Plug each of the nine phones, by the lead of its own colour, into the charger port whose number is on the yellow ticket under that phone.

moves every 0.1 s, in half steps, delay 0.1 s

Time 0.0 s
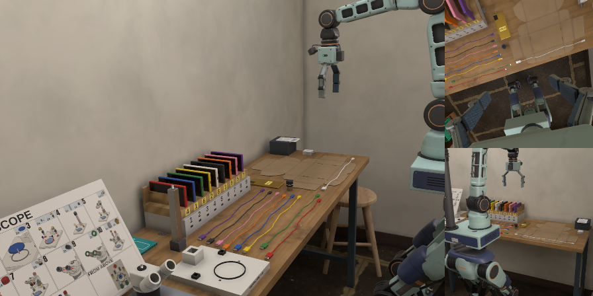C514 R601553644500600500557500582138e670475592

hold
B500501500
B500505501
B500509502
B500514502
B500518503
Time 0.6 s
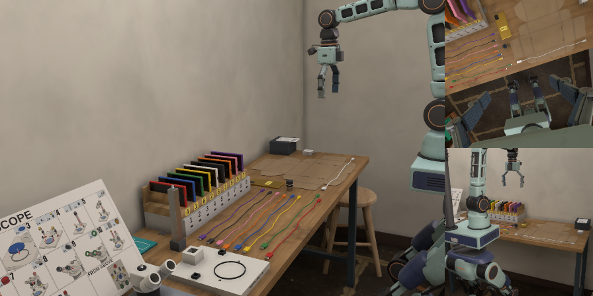C514 R600553643500600500556500583138e669475590

B500523503
B500526504
B500529505
B500532505
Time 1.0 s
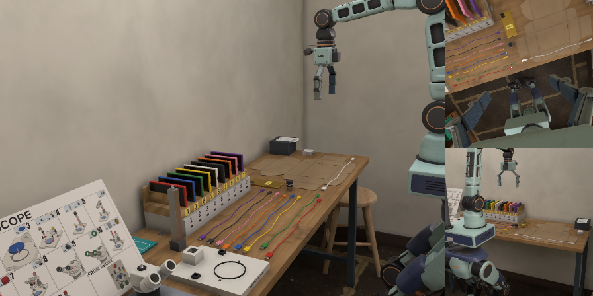C514 R594553634500600500556500583138e663475582

B500535505
B500536506
B500537506
B500538506
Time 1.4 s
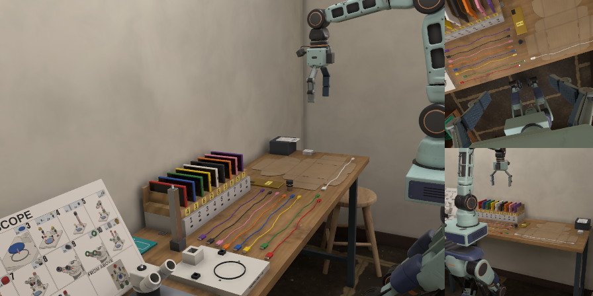C514 R585553621500600500554500584138e655475570

B500537506
B500537506
B500536506
B500534505
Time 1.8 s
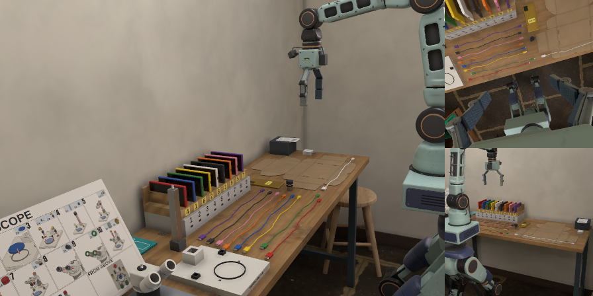C514 R575553605500600500553500585138e646475556

B500532505
B500529505
B500527504
B500523503
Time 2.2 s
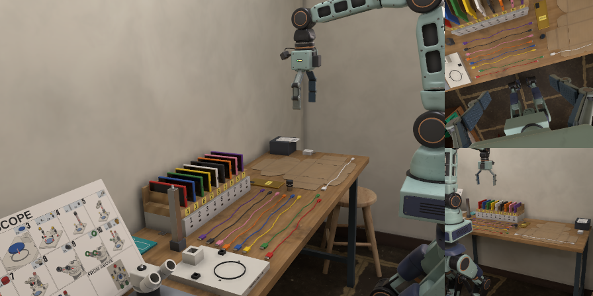C514 R566553592500600500551500586138e638475544

B500519503
B500514503
B500510502
B500506501
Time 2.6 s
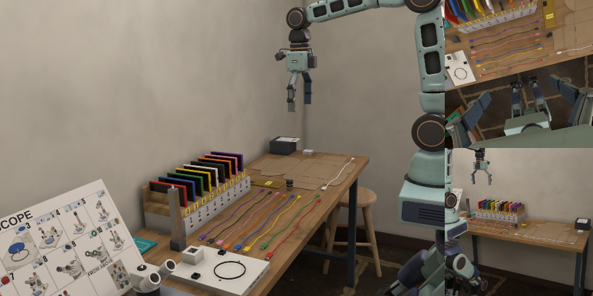C514 R562553584500600500551499586138e634475536

hold
hold
hold
R492502498499496503460
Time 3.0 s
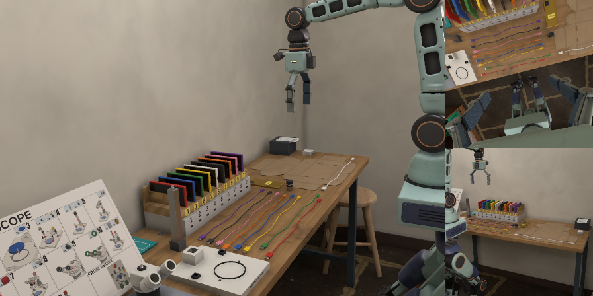C514 R561553582500600500550500586138e633475535

R478504494499490505460
R462506490497480511460
R446508487496472514460
R438510485496468516460
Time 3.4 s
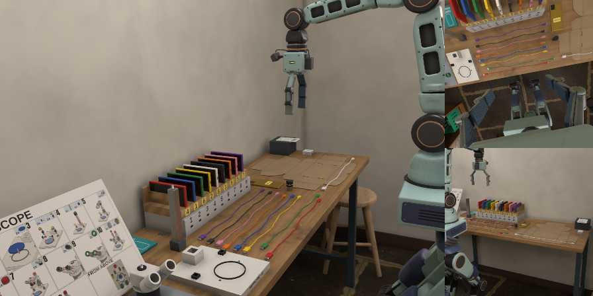C514 R556554581496600499543503590118e632475536

R433510484497466518460
R433508484497466518460
R435510484496466516460
R435512484495466519461
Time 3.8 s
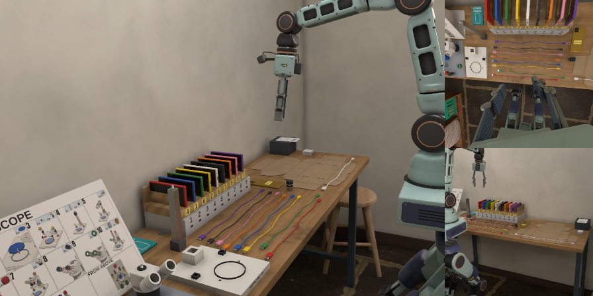C514 R542555578485599494519509598060e628476539

R435510484495466519500
R437508483495466519500
R433510484495466519500
R435510484497468518500
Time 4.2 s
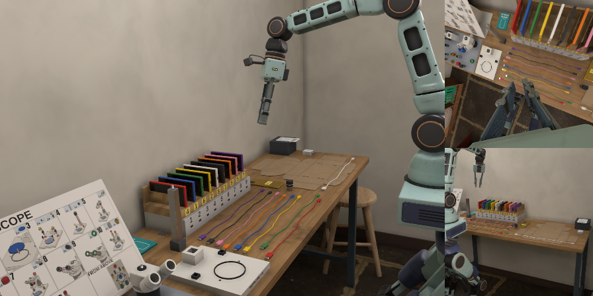C514 R528558574475596485491513599021e621479545

R435510484497468518500
R435510484495466519500
R435510484494466517500
R435510484494466517500
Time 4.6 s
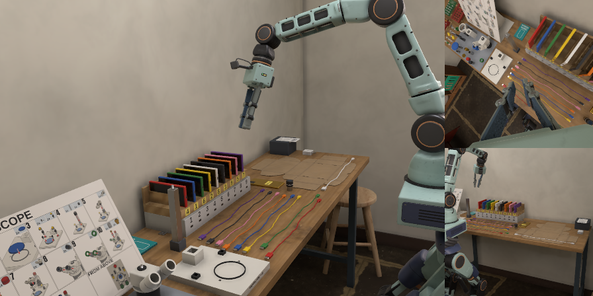C514 R514560571468591475465514593021e614483552

R434510483495466519500
R435510484497468518500
R434510483497468518500
R434510483495466519500
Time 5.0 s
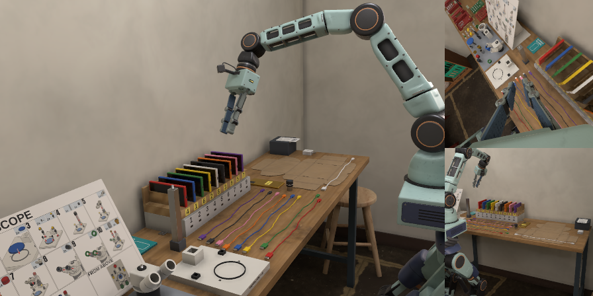C514 R500562568465586463441511580021e604491560

R437510483495468519500
R440510484495468519500
R444510487496470516500
R457508490495478512500
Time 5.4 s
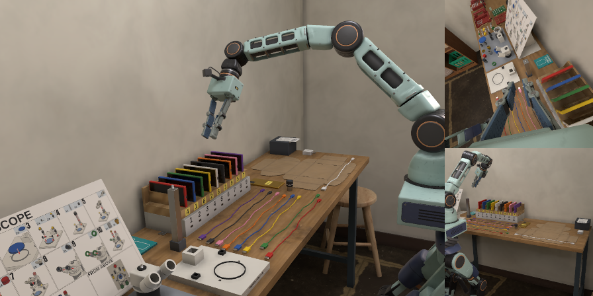C514 R487564564465581453424505565021e592503568

R473504493498488508500
R488500495
R496500498499498503500
hold
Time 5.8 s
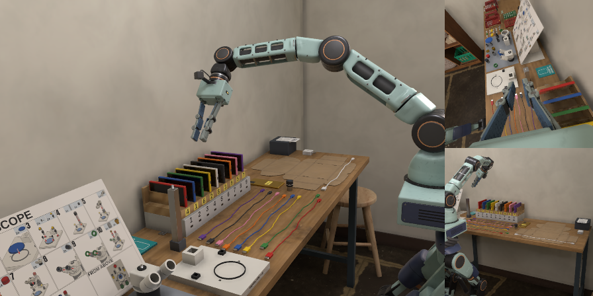C514 R479565562466577446415500553021e585511570

hold
hold
R500504500
R500512500e499510498
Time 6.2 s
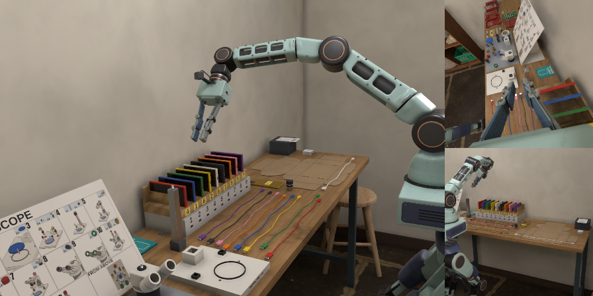C514 R479565562466577445415500552021e585512571

R500520500e499522498
R500528500e500530500
R500534500e500534500
R500542500e500538500
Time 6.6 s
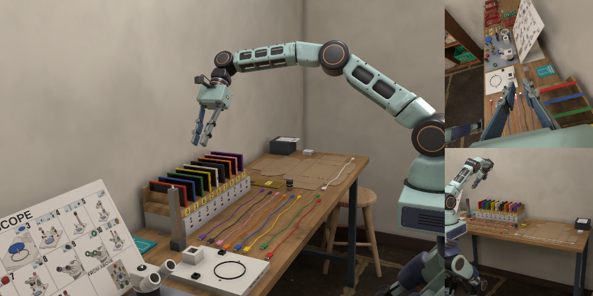C514 R479569562466577445415500552021e585516571

R500548500e501540502
R500548500e501540502
R500540500e500538500
R500538500e500538500
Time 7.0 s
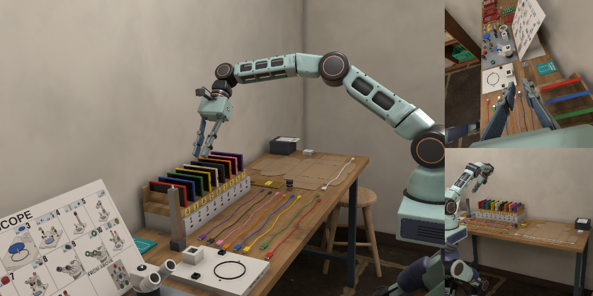C514 R479579562466577445415500552021e585524571

R500538500e500538500
R500538500e500538500
R500536500e500540500
R500538500e500540500
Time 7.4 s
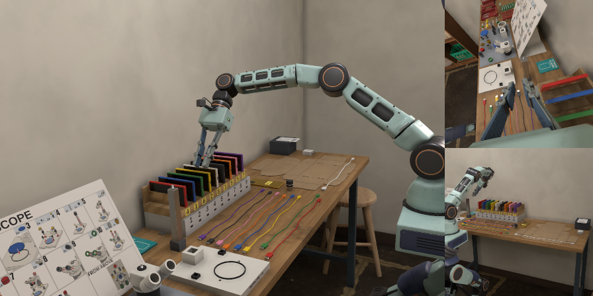C514 R479588562466577445415500552021e585532571

R500538500e500540500
R500542500e500540500
R500542500e500540500
R500540500e500540500
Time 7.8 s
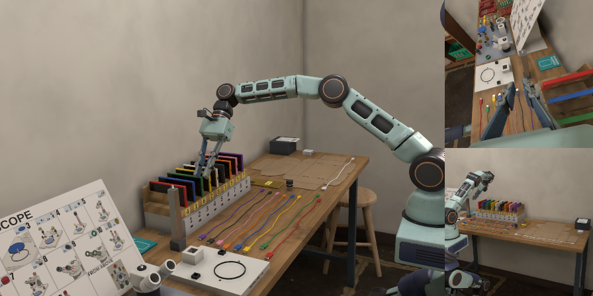C514 R479596562466577445415500552021e585541571

R500538500e500540500
R500538500e500540500
R500538500e500540500
R500542500e500540500
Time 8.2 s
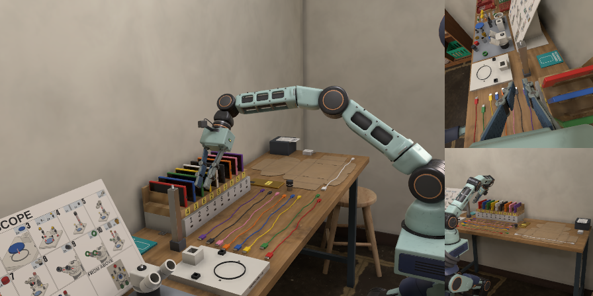C514 R479605562466577445415500552021e585550571

R500540500e500540500
R500540500e499540498
R500540500e500540500
R500538500e500540500
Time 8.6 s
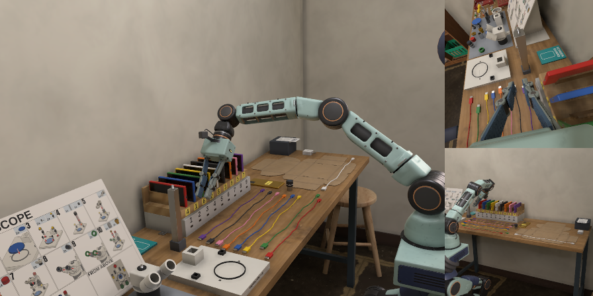C514 R479614562466577445415500552021e585558571

R500540500e500540500
R500538500e500540500
R500540500e500540500
R500540500e500540500
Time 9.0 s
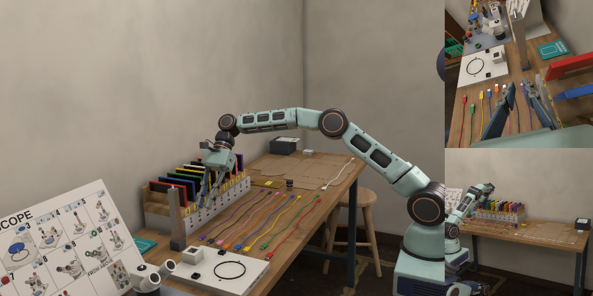C514 R479622562466577445415500552021e585567571

R500542500e500540500
R500540500e500540500
R500538500e500540500
R500538500e500540500
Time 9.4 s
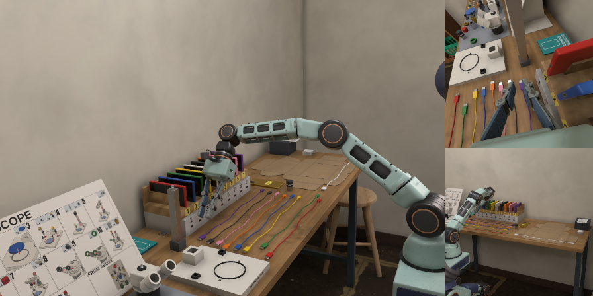C514 R479631562466577445415500552021e585576571

R500536500e500540500
R500532500e499540498
R500524500e499534498
R500514500e499520498
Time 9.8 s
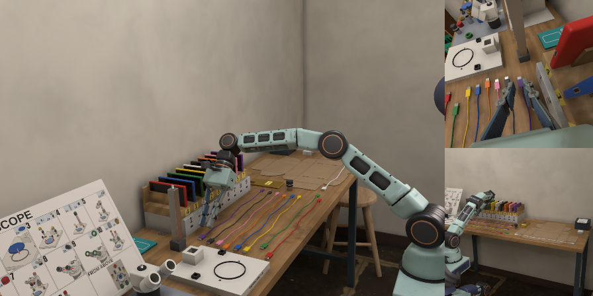C514 R479639562466577445415500552021e585585571

R500506500e500508500
hold
hold
R492508491
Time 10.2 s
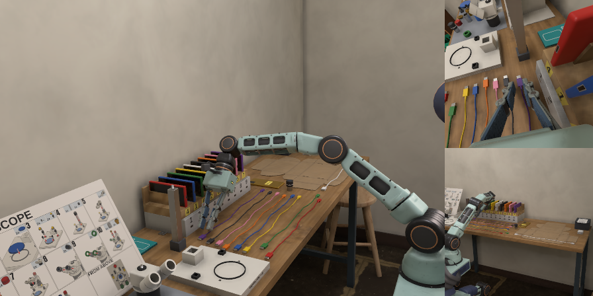C514 R479640562466577445415500552021e585587571

R484516481502498499500
R488520484
R495518496
R501514502
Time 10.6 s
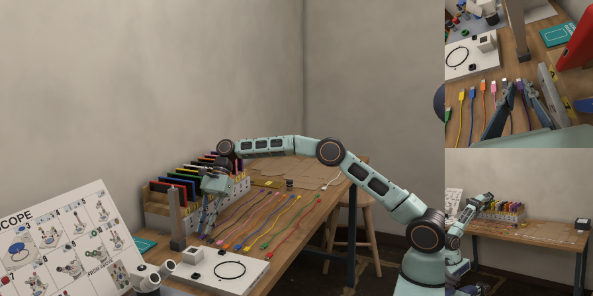C514 R477644560467577445414500551021e583589570

R500510500
R500504500
hold
R500502500499500498479
hold
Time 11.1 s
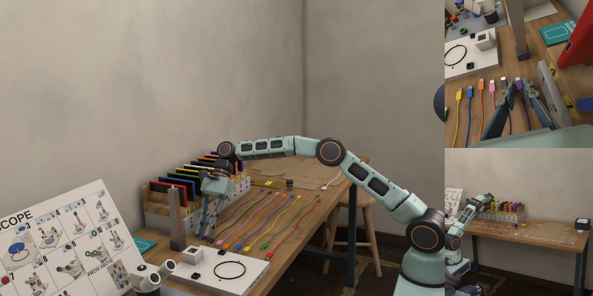C514 R477645560467577446414500552021e583589570

R500502500500500500500
hold
R500500500
R500486500
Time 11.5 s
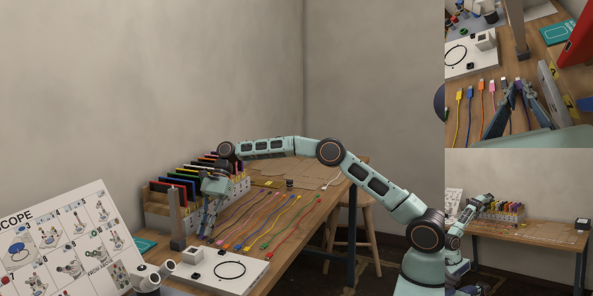C514 R477645560467577445414500552015e583589570

R500474500
R500478500
hold
hold
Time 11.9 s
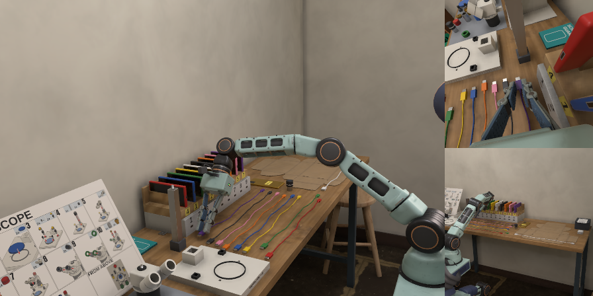C514 R477641560467577446414500552015e582589569

R504492507500504500500
R509482516500512500500
R519466524500522500500
R524456533500530500500
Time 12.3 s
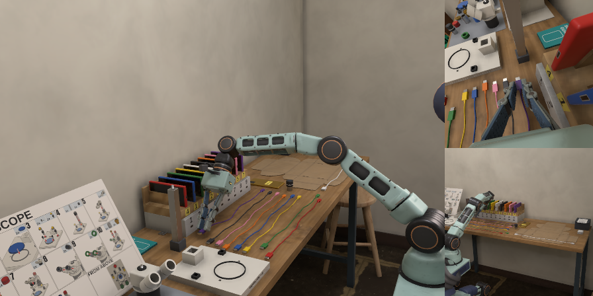C514 R478640561465577447416500555015e585586569

R528452532500534500500
R530460529500534500500
R533464525502536499500
R532466523502536499500
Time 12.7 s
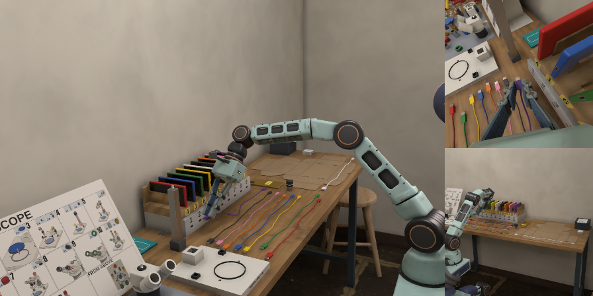C514 R483632567455577455430500571015e598573566

R533466520500536500500
R534468522500536500500
R533466525500536500500
R531470526501536497500
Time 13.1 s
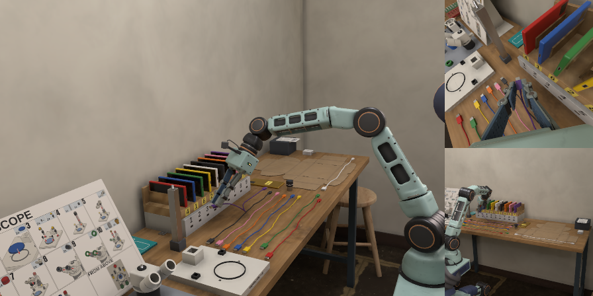C514 R491623573443577471455500589015e610562558

R534480535501536497500
R536494546502536499500
R540508565500536500500
R541516575500536500500
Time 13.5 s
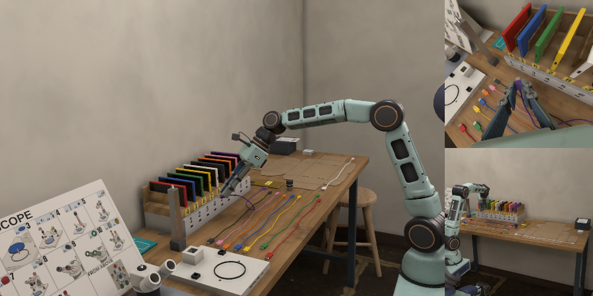C514 R499619580437577488481499598015e619556549

R543522582500536500500
R543522582502538499500
R543524582502538499500
R542522580502536499500
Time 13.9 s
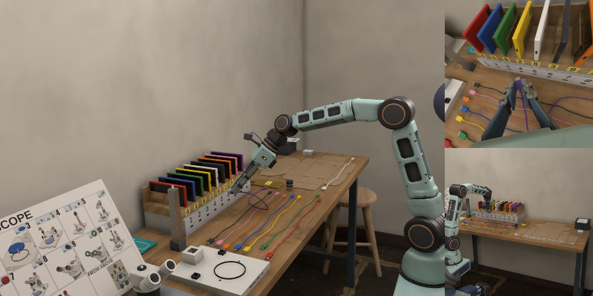C514 R508623597436577506509500600015e624554546

R540526576500536500500
R536532569500536500500
R526540561502536499500
R515544549502532499500
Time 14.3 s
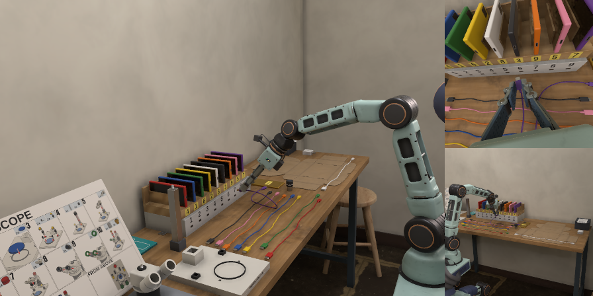C514 R516629614440577523535500594015e625554546

R498542536502522499500
R487536529500514500500
R484526521
R488514511
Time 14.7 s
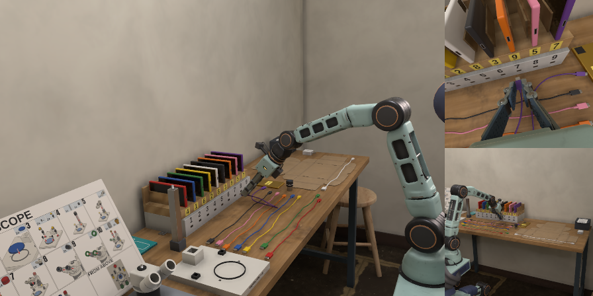C514 R517638623445577533551499586015e620556548

R493506504
hold
R500500500
hold
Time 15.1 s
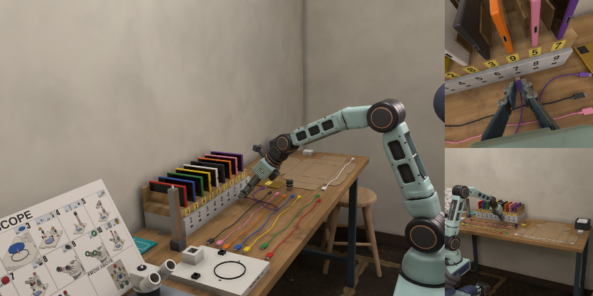C514 R515640624445577533551499586015e618557550

hold
hold
hold
hold
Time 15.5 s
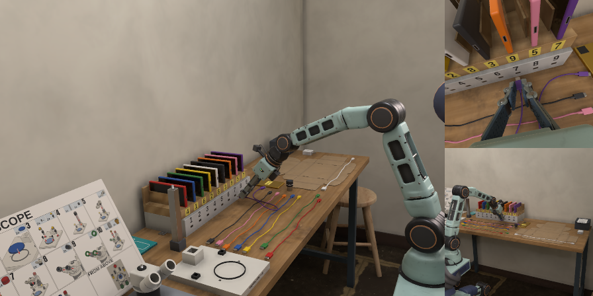C514 R515640624445577533551499586015e618557550

hold
hold
hold
hold
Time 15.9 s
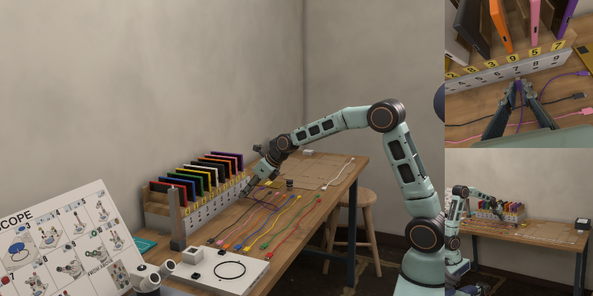C514 R515640624445577533551499586015e618557550

hold
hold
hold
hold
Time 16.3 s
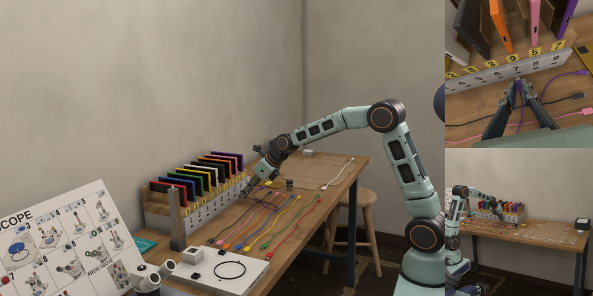C514 R515640624445577533551499586015e618557550

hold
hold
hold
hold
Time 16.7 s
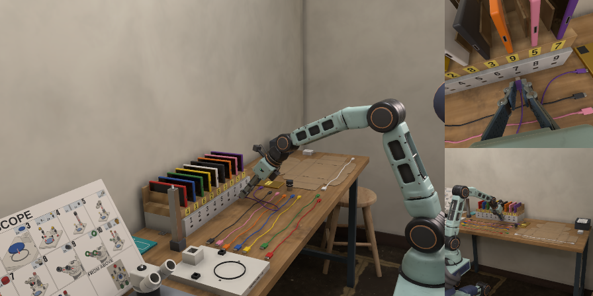C514 R515640624445577533551499586015e618557550

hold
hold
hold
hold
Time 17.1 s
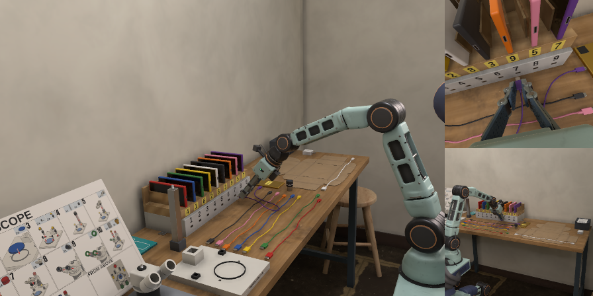C514 R515640624445577533551499586015e618557550

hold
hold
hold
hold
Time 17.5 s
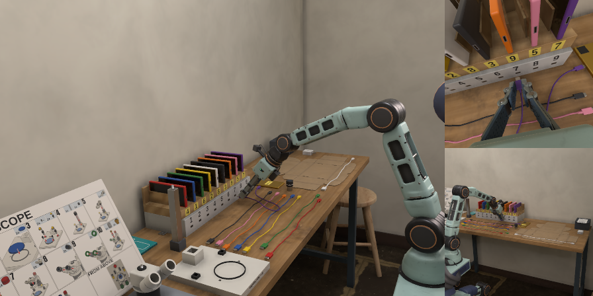C514 R515640624445577533551499586015e618557550

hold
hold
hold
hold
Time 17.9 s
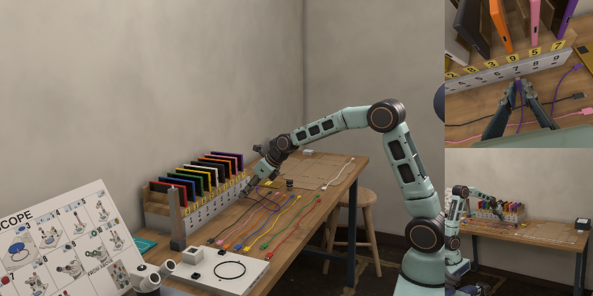C514 R515640624445577533551499586015e618557550

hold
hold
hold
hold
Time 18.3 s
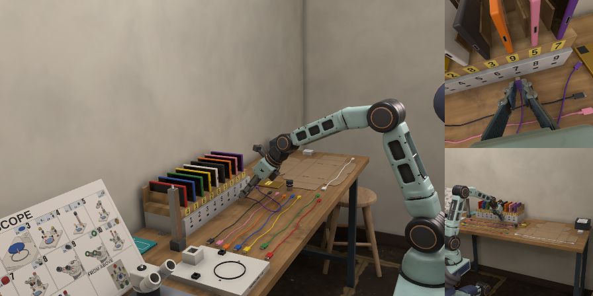C514 R515640624445577533551499586015e618557550

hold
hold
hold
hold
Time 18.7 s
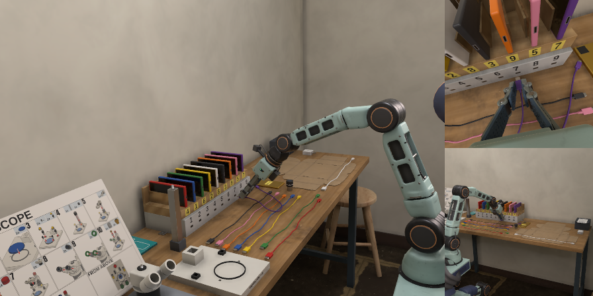C514 R515640624445577533551499586015e618557550

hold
R493500508
R488502516
R489502513
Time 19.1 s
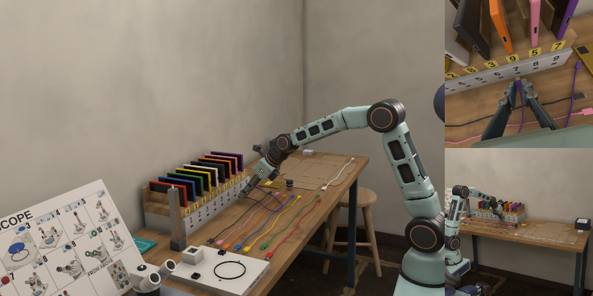C514 R515639625445577533551499586015e617557550

R492500507501502502500
R493500504
R491500505
R490500506
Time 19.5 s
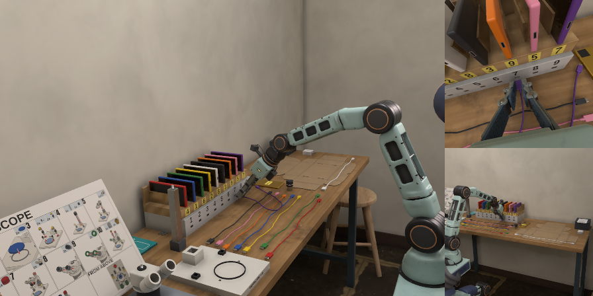C514 R513640627445576534552499585015e615558552

R486500508
R484500509
R481502511
R478502513
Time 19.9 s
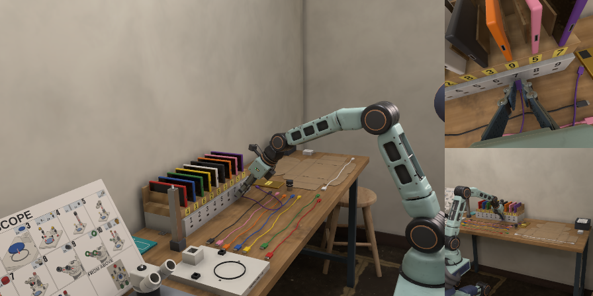C514 R511640627446577533552500585015e614559553

R478502513
hold
R483502510
R490502506
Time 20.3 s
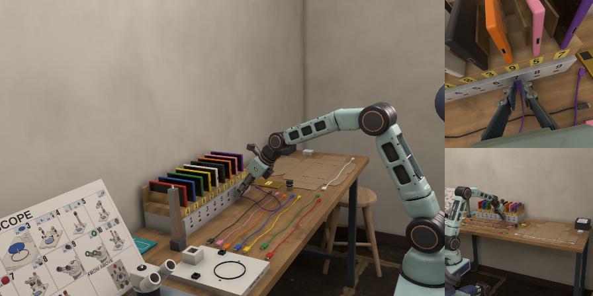C514 R510640628447578533552500585015e612560554

R495500503
R498500501
R500500500
hold
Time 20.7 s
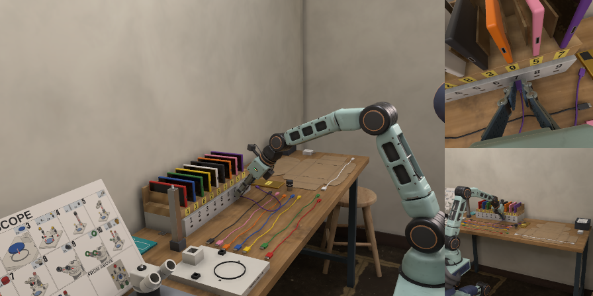C514 R510640628446577534552499585015e613559553

hold
R500498500500500500510
R500498500500500500506
hold
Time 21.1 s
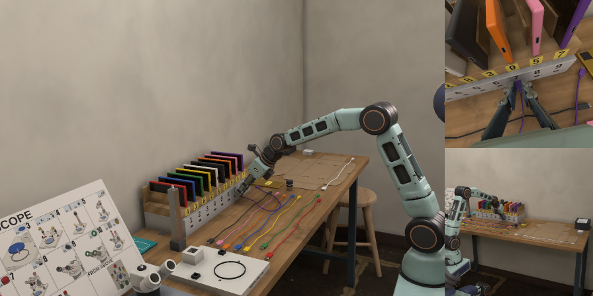C514 R510640628445577534552499585017e613559553

hold
R503498498
R506492494
R512480484500496500500
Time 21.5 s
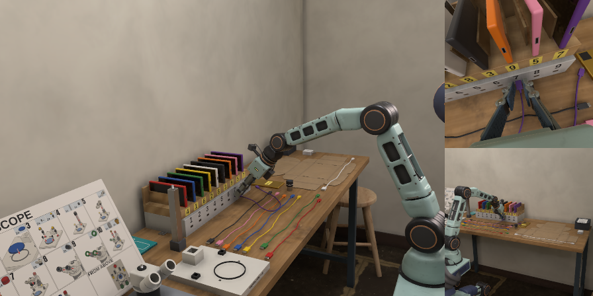C514 R511639628445576534552499585021e614559553

R517468469500490500500
R518462455500482500500
R508466442500472500500
R498476437499466498500
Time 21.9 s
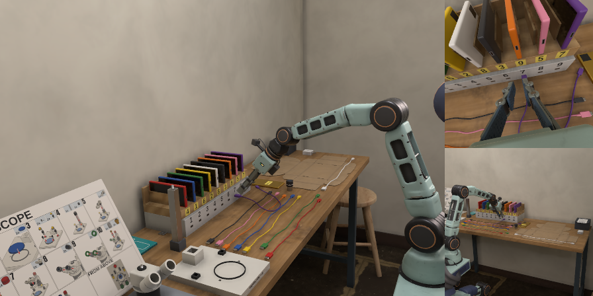C514 R514633620442576528543499590021e620556549

R485486439499464498500
R477494444500464500500
R473500446500464500500
R472500447500464500500
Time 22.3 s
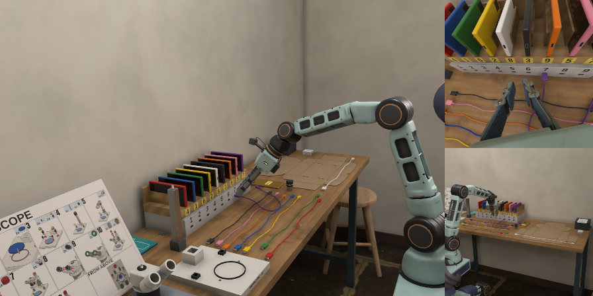C514 R511630607437577513518499598021e623555549

R470502448498464501500
R472502447498464501500
R472502447500464500500
R472502447500464500500
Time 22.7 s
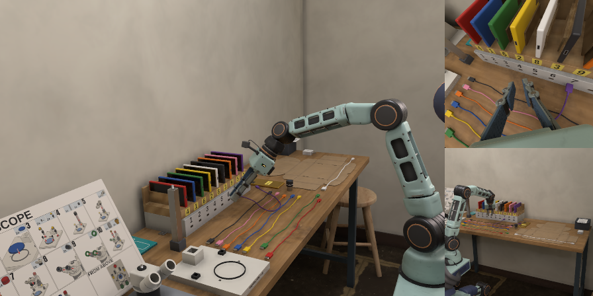C514 R505630597436577497494499600021e621557553

R472502447499464498500
R472502447497464499500
R472502447498464501500
R473502449500466500500
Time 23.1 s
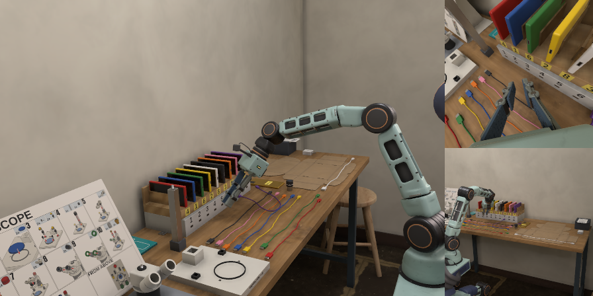C514 R498631584441577478464500593021e616560559

R472502447500464500500
R471504445500464500500
R474508448498466501500
R477514444498464501500
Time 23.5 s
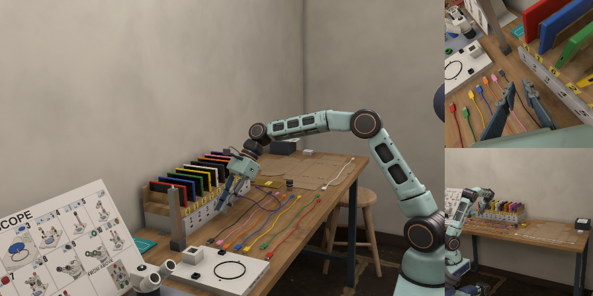C514 R492631573449578463441499581021e608566564

R478526446500464500500
R479530443500464500500
R482532446500466500500
R486530455498472501500
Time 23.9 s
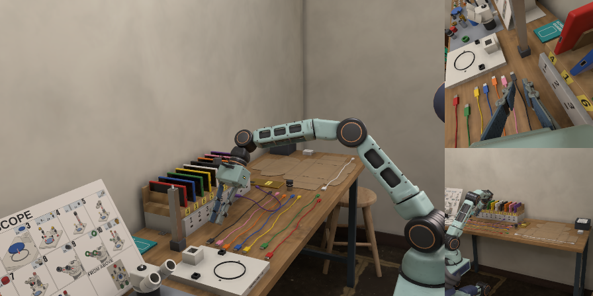C514 R487637561461578451422500562021e598573568

R491522468498480501500
R495510484500490500500
hold
R499502498
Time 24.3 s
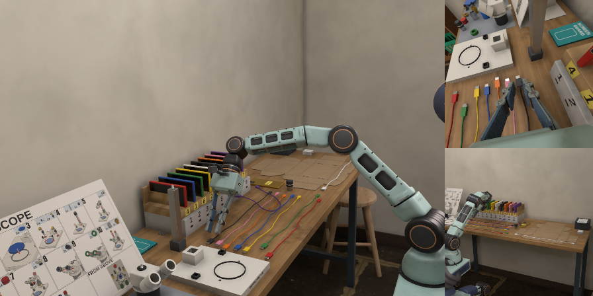C514 R485640555467577446414500551021e592579569

hold
hold
R495508491498500501500
R490518483
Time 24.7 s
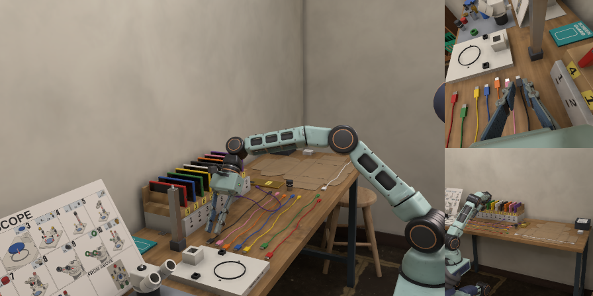C514 R485641555467577446414500552021e592579569

R491522484
R497518495
R500514500
R500510500
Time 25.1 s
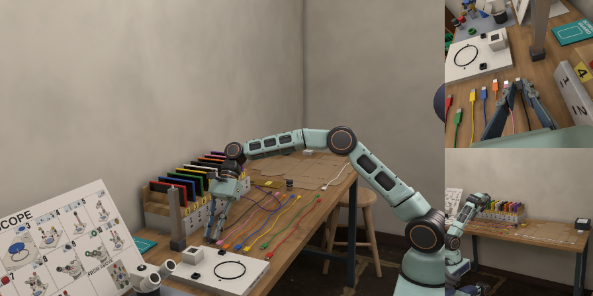C514 R484645552467577445414500552021e591580569

R500506500
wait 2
R500504500499500498490
R500504500499500498490
R500504500500500500479
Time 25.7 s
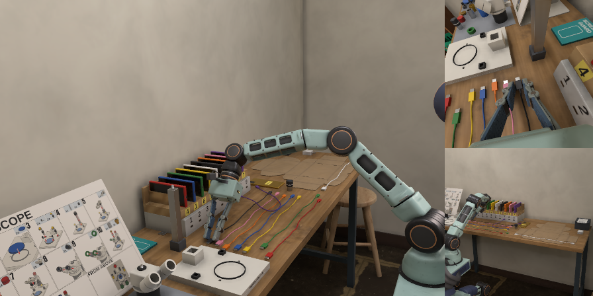C514 R484645552467577445414500552020e591580569

R502504499
hold
R502496499
R503486501501502497500
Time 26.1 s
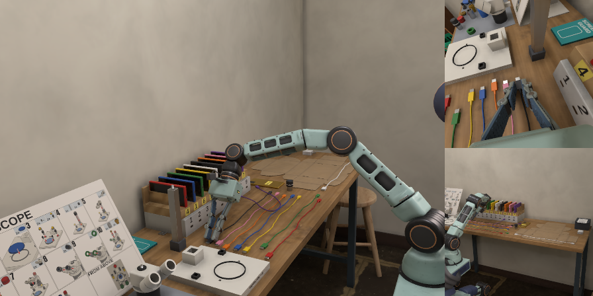C514 R484645552466576445414499552015e591580569

R500466504500510500500
R499450510500518500500
R502446515500528500500
R502452515500534500500
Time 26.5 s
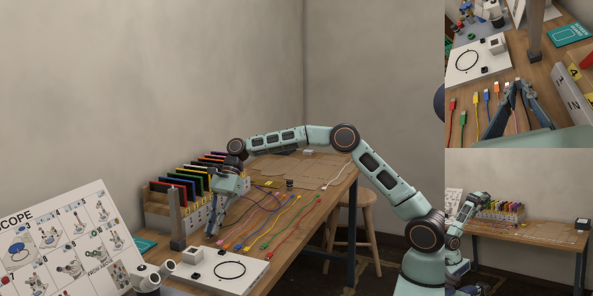C514 R484639553463577448418500558015e593577567

R504464514500538500500
R505474513500538500500
R507480512502538499500
R507480512502538499500
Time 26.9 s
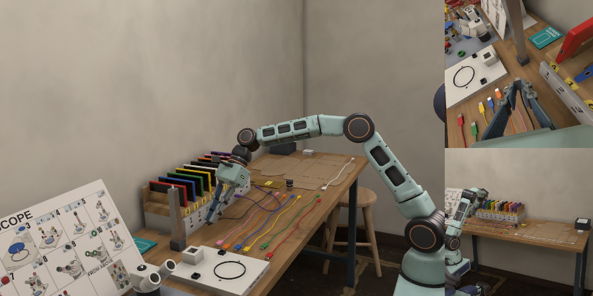C514 R485631556450577459437500578015e603567561

R506482510500538500500
R505482513500538500500
R506484515502538499500
R508490518502540499500
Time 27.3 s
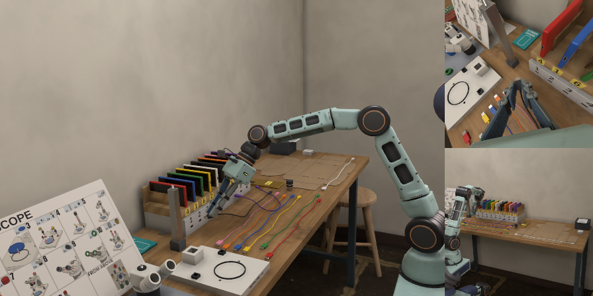C514 R486627559441577475462500592015e610560552

R511500523500540500500
R513506530500538500500
R514510531502538499500
R514514531502538499500
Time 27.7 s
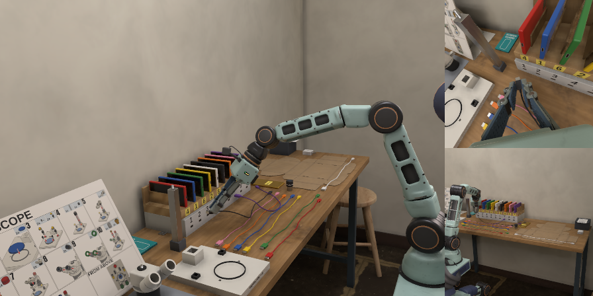C514 R488626564436577494490500600015e615556544

R515514533502538499500
R515516533500538500500
R514516531500540500500
R511518531502540499500
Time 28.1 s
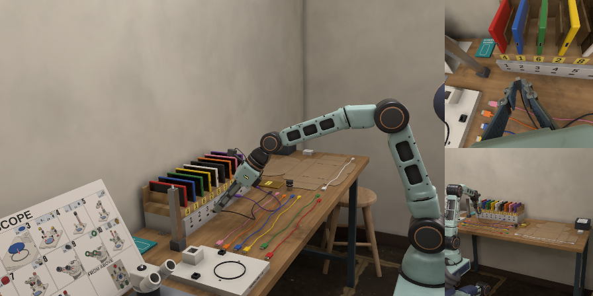C514 R491629572437577512519499598015e617555539

R506524527502538499500
R500532523500534500500
R490534522500526500500
R482530520500518500500
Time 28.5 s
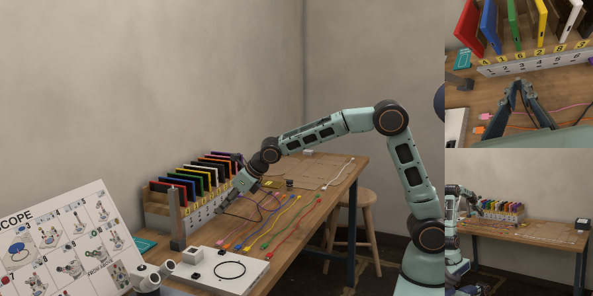C514 R493634578443577529545499590015e613556535

R481524516
R485516511
R492506507
hold
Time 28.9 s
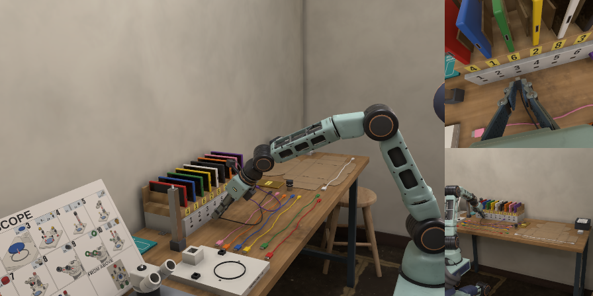C514 R489640581445577534552499586015e606558534

hold
hold
R499500505501500502500
R496500509
R495500512
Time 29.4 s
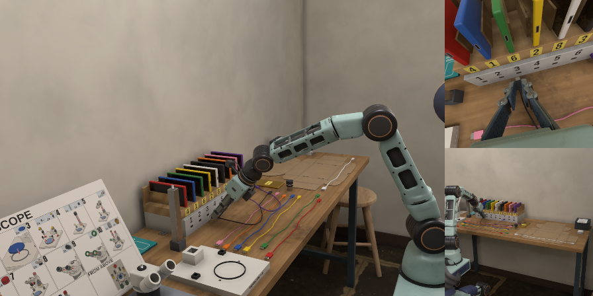C514 R489640582445576534552499586015e606558535

R495498512
R494500510
R492500507
R491502505
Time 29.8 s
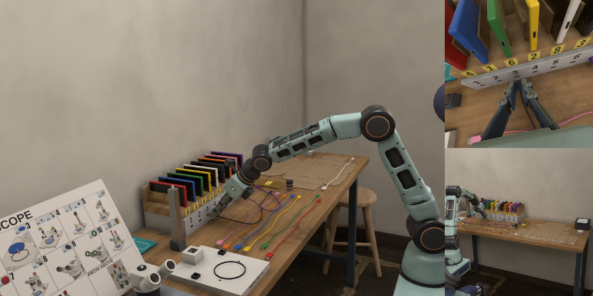C514 R488639584445576534552499586015e605559536

R491500505
R490500506499500503500
R488502507
R486502508
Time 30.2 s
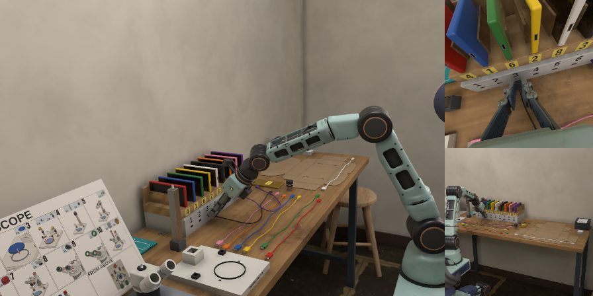C514 R486640585445576534552500586015e604560536

R481502511
R479502512
R479502512
R482502513
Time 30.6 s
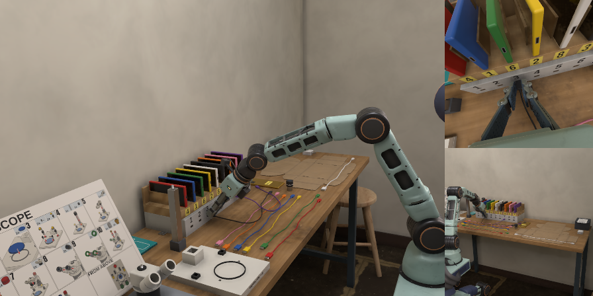C514 R485640586445577533552500586015e602561538

R484502512
R491502508
R496500505
R499500503
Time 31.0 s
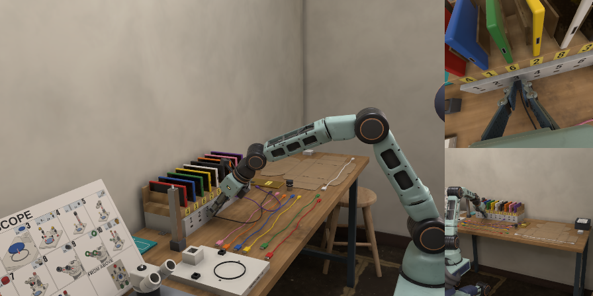C514 R485640586445577533552500586015e602561538

R500500500
hold
hold
R501498502500500500510
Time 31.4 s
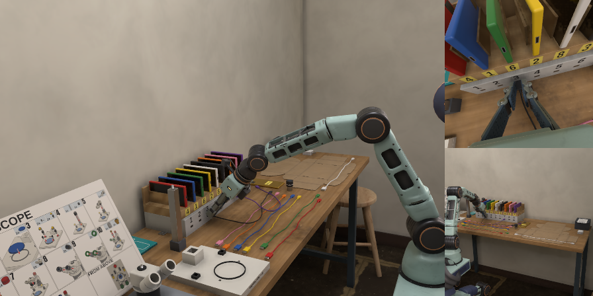C514 R485640586444576534552500586015e603560537

R501498502500500500506
hold
R499502498
R502498496
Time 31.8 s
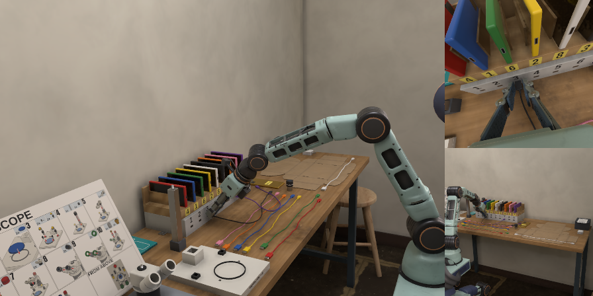C514 R485640586444576534551500586021e603560537

R508490493
R516478488500496500500
R524466477500490500500
R529462470500480500500
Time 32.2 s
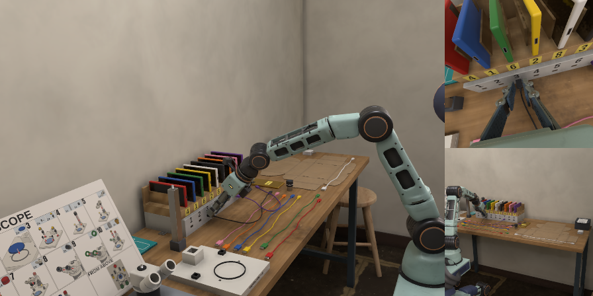C514 R486637584444576533550500586021e605559537

R526464464500470500500
R518476467499464498500
R507488468499460498500
R500496472500460500500
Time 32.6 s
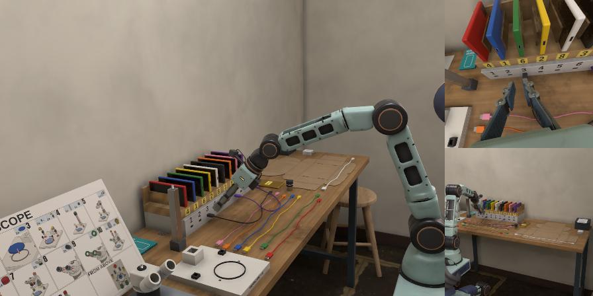C514 R492630577438576521532500595021e615555538

R499500475500460500500
R499502475500460500500
R498502476500460500500
R498500476500460500500
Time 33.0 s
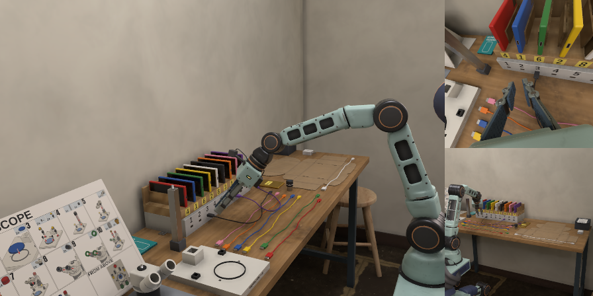C514 R492630571435576503503499600021e617555544

R498502476499460498500
R498500476500462500500
R499504475500462500500
R499502475500460500500
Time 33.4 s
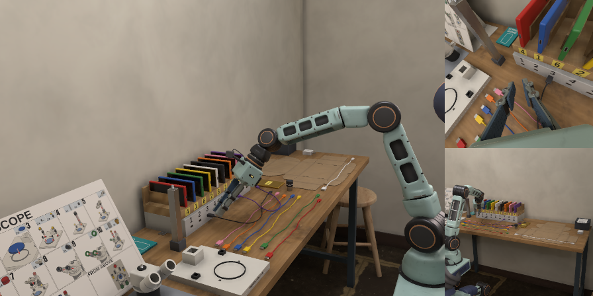C514 R491630566438577484475499597021e615558551

R498502476500460500500
R499504475500460500500
R499506475500462500500
R501512474500462500500
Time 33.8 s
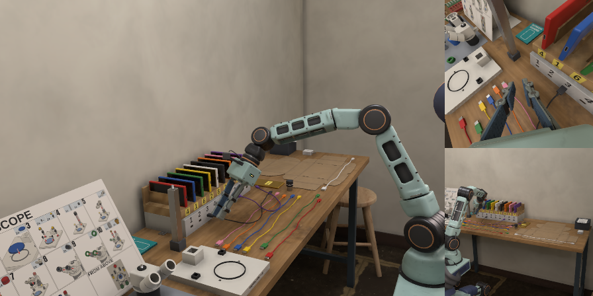C514 R491631560445577467447499585021e611562558

R503522473500462500500
R506532471499462498500
R507536473499464498500
R506532478500470500500
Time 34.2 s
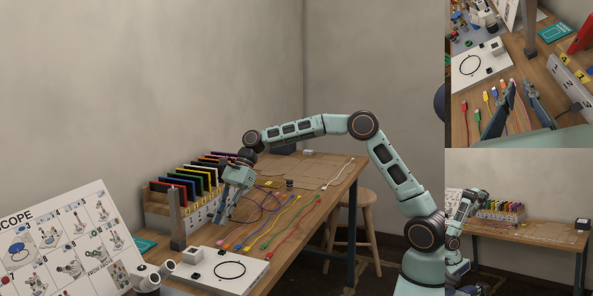C514 R492635554458577453425499566021e604568565

R504522484500478500500
R504512491500488500500
hold
hold
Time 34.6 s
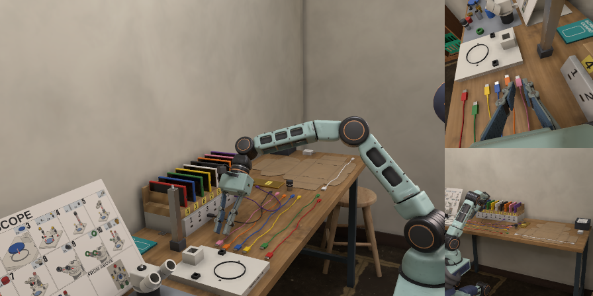C514 R492640551466577446415500553021e600573568

R500500500
hold
R496506493
R491514484498498501500
R490522483
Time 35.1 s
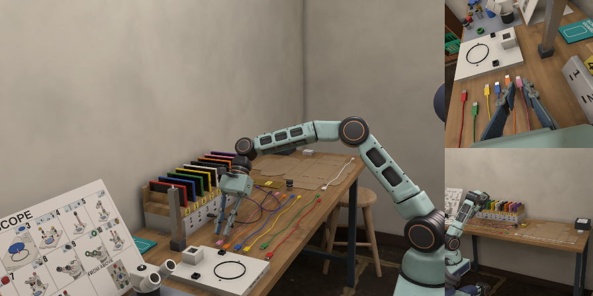C514 R492641550466577446415500552021e600573568

R494522490
R498516497
R500512500
hold
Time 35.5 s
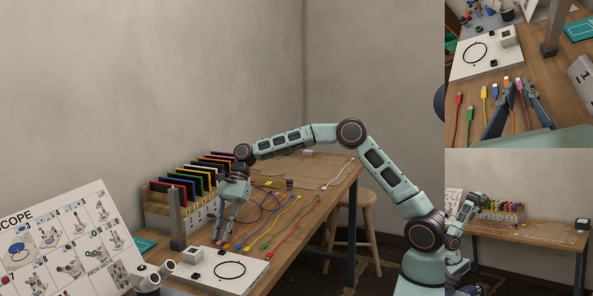C514 R491645548467577445414500552021e598574569

R500502500
hold
R500504500499500498490
R500504500499500498490
R500504500500500500479
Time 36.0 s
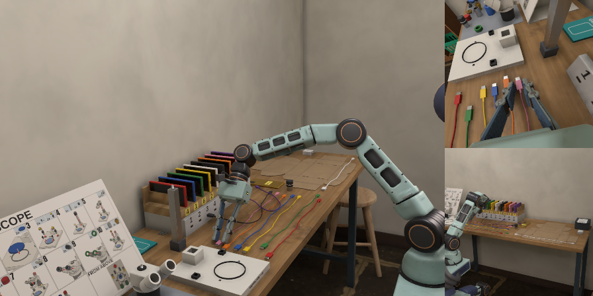C514 R491645548467576445414500552018e598574569

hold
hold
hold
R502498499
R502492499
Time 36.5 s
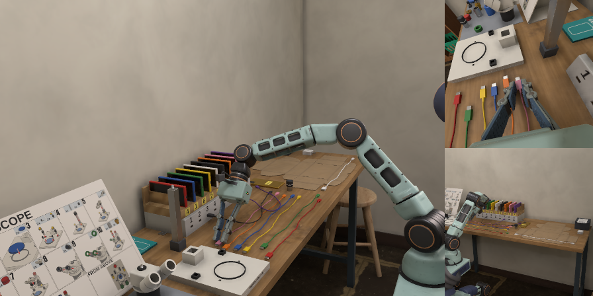C514 R491646548466576445414500552015e598574569

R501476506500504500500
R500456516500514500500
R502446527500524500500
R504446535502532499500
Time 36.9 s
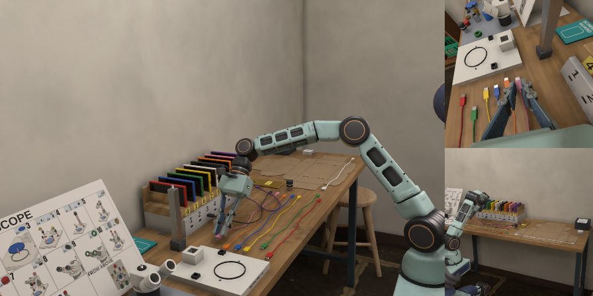C514 R491639550463576447418500558015e600572568

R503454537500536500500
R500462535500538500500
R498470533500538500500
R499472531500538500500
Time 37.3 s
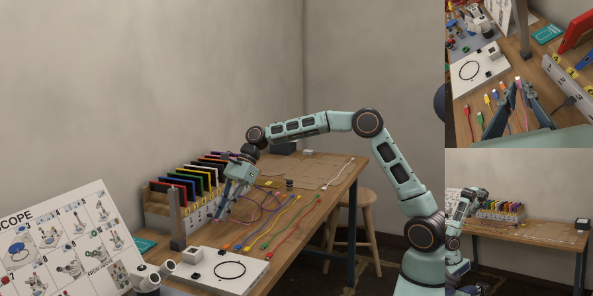C514 R492630558450577459437500577016e608565562

R500472532502540499500
R499472531502540499500
R500476532500538500500
R505482536500538500500
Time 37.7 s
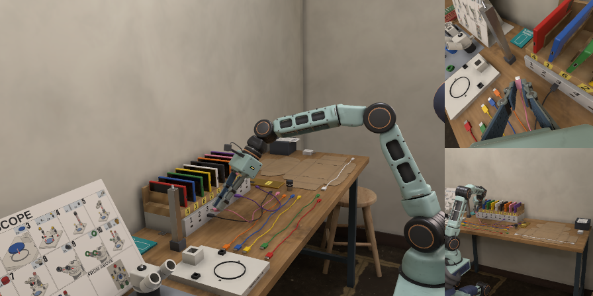C514 R492624565441577476462500592015e614559554

R512492544500540500500
R520502551502538499500
R526514557502538499500
R529518562502540499500
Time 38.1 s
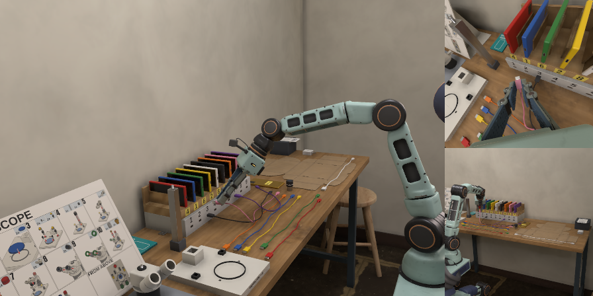C514 R495623575436577494490499599015e619556548

R529518562500540500500
R530518559500538500500
R530522559500538500500
R528524556502538499500
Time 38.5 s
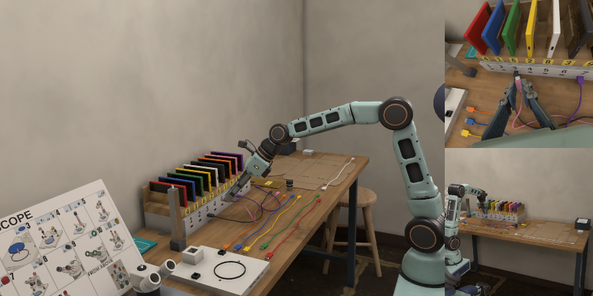C514 R501627588437576512519500598015e622554544

R523530551501538497500
R516536544502538499500
R503540537500532500500
R488538528500520500500
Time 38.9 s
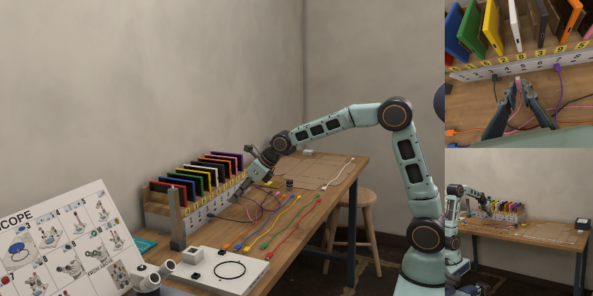C514 R505634598443576530545499589015e621554541

R483532522500512500500
R483522515
R489510509
R495504503
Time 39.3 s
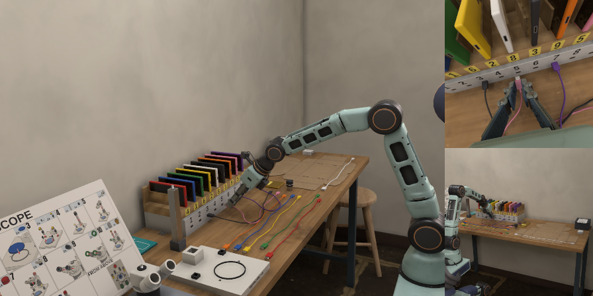C514 R502640603445576534552500585015e614556543

hold
hold
hold
hold
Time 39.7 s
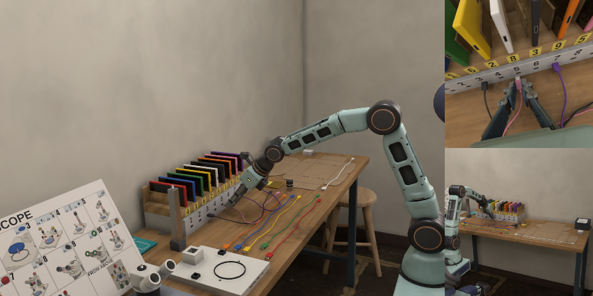C514 R502640603445576534552500586015e614556543

R499500503498500497500
R498498504495500491500
R497498506494500490500
R497498506495498491500
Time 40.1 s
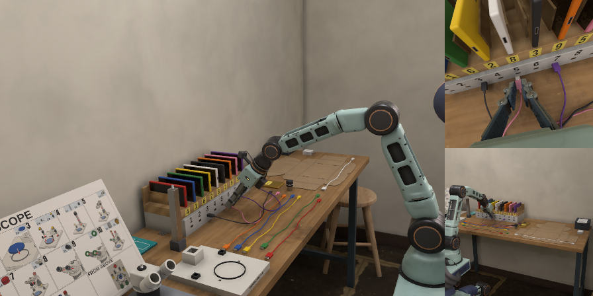C514 R501640603448579532552500586015e613557544

R496498505495498491500
R496500505495500491500
R496500505495500491500
R497500506495500491500
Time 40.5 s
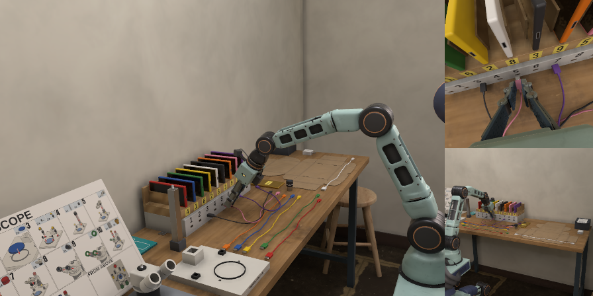C514 R501639604453583529551499586015e609559547

R496498505
R493498504499500498500
R491500505
R491502505
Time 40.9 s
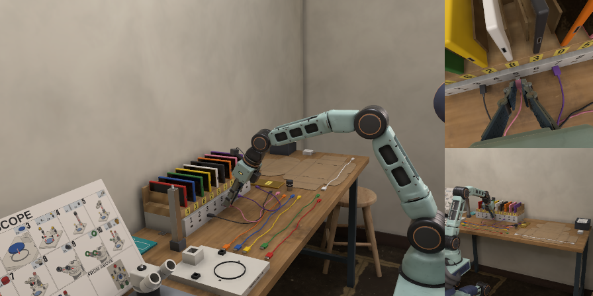C514 R500639605456586527551499586015e607561549

hold
hold
R495500503
R493500504
hold
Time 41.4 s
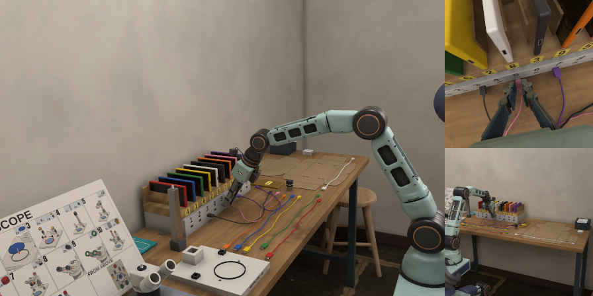C514 R499639606456586527551499586015e606561550

hold
hold
hold
hold
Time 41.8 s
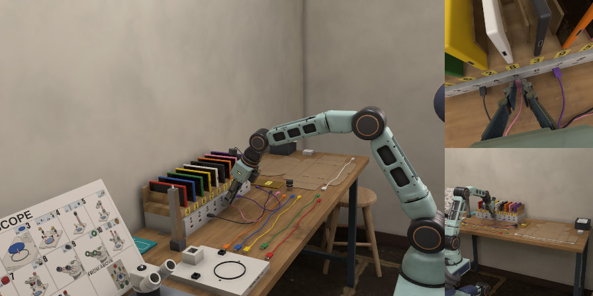C514 R499639606457586526551499586015e605562550

R491502505
R488502507
R484502509
R483502510
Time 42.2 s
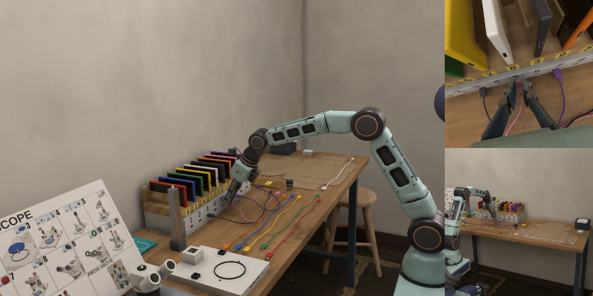C514 R498639606457586526551499586015e604562550

R481504511
R481504511
hold
hold
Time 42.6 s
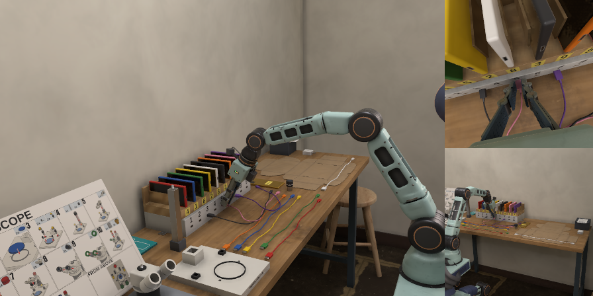C514 R497639607458587526551499586015e603563551

R490502506
R497500502
R500500500
R502500499
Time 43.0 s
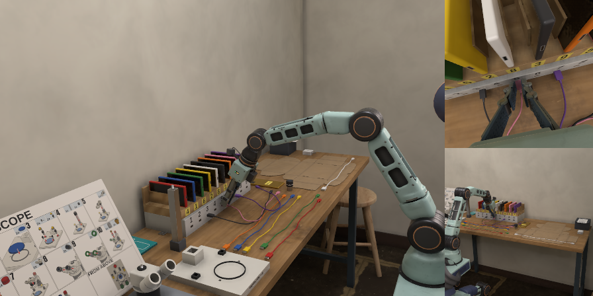C514 R497639607457586526551499586015e603563551

hold
hold
R500498500500500500510
R500498500500500500506
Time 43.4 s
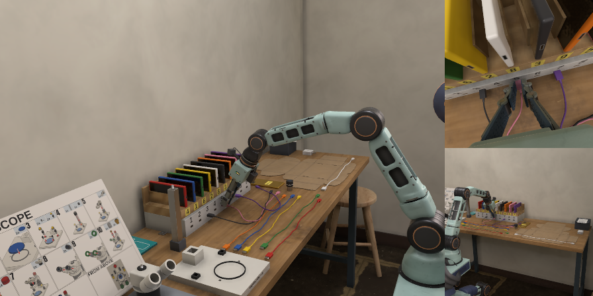C514 R497639607456586527551499586015e604562550

hold
hold
R503496498
R507488496
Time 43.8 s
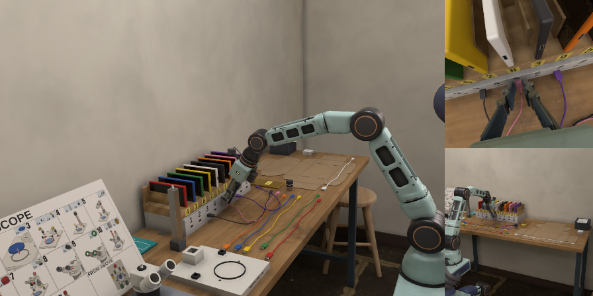C514 R497639607456586527551499586021e604562550

R513476486500496500500
R519466473500488500500
R520464458499480503500
R517470446499470503500
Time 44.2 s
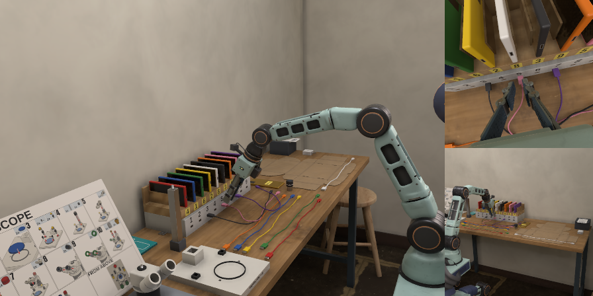C514 R500633603454585524546499589021e608560549

R511480443498464504500
R503490445498462504500
R497498446498460504500
R495500447498460504500
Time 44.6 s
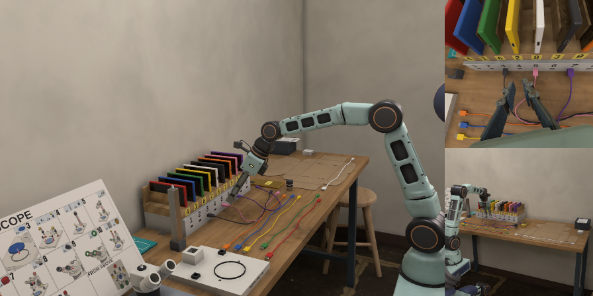C514 R502630591447584510521501598021e616556547

R492500451498462504500
R491502449498462504500
R491504449498460504500
R494502450499460505500
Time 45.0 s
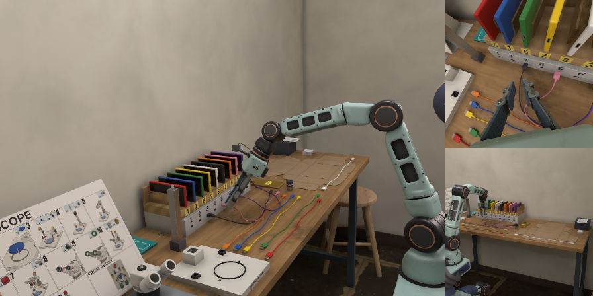C514 R500630580444583494492502600021e618556549

R494502450499462505500
R494502450498462504500
R494502450499460503500
R493502453499462505500
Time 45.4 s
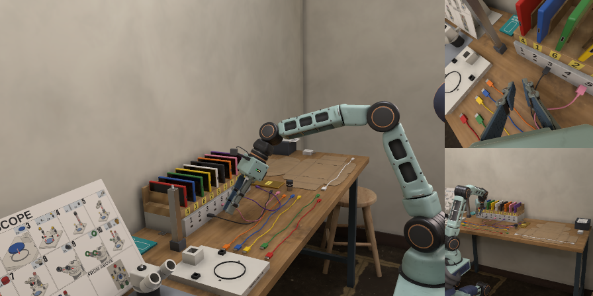C514 R499631569446581476463503593021e617558553

R494502450499462505500
R494506450498462504500
R495512447498462504500
R498522448498462504500
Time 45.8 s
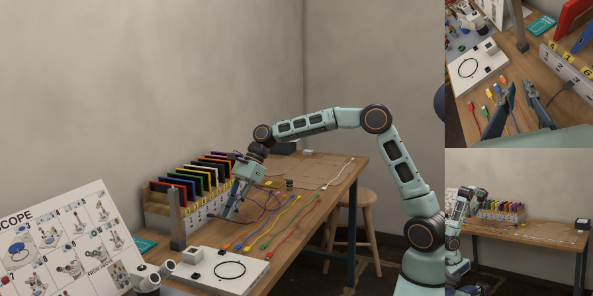C514 R498631559452579463441502581021e613561558

R501532446498462504500
R500536449499464505500
R500532456500470504500
R501522469499478503500
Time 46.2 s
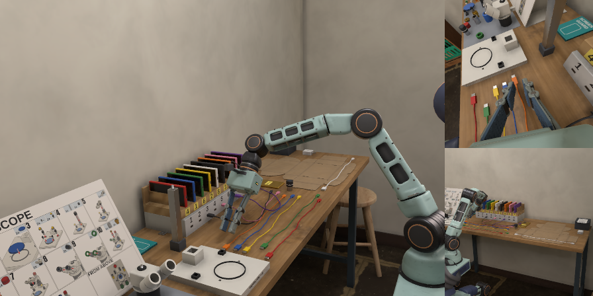C514 R498637548461577450421500561021e607565563

R502512483498488501500
R501506495500496500500
hold
hold
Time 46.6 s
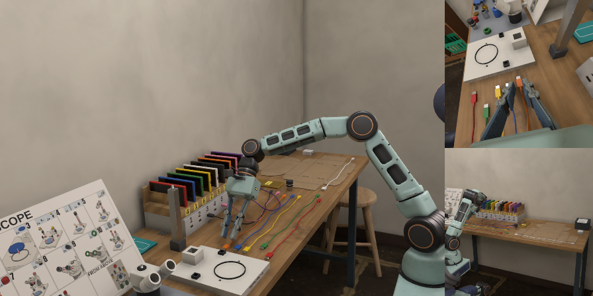C514 R498640543466577446415500552021e605568565

hold
R493510492
R488518484
R491522484497498499500
R499520494
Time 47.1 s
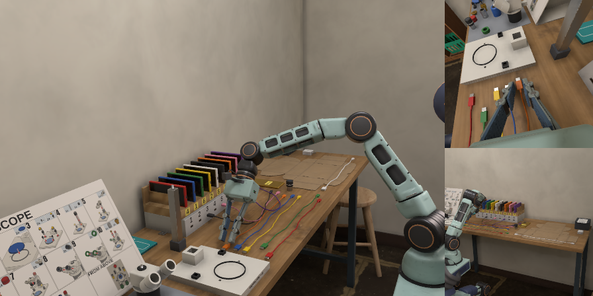C514 R496643541466577446415500552021e603568565

R500516500500500500500
R500510500
hold
hold
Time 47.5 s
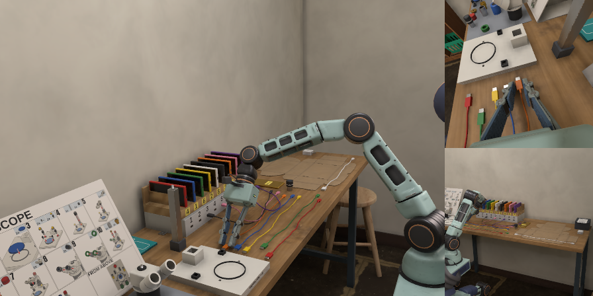C514 R496646541467577445415500552021e602569566

R500504500500500500479
hold
hold
R502502499
hold
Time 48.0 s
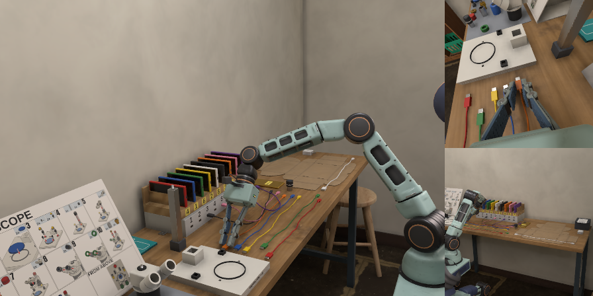C514 R496646541466576445415499552015e603569566

R503496501
R503486505499502498500
R505464520500510500500
R509448539500518500500
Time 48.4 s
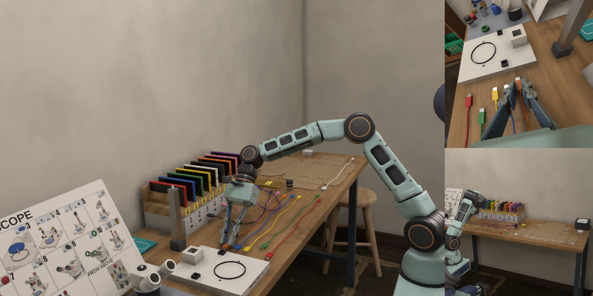C514 R496645541467577445415500552015e603569565

R514444556500526500500
R513446566500534500500
R511450567500538500500
R509458559500538500500
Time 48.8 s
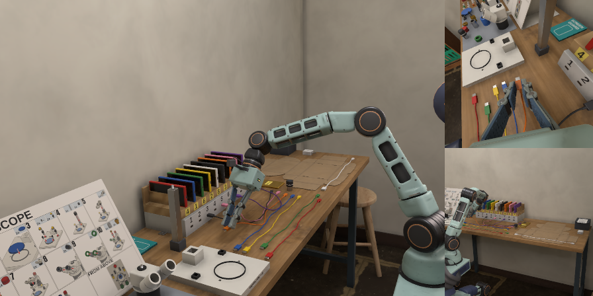C514 R499633553456577453426500568015e611563562

R508462558502538499500
R506462559502538499500
R506462559500538500500
R507464556500538500500
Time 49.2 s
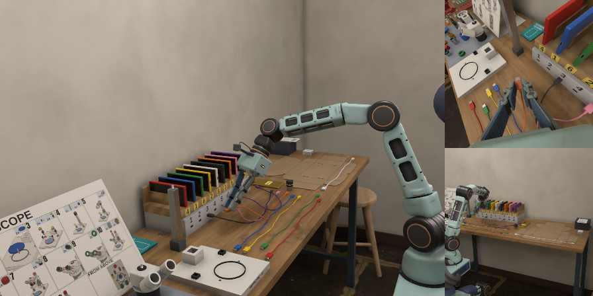C514 R501624565445577467449500586015e619558555

R510468561500538500500
R516478567502536499500
R527492579502534499500
R538508589500534500500
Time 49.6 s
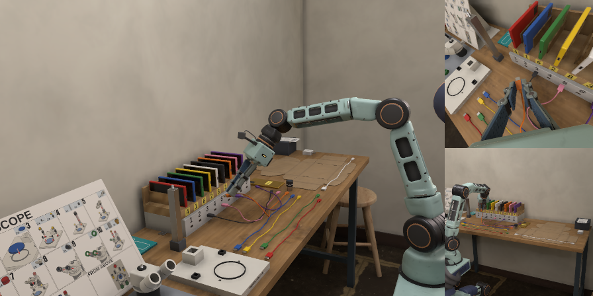C514 R503617579438577484475500597015e623555550

R544516599500532500500
R546522603500532500500
R548522602502532499500
R547522600502532499500
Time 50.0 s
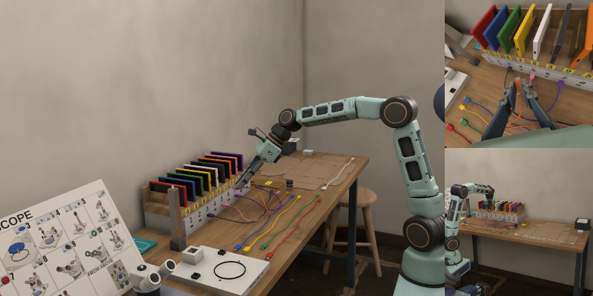C514 R512620600436577499499500600015e627554549

R547520600502532499500
R548524602500532500500
R546526598500532500500
R543532593500534500500
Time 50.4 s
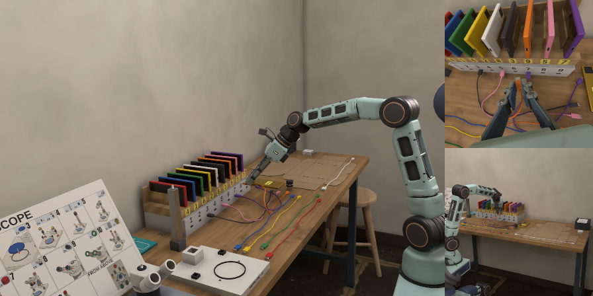C514 R521624618437577513519500598015e628555552

R535540579502534499500
R526548568502532499500
R507548552502524499500
R493540539502516499500
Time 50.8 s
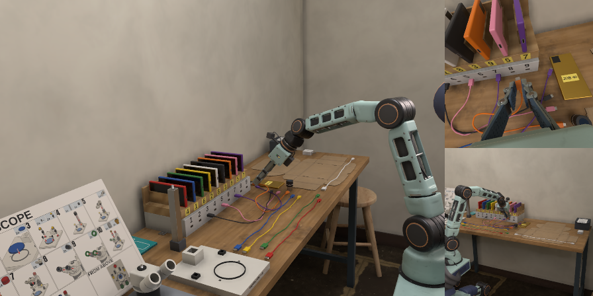C514 R530632637442577528543500590015e626556556

R485528522
R486516512
R491506505
hold
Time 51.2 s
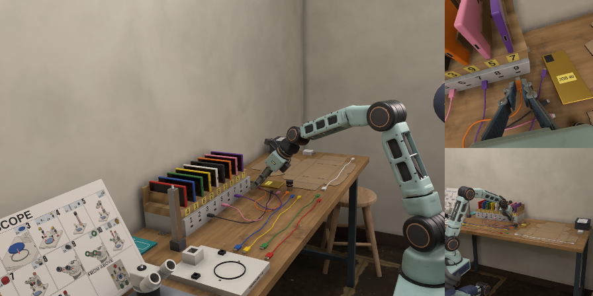C514 R528640645445577534552499586015e622559560

hold
hold
hold
hold
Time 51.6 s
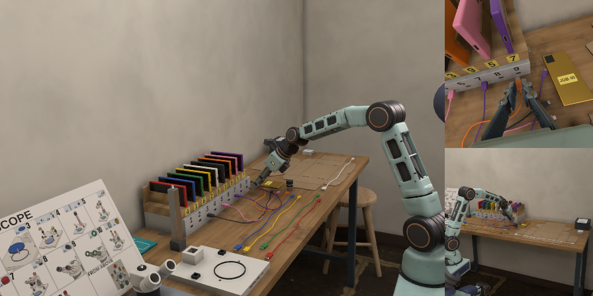C514 R527640645445577534551499586015e621559560

hold
hold
R496500509501500502500
R493500516
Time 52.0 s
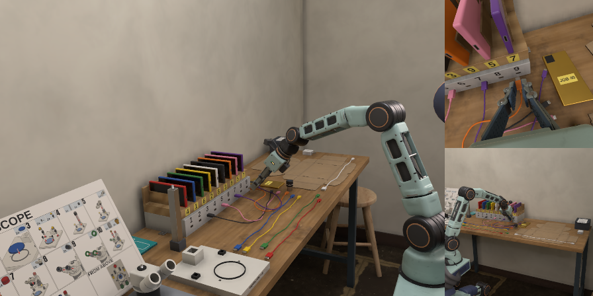C514 R527640645445576534551499586015e621559560

R492500514
R493500508
R492500507501500502500
R491500505
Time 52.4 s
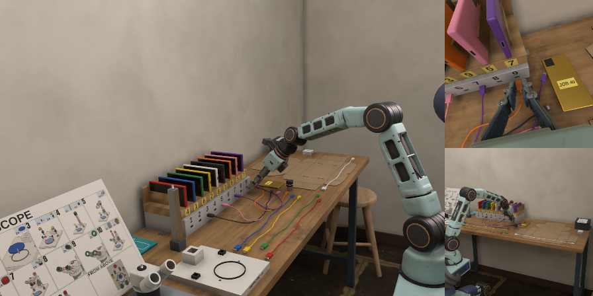C514 R526640648445576534551499586015e620560562

R490500506
R486500508
R483502510
R481502511
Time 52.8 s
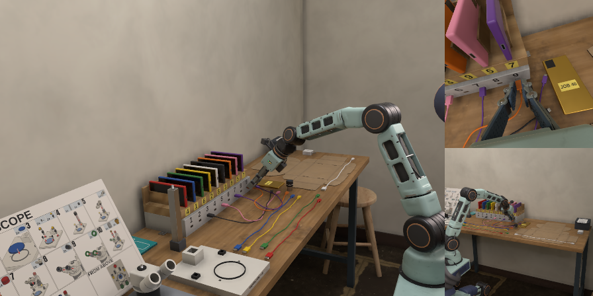C514 R525640649445576533551499586015e619561564

R478502513
R476502514
R478500513
hold
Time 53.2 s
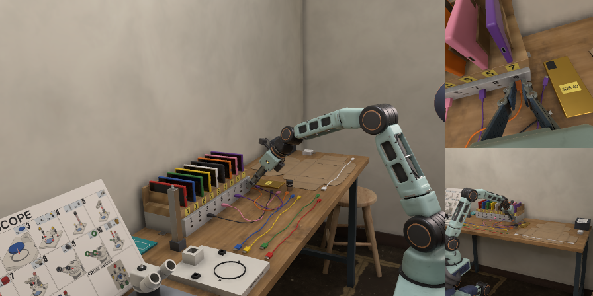C514 R523640649446577533551499586015e617562565

R491500508
R496498505
R498498501
R500498500
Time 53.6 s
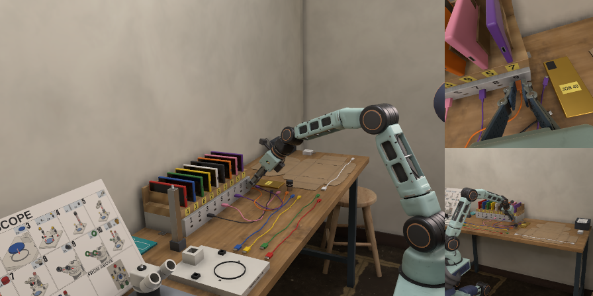C514 R523640649445576534551499586015e618562564

hold
hold
R500498500500500500510
R500498500500500500506
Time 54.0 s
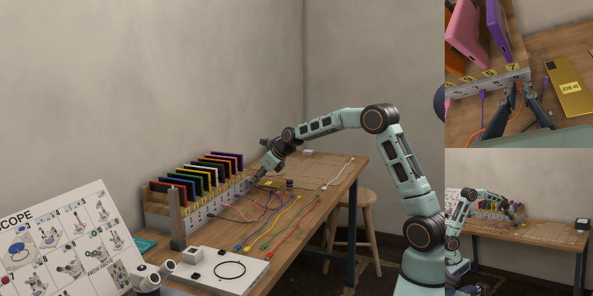C514 R523640649445576534551499586015e618562564

hold
hold
R503496498
R509490495
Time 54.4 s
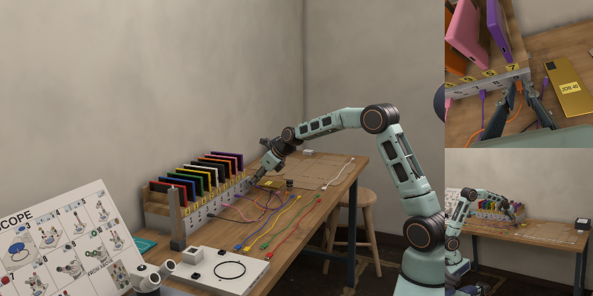C514 R523640649445576534551499586021e618562564

R512480484500496500500
R514468464500490500500
R511462443500482500500
R503466426500472500500
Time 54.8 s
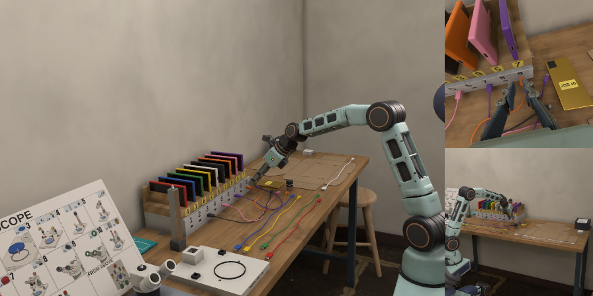C514 R526634644443576531547499588021e622559561

R493476416499466498500
R487484415499464498500
R483494415499464498500
R482498418498464501500
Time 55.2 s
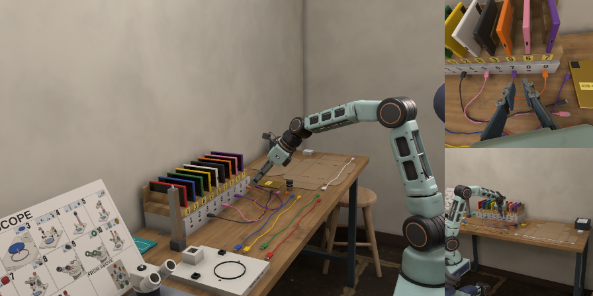C514 R524630626438576517524498597021e627556555

R480502417498462501500
R481502419500462500500
R480502417499462498500
R480502417499464498500
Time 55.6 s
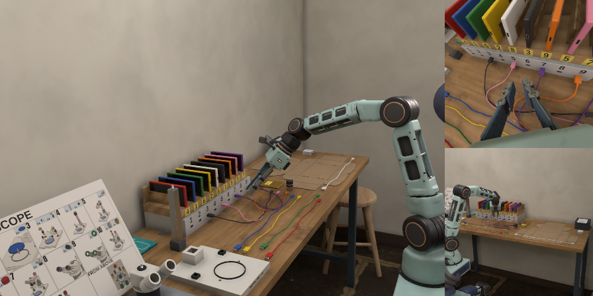C514 R520630608436576499496498600021e629555553

R480502417498464501500
R481500416498464501500
R482502418500462500500
R481502419500464500500
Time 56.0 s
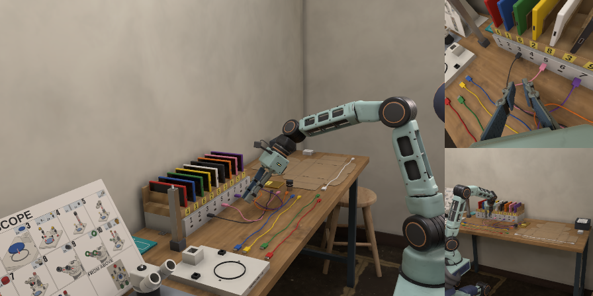C514 R516631590438577481470499595021e628555554

R481502419499464498500
R482500418499464498500
R481504416498464501500
R482508418498464501500
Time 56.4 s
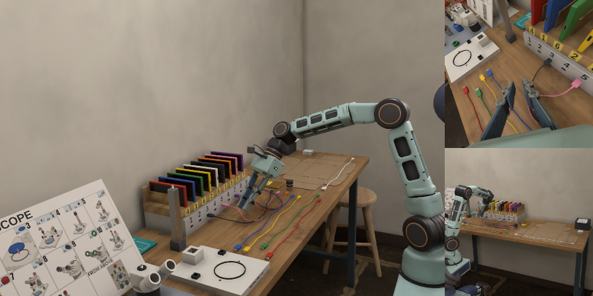C514 R512631572447577465445499583021e624557555

R485516418500464500500
R486524420500466500500
R489530421499466498500
R489532425499468498500
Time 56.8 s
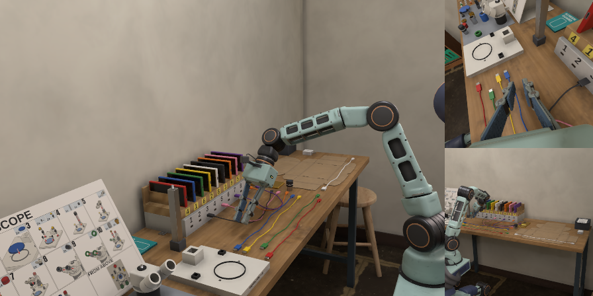C514 R508635554458577453425499566021e619559559

R491528436498474501500
R493520456498482501500
R499510478500490500500
R499504491
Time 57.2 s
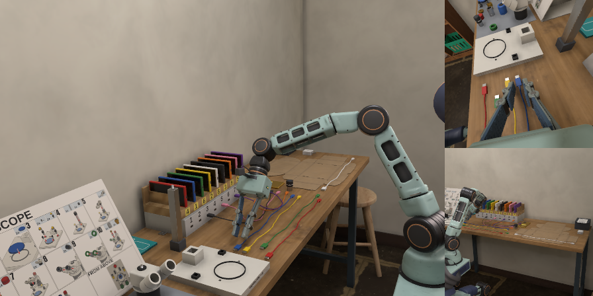C514 R507640543467577445415500552021e612563562

hold
hold
R495510491
R490518483498500501500
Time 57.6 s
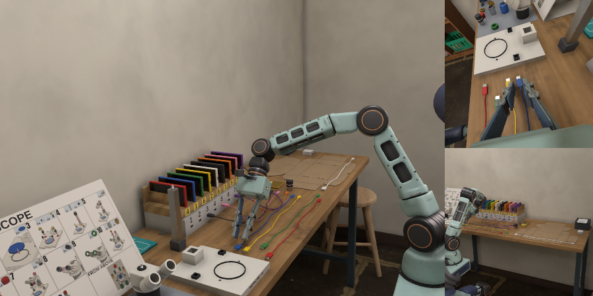C514 R507641542467577445414500552021e611563562

R491522484
R495520496
R500516500
R500510500
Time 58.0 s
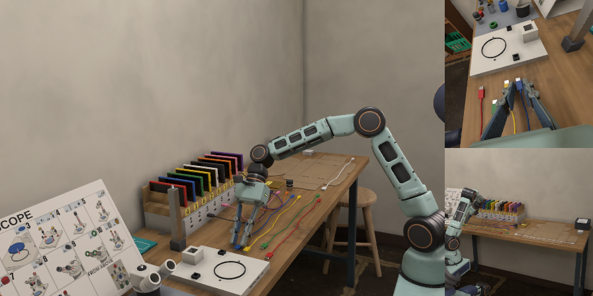C514 R505645539467577445414500551021e610564563

R500504500
hold
R500502500500500500479
hold
hold
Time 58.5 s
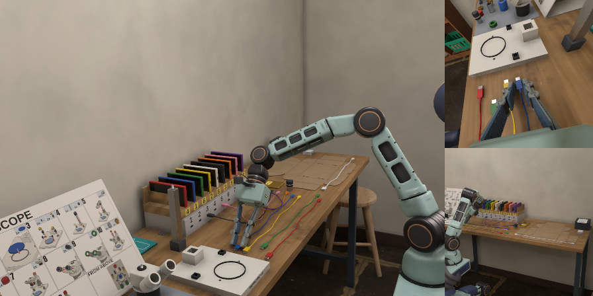C514 R505646540467576445414500551020e610564563

hold
hold
R500494500
R500484500500502500500
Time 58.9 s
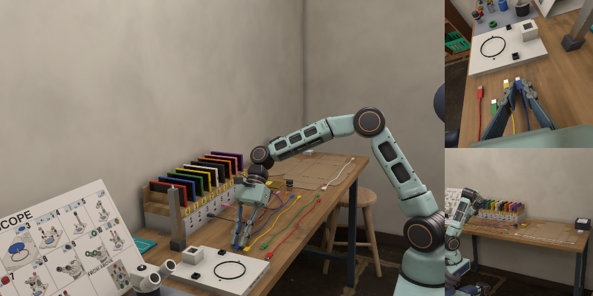C514 R505646540467576445414500551015e609565563

R493466504500510500500
R486450508500518500500
R478448510500528500500
R473456513500536500500
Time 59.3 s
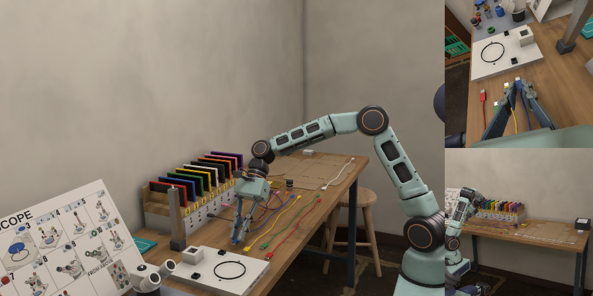C514 R504639540463577447418500557015e612562560

R472470516500538500500
R474482520500538500500
R475488517500540500500
R475490517500540500500
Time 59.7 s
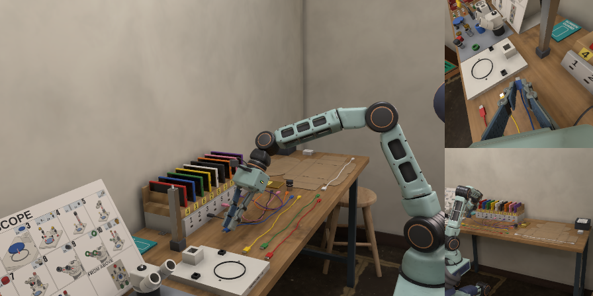C514 R498632544450577459437500577015e615558553

R473490518502540499500
R476492519502538499500
R477492516501538502500
R478494518501538502500
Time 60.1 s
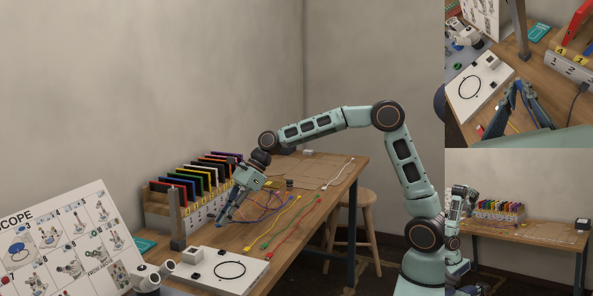C514 R493630548441577476462500592015e617556547

R478500518500538500500
R480504517502540499500
R480508514502540499500
R480508514500540500500
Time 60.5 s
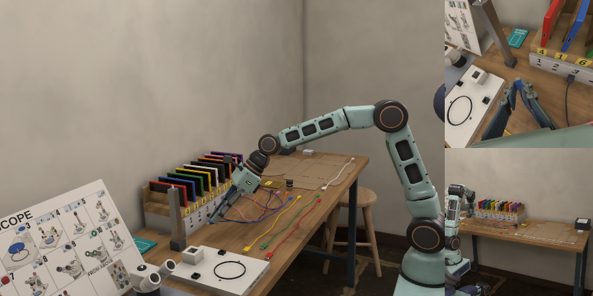C514 R488630552436577494490500599015e616555541

R481510516500540500500
R481510516500538500500
R483510515500538500500
R485512514500540500500
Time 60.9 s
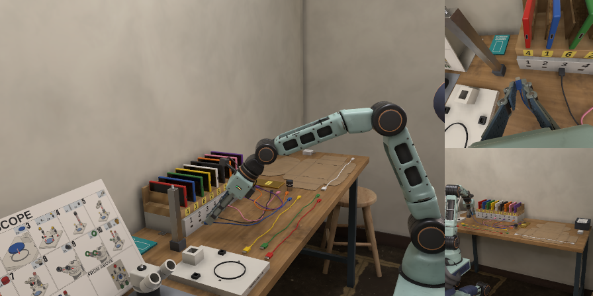C514 R484632555437577512519500598015e611556535

R487516510500540500500
R487520510501536502500
R482526513501526502500e464518486
R476528514500516500500
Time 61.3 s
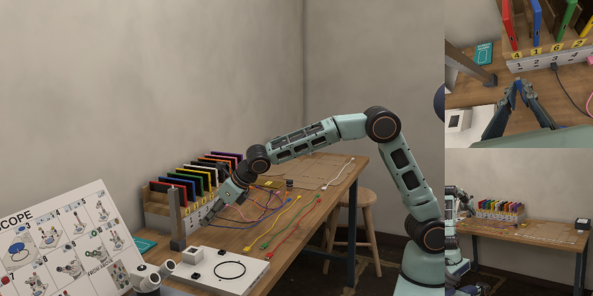C514 R481635558443577529545500589015e604559529

R479522515
R484514509
hold
hold
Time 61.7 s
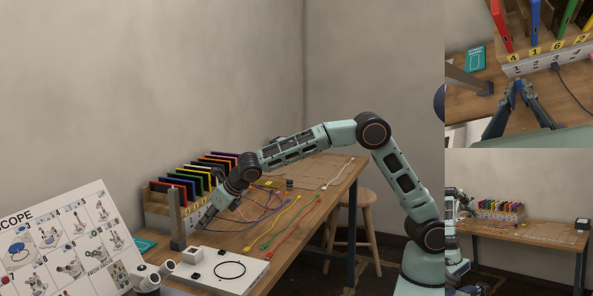C514 R476639560445577533552500586015e598562529

hold
R500500500
R498500501
R496500509501500502500
R491500517
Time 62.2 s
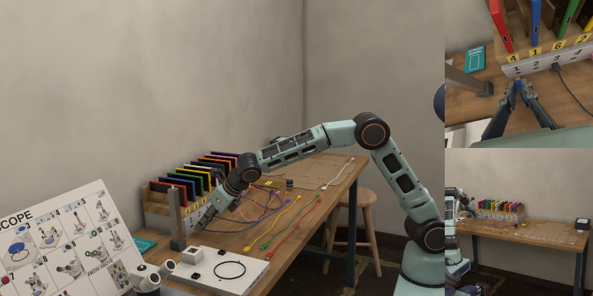C514 R476639561445577533551500586015e598562529

R490500515501500502500
R492500507
R493500504
R491502505
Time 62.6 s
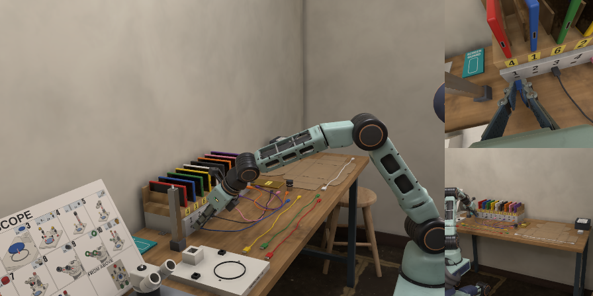C514 R474640563444576534551500586015e597563530

R490502506
R488502507
R486502508
R483504510
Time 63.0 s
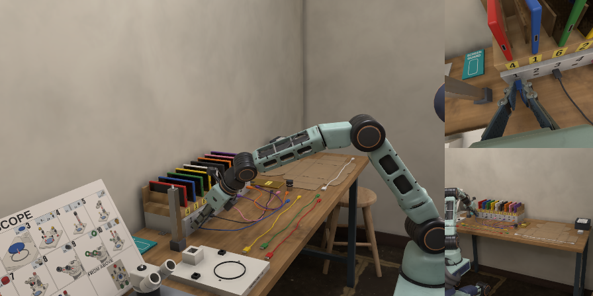C514 R473639564444576534551500586015e595564530

R482504513
R482504513
R482502513
R484502512
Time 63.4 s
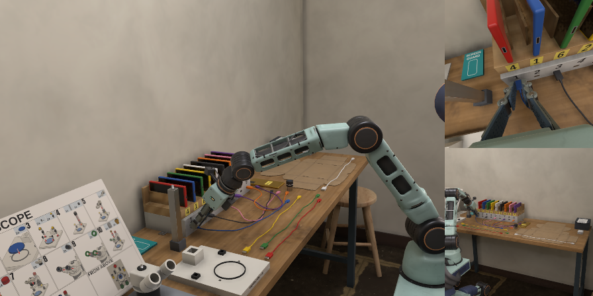C514 R472640564445577533551500586015e593565531

R489502509
R496500505
R498500504
R499500503
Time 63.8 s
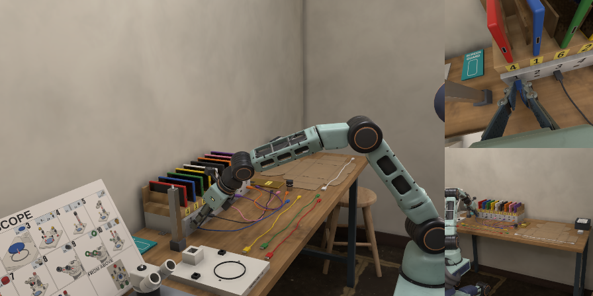C514 R472640564445576533551500586015e594565531

hold
R499498503
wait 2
R499498503501500502510
R499498503501500502506
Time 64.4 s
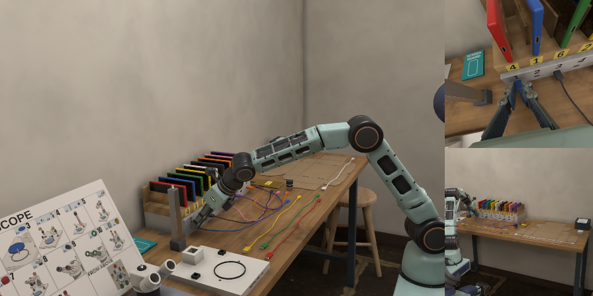C514 R472640564444576534551500586015e594565531

hold
R501502497
R502498496
R509490495
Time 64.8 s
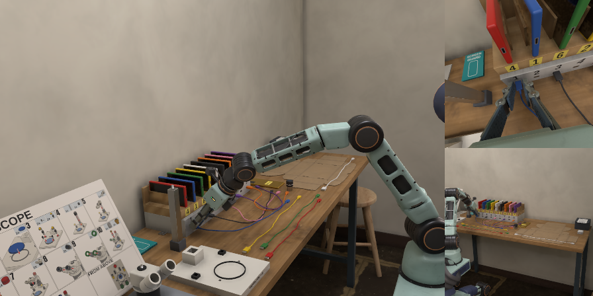C514 R472640565444575534551500586021e595565530

R516480491500496500500
R526468485499490498500
R533464481499482498500
R535466477499474498500
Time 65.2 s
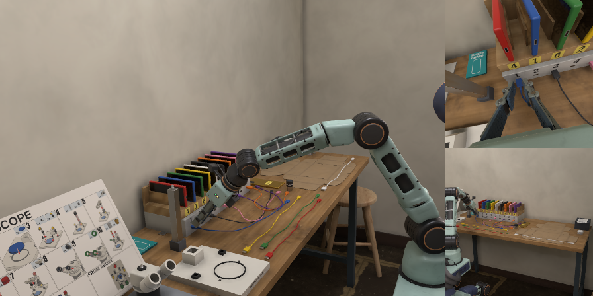C514 R475636563443576532548500587021e599562531

R533474476499468498500
R529484478499464498500
R528494481500464500500
R529500483500464500500
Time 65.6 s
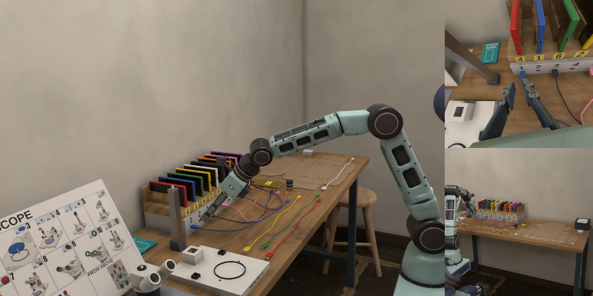C514 R481630558438576520531500595021e610557535

R528500481500462500500
R527500482499462498500
R527502482499464498500
R527502482500464500500
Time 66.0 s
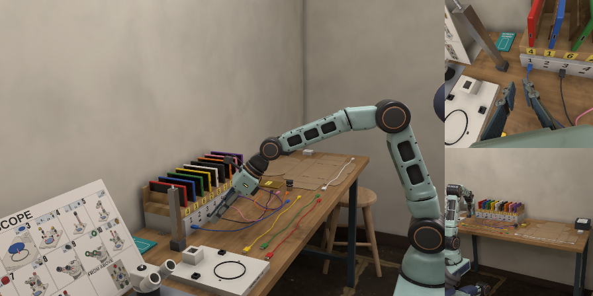C514 R488630554435576501501499600021e617555540

R527502482500462500500
R529500483500462500500
R529502483500464500500
R528502481500464500500
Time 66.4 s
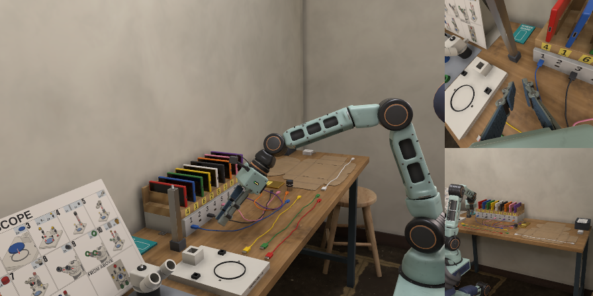C514 R494630550437576486477499597021e620555544

R527504482499464498500
R529502483499462498500
R529502483500462500500
R528506481500464500500
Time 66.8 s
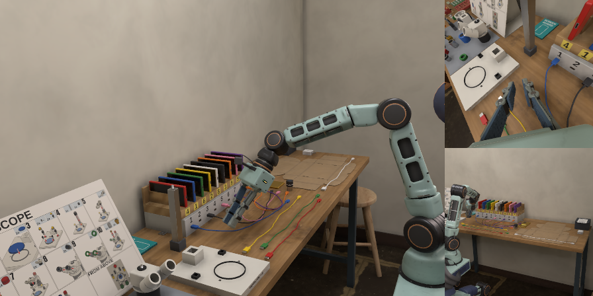C514 R501631545445577468449500586021e621555548

R528514481500464500500
R532524479500464500500
R533532481500464500500
R533534481499466498500
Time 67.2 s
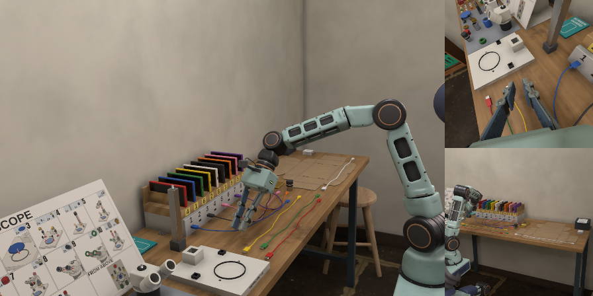C514 R507634541455577454428499569021e620557553

R528530484499472498500
R519520489500480500500
R510512494502488499500
hold
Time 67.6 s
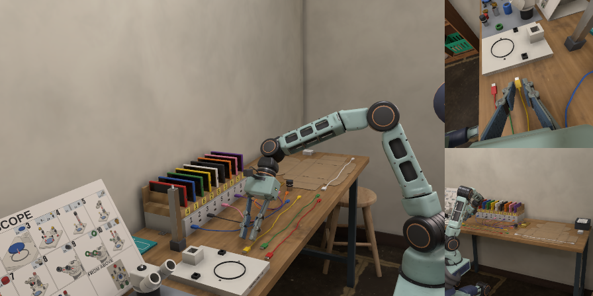C514 R513640538466577446415499553021e617559558

hold
hold
R494510490498500501500
R489520481
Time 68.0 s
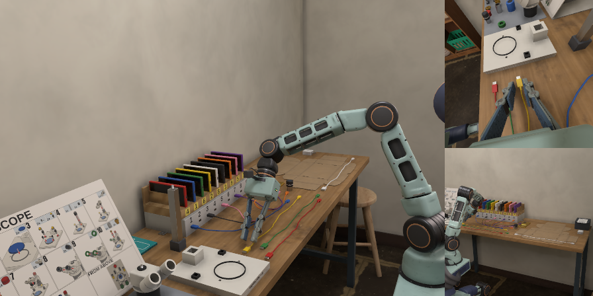C514 R513641537468577445414500551021e617560558

R492524486
R497518495
R500514500
R500510500
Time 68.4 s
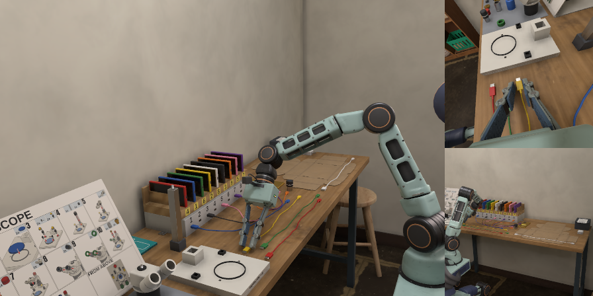C514 R512645535467577445414500551021e615561559

hold
hold
R500504500499500498490
R500504500499500498490
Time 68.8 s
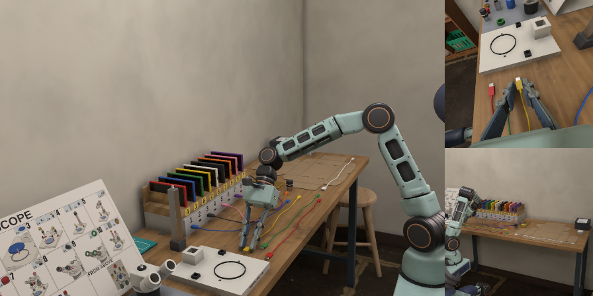C514 R512646535467576445414500551021e615561559

R500504500500500500490
R502502499502500499492
R502502499501500497492
R502502499499500498492
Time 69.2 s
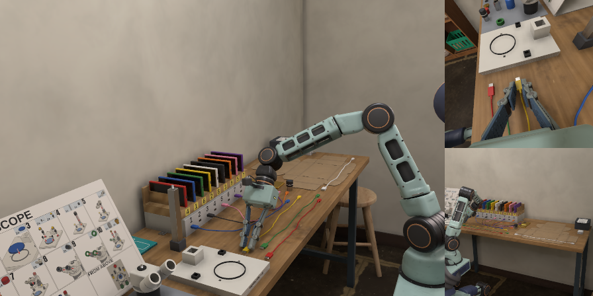C514 R512646535467577445414500551015e615561560

R500502500500500500500
R500496500
R498486501500502500500
R494468506500508500500
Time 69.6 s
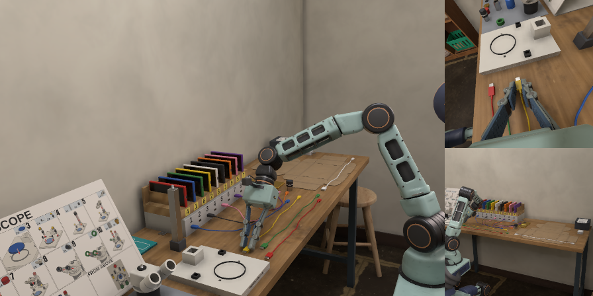C514 R512645535467577445414500551015e615561559

R488454511500516500500
R481450518500524500500
R476454523500532500500
R473466525500536500500
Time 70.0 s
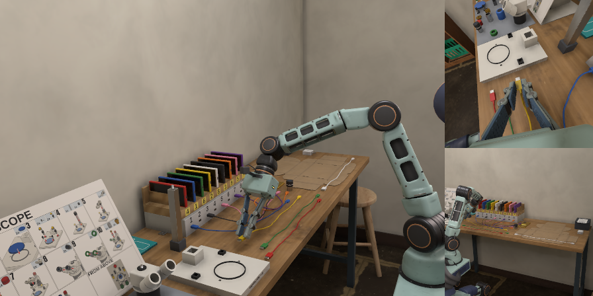C514 R509637537461577449420500560015e618558555

R471476526500536500500
R472484528500536500500
R472486528500536500500
R471488526500536500500
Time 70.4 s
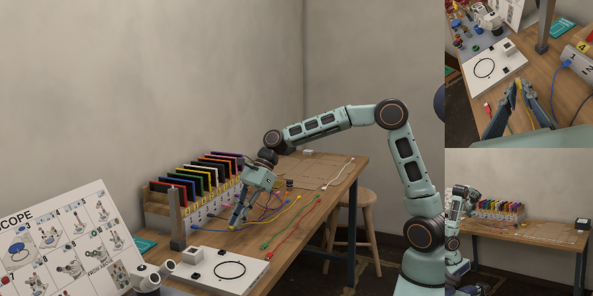C514 R503631544448577462441500581015e620556550

R471488526500538500500
R473488525503538501500
R474488527503536501500
R475492528500536500500
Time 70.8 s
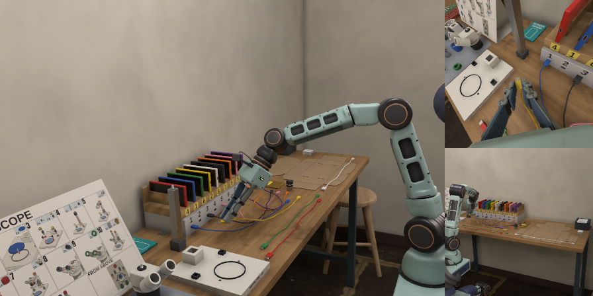C514 R497628549440577478466500594015e621555545

R479500528500536500500
R482506529500536500500
R485508530500536500500
R486510531502536499500
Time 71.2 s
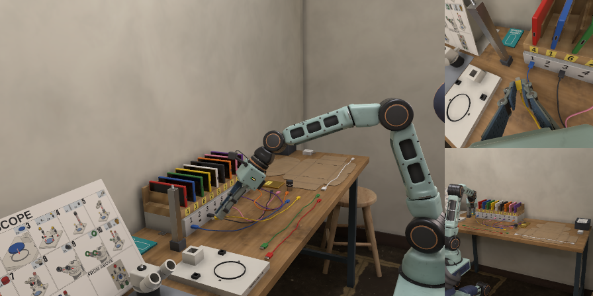C514 R492628556436577495492500600015e620554542

R488512530502536499500
R488512530500536500500
R487510529500538500500
R487512526500538500500
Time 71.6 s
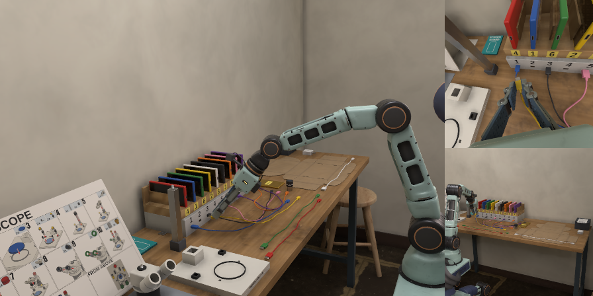C514 R489630563437577512519500598015e617555539

R489516525501536502500
R491522521501534502500
R490526515502532499500
R486526515502524499500
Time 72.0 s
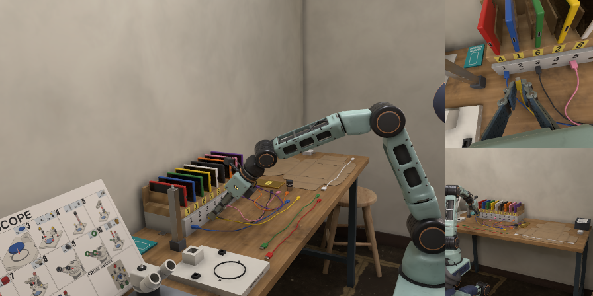C514 R487634568442576528544500590015e611556535

R480526517500514500500
R480522514
R484514509
R494506506
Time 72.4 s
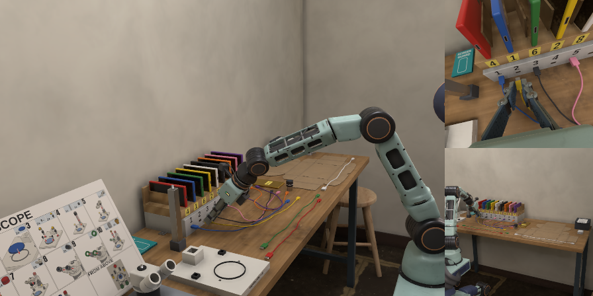C514 R483639571445577534552499586015e604559533

hold
hold
R499500498
hold
hold
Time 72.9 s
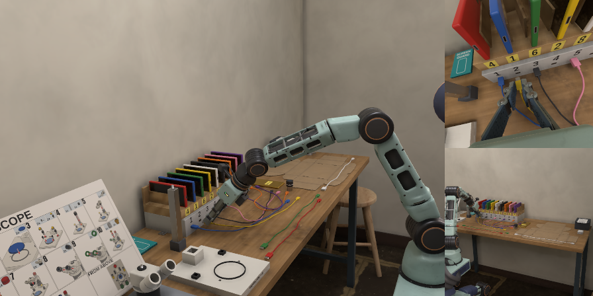C514 R483640571445577533551499586015e603560534

hold
R499500498
hold
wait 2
R496500509501500502500
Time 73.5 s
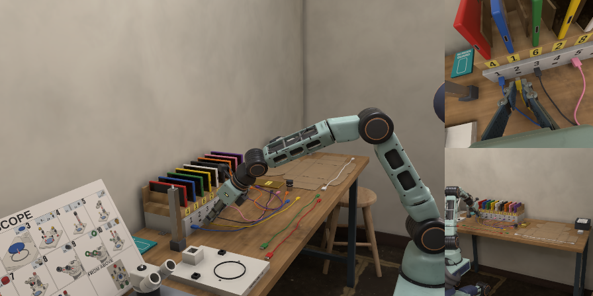C514 R482640571445577533551499586015e603560534

R491502517502500503500
R490502515
R491500508
R491500505
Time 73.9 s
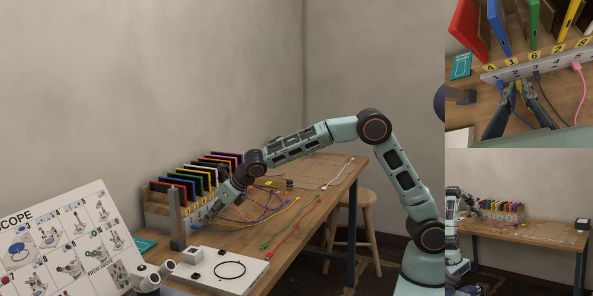C514 R481640573444575534551499586015e602561534

R491500505
R491500505
R486502508
R484502509
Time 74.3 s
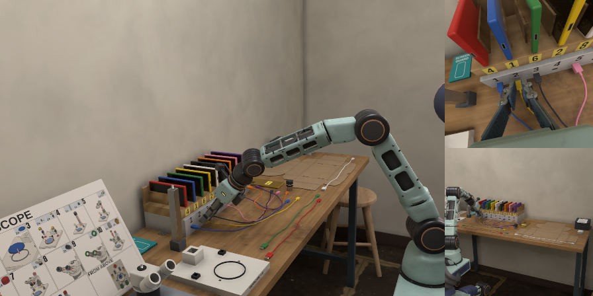C514 R480640574444576534552499586015e600561535

R483502510
R481502511
R481504511
hold
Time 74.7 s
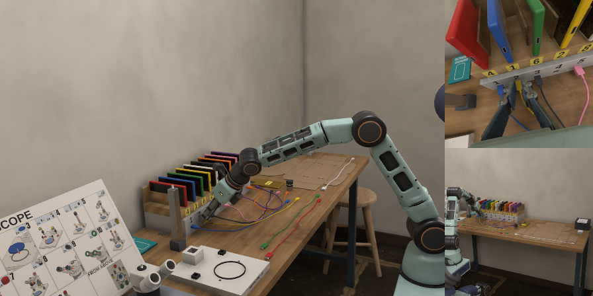C514 R478640575445577534552499586015e598563536

hold
R488502507
R495502503
R497502502
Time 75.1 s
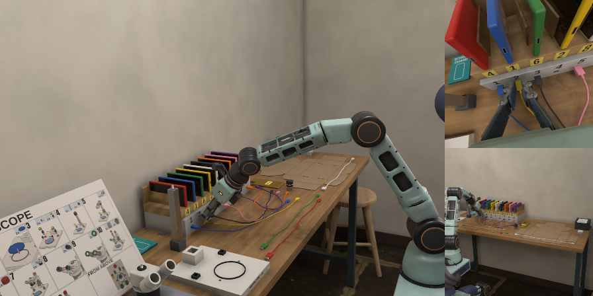C514 R478640575446577533552499586015e598563536

R498500501
R498500501
hold
hold
R498500501501500502510
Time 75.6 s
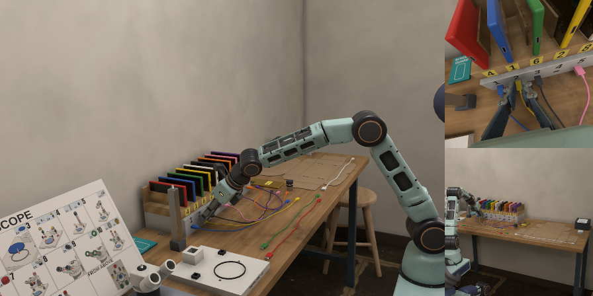C514 R478640575444576534551499586015e599562535

R498500501501500502506
hold
hold
R503496498
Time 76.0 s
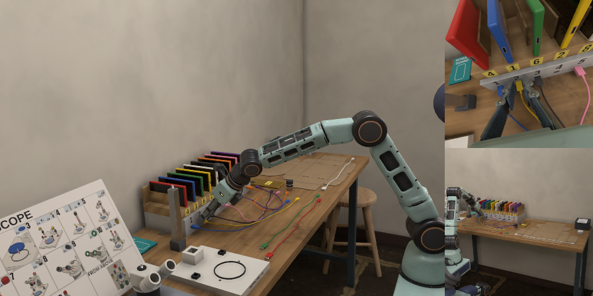C514 R478640575444575534552499586021e599562535

R509490495
R519478489500496500500
R528468481499490498500
R535460477499480498500
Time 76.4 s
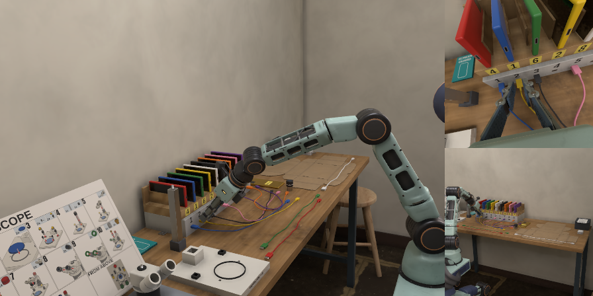C514 R481637573443575533550499587021e602561535

R536466474499470498500
R539474475499464498500
R538486473499462498500
R538496473500462500500
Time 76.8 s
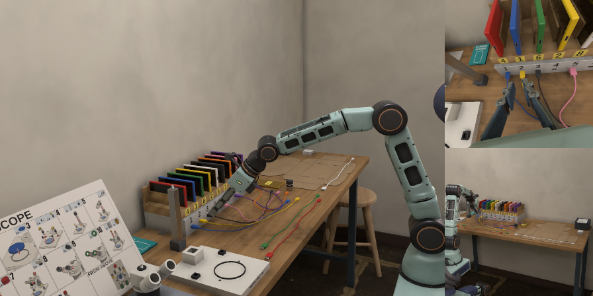C514 R489630568438576520529499596021e613556537

R538500473500462500500
R539500475499462498500
R539502475499460498500
R539502475500460500500
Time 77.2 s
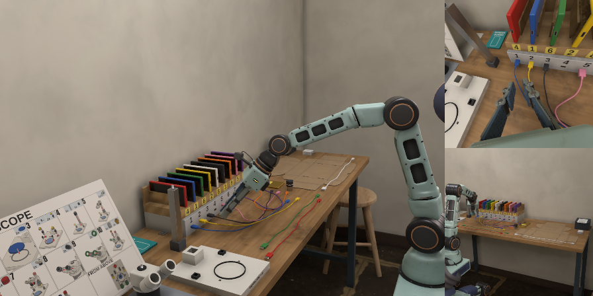C514 R497630562435576502501499600021e623553539

R538502473500460500500
R535500473499460498500
R538502473499460498500
R539502475500460500500
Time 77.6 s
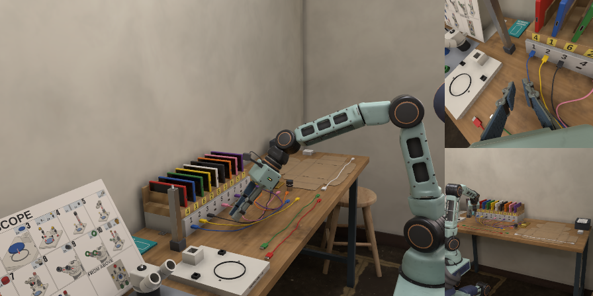C514 R505631556438576483472499596021e627552540

R539502472500462500500
R539504475500462500500
R539506475499462498500
R541514474499460498500
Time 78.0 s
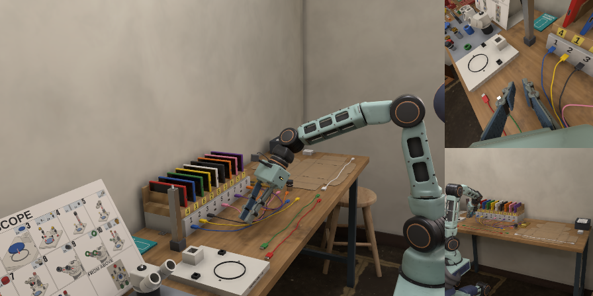C514 R514631551445576466447499584021e629552541

R541522471500460500500
R542530473500462500500
R541536474501464497500
R534534478501470497500
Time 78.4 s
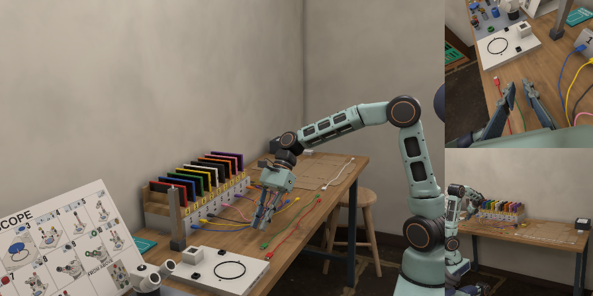C514 R522635545455576453427499568021e628553545

R523524484500478500500
R514512492500488500500
R505504497
hold
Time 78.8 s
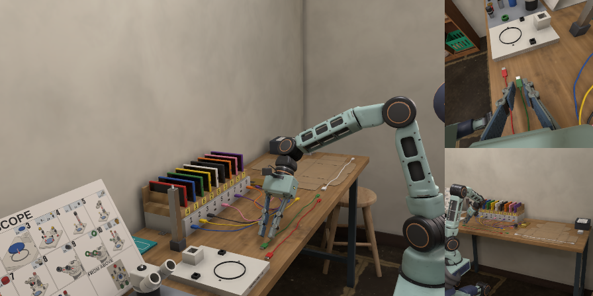C514 R527641542465577447416499555021e626554548

hold
R492510491
R487520482497502499500
R491522484
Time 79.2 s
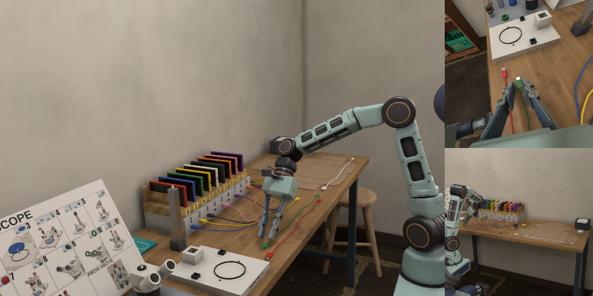C514 R526642540465577447416500555021e626554548

R498518497500500500500
R500514500
R500510500
hold
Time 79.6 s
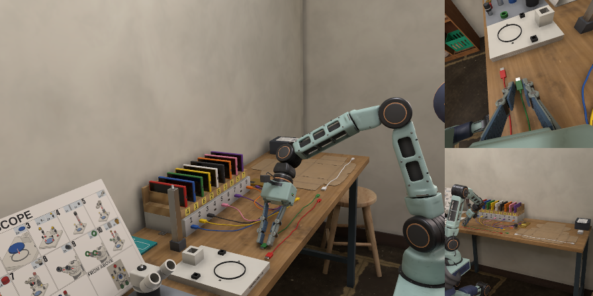C514 R526646539465577446416500555021e624555550

hold
R500504500500500500479
hold
hold
hold
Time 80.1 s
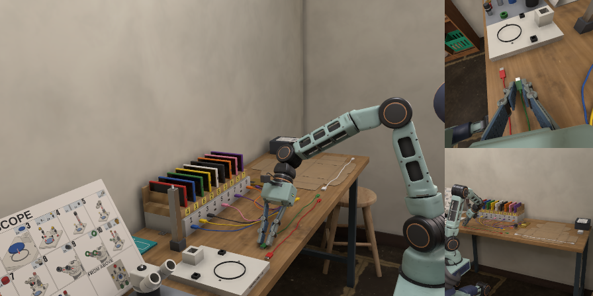C514 R525646539464576446416500555016e624555550

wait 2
R500502500
R501496502
R500486504499502498500
R495466515500510500500
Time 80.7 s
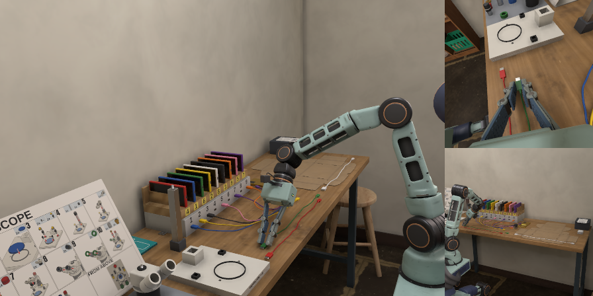C514 R526646539465577446416500555015e624555550

R490450527500518500500
R486444540500526500500
R479450552500534500500
R473458553500538500500
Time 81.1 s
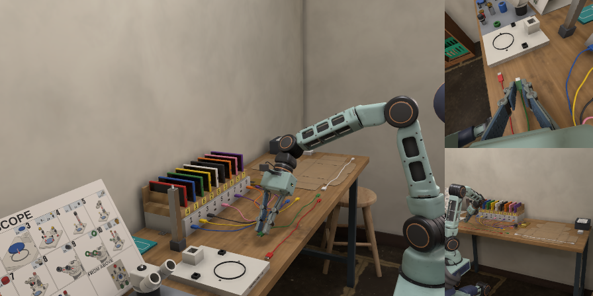C514 R524637545458577451424500565015e628553545

R467466551500538500500
R467470551500538500500
R470472552500538500500
R468472553501538502500
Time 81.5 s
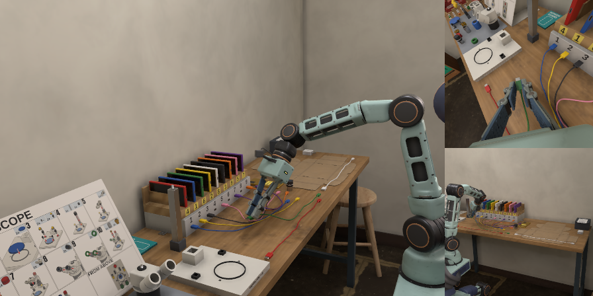C514 R517629556447577464445501584015e629552542

R468474553501538502500
R472476556502538499500
R479484559502538499500
R488498567501540502500
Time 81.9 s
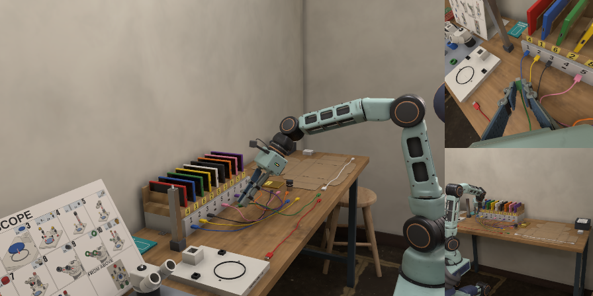C514 R511623568439577481471500596015e629552541

R497510574501538502500
R503516577500538500500
R505520580500538500500
R506520578502538499500
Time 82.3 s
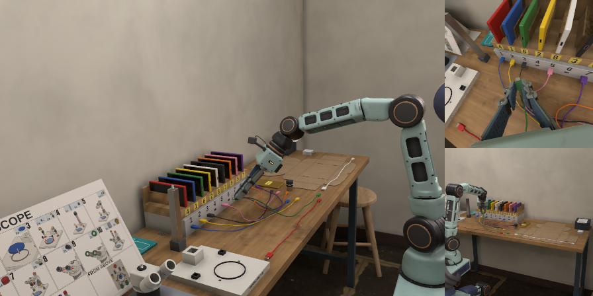C514 R510624583436577499499500600015e629552542

R504520579502538499500
R505522576502538499500
R506528570500538500500
R507534556501536502500
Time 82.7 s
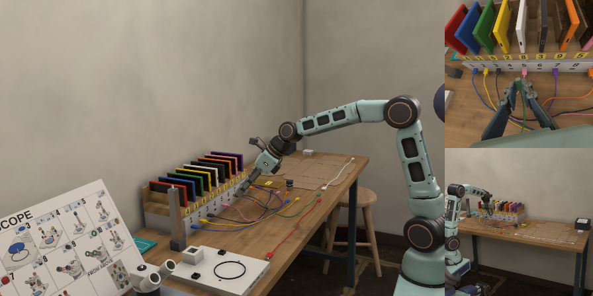C514 R511628600438577517527500596015e626553544

R505538544503534501500
R494540534502526499500
R485538525499516498500
R483526519
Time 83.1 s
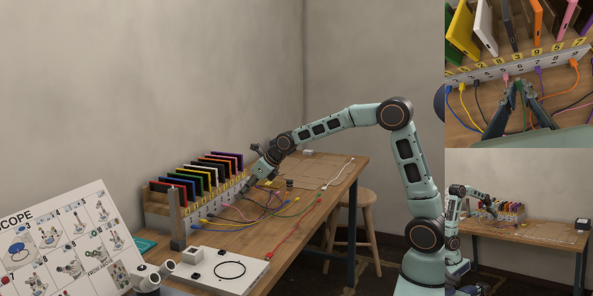C514 R511636611444576532549499587015e621555546

R487514510
R493506504
hold
R500500500
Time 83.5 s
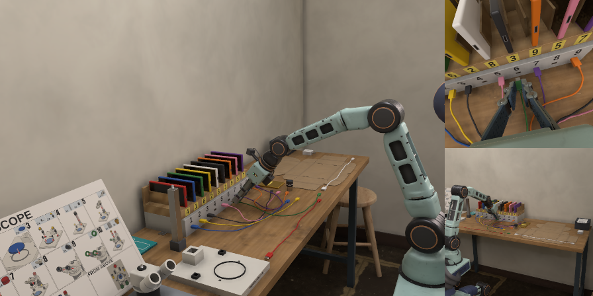C514 R508640613445577533552500586015e617557548

hold
hold
R496500509501500502500
R491500517502500503500
R490502515
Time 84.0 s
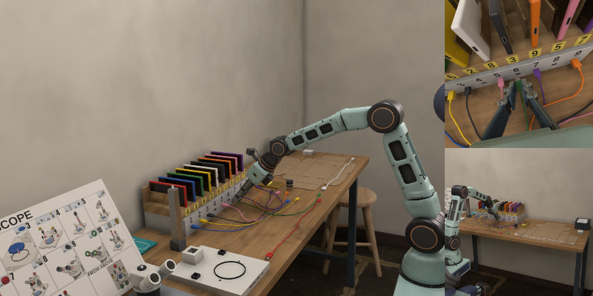C514 R508640615445576534552500586015e616557548

R491500508
R491498505
R491500505
R490500506
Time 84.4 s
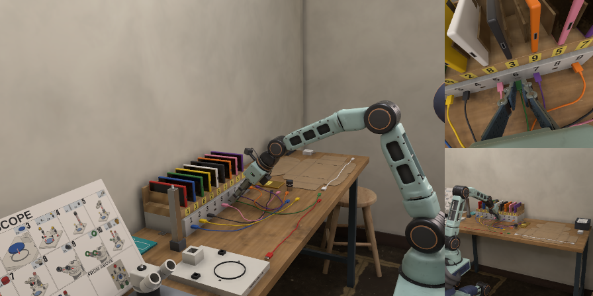C514 R506640616444576534552500586015e615558550

R488502507
R486502508
R483502510
R479502512
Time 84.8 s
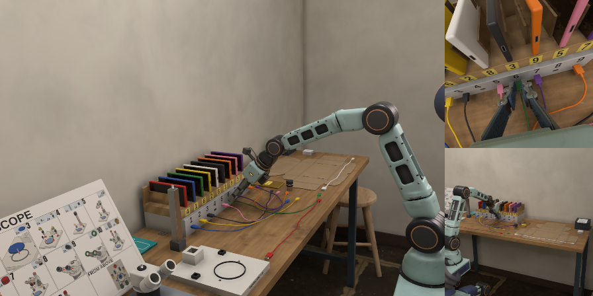C514 R505640617445576534552500586015e613558551

R481504511
R481502511
R483502510
R488502507
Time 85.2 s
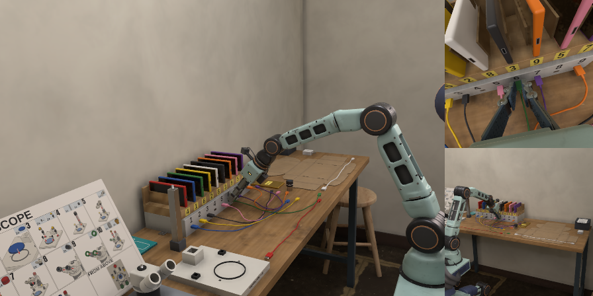C514 R504640618446577533551500586015e612559552

R495502503
R498502501
R500500500
hold
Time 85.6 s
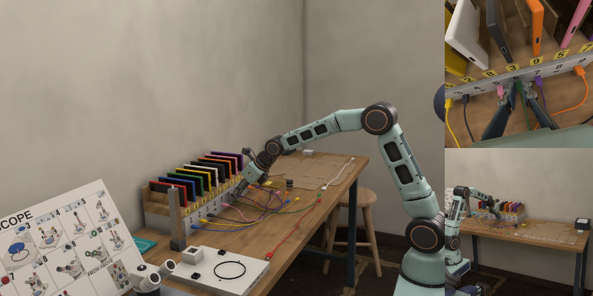C514 R504640618444576534551500586015e613559551

hold
R498500501500500500510
R498500501500500500506
R500500500
hold
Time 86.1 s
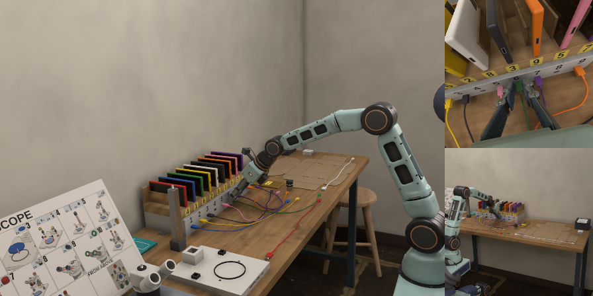C514 R504640618444576534552500586023e613559551

R503496498
R507490496
R513480486500496500500
R519470473500490500500
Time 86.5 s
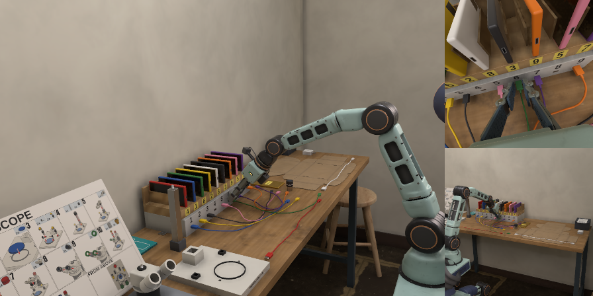C514 R504639617444576534552500586021e614558551

R522464457500484500500
R518464443500474500500
R516474435499466498500
R515484434500464500500
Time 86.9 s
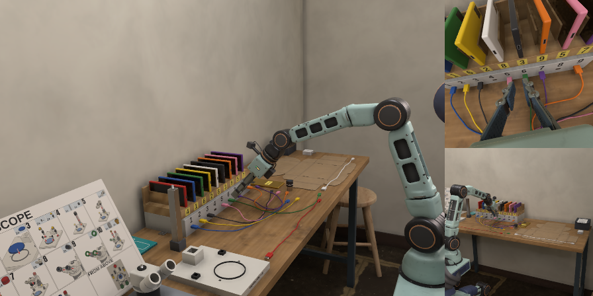C514 R508632608440576527541499591021e622555547

R515494431500464500500
R517500430499464498500
R517500430499462498500
R517500430500464500500
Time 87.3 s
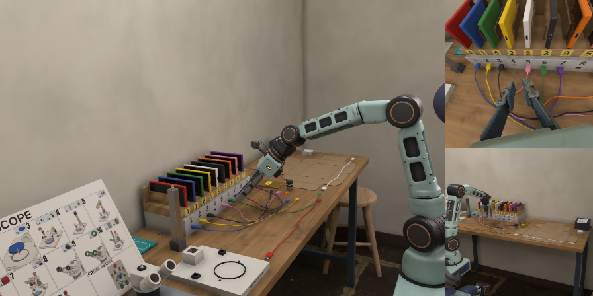C514 R512630593436576511515499599021e629553544

R518502432500464500500
R517502430499462498500
R517502430499462498500
R516502433500464500500
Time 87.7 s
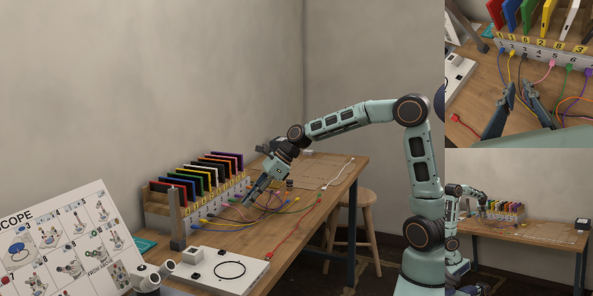C514 R516631578436576493487499599021e632552540

R517502430498464501500
R517502430499464498500
R518502432499464498500
R517502430499464498500
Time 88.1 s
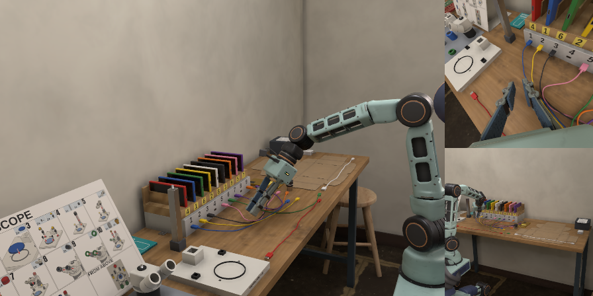C514 R519631563440576476462499592021e633551538

R519504429500464500500
R517506430500464500500
R519514429499464498500
R519526429499464498500
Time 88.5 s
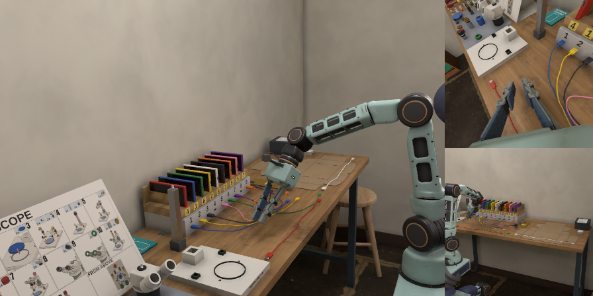C514 R523632548449577461438499579021e633551537

R520532431500464500500
R519532433500466500500
R518528443499472498500
R512522461499480498500
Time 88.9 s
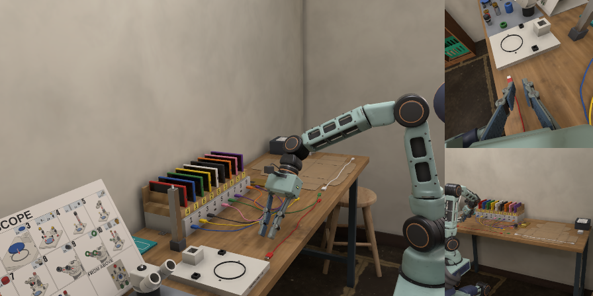C514 R527637535460577451422499562021e630552540

R507512480500488500500
R503504494
R502500499
hold
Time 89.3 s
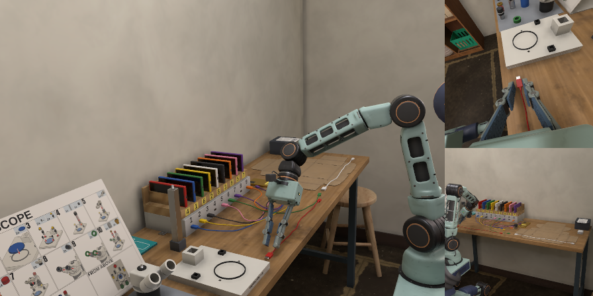C514 R529641527467577446414499551021e629552541

hold
hold
R494510490
R489520481497500499500
R491522484
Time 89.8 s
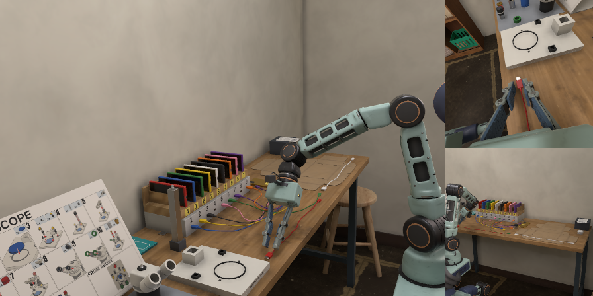C514 R528642526467577445414500551021e628552542

R495518496
R500514500
R501510502
hold
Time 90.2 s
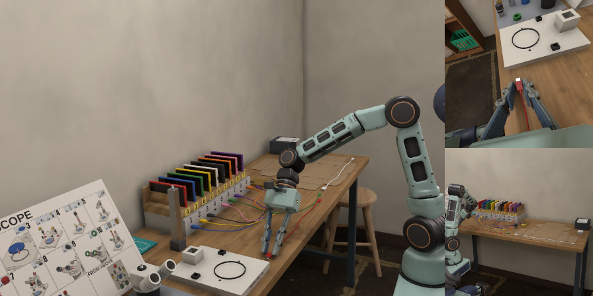C514 R528646525467577445414500552021e626553544

hold
R500504500500502500479
hold
hold
hold
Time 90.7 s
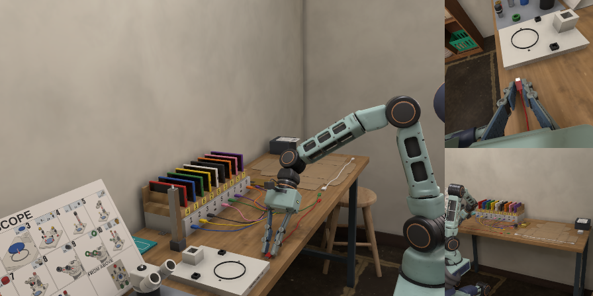C514 R527646525466576445415500552016e626553544

R503502501
R501496502
R499486503
R491466512500508500500
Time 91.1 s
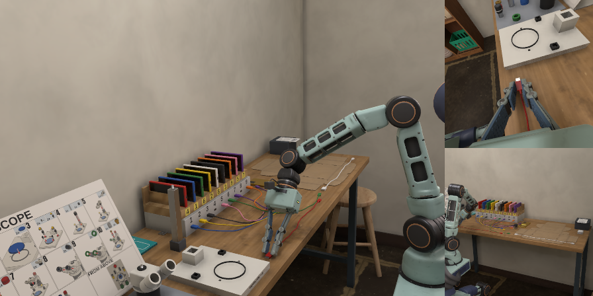C514 R528646525466576445415500552015e626553544

R485450525500518500500
R475444540500528500500
R467450547500536500500
R458460552500538500500
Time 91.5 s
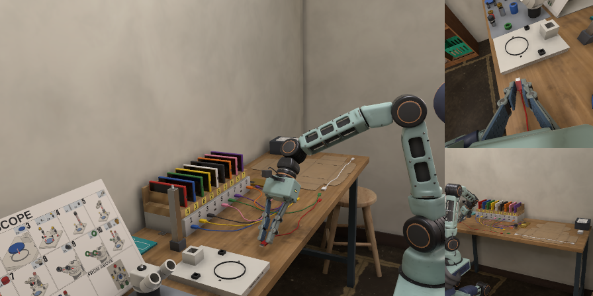C514 R524637530460577450422500562015e630552540

R456470551500538500500
R455476549500538500500
R454476552501540502500
R455476554501540502500
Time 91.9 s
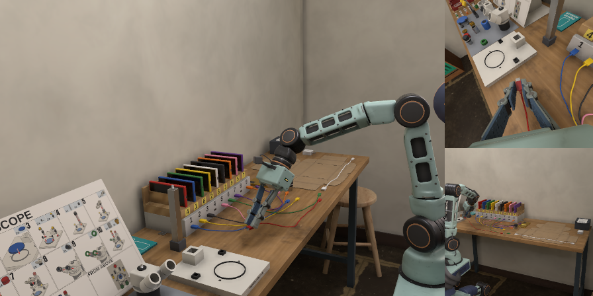C514 R515629541448577463443501582015e630552538

R456478551500540500500
R461482553500538500500
R466488557501538502500
R475498561501540502500
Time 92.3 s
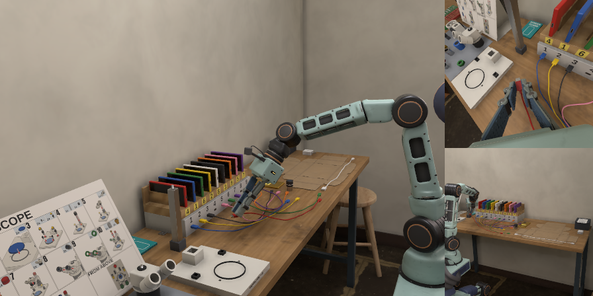C514 R506625552439577480469500595015e629552539

R483506563502540499500
R490514566502540499500
R493518567500538500500
R493518567500538500500
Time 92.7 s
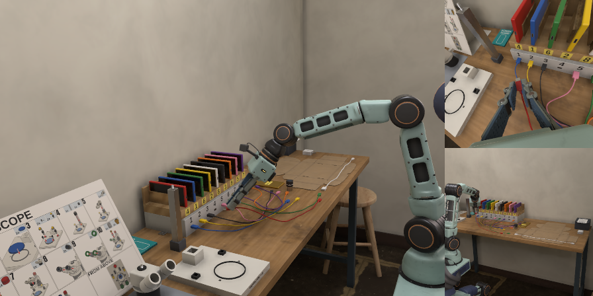C514 R502625566436577499498500600015e627552540

R493518567500540500500
R494518561502540499500
R496522558502538499500e477506509
R496528549500538500500
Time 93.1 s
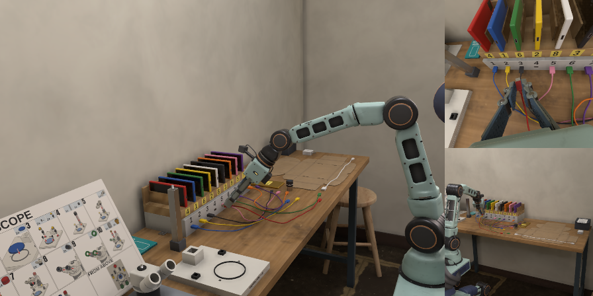C514 R500629581438577517526500596015e623553541

R495536540500534500500
R488536528503526501500
R482534524501516502500
R481524518500508500500
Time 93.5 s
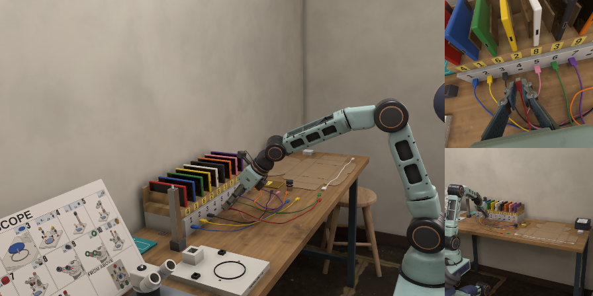C514 R499636590444577532549499587015e616555542

R485516511
R493506504
hold
R500500500
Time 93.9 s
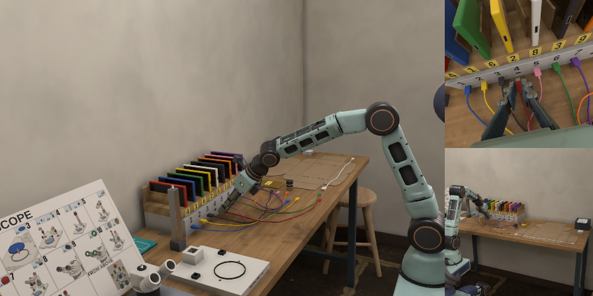C514 R495640592445577534552499586015e612557543

hold
hold
R498500504
R493500508501500502500
R493500511
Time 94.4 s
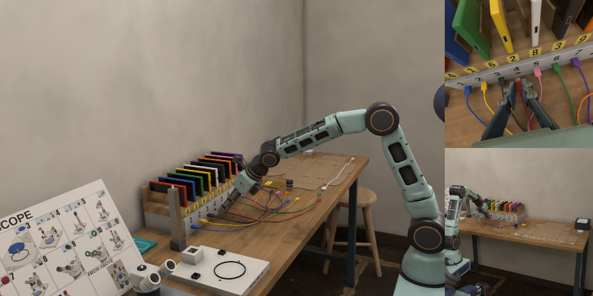C514 R495640593445576534552499586015e611557544

R493500511502500503500
R493500508
R491500505
R491500505
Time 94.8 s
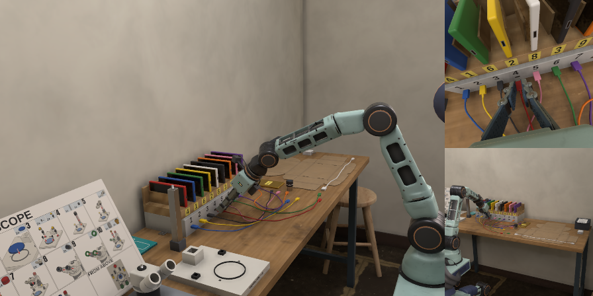C514 R494640595444575534552499586015e610558544

R491500505
hold
hold
hold
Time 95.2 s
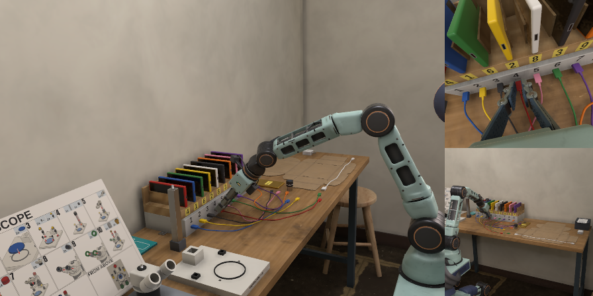C514 R492640595444575535552499586015e609559545

R495500503
R493500504
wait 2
R497500502
R498500501500500500510
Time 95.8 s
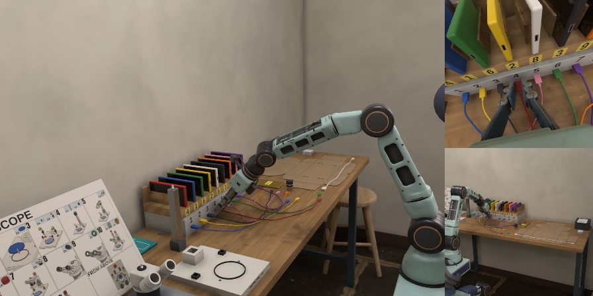C514 R492640596444576534552499586015e609559545

R498500501500500500508
hold
hold
R502500499
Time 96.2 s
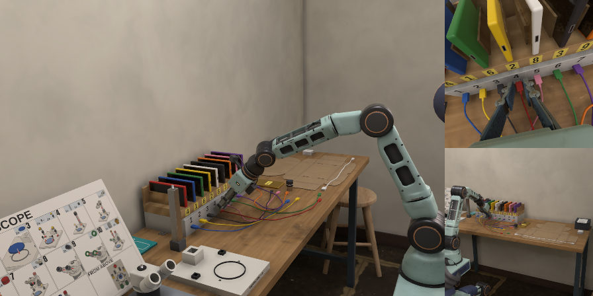C514 R492640596444576534552499586023e609559545

R503500498499500498500
R503500498
R502500499499500498500
hold
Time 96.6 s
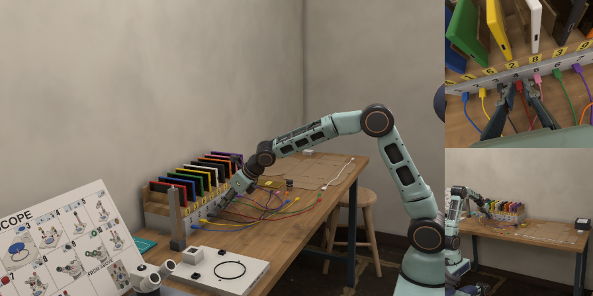C514 R492640595445576534552499586023e609559545

R500500500500500500477
hold
hold
R499500498
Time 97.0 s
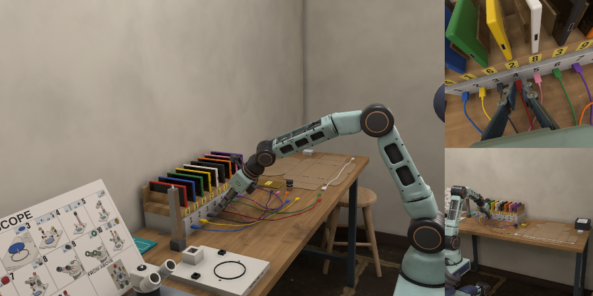C514 R492640595445576534552499586016e609559545

hold
hold
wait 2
R495500503
R490500506
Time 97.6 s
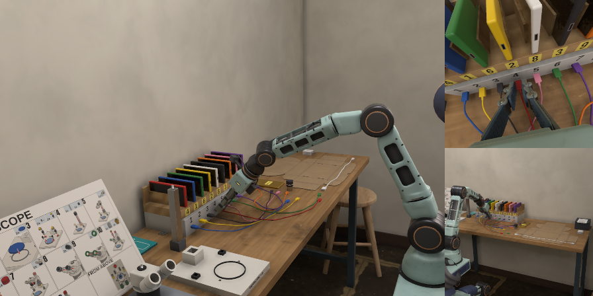C514 R492640595445576534552499585015e609559545

R486502508
R483502510
R479502512
R481502511
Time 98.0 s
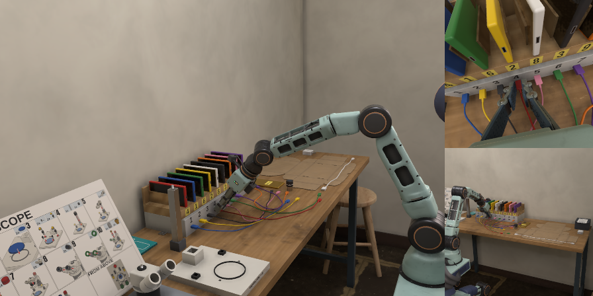C514 R491640596446577534552499586015e608560546

R481502511
R483502510
R488502507
R495500503
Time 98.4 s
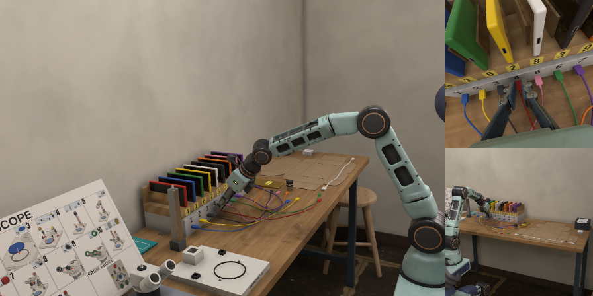C514 R491640596447578533552499586015e607560547

R497500502
R498500501
R498500501
hold
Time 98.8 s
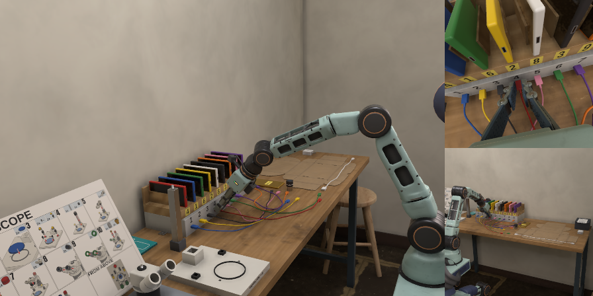C514 R491640596445577534552499586015e608560546

hold
R498500501500500500510
R498500501500500500506
hold
hold
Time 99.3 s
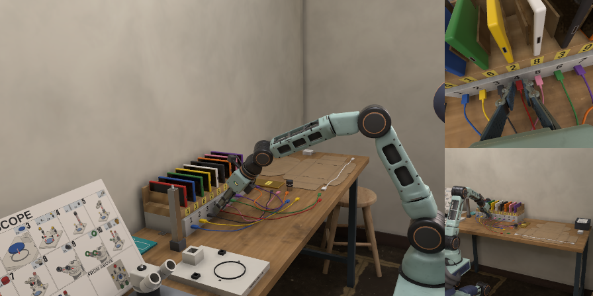C514 R491640596445577534552499586022e607560546

R504496500
R510488497
R523476500500502500500
R538466510501506502500
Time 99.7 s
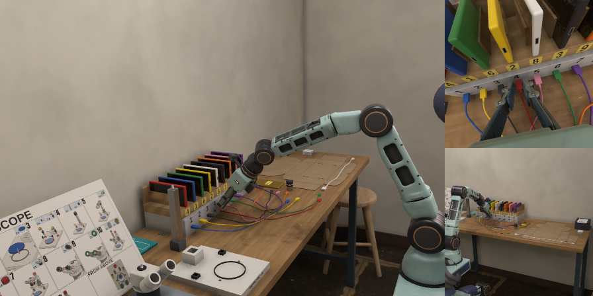C514 R492638596445577534552499585021e609559546

R557462530503512501500
R569462550503518501500
R578466566502522499497
R581470571502522499500
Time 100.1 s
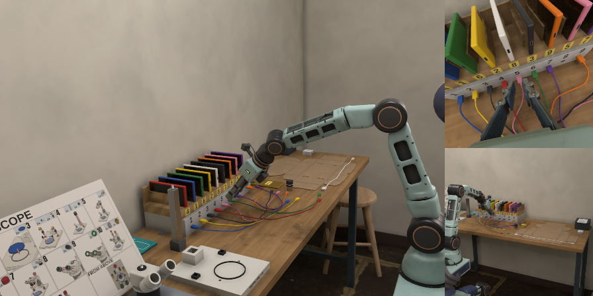C514 R505630604448575541560498580021e617555542

R583478575504522500500
R582488577504524500500
R582496577504524500500
R583500579504524500500
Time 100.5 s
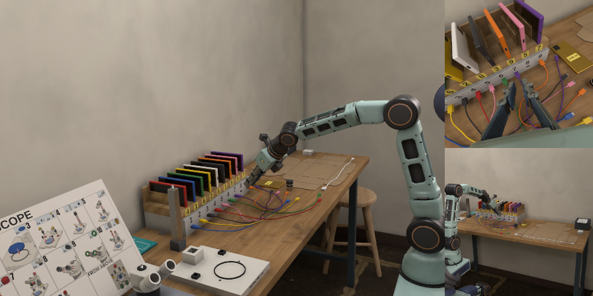C514 R523626620456574551573497568018e625553540

R582500577505524501500
R582502577504524500500
R582500577503524501500
R583500579503524501500
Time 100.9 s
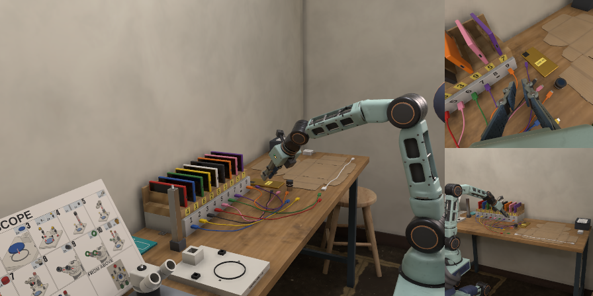C514 R539627634464572559583495556018e628552540

R583500579504524500500
R582500577504524500500
R582500577505524501500
R583500579505524501500
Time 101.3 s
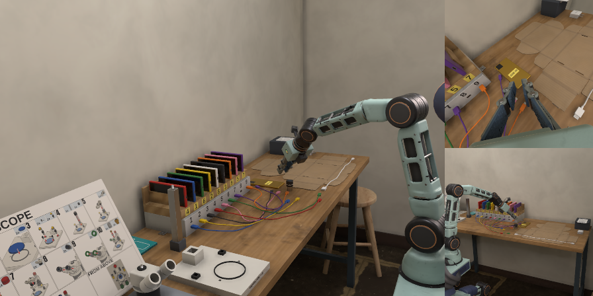C514 R559626653476570567592495538018e629552542

R583500579504524500500
R582500577504524500500
R584502576505524501500
R584500576505524501500
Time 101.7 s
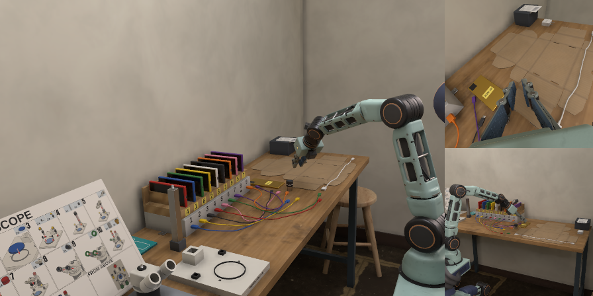C514 R577627670488568572598495521018e627553547

R582500577504524500500
R583500579504524500500e491516544
R583500579505524501500
R584500576505524501500
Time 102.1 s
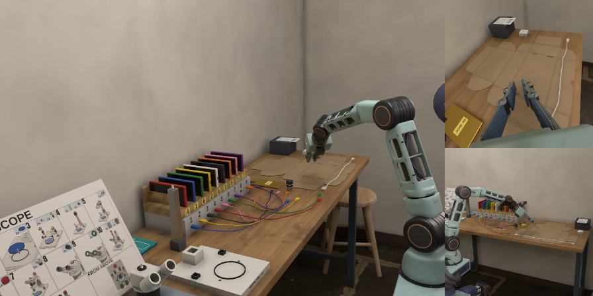C514 R595627687501566575600495503018e625556555

R581502576504524500500
R584502576504524502500
R582502577505524501500
R579506572504522500500
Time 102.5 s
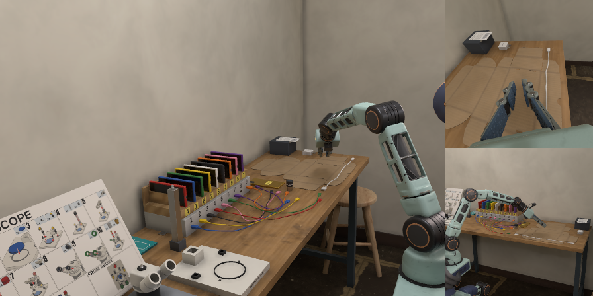C514 R613627703513564575599497485018e623562566

R573514566504520500500
R571520563505520501500
R566524559505518501500
R566526559504518500500
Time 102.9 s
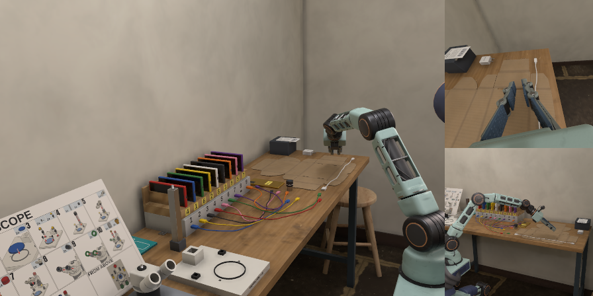C514 R629630718525562574595498470018e622570579

R566528559504518500500
R565528557504518500500
R564528555503518501500
R562526554503516501500
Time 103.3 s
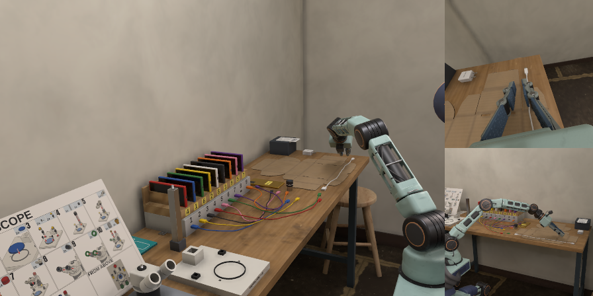C514 R644636730535561571590499457018e622581592

R552522546504514500500
R537514532504510500500
R519508517
R507502508
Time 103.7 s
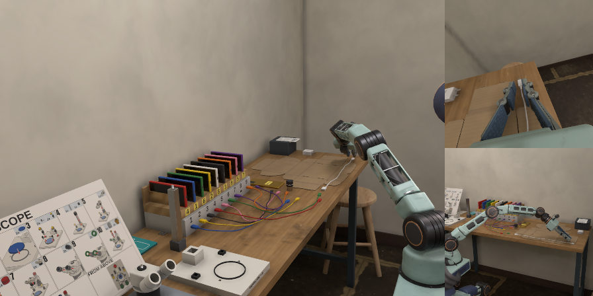C514 R654640739541560569586500449018e626594603

hold
hold
R500500500500502500500
R500500500
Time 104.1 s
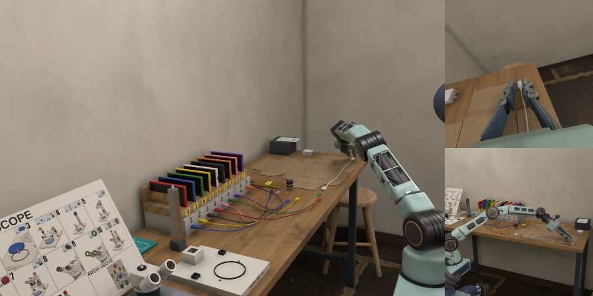C514 R654640739541560569586500449018e627595603

hold
R505506504
R512514516
R513520518498500501500
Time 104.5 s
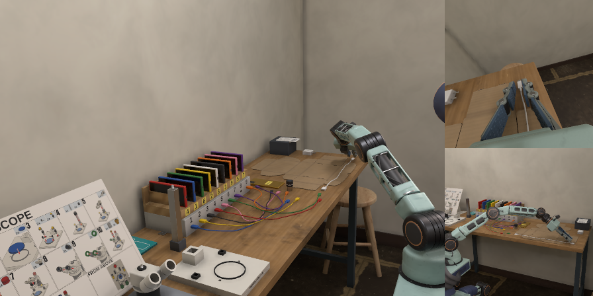C514 R655641740542560569586500448018e627596604

R506518510
R501514502
R500512500
R500508500
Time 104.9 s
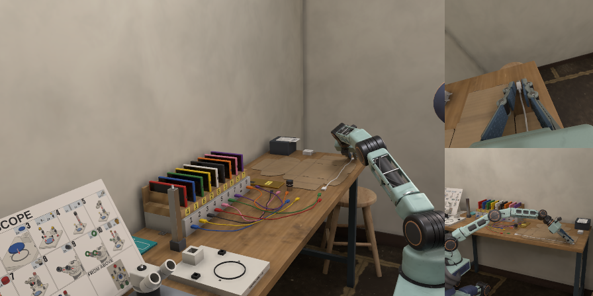C514 R656644742541560568586500448018e628600607

hold
hold
R500502500500500500482
hold
hold
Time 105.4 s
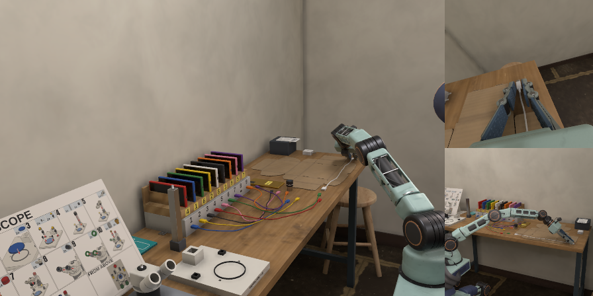C514 R656645742541560568586500448017e628600607

hold
hold
R502494499
R500484496
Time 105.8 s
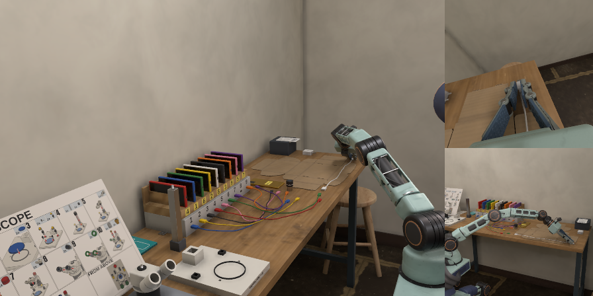C514 R656645742541560568586500448011e628600607

R494464485501498497500
R479446473501496495500
R463432457504492491500
R451432443504490486500
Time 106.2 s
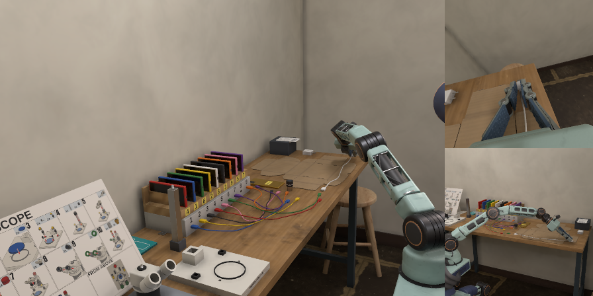C514 R654638739541559570586499450011e626594603

R443434429503488482500e455420418
R440440424504488479500e456426412
R441444423506486478500e457438410
R441446423504486479500
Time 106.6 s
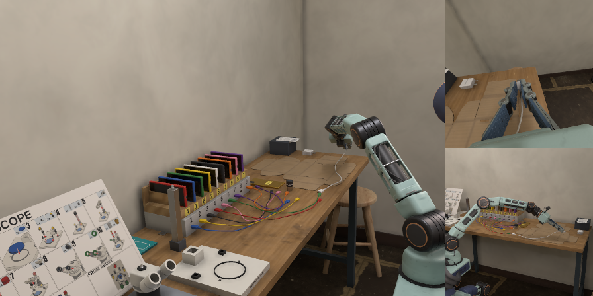C514 R643625725541551575590490458011e617577585

R441446423504486479500
R440446421506486478500
R439448420505486476500
R439450420505486476500
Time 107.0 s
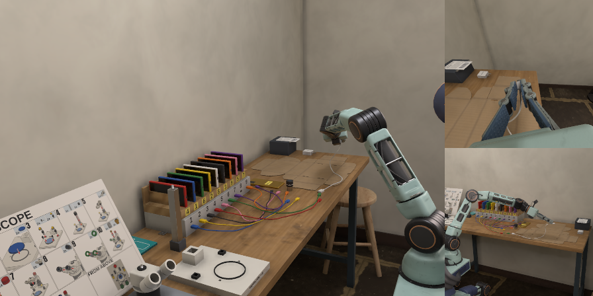C514 R630613708539541582592477468011e609566565

R441458419505486476500
R441468414507484475500e519466417
R443478410508484474500
R441482407507482473500
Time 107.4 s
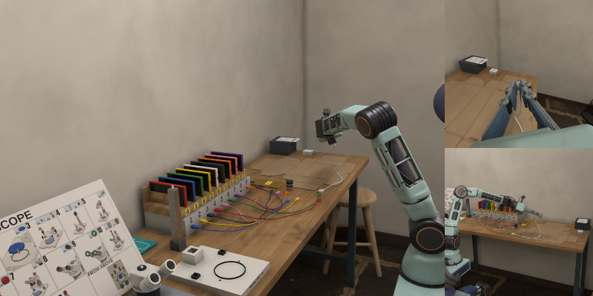C514 R617605690535532588590462478011e610558546

R440484408507482473500
R442486409507484473500
R441486407507484473500
R441486407507482473500
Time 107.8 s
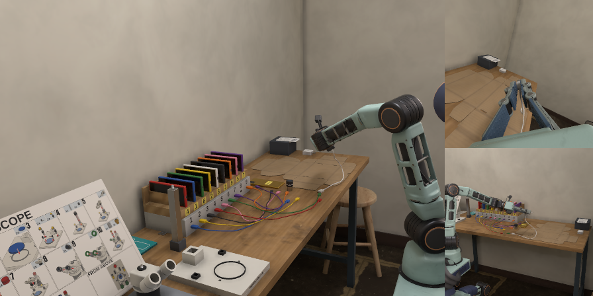C514 R604602670527521594583445488011e623552534

R441486407508482474500
R440486405507482473500
R440486408507484473500
R439490411507484473500
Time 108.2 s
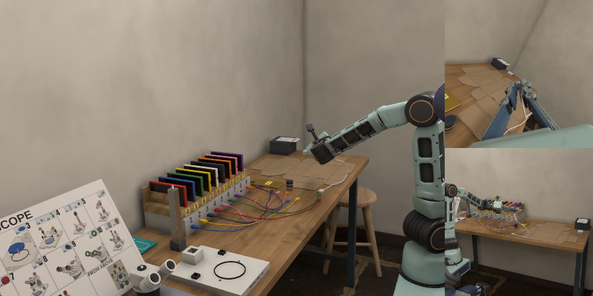C514 R591600649516512598572430496011e640550533

R431496413508484474500
R427502418508484474500
R423508422506484474500
R420510422506482474500
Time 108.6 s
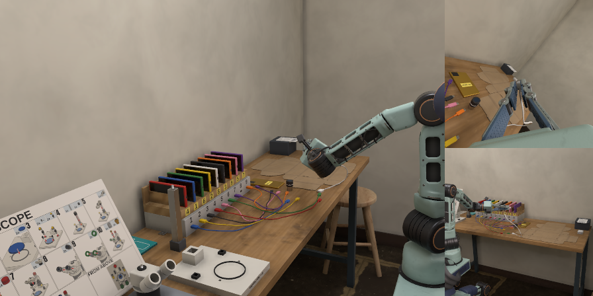C514 R576600631505504600557418501011e641550532

R418510423507482475500
R418512423507482475500
R419512424507482475500
R417514425507482475500
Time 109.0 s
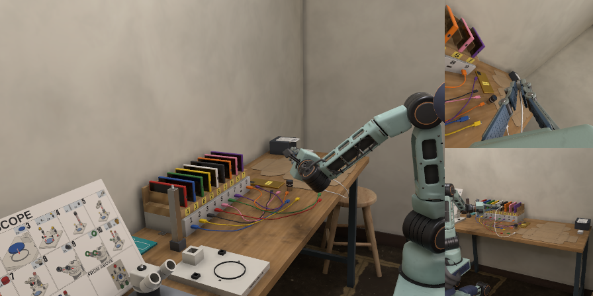C514 R559602614492500600540409503011e633550528

R415516438505482476500
R407520452506484478500
R400526468506484478500e432522459
R396530480506484478500e428526459
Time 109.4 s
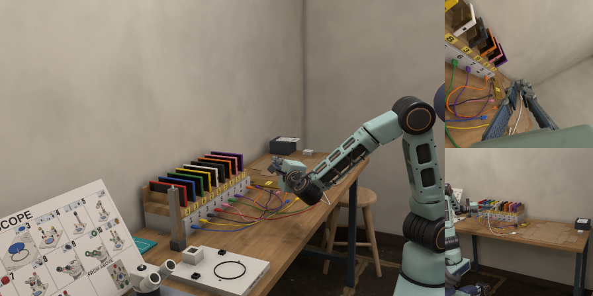C514 R540605601479498598523403503011e622552522

R393530488505484481500
R394532492503484482500
R396534500503486482500
R402534511503488485500
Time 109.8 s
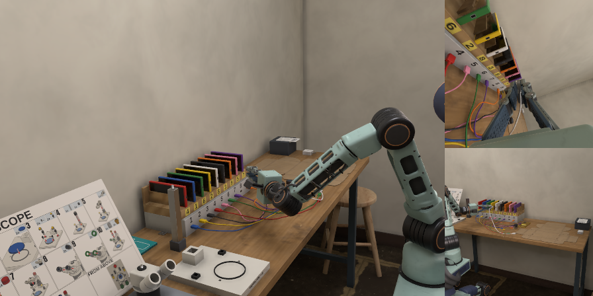C514 R517612597469498595508400501011e606559514

R418534518501490490500
R438530520
R460522519
R480512514500498500500
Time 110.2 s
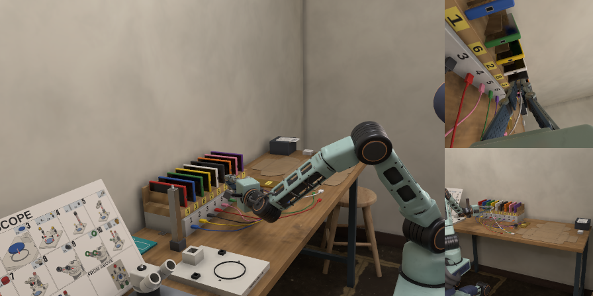C514 R499618600463499593500400499011e592568513

R492504507
hold
hold
hold
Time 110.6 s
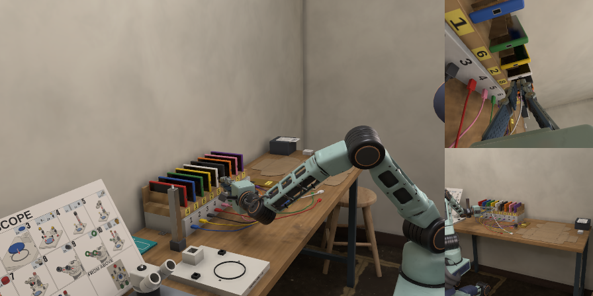C514 R496620602463499593500400499011e589570513

hold
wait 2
R503498501
hold
R500500500
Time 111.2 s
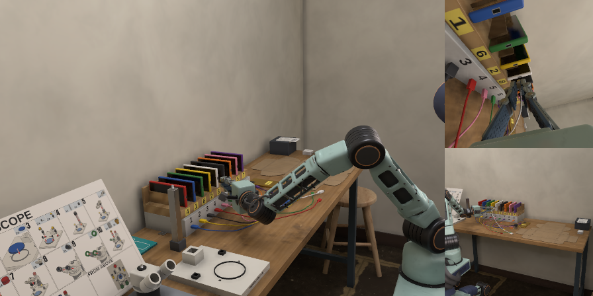C514 R497620602463499593500400499011e589569513

hold
R498500501
R495494507499498498500
R493492511499496498500
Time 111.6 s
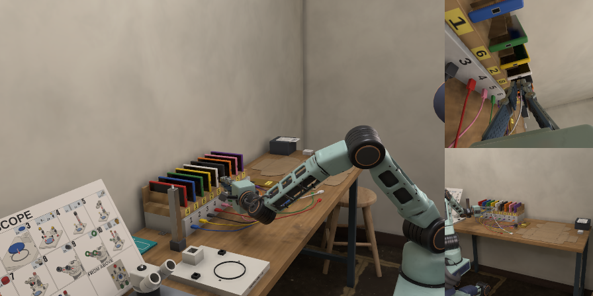C514 R497620602463499593500400499011e589569513

R492494509
R491498505
R491500505
R491500505
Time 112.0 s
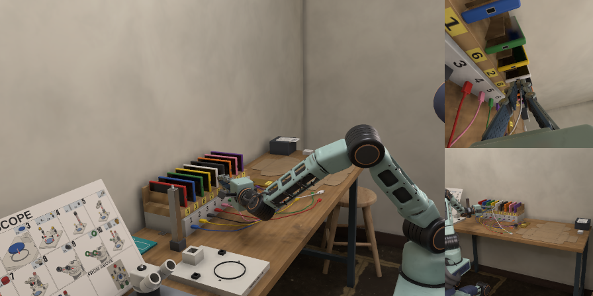C514 R495619604461500592500400500011e589569514

R490500506
R488500507
R486500508
R486500508
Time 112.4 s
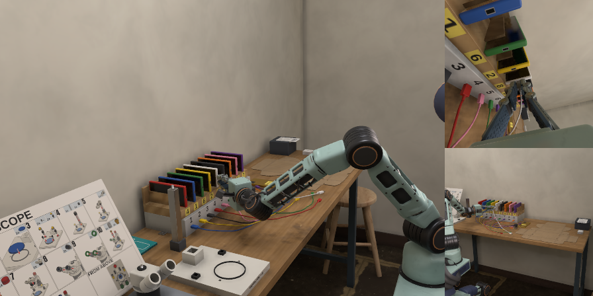C514 R494619605462500592499400500011e588570514

R484500509
R482500513
hold
hold
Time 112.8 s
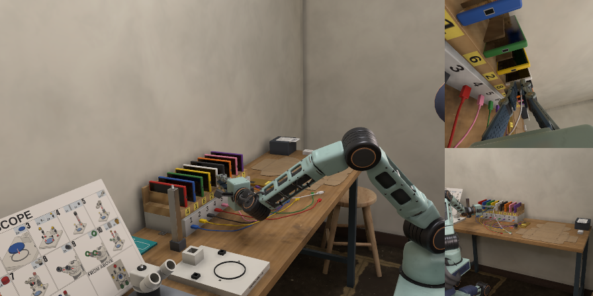C514 R493619605463500593500400500012e587571515

R491500505
R497500502
R498500501
R500500500
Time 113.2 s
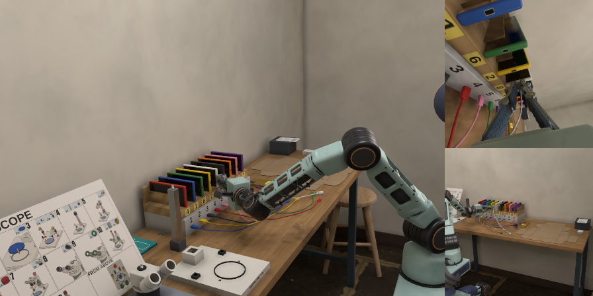C514 R493619605462500593500400500011e587571515

hold
hold
R498500501500500500510
R499500498500500500508
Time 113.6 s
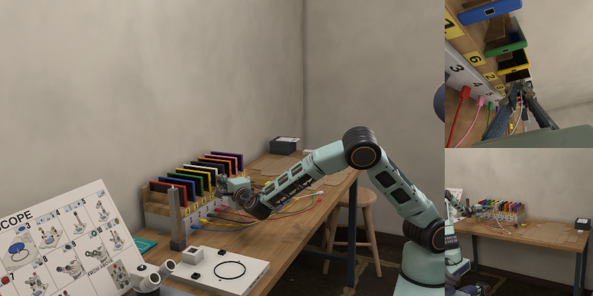C514 R493619605461500592500400500011e588570515

hold
R500500500
R502500496
R506500487
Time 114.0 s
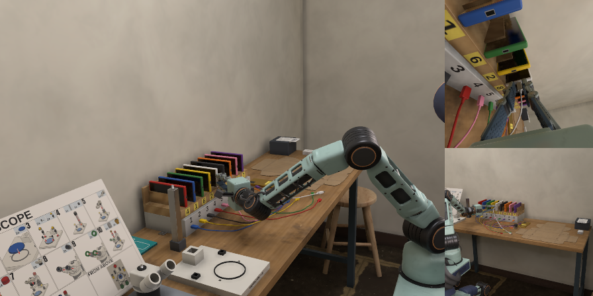C514 R493619605461500592500400500019e588570515

R510492473
R516480463
R518464464499502503500
R519448477499504505500
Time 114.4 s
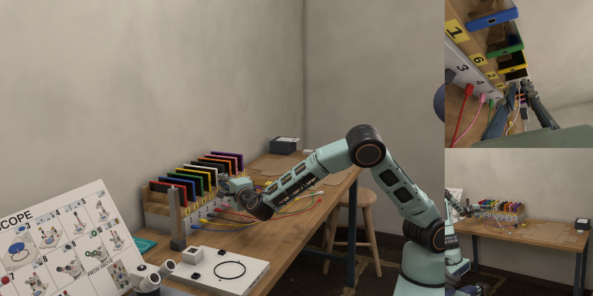C514 R495617600461500592499400500019e591568513

R524450498499510510503
R532466519498518517500
R534484531498522524500
R538492538497524527500
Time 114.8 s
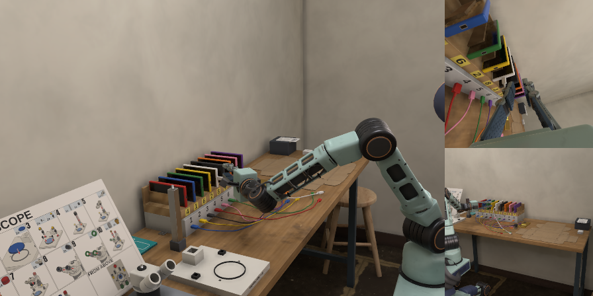C514 R500608599468499595507400501022e596565513

R541498539497526527500
R541498539497526527500
R542498536497526527500e476518498
R544500532497526527500
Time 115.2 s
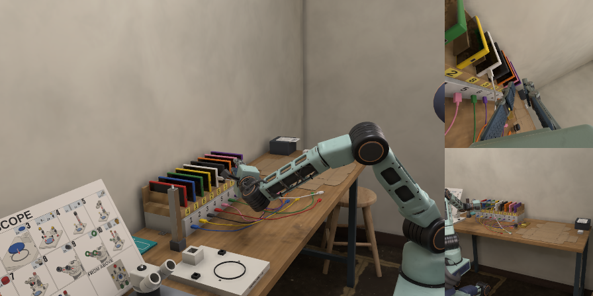C514 R509606607487496599527404500022e591568514

R544502523497526527500
R547504521497526527500
R547506517498526529500
R547506517498526529500
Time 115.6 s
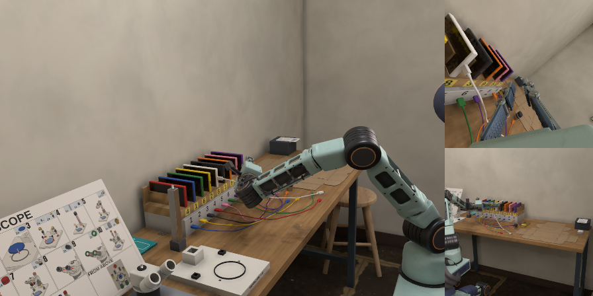C514 R519607613507497600546411495022e587571515

R547506517497526527500
R546506515497526527500
R546506515495526528500
R547506517495524528500
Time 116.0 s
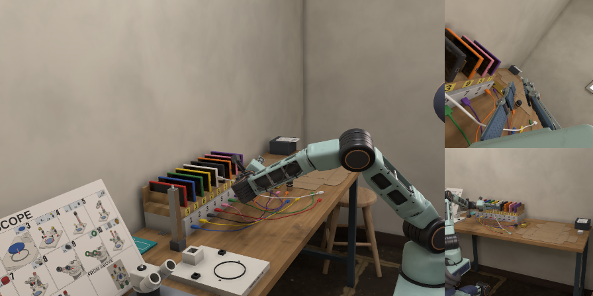C514 R529608616526503597562423485022e585573517

R547506517497524527500
R546506515497526527500
R544506516497526527500
R547506517497526527500
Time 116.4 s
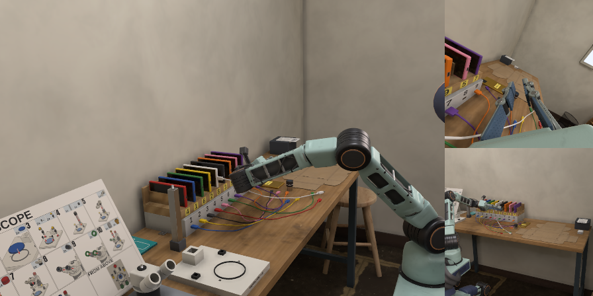C514 R539609619542512590573436475022e584573520

R546506515497526527500
R546506515497526527500
R546506515495524528500
R546506515495524528500
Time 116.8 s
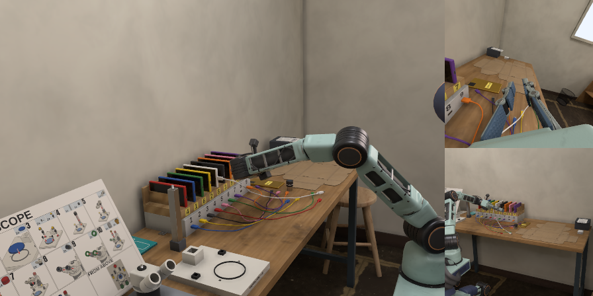C514 R549611623555524580578452461022e584572525

R547506517497526527500
R545508518497526527500
R546506515497526527500
R546506515495526528500
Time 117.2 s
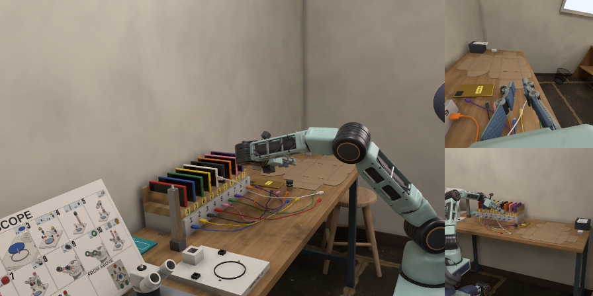C514 R559612626562538568578467447022e586570530

R543506514495524528500
R544504516498524529500
R546506515497526527500
R546506515497526527500
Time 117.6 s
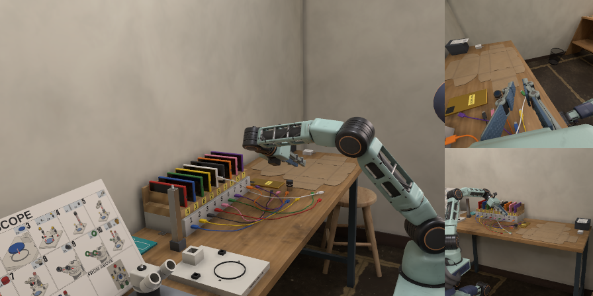C514 R567614629564551557573479435022e590568535

R546514515497526527500
R546526515495524528500
R541546515497522527500
R540568514498522524500
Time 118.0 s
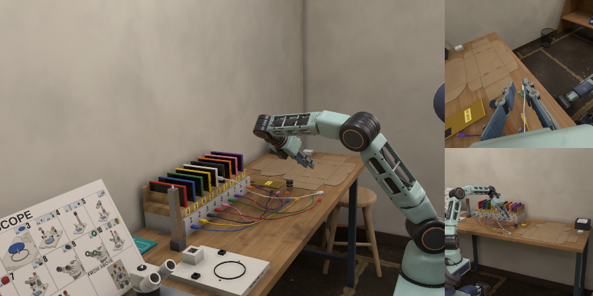C514 R577616632562565543562492422022e595565540

R530582508497518518500
R519584505497510511500
R507570500499504505500
R503550501
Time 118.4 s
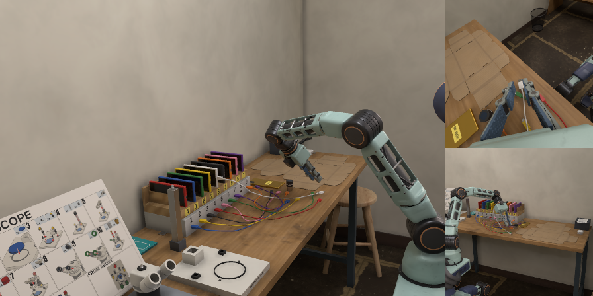C514 R585633634556576533551500414022e597564543

R500526500501500502500
hold
R498500501
hold
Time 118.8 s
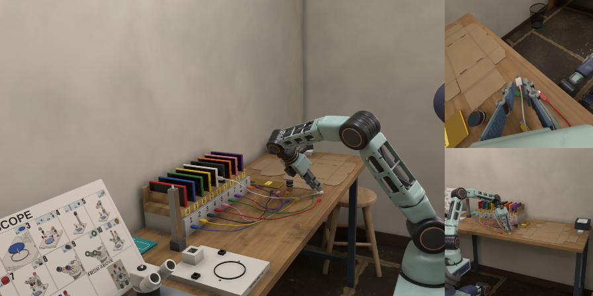C514 R585640634556576533550500413022e596565543

R500500500
R506504503
R515512510
R516518512
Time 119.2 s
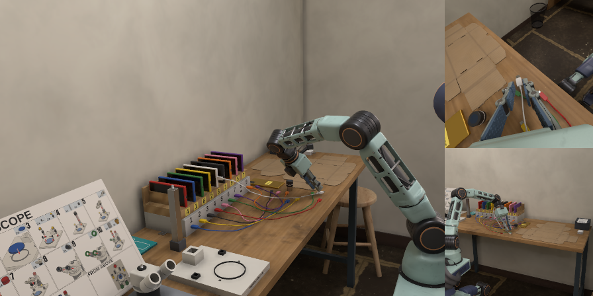C514 R586641634556576533550500413022e596565543

R508520507
R503518501
R500512500
R500506500
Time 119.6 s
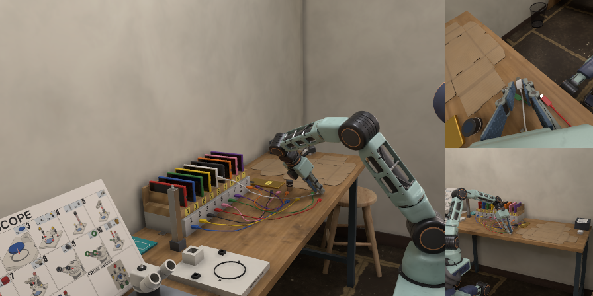C514 R588645636556576532550500413022e595566544

hold
hold
R500500500498500501478
hold
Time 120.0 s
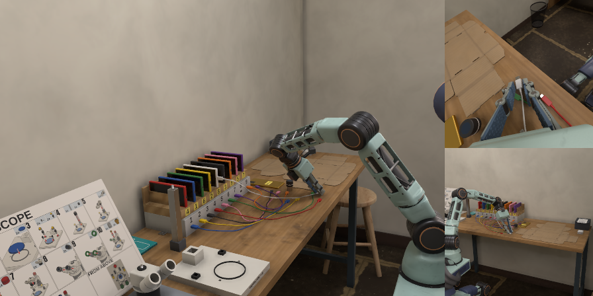C514 R588645636556576533550500413022e595566544

hold
hold
R500498500
R500486500
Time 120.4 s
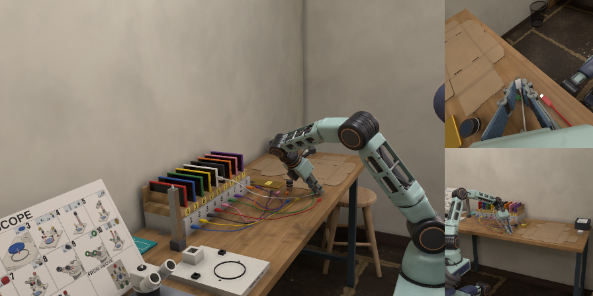C514 R588645636555577532550500413016e595566544

R500474500
R500480500
hold
R500500500
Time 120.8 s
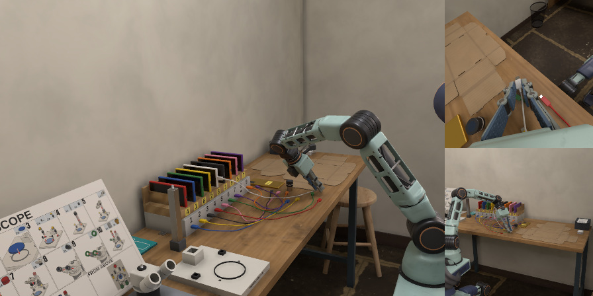C514 R588642636555577532550500413016e597565544

hold
hold
R496492498498496501500
R490482494498490504500
R482466489493480508500
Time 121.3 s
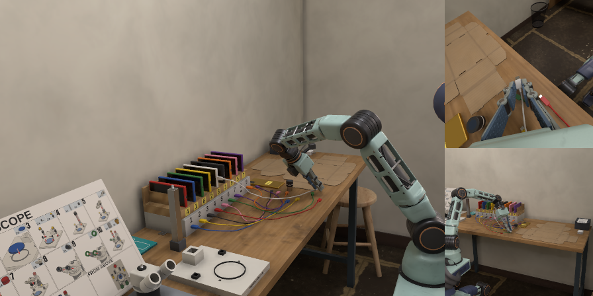C514 R587641636554577533552500414016e597565544

R478456485490472510500
R475456485487470514500
R474466487484470516500
R478474490482472517500
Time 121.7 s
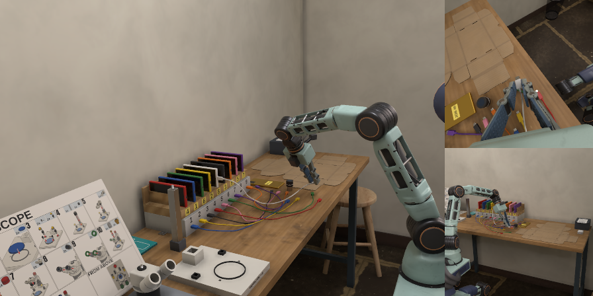C514 R582632633540584536568499427016e607559541

R477480492482474520500
R477482492483472519500
R476482491487468517500
R475482489491466517500
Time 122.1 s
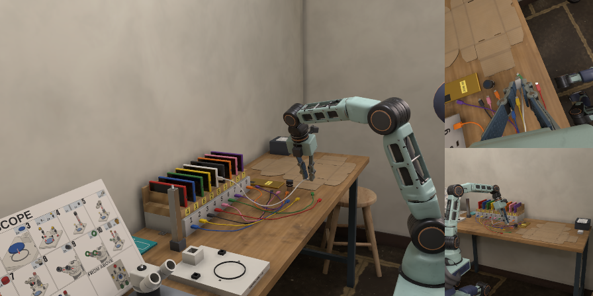C514 R577628631520593531582501443016e616555541

R473482490493466516500
R473482490496466514500
R473482490499464514500
R472482488499464514500
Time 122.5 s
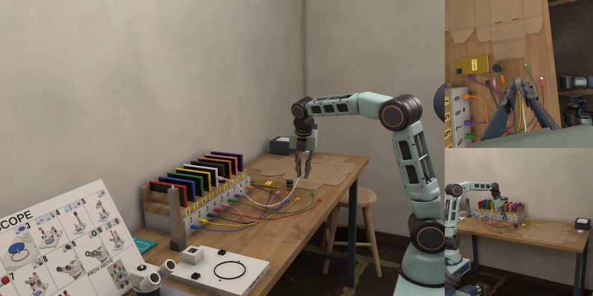C514 R571624629502595531594509466016e623553539

R472482488501464513500
R472482488503464512500
R474484487505464513500
R472488488507464512500
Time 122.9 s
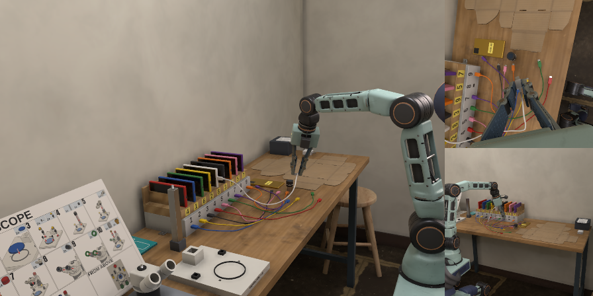C514 R566620626484594530598519493016e630551537

R470490492509464511500
R467498498510466510500
R467506503513466511500
R464512505515466510500
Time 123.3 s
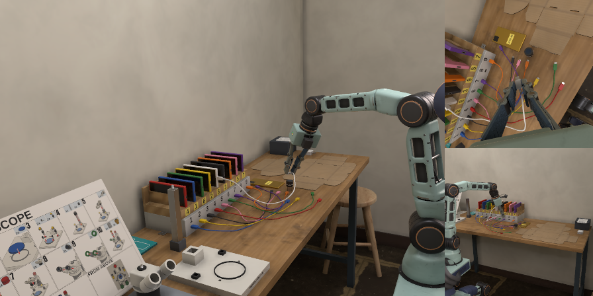C514 R559619625468590530594526521016e635551535

R462514506515466510500
R460516507517466509500
R461516509518468508500
R458518508520468507500
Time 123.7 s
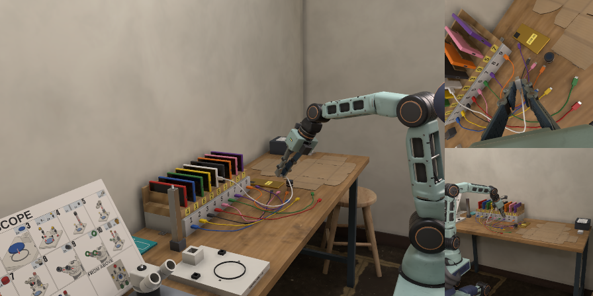C514 R551621626456584531585528544016e634551536

R454518508517466506500
R452518509515464503500
R450520510514464501500
R448526510512468505500
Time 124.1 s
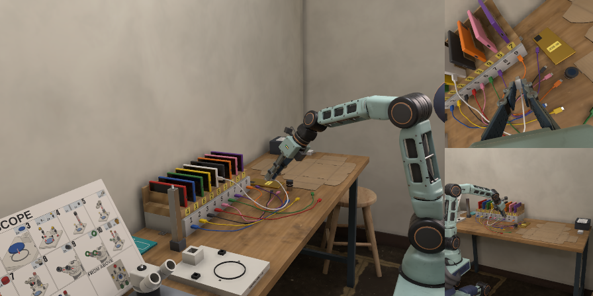C514 R540626628445578528568523569016e630552539

R447534512508474507500
R451542519499482510500
R455544522491486512500
R462542522490490510500e454528548
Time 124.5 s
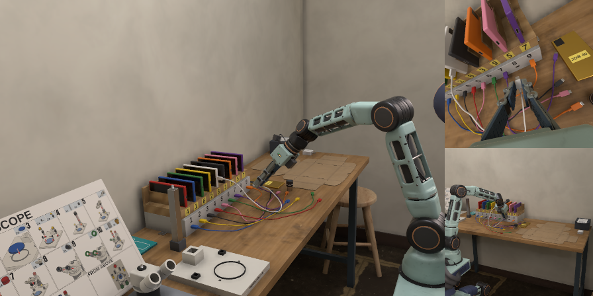C514 R529633632436575520554525581016e621555547

R465536520492494509500
R474524515
R484514512
R492506502
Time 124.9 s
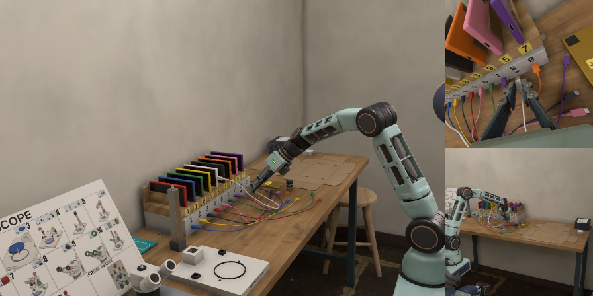C514 R523640636432572513549531581016e612560555

hold
hold
hold
R498498504498498497500
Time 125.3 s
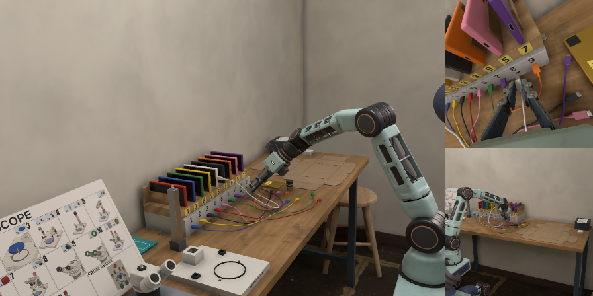C514 R522640636432572514549531581016e612561556

R495498507497498495500
R494500510496498493500
R494500510495498496500
R493498508
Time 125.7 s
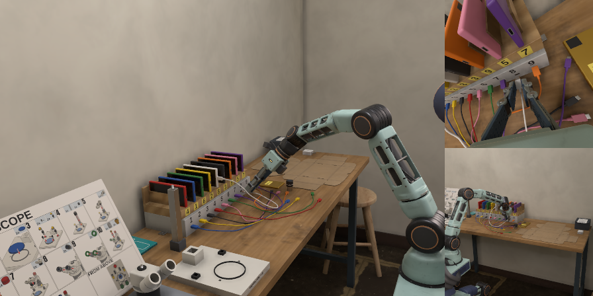C514 R521640637434575511549531581016e609562558

R494500506
R493500504
R493500504
R495500503
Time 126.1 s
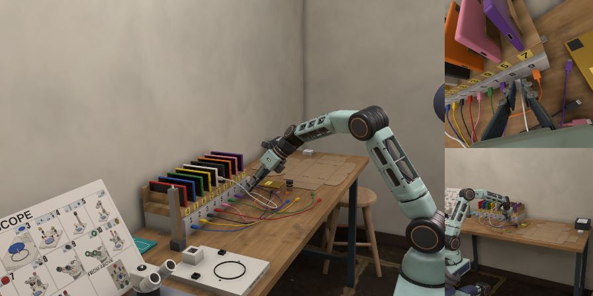C514 R520640639434575510549532581016e608564559

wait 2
R495500503
R493500504
R491500505
R493500504
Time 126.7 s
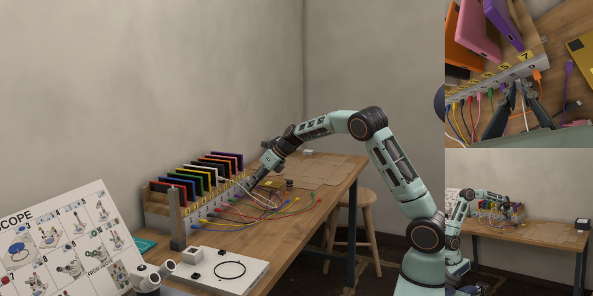C514 R519640639435575510549532581016e607564560

hold
hold
R490500506
R486500508
R483500510
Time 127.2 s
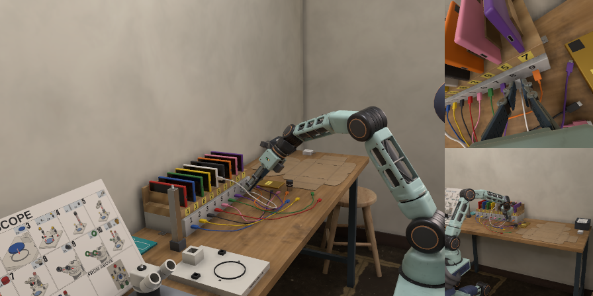C514 R519640639435575509549532581016e607565560

R481502511
R478502513
R476502514
R481500511
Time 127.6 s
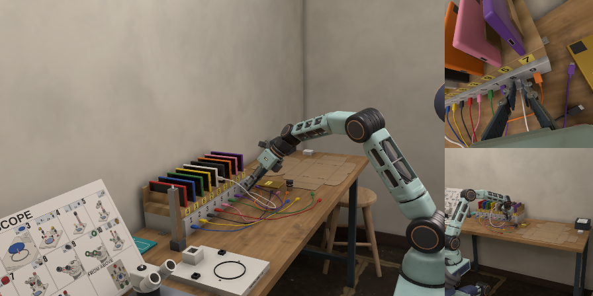C514 R518640640436576509549532581016e606566561

R483500510
R490500506
R497500502
R498500501
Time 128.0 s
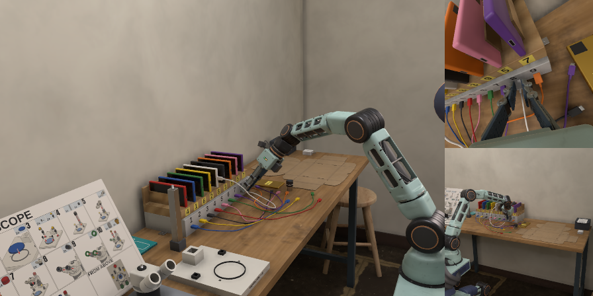C514 R517640640435576509549532581016e605566561

R500498500
R502498499
hold
R500498500500500500500
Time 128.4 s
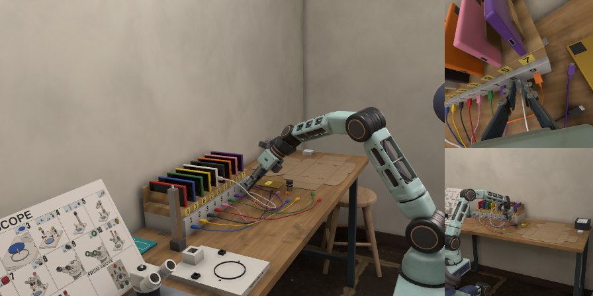C514 R517640640435575510549532581016e606565561

hold
hold
R502498499500500500510
R502498499500500500505
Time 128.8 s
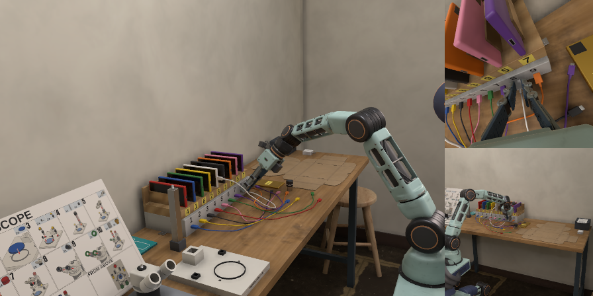C514 R517640640435575510549531581016e606565560

hold
R500502500
hold
R506494499
R513486499500502500500
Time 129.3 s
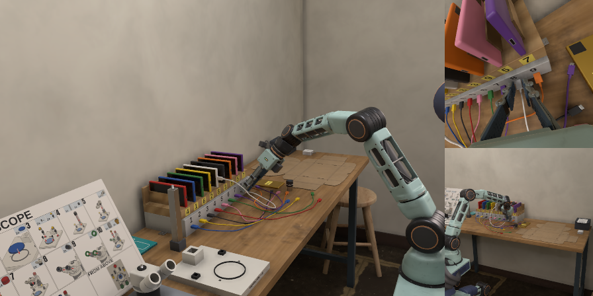C514 R518640640435575510549531581021e606565560

R527474503503506498500
R535470508507514496500
R541468515513522495500
R543476522517528493492
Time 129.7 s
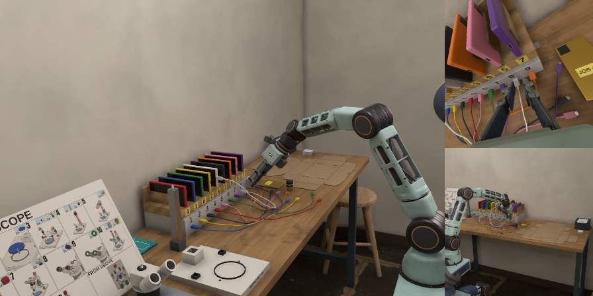C514 R524634641437576518555528578021e610562556

R538486529517532490500
R528496537517534490500
R517510546520534491500
R509522551520534491500
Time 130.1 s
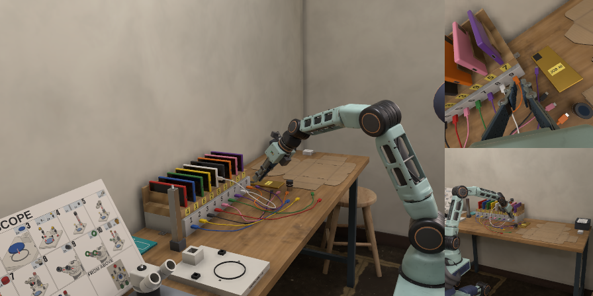C514 R531632648449575541574514566013e612558548

R503528554518532492500
R503526549517530493500
R503518537513522495500
R500512523509514495500
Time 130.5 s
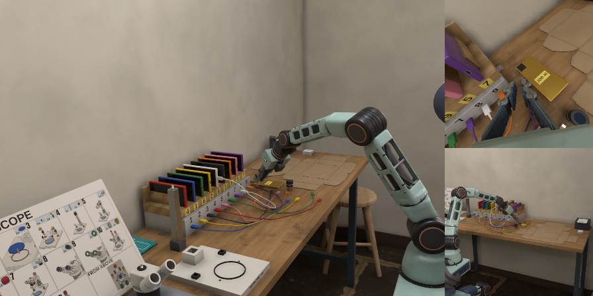C514 R533638659465572560588502548013e600563544

R501504513505508497500
R499502503
hold
hold
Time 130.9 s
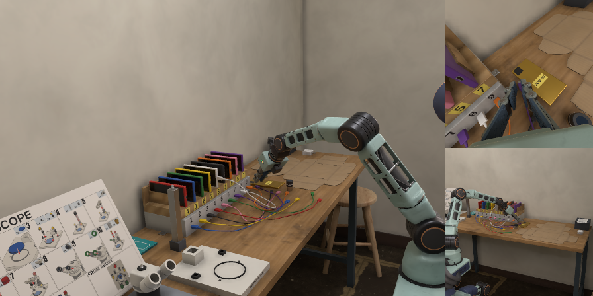C514 R533639661469570564590499544013e595566542

R504510495500498500500
R507518492
R508520491498498501500
R506518490
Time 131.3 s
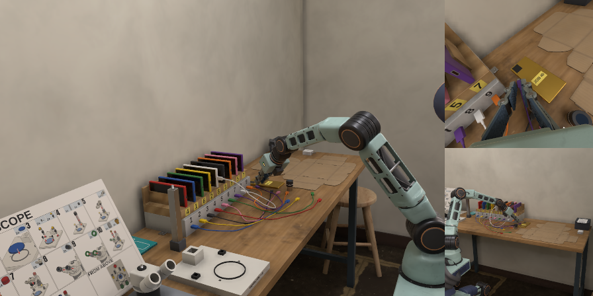C514 R534641660469570564589499545013e595565542

R508520493
R501518497499498498500
R501514502
R500510500
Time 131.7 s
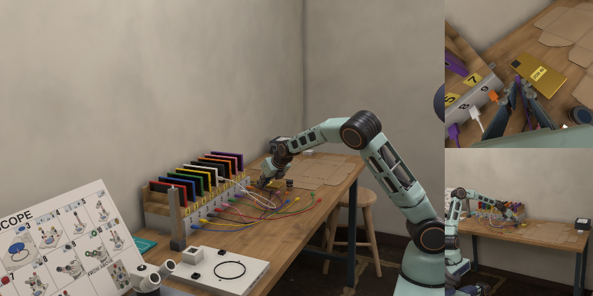C514 R535645659468571563589500546013e596565543

hold
hold
hold
R500500500500500500487
hold
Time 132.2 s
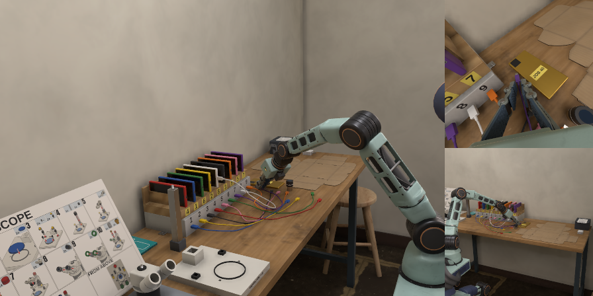C514 R535646659468571563589500546013e596565543

hold
hold
R500496500
R501490497501502502500
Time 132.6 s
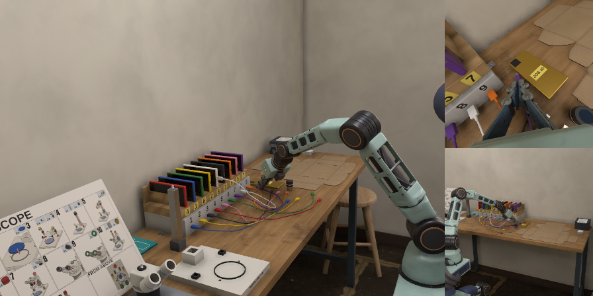C514 R535646659468571563589500546002e596565543

R502478492501506502500
R505462485502510499500
R514444476502514499500
R523430464502520499500
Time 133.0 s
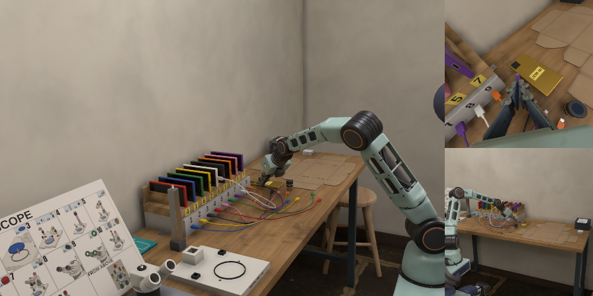C514 R536639656471570565591500541002e596565539

R534420455500524500500
R540414449500526500500e505496421
R548418444500528500500
R554432438502532499500
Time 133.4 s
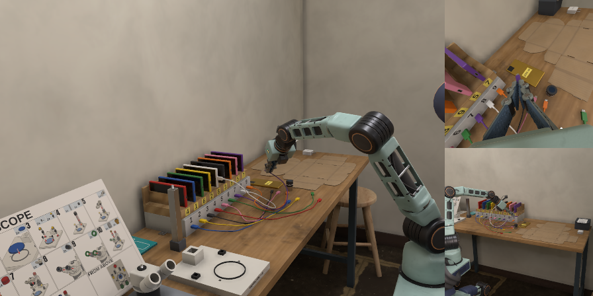C514 R543623646482570569597500525002e597563524

R564454435502536499500
R570478429502538499500
R574496432499538498500
R573510439499538498500
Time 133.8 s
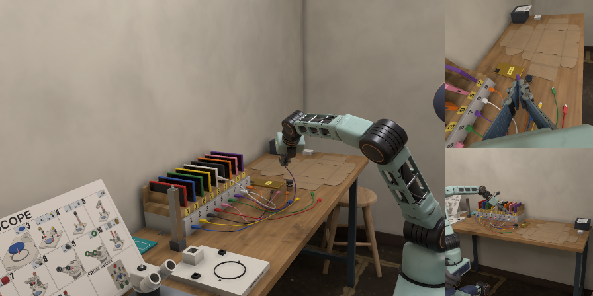C514 R558615632500570572600501499002e599565506

R565532465499536498500
R549558497499530498500
R533578525499524498500
R523588540500520500500
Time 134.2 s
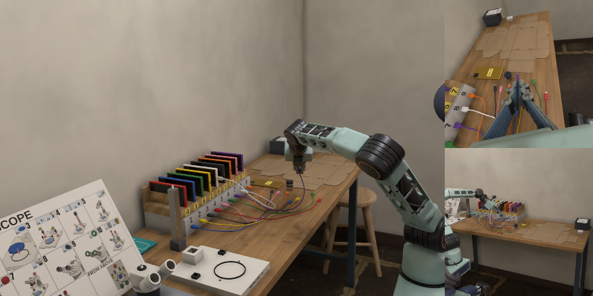C514 R570623627518570569597500475002e593572497

R513582543500516500500
R505572541500510500500
R499558531498506501500
R498546520499504503500
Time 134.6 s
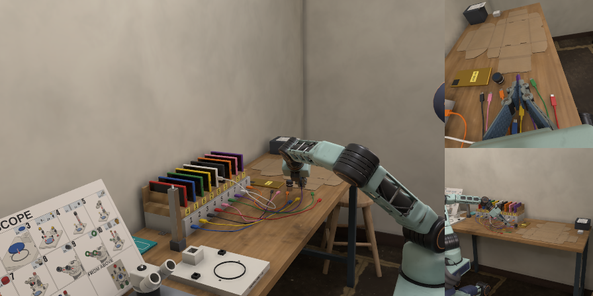C514 R572640635525570567594499465002e581579504

R496530514
R500518507
R499508503500500500517
hold
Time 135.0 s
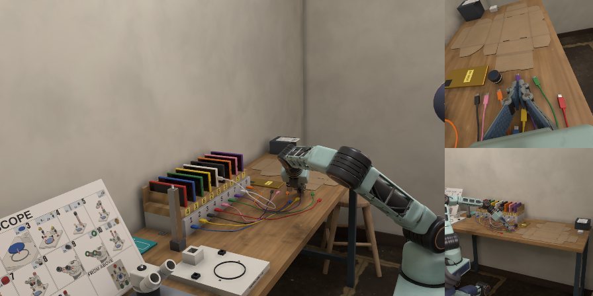C514 R572646638526570566593500464002e577582508

hold
R500500500
hold
hold
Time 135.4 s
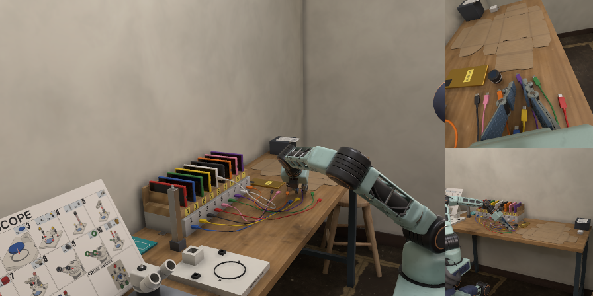C514 R572646638526570566593500464019e577582508

R500496500
R500490500
R494478501500498500500
R483464503
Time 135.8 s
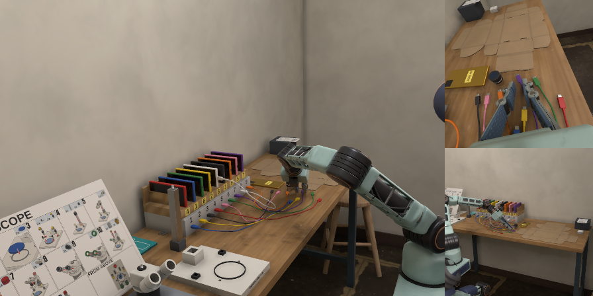C514 R572644638526570566593500464019e577582508

R464458505500496500500
R442462511500492500500
R426474515500490500500
R418490518500488500500
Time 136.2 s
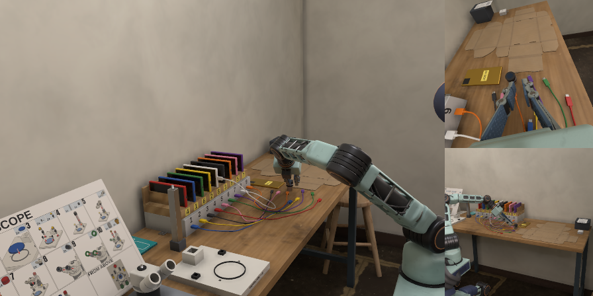C514 R562636640523570567595500468019e578580510

R417506516500488500500
R423516515500490500500
R440520512500492500500
R465518507500494500500
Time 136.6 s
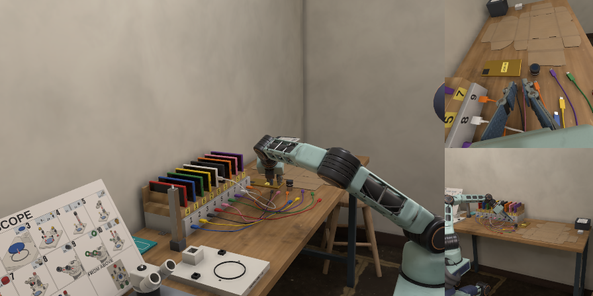C514 R545637643518570569597499475019e573584516

R486510504
hold
hold
R500500500
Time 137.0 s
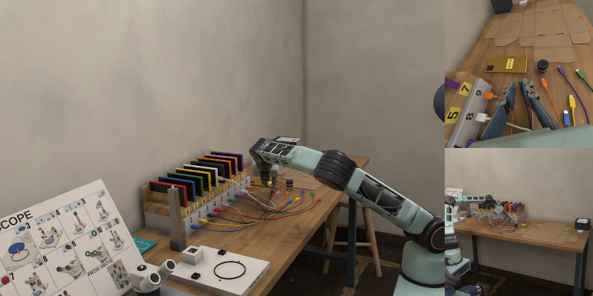C514 R542639644517570569597499477019e571586518

hold
R502506503500500500497e497506499
R506514510e495508503
R508518514498500501500e493506508
R509520516e495504512
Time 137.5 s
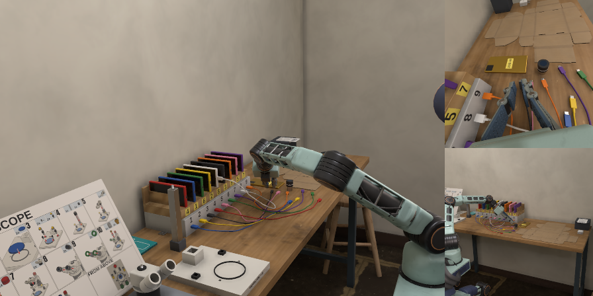C514 R542640645517570569597500477016e571587519

R507520512
R503520505
R501514502500502500500
R500512500
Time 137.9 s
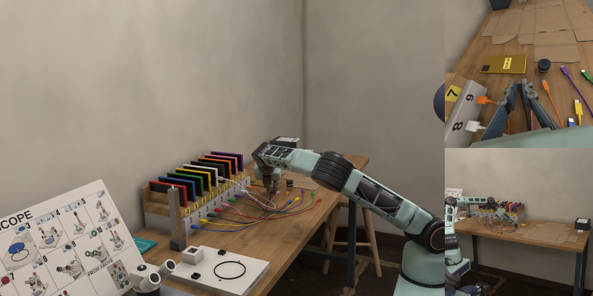C514 R544645647516571569597500477016e570588520

hold
R500504500
hold
R500504500500500500492
R500504500500500500492
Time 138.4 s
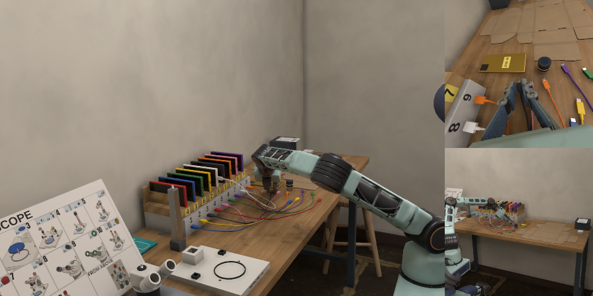C514 R544646648517571569597500476016e569589520

R500504500500500500492
R500504500498500501494
R500504500498500501494
R500504500500500500494
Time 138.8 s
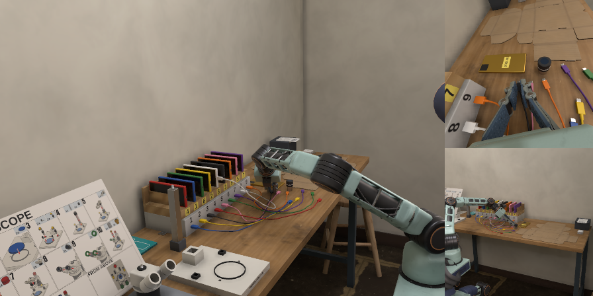C514 R544646648517570569597500476011e569589520

Re507490505
Re521470516
Re530458524
Re533456529
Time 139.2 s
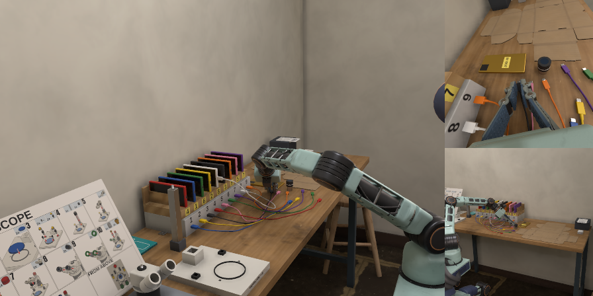C514 R544646647517570569597500476011e571587521

Re534458531
Re535460533
Re534464535
Re533468534
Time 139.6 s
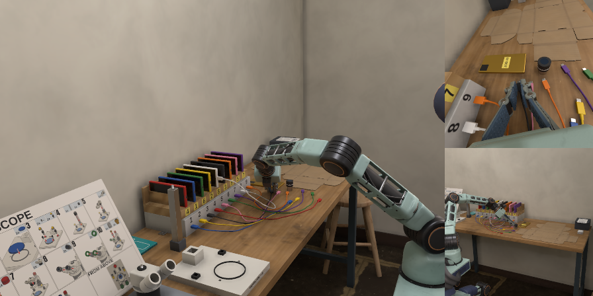C514 R544646648517570569597500476011e578578527

R500498500
R500486500
R499460498497498502500
R498434497498498504500
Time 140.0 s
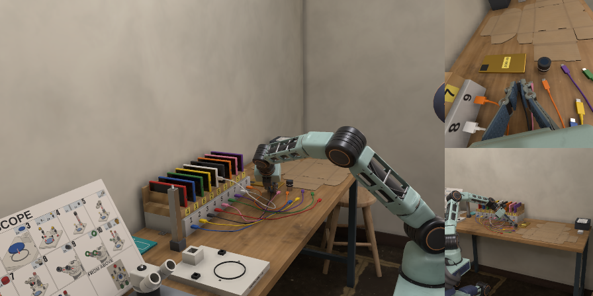C514 R544645647517570569597500476011e583574531

R493416495498496508500
R489408493495492512500
R485410490492488518500
R482420485489484525500
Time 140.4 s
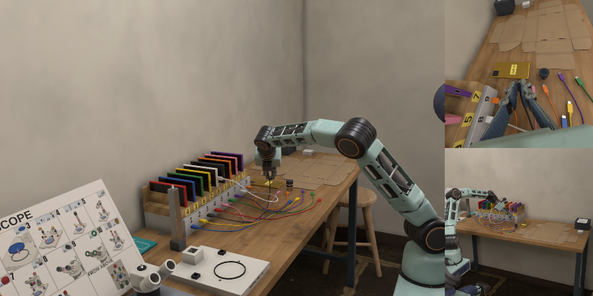C514 R542628646510573568598505480011e591567533

R485436479488482528500
R494450473487482529500
R505466465488482530500
R517478458488480530500
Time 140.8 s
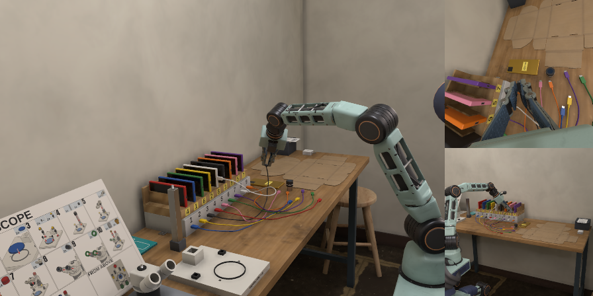C514 R540614642487578561597523491011e607558534

R522486455488480530500
R522488455487480529500
R522488455487482529500
R525486455487482529500
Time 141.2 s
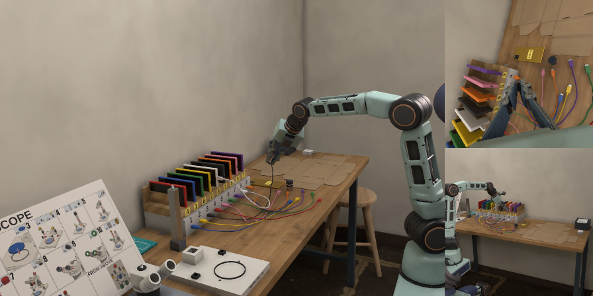C514 R543610632461577550590544502011e630551533

R522488455487480529500
R522488455487480529500
R517488458487480529500
R510490462487480529500
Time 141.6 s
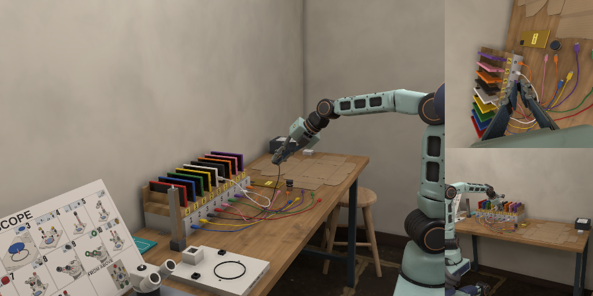C514 R548608622438570537577563509011e650550533

R489498474487480529500e548510535
R470502488487480529500e525510550
R456506496488482528500e503508556
R455506498492484526500e503514565
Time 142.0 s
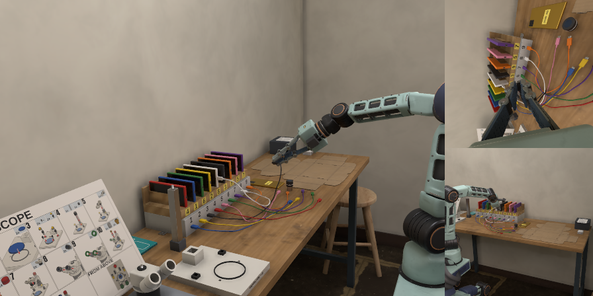C514 R546607617420557519559580512011e661552540

R453506502492484526500e520528590
R447508505488482528500
R445510504487482529500
R445512504488482530500
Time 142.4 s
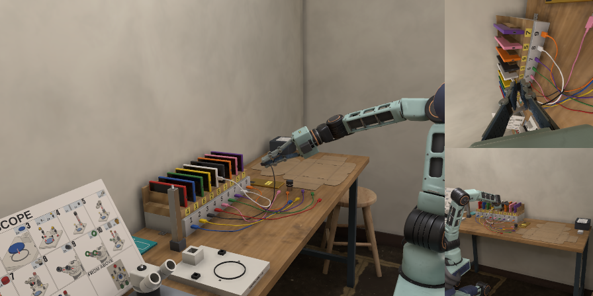C514 R535609617409541504541590512011e664558559

R443510505488482530500
R441512506488482530500
R441512506489482529500
R444512507489482529500
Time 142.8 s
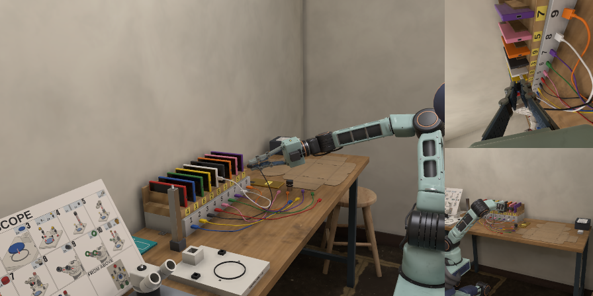C514 R523612618403520488519598507011e667578588

R447516512491486524500
R452520516493490516500
R462516515496496509500
R477512511
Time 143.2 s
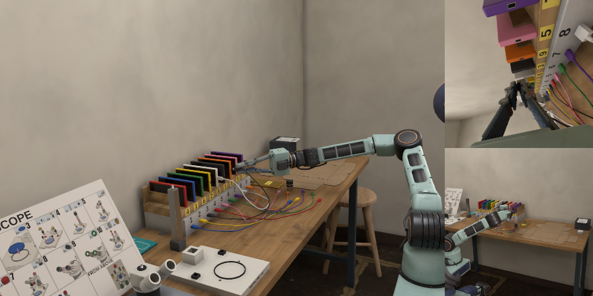C514 R512615619403503477503600501011e659598606

R488508507
hold
hold
hold
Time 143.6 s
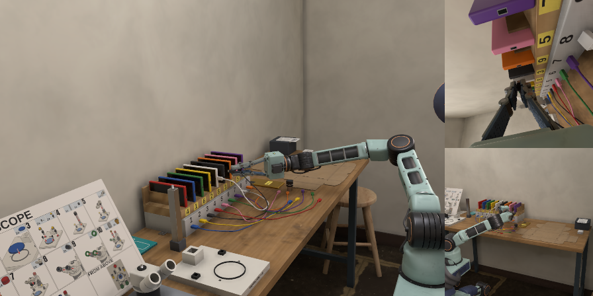C514 R507618621403500476500600500011e656602608

R496504500
R491512501
R488516500497500499500
R489514502
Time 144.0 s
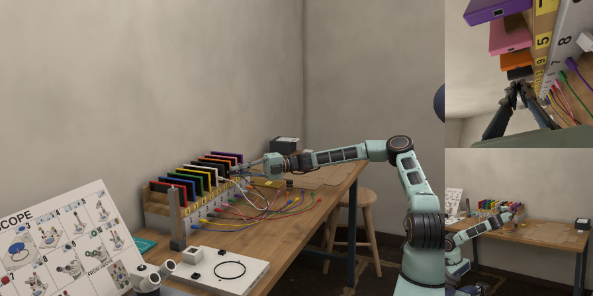C514 R506619621403500476500600500011e656603609

R490508503
R491504505
R492500502
R491498505
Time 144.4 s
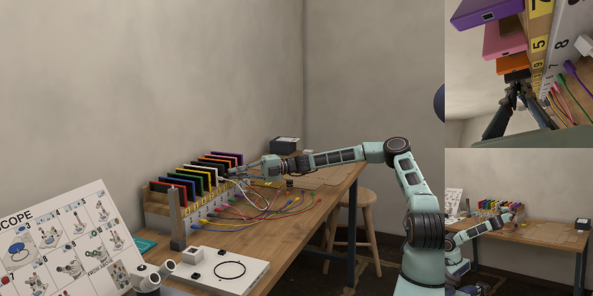C514 R504621622403500476500600499011e653604610

R491498505
R490500506
R486500508
R484500509
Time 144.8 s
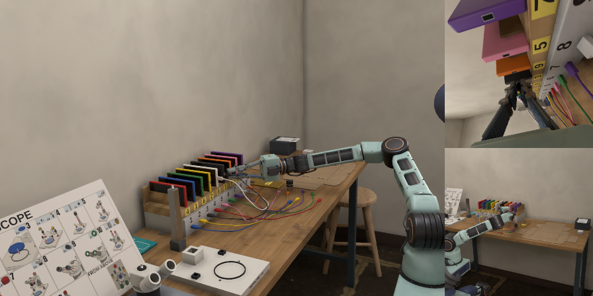C514 R503621623403500475500600499011e652604610

R486498508
R486498508
R484498509
R486498508
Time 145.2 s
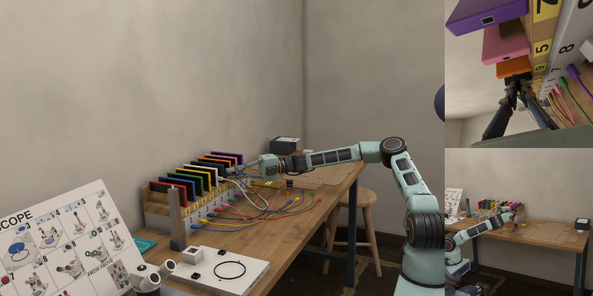C514 R502621623403500474501600499011e650604610

R491500505
R497500502e503496498
R498500501e503496498
hold
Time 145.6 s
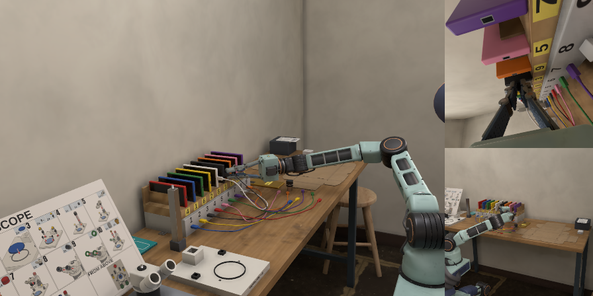C514 R502621623403500476500600499011e650604610

hold
R498500501500500500510
R498500501500500500508
hold
hold
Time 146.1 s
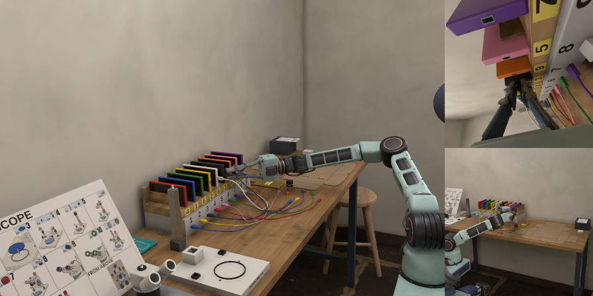C514 R502621623403500476500600499017e650604610

R505500501
R515500505
R527492507
R540480509
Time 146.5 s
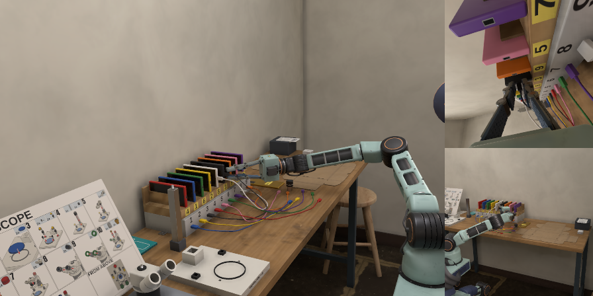C514 R503621624403500476500600499019e652604609

R543462507501502497500
R534446503501504495500
R529444497505508488500
R527460491508512482500
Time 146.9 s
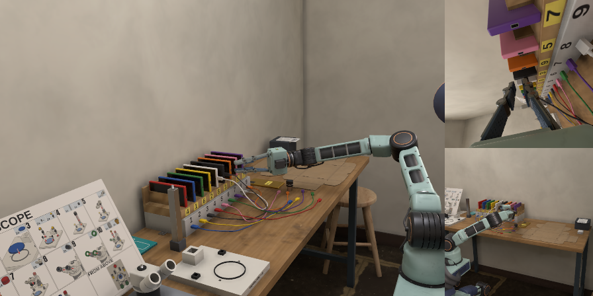C514 R511613625403502478502600500019e658596605

R528476484509516476500
R528486484511518471500
R529490486511520468500
R527494491511520471500
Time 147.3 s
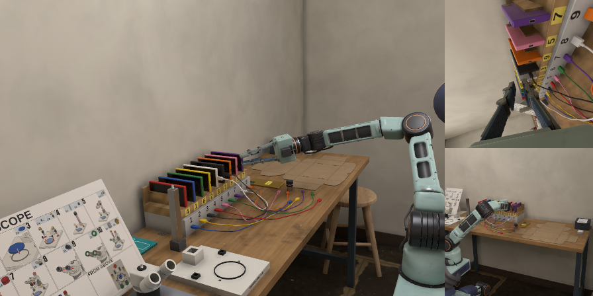C514 R518607623403520489520598505019e661576588

R528500500511520471500
R527504507511520471500
R525506511511520471500
R526510513510520469500
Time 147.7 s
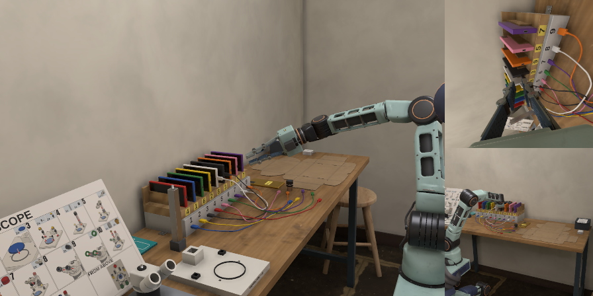C514 R524607622409541506542591508019e655559565

R526508513511520471500
R527506514512520470500
R527506514511520471500
R526506513511520471500
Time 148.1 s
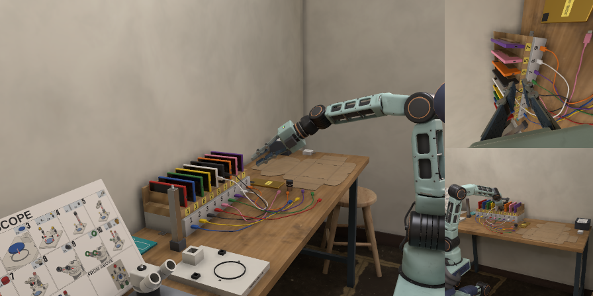C514 R530609626423559523562578507019e644552547

R527508514511522471500
R529508513511522471500
R530508515511522471500
R530508515511520471500
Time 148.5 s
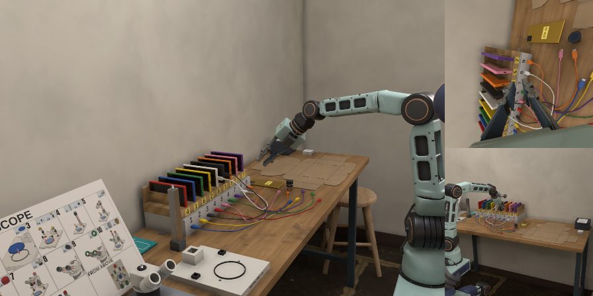C514 R536611629442572538578562502019e639551540

R529510513511520471500
R531508517511522471500
R528508516512522470500
R531508517511522468500e485512550
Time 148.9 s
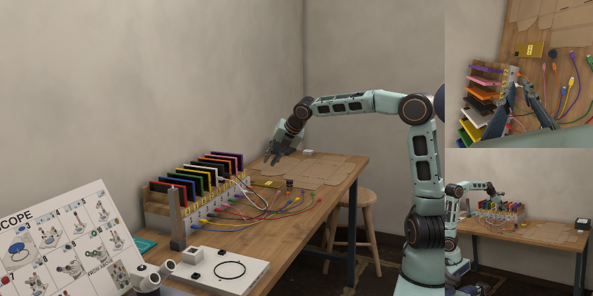C514 R542613632466579551590543493019e637552543

R530508515511522471500e483514554
R531506517511522471500e477518555
R529512513511520471500e470520552
R530522515511522471500e465524551
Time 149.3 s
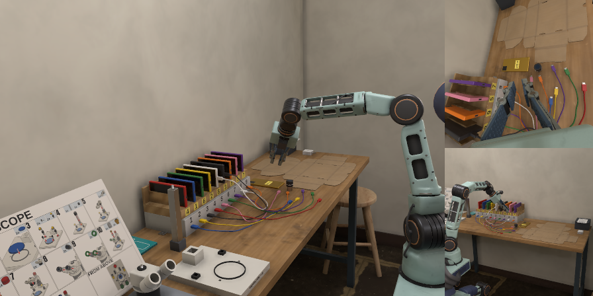C514 R548614635493579561596523482019e633555554

R530542512511520471500e465528555
R527566510510518473500e468534565
R523582508507514480500e472532556
R512584505503508489500e480526542
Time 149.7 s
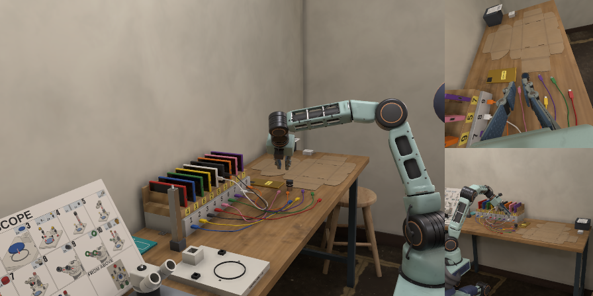C514 R555623638518573566595505469019e626561566

R506572503501504495500e490526538
R503550501e497520532
R502528499
R500510500
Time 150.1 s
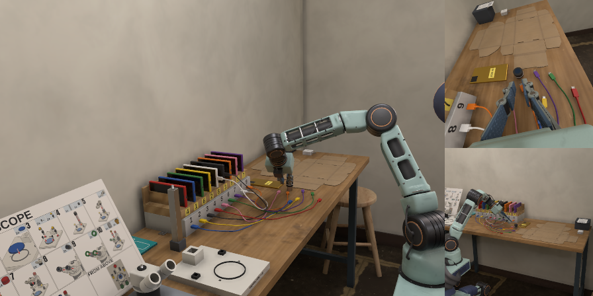C514 R556638638525570567594500465019e623566574

hold
R500500500
hold
R500500500500498500500
R502500499500496496500
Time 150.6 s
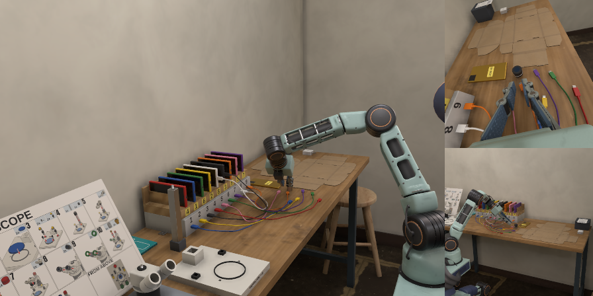C514 R557639638525570567594500465019e623566575

R501498497499490491500
R501498495500486488500
R503498494501482486500
R503500494500480484500
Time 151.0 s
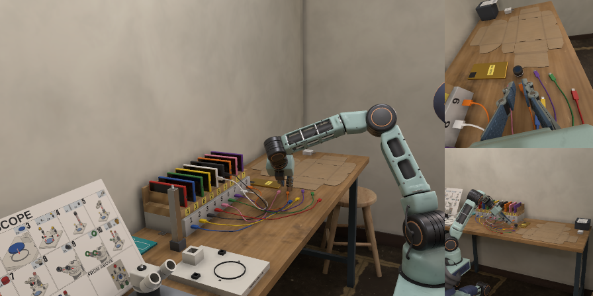C514 R557639638524569568596495472019e623566574

R501500495499484487500
R500500496499488491500
R499498498499494494500
hold
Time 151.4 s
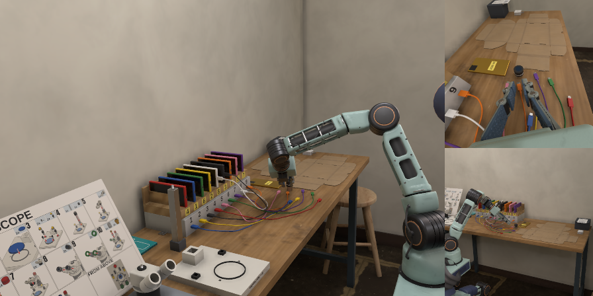C514 R557639636522567571598486484019e625565573

hold
hold
R500500496501502502500
R498498492501504506500
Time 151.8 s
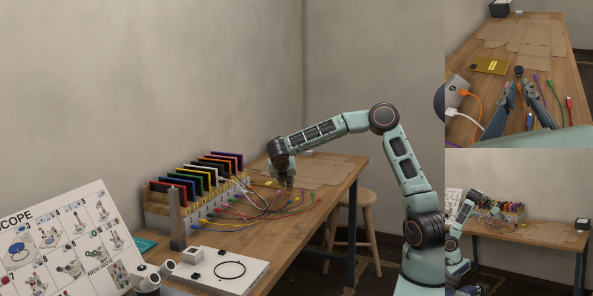C514 R557638636522567571597484484019e625565573

R495494484502508511500
R493494481504514514500
R494502478504516514500
R495508480504514514500
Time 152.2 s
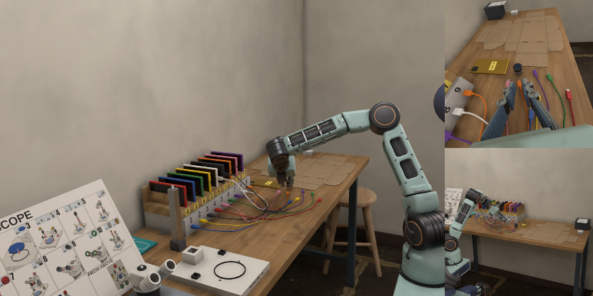C514 R556638634522567571597491478019e624564572

R495508484502512511500
R497506490501508506500
R498504497
R499502498501500502500
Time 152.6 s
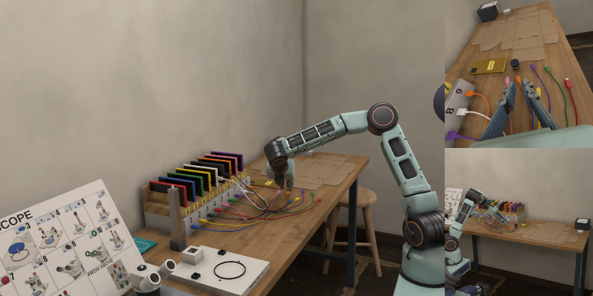C514 R555639630523568570595499469019e623564572

hold
hold
R501498502500506500500
R501498502500512500500
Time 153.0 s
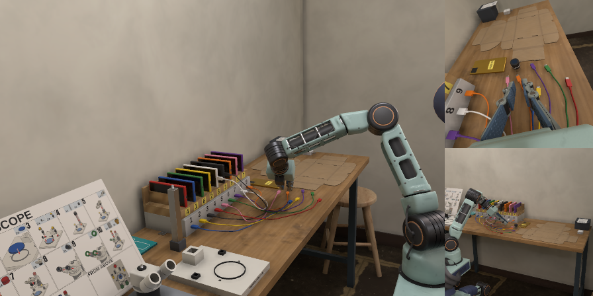C514 R555639630523567570595500469019e623564571

R502500503503522501500
R503498505504530500500
R501498506504536500500
R503498505504538500500
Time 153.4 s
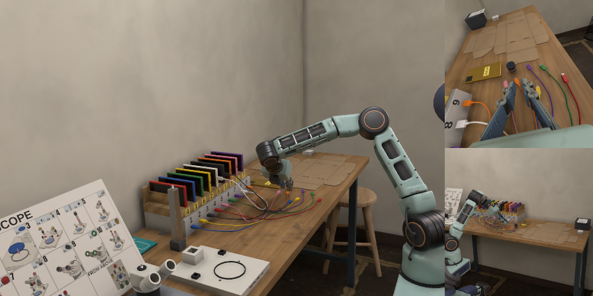C514 R556639631535566566588501452019e617568574

R504500507504538500500
R504498507504536500500
R503498505504536500500
R503498505506536499500
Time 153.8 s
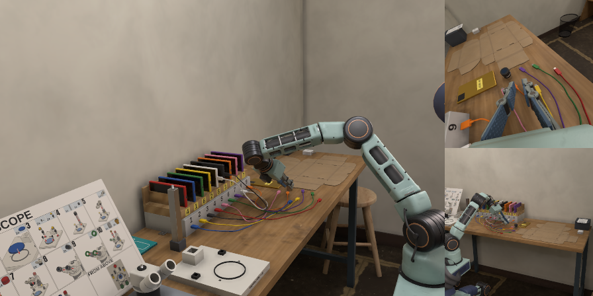C514 R556638632553564556571503429019e606576578

R502498508506538499500
R502500508504538500500e445536488
R505500504505534501500e444520472
R503498501505524501500e465510476
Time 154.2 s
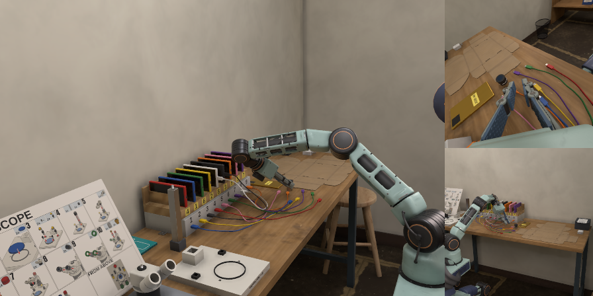C514 R557638634566562542551505414019e595585579

hold
R501502502
hold
hold
R501498502500494500500
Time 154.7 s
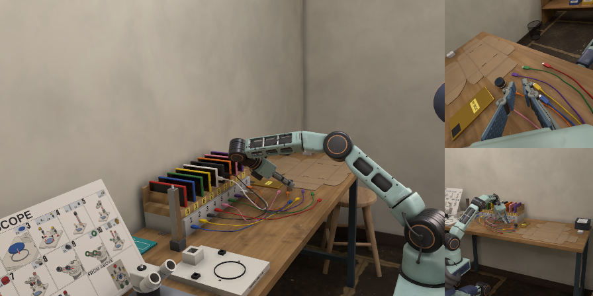C514 R557638634570561537541507409019e590586577

R501496502498488501500
R501492502497480499500e531478505
R500490504496474500500e543474510
R501492506496470500500e550472510
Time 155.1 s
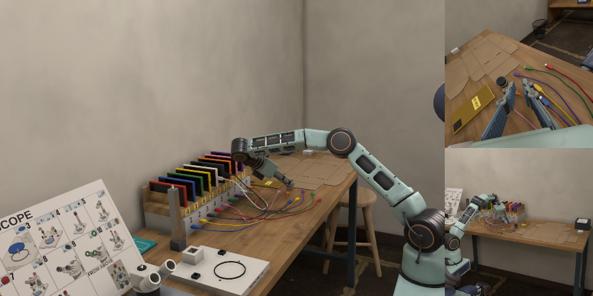C514 R557637634567562542549506413019e594583577

R501494506496466500500e552470509
R501498506496466500500e553472508
R501498506496466500500
R499500505494466501500
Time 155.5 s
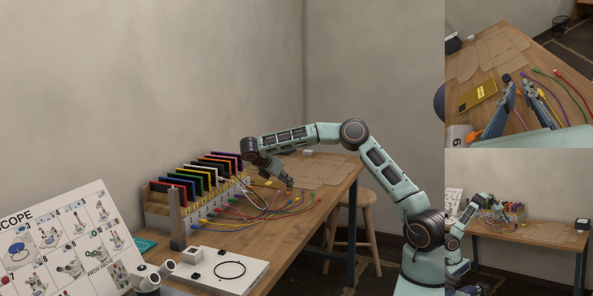C514 R558636635555564555569503427019e605577579

R500500504494466501500
R500500504494466501500
R500500504496466500500
R500506504496466500500
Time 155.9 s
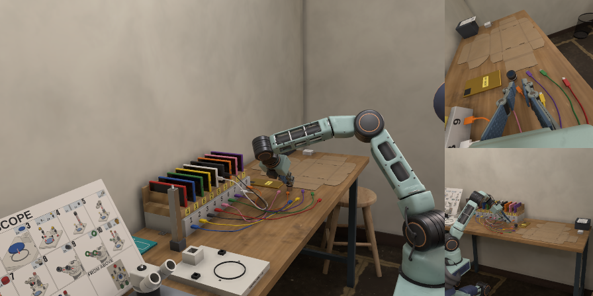C514 R558636636541566563583501445019e616570576

R500512504494466501500
R500516504494468501500
R500518504496472500500
R499516503497478499500
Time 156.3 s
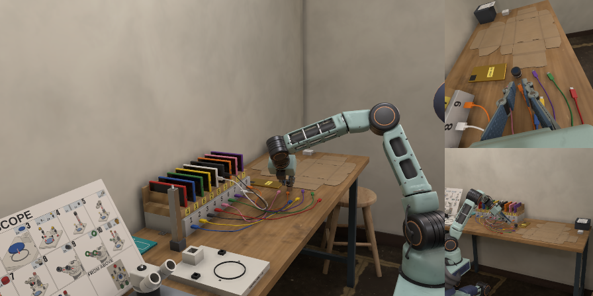C514 R558638637521569569596500470019e626564573

R499510503498486501500
R501504502498492501500
hold
hold
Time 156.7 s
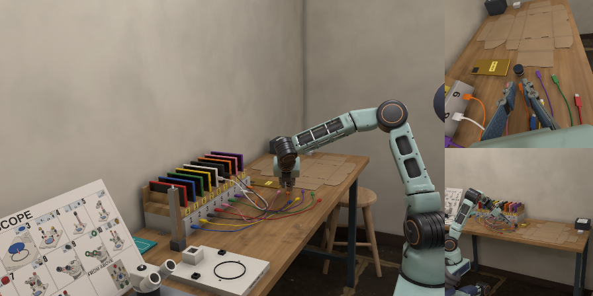C514 R558641638513570570598500482019e631563572

R500500500
R500502500
R502510503
R503518510500498500500
R503522512
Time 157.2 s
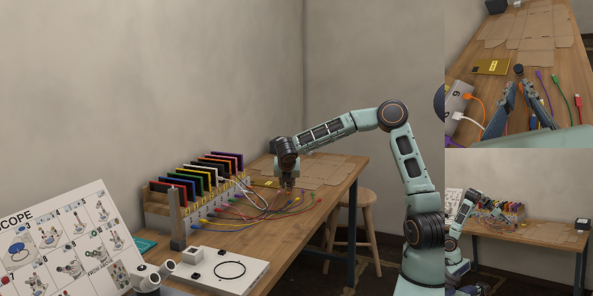C514 R558642638512571570598500482019e631563572

R503522510500498500500
R501522506
R502518503500498500500
R500514500
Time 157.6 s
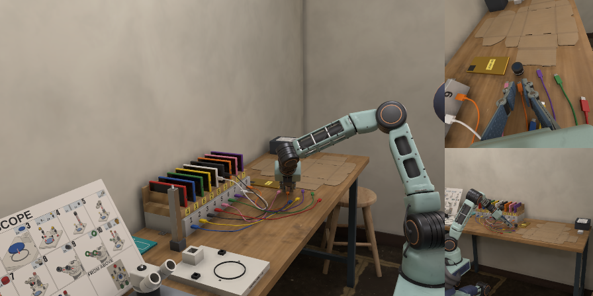C514 R559646640511571570599500484019e631564574

R500508500
hold
hold
R500504500500500500481
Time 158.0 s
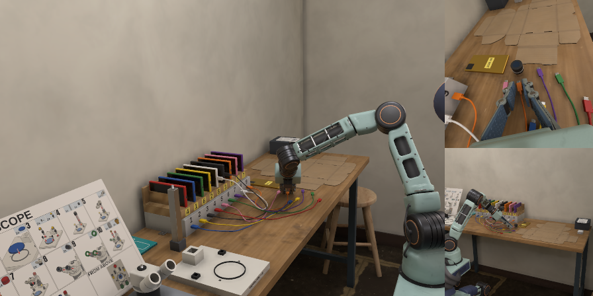C514 R559648640511571570599500485019e631564575

hold
hold
hold
R498500501
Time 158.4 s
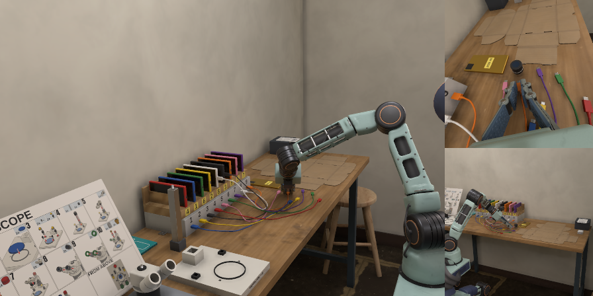C514 R559648640511570570599500484011e631565575

R498494501
R500482500
R499454498498500501500
R496430498498498504500
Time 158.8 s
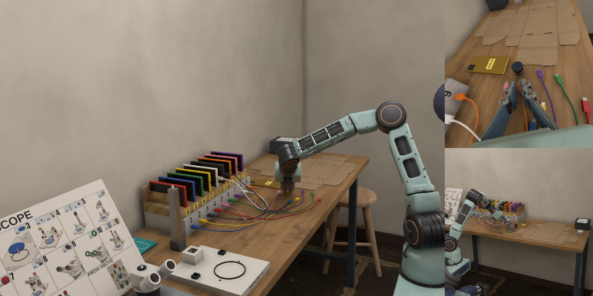C514 R559646640511571570599500485011e631564574

R490412494494494510500
R485406495492490514500
R477410492489486520500
R474424492487482526500e544482465
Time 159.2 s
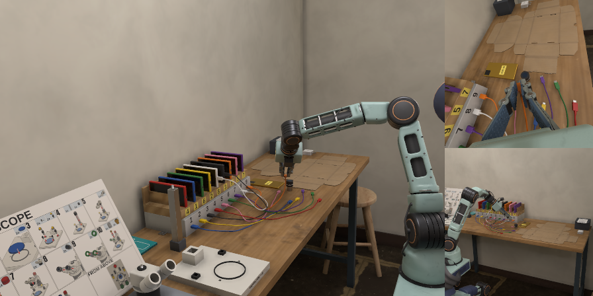C514 R556626639501575566599508490011e637560567

R480440486488482530500e553484464
R491458480486480531500e565492476
R501478474485480530500e578502492
R509488472485480530500e591514510
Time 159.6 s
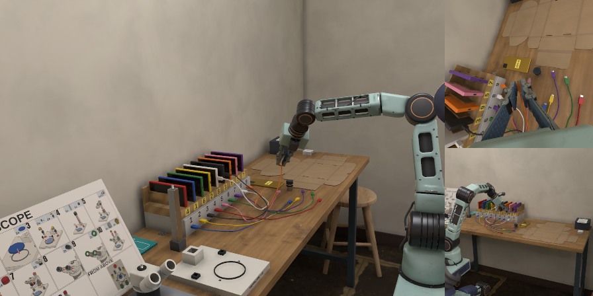C514 R553615636475578557595530501011e649557561

R512490470486482531500e597528524
R514488469486482531500
R514488469485480530500
R514488469483480531500
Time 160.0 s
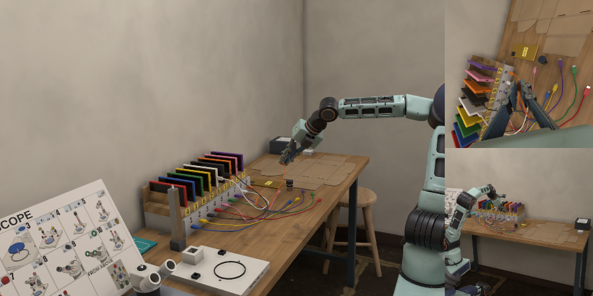C514 R555611628450574544585552510011e669562564

R512488470483480531500
R509488472485480530500
R493494481485482530500
R476502491485482530500e533578564
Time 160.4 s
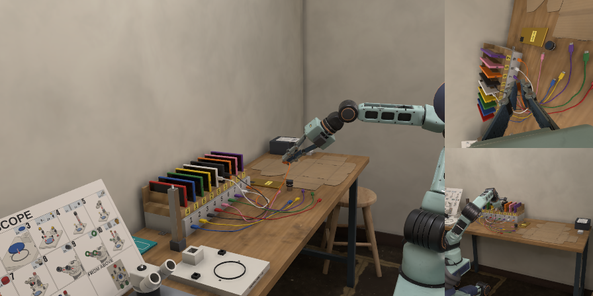C514 R557608622428564527569571514011e687575572

R456508500485480530500
R443510510486480531500
R436512514486480531500
R436512517486482531500
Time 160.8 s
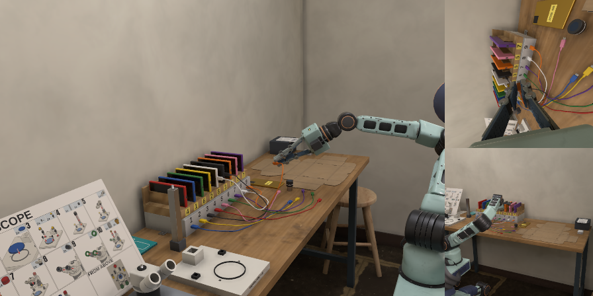C514 R547610622413548509549586514011e690592588

R435514515486482531500
R436514514486482531500e458598566
R436512514486482531500e450594557
R438512513486482531500e443592549
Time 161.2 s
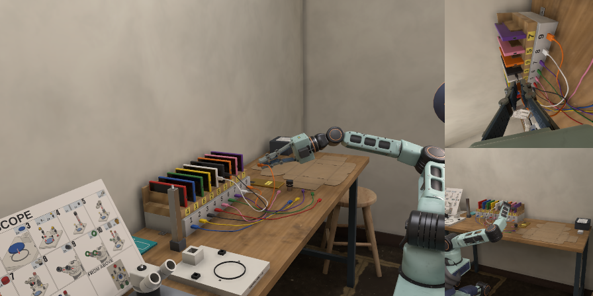C514 R533613625404527492526596509011e682613604

R436518514486482531500e441572539
R442518515488484528500e443538526
R446520518491490521500e444512519
R454518520495494515500e456504512
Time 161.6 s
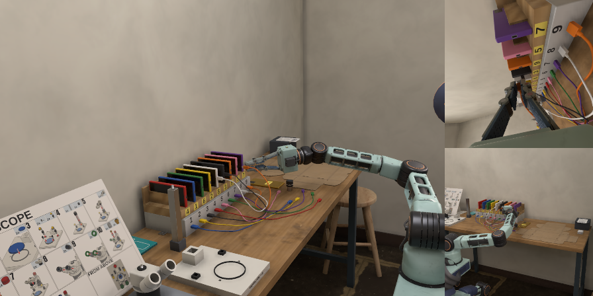C514 R519617628403505477504600501011e670628613

R468514516e466498508
R483512510e481496504
R492506502e496498500
Re500498500
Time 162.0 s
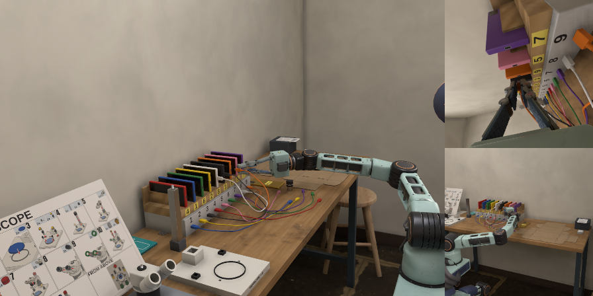C514 R513620631403500475500600500011e662628615

hold
hold
R493504504500498500500
R484506509500496500500e479498503
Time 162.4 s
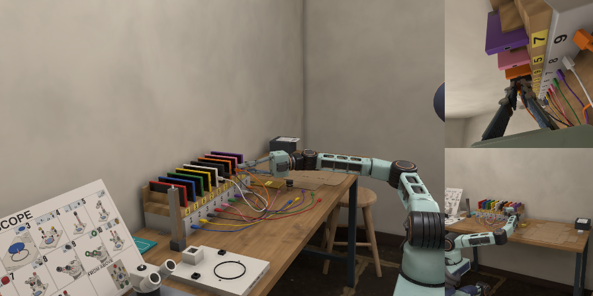C514 R513620631403500476500600500011e662628615

R483506507500496500500e476488502
R490500503e488490500
R493498504e493492500
R491500505e488486500
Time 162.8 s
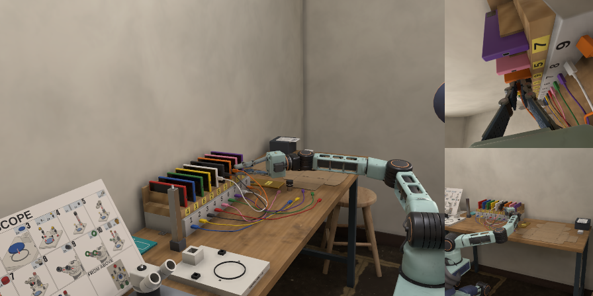C514 R510621633404500474500600500011e658627615

R490500506e488488500
R490500506e488490500
R486500508e488490500
R484498509e484486500
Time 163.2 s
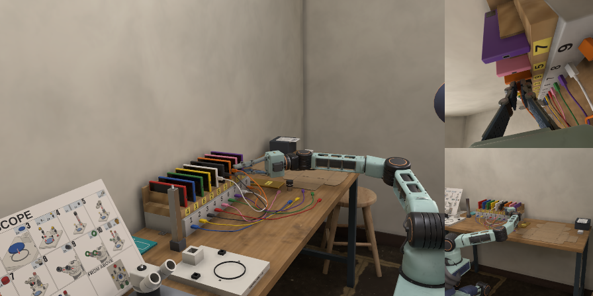C514 R509621633404500472500600500011e656625615

R486498508e484486500
R483498507e488494500
Re491498501
hold
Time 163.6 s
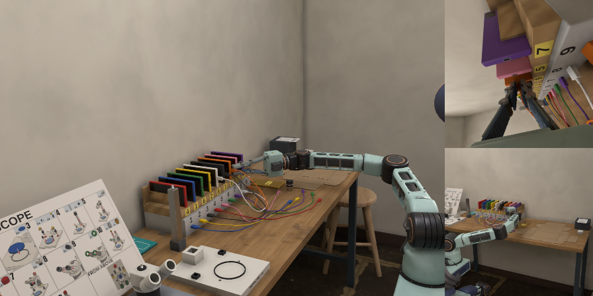C514 R508621634404500472500600500011e654622615

R491500505
R497500502e505490497
R498500501e505488497
R498498501e501486497
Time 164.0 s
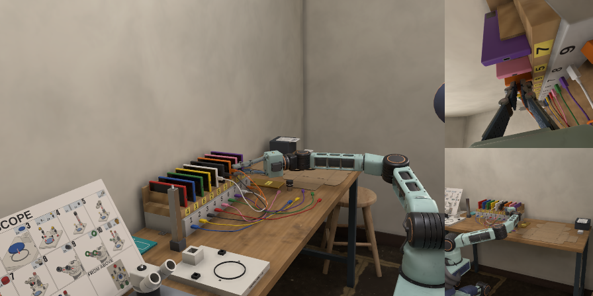C514 R508621634404500473500600500011e655622615

hold
R498500501
hold
hold
R498498501500500500510
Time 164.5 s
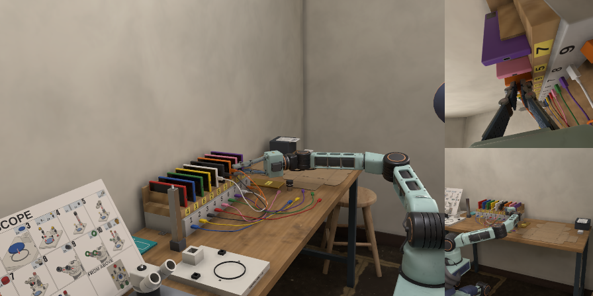C514 R508621634404500473500600500011e655620615

R498498501500500500508
hold
hold
R505500501
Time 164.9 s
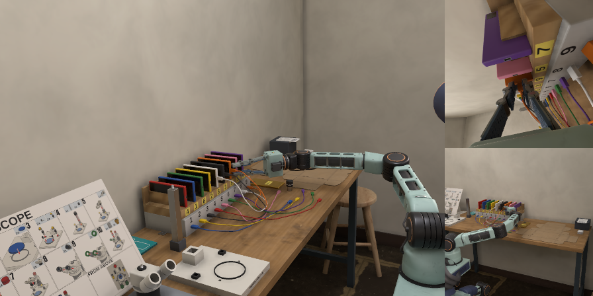C514 R508621634404500473500600500019e655620615

R515502503e512494497
R527494507e523482491
R541478511e530470487
R543460510501502497500
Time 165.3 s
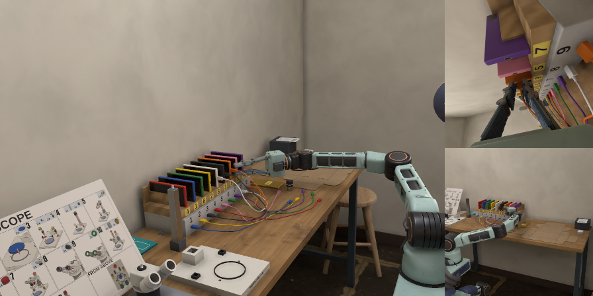C514 R511620635404500474500600500019e657618614

R536446502503504494500
R527446491506508487503
R525462483509512479500
R526478478513516474500
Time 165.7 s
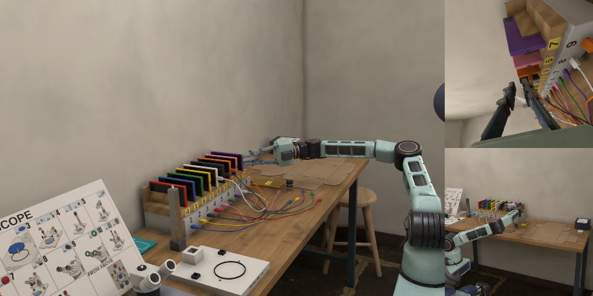C514 R519610635403505477505600502020e664606608

R525488476513518471500
R525494479514520469500
R522500487514520469500
R521504497514520469500
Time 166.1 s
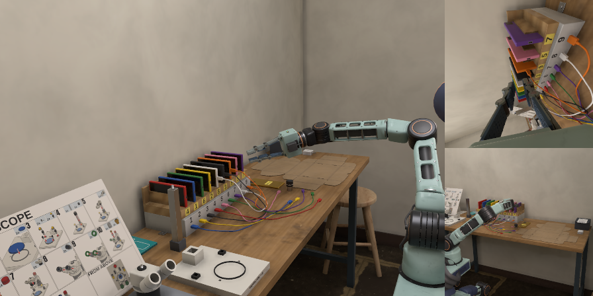C514 R525607631404527491527596509022e668582592

R519508505514520469500
R517510509514520469500
R516512512512520470500
R517510509512518470500
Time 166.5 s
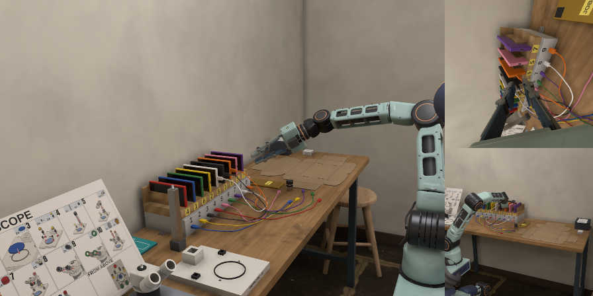C514 R529608631412546507547587513022e660564573

R518510511514520469500
R518508511515520470500
R517508509515520470500
R519508510514520469500
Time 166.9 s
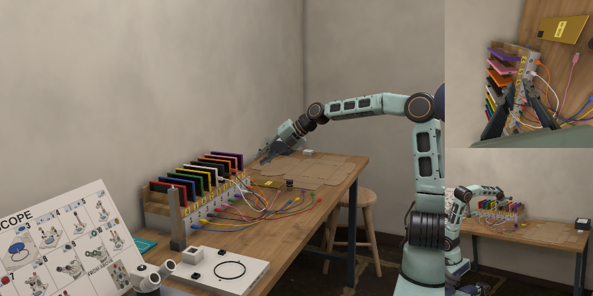C514 R533611634429565526569571512022e648555556

R518506508514520469500
R520508511515520470500
R520510511513522471500e478504501
R520510511512522470500e482508520
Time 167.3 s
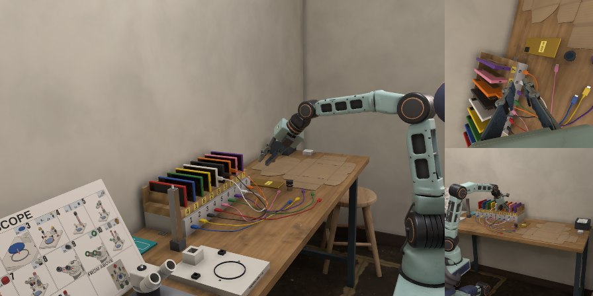C514 R537613636450575543585552508022e639552548

R519510512514520469500e480510530
R518510511515520470500e477512536
R520510511513522471500e473516541
R521514513512522470500e468520544
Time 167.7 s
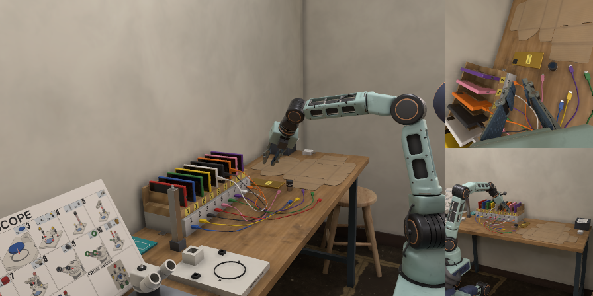C514 R542615639475579557595531498022e635554554

R520522511514520469500e464524549
R519540510513518471500e464530553
R521564509513518474500e466534557
R518584508510514481500e469536555
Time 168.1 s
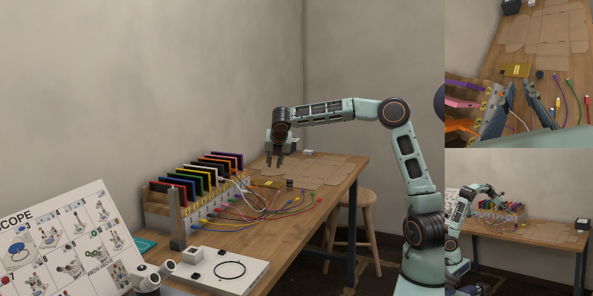C514 R546620641502575566599510486022e627559564

R509590504505508488500e477530544
R506576503501504495500e486528540
R503552501e496522533
R503528501500500500500e499512519
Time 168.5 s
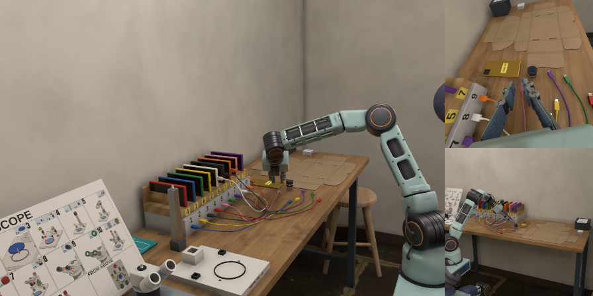C514 R549638642514571569598500479022e622566574

R500510500
hold
hold
R501508506
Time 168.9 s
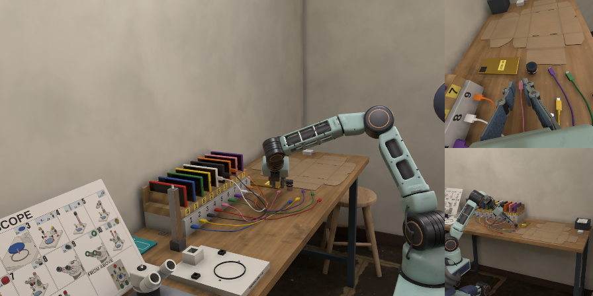C514 R549642642514571569598500479022e622568577

R503516510
R504522514
R503520512
R502518508
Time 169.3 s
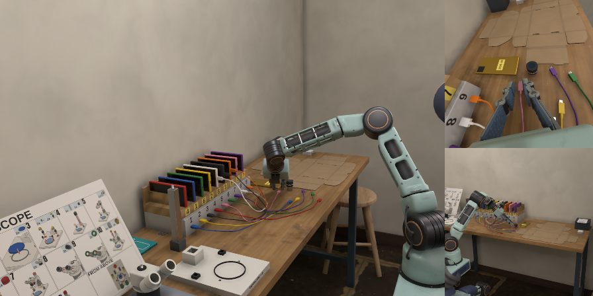C514 R549645644514571569598500479022e622569578

R502516503
R501514502
R500510500
hold
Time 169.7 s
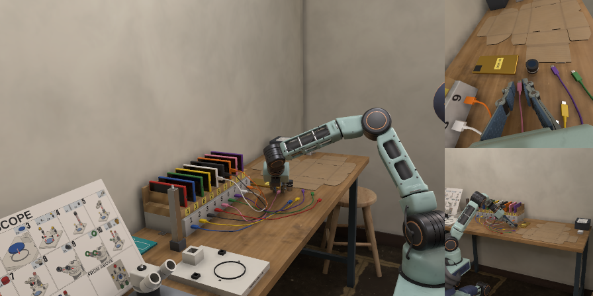C514 R550648645514571569598500479022e622570580

hold
R499504498500498500478
hold
hold
hold
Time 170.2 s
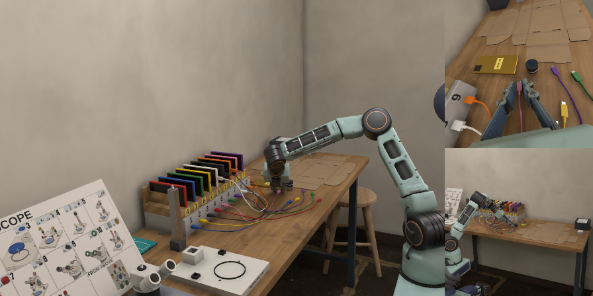C514 R550648644514570570598500480015e622570580

R498502501
hold
R498500501
R500494500
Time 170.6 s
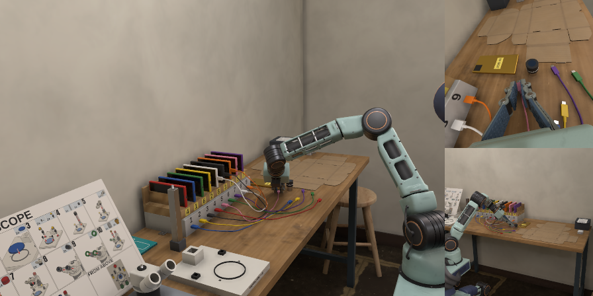C514 R550648644514570570598500480011e622570580

R499484498
R498458497498500501500
R497434495498498504500
R495416491498496508500
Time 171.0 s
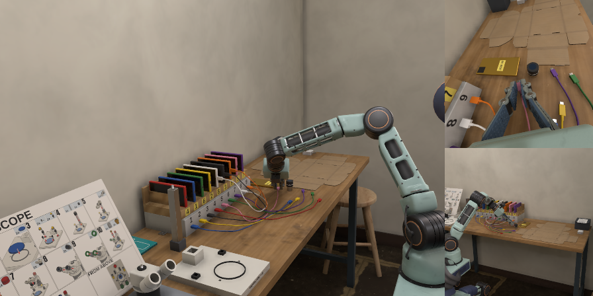C514 R549642644513571569598501480011e623569579

R494410490495494512500
R491410489492488518500
R492420491489484525500e556468461
R495436491488482528500
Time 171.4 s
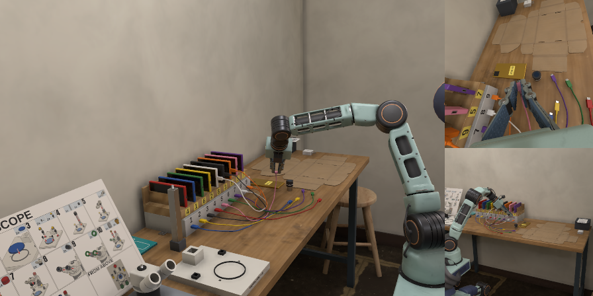C514 R548623642500575566598511487011e630563572

R495454491487480529500
R497472490487480529500
R498486489487480529500
R500492488487482529500
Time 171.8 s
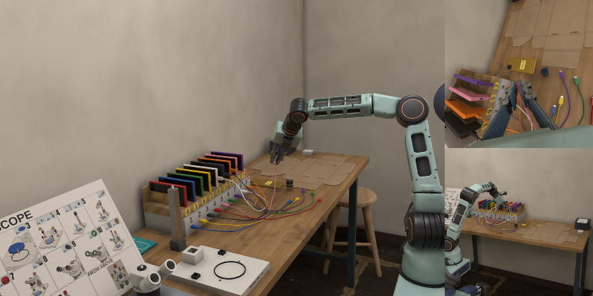C514 R547614640475579556595532498011e644559566

R500492488487482529500
R502492487487480529500
R503490489487480529500
R503490489487482529500
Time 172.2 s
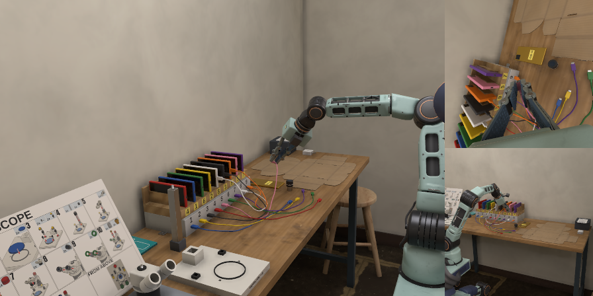C514 R547612637451575544585552507011e659561568

R500490488487482529500
R498492489487480529500
R498494492487480529500
R490500494486482531500
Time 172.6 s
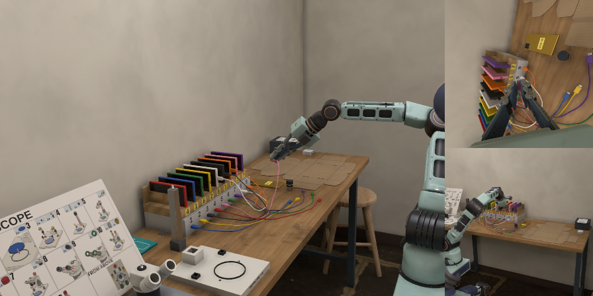C514 R547610635430565529570570512011e674571577

R480504498485482530500
R473508502487480529500e521594571
R471510503487480529500e513600571
R470510501488482530500e506604566
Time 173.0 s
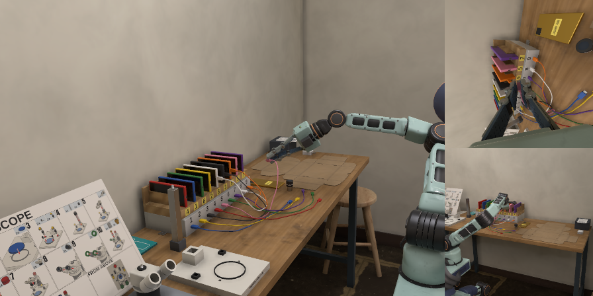C514 R543611634414550512551585513011e682589591

R470510501488482530500e497606559
R473510502487482529500e490600550
R471510503487482529500e482598545
R467510507489482529500e473596541
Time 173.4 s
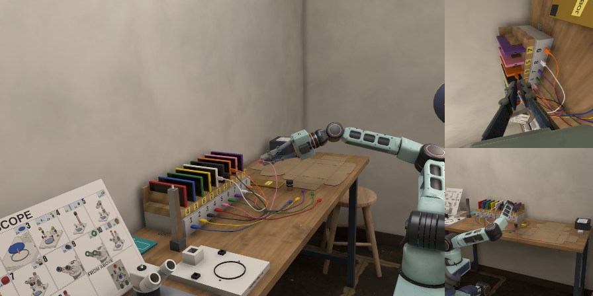C514 R536612634405530495530595509011e682611604

R461514513488482530500e463582535
R457516518487482529500e453548527
R453518523489484525500e449522520
R455518526492490518500e447506517
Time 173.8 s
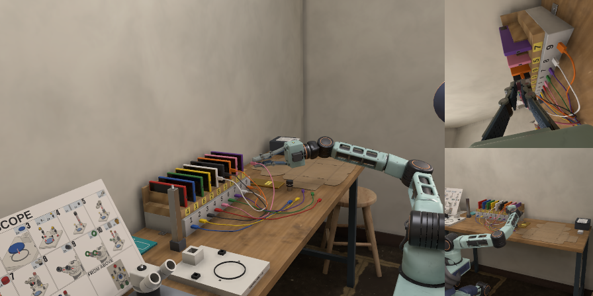C514 R528616637402508480508600502011e674627612

R460518523495494512500e454502513
R472514516e466496508
R483512510501500502500e481494504
hold
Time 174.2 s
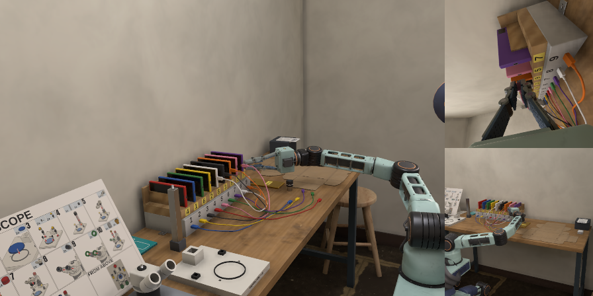C514 R520619642403500475500600499011e664628615

R497502502
R500500500
hold
hold
hold
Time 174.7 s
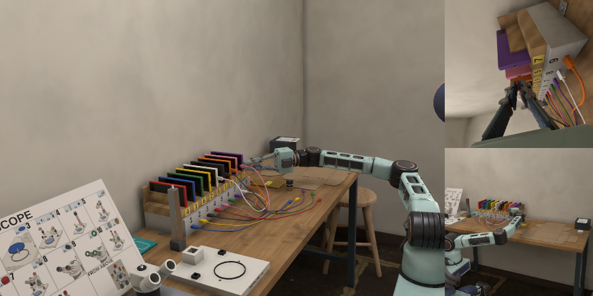C514 R519620642403500476500600500011e663628615

R493504504
R486508508e485494502
R485506506e487490501
R491500505e488486500
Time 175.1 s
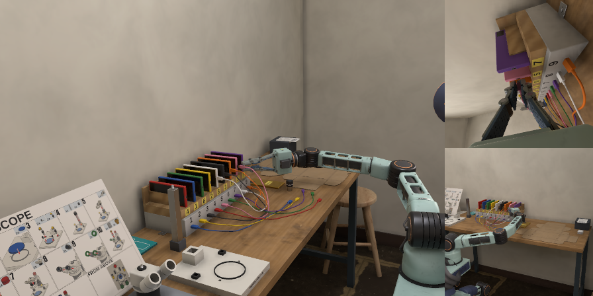C514 R518621643403500475500600500011e661628615

R493500504e491490501
R491500505e490488499
R490500506e488488500
R488500507e488490500
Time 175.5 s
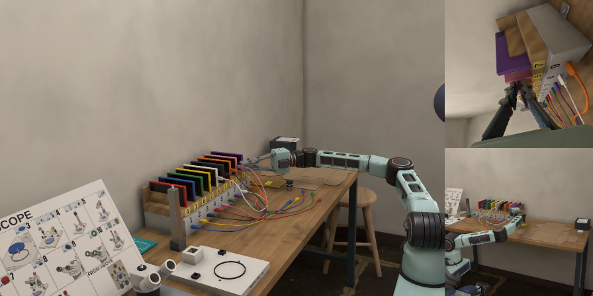C514 R516621644403500475500600500011e659625615

R486498508e488490500
R484498509e488492500
R484498509e486488499
R484498509e486488499
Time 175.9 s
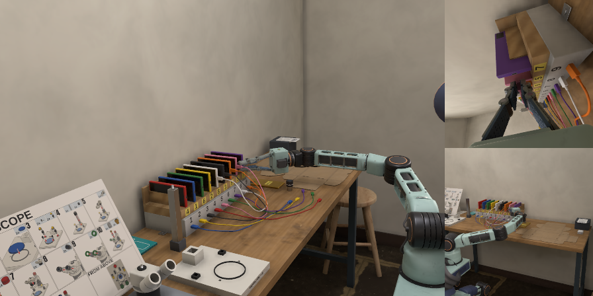C514 R515621644403500474500600500011e656623615

hold
hold
R491498505
R497500502e508492498
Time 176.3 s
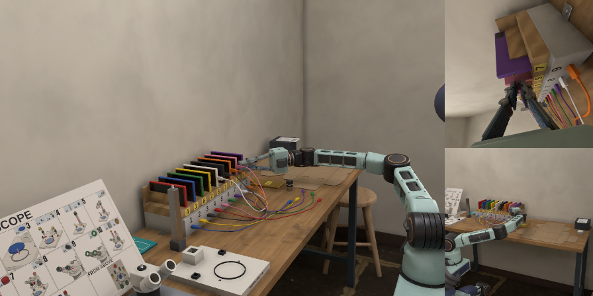C514 R515621644404500473500600500011e655621615

Re504484495
R498498501
hold
hold
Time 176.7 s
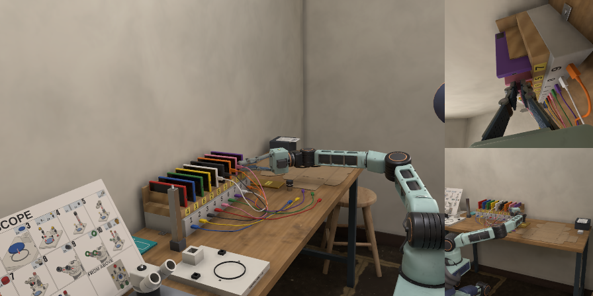C514 R515621644403500475500600500011e656619614

hold
R497500502500502500511
hold
hold
hold
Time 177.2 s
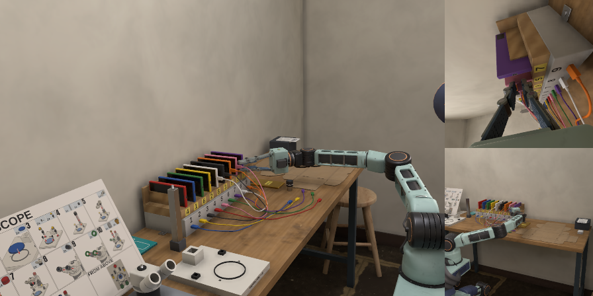C514 R515621645403500476500600500021e656619614

R503500501
R510500501
R521498504e513486495
R535488508e520474491
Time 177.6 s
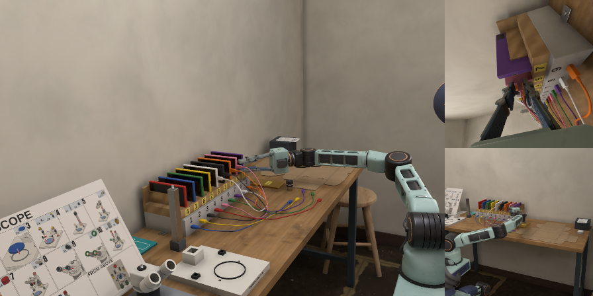C514 R515621645403500476500600500022e657619614

R543474510e525470488
R538454506501500497500
R531442498505502493506
R528450488513506486500
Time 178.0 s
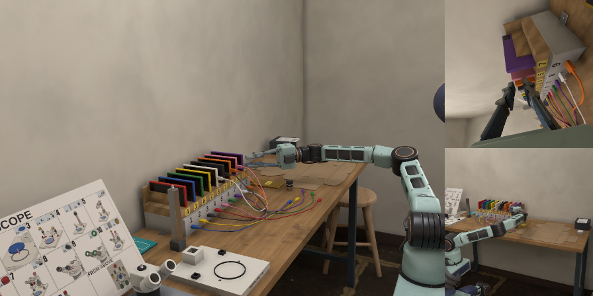C514 R523616646403501476501600500022e662612611

R527470482518508480500
R526484478520510475500
R526490478522512474500
R528496481522512474500
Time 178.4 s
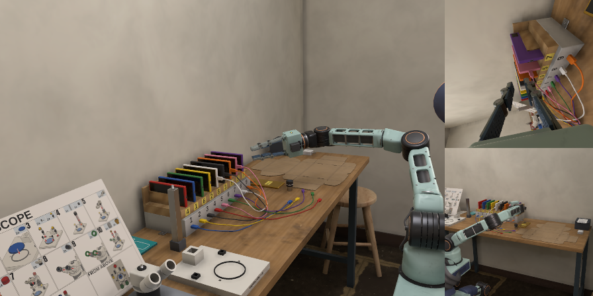C514 R529608643403517483515598511028e667595602

R531502489521512472500
R534508499521512472500
R536510502522512474500
R537512504522512474500
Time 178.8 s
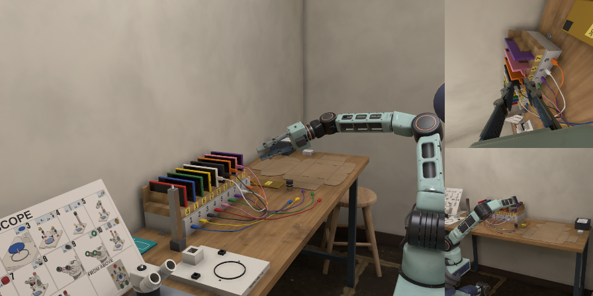C514 R535607641407536495534591523028e669578588

R536512502522512471500
R534512503522512471500
R534510503521512472500
R536512502521512472500
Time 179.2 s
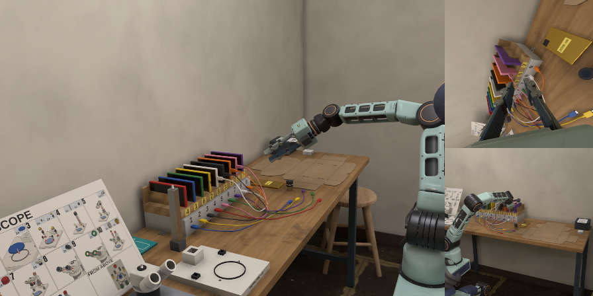C514 R544610642418555512556576534028e665565573

R538516501523512473500
R540524502523512473500
R542532501521512472500
R544542500521512472500
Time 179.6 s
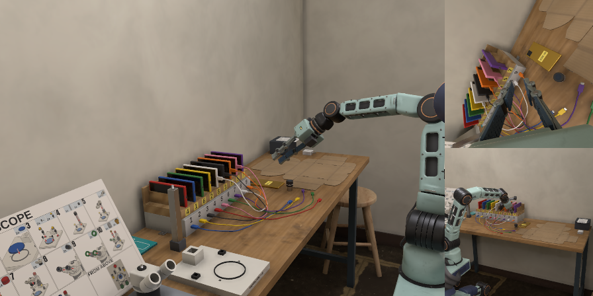C514 R553614642432567529573557539028e658556556

R546546499522514474500
R540542497518512476500
R537538499515510478500
R537540499515510478500
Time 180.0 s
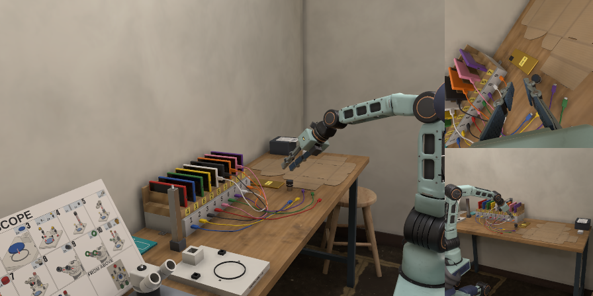C514 R562623642449573546585535539028e648551541

R543548498518512476500
R546550499520512475500
R540554497518510476500
R532556500516508479500
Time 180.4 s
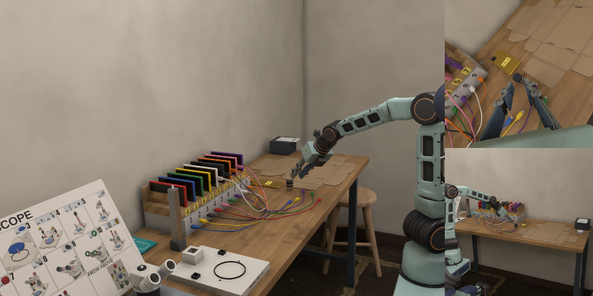C514 R571632642466573559593515535028e644550535

R523544500511506487500
R515528498507504492500
hold
hold
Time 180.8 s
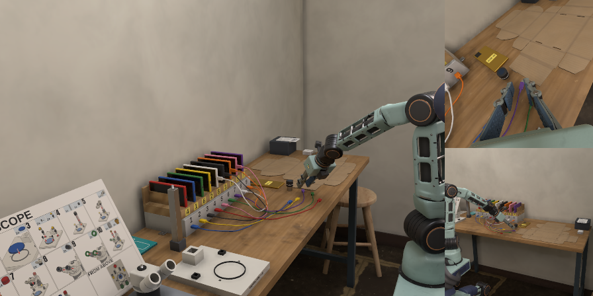C514 R577641641477571567595501531028e640550534

R501500502
hold
R500500500
R499502503
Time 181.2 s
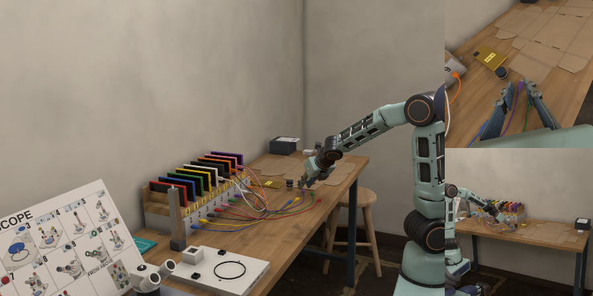C514 R577642642478571567595500531028e639550534

R495510512500502500500
R494518517
R495520512
R499516503
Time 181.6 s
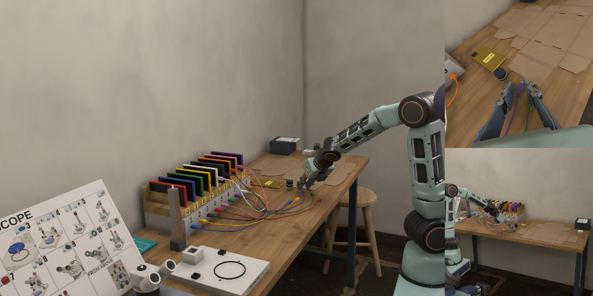C514 R576644644479571567595500530028e634551534

R500512500
R500508500
hold
hold
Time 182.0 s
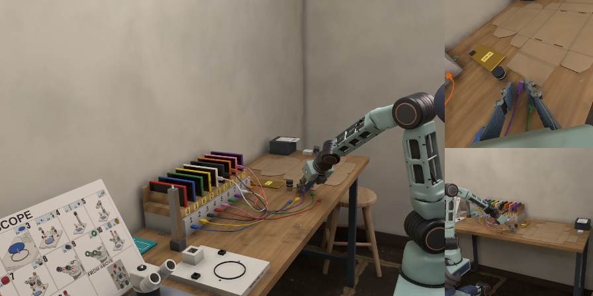C514 R576646644478571567595500530028e631551534

hold
R500504500500500500490
R500504500500500500490
R500504500500500500490
R500504500500500500491
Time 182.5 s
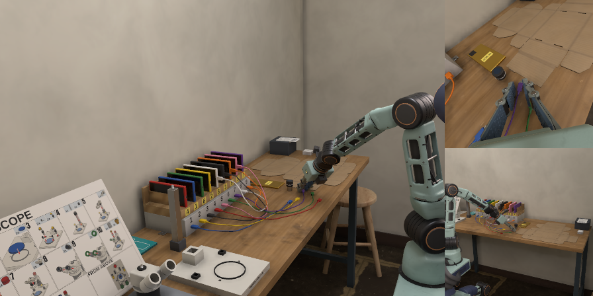C514 R576646644479571568595500530018e631551534

R500504500500500500492
R502504499500500500494
R500502500499500498494
R500502500499500498494
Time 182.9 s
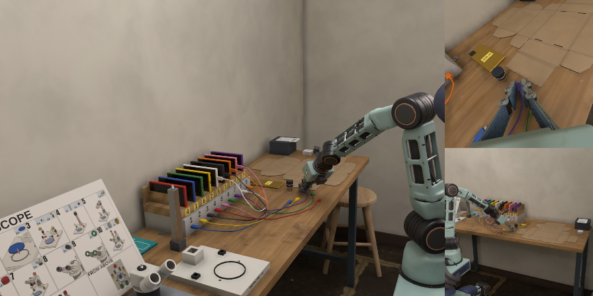C514 R576646644478570568595500530011e630551534

R502498499500500500494
R502486499
R499476498
R499482498
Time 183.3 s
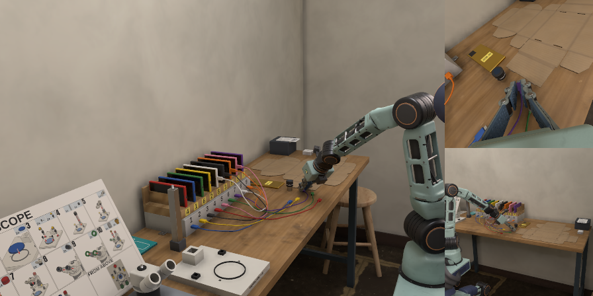C514 R576645644479570568595500530011e632551534

hold
hold
R499486498498500501500
R498466492498498504500
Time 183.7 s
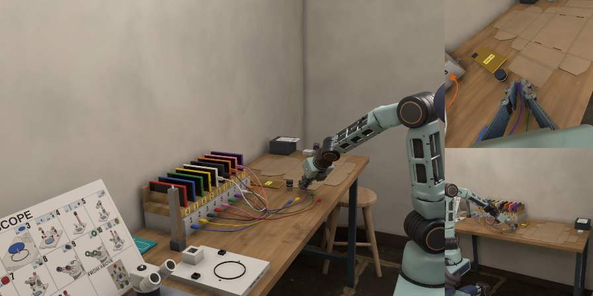C514 R576643644479571568595500530011e634551534

R495438484495496507500
R490414478493494511500
R485406479485492518500
R477410481481488523500
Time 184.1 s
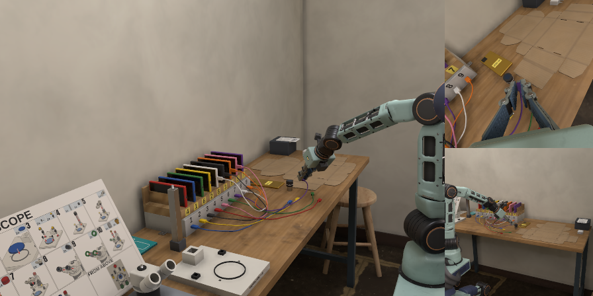C514 R575633642475571565595504532011e647550534

R474418483478486526500e568512530
R473428486478488529500e564516542
R474452494478488529500
R473470502479486528500
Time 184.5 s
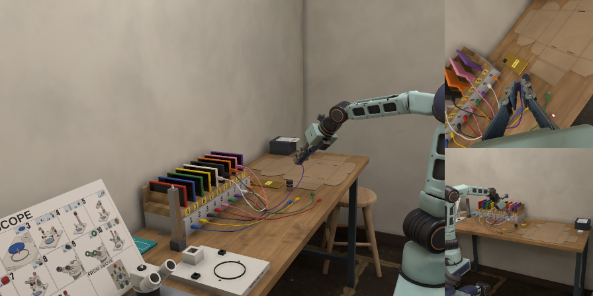C514 R570613637455574550588529538011e662553540

R472482504478486529500
R473488506478488529500
R473492506478488529500
R475492505478486529500
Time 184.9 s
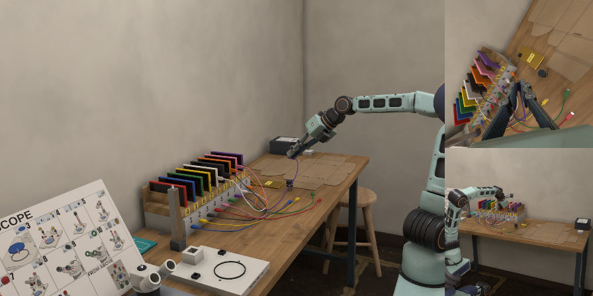C514 R564608638435569532576553539011e672558554

R476490507478486529500
R473492506479488528500
R470496508478488529500
R467500510478488529500
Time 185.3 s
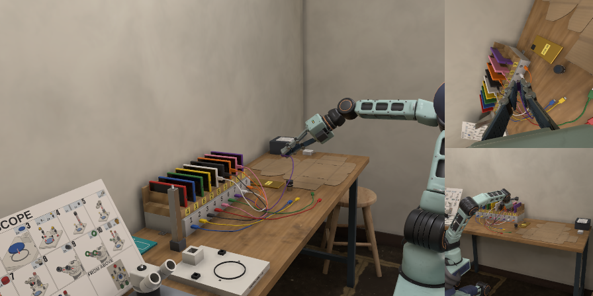C514 R558607639419557514558574535011e680570571

R464506514478488529500
R460510514479488528500
R459514517478488529500
R456514516478486529500
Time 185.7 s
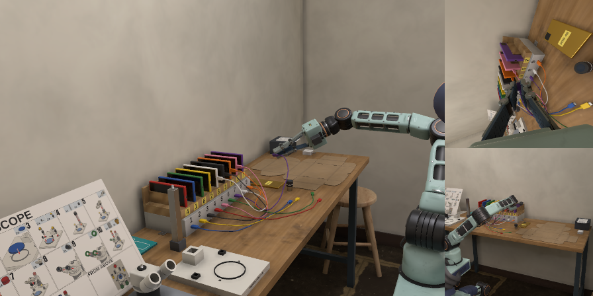C514 R550608642408540498538589525011e682586588

R457514518478488529500
R454516520478488529500
R452516525479488528500
R449518532480488525500e441582550
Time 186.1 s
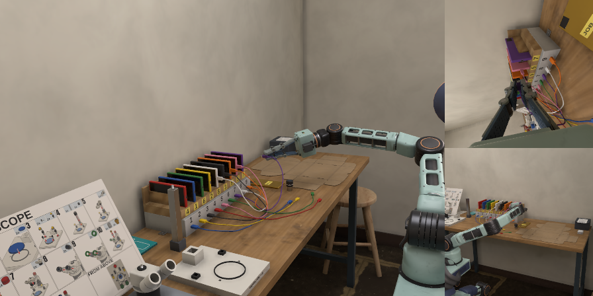C514 R540611645403518483516598512011e677606604

R451520531485492518500e440546532
R454522529491496512500e443522521
R468516521497500506500e460504511
R480512514e479496503
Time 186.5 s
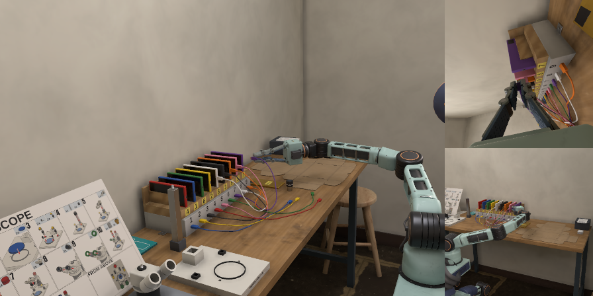C514 R529616652403501475501600501011e664618612

hold
hold
hold
hold
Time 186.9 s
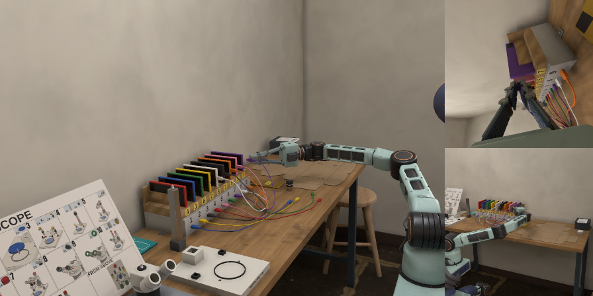C514 R527617654403500476500600501011e661618613

R493508500498500501500
R488514500e490504503
R487518501e488498503
R488516500e488498503
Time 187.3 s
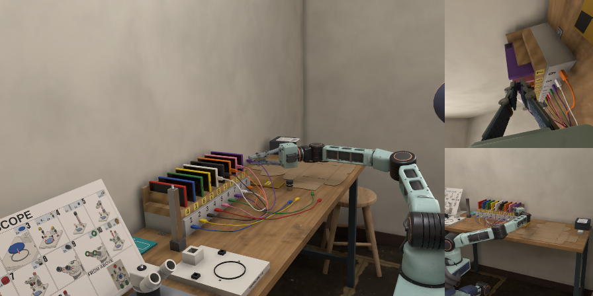C514 R525619654403500476500600500011e660619613

R489512502e488500503
R493504504
R494500506
R491500505
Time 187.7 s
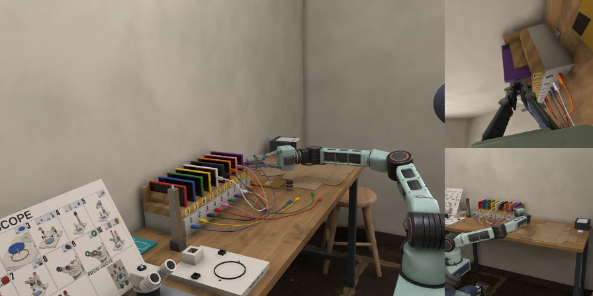C514 R523621654403500476500600500011e658619614

R490500506
R490500506
R486500508
R483500507
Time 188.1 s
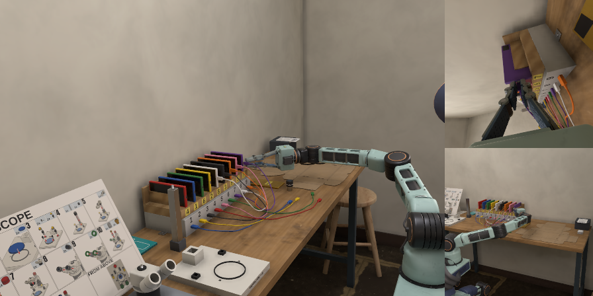C514 R522621655403500475500600500011e656619614

R486500508
R484500509
hold
R486500508498504501500
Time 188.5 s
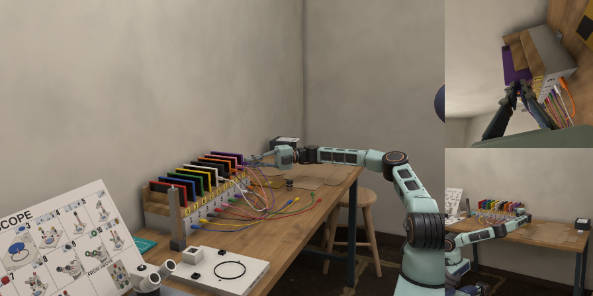C514 R521621655403500474500600500011e654619614

R491500505
R497500502
hold
R498500501
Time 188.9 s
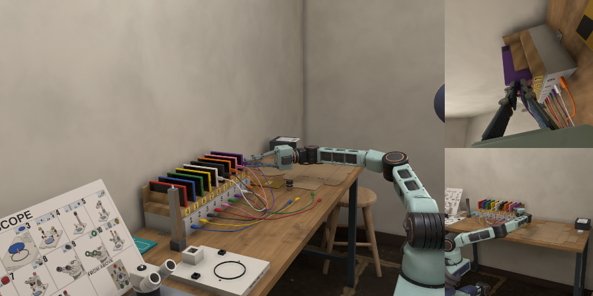C514 R521621655403500475500600500011e655619614

hold
hold
R497500502500500500517
hold
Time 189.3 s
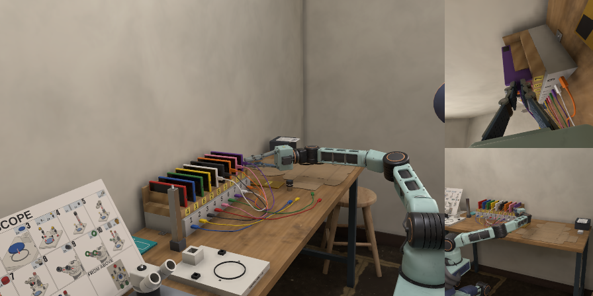C514 R521621655403499475500600500011e655619614

hold
hold
hold
hold
R507500500
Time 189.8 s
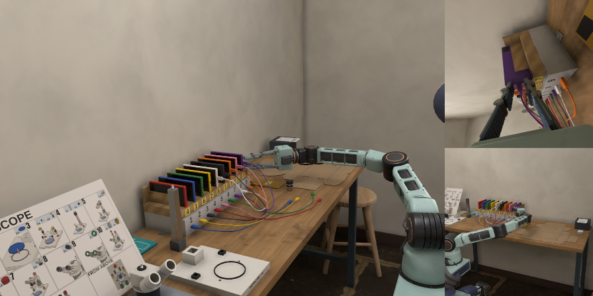C514 R521621655403500475500600500028e655619614

R515500503
R527492507
R538482510
R542464508501502497500
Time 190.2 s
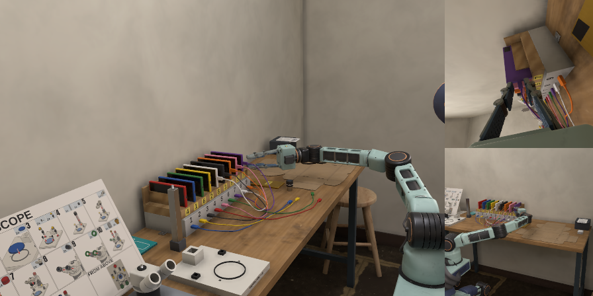C514 R525620656403499475499600500028e657619614

R537448499501504495500
R532446488503508489491
R535464480503514482500
R537480469505518476500
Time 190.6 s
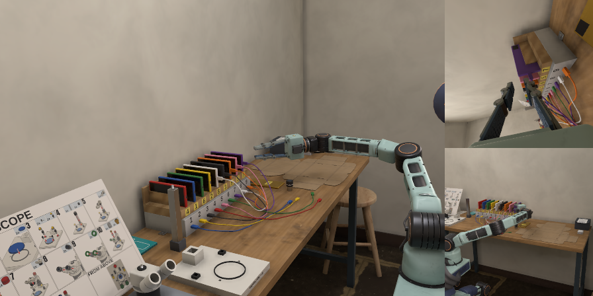C514 R533610656402506480506600501024e664610610

R540490465505520472500
R539496464505520469500
R539498464506520471500
R538504466506520471500
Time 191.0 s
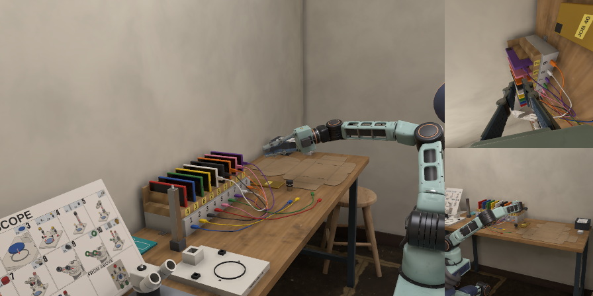C514 R542608648404526496526596502019e674589595

R537510469506522471500
R537516472505522469500
R537518472505520469500
R537518472506520471500
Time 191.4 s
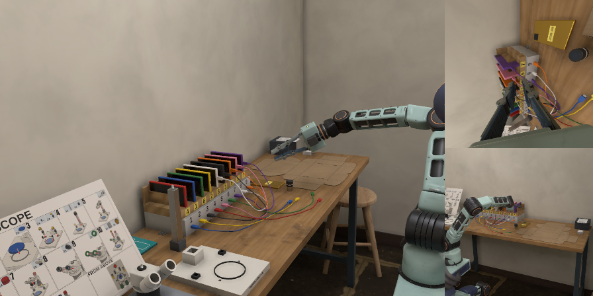C514 R550610642412546513547588500019e675570574

R538520473508522470500
R537518472507520468500
R535520473505520469500
R536522474504522470500e445468409
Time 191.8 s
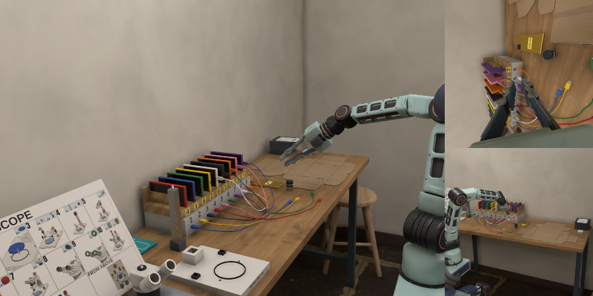C514 R559614636428563528565576496019e665556551

R536524474505520472500
R536522474505520472500
R533522474504520470500
R525520476505520469500
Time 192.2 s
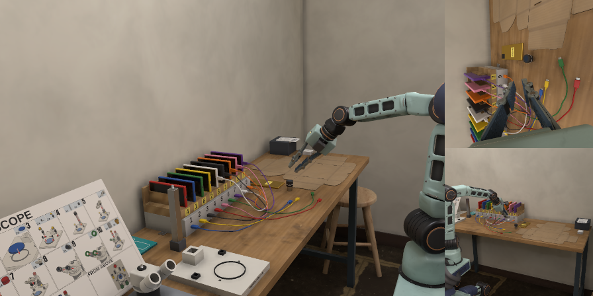C514 R567619630448575541578561487019e657551535

R514520480506522471500
R502522483506522471500
R493524483506522471500
R489522485506522471500
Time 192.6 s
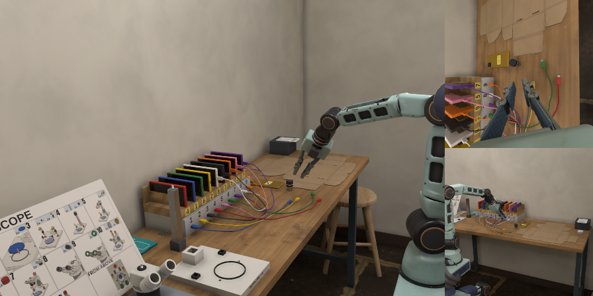C514 R569623626470581550586546478019e651550531

R489522485506522471500
R489524485506522471500
R491524484506522471500
R489524485506522471500
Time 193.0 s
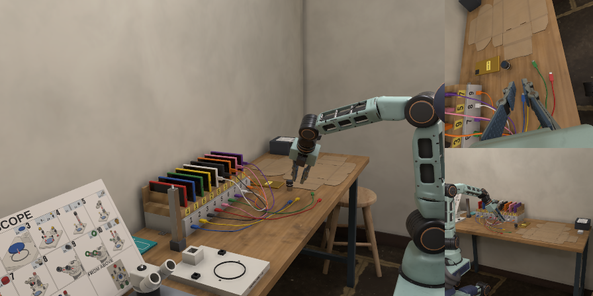C514 R567627623497582557590528465019e637550532

R489526485508522470500
R487536489506520471500
R486548496506520474500
R489550504505516476500
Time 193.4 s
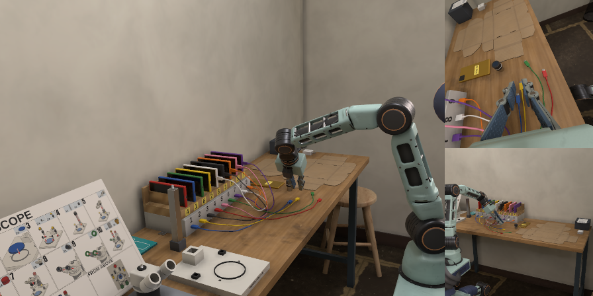C514 R565633620524577559587510452019e618554534

R491540505504512484500
R496524505504508491500
R498510501
hold
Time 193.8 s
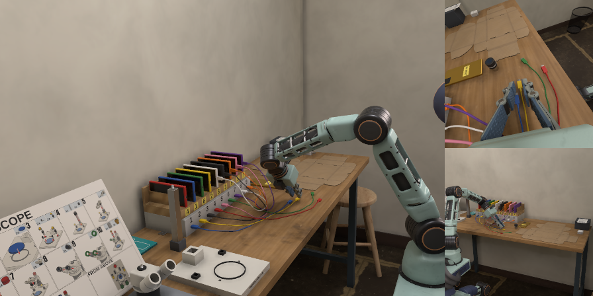C514 R563642621540571558582500443019e603560536

hold
hold
R506504510
R511510519500502500500
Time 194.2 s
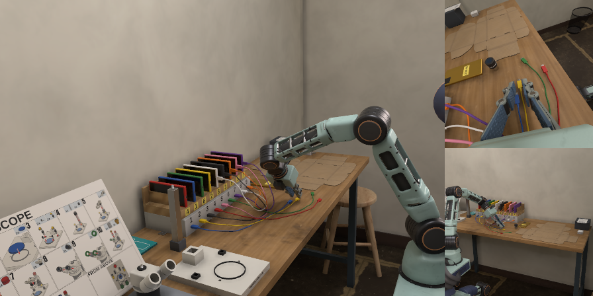C514 R563642621540571558582500443019e602560536

R511514515
R502516503
R500514500
R500510500
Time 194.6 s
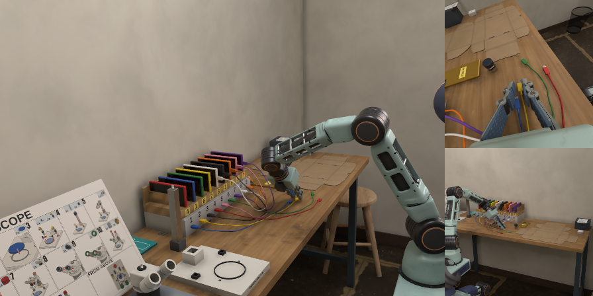C514 R564645624541571558582500442019e601561537

hold
R500502500
R500502500500500500481
hold
hold
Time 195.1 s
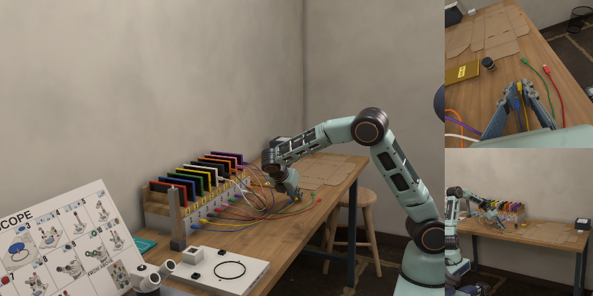C514 R564645624541571558582500442018e601561537

hold
hold
hold
R500500500
R500494500
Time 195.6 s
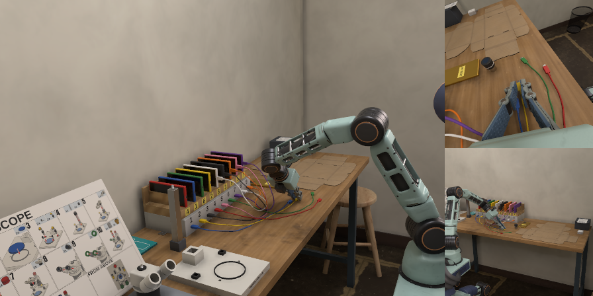C514 R564646624541571558582500442011e601561537

R500482500
R497456499499498498500
R494432497500498496500
R486416492503494489500
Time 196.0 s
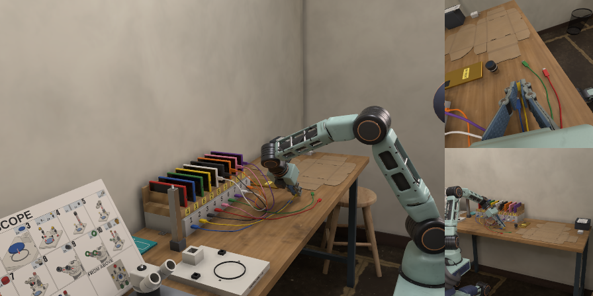C514 R564639624540571558582500443011e603560537

R477414488504490484500
R468418484506484478500
R462432483507480473500
R462446478507478468500
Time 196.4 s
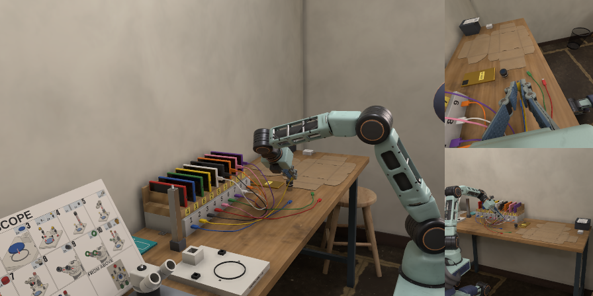C514 R559621621543564564587490451011e603560535

R464458474507478468500
R470472469508478470500
R476484467508478470500
R480490465507478468500
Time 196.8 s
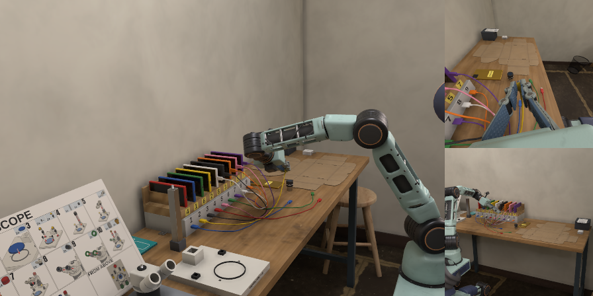C514 R552613615545550574589472465011e599562531

R482490464507478468500
R482490464506478471500
R482490464506478471500
R479490464505478469500
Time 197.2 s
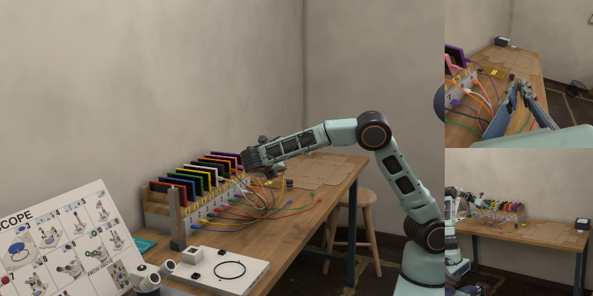C514 R548611607541536584586453478011e599562526

R479492464505478469500
R480492465506478471500
R478490466508478470500
R471494470508478470500
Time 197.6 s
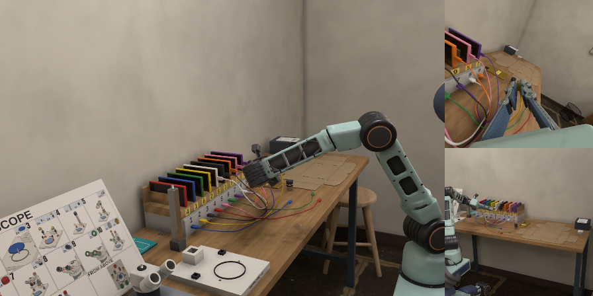C514 R543609600533523591576436489011e600561522

R461500476505478469500
R449504483505478469500
R439506487506478471500
R436508489506476471500
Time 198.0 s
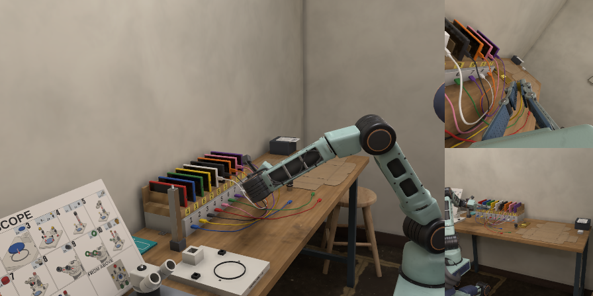C514 R533609595522513597560420497011e598563519

R435510492506476471500
R435510492506476471500
R435510492506476471500
R437508491506476471500
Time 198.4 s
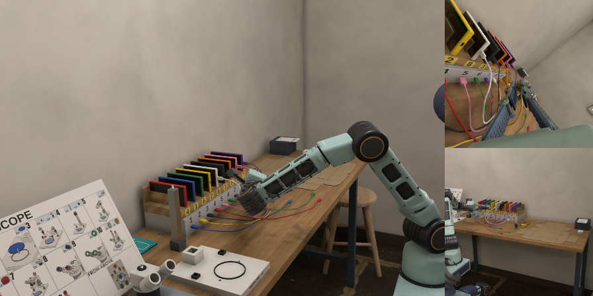C514 R519611593507505600541409502011e592567517

R437510491506476471500
R436512489505476469500
R437514491506478471500
R438518492506478471500
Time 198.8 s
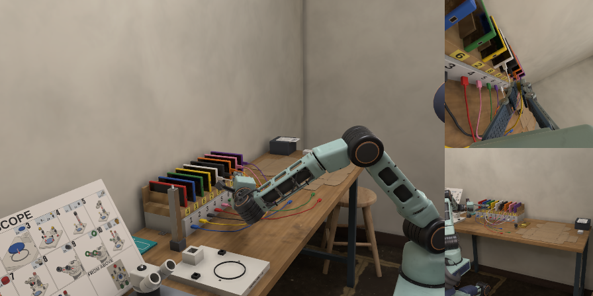C514 R507613591492501600522402503011e588570516

R440522493506478474500
R449522500505484481500
R454524508502490487500
R468520512
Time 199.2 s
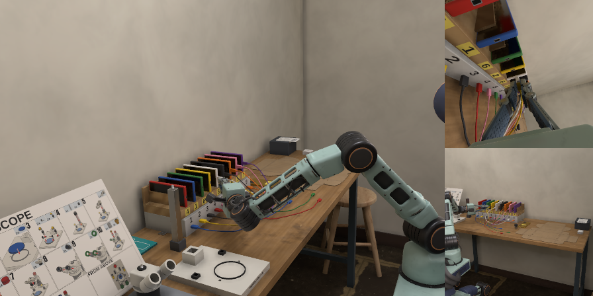C514 R493617591478500597501400500011e584573516

R482512508
R493506504502498499500
hold
R500500500
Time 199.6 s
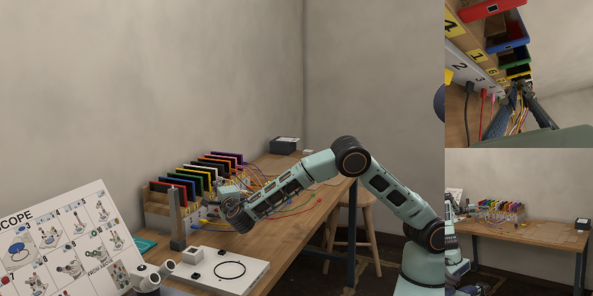C514 R489620592476500597500400500011e581576517

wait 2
R493494504
R486490508
R486492508
R490498506
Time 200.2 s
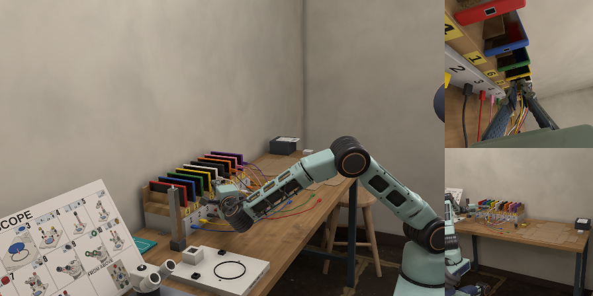C514 R488619593476500597500400500011e580577517

R490500503
R491500505
R491500505
R490500506
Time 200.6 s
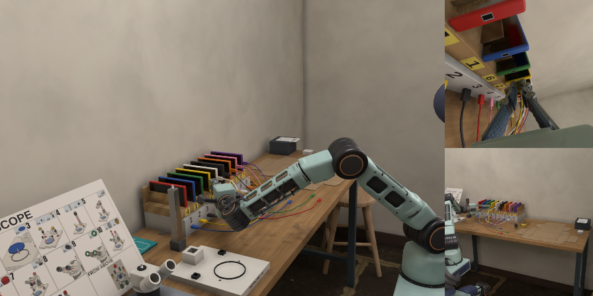C514 R486618594476500597500400500011e579578517

R486500508
R487500510
R487500510
R485500511
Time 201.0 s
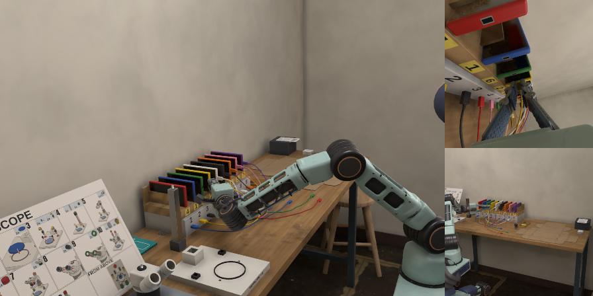C514 R485618595477500597500400500011e578579518

hold
hold
R492500507
R496500505
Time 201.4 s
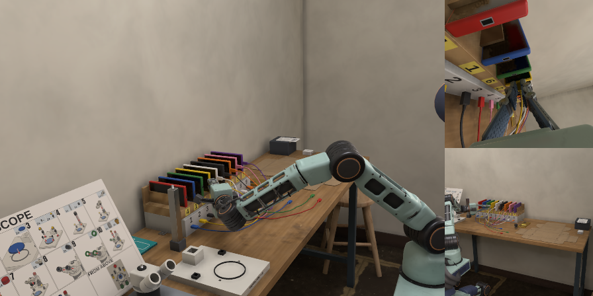C514 R485618595478500598500400500011e577580518

R498500504
R499500503
hold
hold
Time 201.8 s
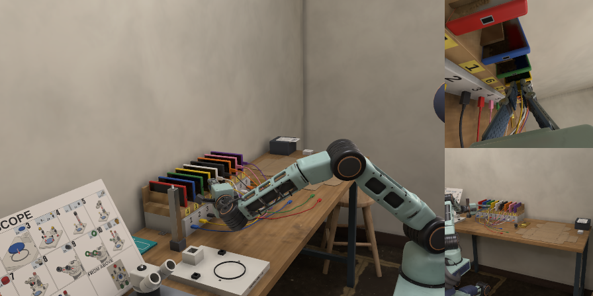C514 R485618595477500597500400500011e578579518

R497500502500500500510
R497500502500500500508
hold
hold
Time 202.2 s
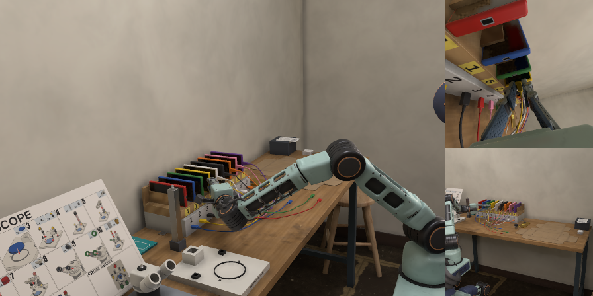C514 R484618595476500597500400500019e578579518

R501500495
R505500485
R507494473
R509482460
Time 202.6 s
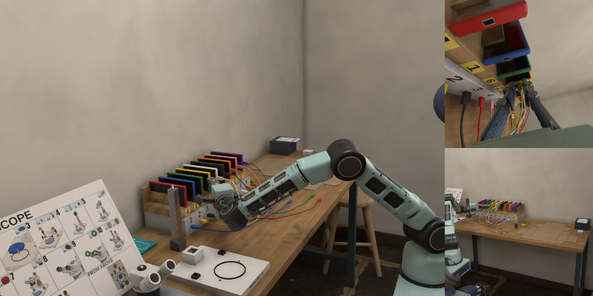C514 R485618594476500597500400499019e578579517

R513464462499502503500
R516448477499504505500
R525448499497508511500
R540464521497514518500
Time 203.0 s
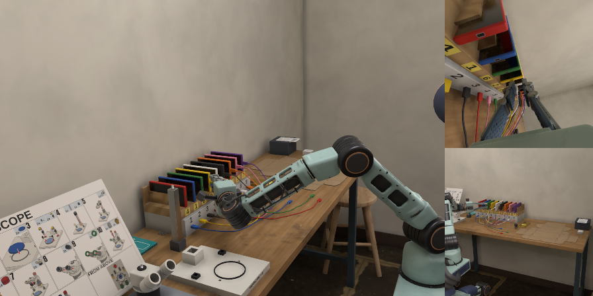C514 R488612587477500597502400500019e582575515

R552482537495520524500
R556492544495522528500
R557494546494522529500
R558498545494522529500
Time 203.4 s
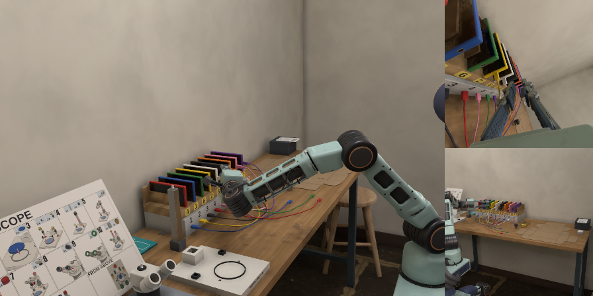C514 R496606592488500599515401502019e585573517

R558500540494522529500
R555506531494522529500
R555506526494522529500
R554508524494522529500
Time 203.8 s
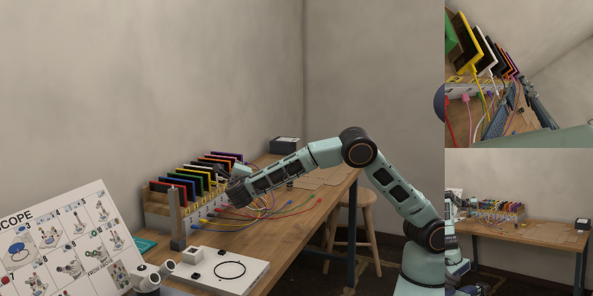C514 R510606601505505600540408502019e586571520

R553510523494522529500
R552510521494522529500
R553510523492522530500
R555510523492522530500
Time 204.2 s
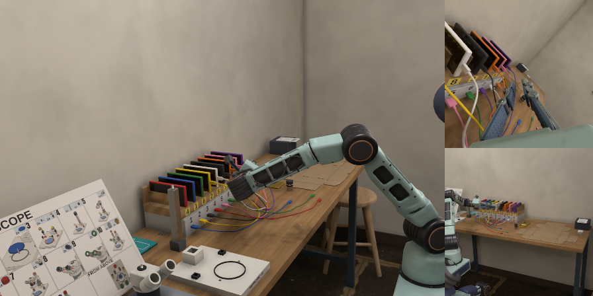C514 R522608606519512597559419498019e588569522

R554508522494522529500
R552508521494522529500
R553510523493522527500
R553512523493522527500
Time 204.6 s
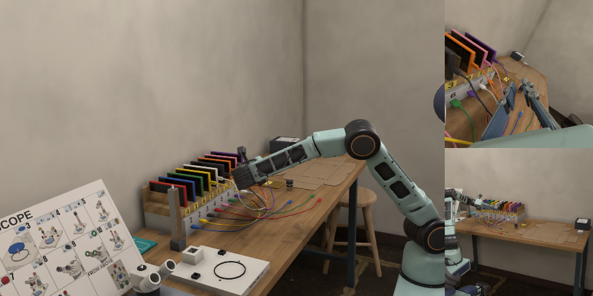C514 R533611611531522592575434491019e591567525

R553518523494522529500
R554524522494522529500
R556526521494522529500
R558530520492522530500
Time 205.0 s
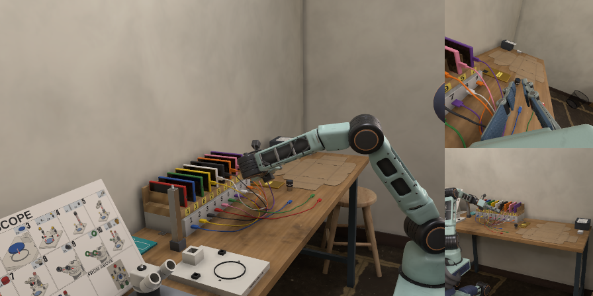C514 R545614616539534585585451480019e595564528

R555532519492522530500
R555534519494522529500
R553534520494520529500
R556532521494522529500
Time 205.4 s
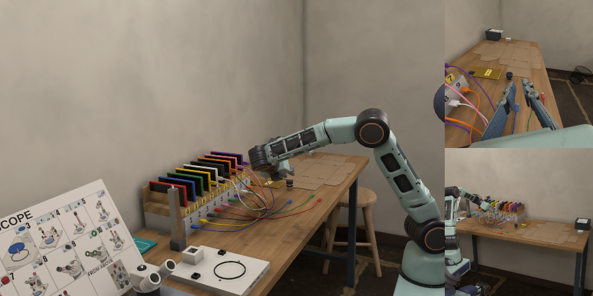C514 R557621620544547577590469468019e601561531

R555534519491522528500
R555536519491522528500
R555540519494520529500
R552548518495520528500
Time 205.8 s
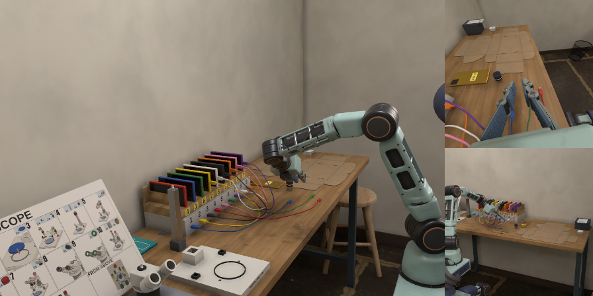C514 R569629624544561567588487454019e608557534

R541546515494516522500
R528534512495510515500
R515518505498506508500
R507508500
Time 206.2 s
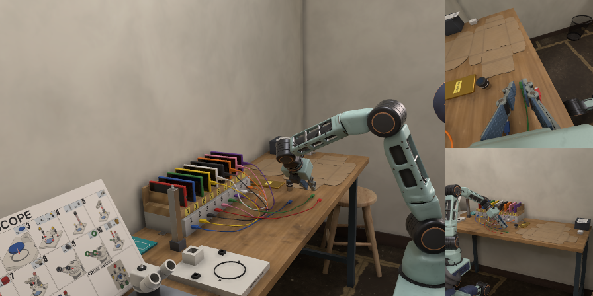C514 R578638627540570559583499445019e613556536

hold
hold
hold
R503506505
R506516510
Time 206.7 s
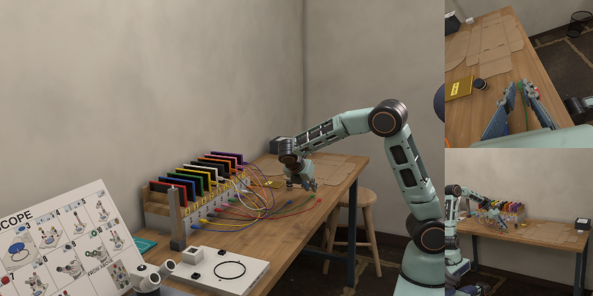C514 R579639628540570559583500444019e613556536

R508520514498500501500
R507518512
R505518509
R501518502
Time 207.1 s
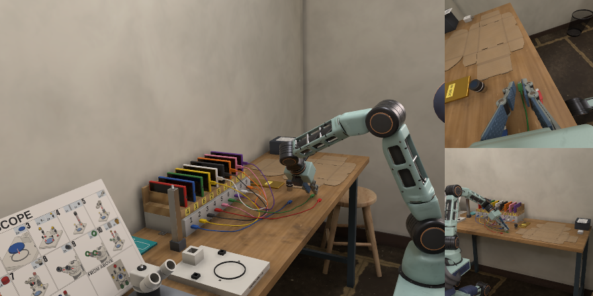C514 R581643630540571558583500444019e612556537

R500514500
R500508500
R500504500
R500504500500500500481
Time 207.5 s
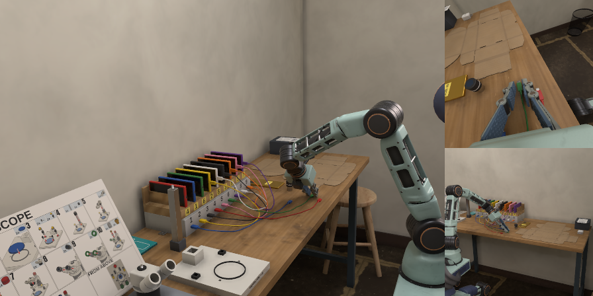C514 R581646630540571558583500444019e611557538

hold
hold
R498502501
hold
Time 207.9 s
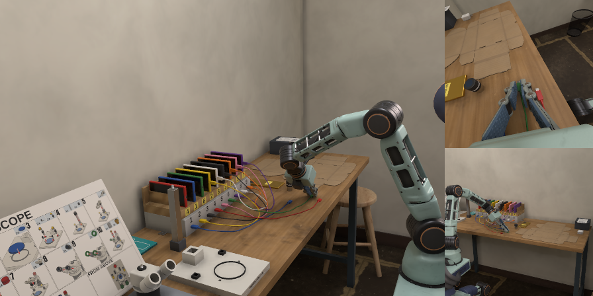C514 R581646630540571558583500444011e611557538

hold
hold
R498494501
R495484499500498500500
R486466492502494492500
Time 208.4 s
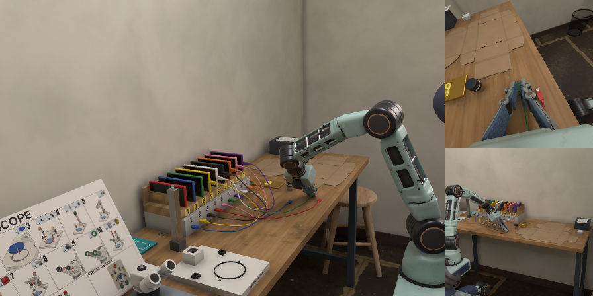C514 R581645630540571558583500444011e611557538

R474452483503490485500
R461444472506484478500
R455446466507480473500
R453454463508478470500
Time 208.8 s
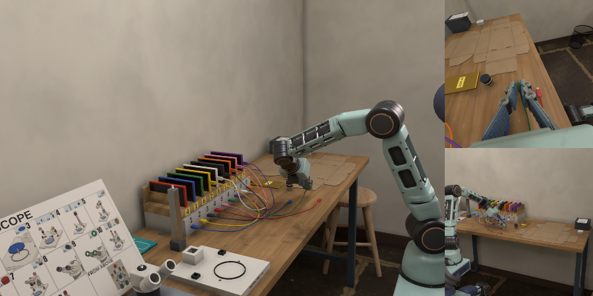C514 R576636627542566563586493450011e611556536

R455462462507478468500
R455464459507478468500
R457468458508478470500
R458468460508478470500
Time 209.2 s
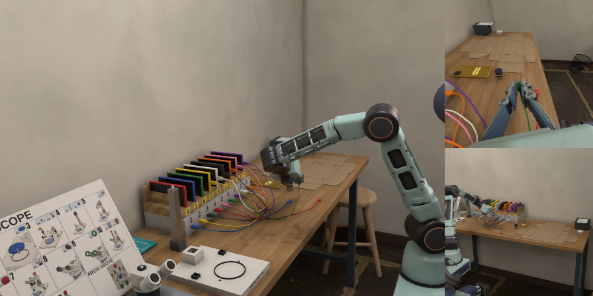C514 R564626617544550574590472466011e607558532

R456466461508478470500
R455466459505478469500
R457468458505478469500
R458468460508478470500
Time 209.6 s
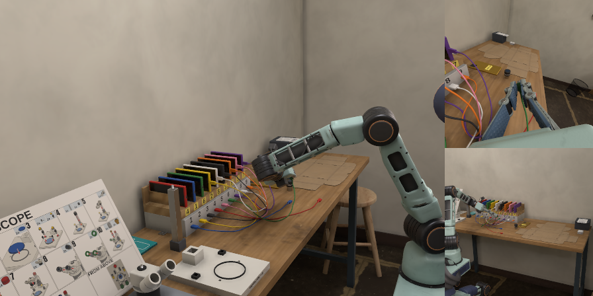C514 R556619610541539583587456478011e604559527

R456468461508478470500
R456468461508478470500
R456468461508478470500
R450476462506478471500
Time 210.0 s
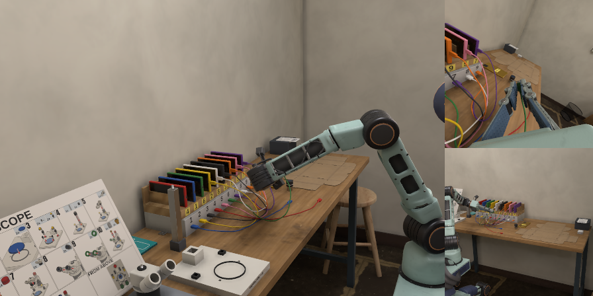C514 R545611600532524592576436490011e602560523

R443484466506478471500
R437496472508478470500
R430504476508478470500
R427508478508478470500
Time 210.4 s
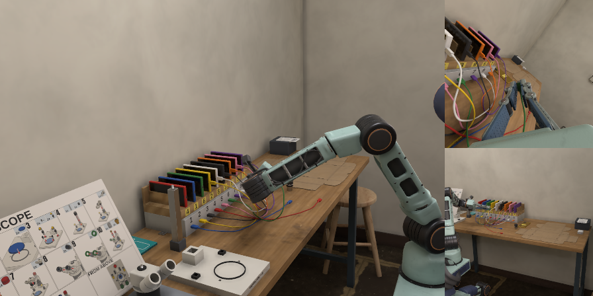C514 R533609593521513597561420498011e598563520

R426508476506476471500
R426510476505476469500
R426510476505476469500
R424510477508476470500
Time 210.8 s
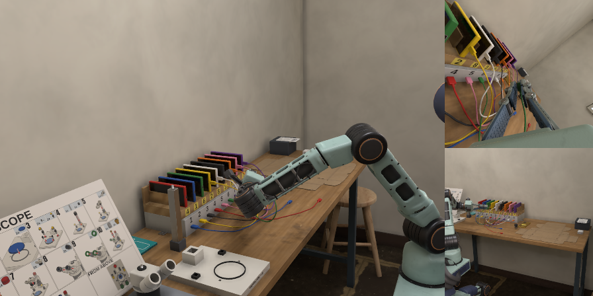C514 R519610589509506599544410502011e591568516

R426508476508476470500
R426512476506476471500
R428514475506476471500
R429518477506476471500
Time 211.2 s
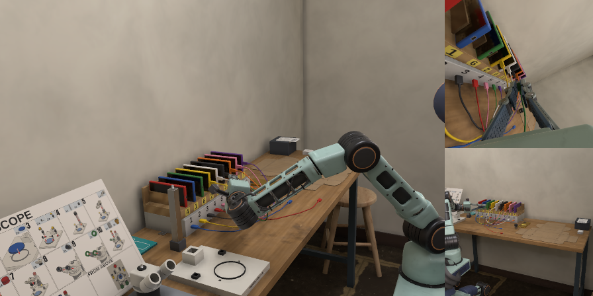C514 R500613583491501600519402503011e585573514

R432522479506478474500
R442524492505484481500
R451524503502490487500
R466518508501494495500
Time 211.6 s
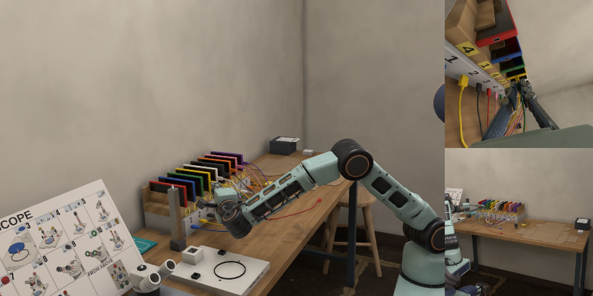C514 R487617580478500598502400500011e580577513

R479512508
hold
R499502503
hold
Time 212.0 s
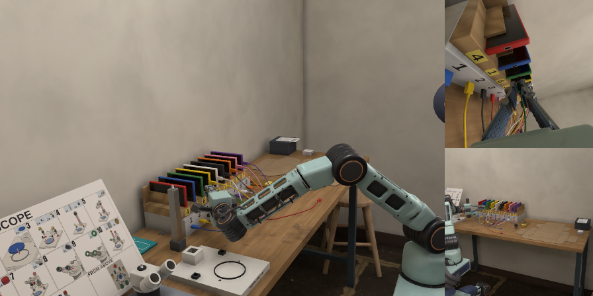C514 R483620581476499597500400500011e577581513

hold
R493494504
R486490508
R487494510
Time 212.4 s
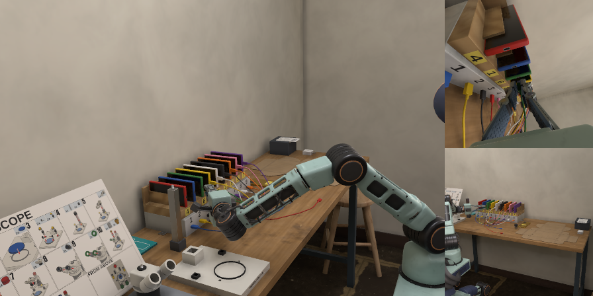C514 R482619582476500597500400500011e577581514

R490498506
R491500505
R491500505
R491500505
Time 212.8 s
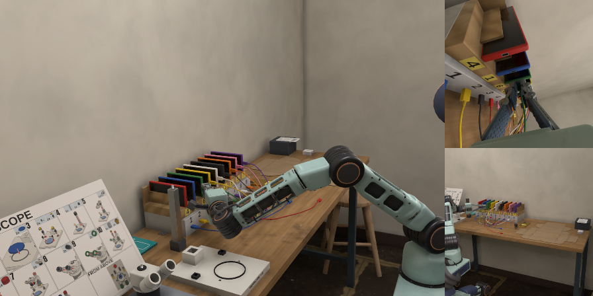C514 R480618583476500597500400500011e576582514

R490500506
R487500510
R485500511
R487500510
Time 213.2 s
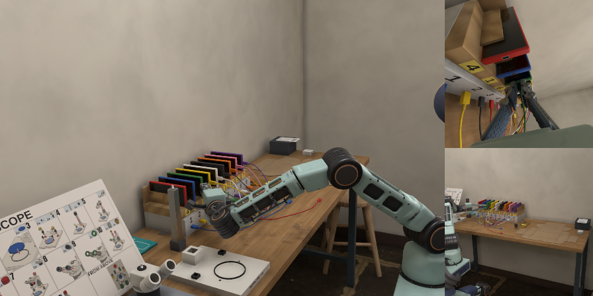C514 R479618584477500597500400500011e574584515

R485500511
hold
hold
R492500507
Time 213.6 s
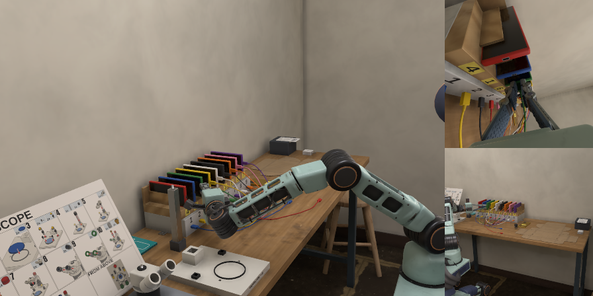C514 R478618584478500598500400500011e573585515

R496500505
R498500504
R499500503
hold
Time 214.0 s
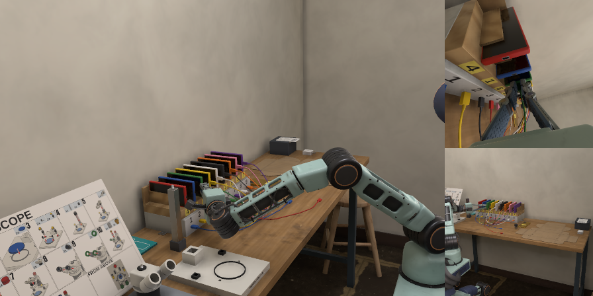C514 R478618584477500597500400500011e574584515

hold
hold
R497500502500498500510
R497500502500498500508
R498500501500500500500
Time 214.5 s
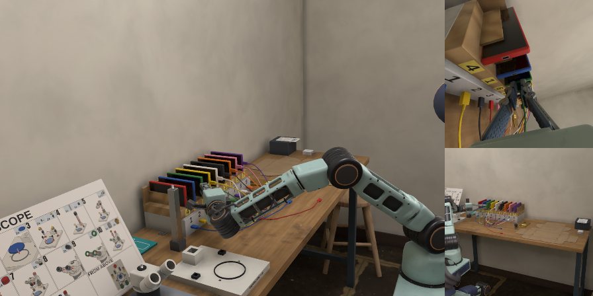C514 R478618584476500597500400500013e575583515

hold
R501500495
R505500485
R507492473
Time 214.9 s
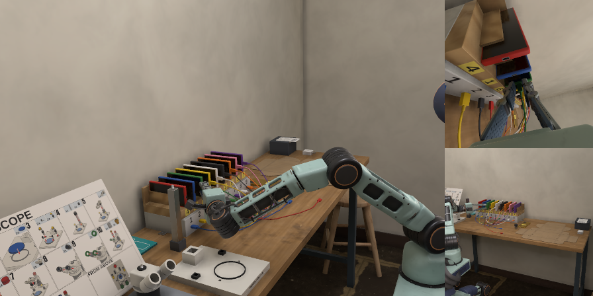C514 R478618584476500597500400500019e574584515

R509480460
R515464461499502503500
R518448476499504505500
R527448498497508511500
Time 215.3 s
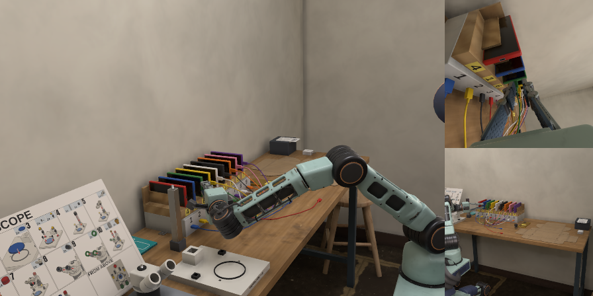C514 R480614577476500597501400500019e577581512

R539466519497514518500
R548482535496520525500
R551490540495522528500
R553496539494524529500
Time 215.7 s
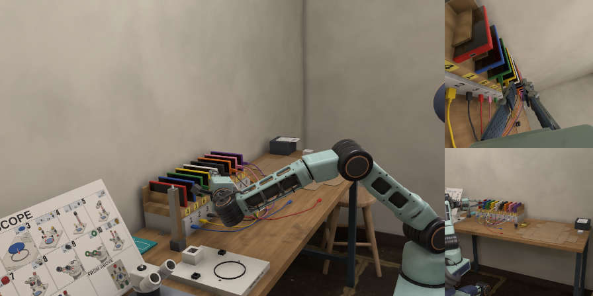C514 R487607579483500599511401502019e580578513

R554498538494524529500
R551500535494522529500
R548504530492522530500
R545508525492524530500
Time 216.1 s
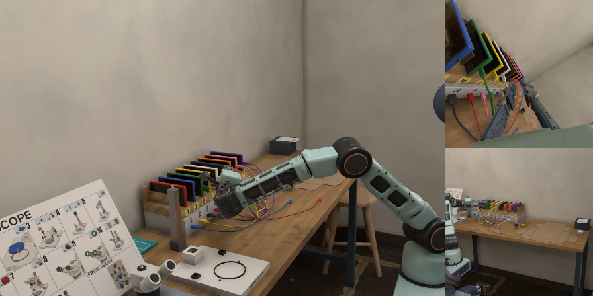C514 R499606588502503600535406502019e581576515

R543506522494524529500
R541508523494522529500
R543508522494522529500
R544508523495524531500e501496522
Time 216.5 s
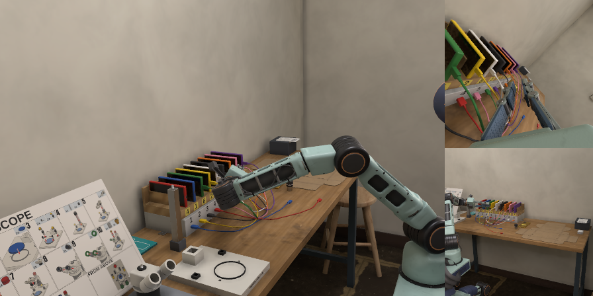C514 R509607593517510598555417499019e580576518

R543508522495524531500
R541508523494522529500
R542508520494522529500
R544508523494522529500
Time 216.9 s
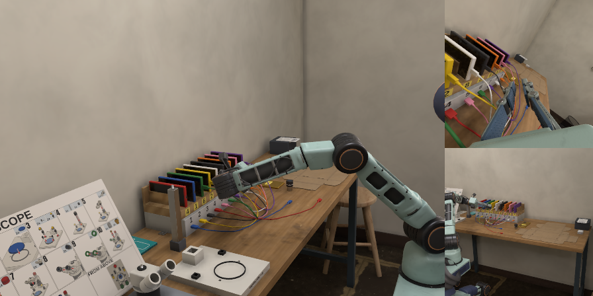C514 R518609597530520593572431491019e581575522

R541508523494522529500
R541508523492522530500
R541508523492522530500
R543508522494522529500
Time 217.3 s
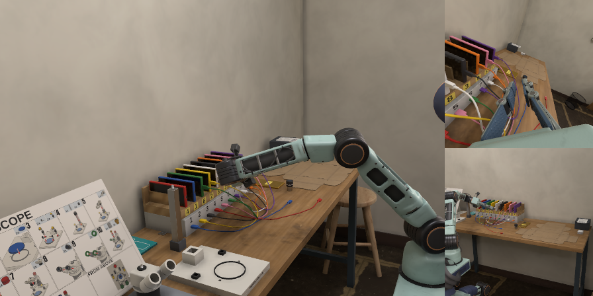C514 R527611602539532586583448481019e584572526

R543508522494522529500
R541508523494522529500
R541508523494522529500
R540508521492522530500
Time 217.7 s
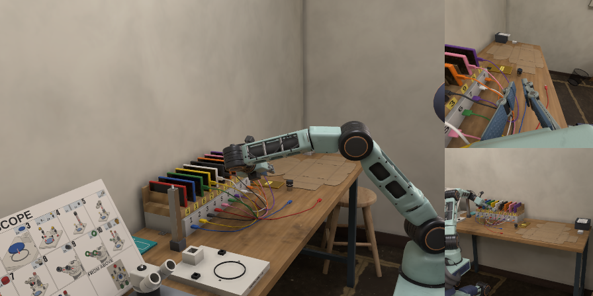C514 R536613607544545578589466469019e589569530

R542508520492524530500
R542512520494522529500
R543522522494522529500
R540538521494520529500
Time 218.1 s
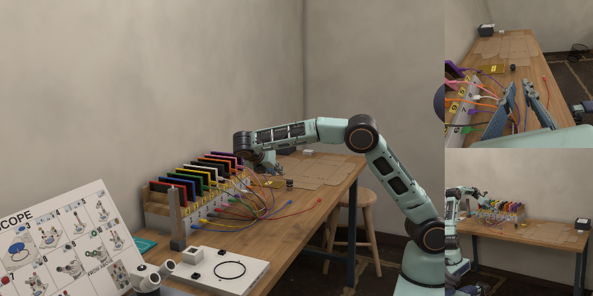C514 R545615611545558568588484455019e595564533

R535562517494518526500
R529578511495516519500
R518584508497510511500
R506572503499504505500
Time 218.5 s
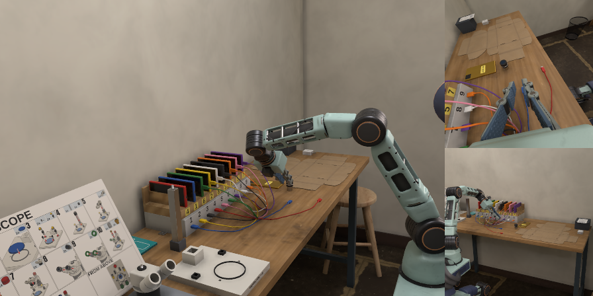C514 R553627615542569559582499443019e600561536

R503550501
R502526499
R500510500
hold
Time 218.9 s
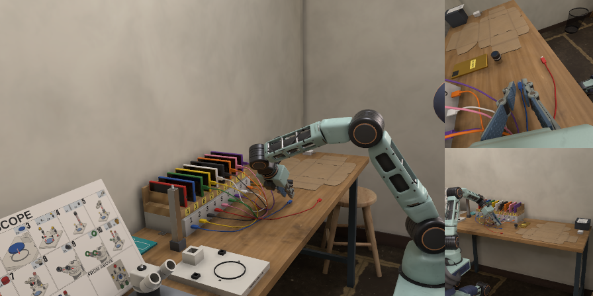C514 R554639615541570558581500442019e599562536

hold
hold
R506514510
R514526520498500501500
R512528516
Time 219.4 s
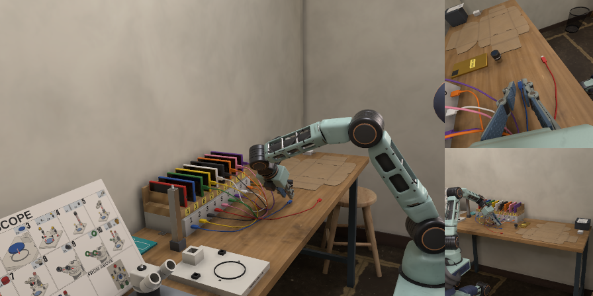C514 R554640616541570558582500442019e598563537

R503520505
R499514498
R499510498
hold
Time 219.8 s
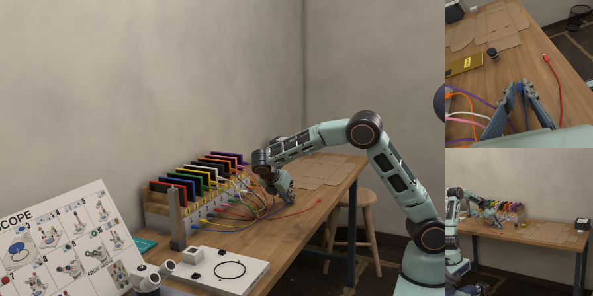C514 R556645618541571557581500442019e597563538

hold
R500502500500500500481
hold
hold
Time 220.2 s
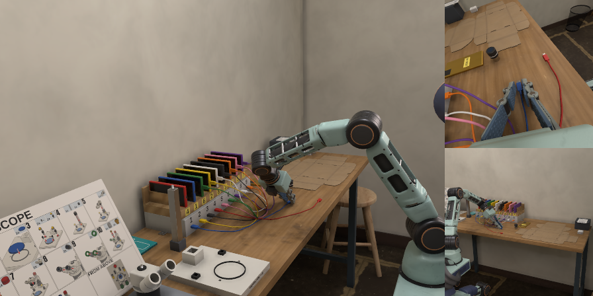C514 R556645618541571558581500442015e597563537

hold
R498500501
R498494501
R499482498500498500500
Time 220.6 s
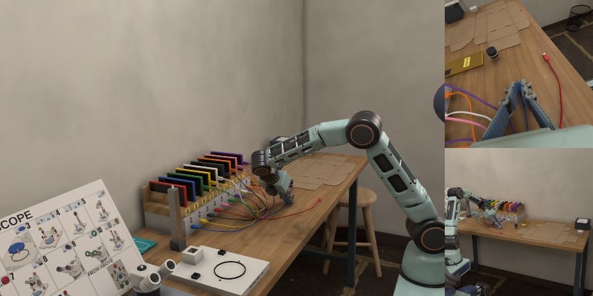C514 R556645618541571558581500442011e597563537

R500456496501498497500
R498434492501496495500
R496420486504492486500
R491418477505488481500
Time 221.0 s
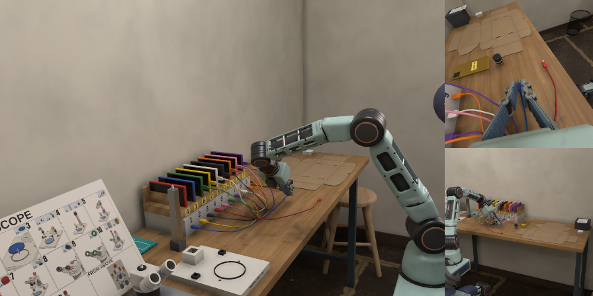C514 R556635617541569559583498444011e600562536

R485424470507482475500
R483432466506480471500
R478448462508478470500
R476462458508478470500
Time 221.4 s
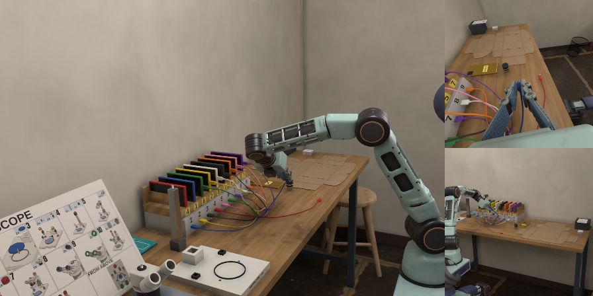C514 R552619610544559568588484456011e601561533

R476476454507478468500
R475486452507480468500
R474492451508480470500
R474492451506478471500
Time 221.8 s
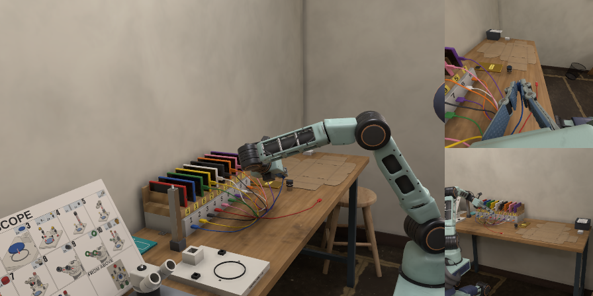C514 R547614600544545578589466469011e599562528

R474490451506478471500
R472490452505478469500
R472492452505478469500
R475492452506478471500
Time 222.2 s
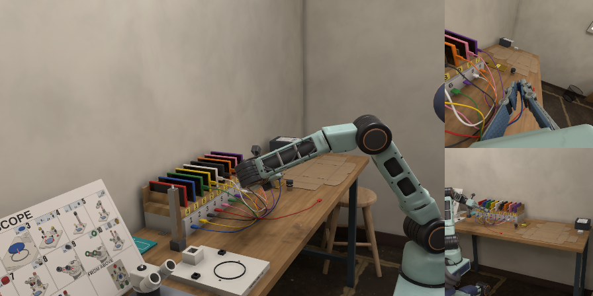C514 R541612589539532586583447482011e596563522

R474490451506478471500
R472490452506478471500
R468492456506480471500
R462496462508478470500
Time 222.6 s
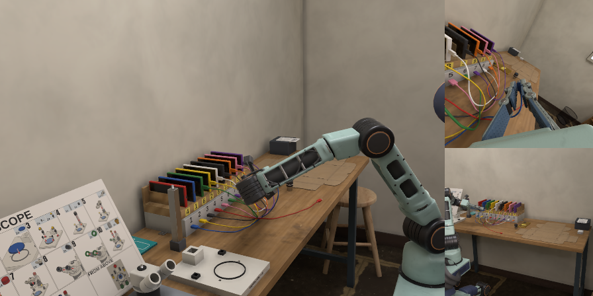C514 R535610579530520593572431492011e595564517

R449500472506478471500
R440502480506478471500
R432506486506478471500
R428506488506476471500
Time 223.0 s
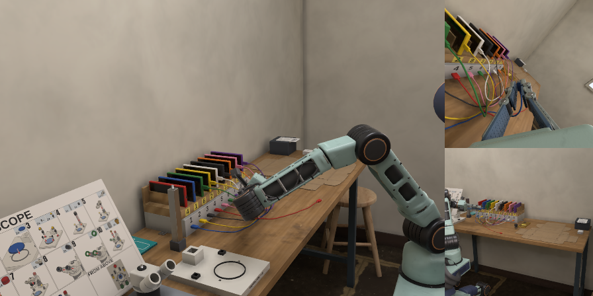C514 R523610573518510598555417499011e591568514

R428506491506476471500
R428506491506476471500
R427508489505476469500
R427506489506476471500
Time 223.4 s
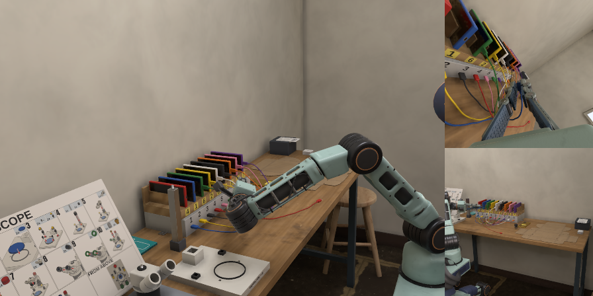C514 R507611571503503600535406502011e585573511

R427510489506476471500
R425512490506476471500e477520504
R423516491506478471500
R425522495506480474500
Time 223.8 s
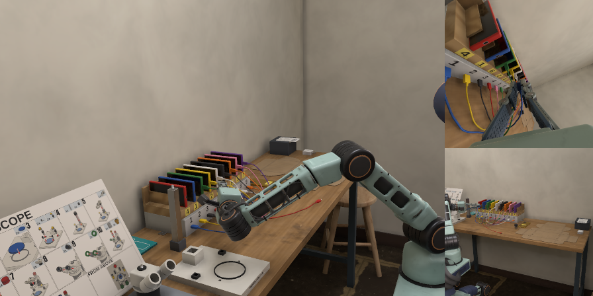C514 R491613569486500599513401502011e580578511

R433526500505484481500
R447526508503488489500
R465520511501494495500
R481512511
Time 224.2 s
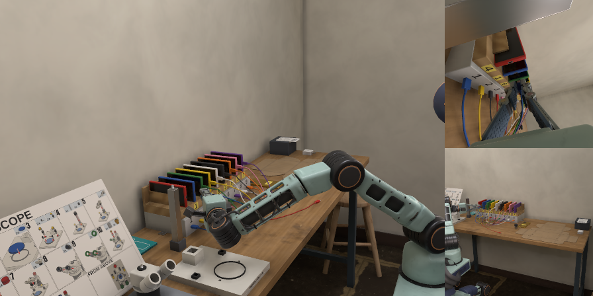C514 R478618570477500597500400500011e574584511

R492506507
hold
hold
hold
R492496502
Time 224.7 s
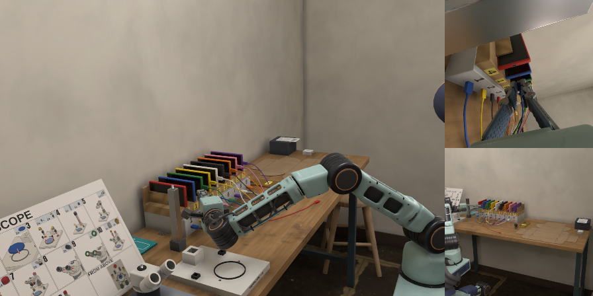C514 R476619571476500597500400500011e573586512

R485492506
R486494508
R491496505
R491500505
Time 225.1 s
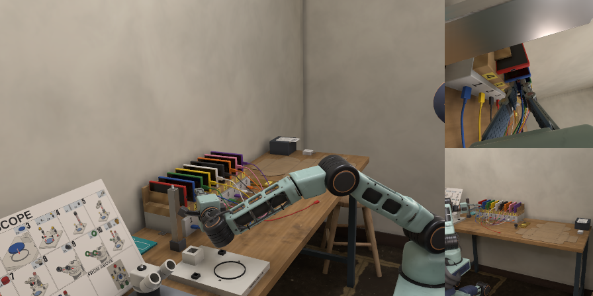C514 R474618572477500597500400500011e572588512

R491500505
R491500505
R490500506
R487500510
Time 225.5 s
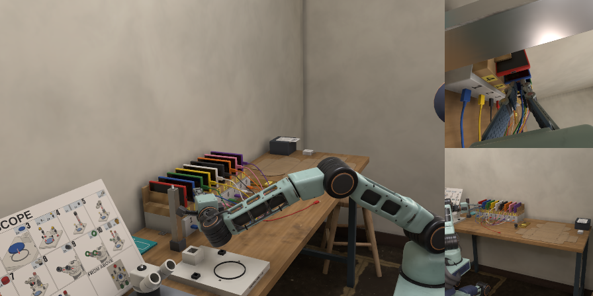C514 R473618572478500597500400500011e570589513

R484500512
R485500511
R485500511
hold
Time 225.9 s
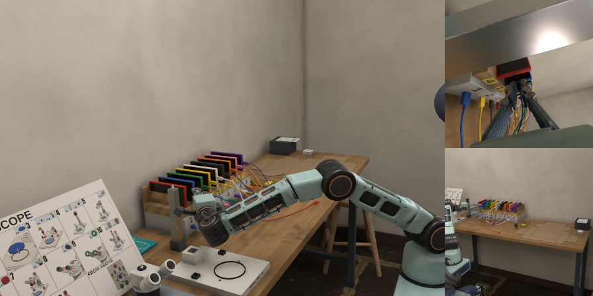C514 R472618573478500598500400500011e569591513

hold
R491500508
R496500505
R498500504
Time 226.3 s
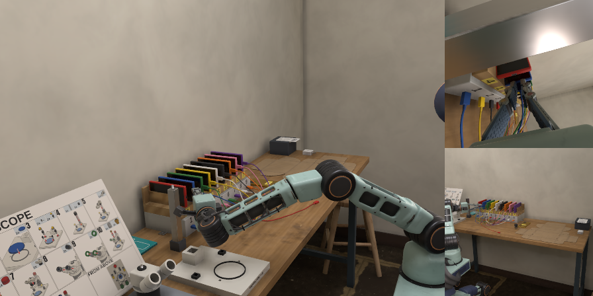C514 R472618573478500598500400500011e569591513

R498500501
hold
hold
R497500502500498500510
R497500502500498500508
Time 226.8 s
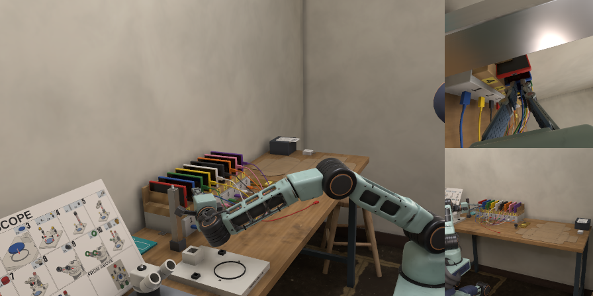C514 R472618573477500597500400500011e570590513

hold
hold
R501498495
R505500485
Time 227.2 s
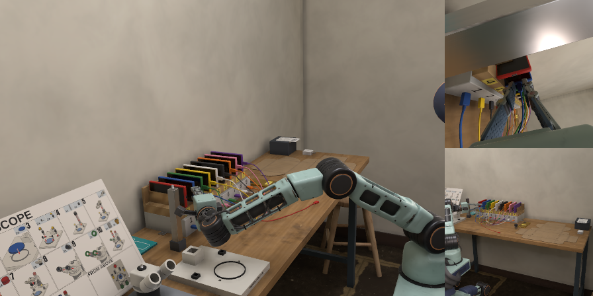C514 R471618573476500597500400500019e570590513

R507492473
R509480460
R515462461499502503500
R519448477500504504500
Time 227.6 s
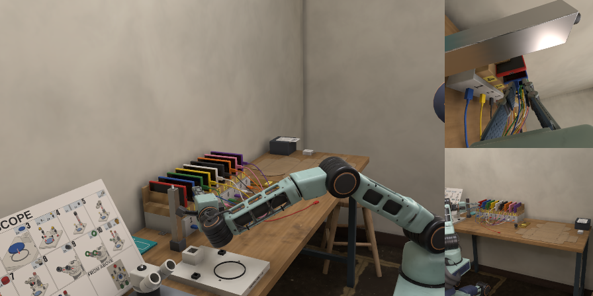C514 R473615567476500597500400500019e571589511

R530448504500510512500
R543466526499516519500
R553486543499520526500
R560494551499522531500
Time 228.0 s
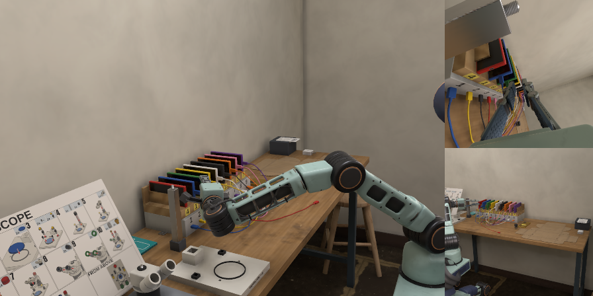C514 R481607569484498599511401500019e574585510

R560496551499524531500
R560498548498524529500
R564500542499524531500
R564504535497524532500
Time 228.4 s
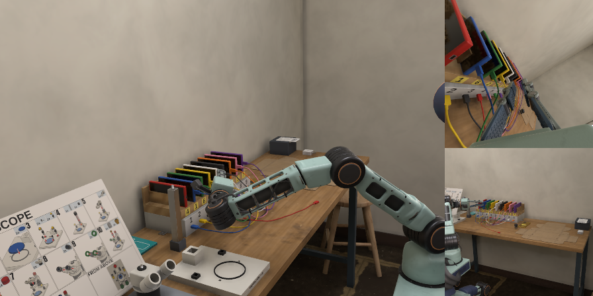C514 R494606579502497600533406497019e576583513

R562508527497524532500e502494520
R563508526499524531500
R562508524498524529500
R564506523498524529500
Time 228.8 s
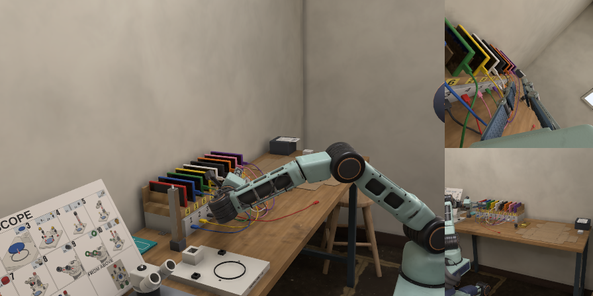C514 R508608585519501598553416490019e577580517

R565508525497524532500
R562510524497524532500
R562508524499524531500
R564508523498524529500
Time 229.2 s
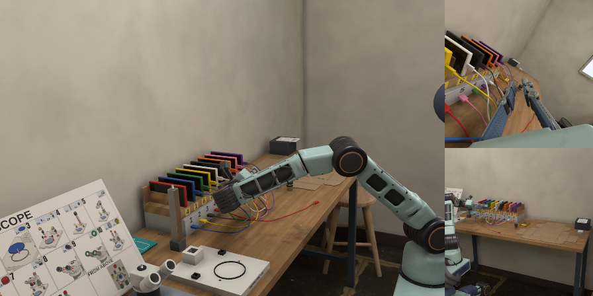C514 R521609590535508593569430481019e579577520

R564508523496522530500
R562508524497524532500
R562508524499524531500
R562510524498524529500
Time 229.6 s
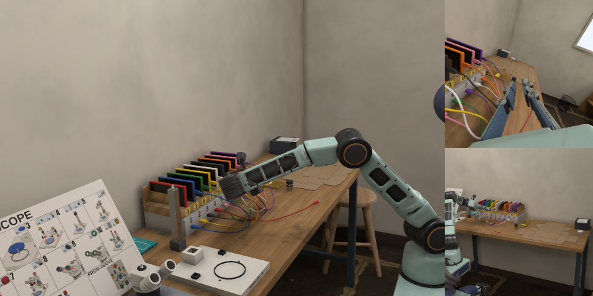C514 R535611595547518586578447468019e584573523

R564508523497524532500
R562508524497522532500
R561508522498522529500
R562508524498524529500
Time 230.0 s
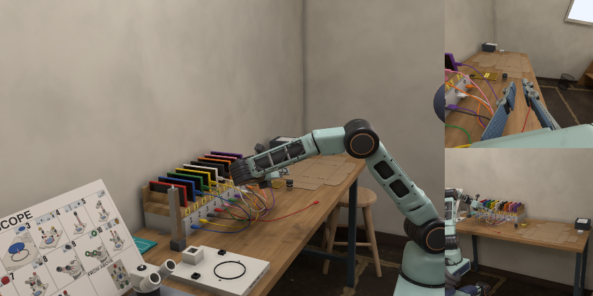C514 R549613600555531577582465456019e591567527

R562508524497524532500
R562508524497522532500
R561512522499522531500
R560520523499524531500
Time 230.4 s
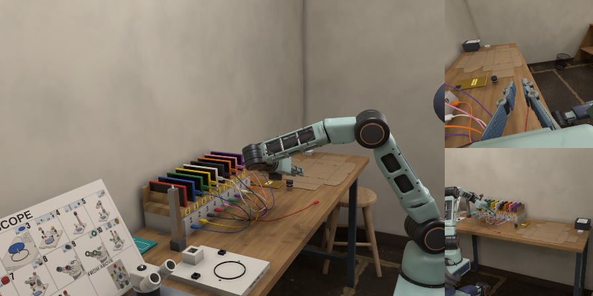C514 R563615605559545567580483442019e600561530

R557538522498522529500
R553562520499520526500
R540576514499514519500
R526582508498508513500
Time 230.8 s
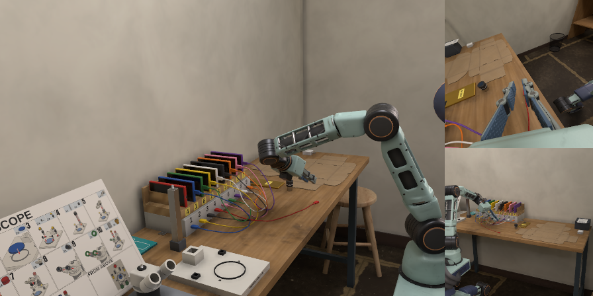C514 R575626610558557558571498430019e608558533

R511570503
R503548501
R500528500
hold
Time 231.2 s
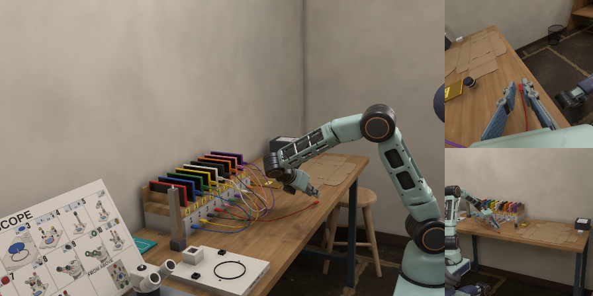C514 R577638610557560556570500428019e606558534

hold
hold
hold
R503508505500504500500
R509516511500506500500
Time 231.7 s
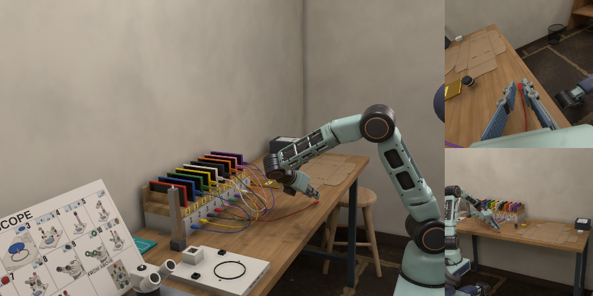C514 R577640610557560556570500428019e606559534

R512520514500506500500
R511518512498504501500
R507518508
R501516502
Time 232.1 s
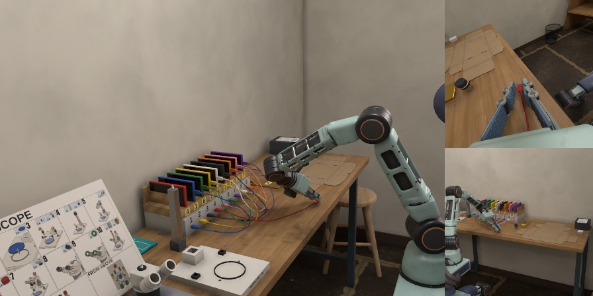C514 R579643612559560554567500426019e603560536

R500512500
R500510500
hold
hold
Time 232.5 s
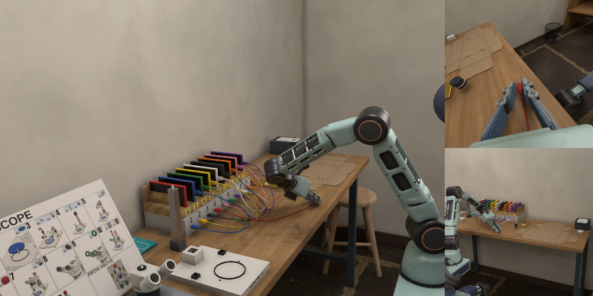C514 R579646613559560553567500426019e602560536

R500504500500500500491
R500504500500500500491
R500504500500500500491
R498504501501500502488
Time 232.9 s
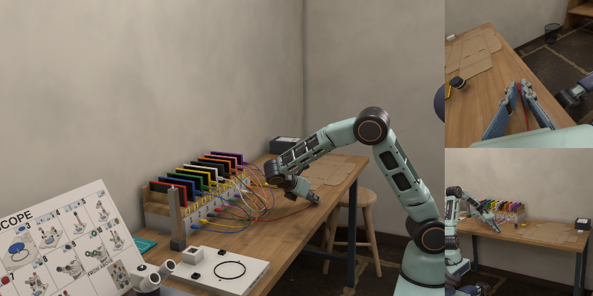C514 R580646613560560553567500425012e602561536

hold
R498504501498500501500
R498502501
R498496501
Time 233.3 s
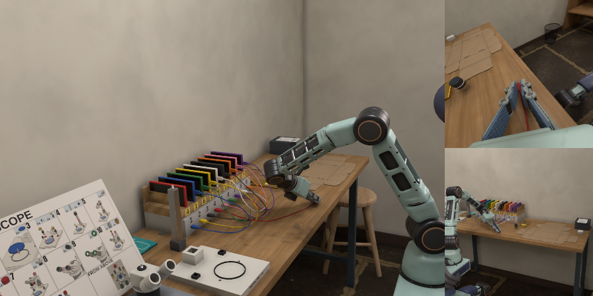C514 R580646613560560553566500425011e602561536

R498484501
R496456498502498499500
R492432493501496495500
R481418488501492490500
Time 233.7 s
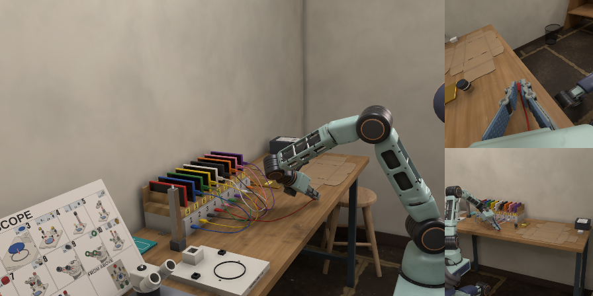C514 R579640613559560554567500426011e604560536

R469416483503488485500
R456424477503484477500
R445434474503480473500
R440446468504478470500
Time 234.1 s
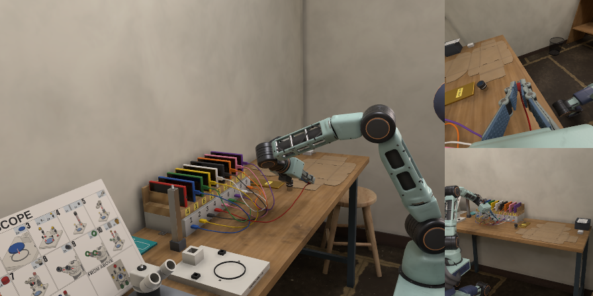C514 R572622609560552560574491433011e605559533

R442458464504476467500
R446472462504476467500
R447484461504476470500
R450490462504476470500
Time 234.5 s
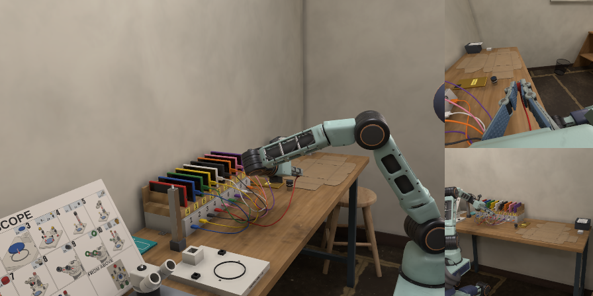C514 R559614601559537572581475447011e599562529

R450490462504476470500
R452492461504476470500
R452492461504476470500
R451492459504476470500
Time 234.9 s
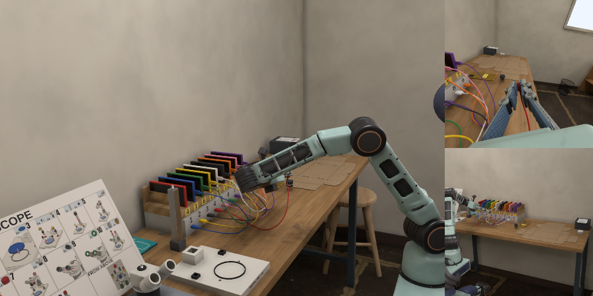C514 R549612593552523583582458460011e594565524

R451490459504476470500
R452492461502476471500
R450492462502476471500
R450492462504476470500
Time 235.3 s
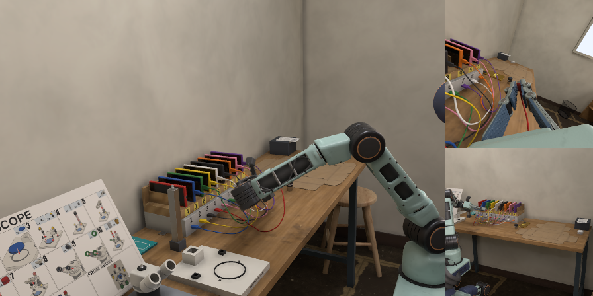C514 R538610584539511591576441474011e591568519

R448494463504476470500
R441498467504476470500e487512489
R436502470504476470500
R432506475504476470500
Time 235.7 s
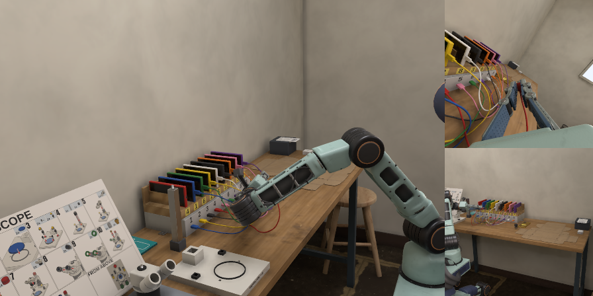C514 R526609577524501597565425485011e588570515

R431506473502476471500
R429508474502476471500
R428506472503474473500
R428508472504474470500
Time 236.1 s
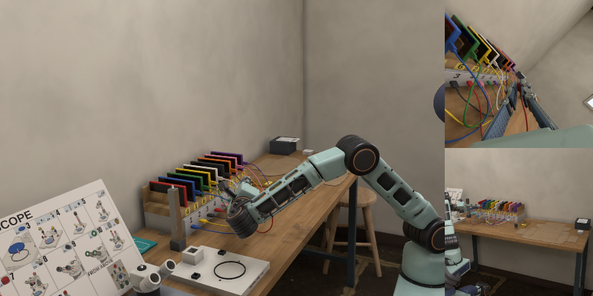C514 R511610571507496600549413494011e584574512

R429506474504474470500
R429508474504476470500
R428508472502476471500
R430512471502474471500
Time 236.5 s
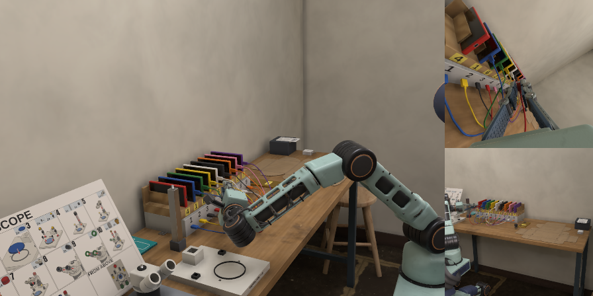C514 R497611566490495599531405498011e581577510

R433512472502474471500
R436516473503476473500
R438518476504478475500
R444522487502482480500
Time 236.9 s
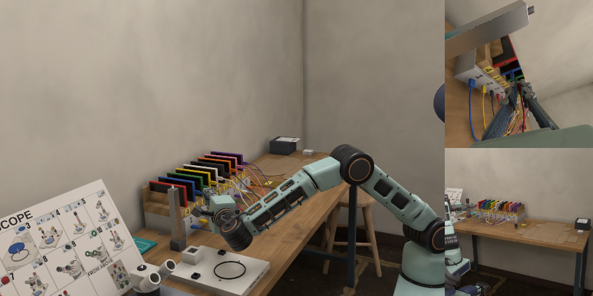C514 R480615559470498595508400500011e579580509

R453522499500488488500
R467520507500494496500
R480514509
hold
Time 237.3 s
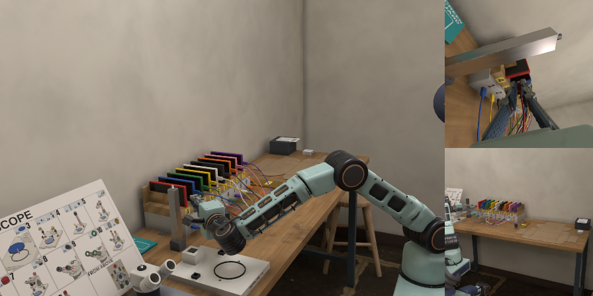C514 R471619559463500593500400500011e576584509

hold
hold
R500500500
R498500501
R495498503
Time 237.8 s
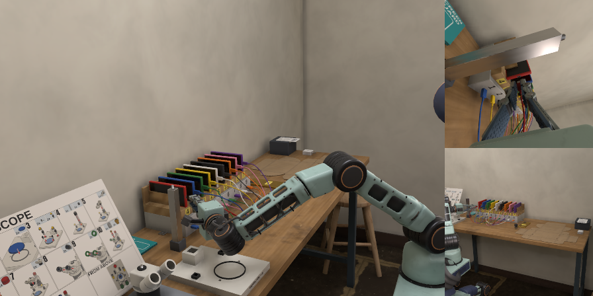C514 R471619559463500593500400500011e575584510

R491496505
R491494508
R491494508
R491496505
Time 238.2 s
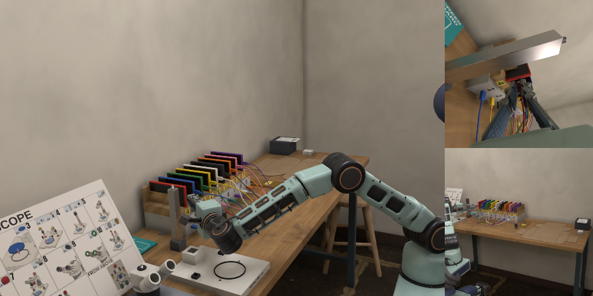C514 R469619561463500593500400500011e574585510

R490500503
R491502505
R492502507
R492500507
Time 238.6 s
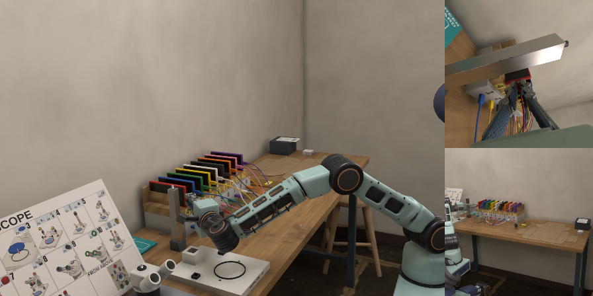C514 R467618562463500593500400500011e573587510

R490500506
R487500510
R485498514
R485498511
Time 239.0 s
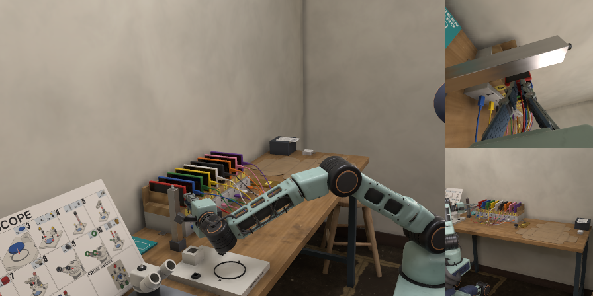C514 R466618562464500593500400500011e572588511

R484500512
R485500514
hold
R493500508
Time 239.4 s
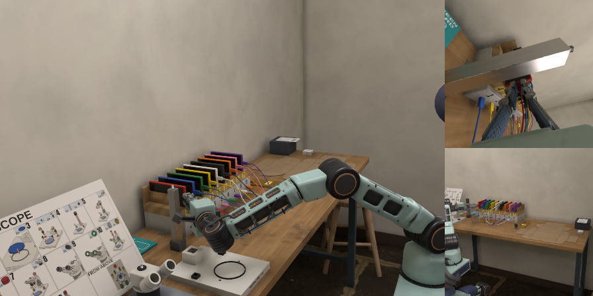C514 R466618562465500594500400500011e571590511

R498500504
R499500503
hold
R499500503
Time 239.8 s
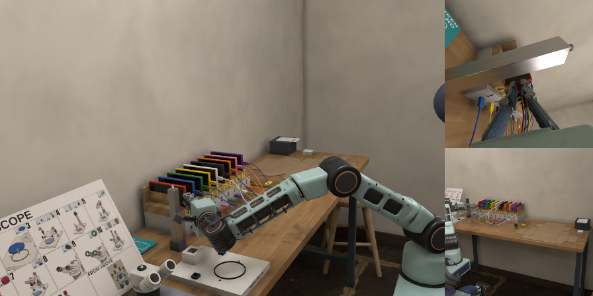C514 R466618562463500593500400500011e572588511

hold
hold
R499500503500500500510
R499500503500500500508
hold
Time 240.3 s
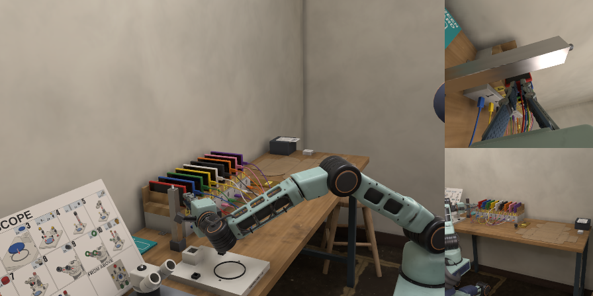C514 R466618563463500593500400500013e572588511

hold
R501498495
R505498488
R509496476
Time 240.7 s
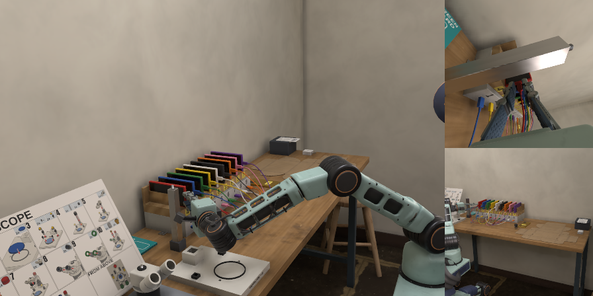C514 R466618562463500593500400500019e572588511

R514488464
R518468459
R520446467
R531438477
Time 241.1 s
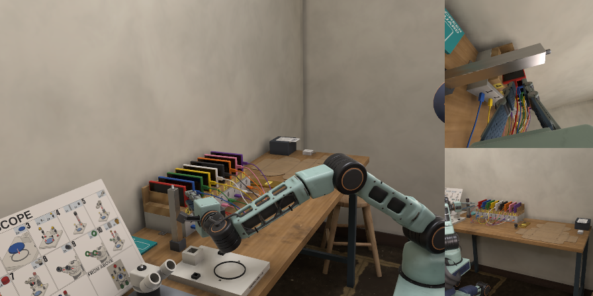C514 R469613555463499593500400500019e575585508

R549440481
R566446482
R576450484e563440512
R579456484500500500540
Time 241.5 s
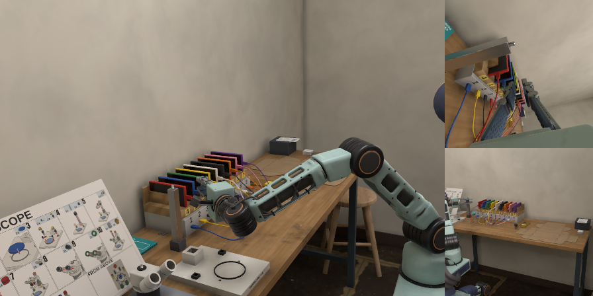C514 R481601551462500593500400500019e584575508

R579458489500502500540
R567466489500502500540
R548476491500502500539
R525488495
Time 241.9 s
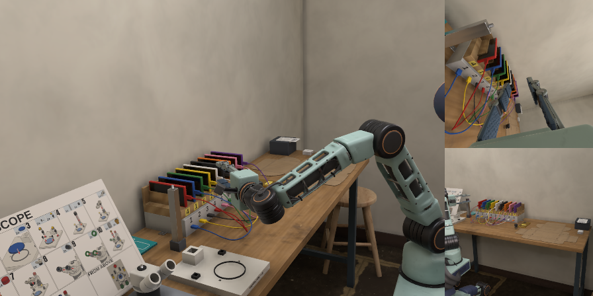C514 R496593548462499593500400500051e598564510

hold
hold
hold
hold
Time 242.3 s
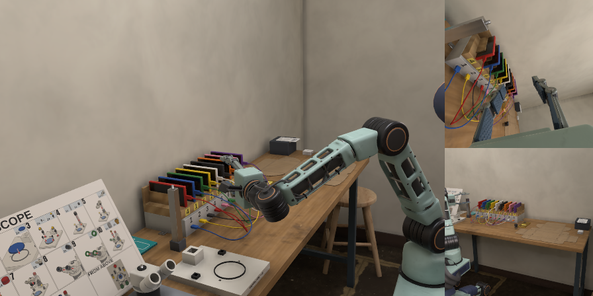C514 R498592547463499593500400500070e601562511

hold
hold
hold
hold
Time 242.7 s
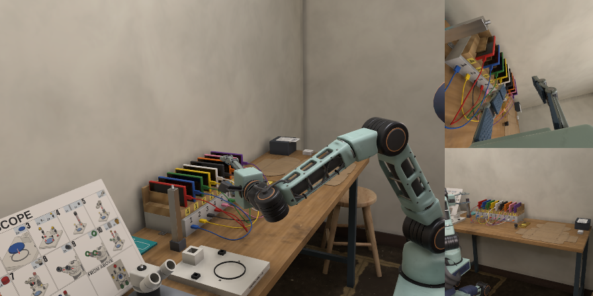C514 R498592548463499593500400500070e601562511

hold
hold
hold
hold
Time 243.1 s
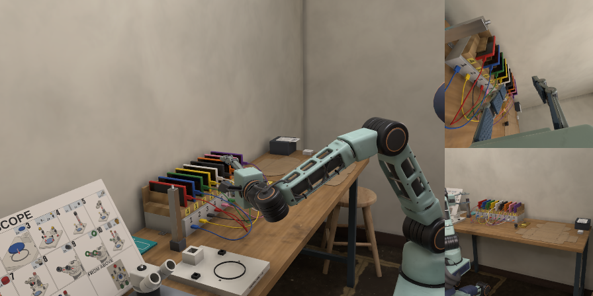C514 R498592548463499593500400500070e601562511

done
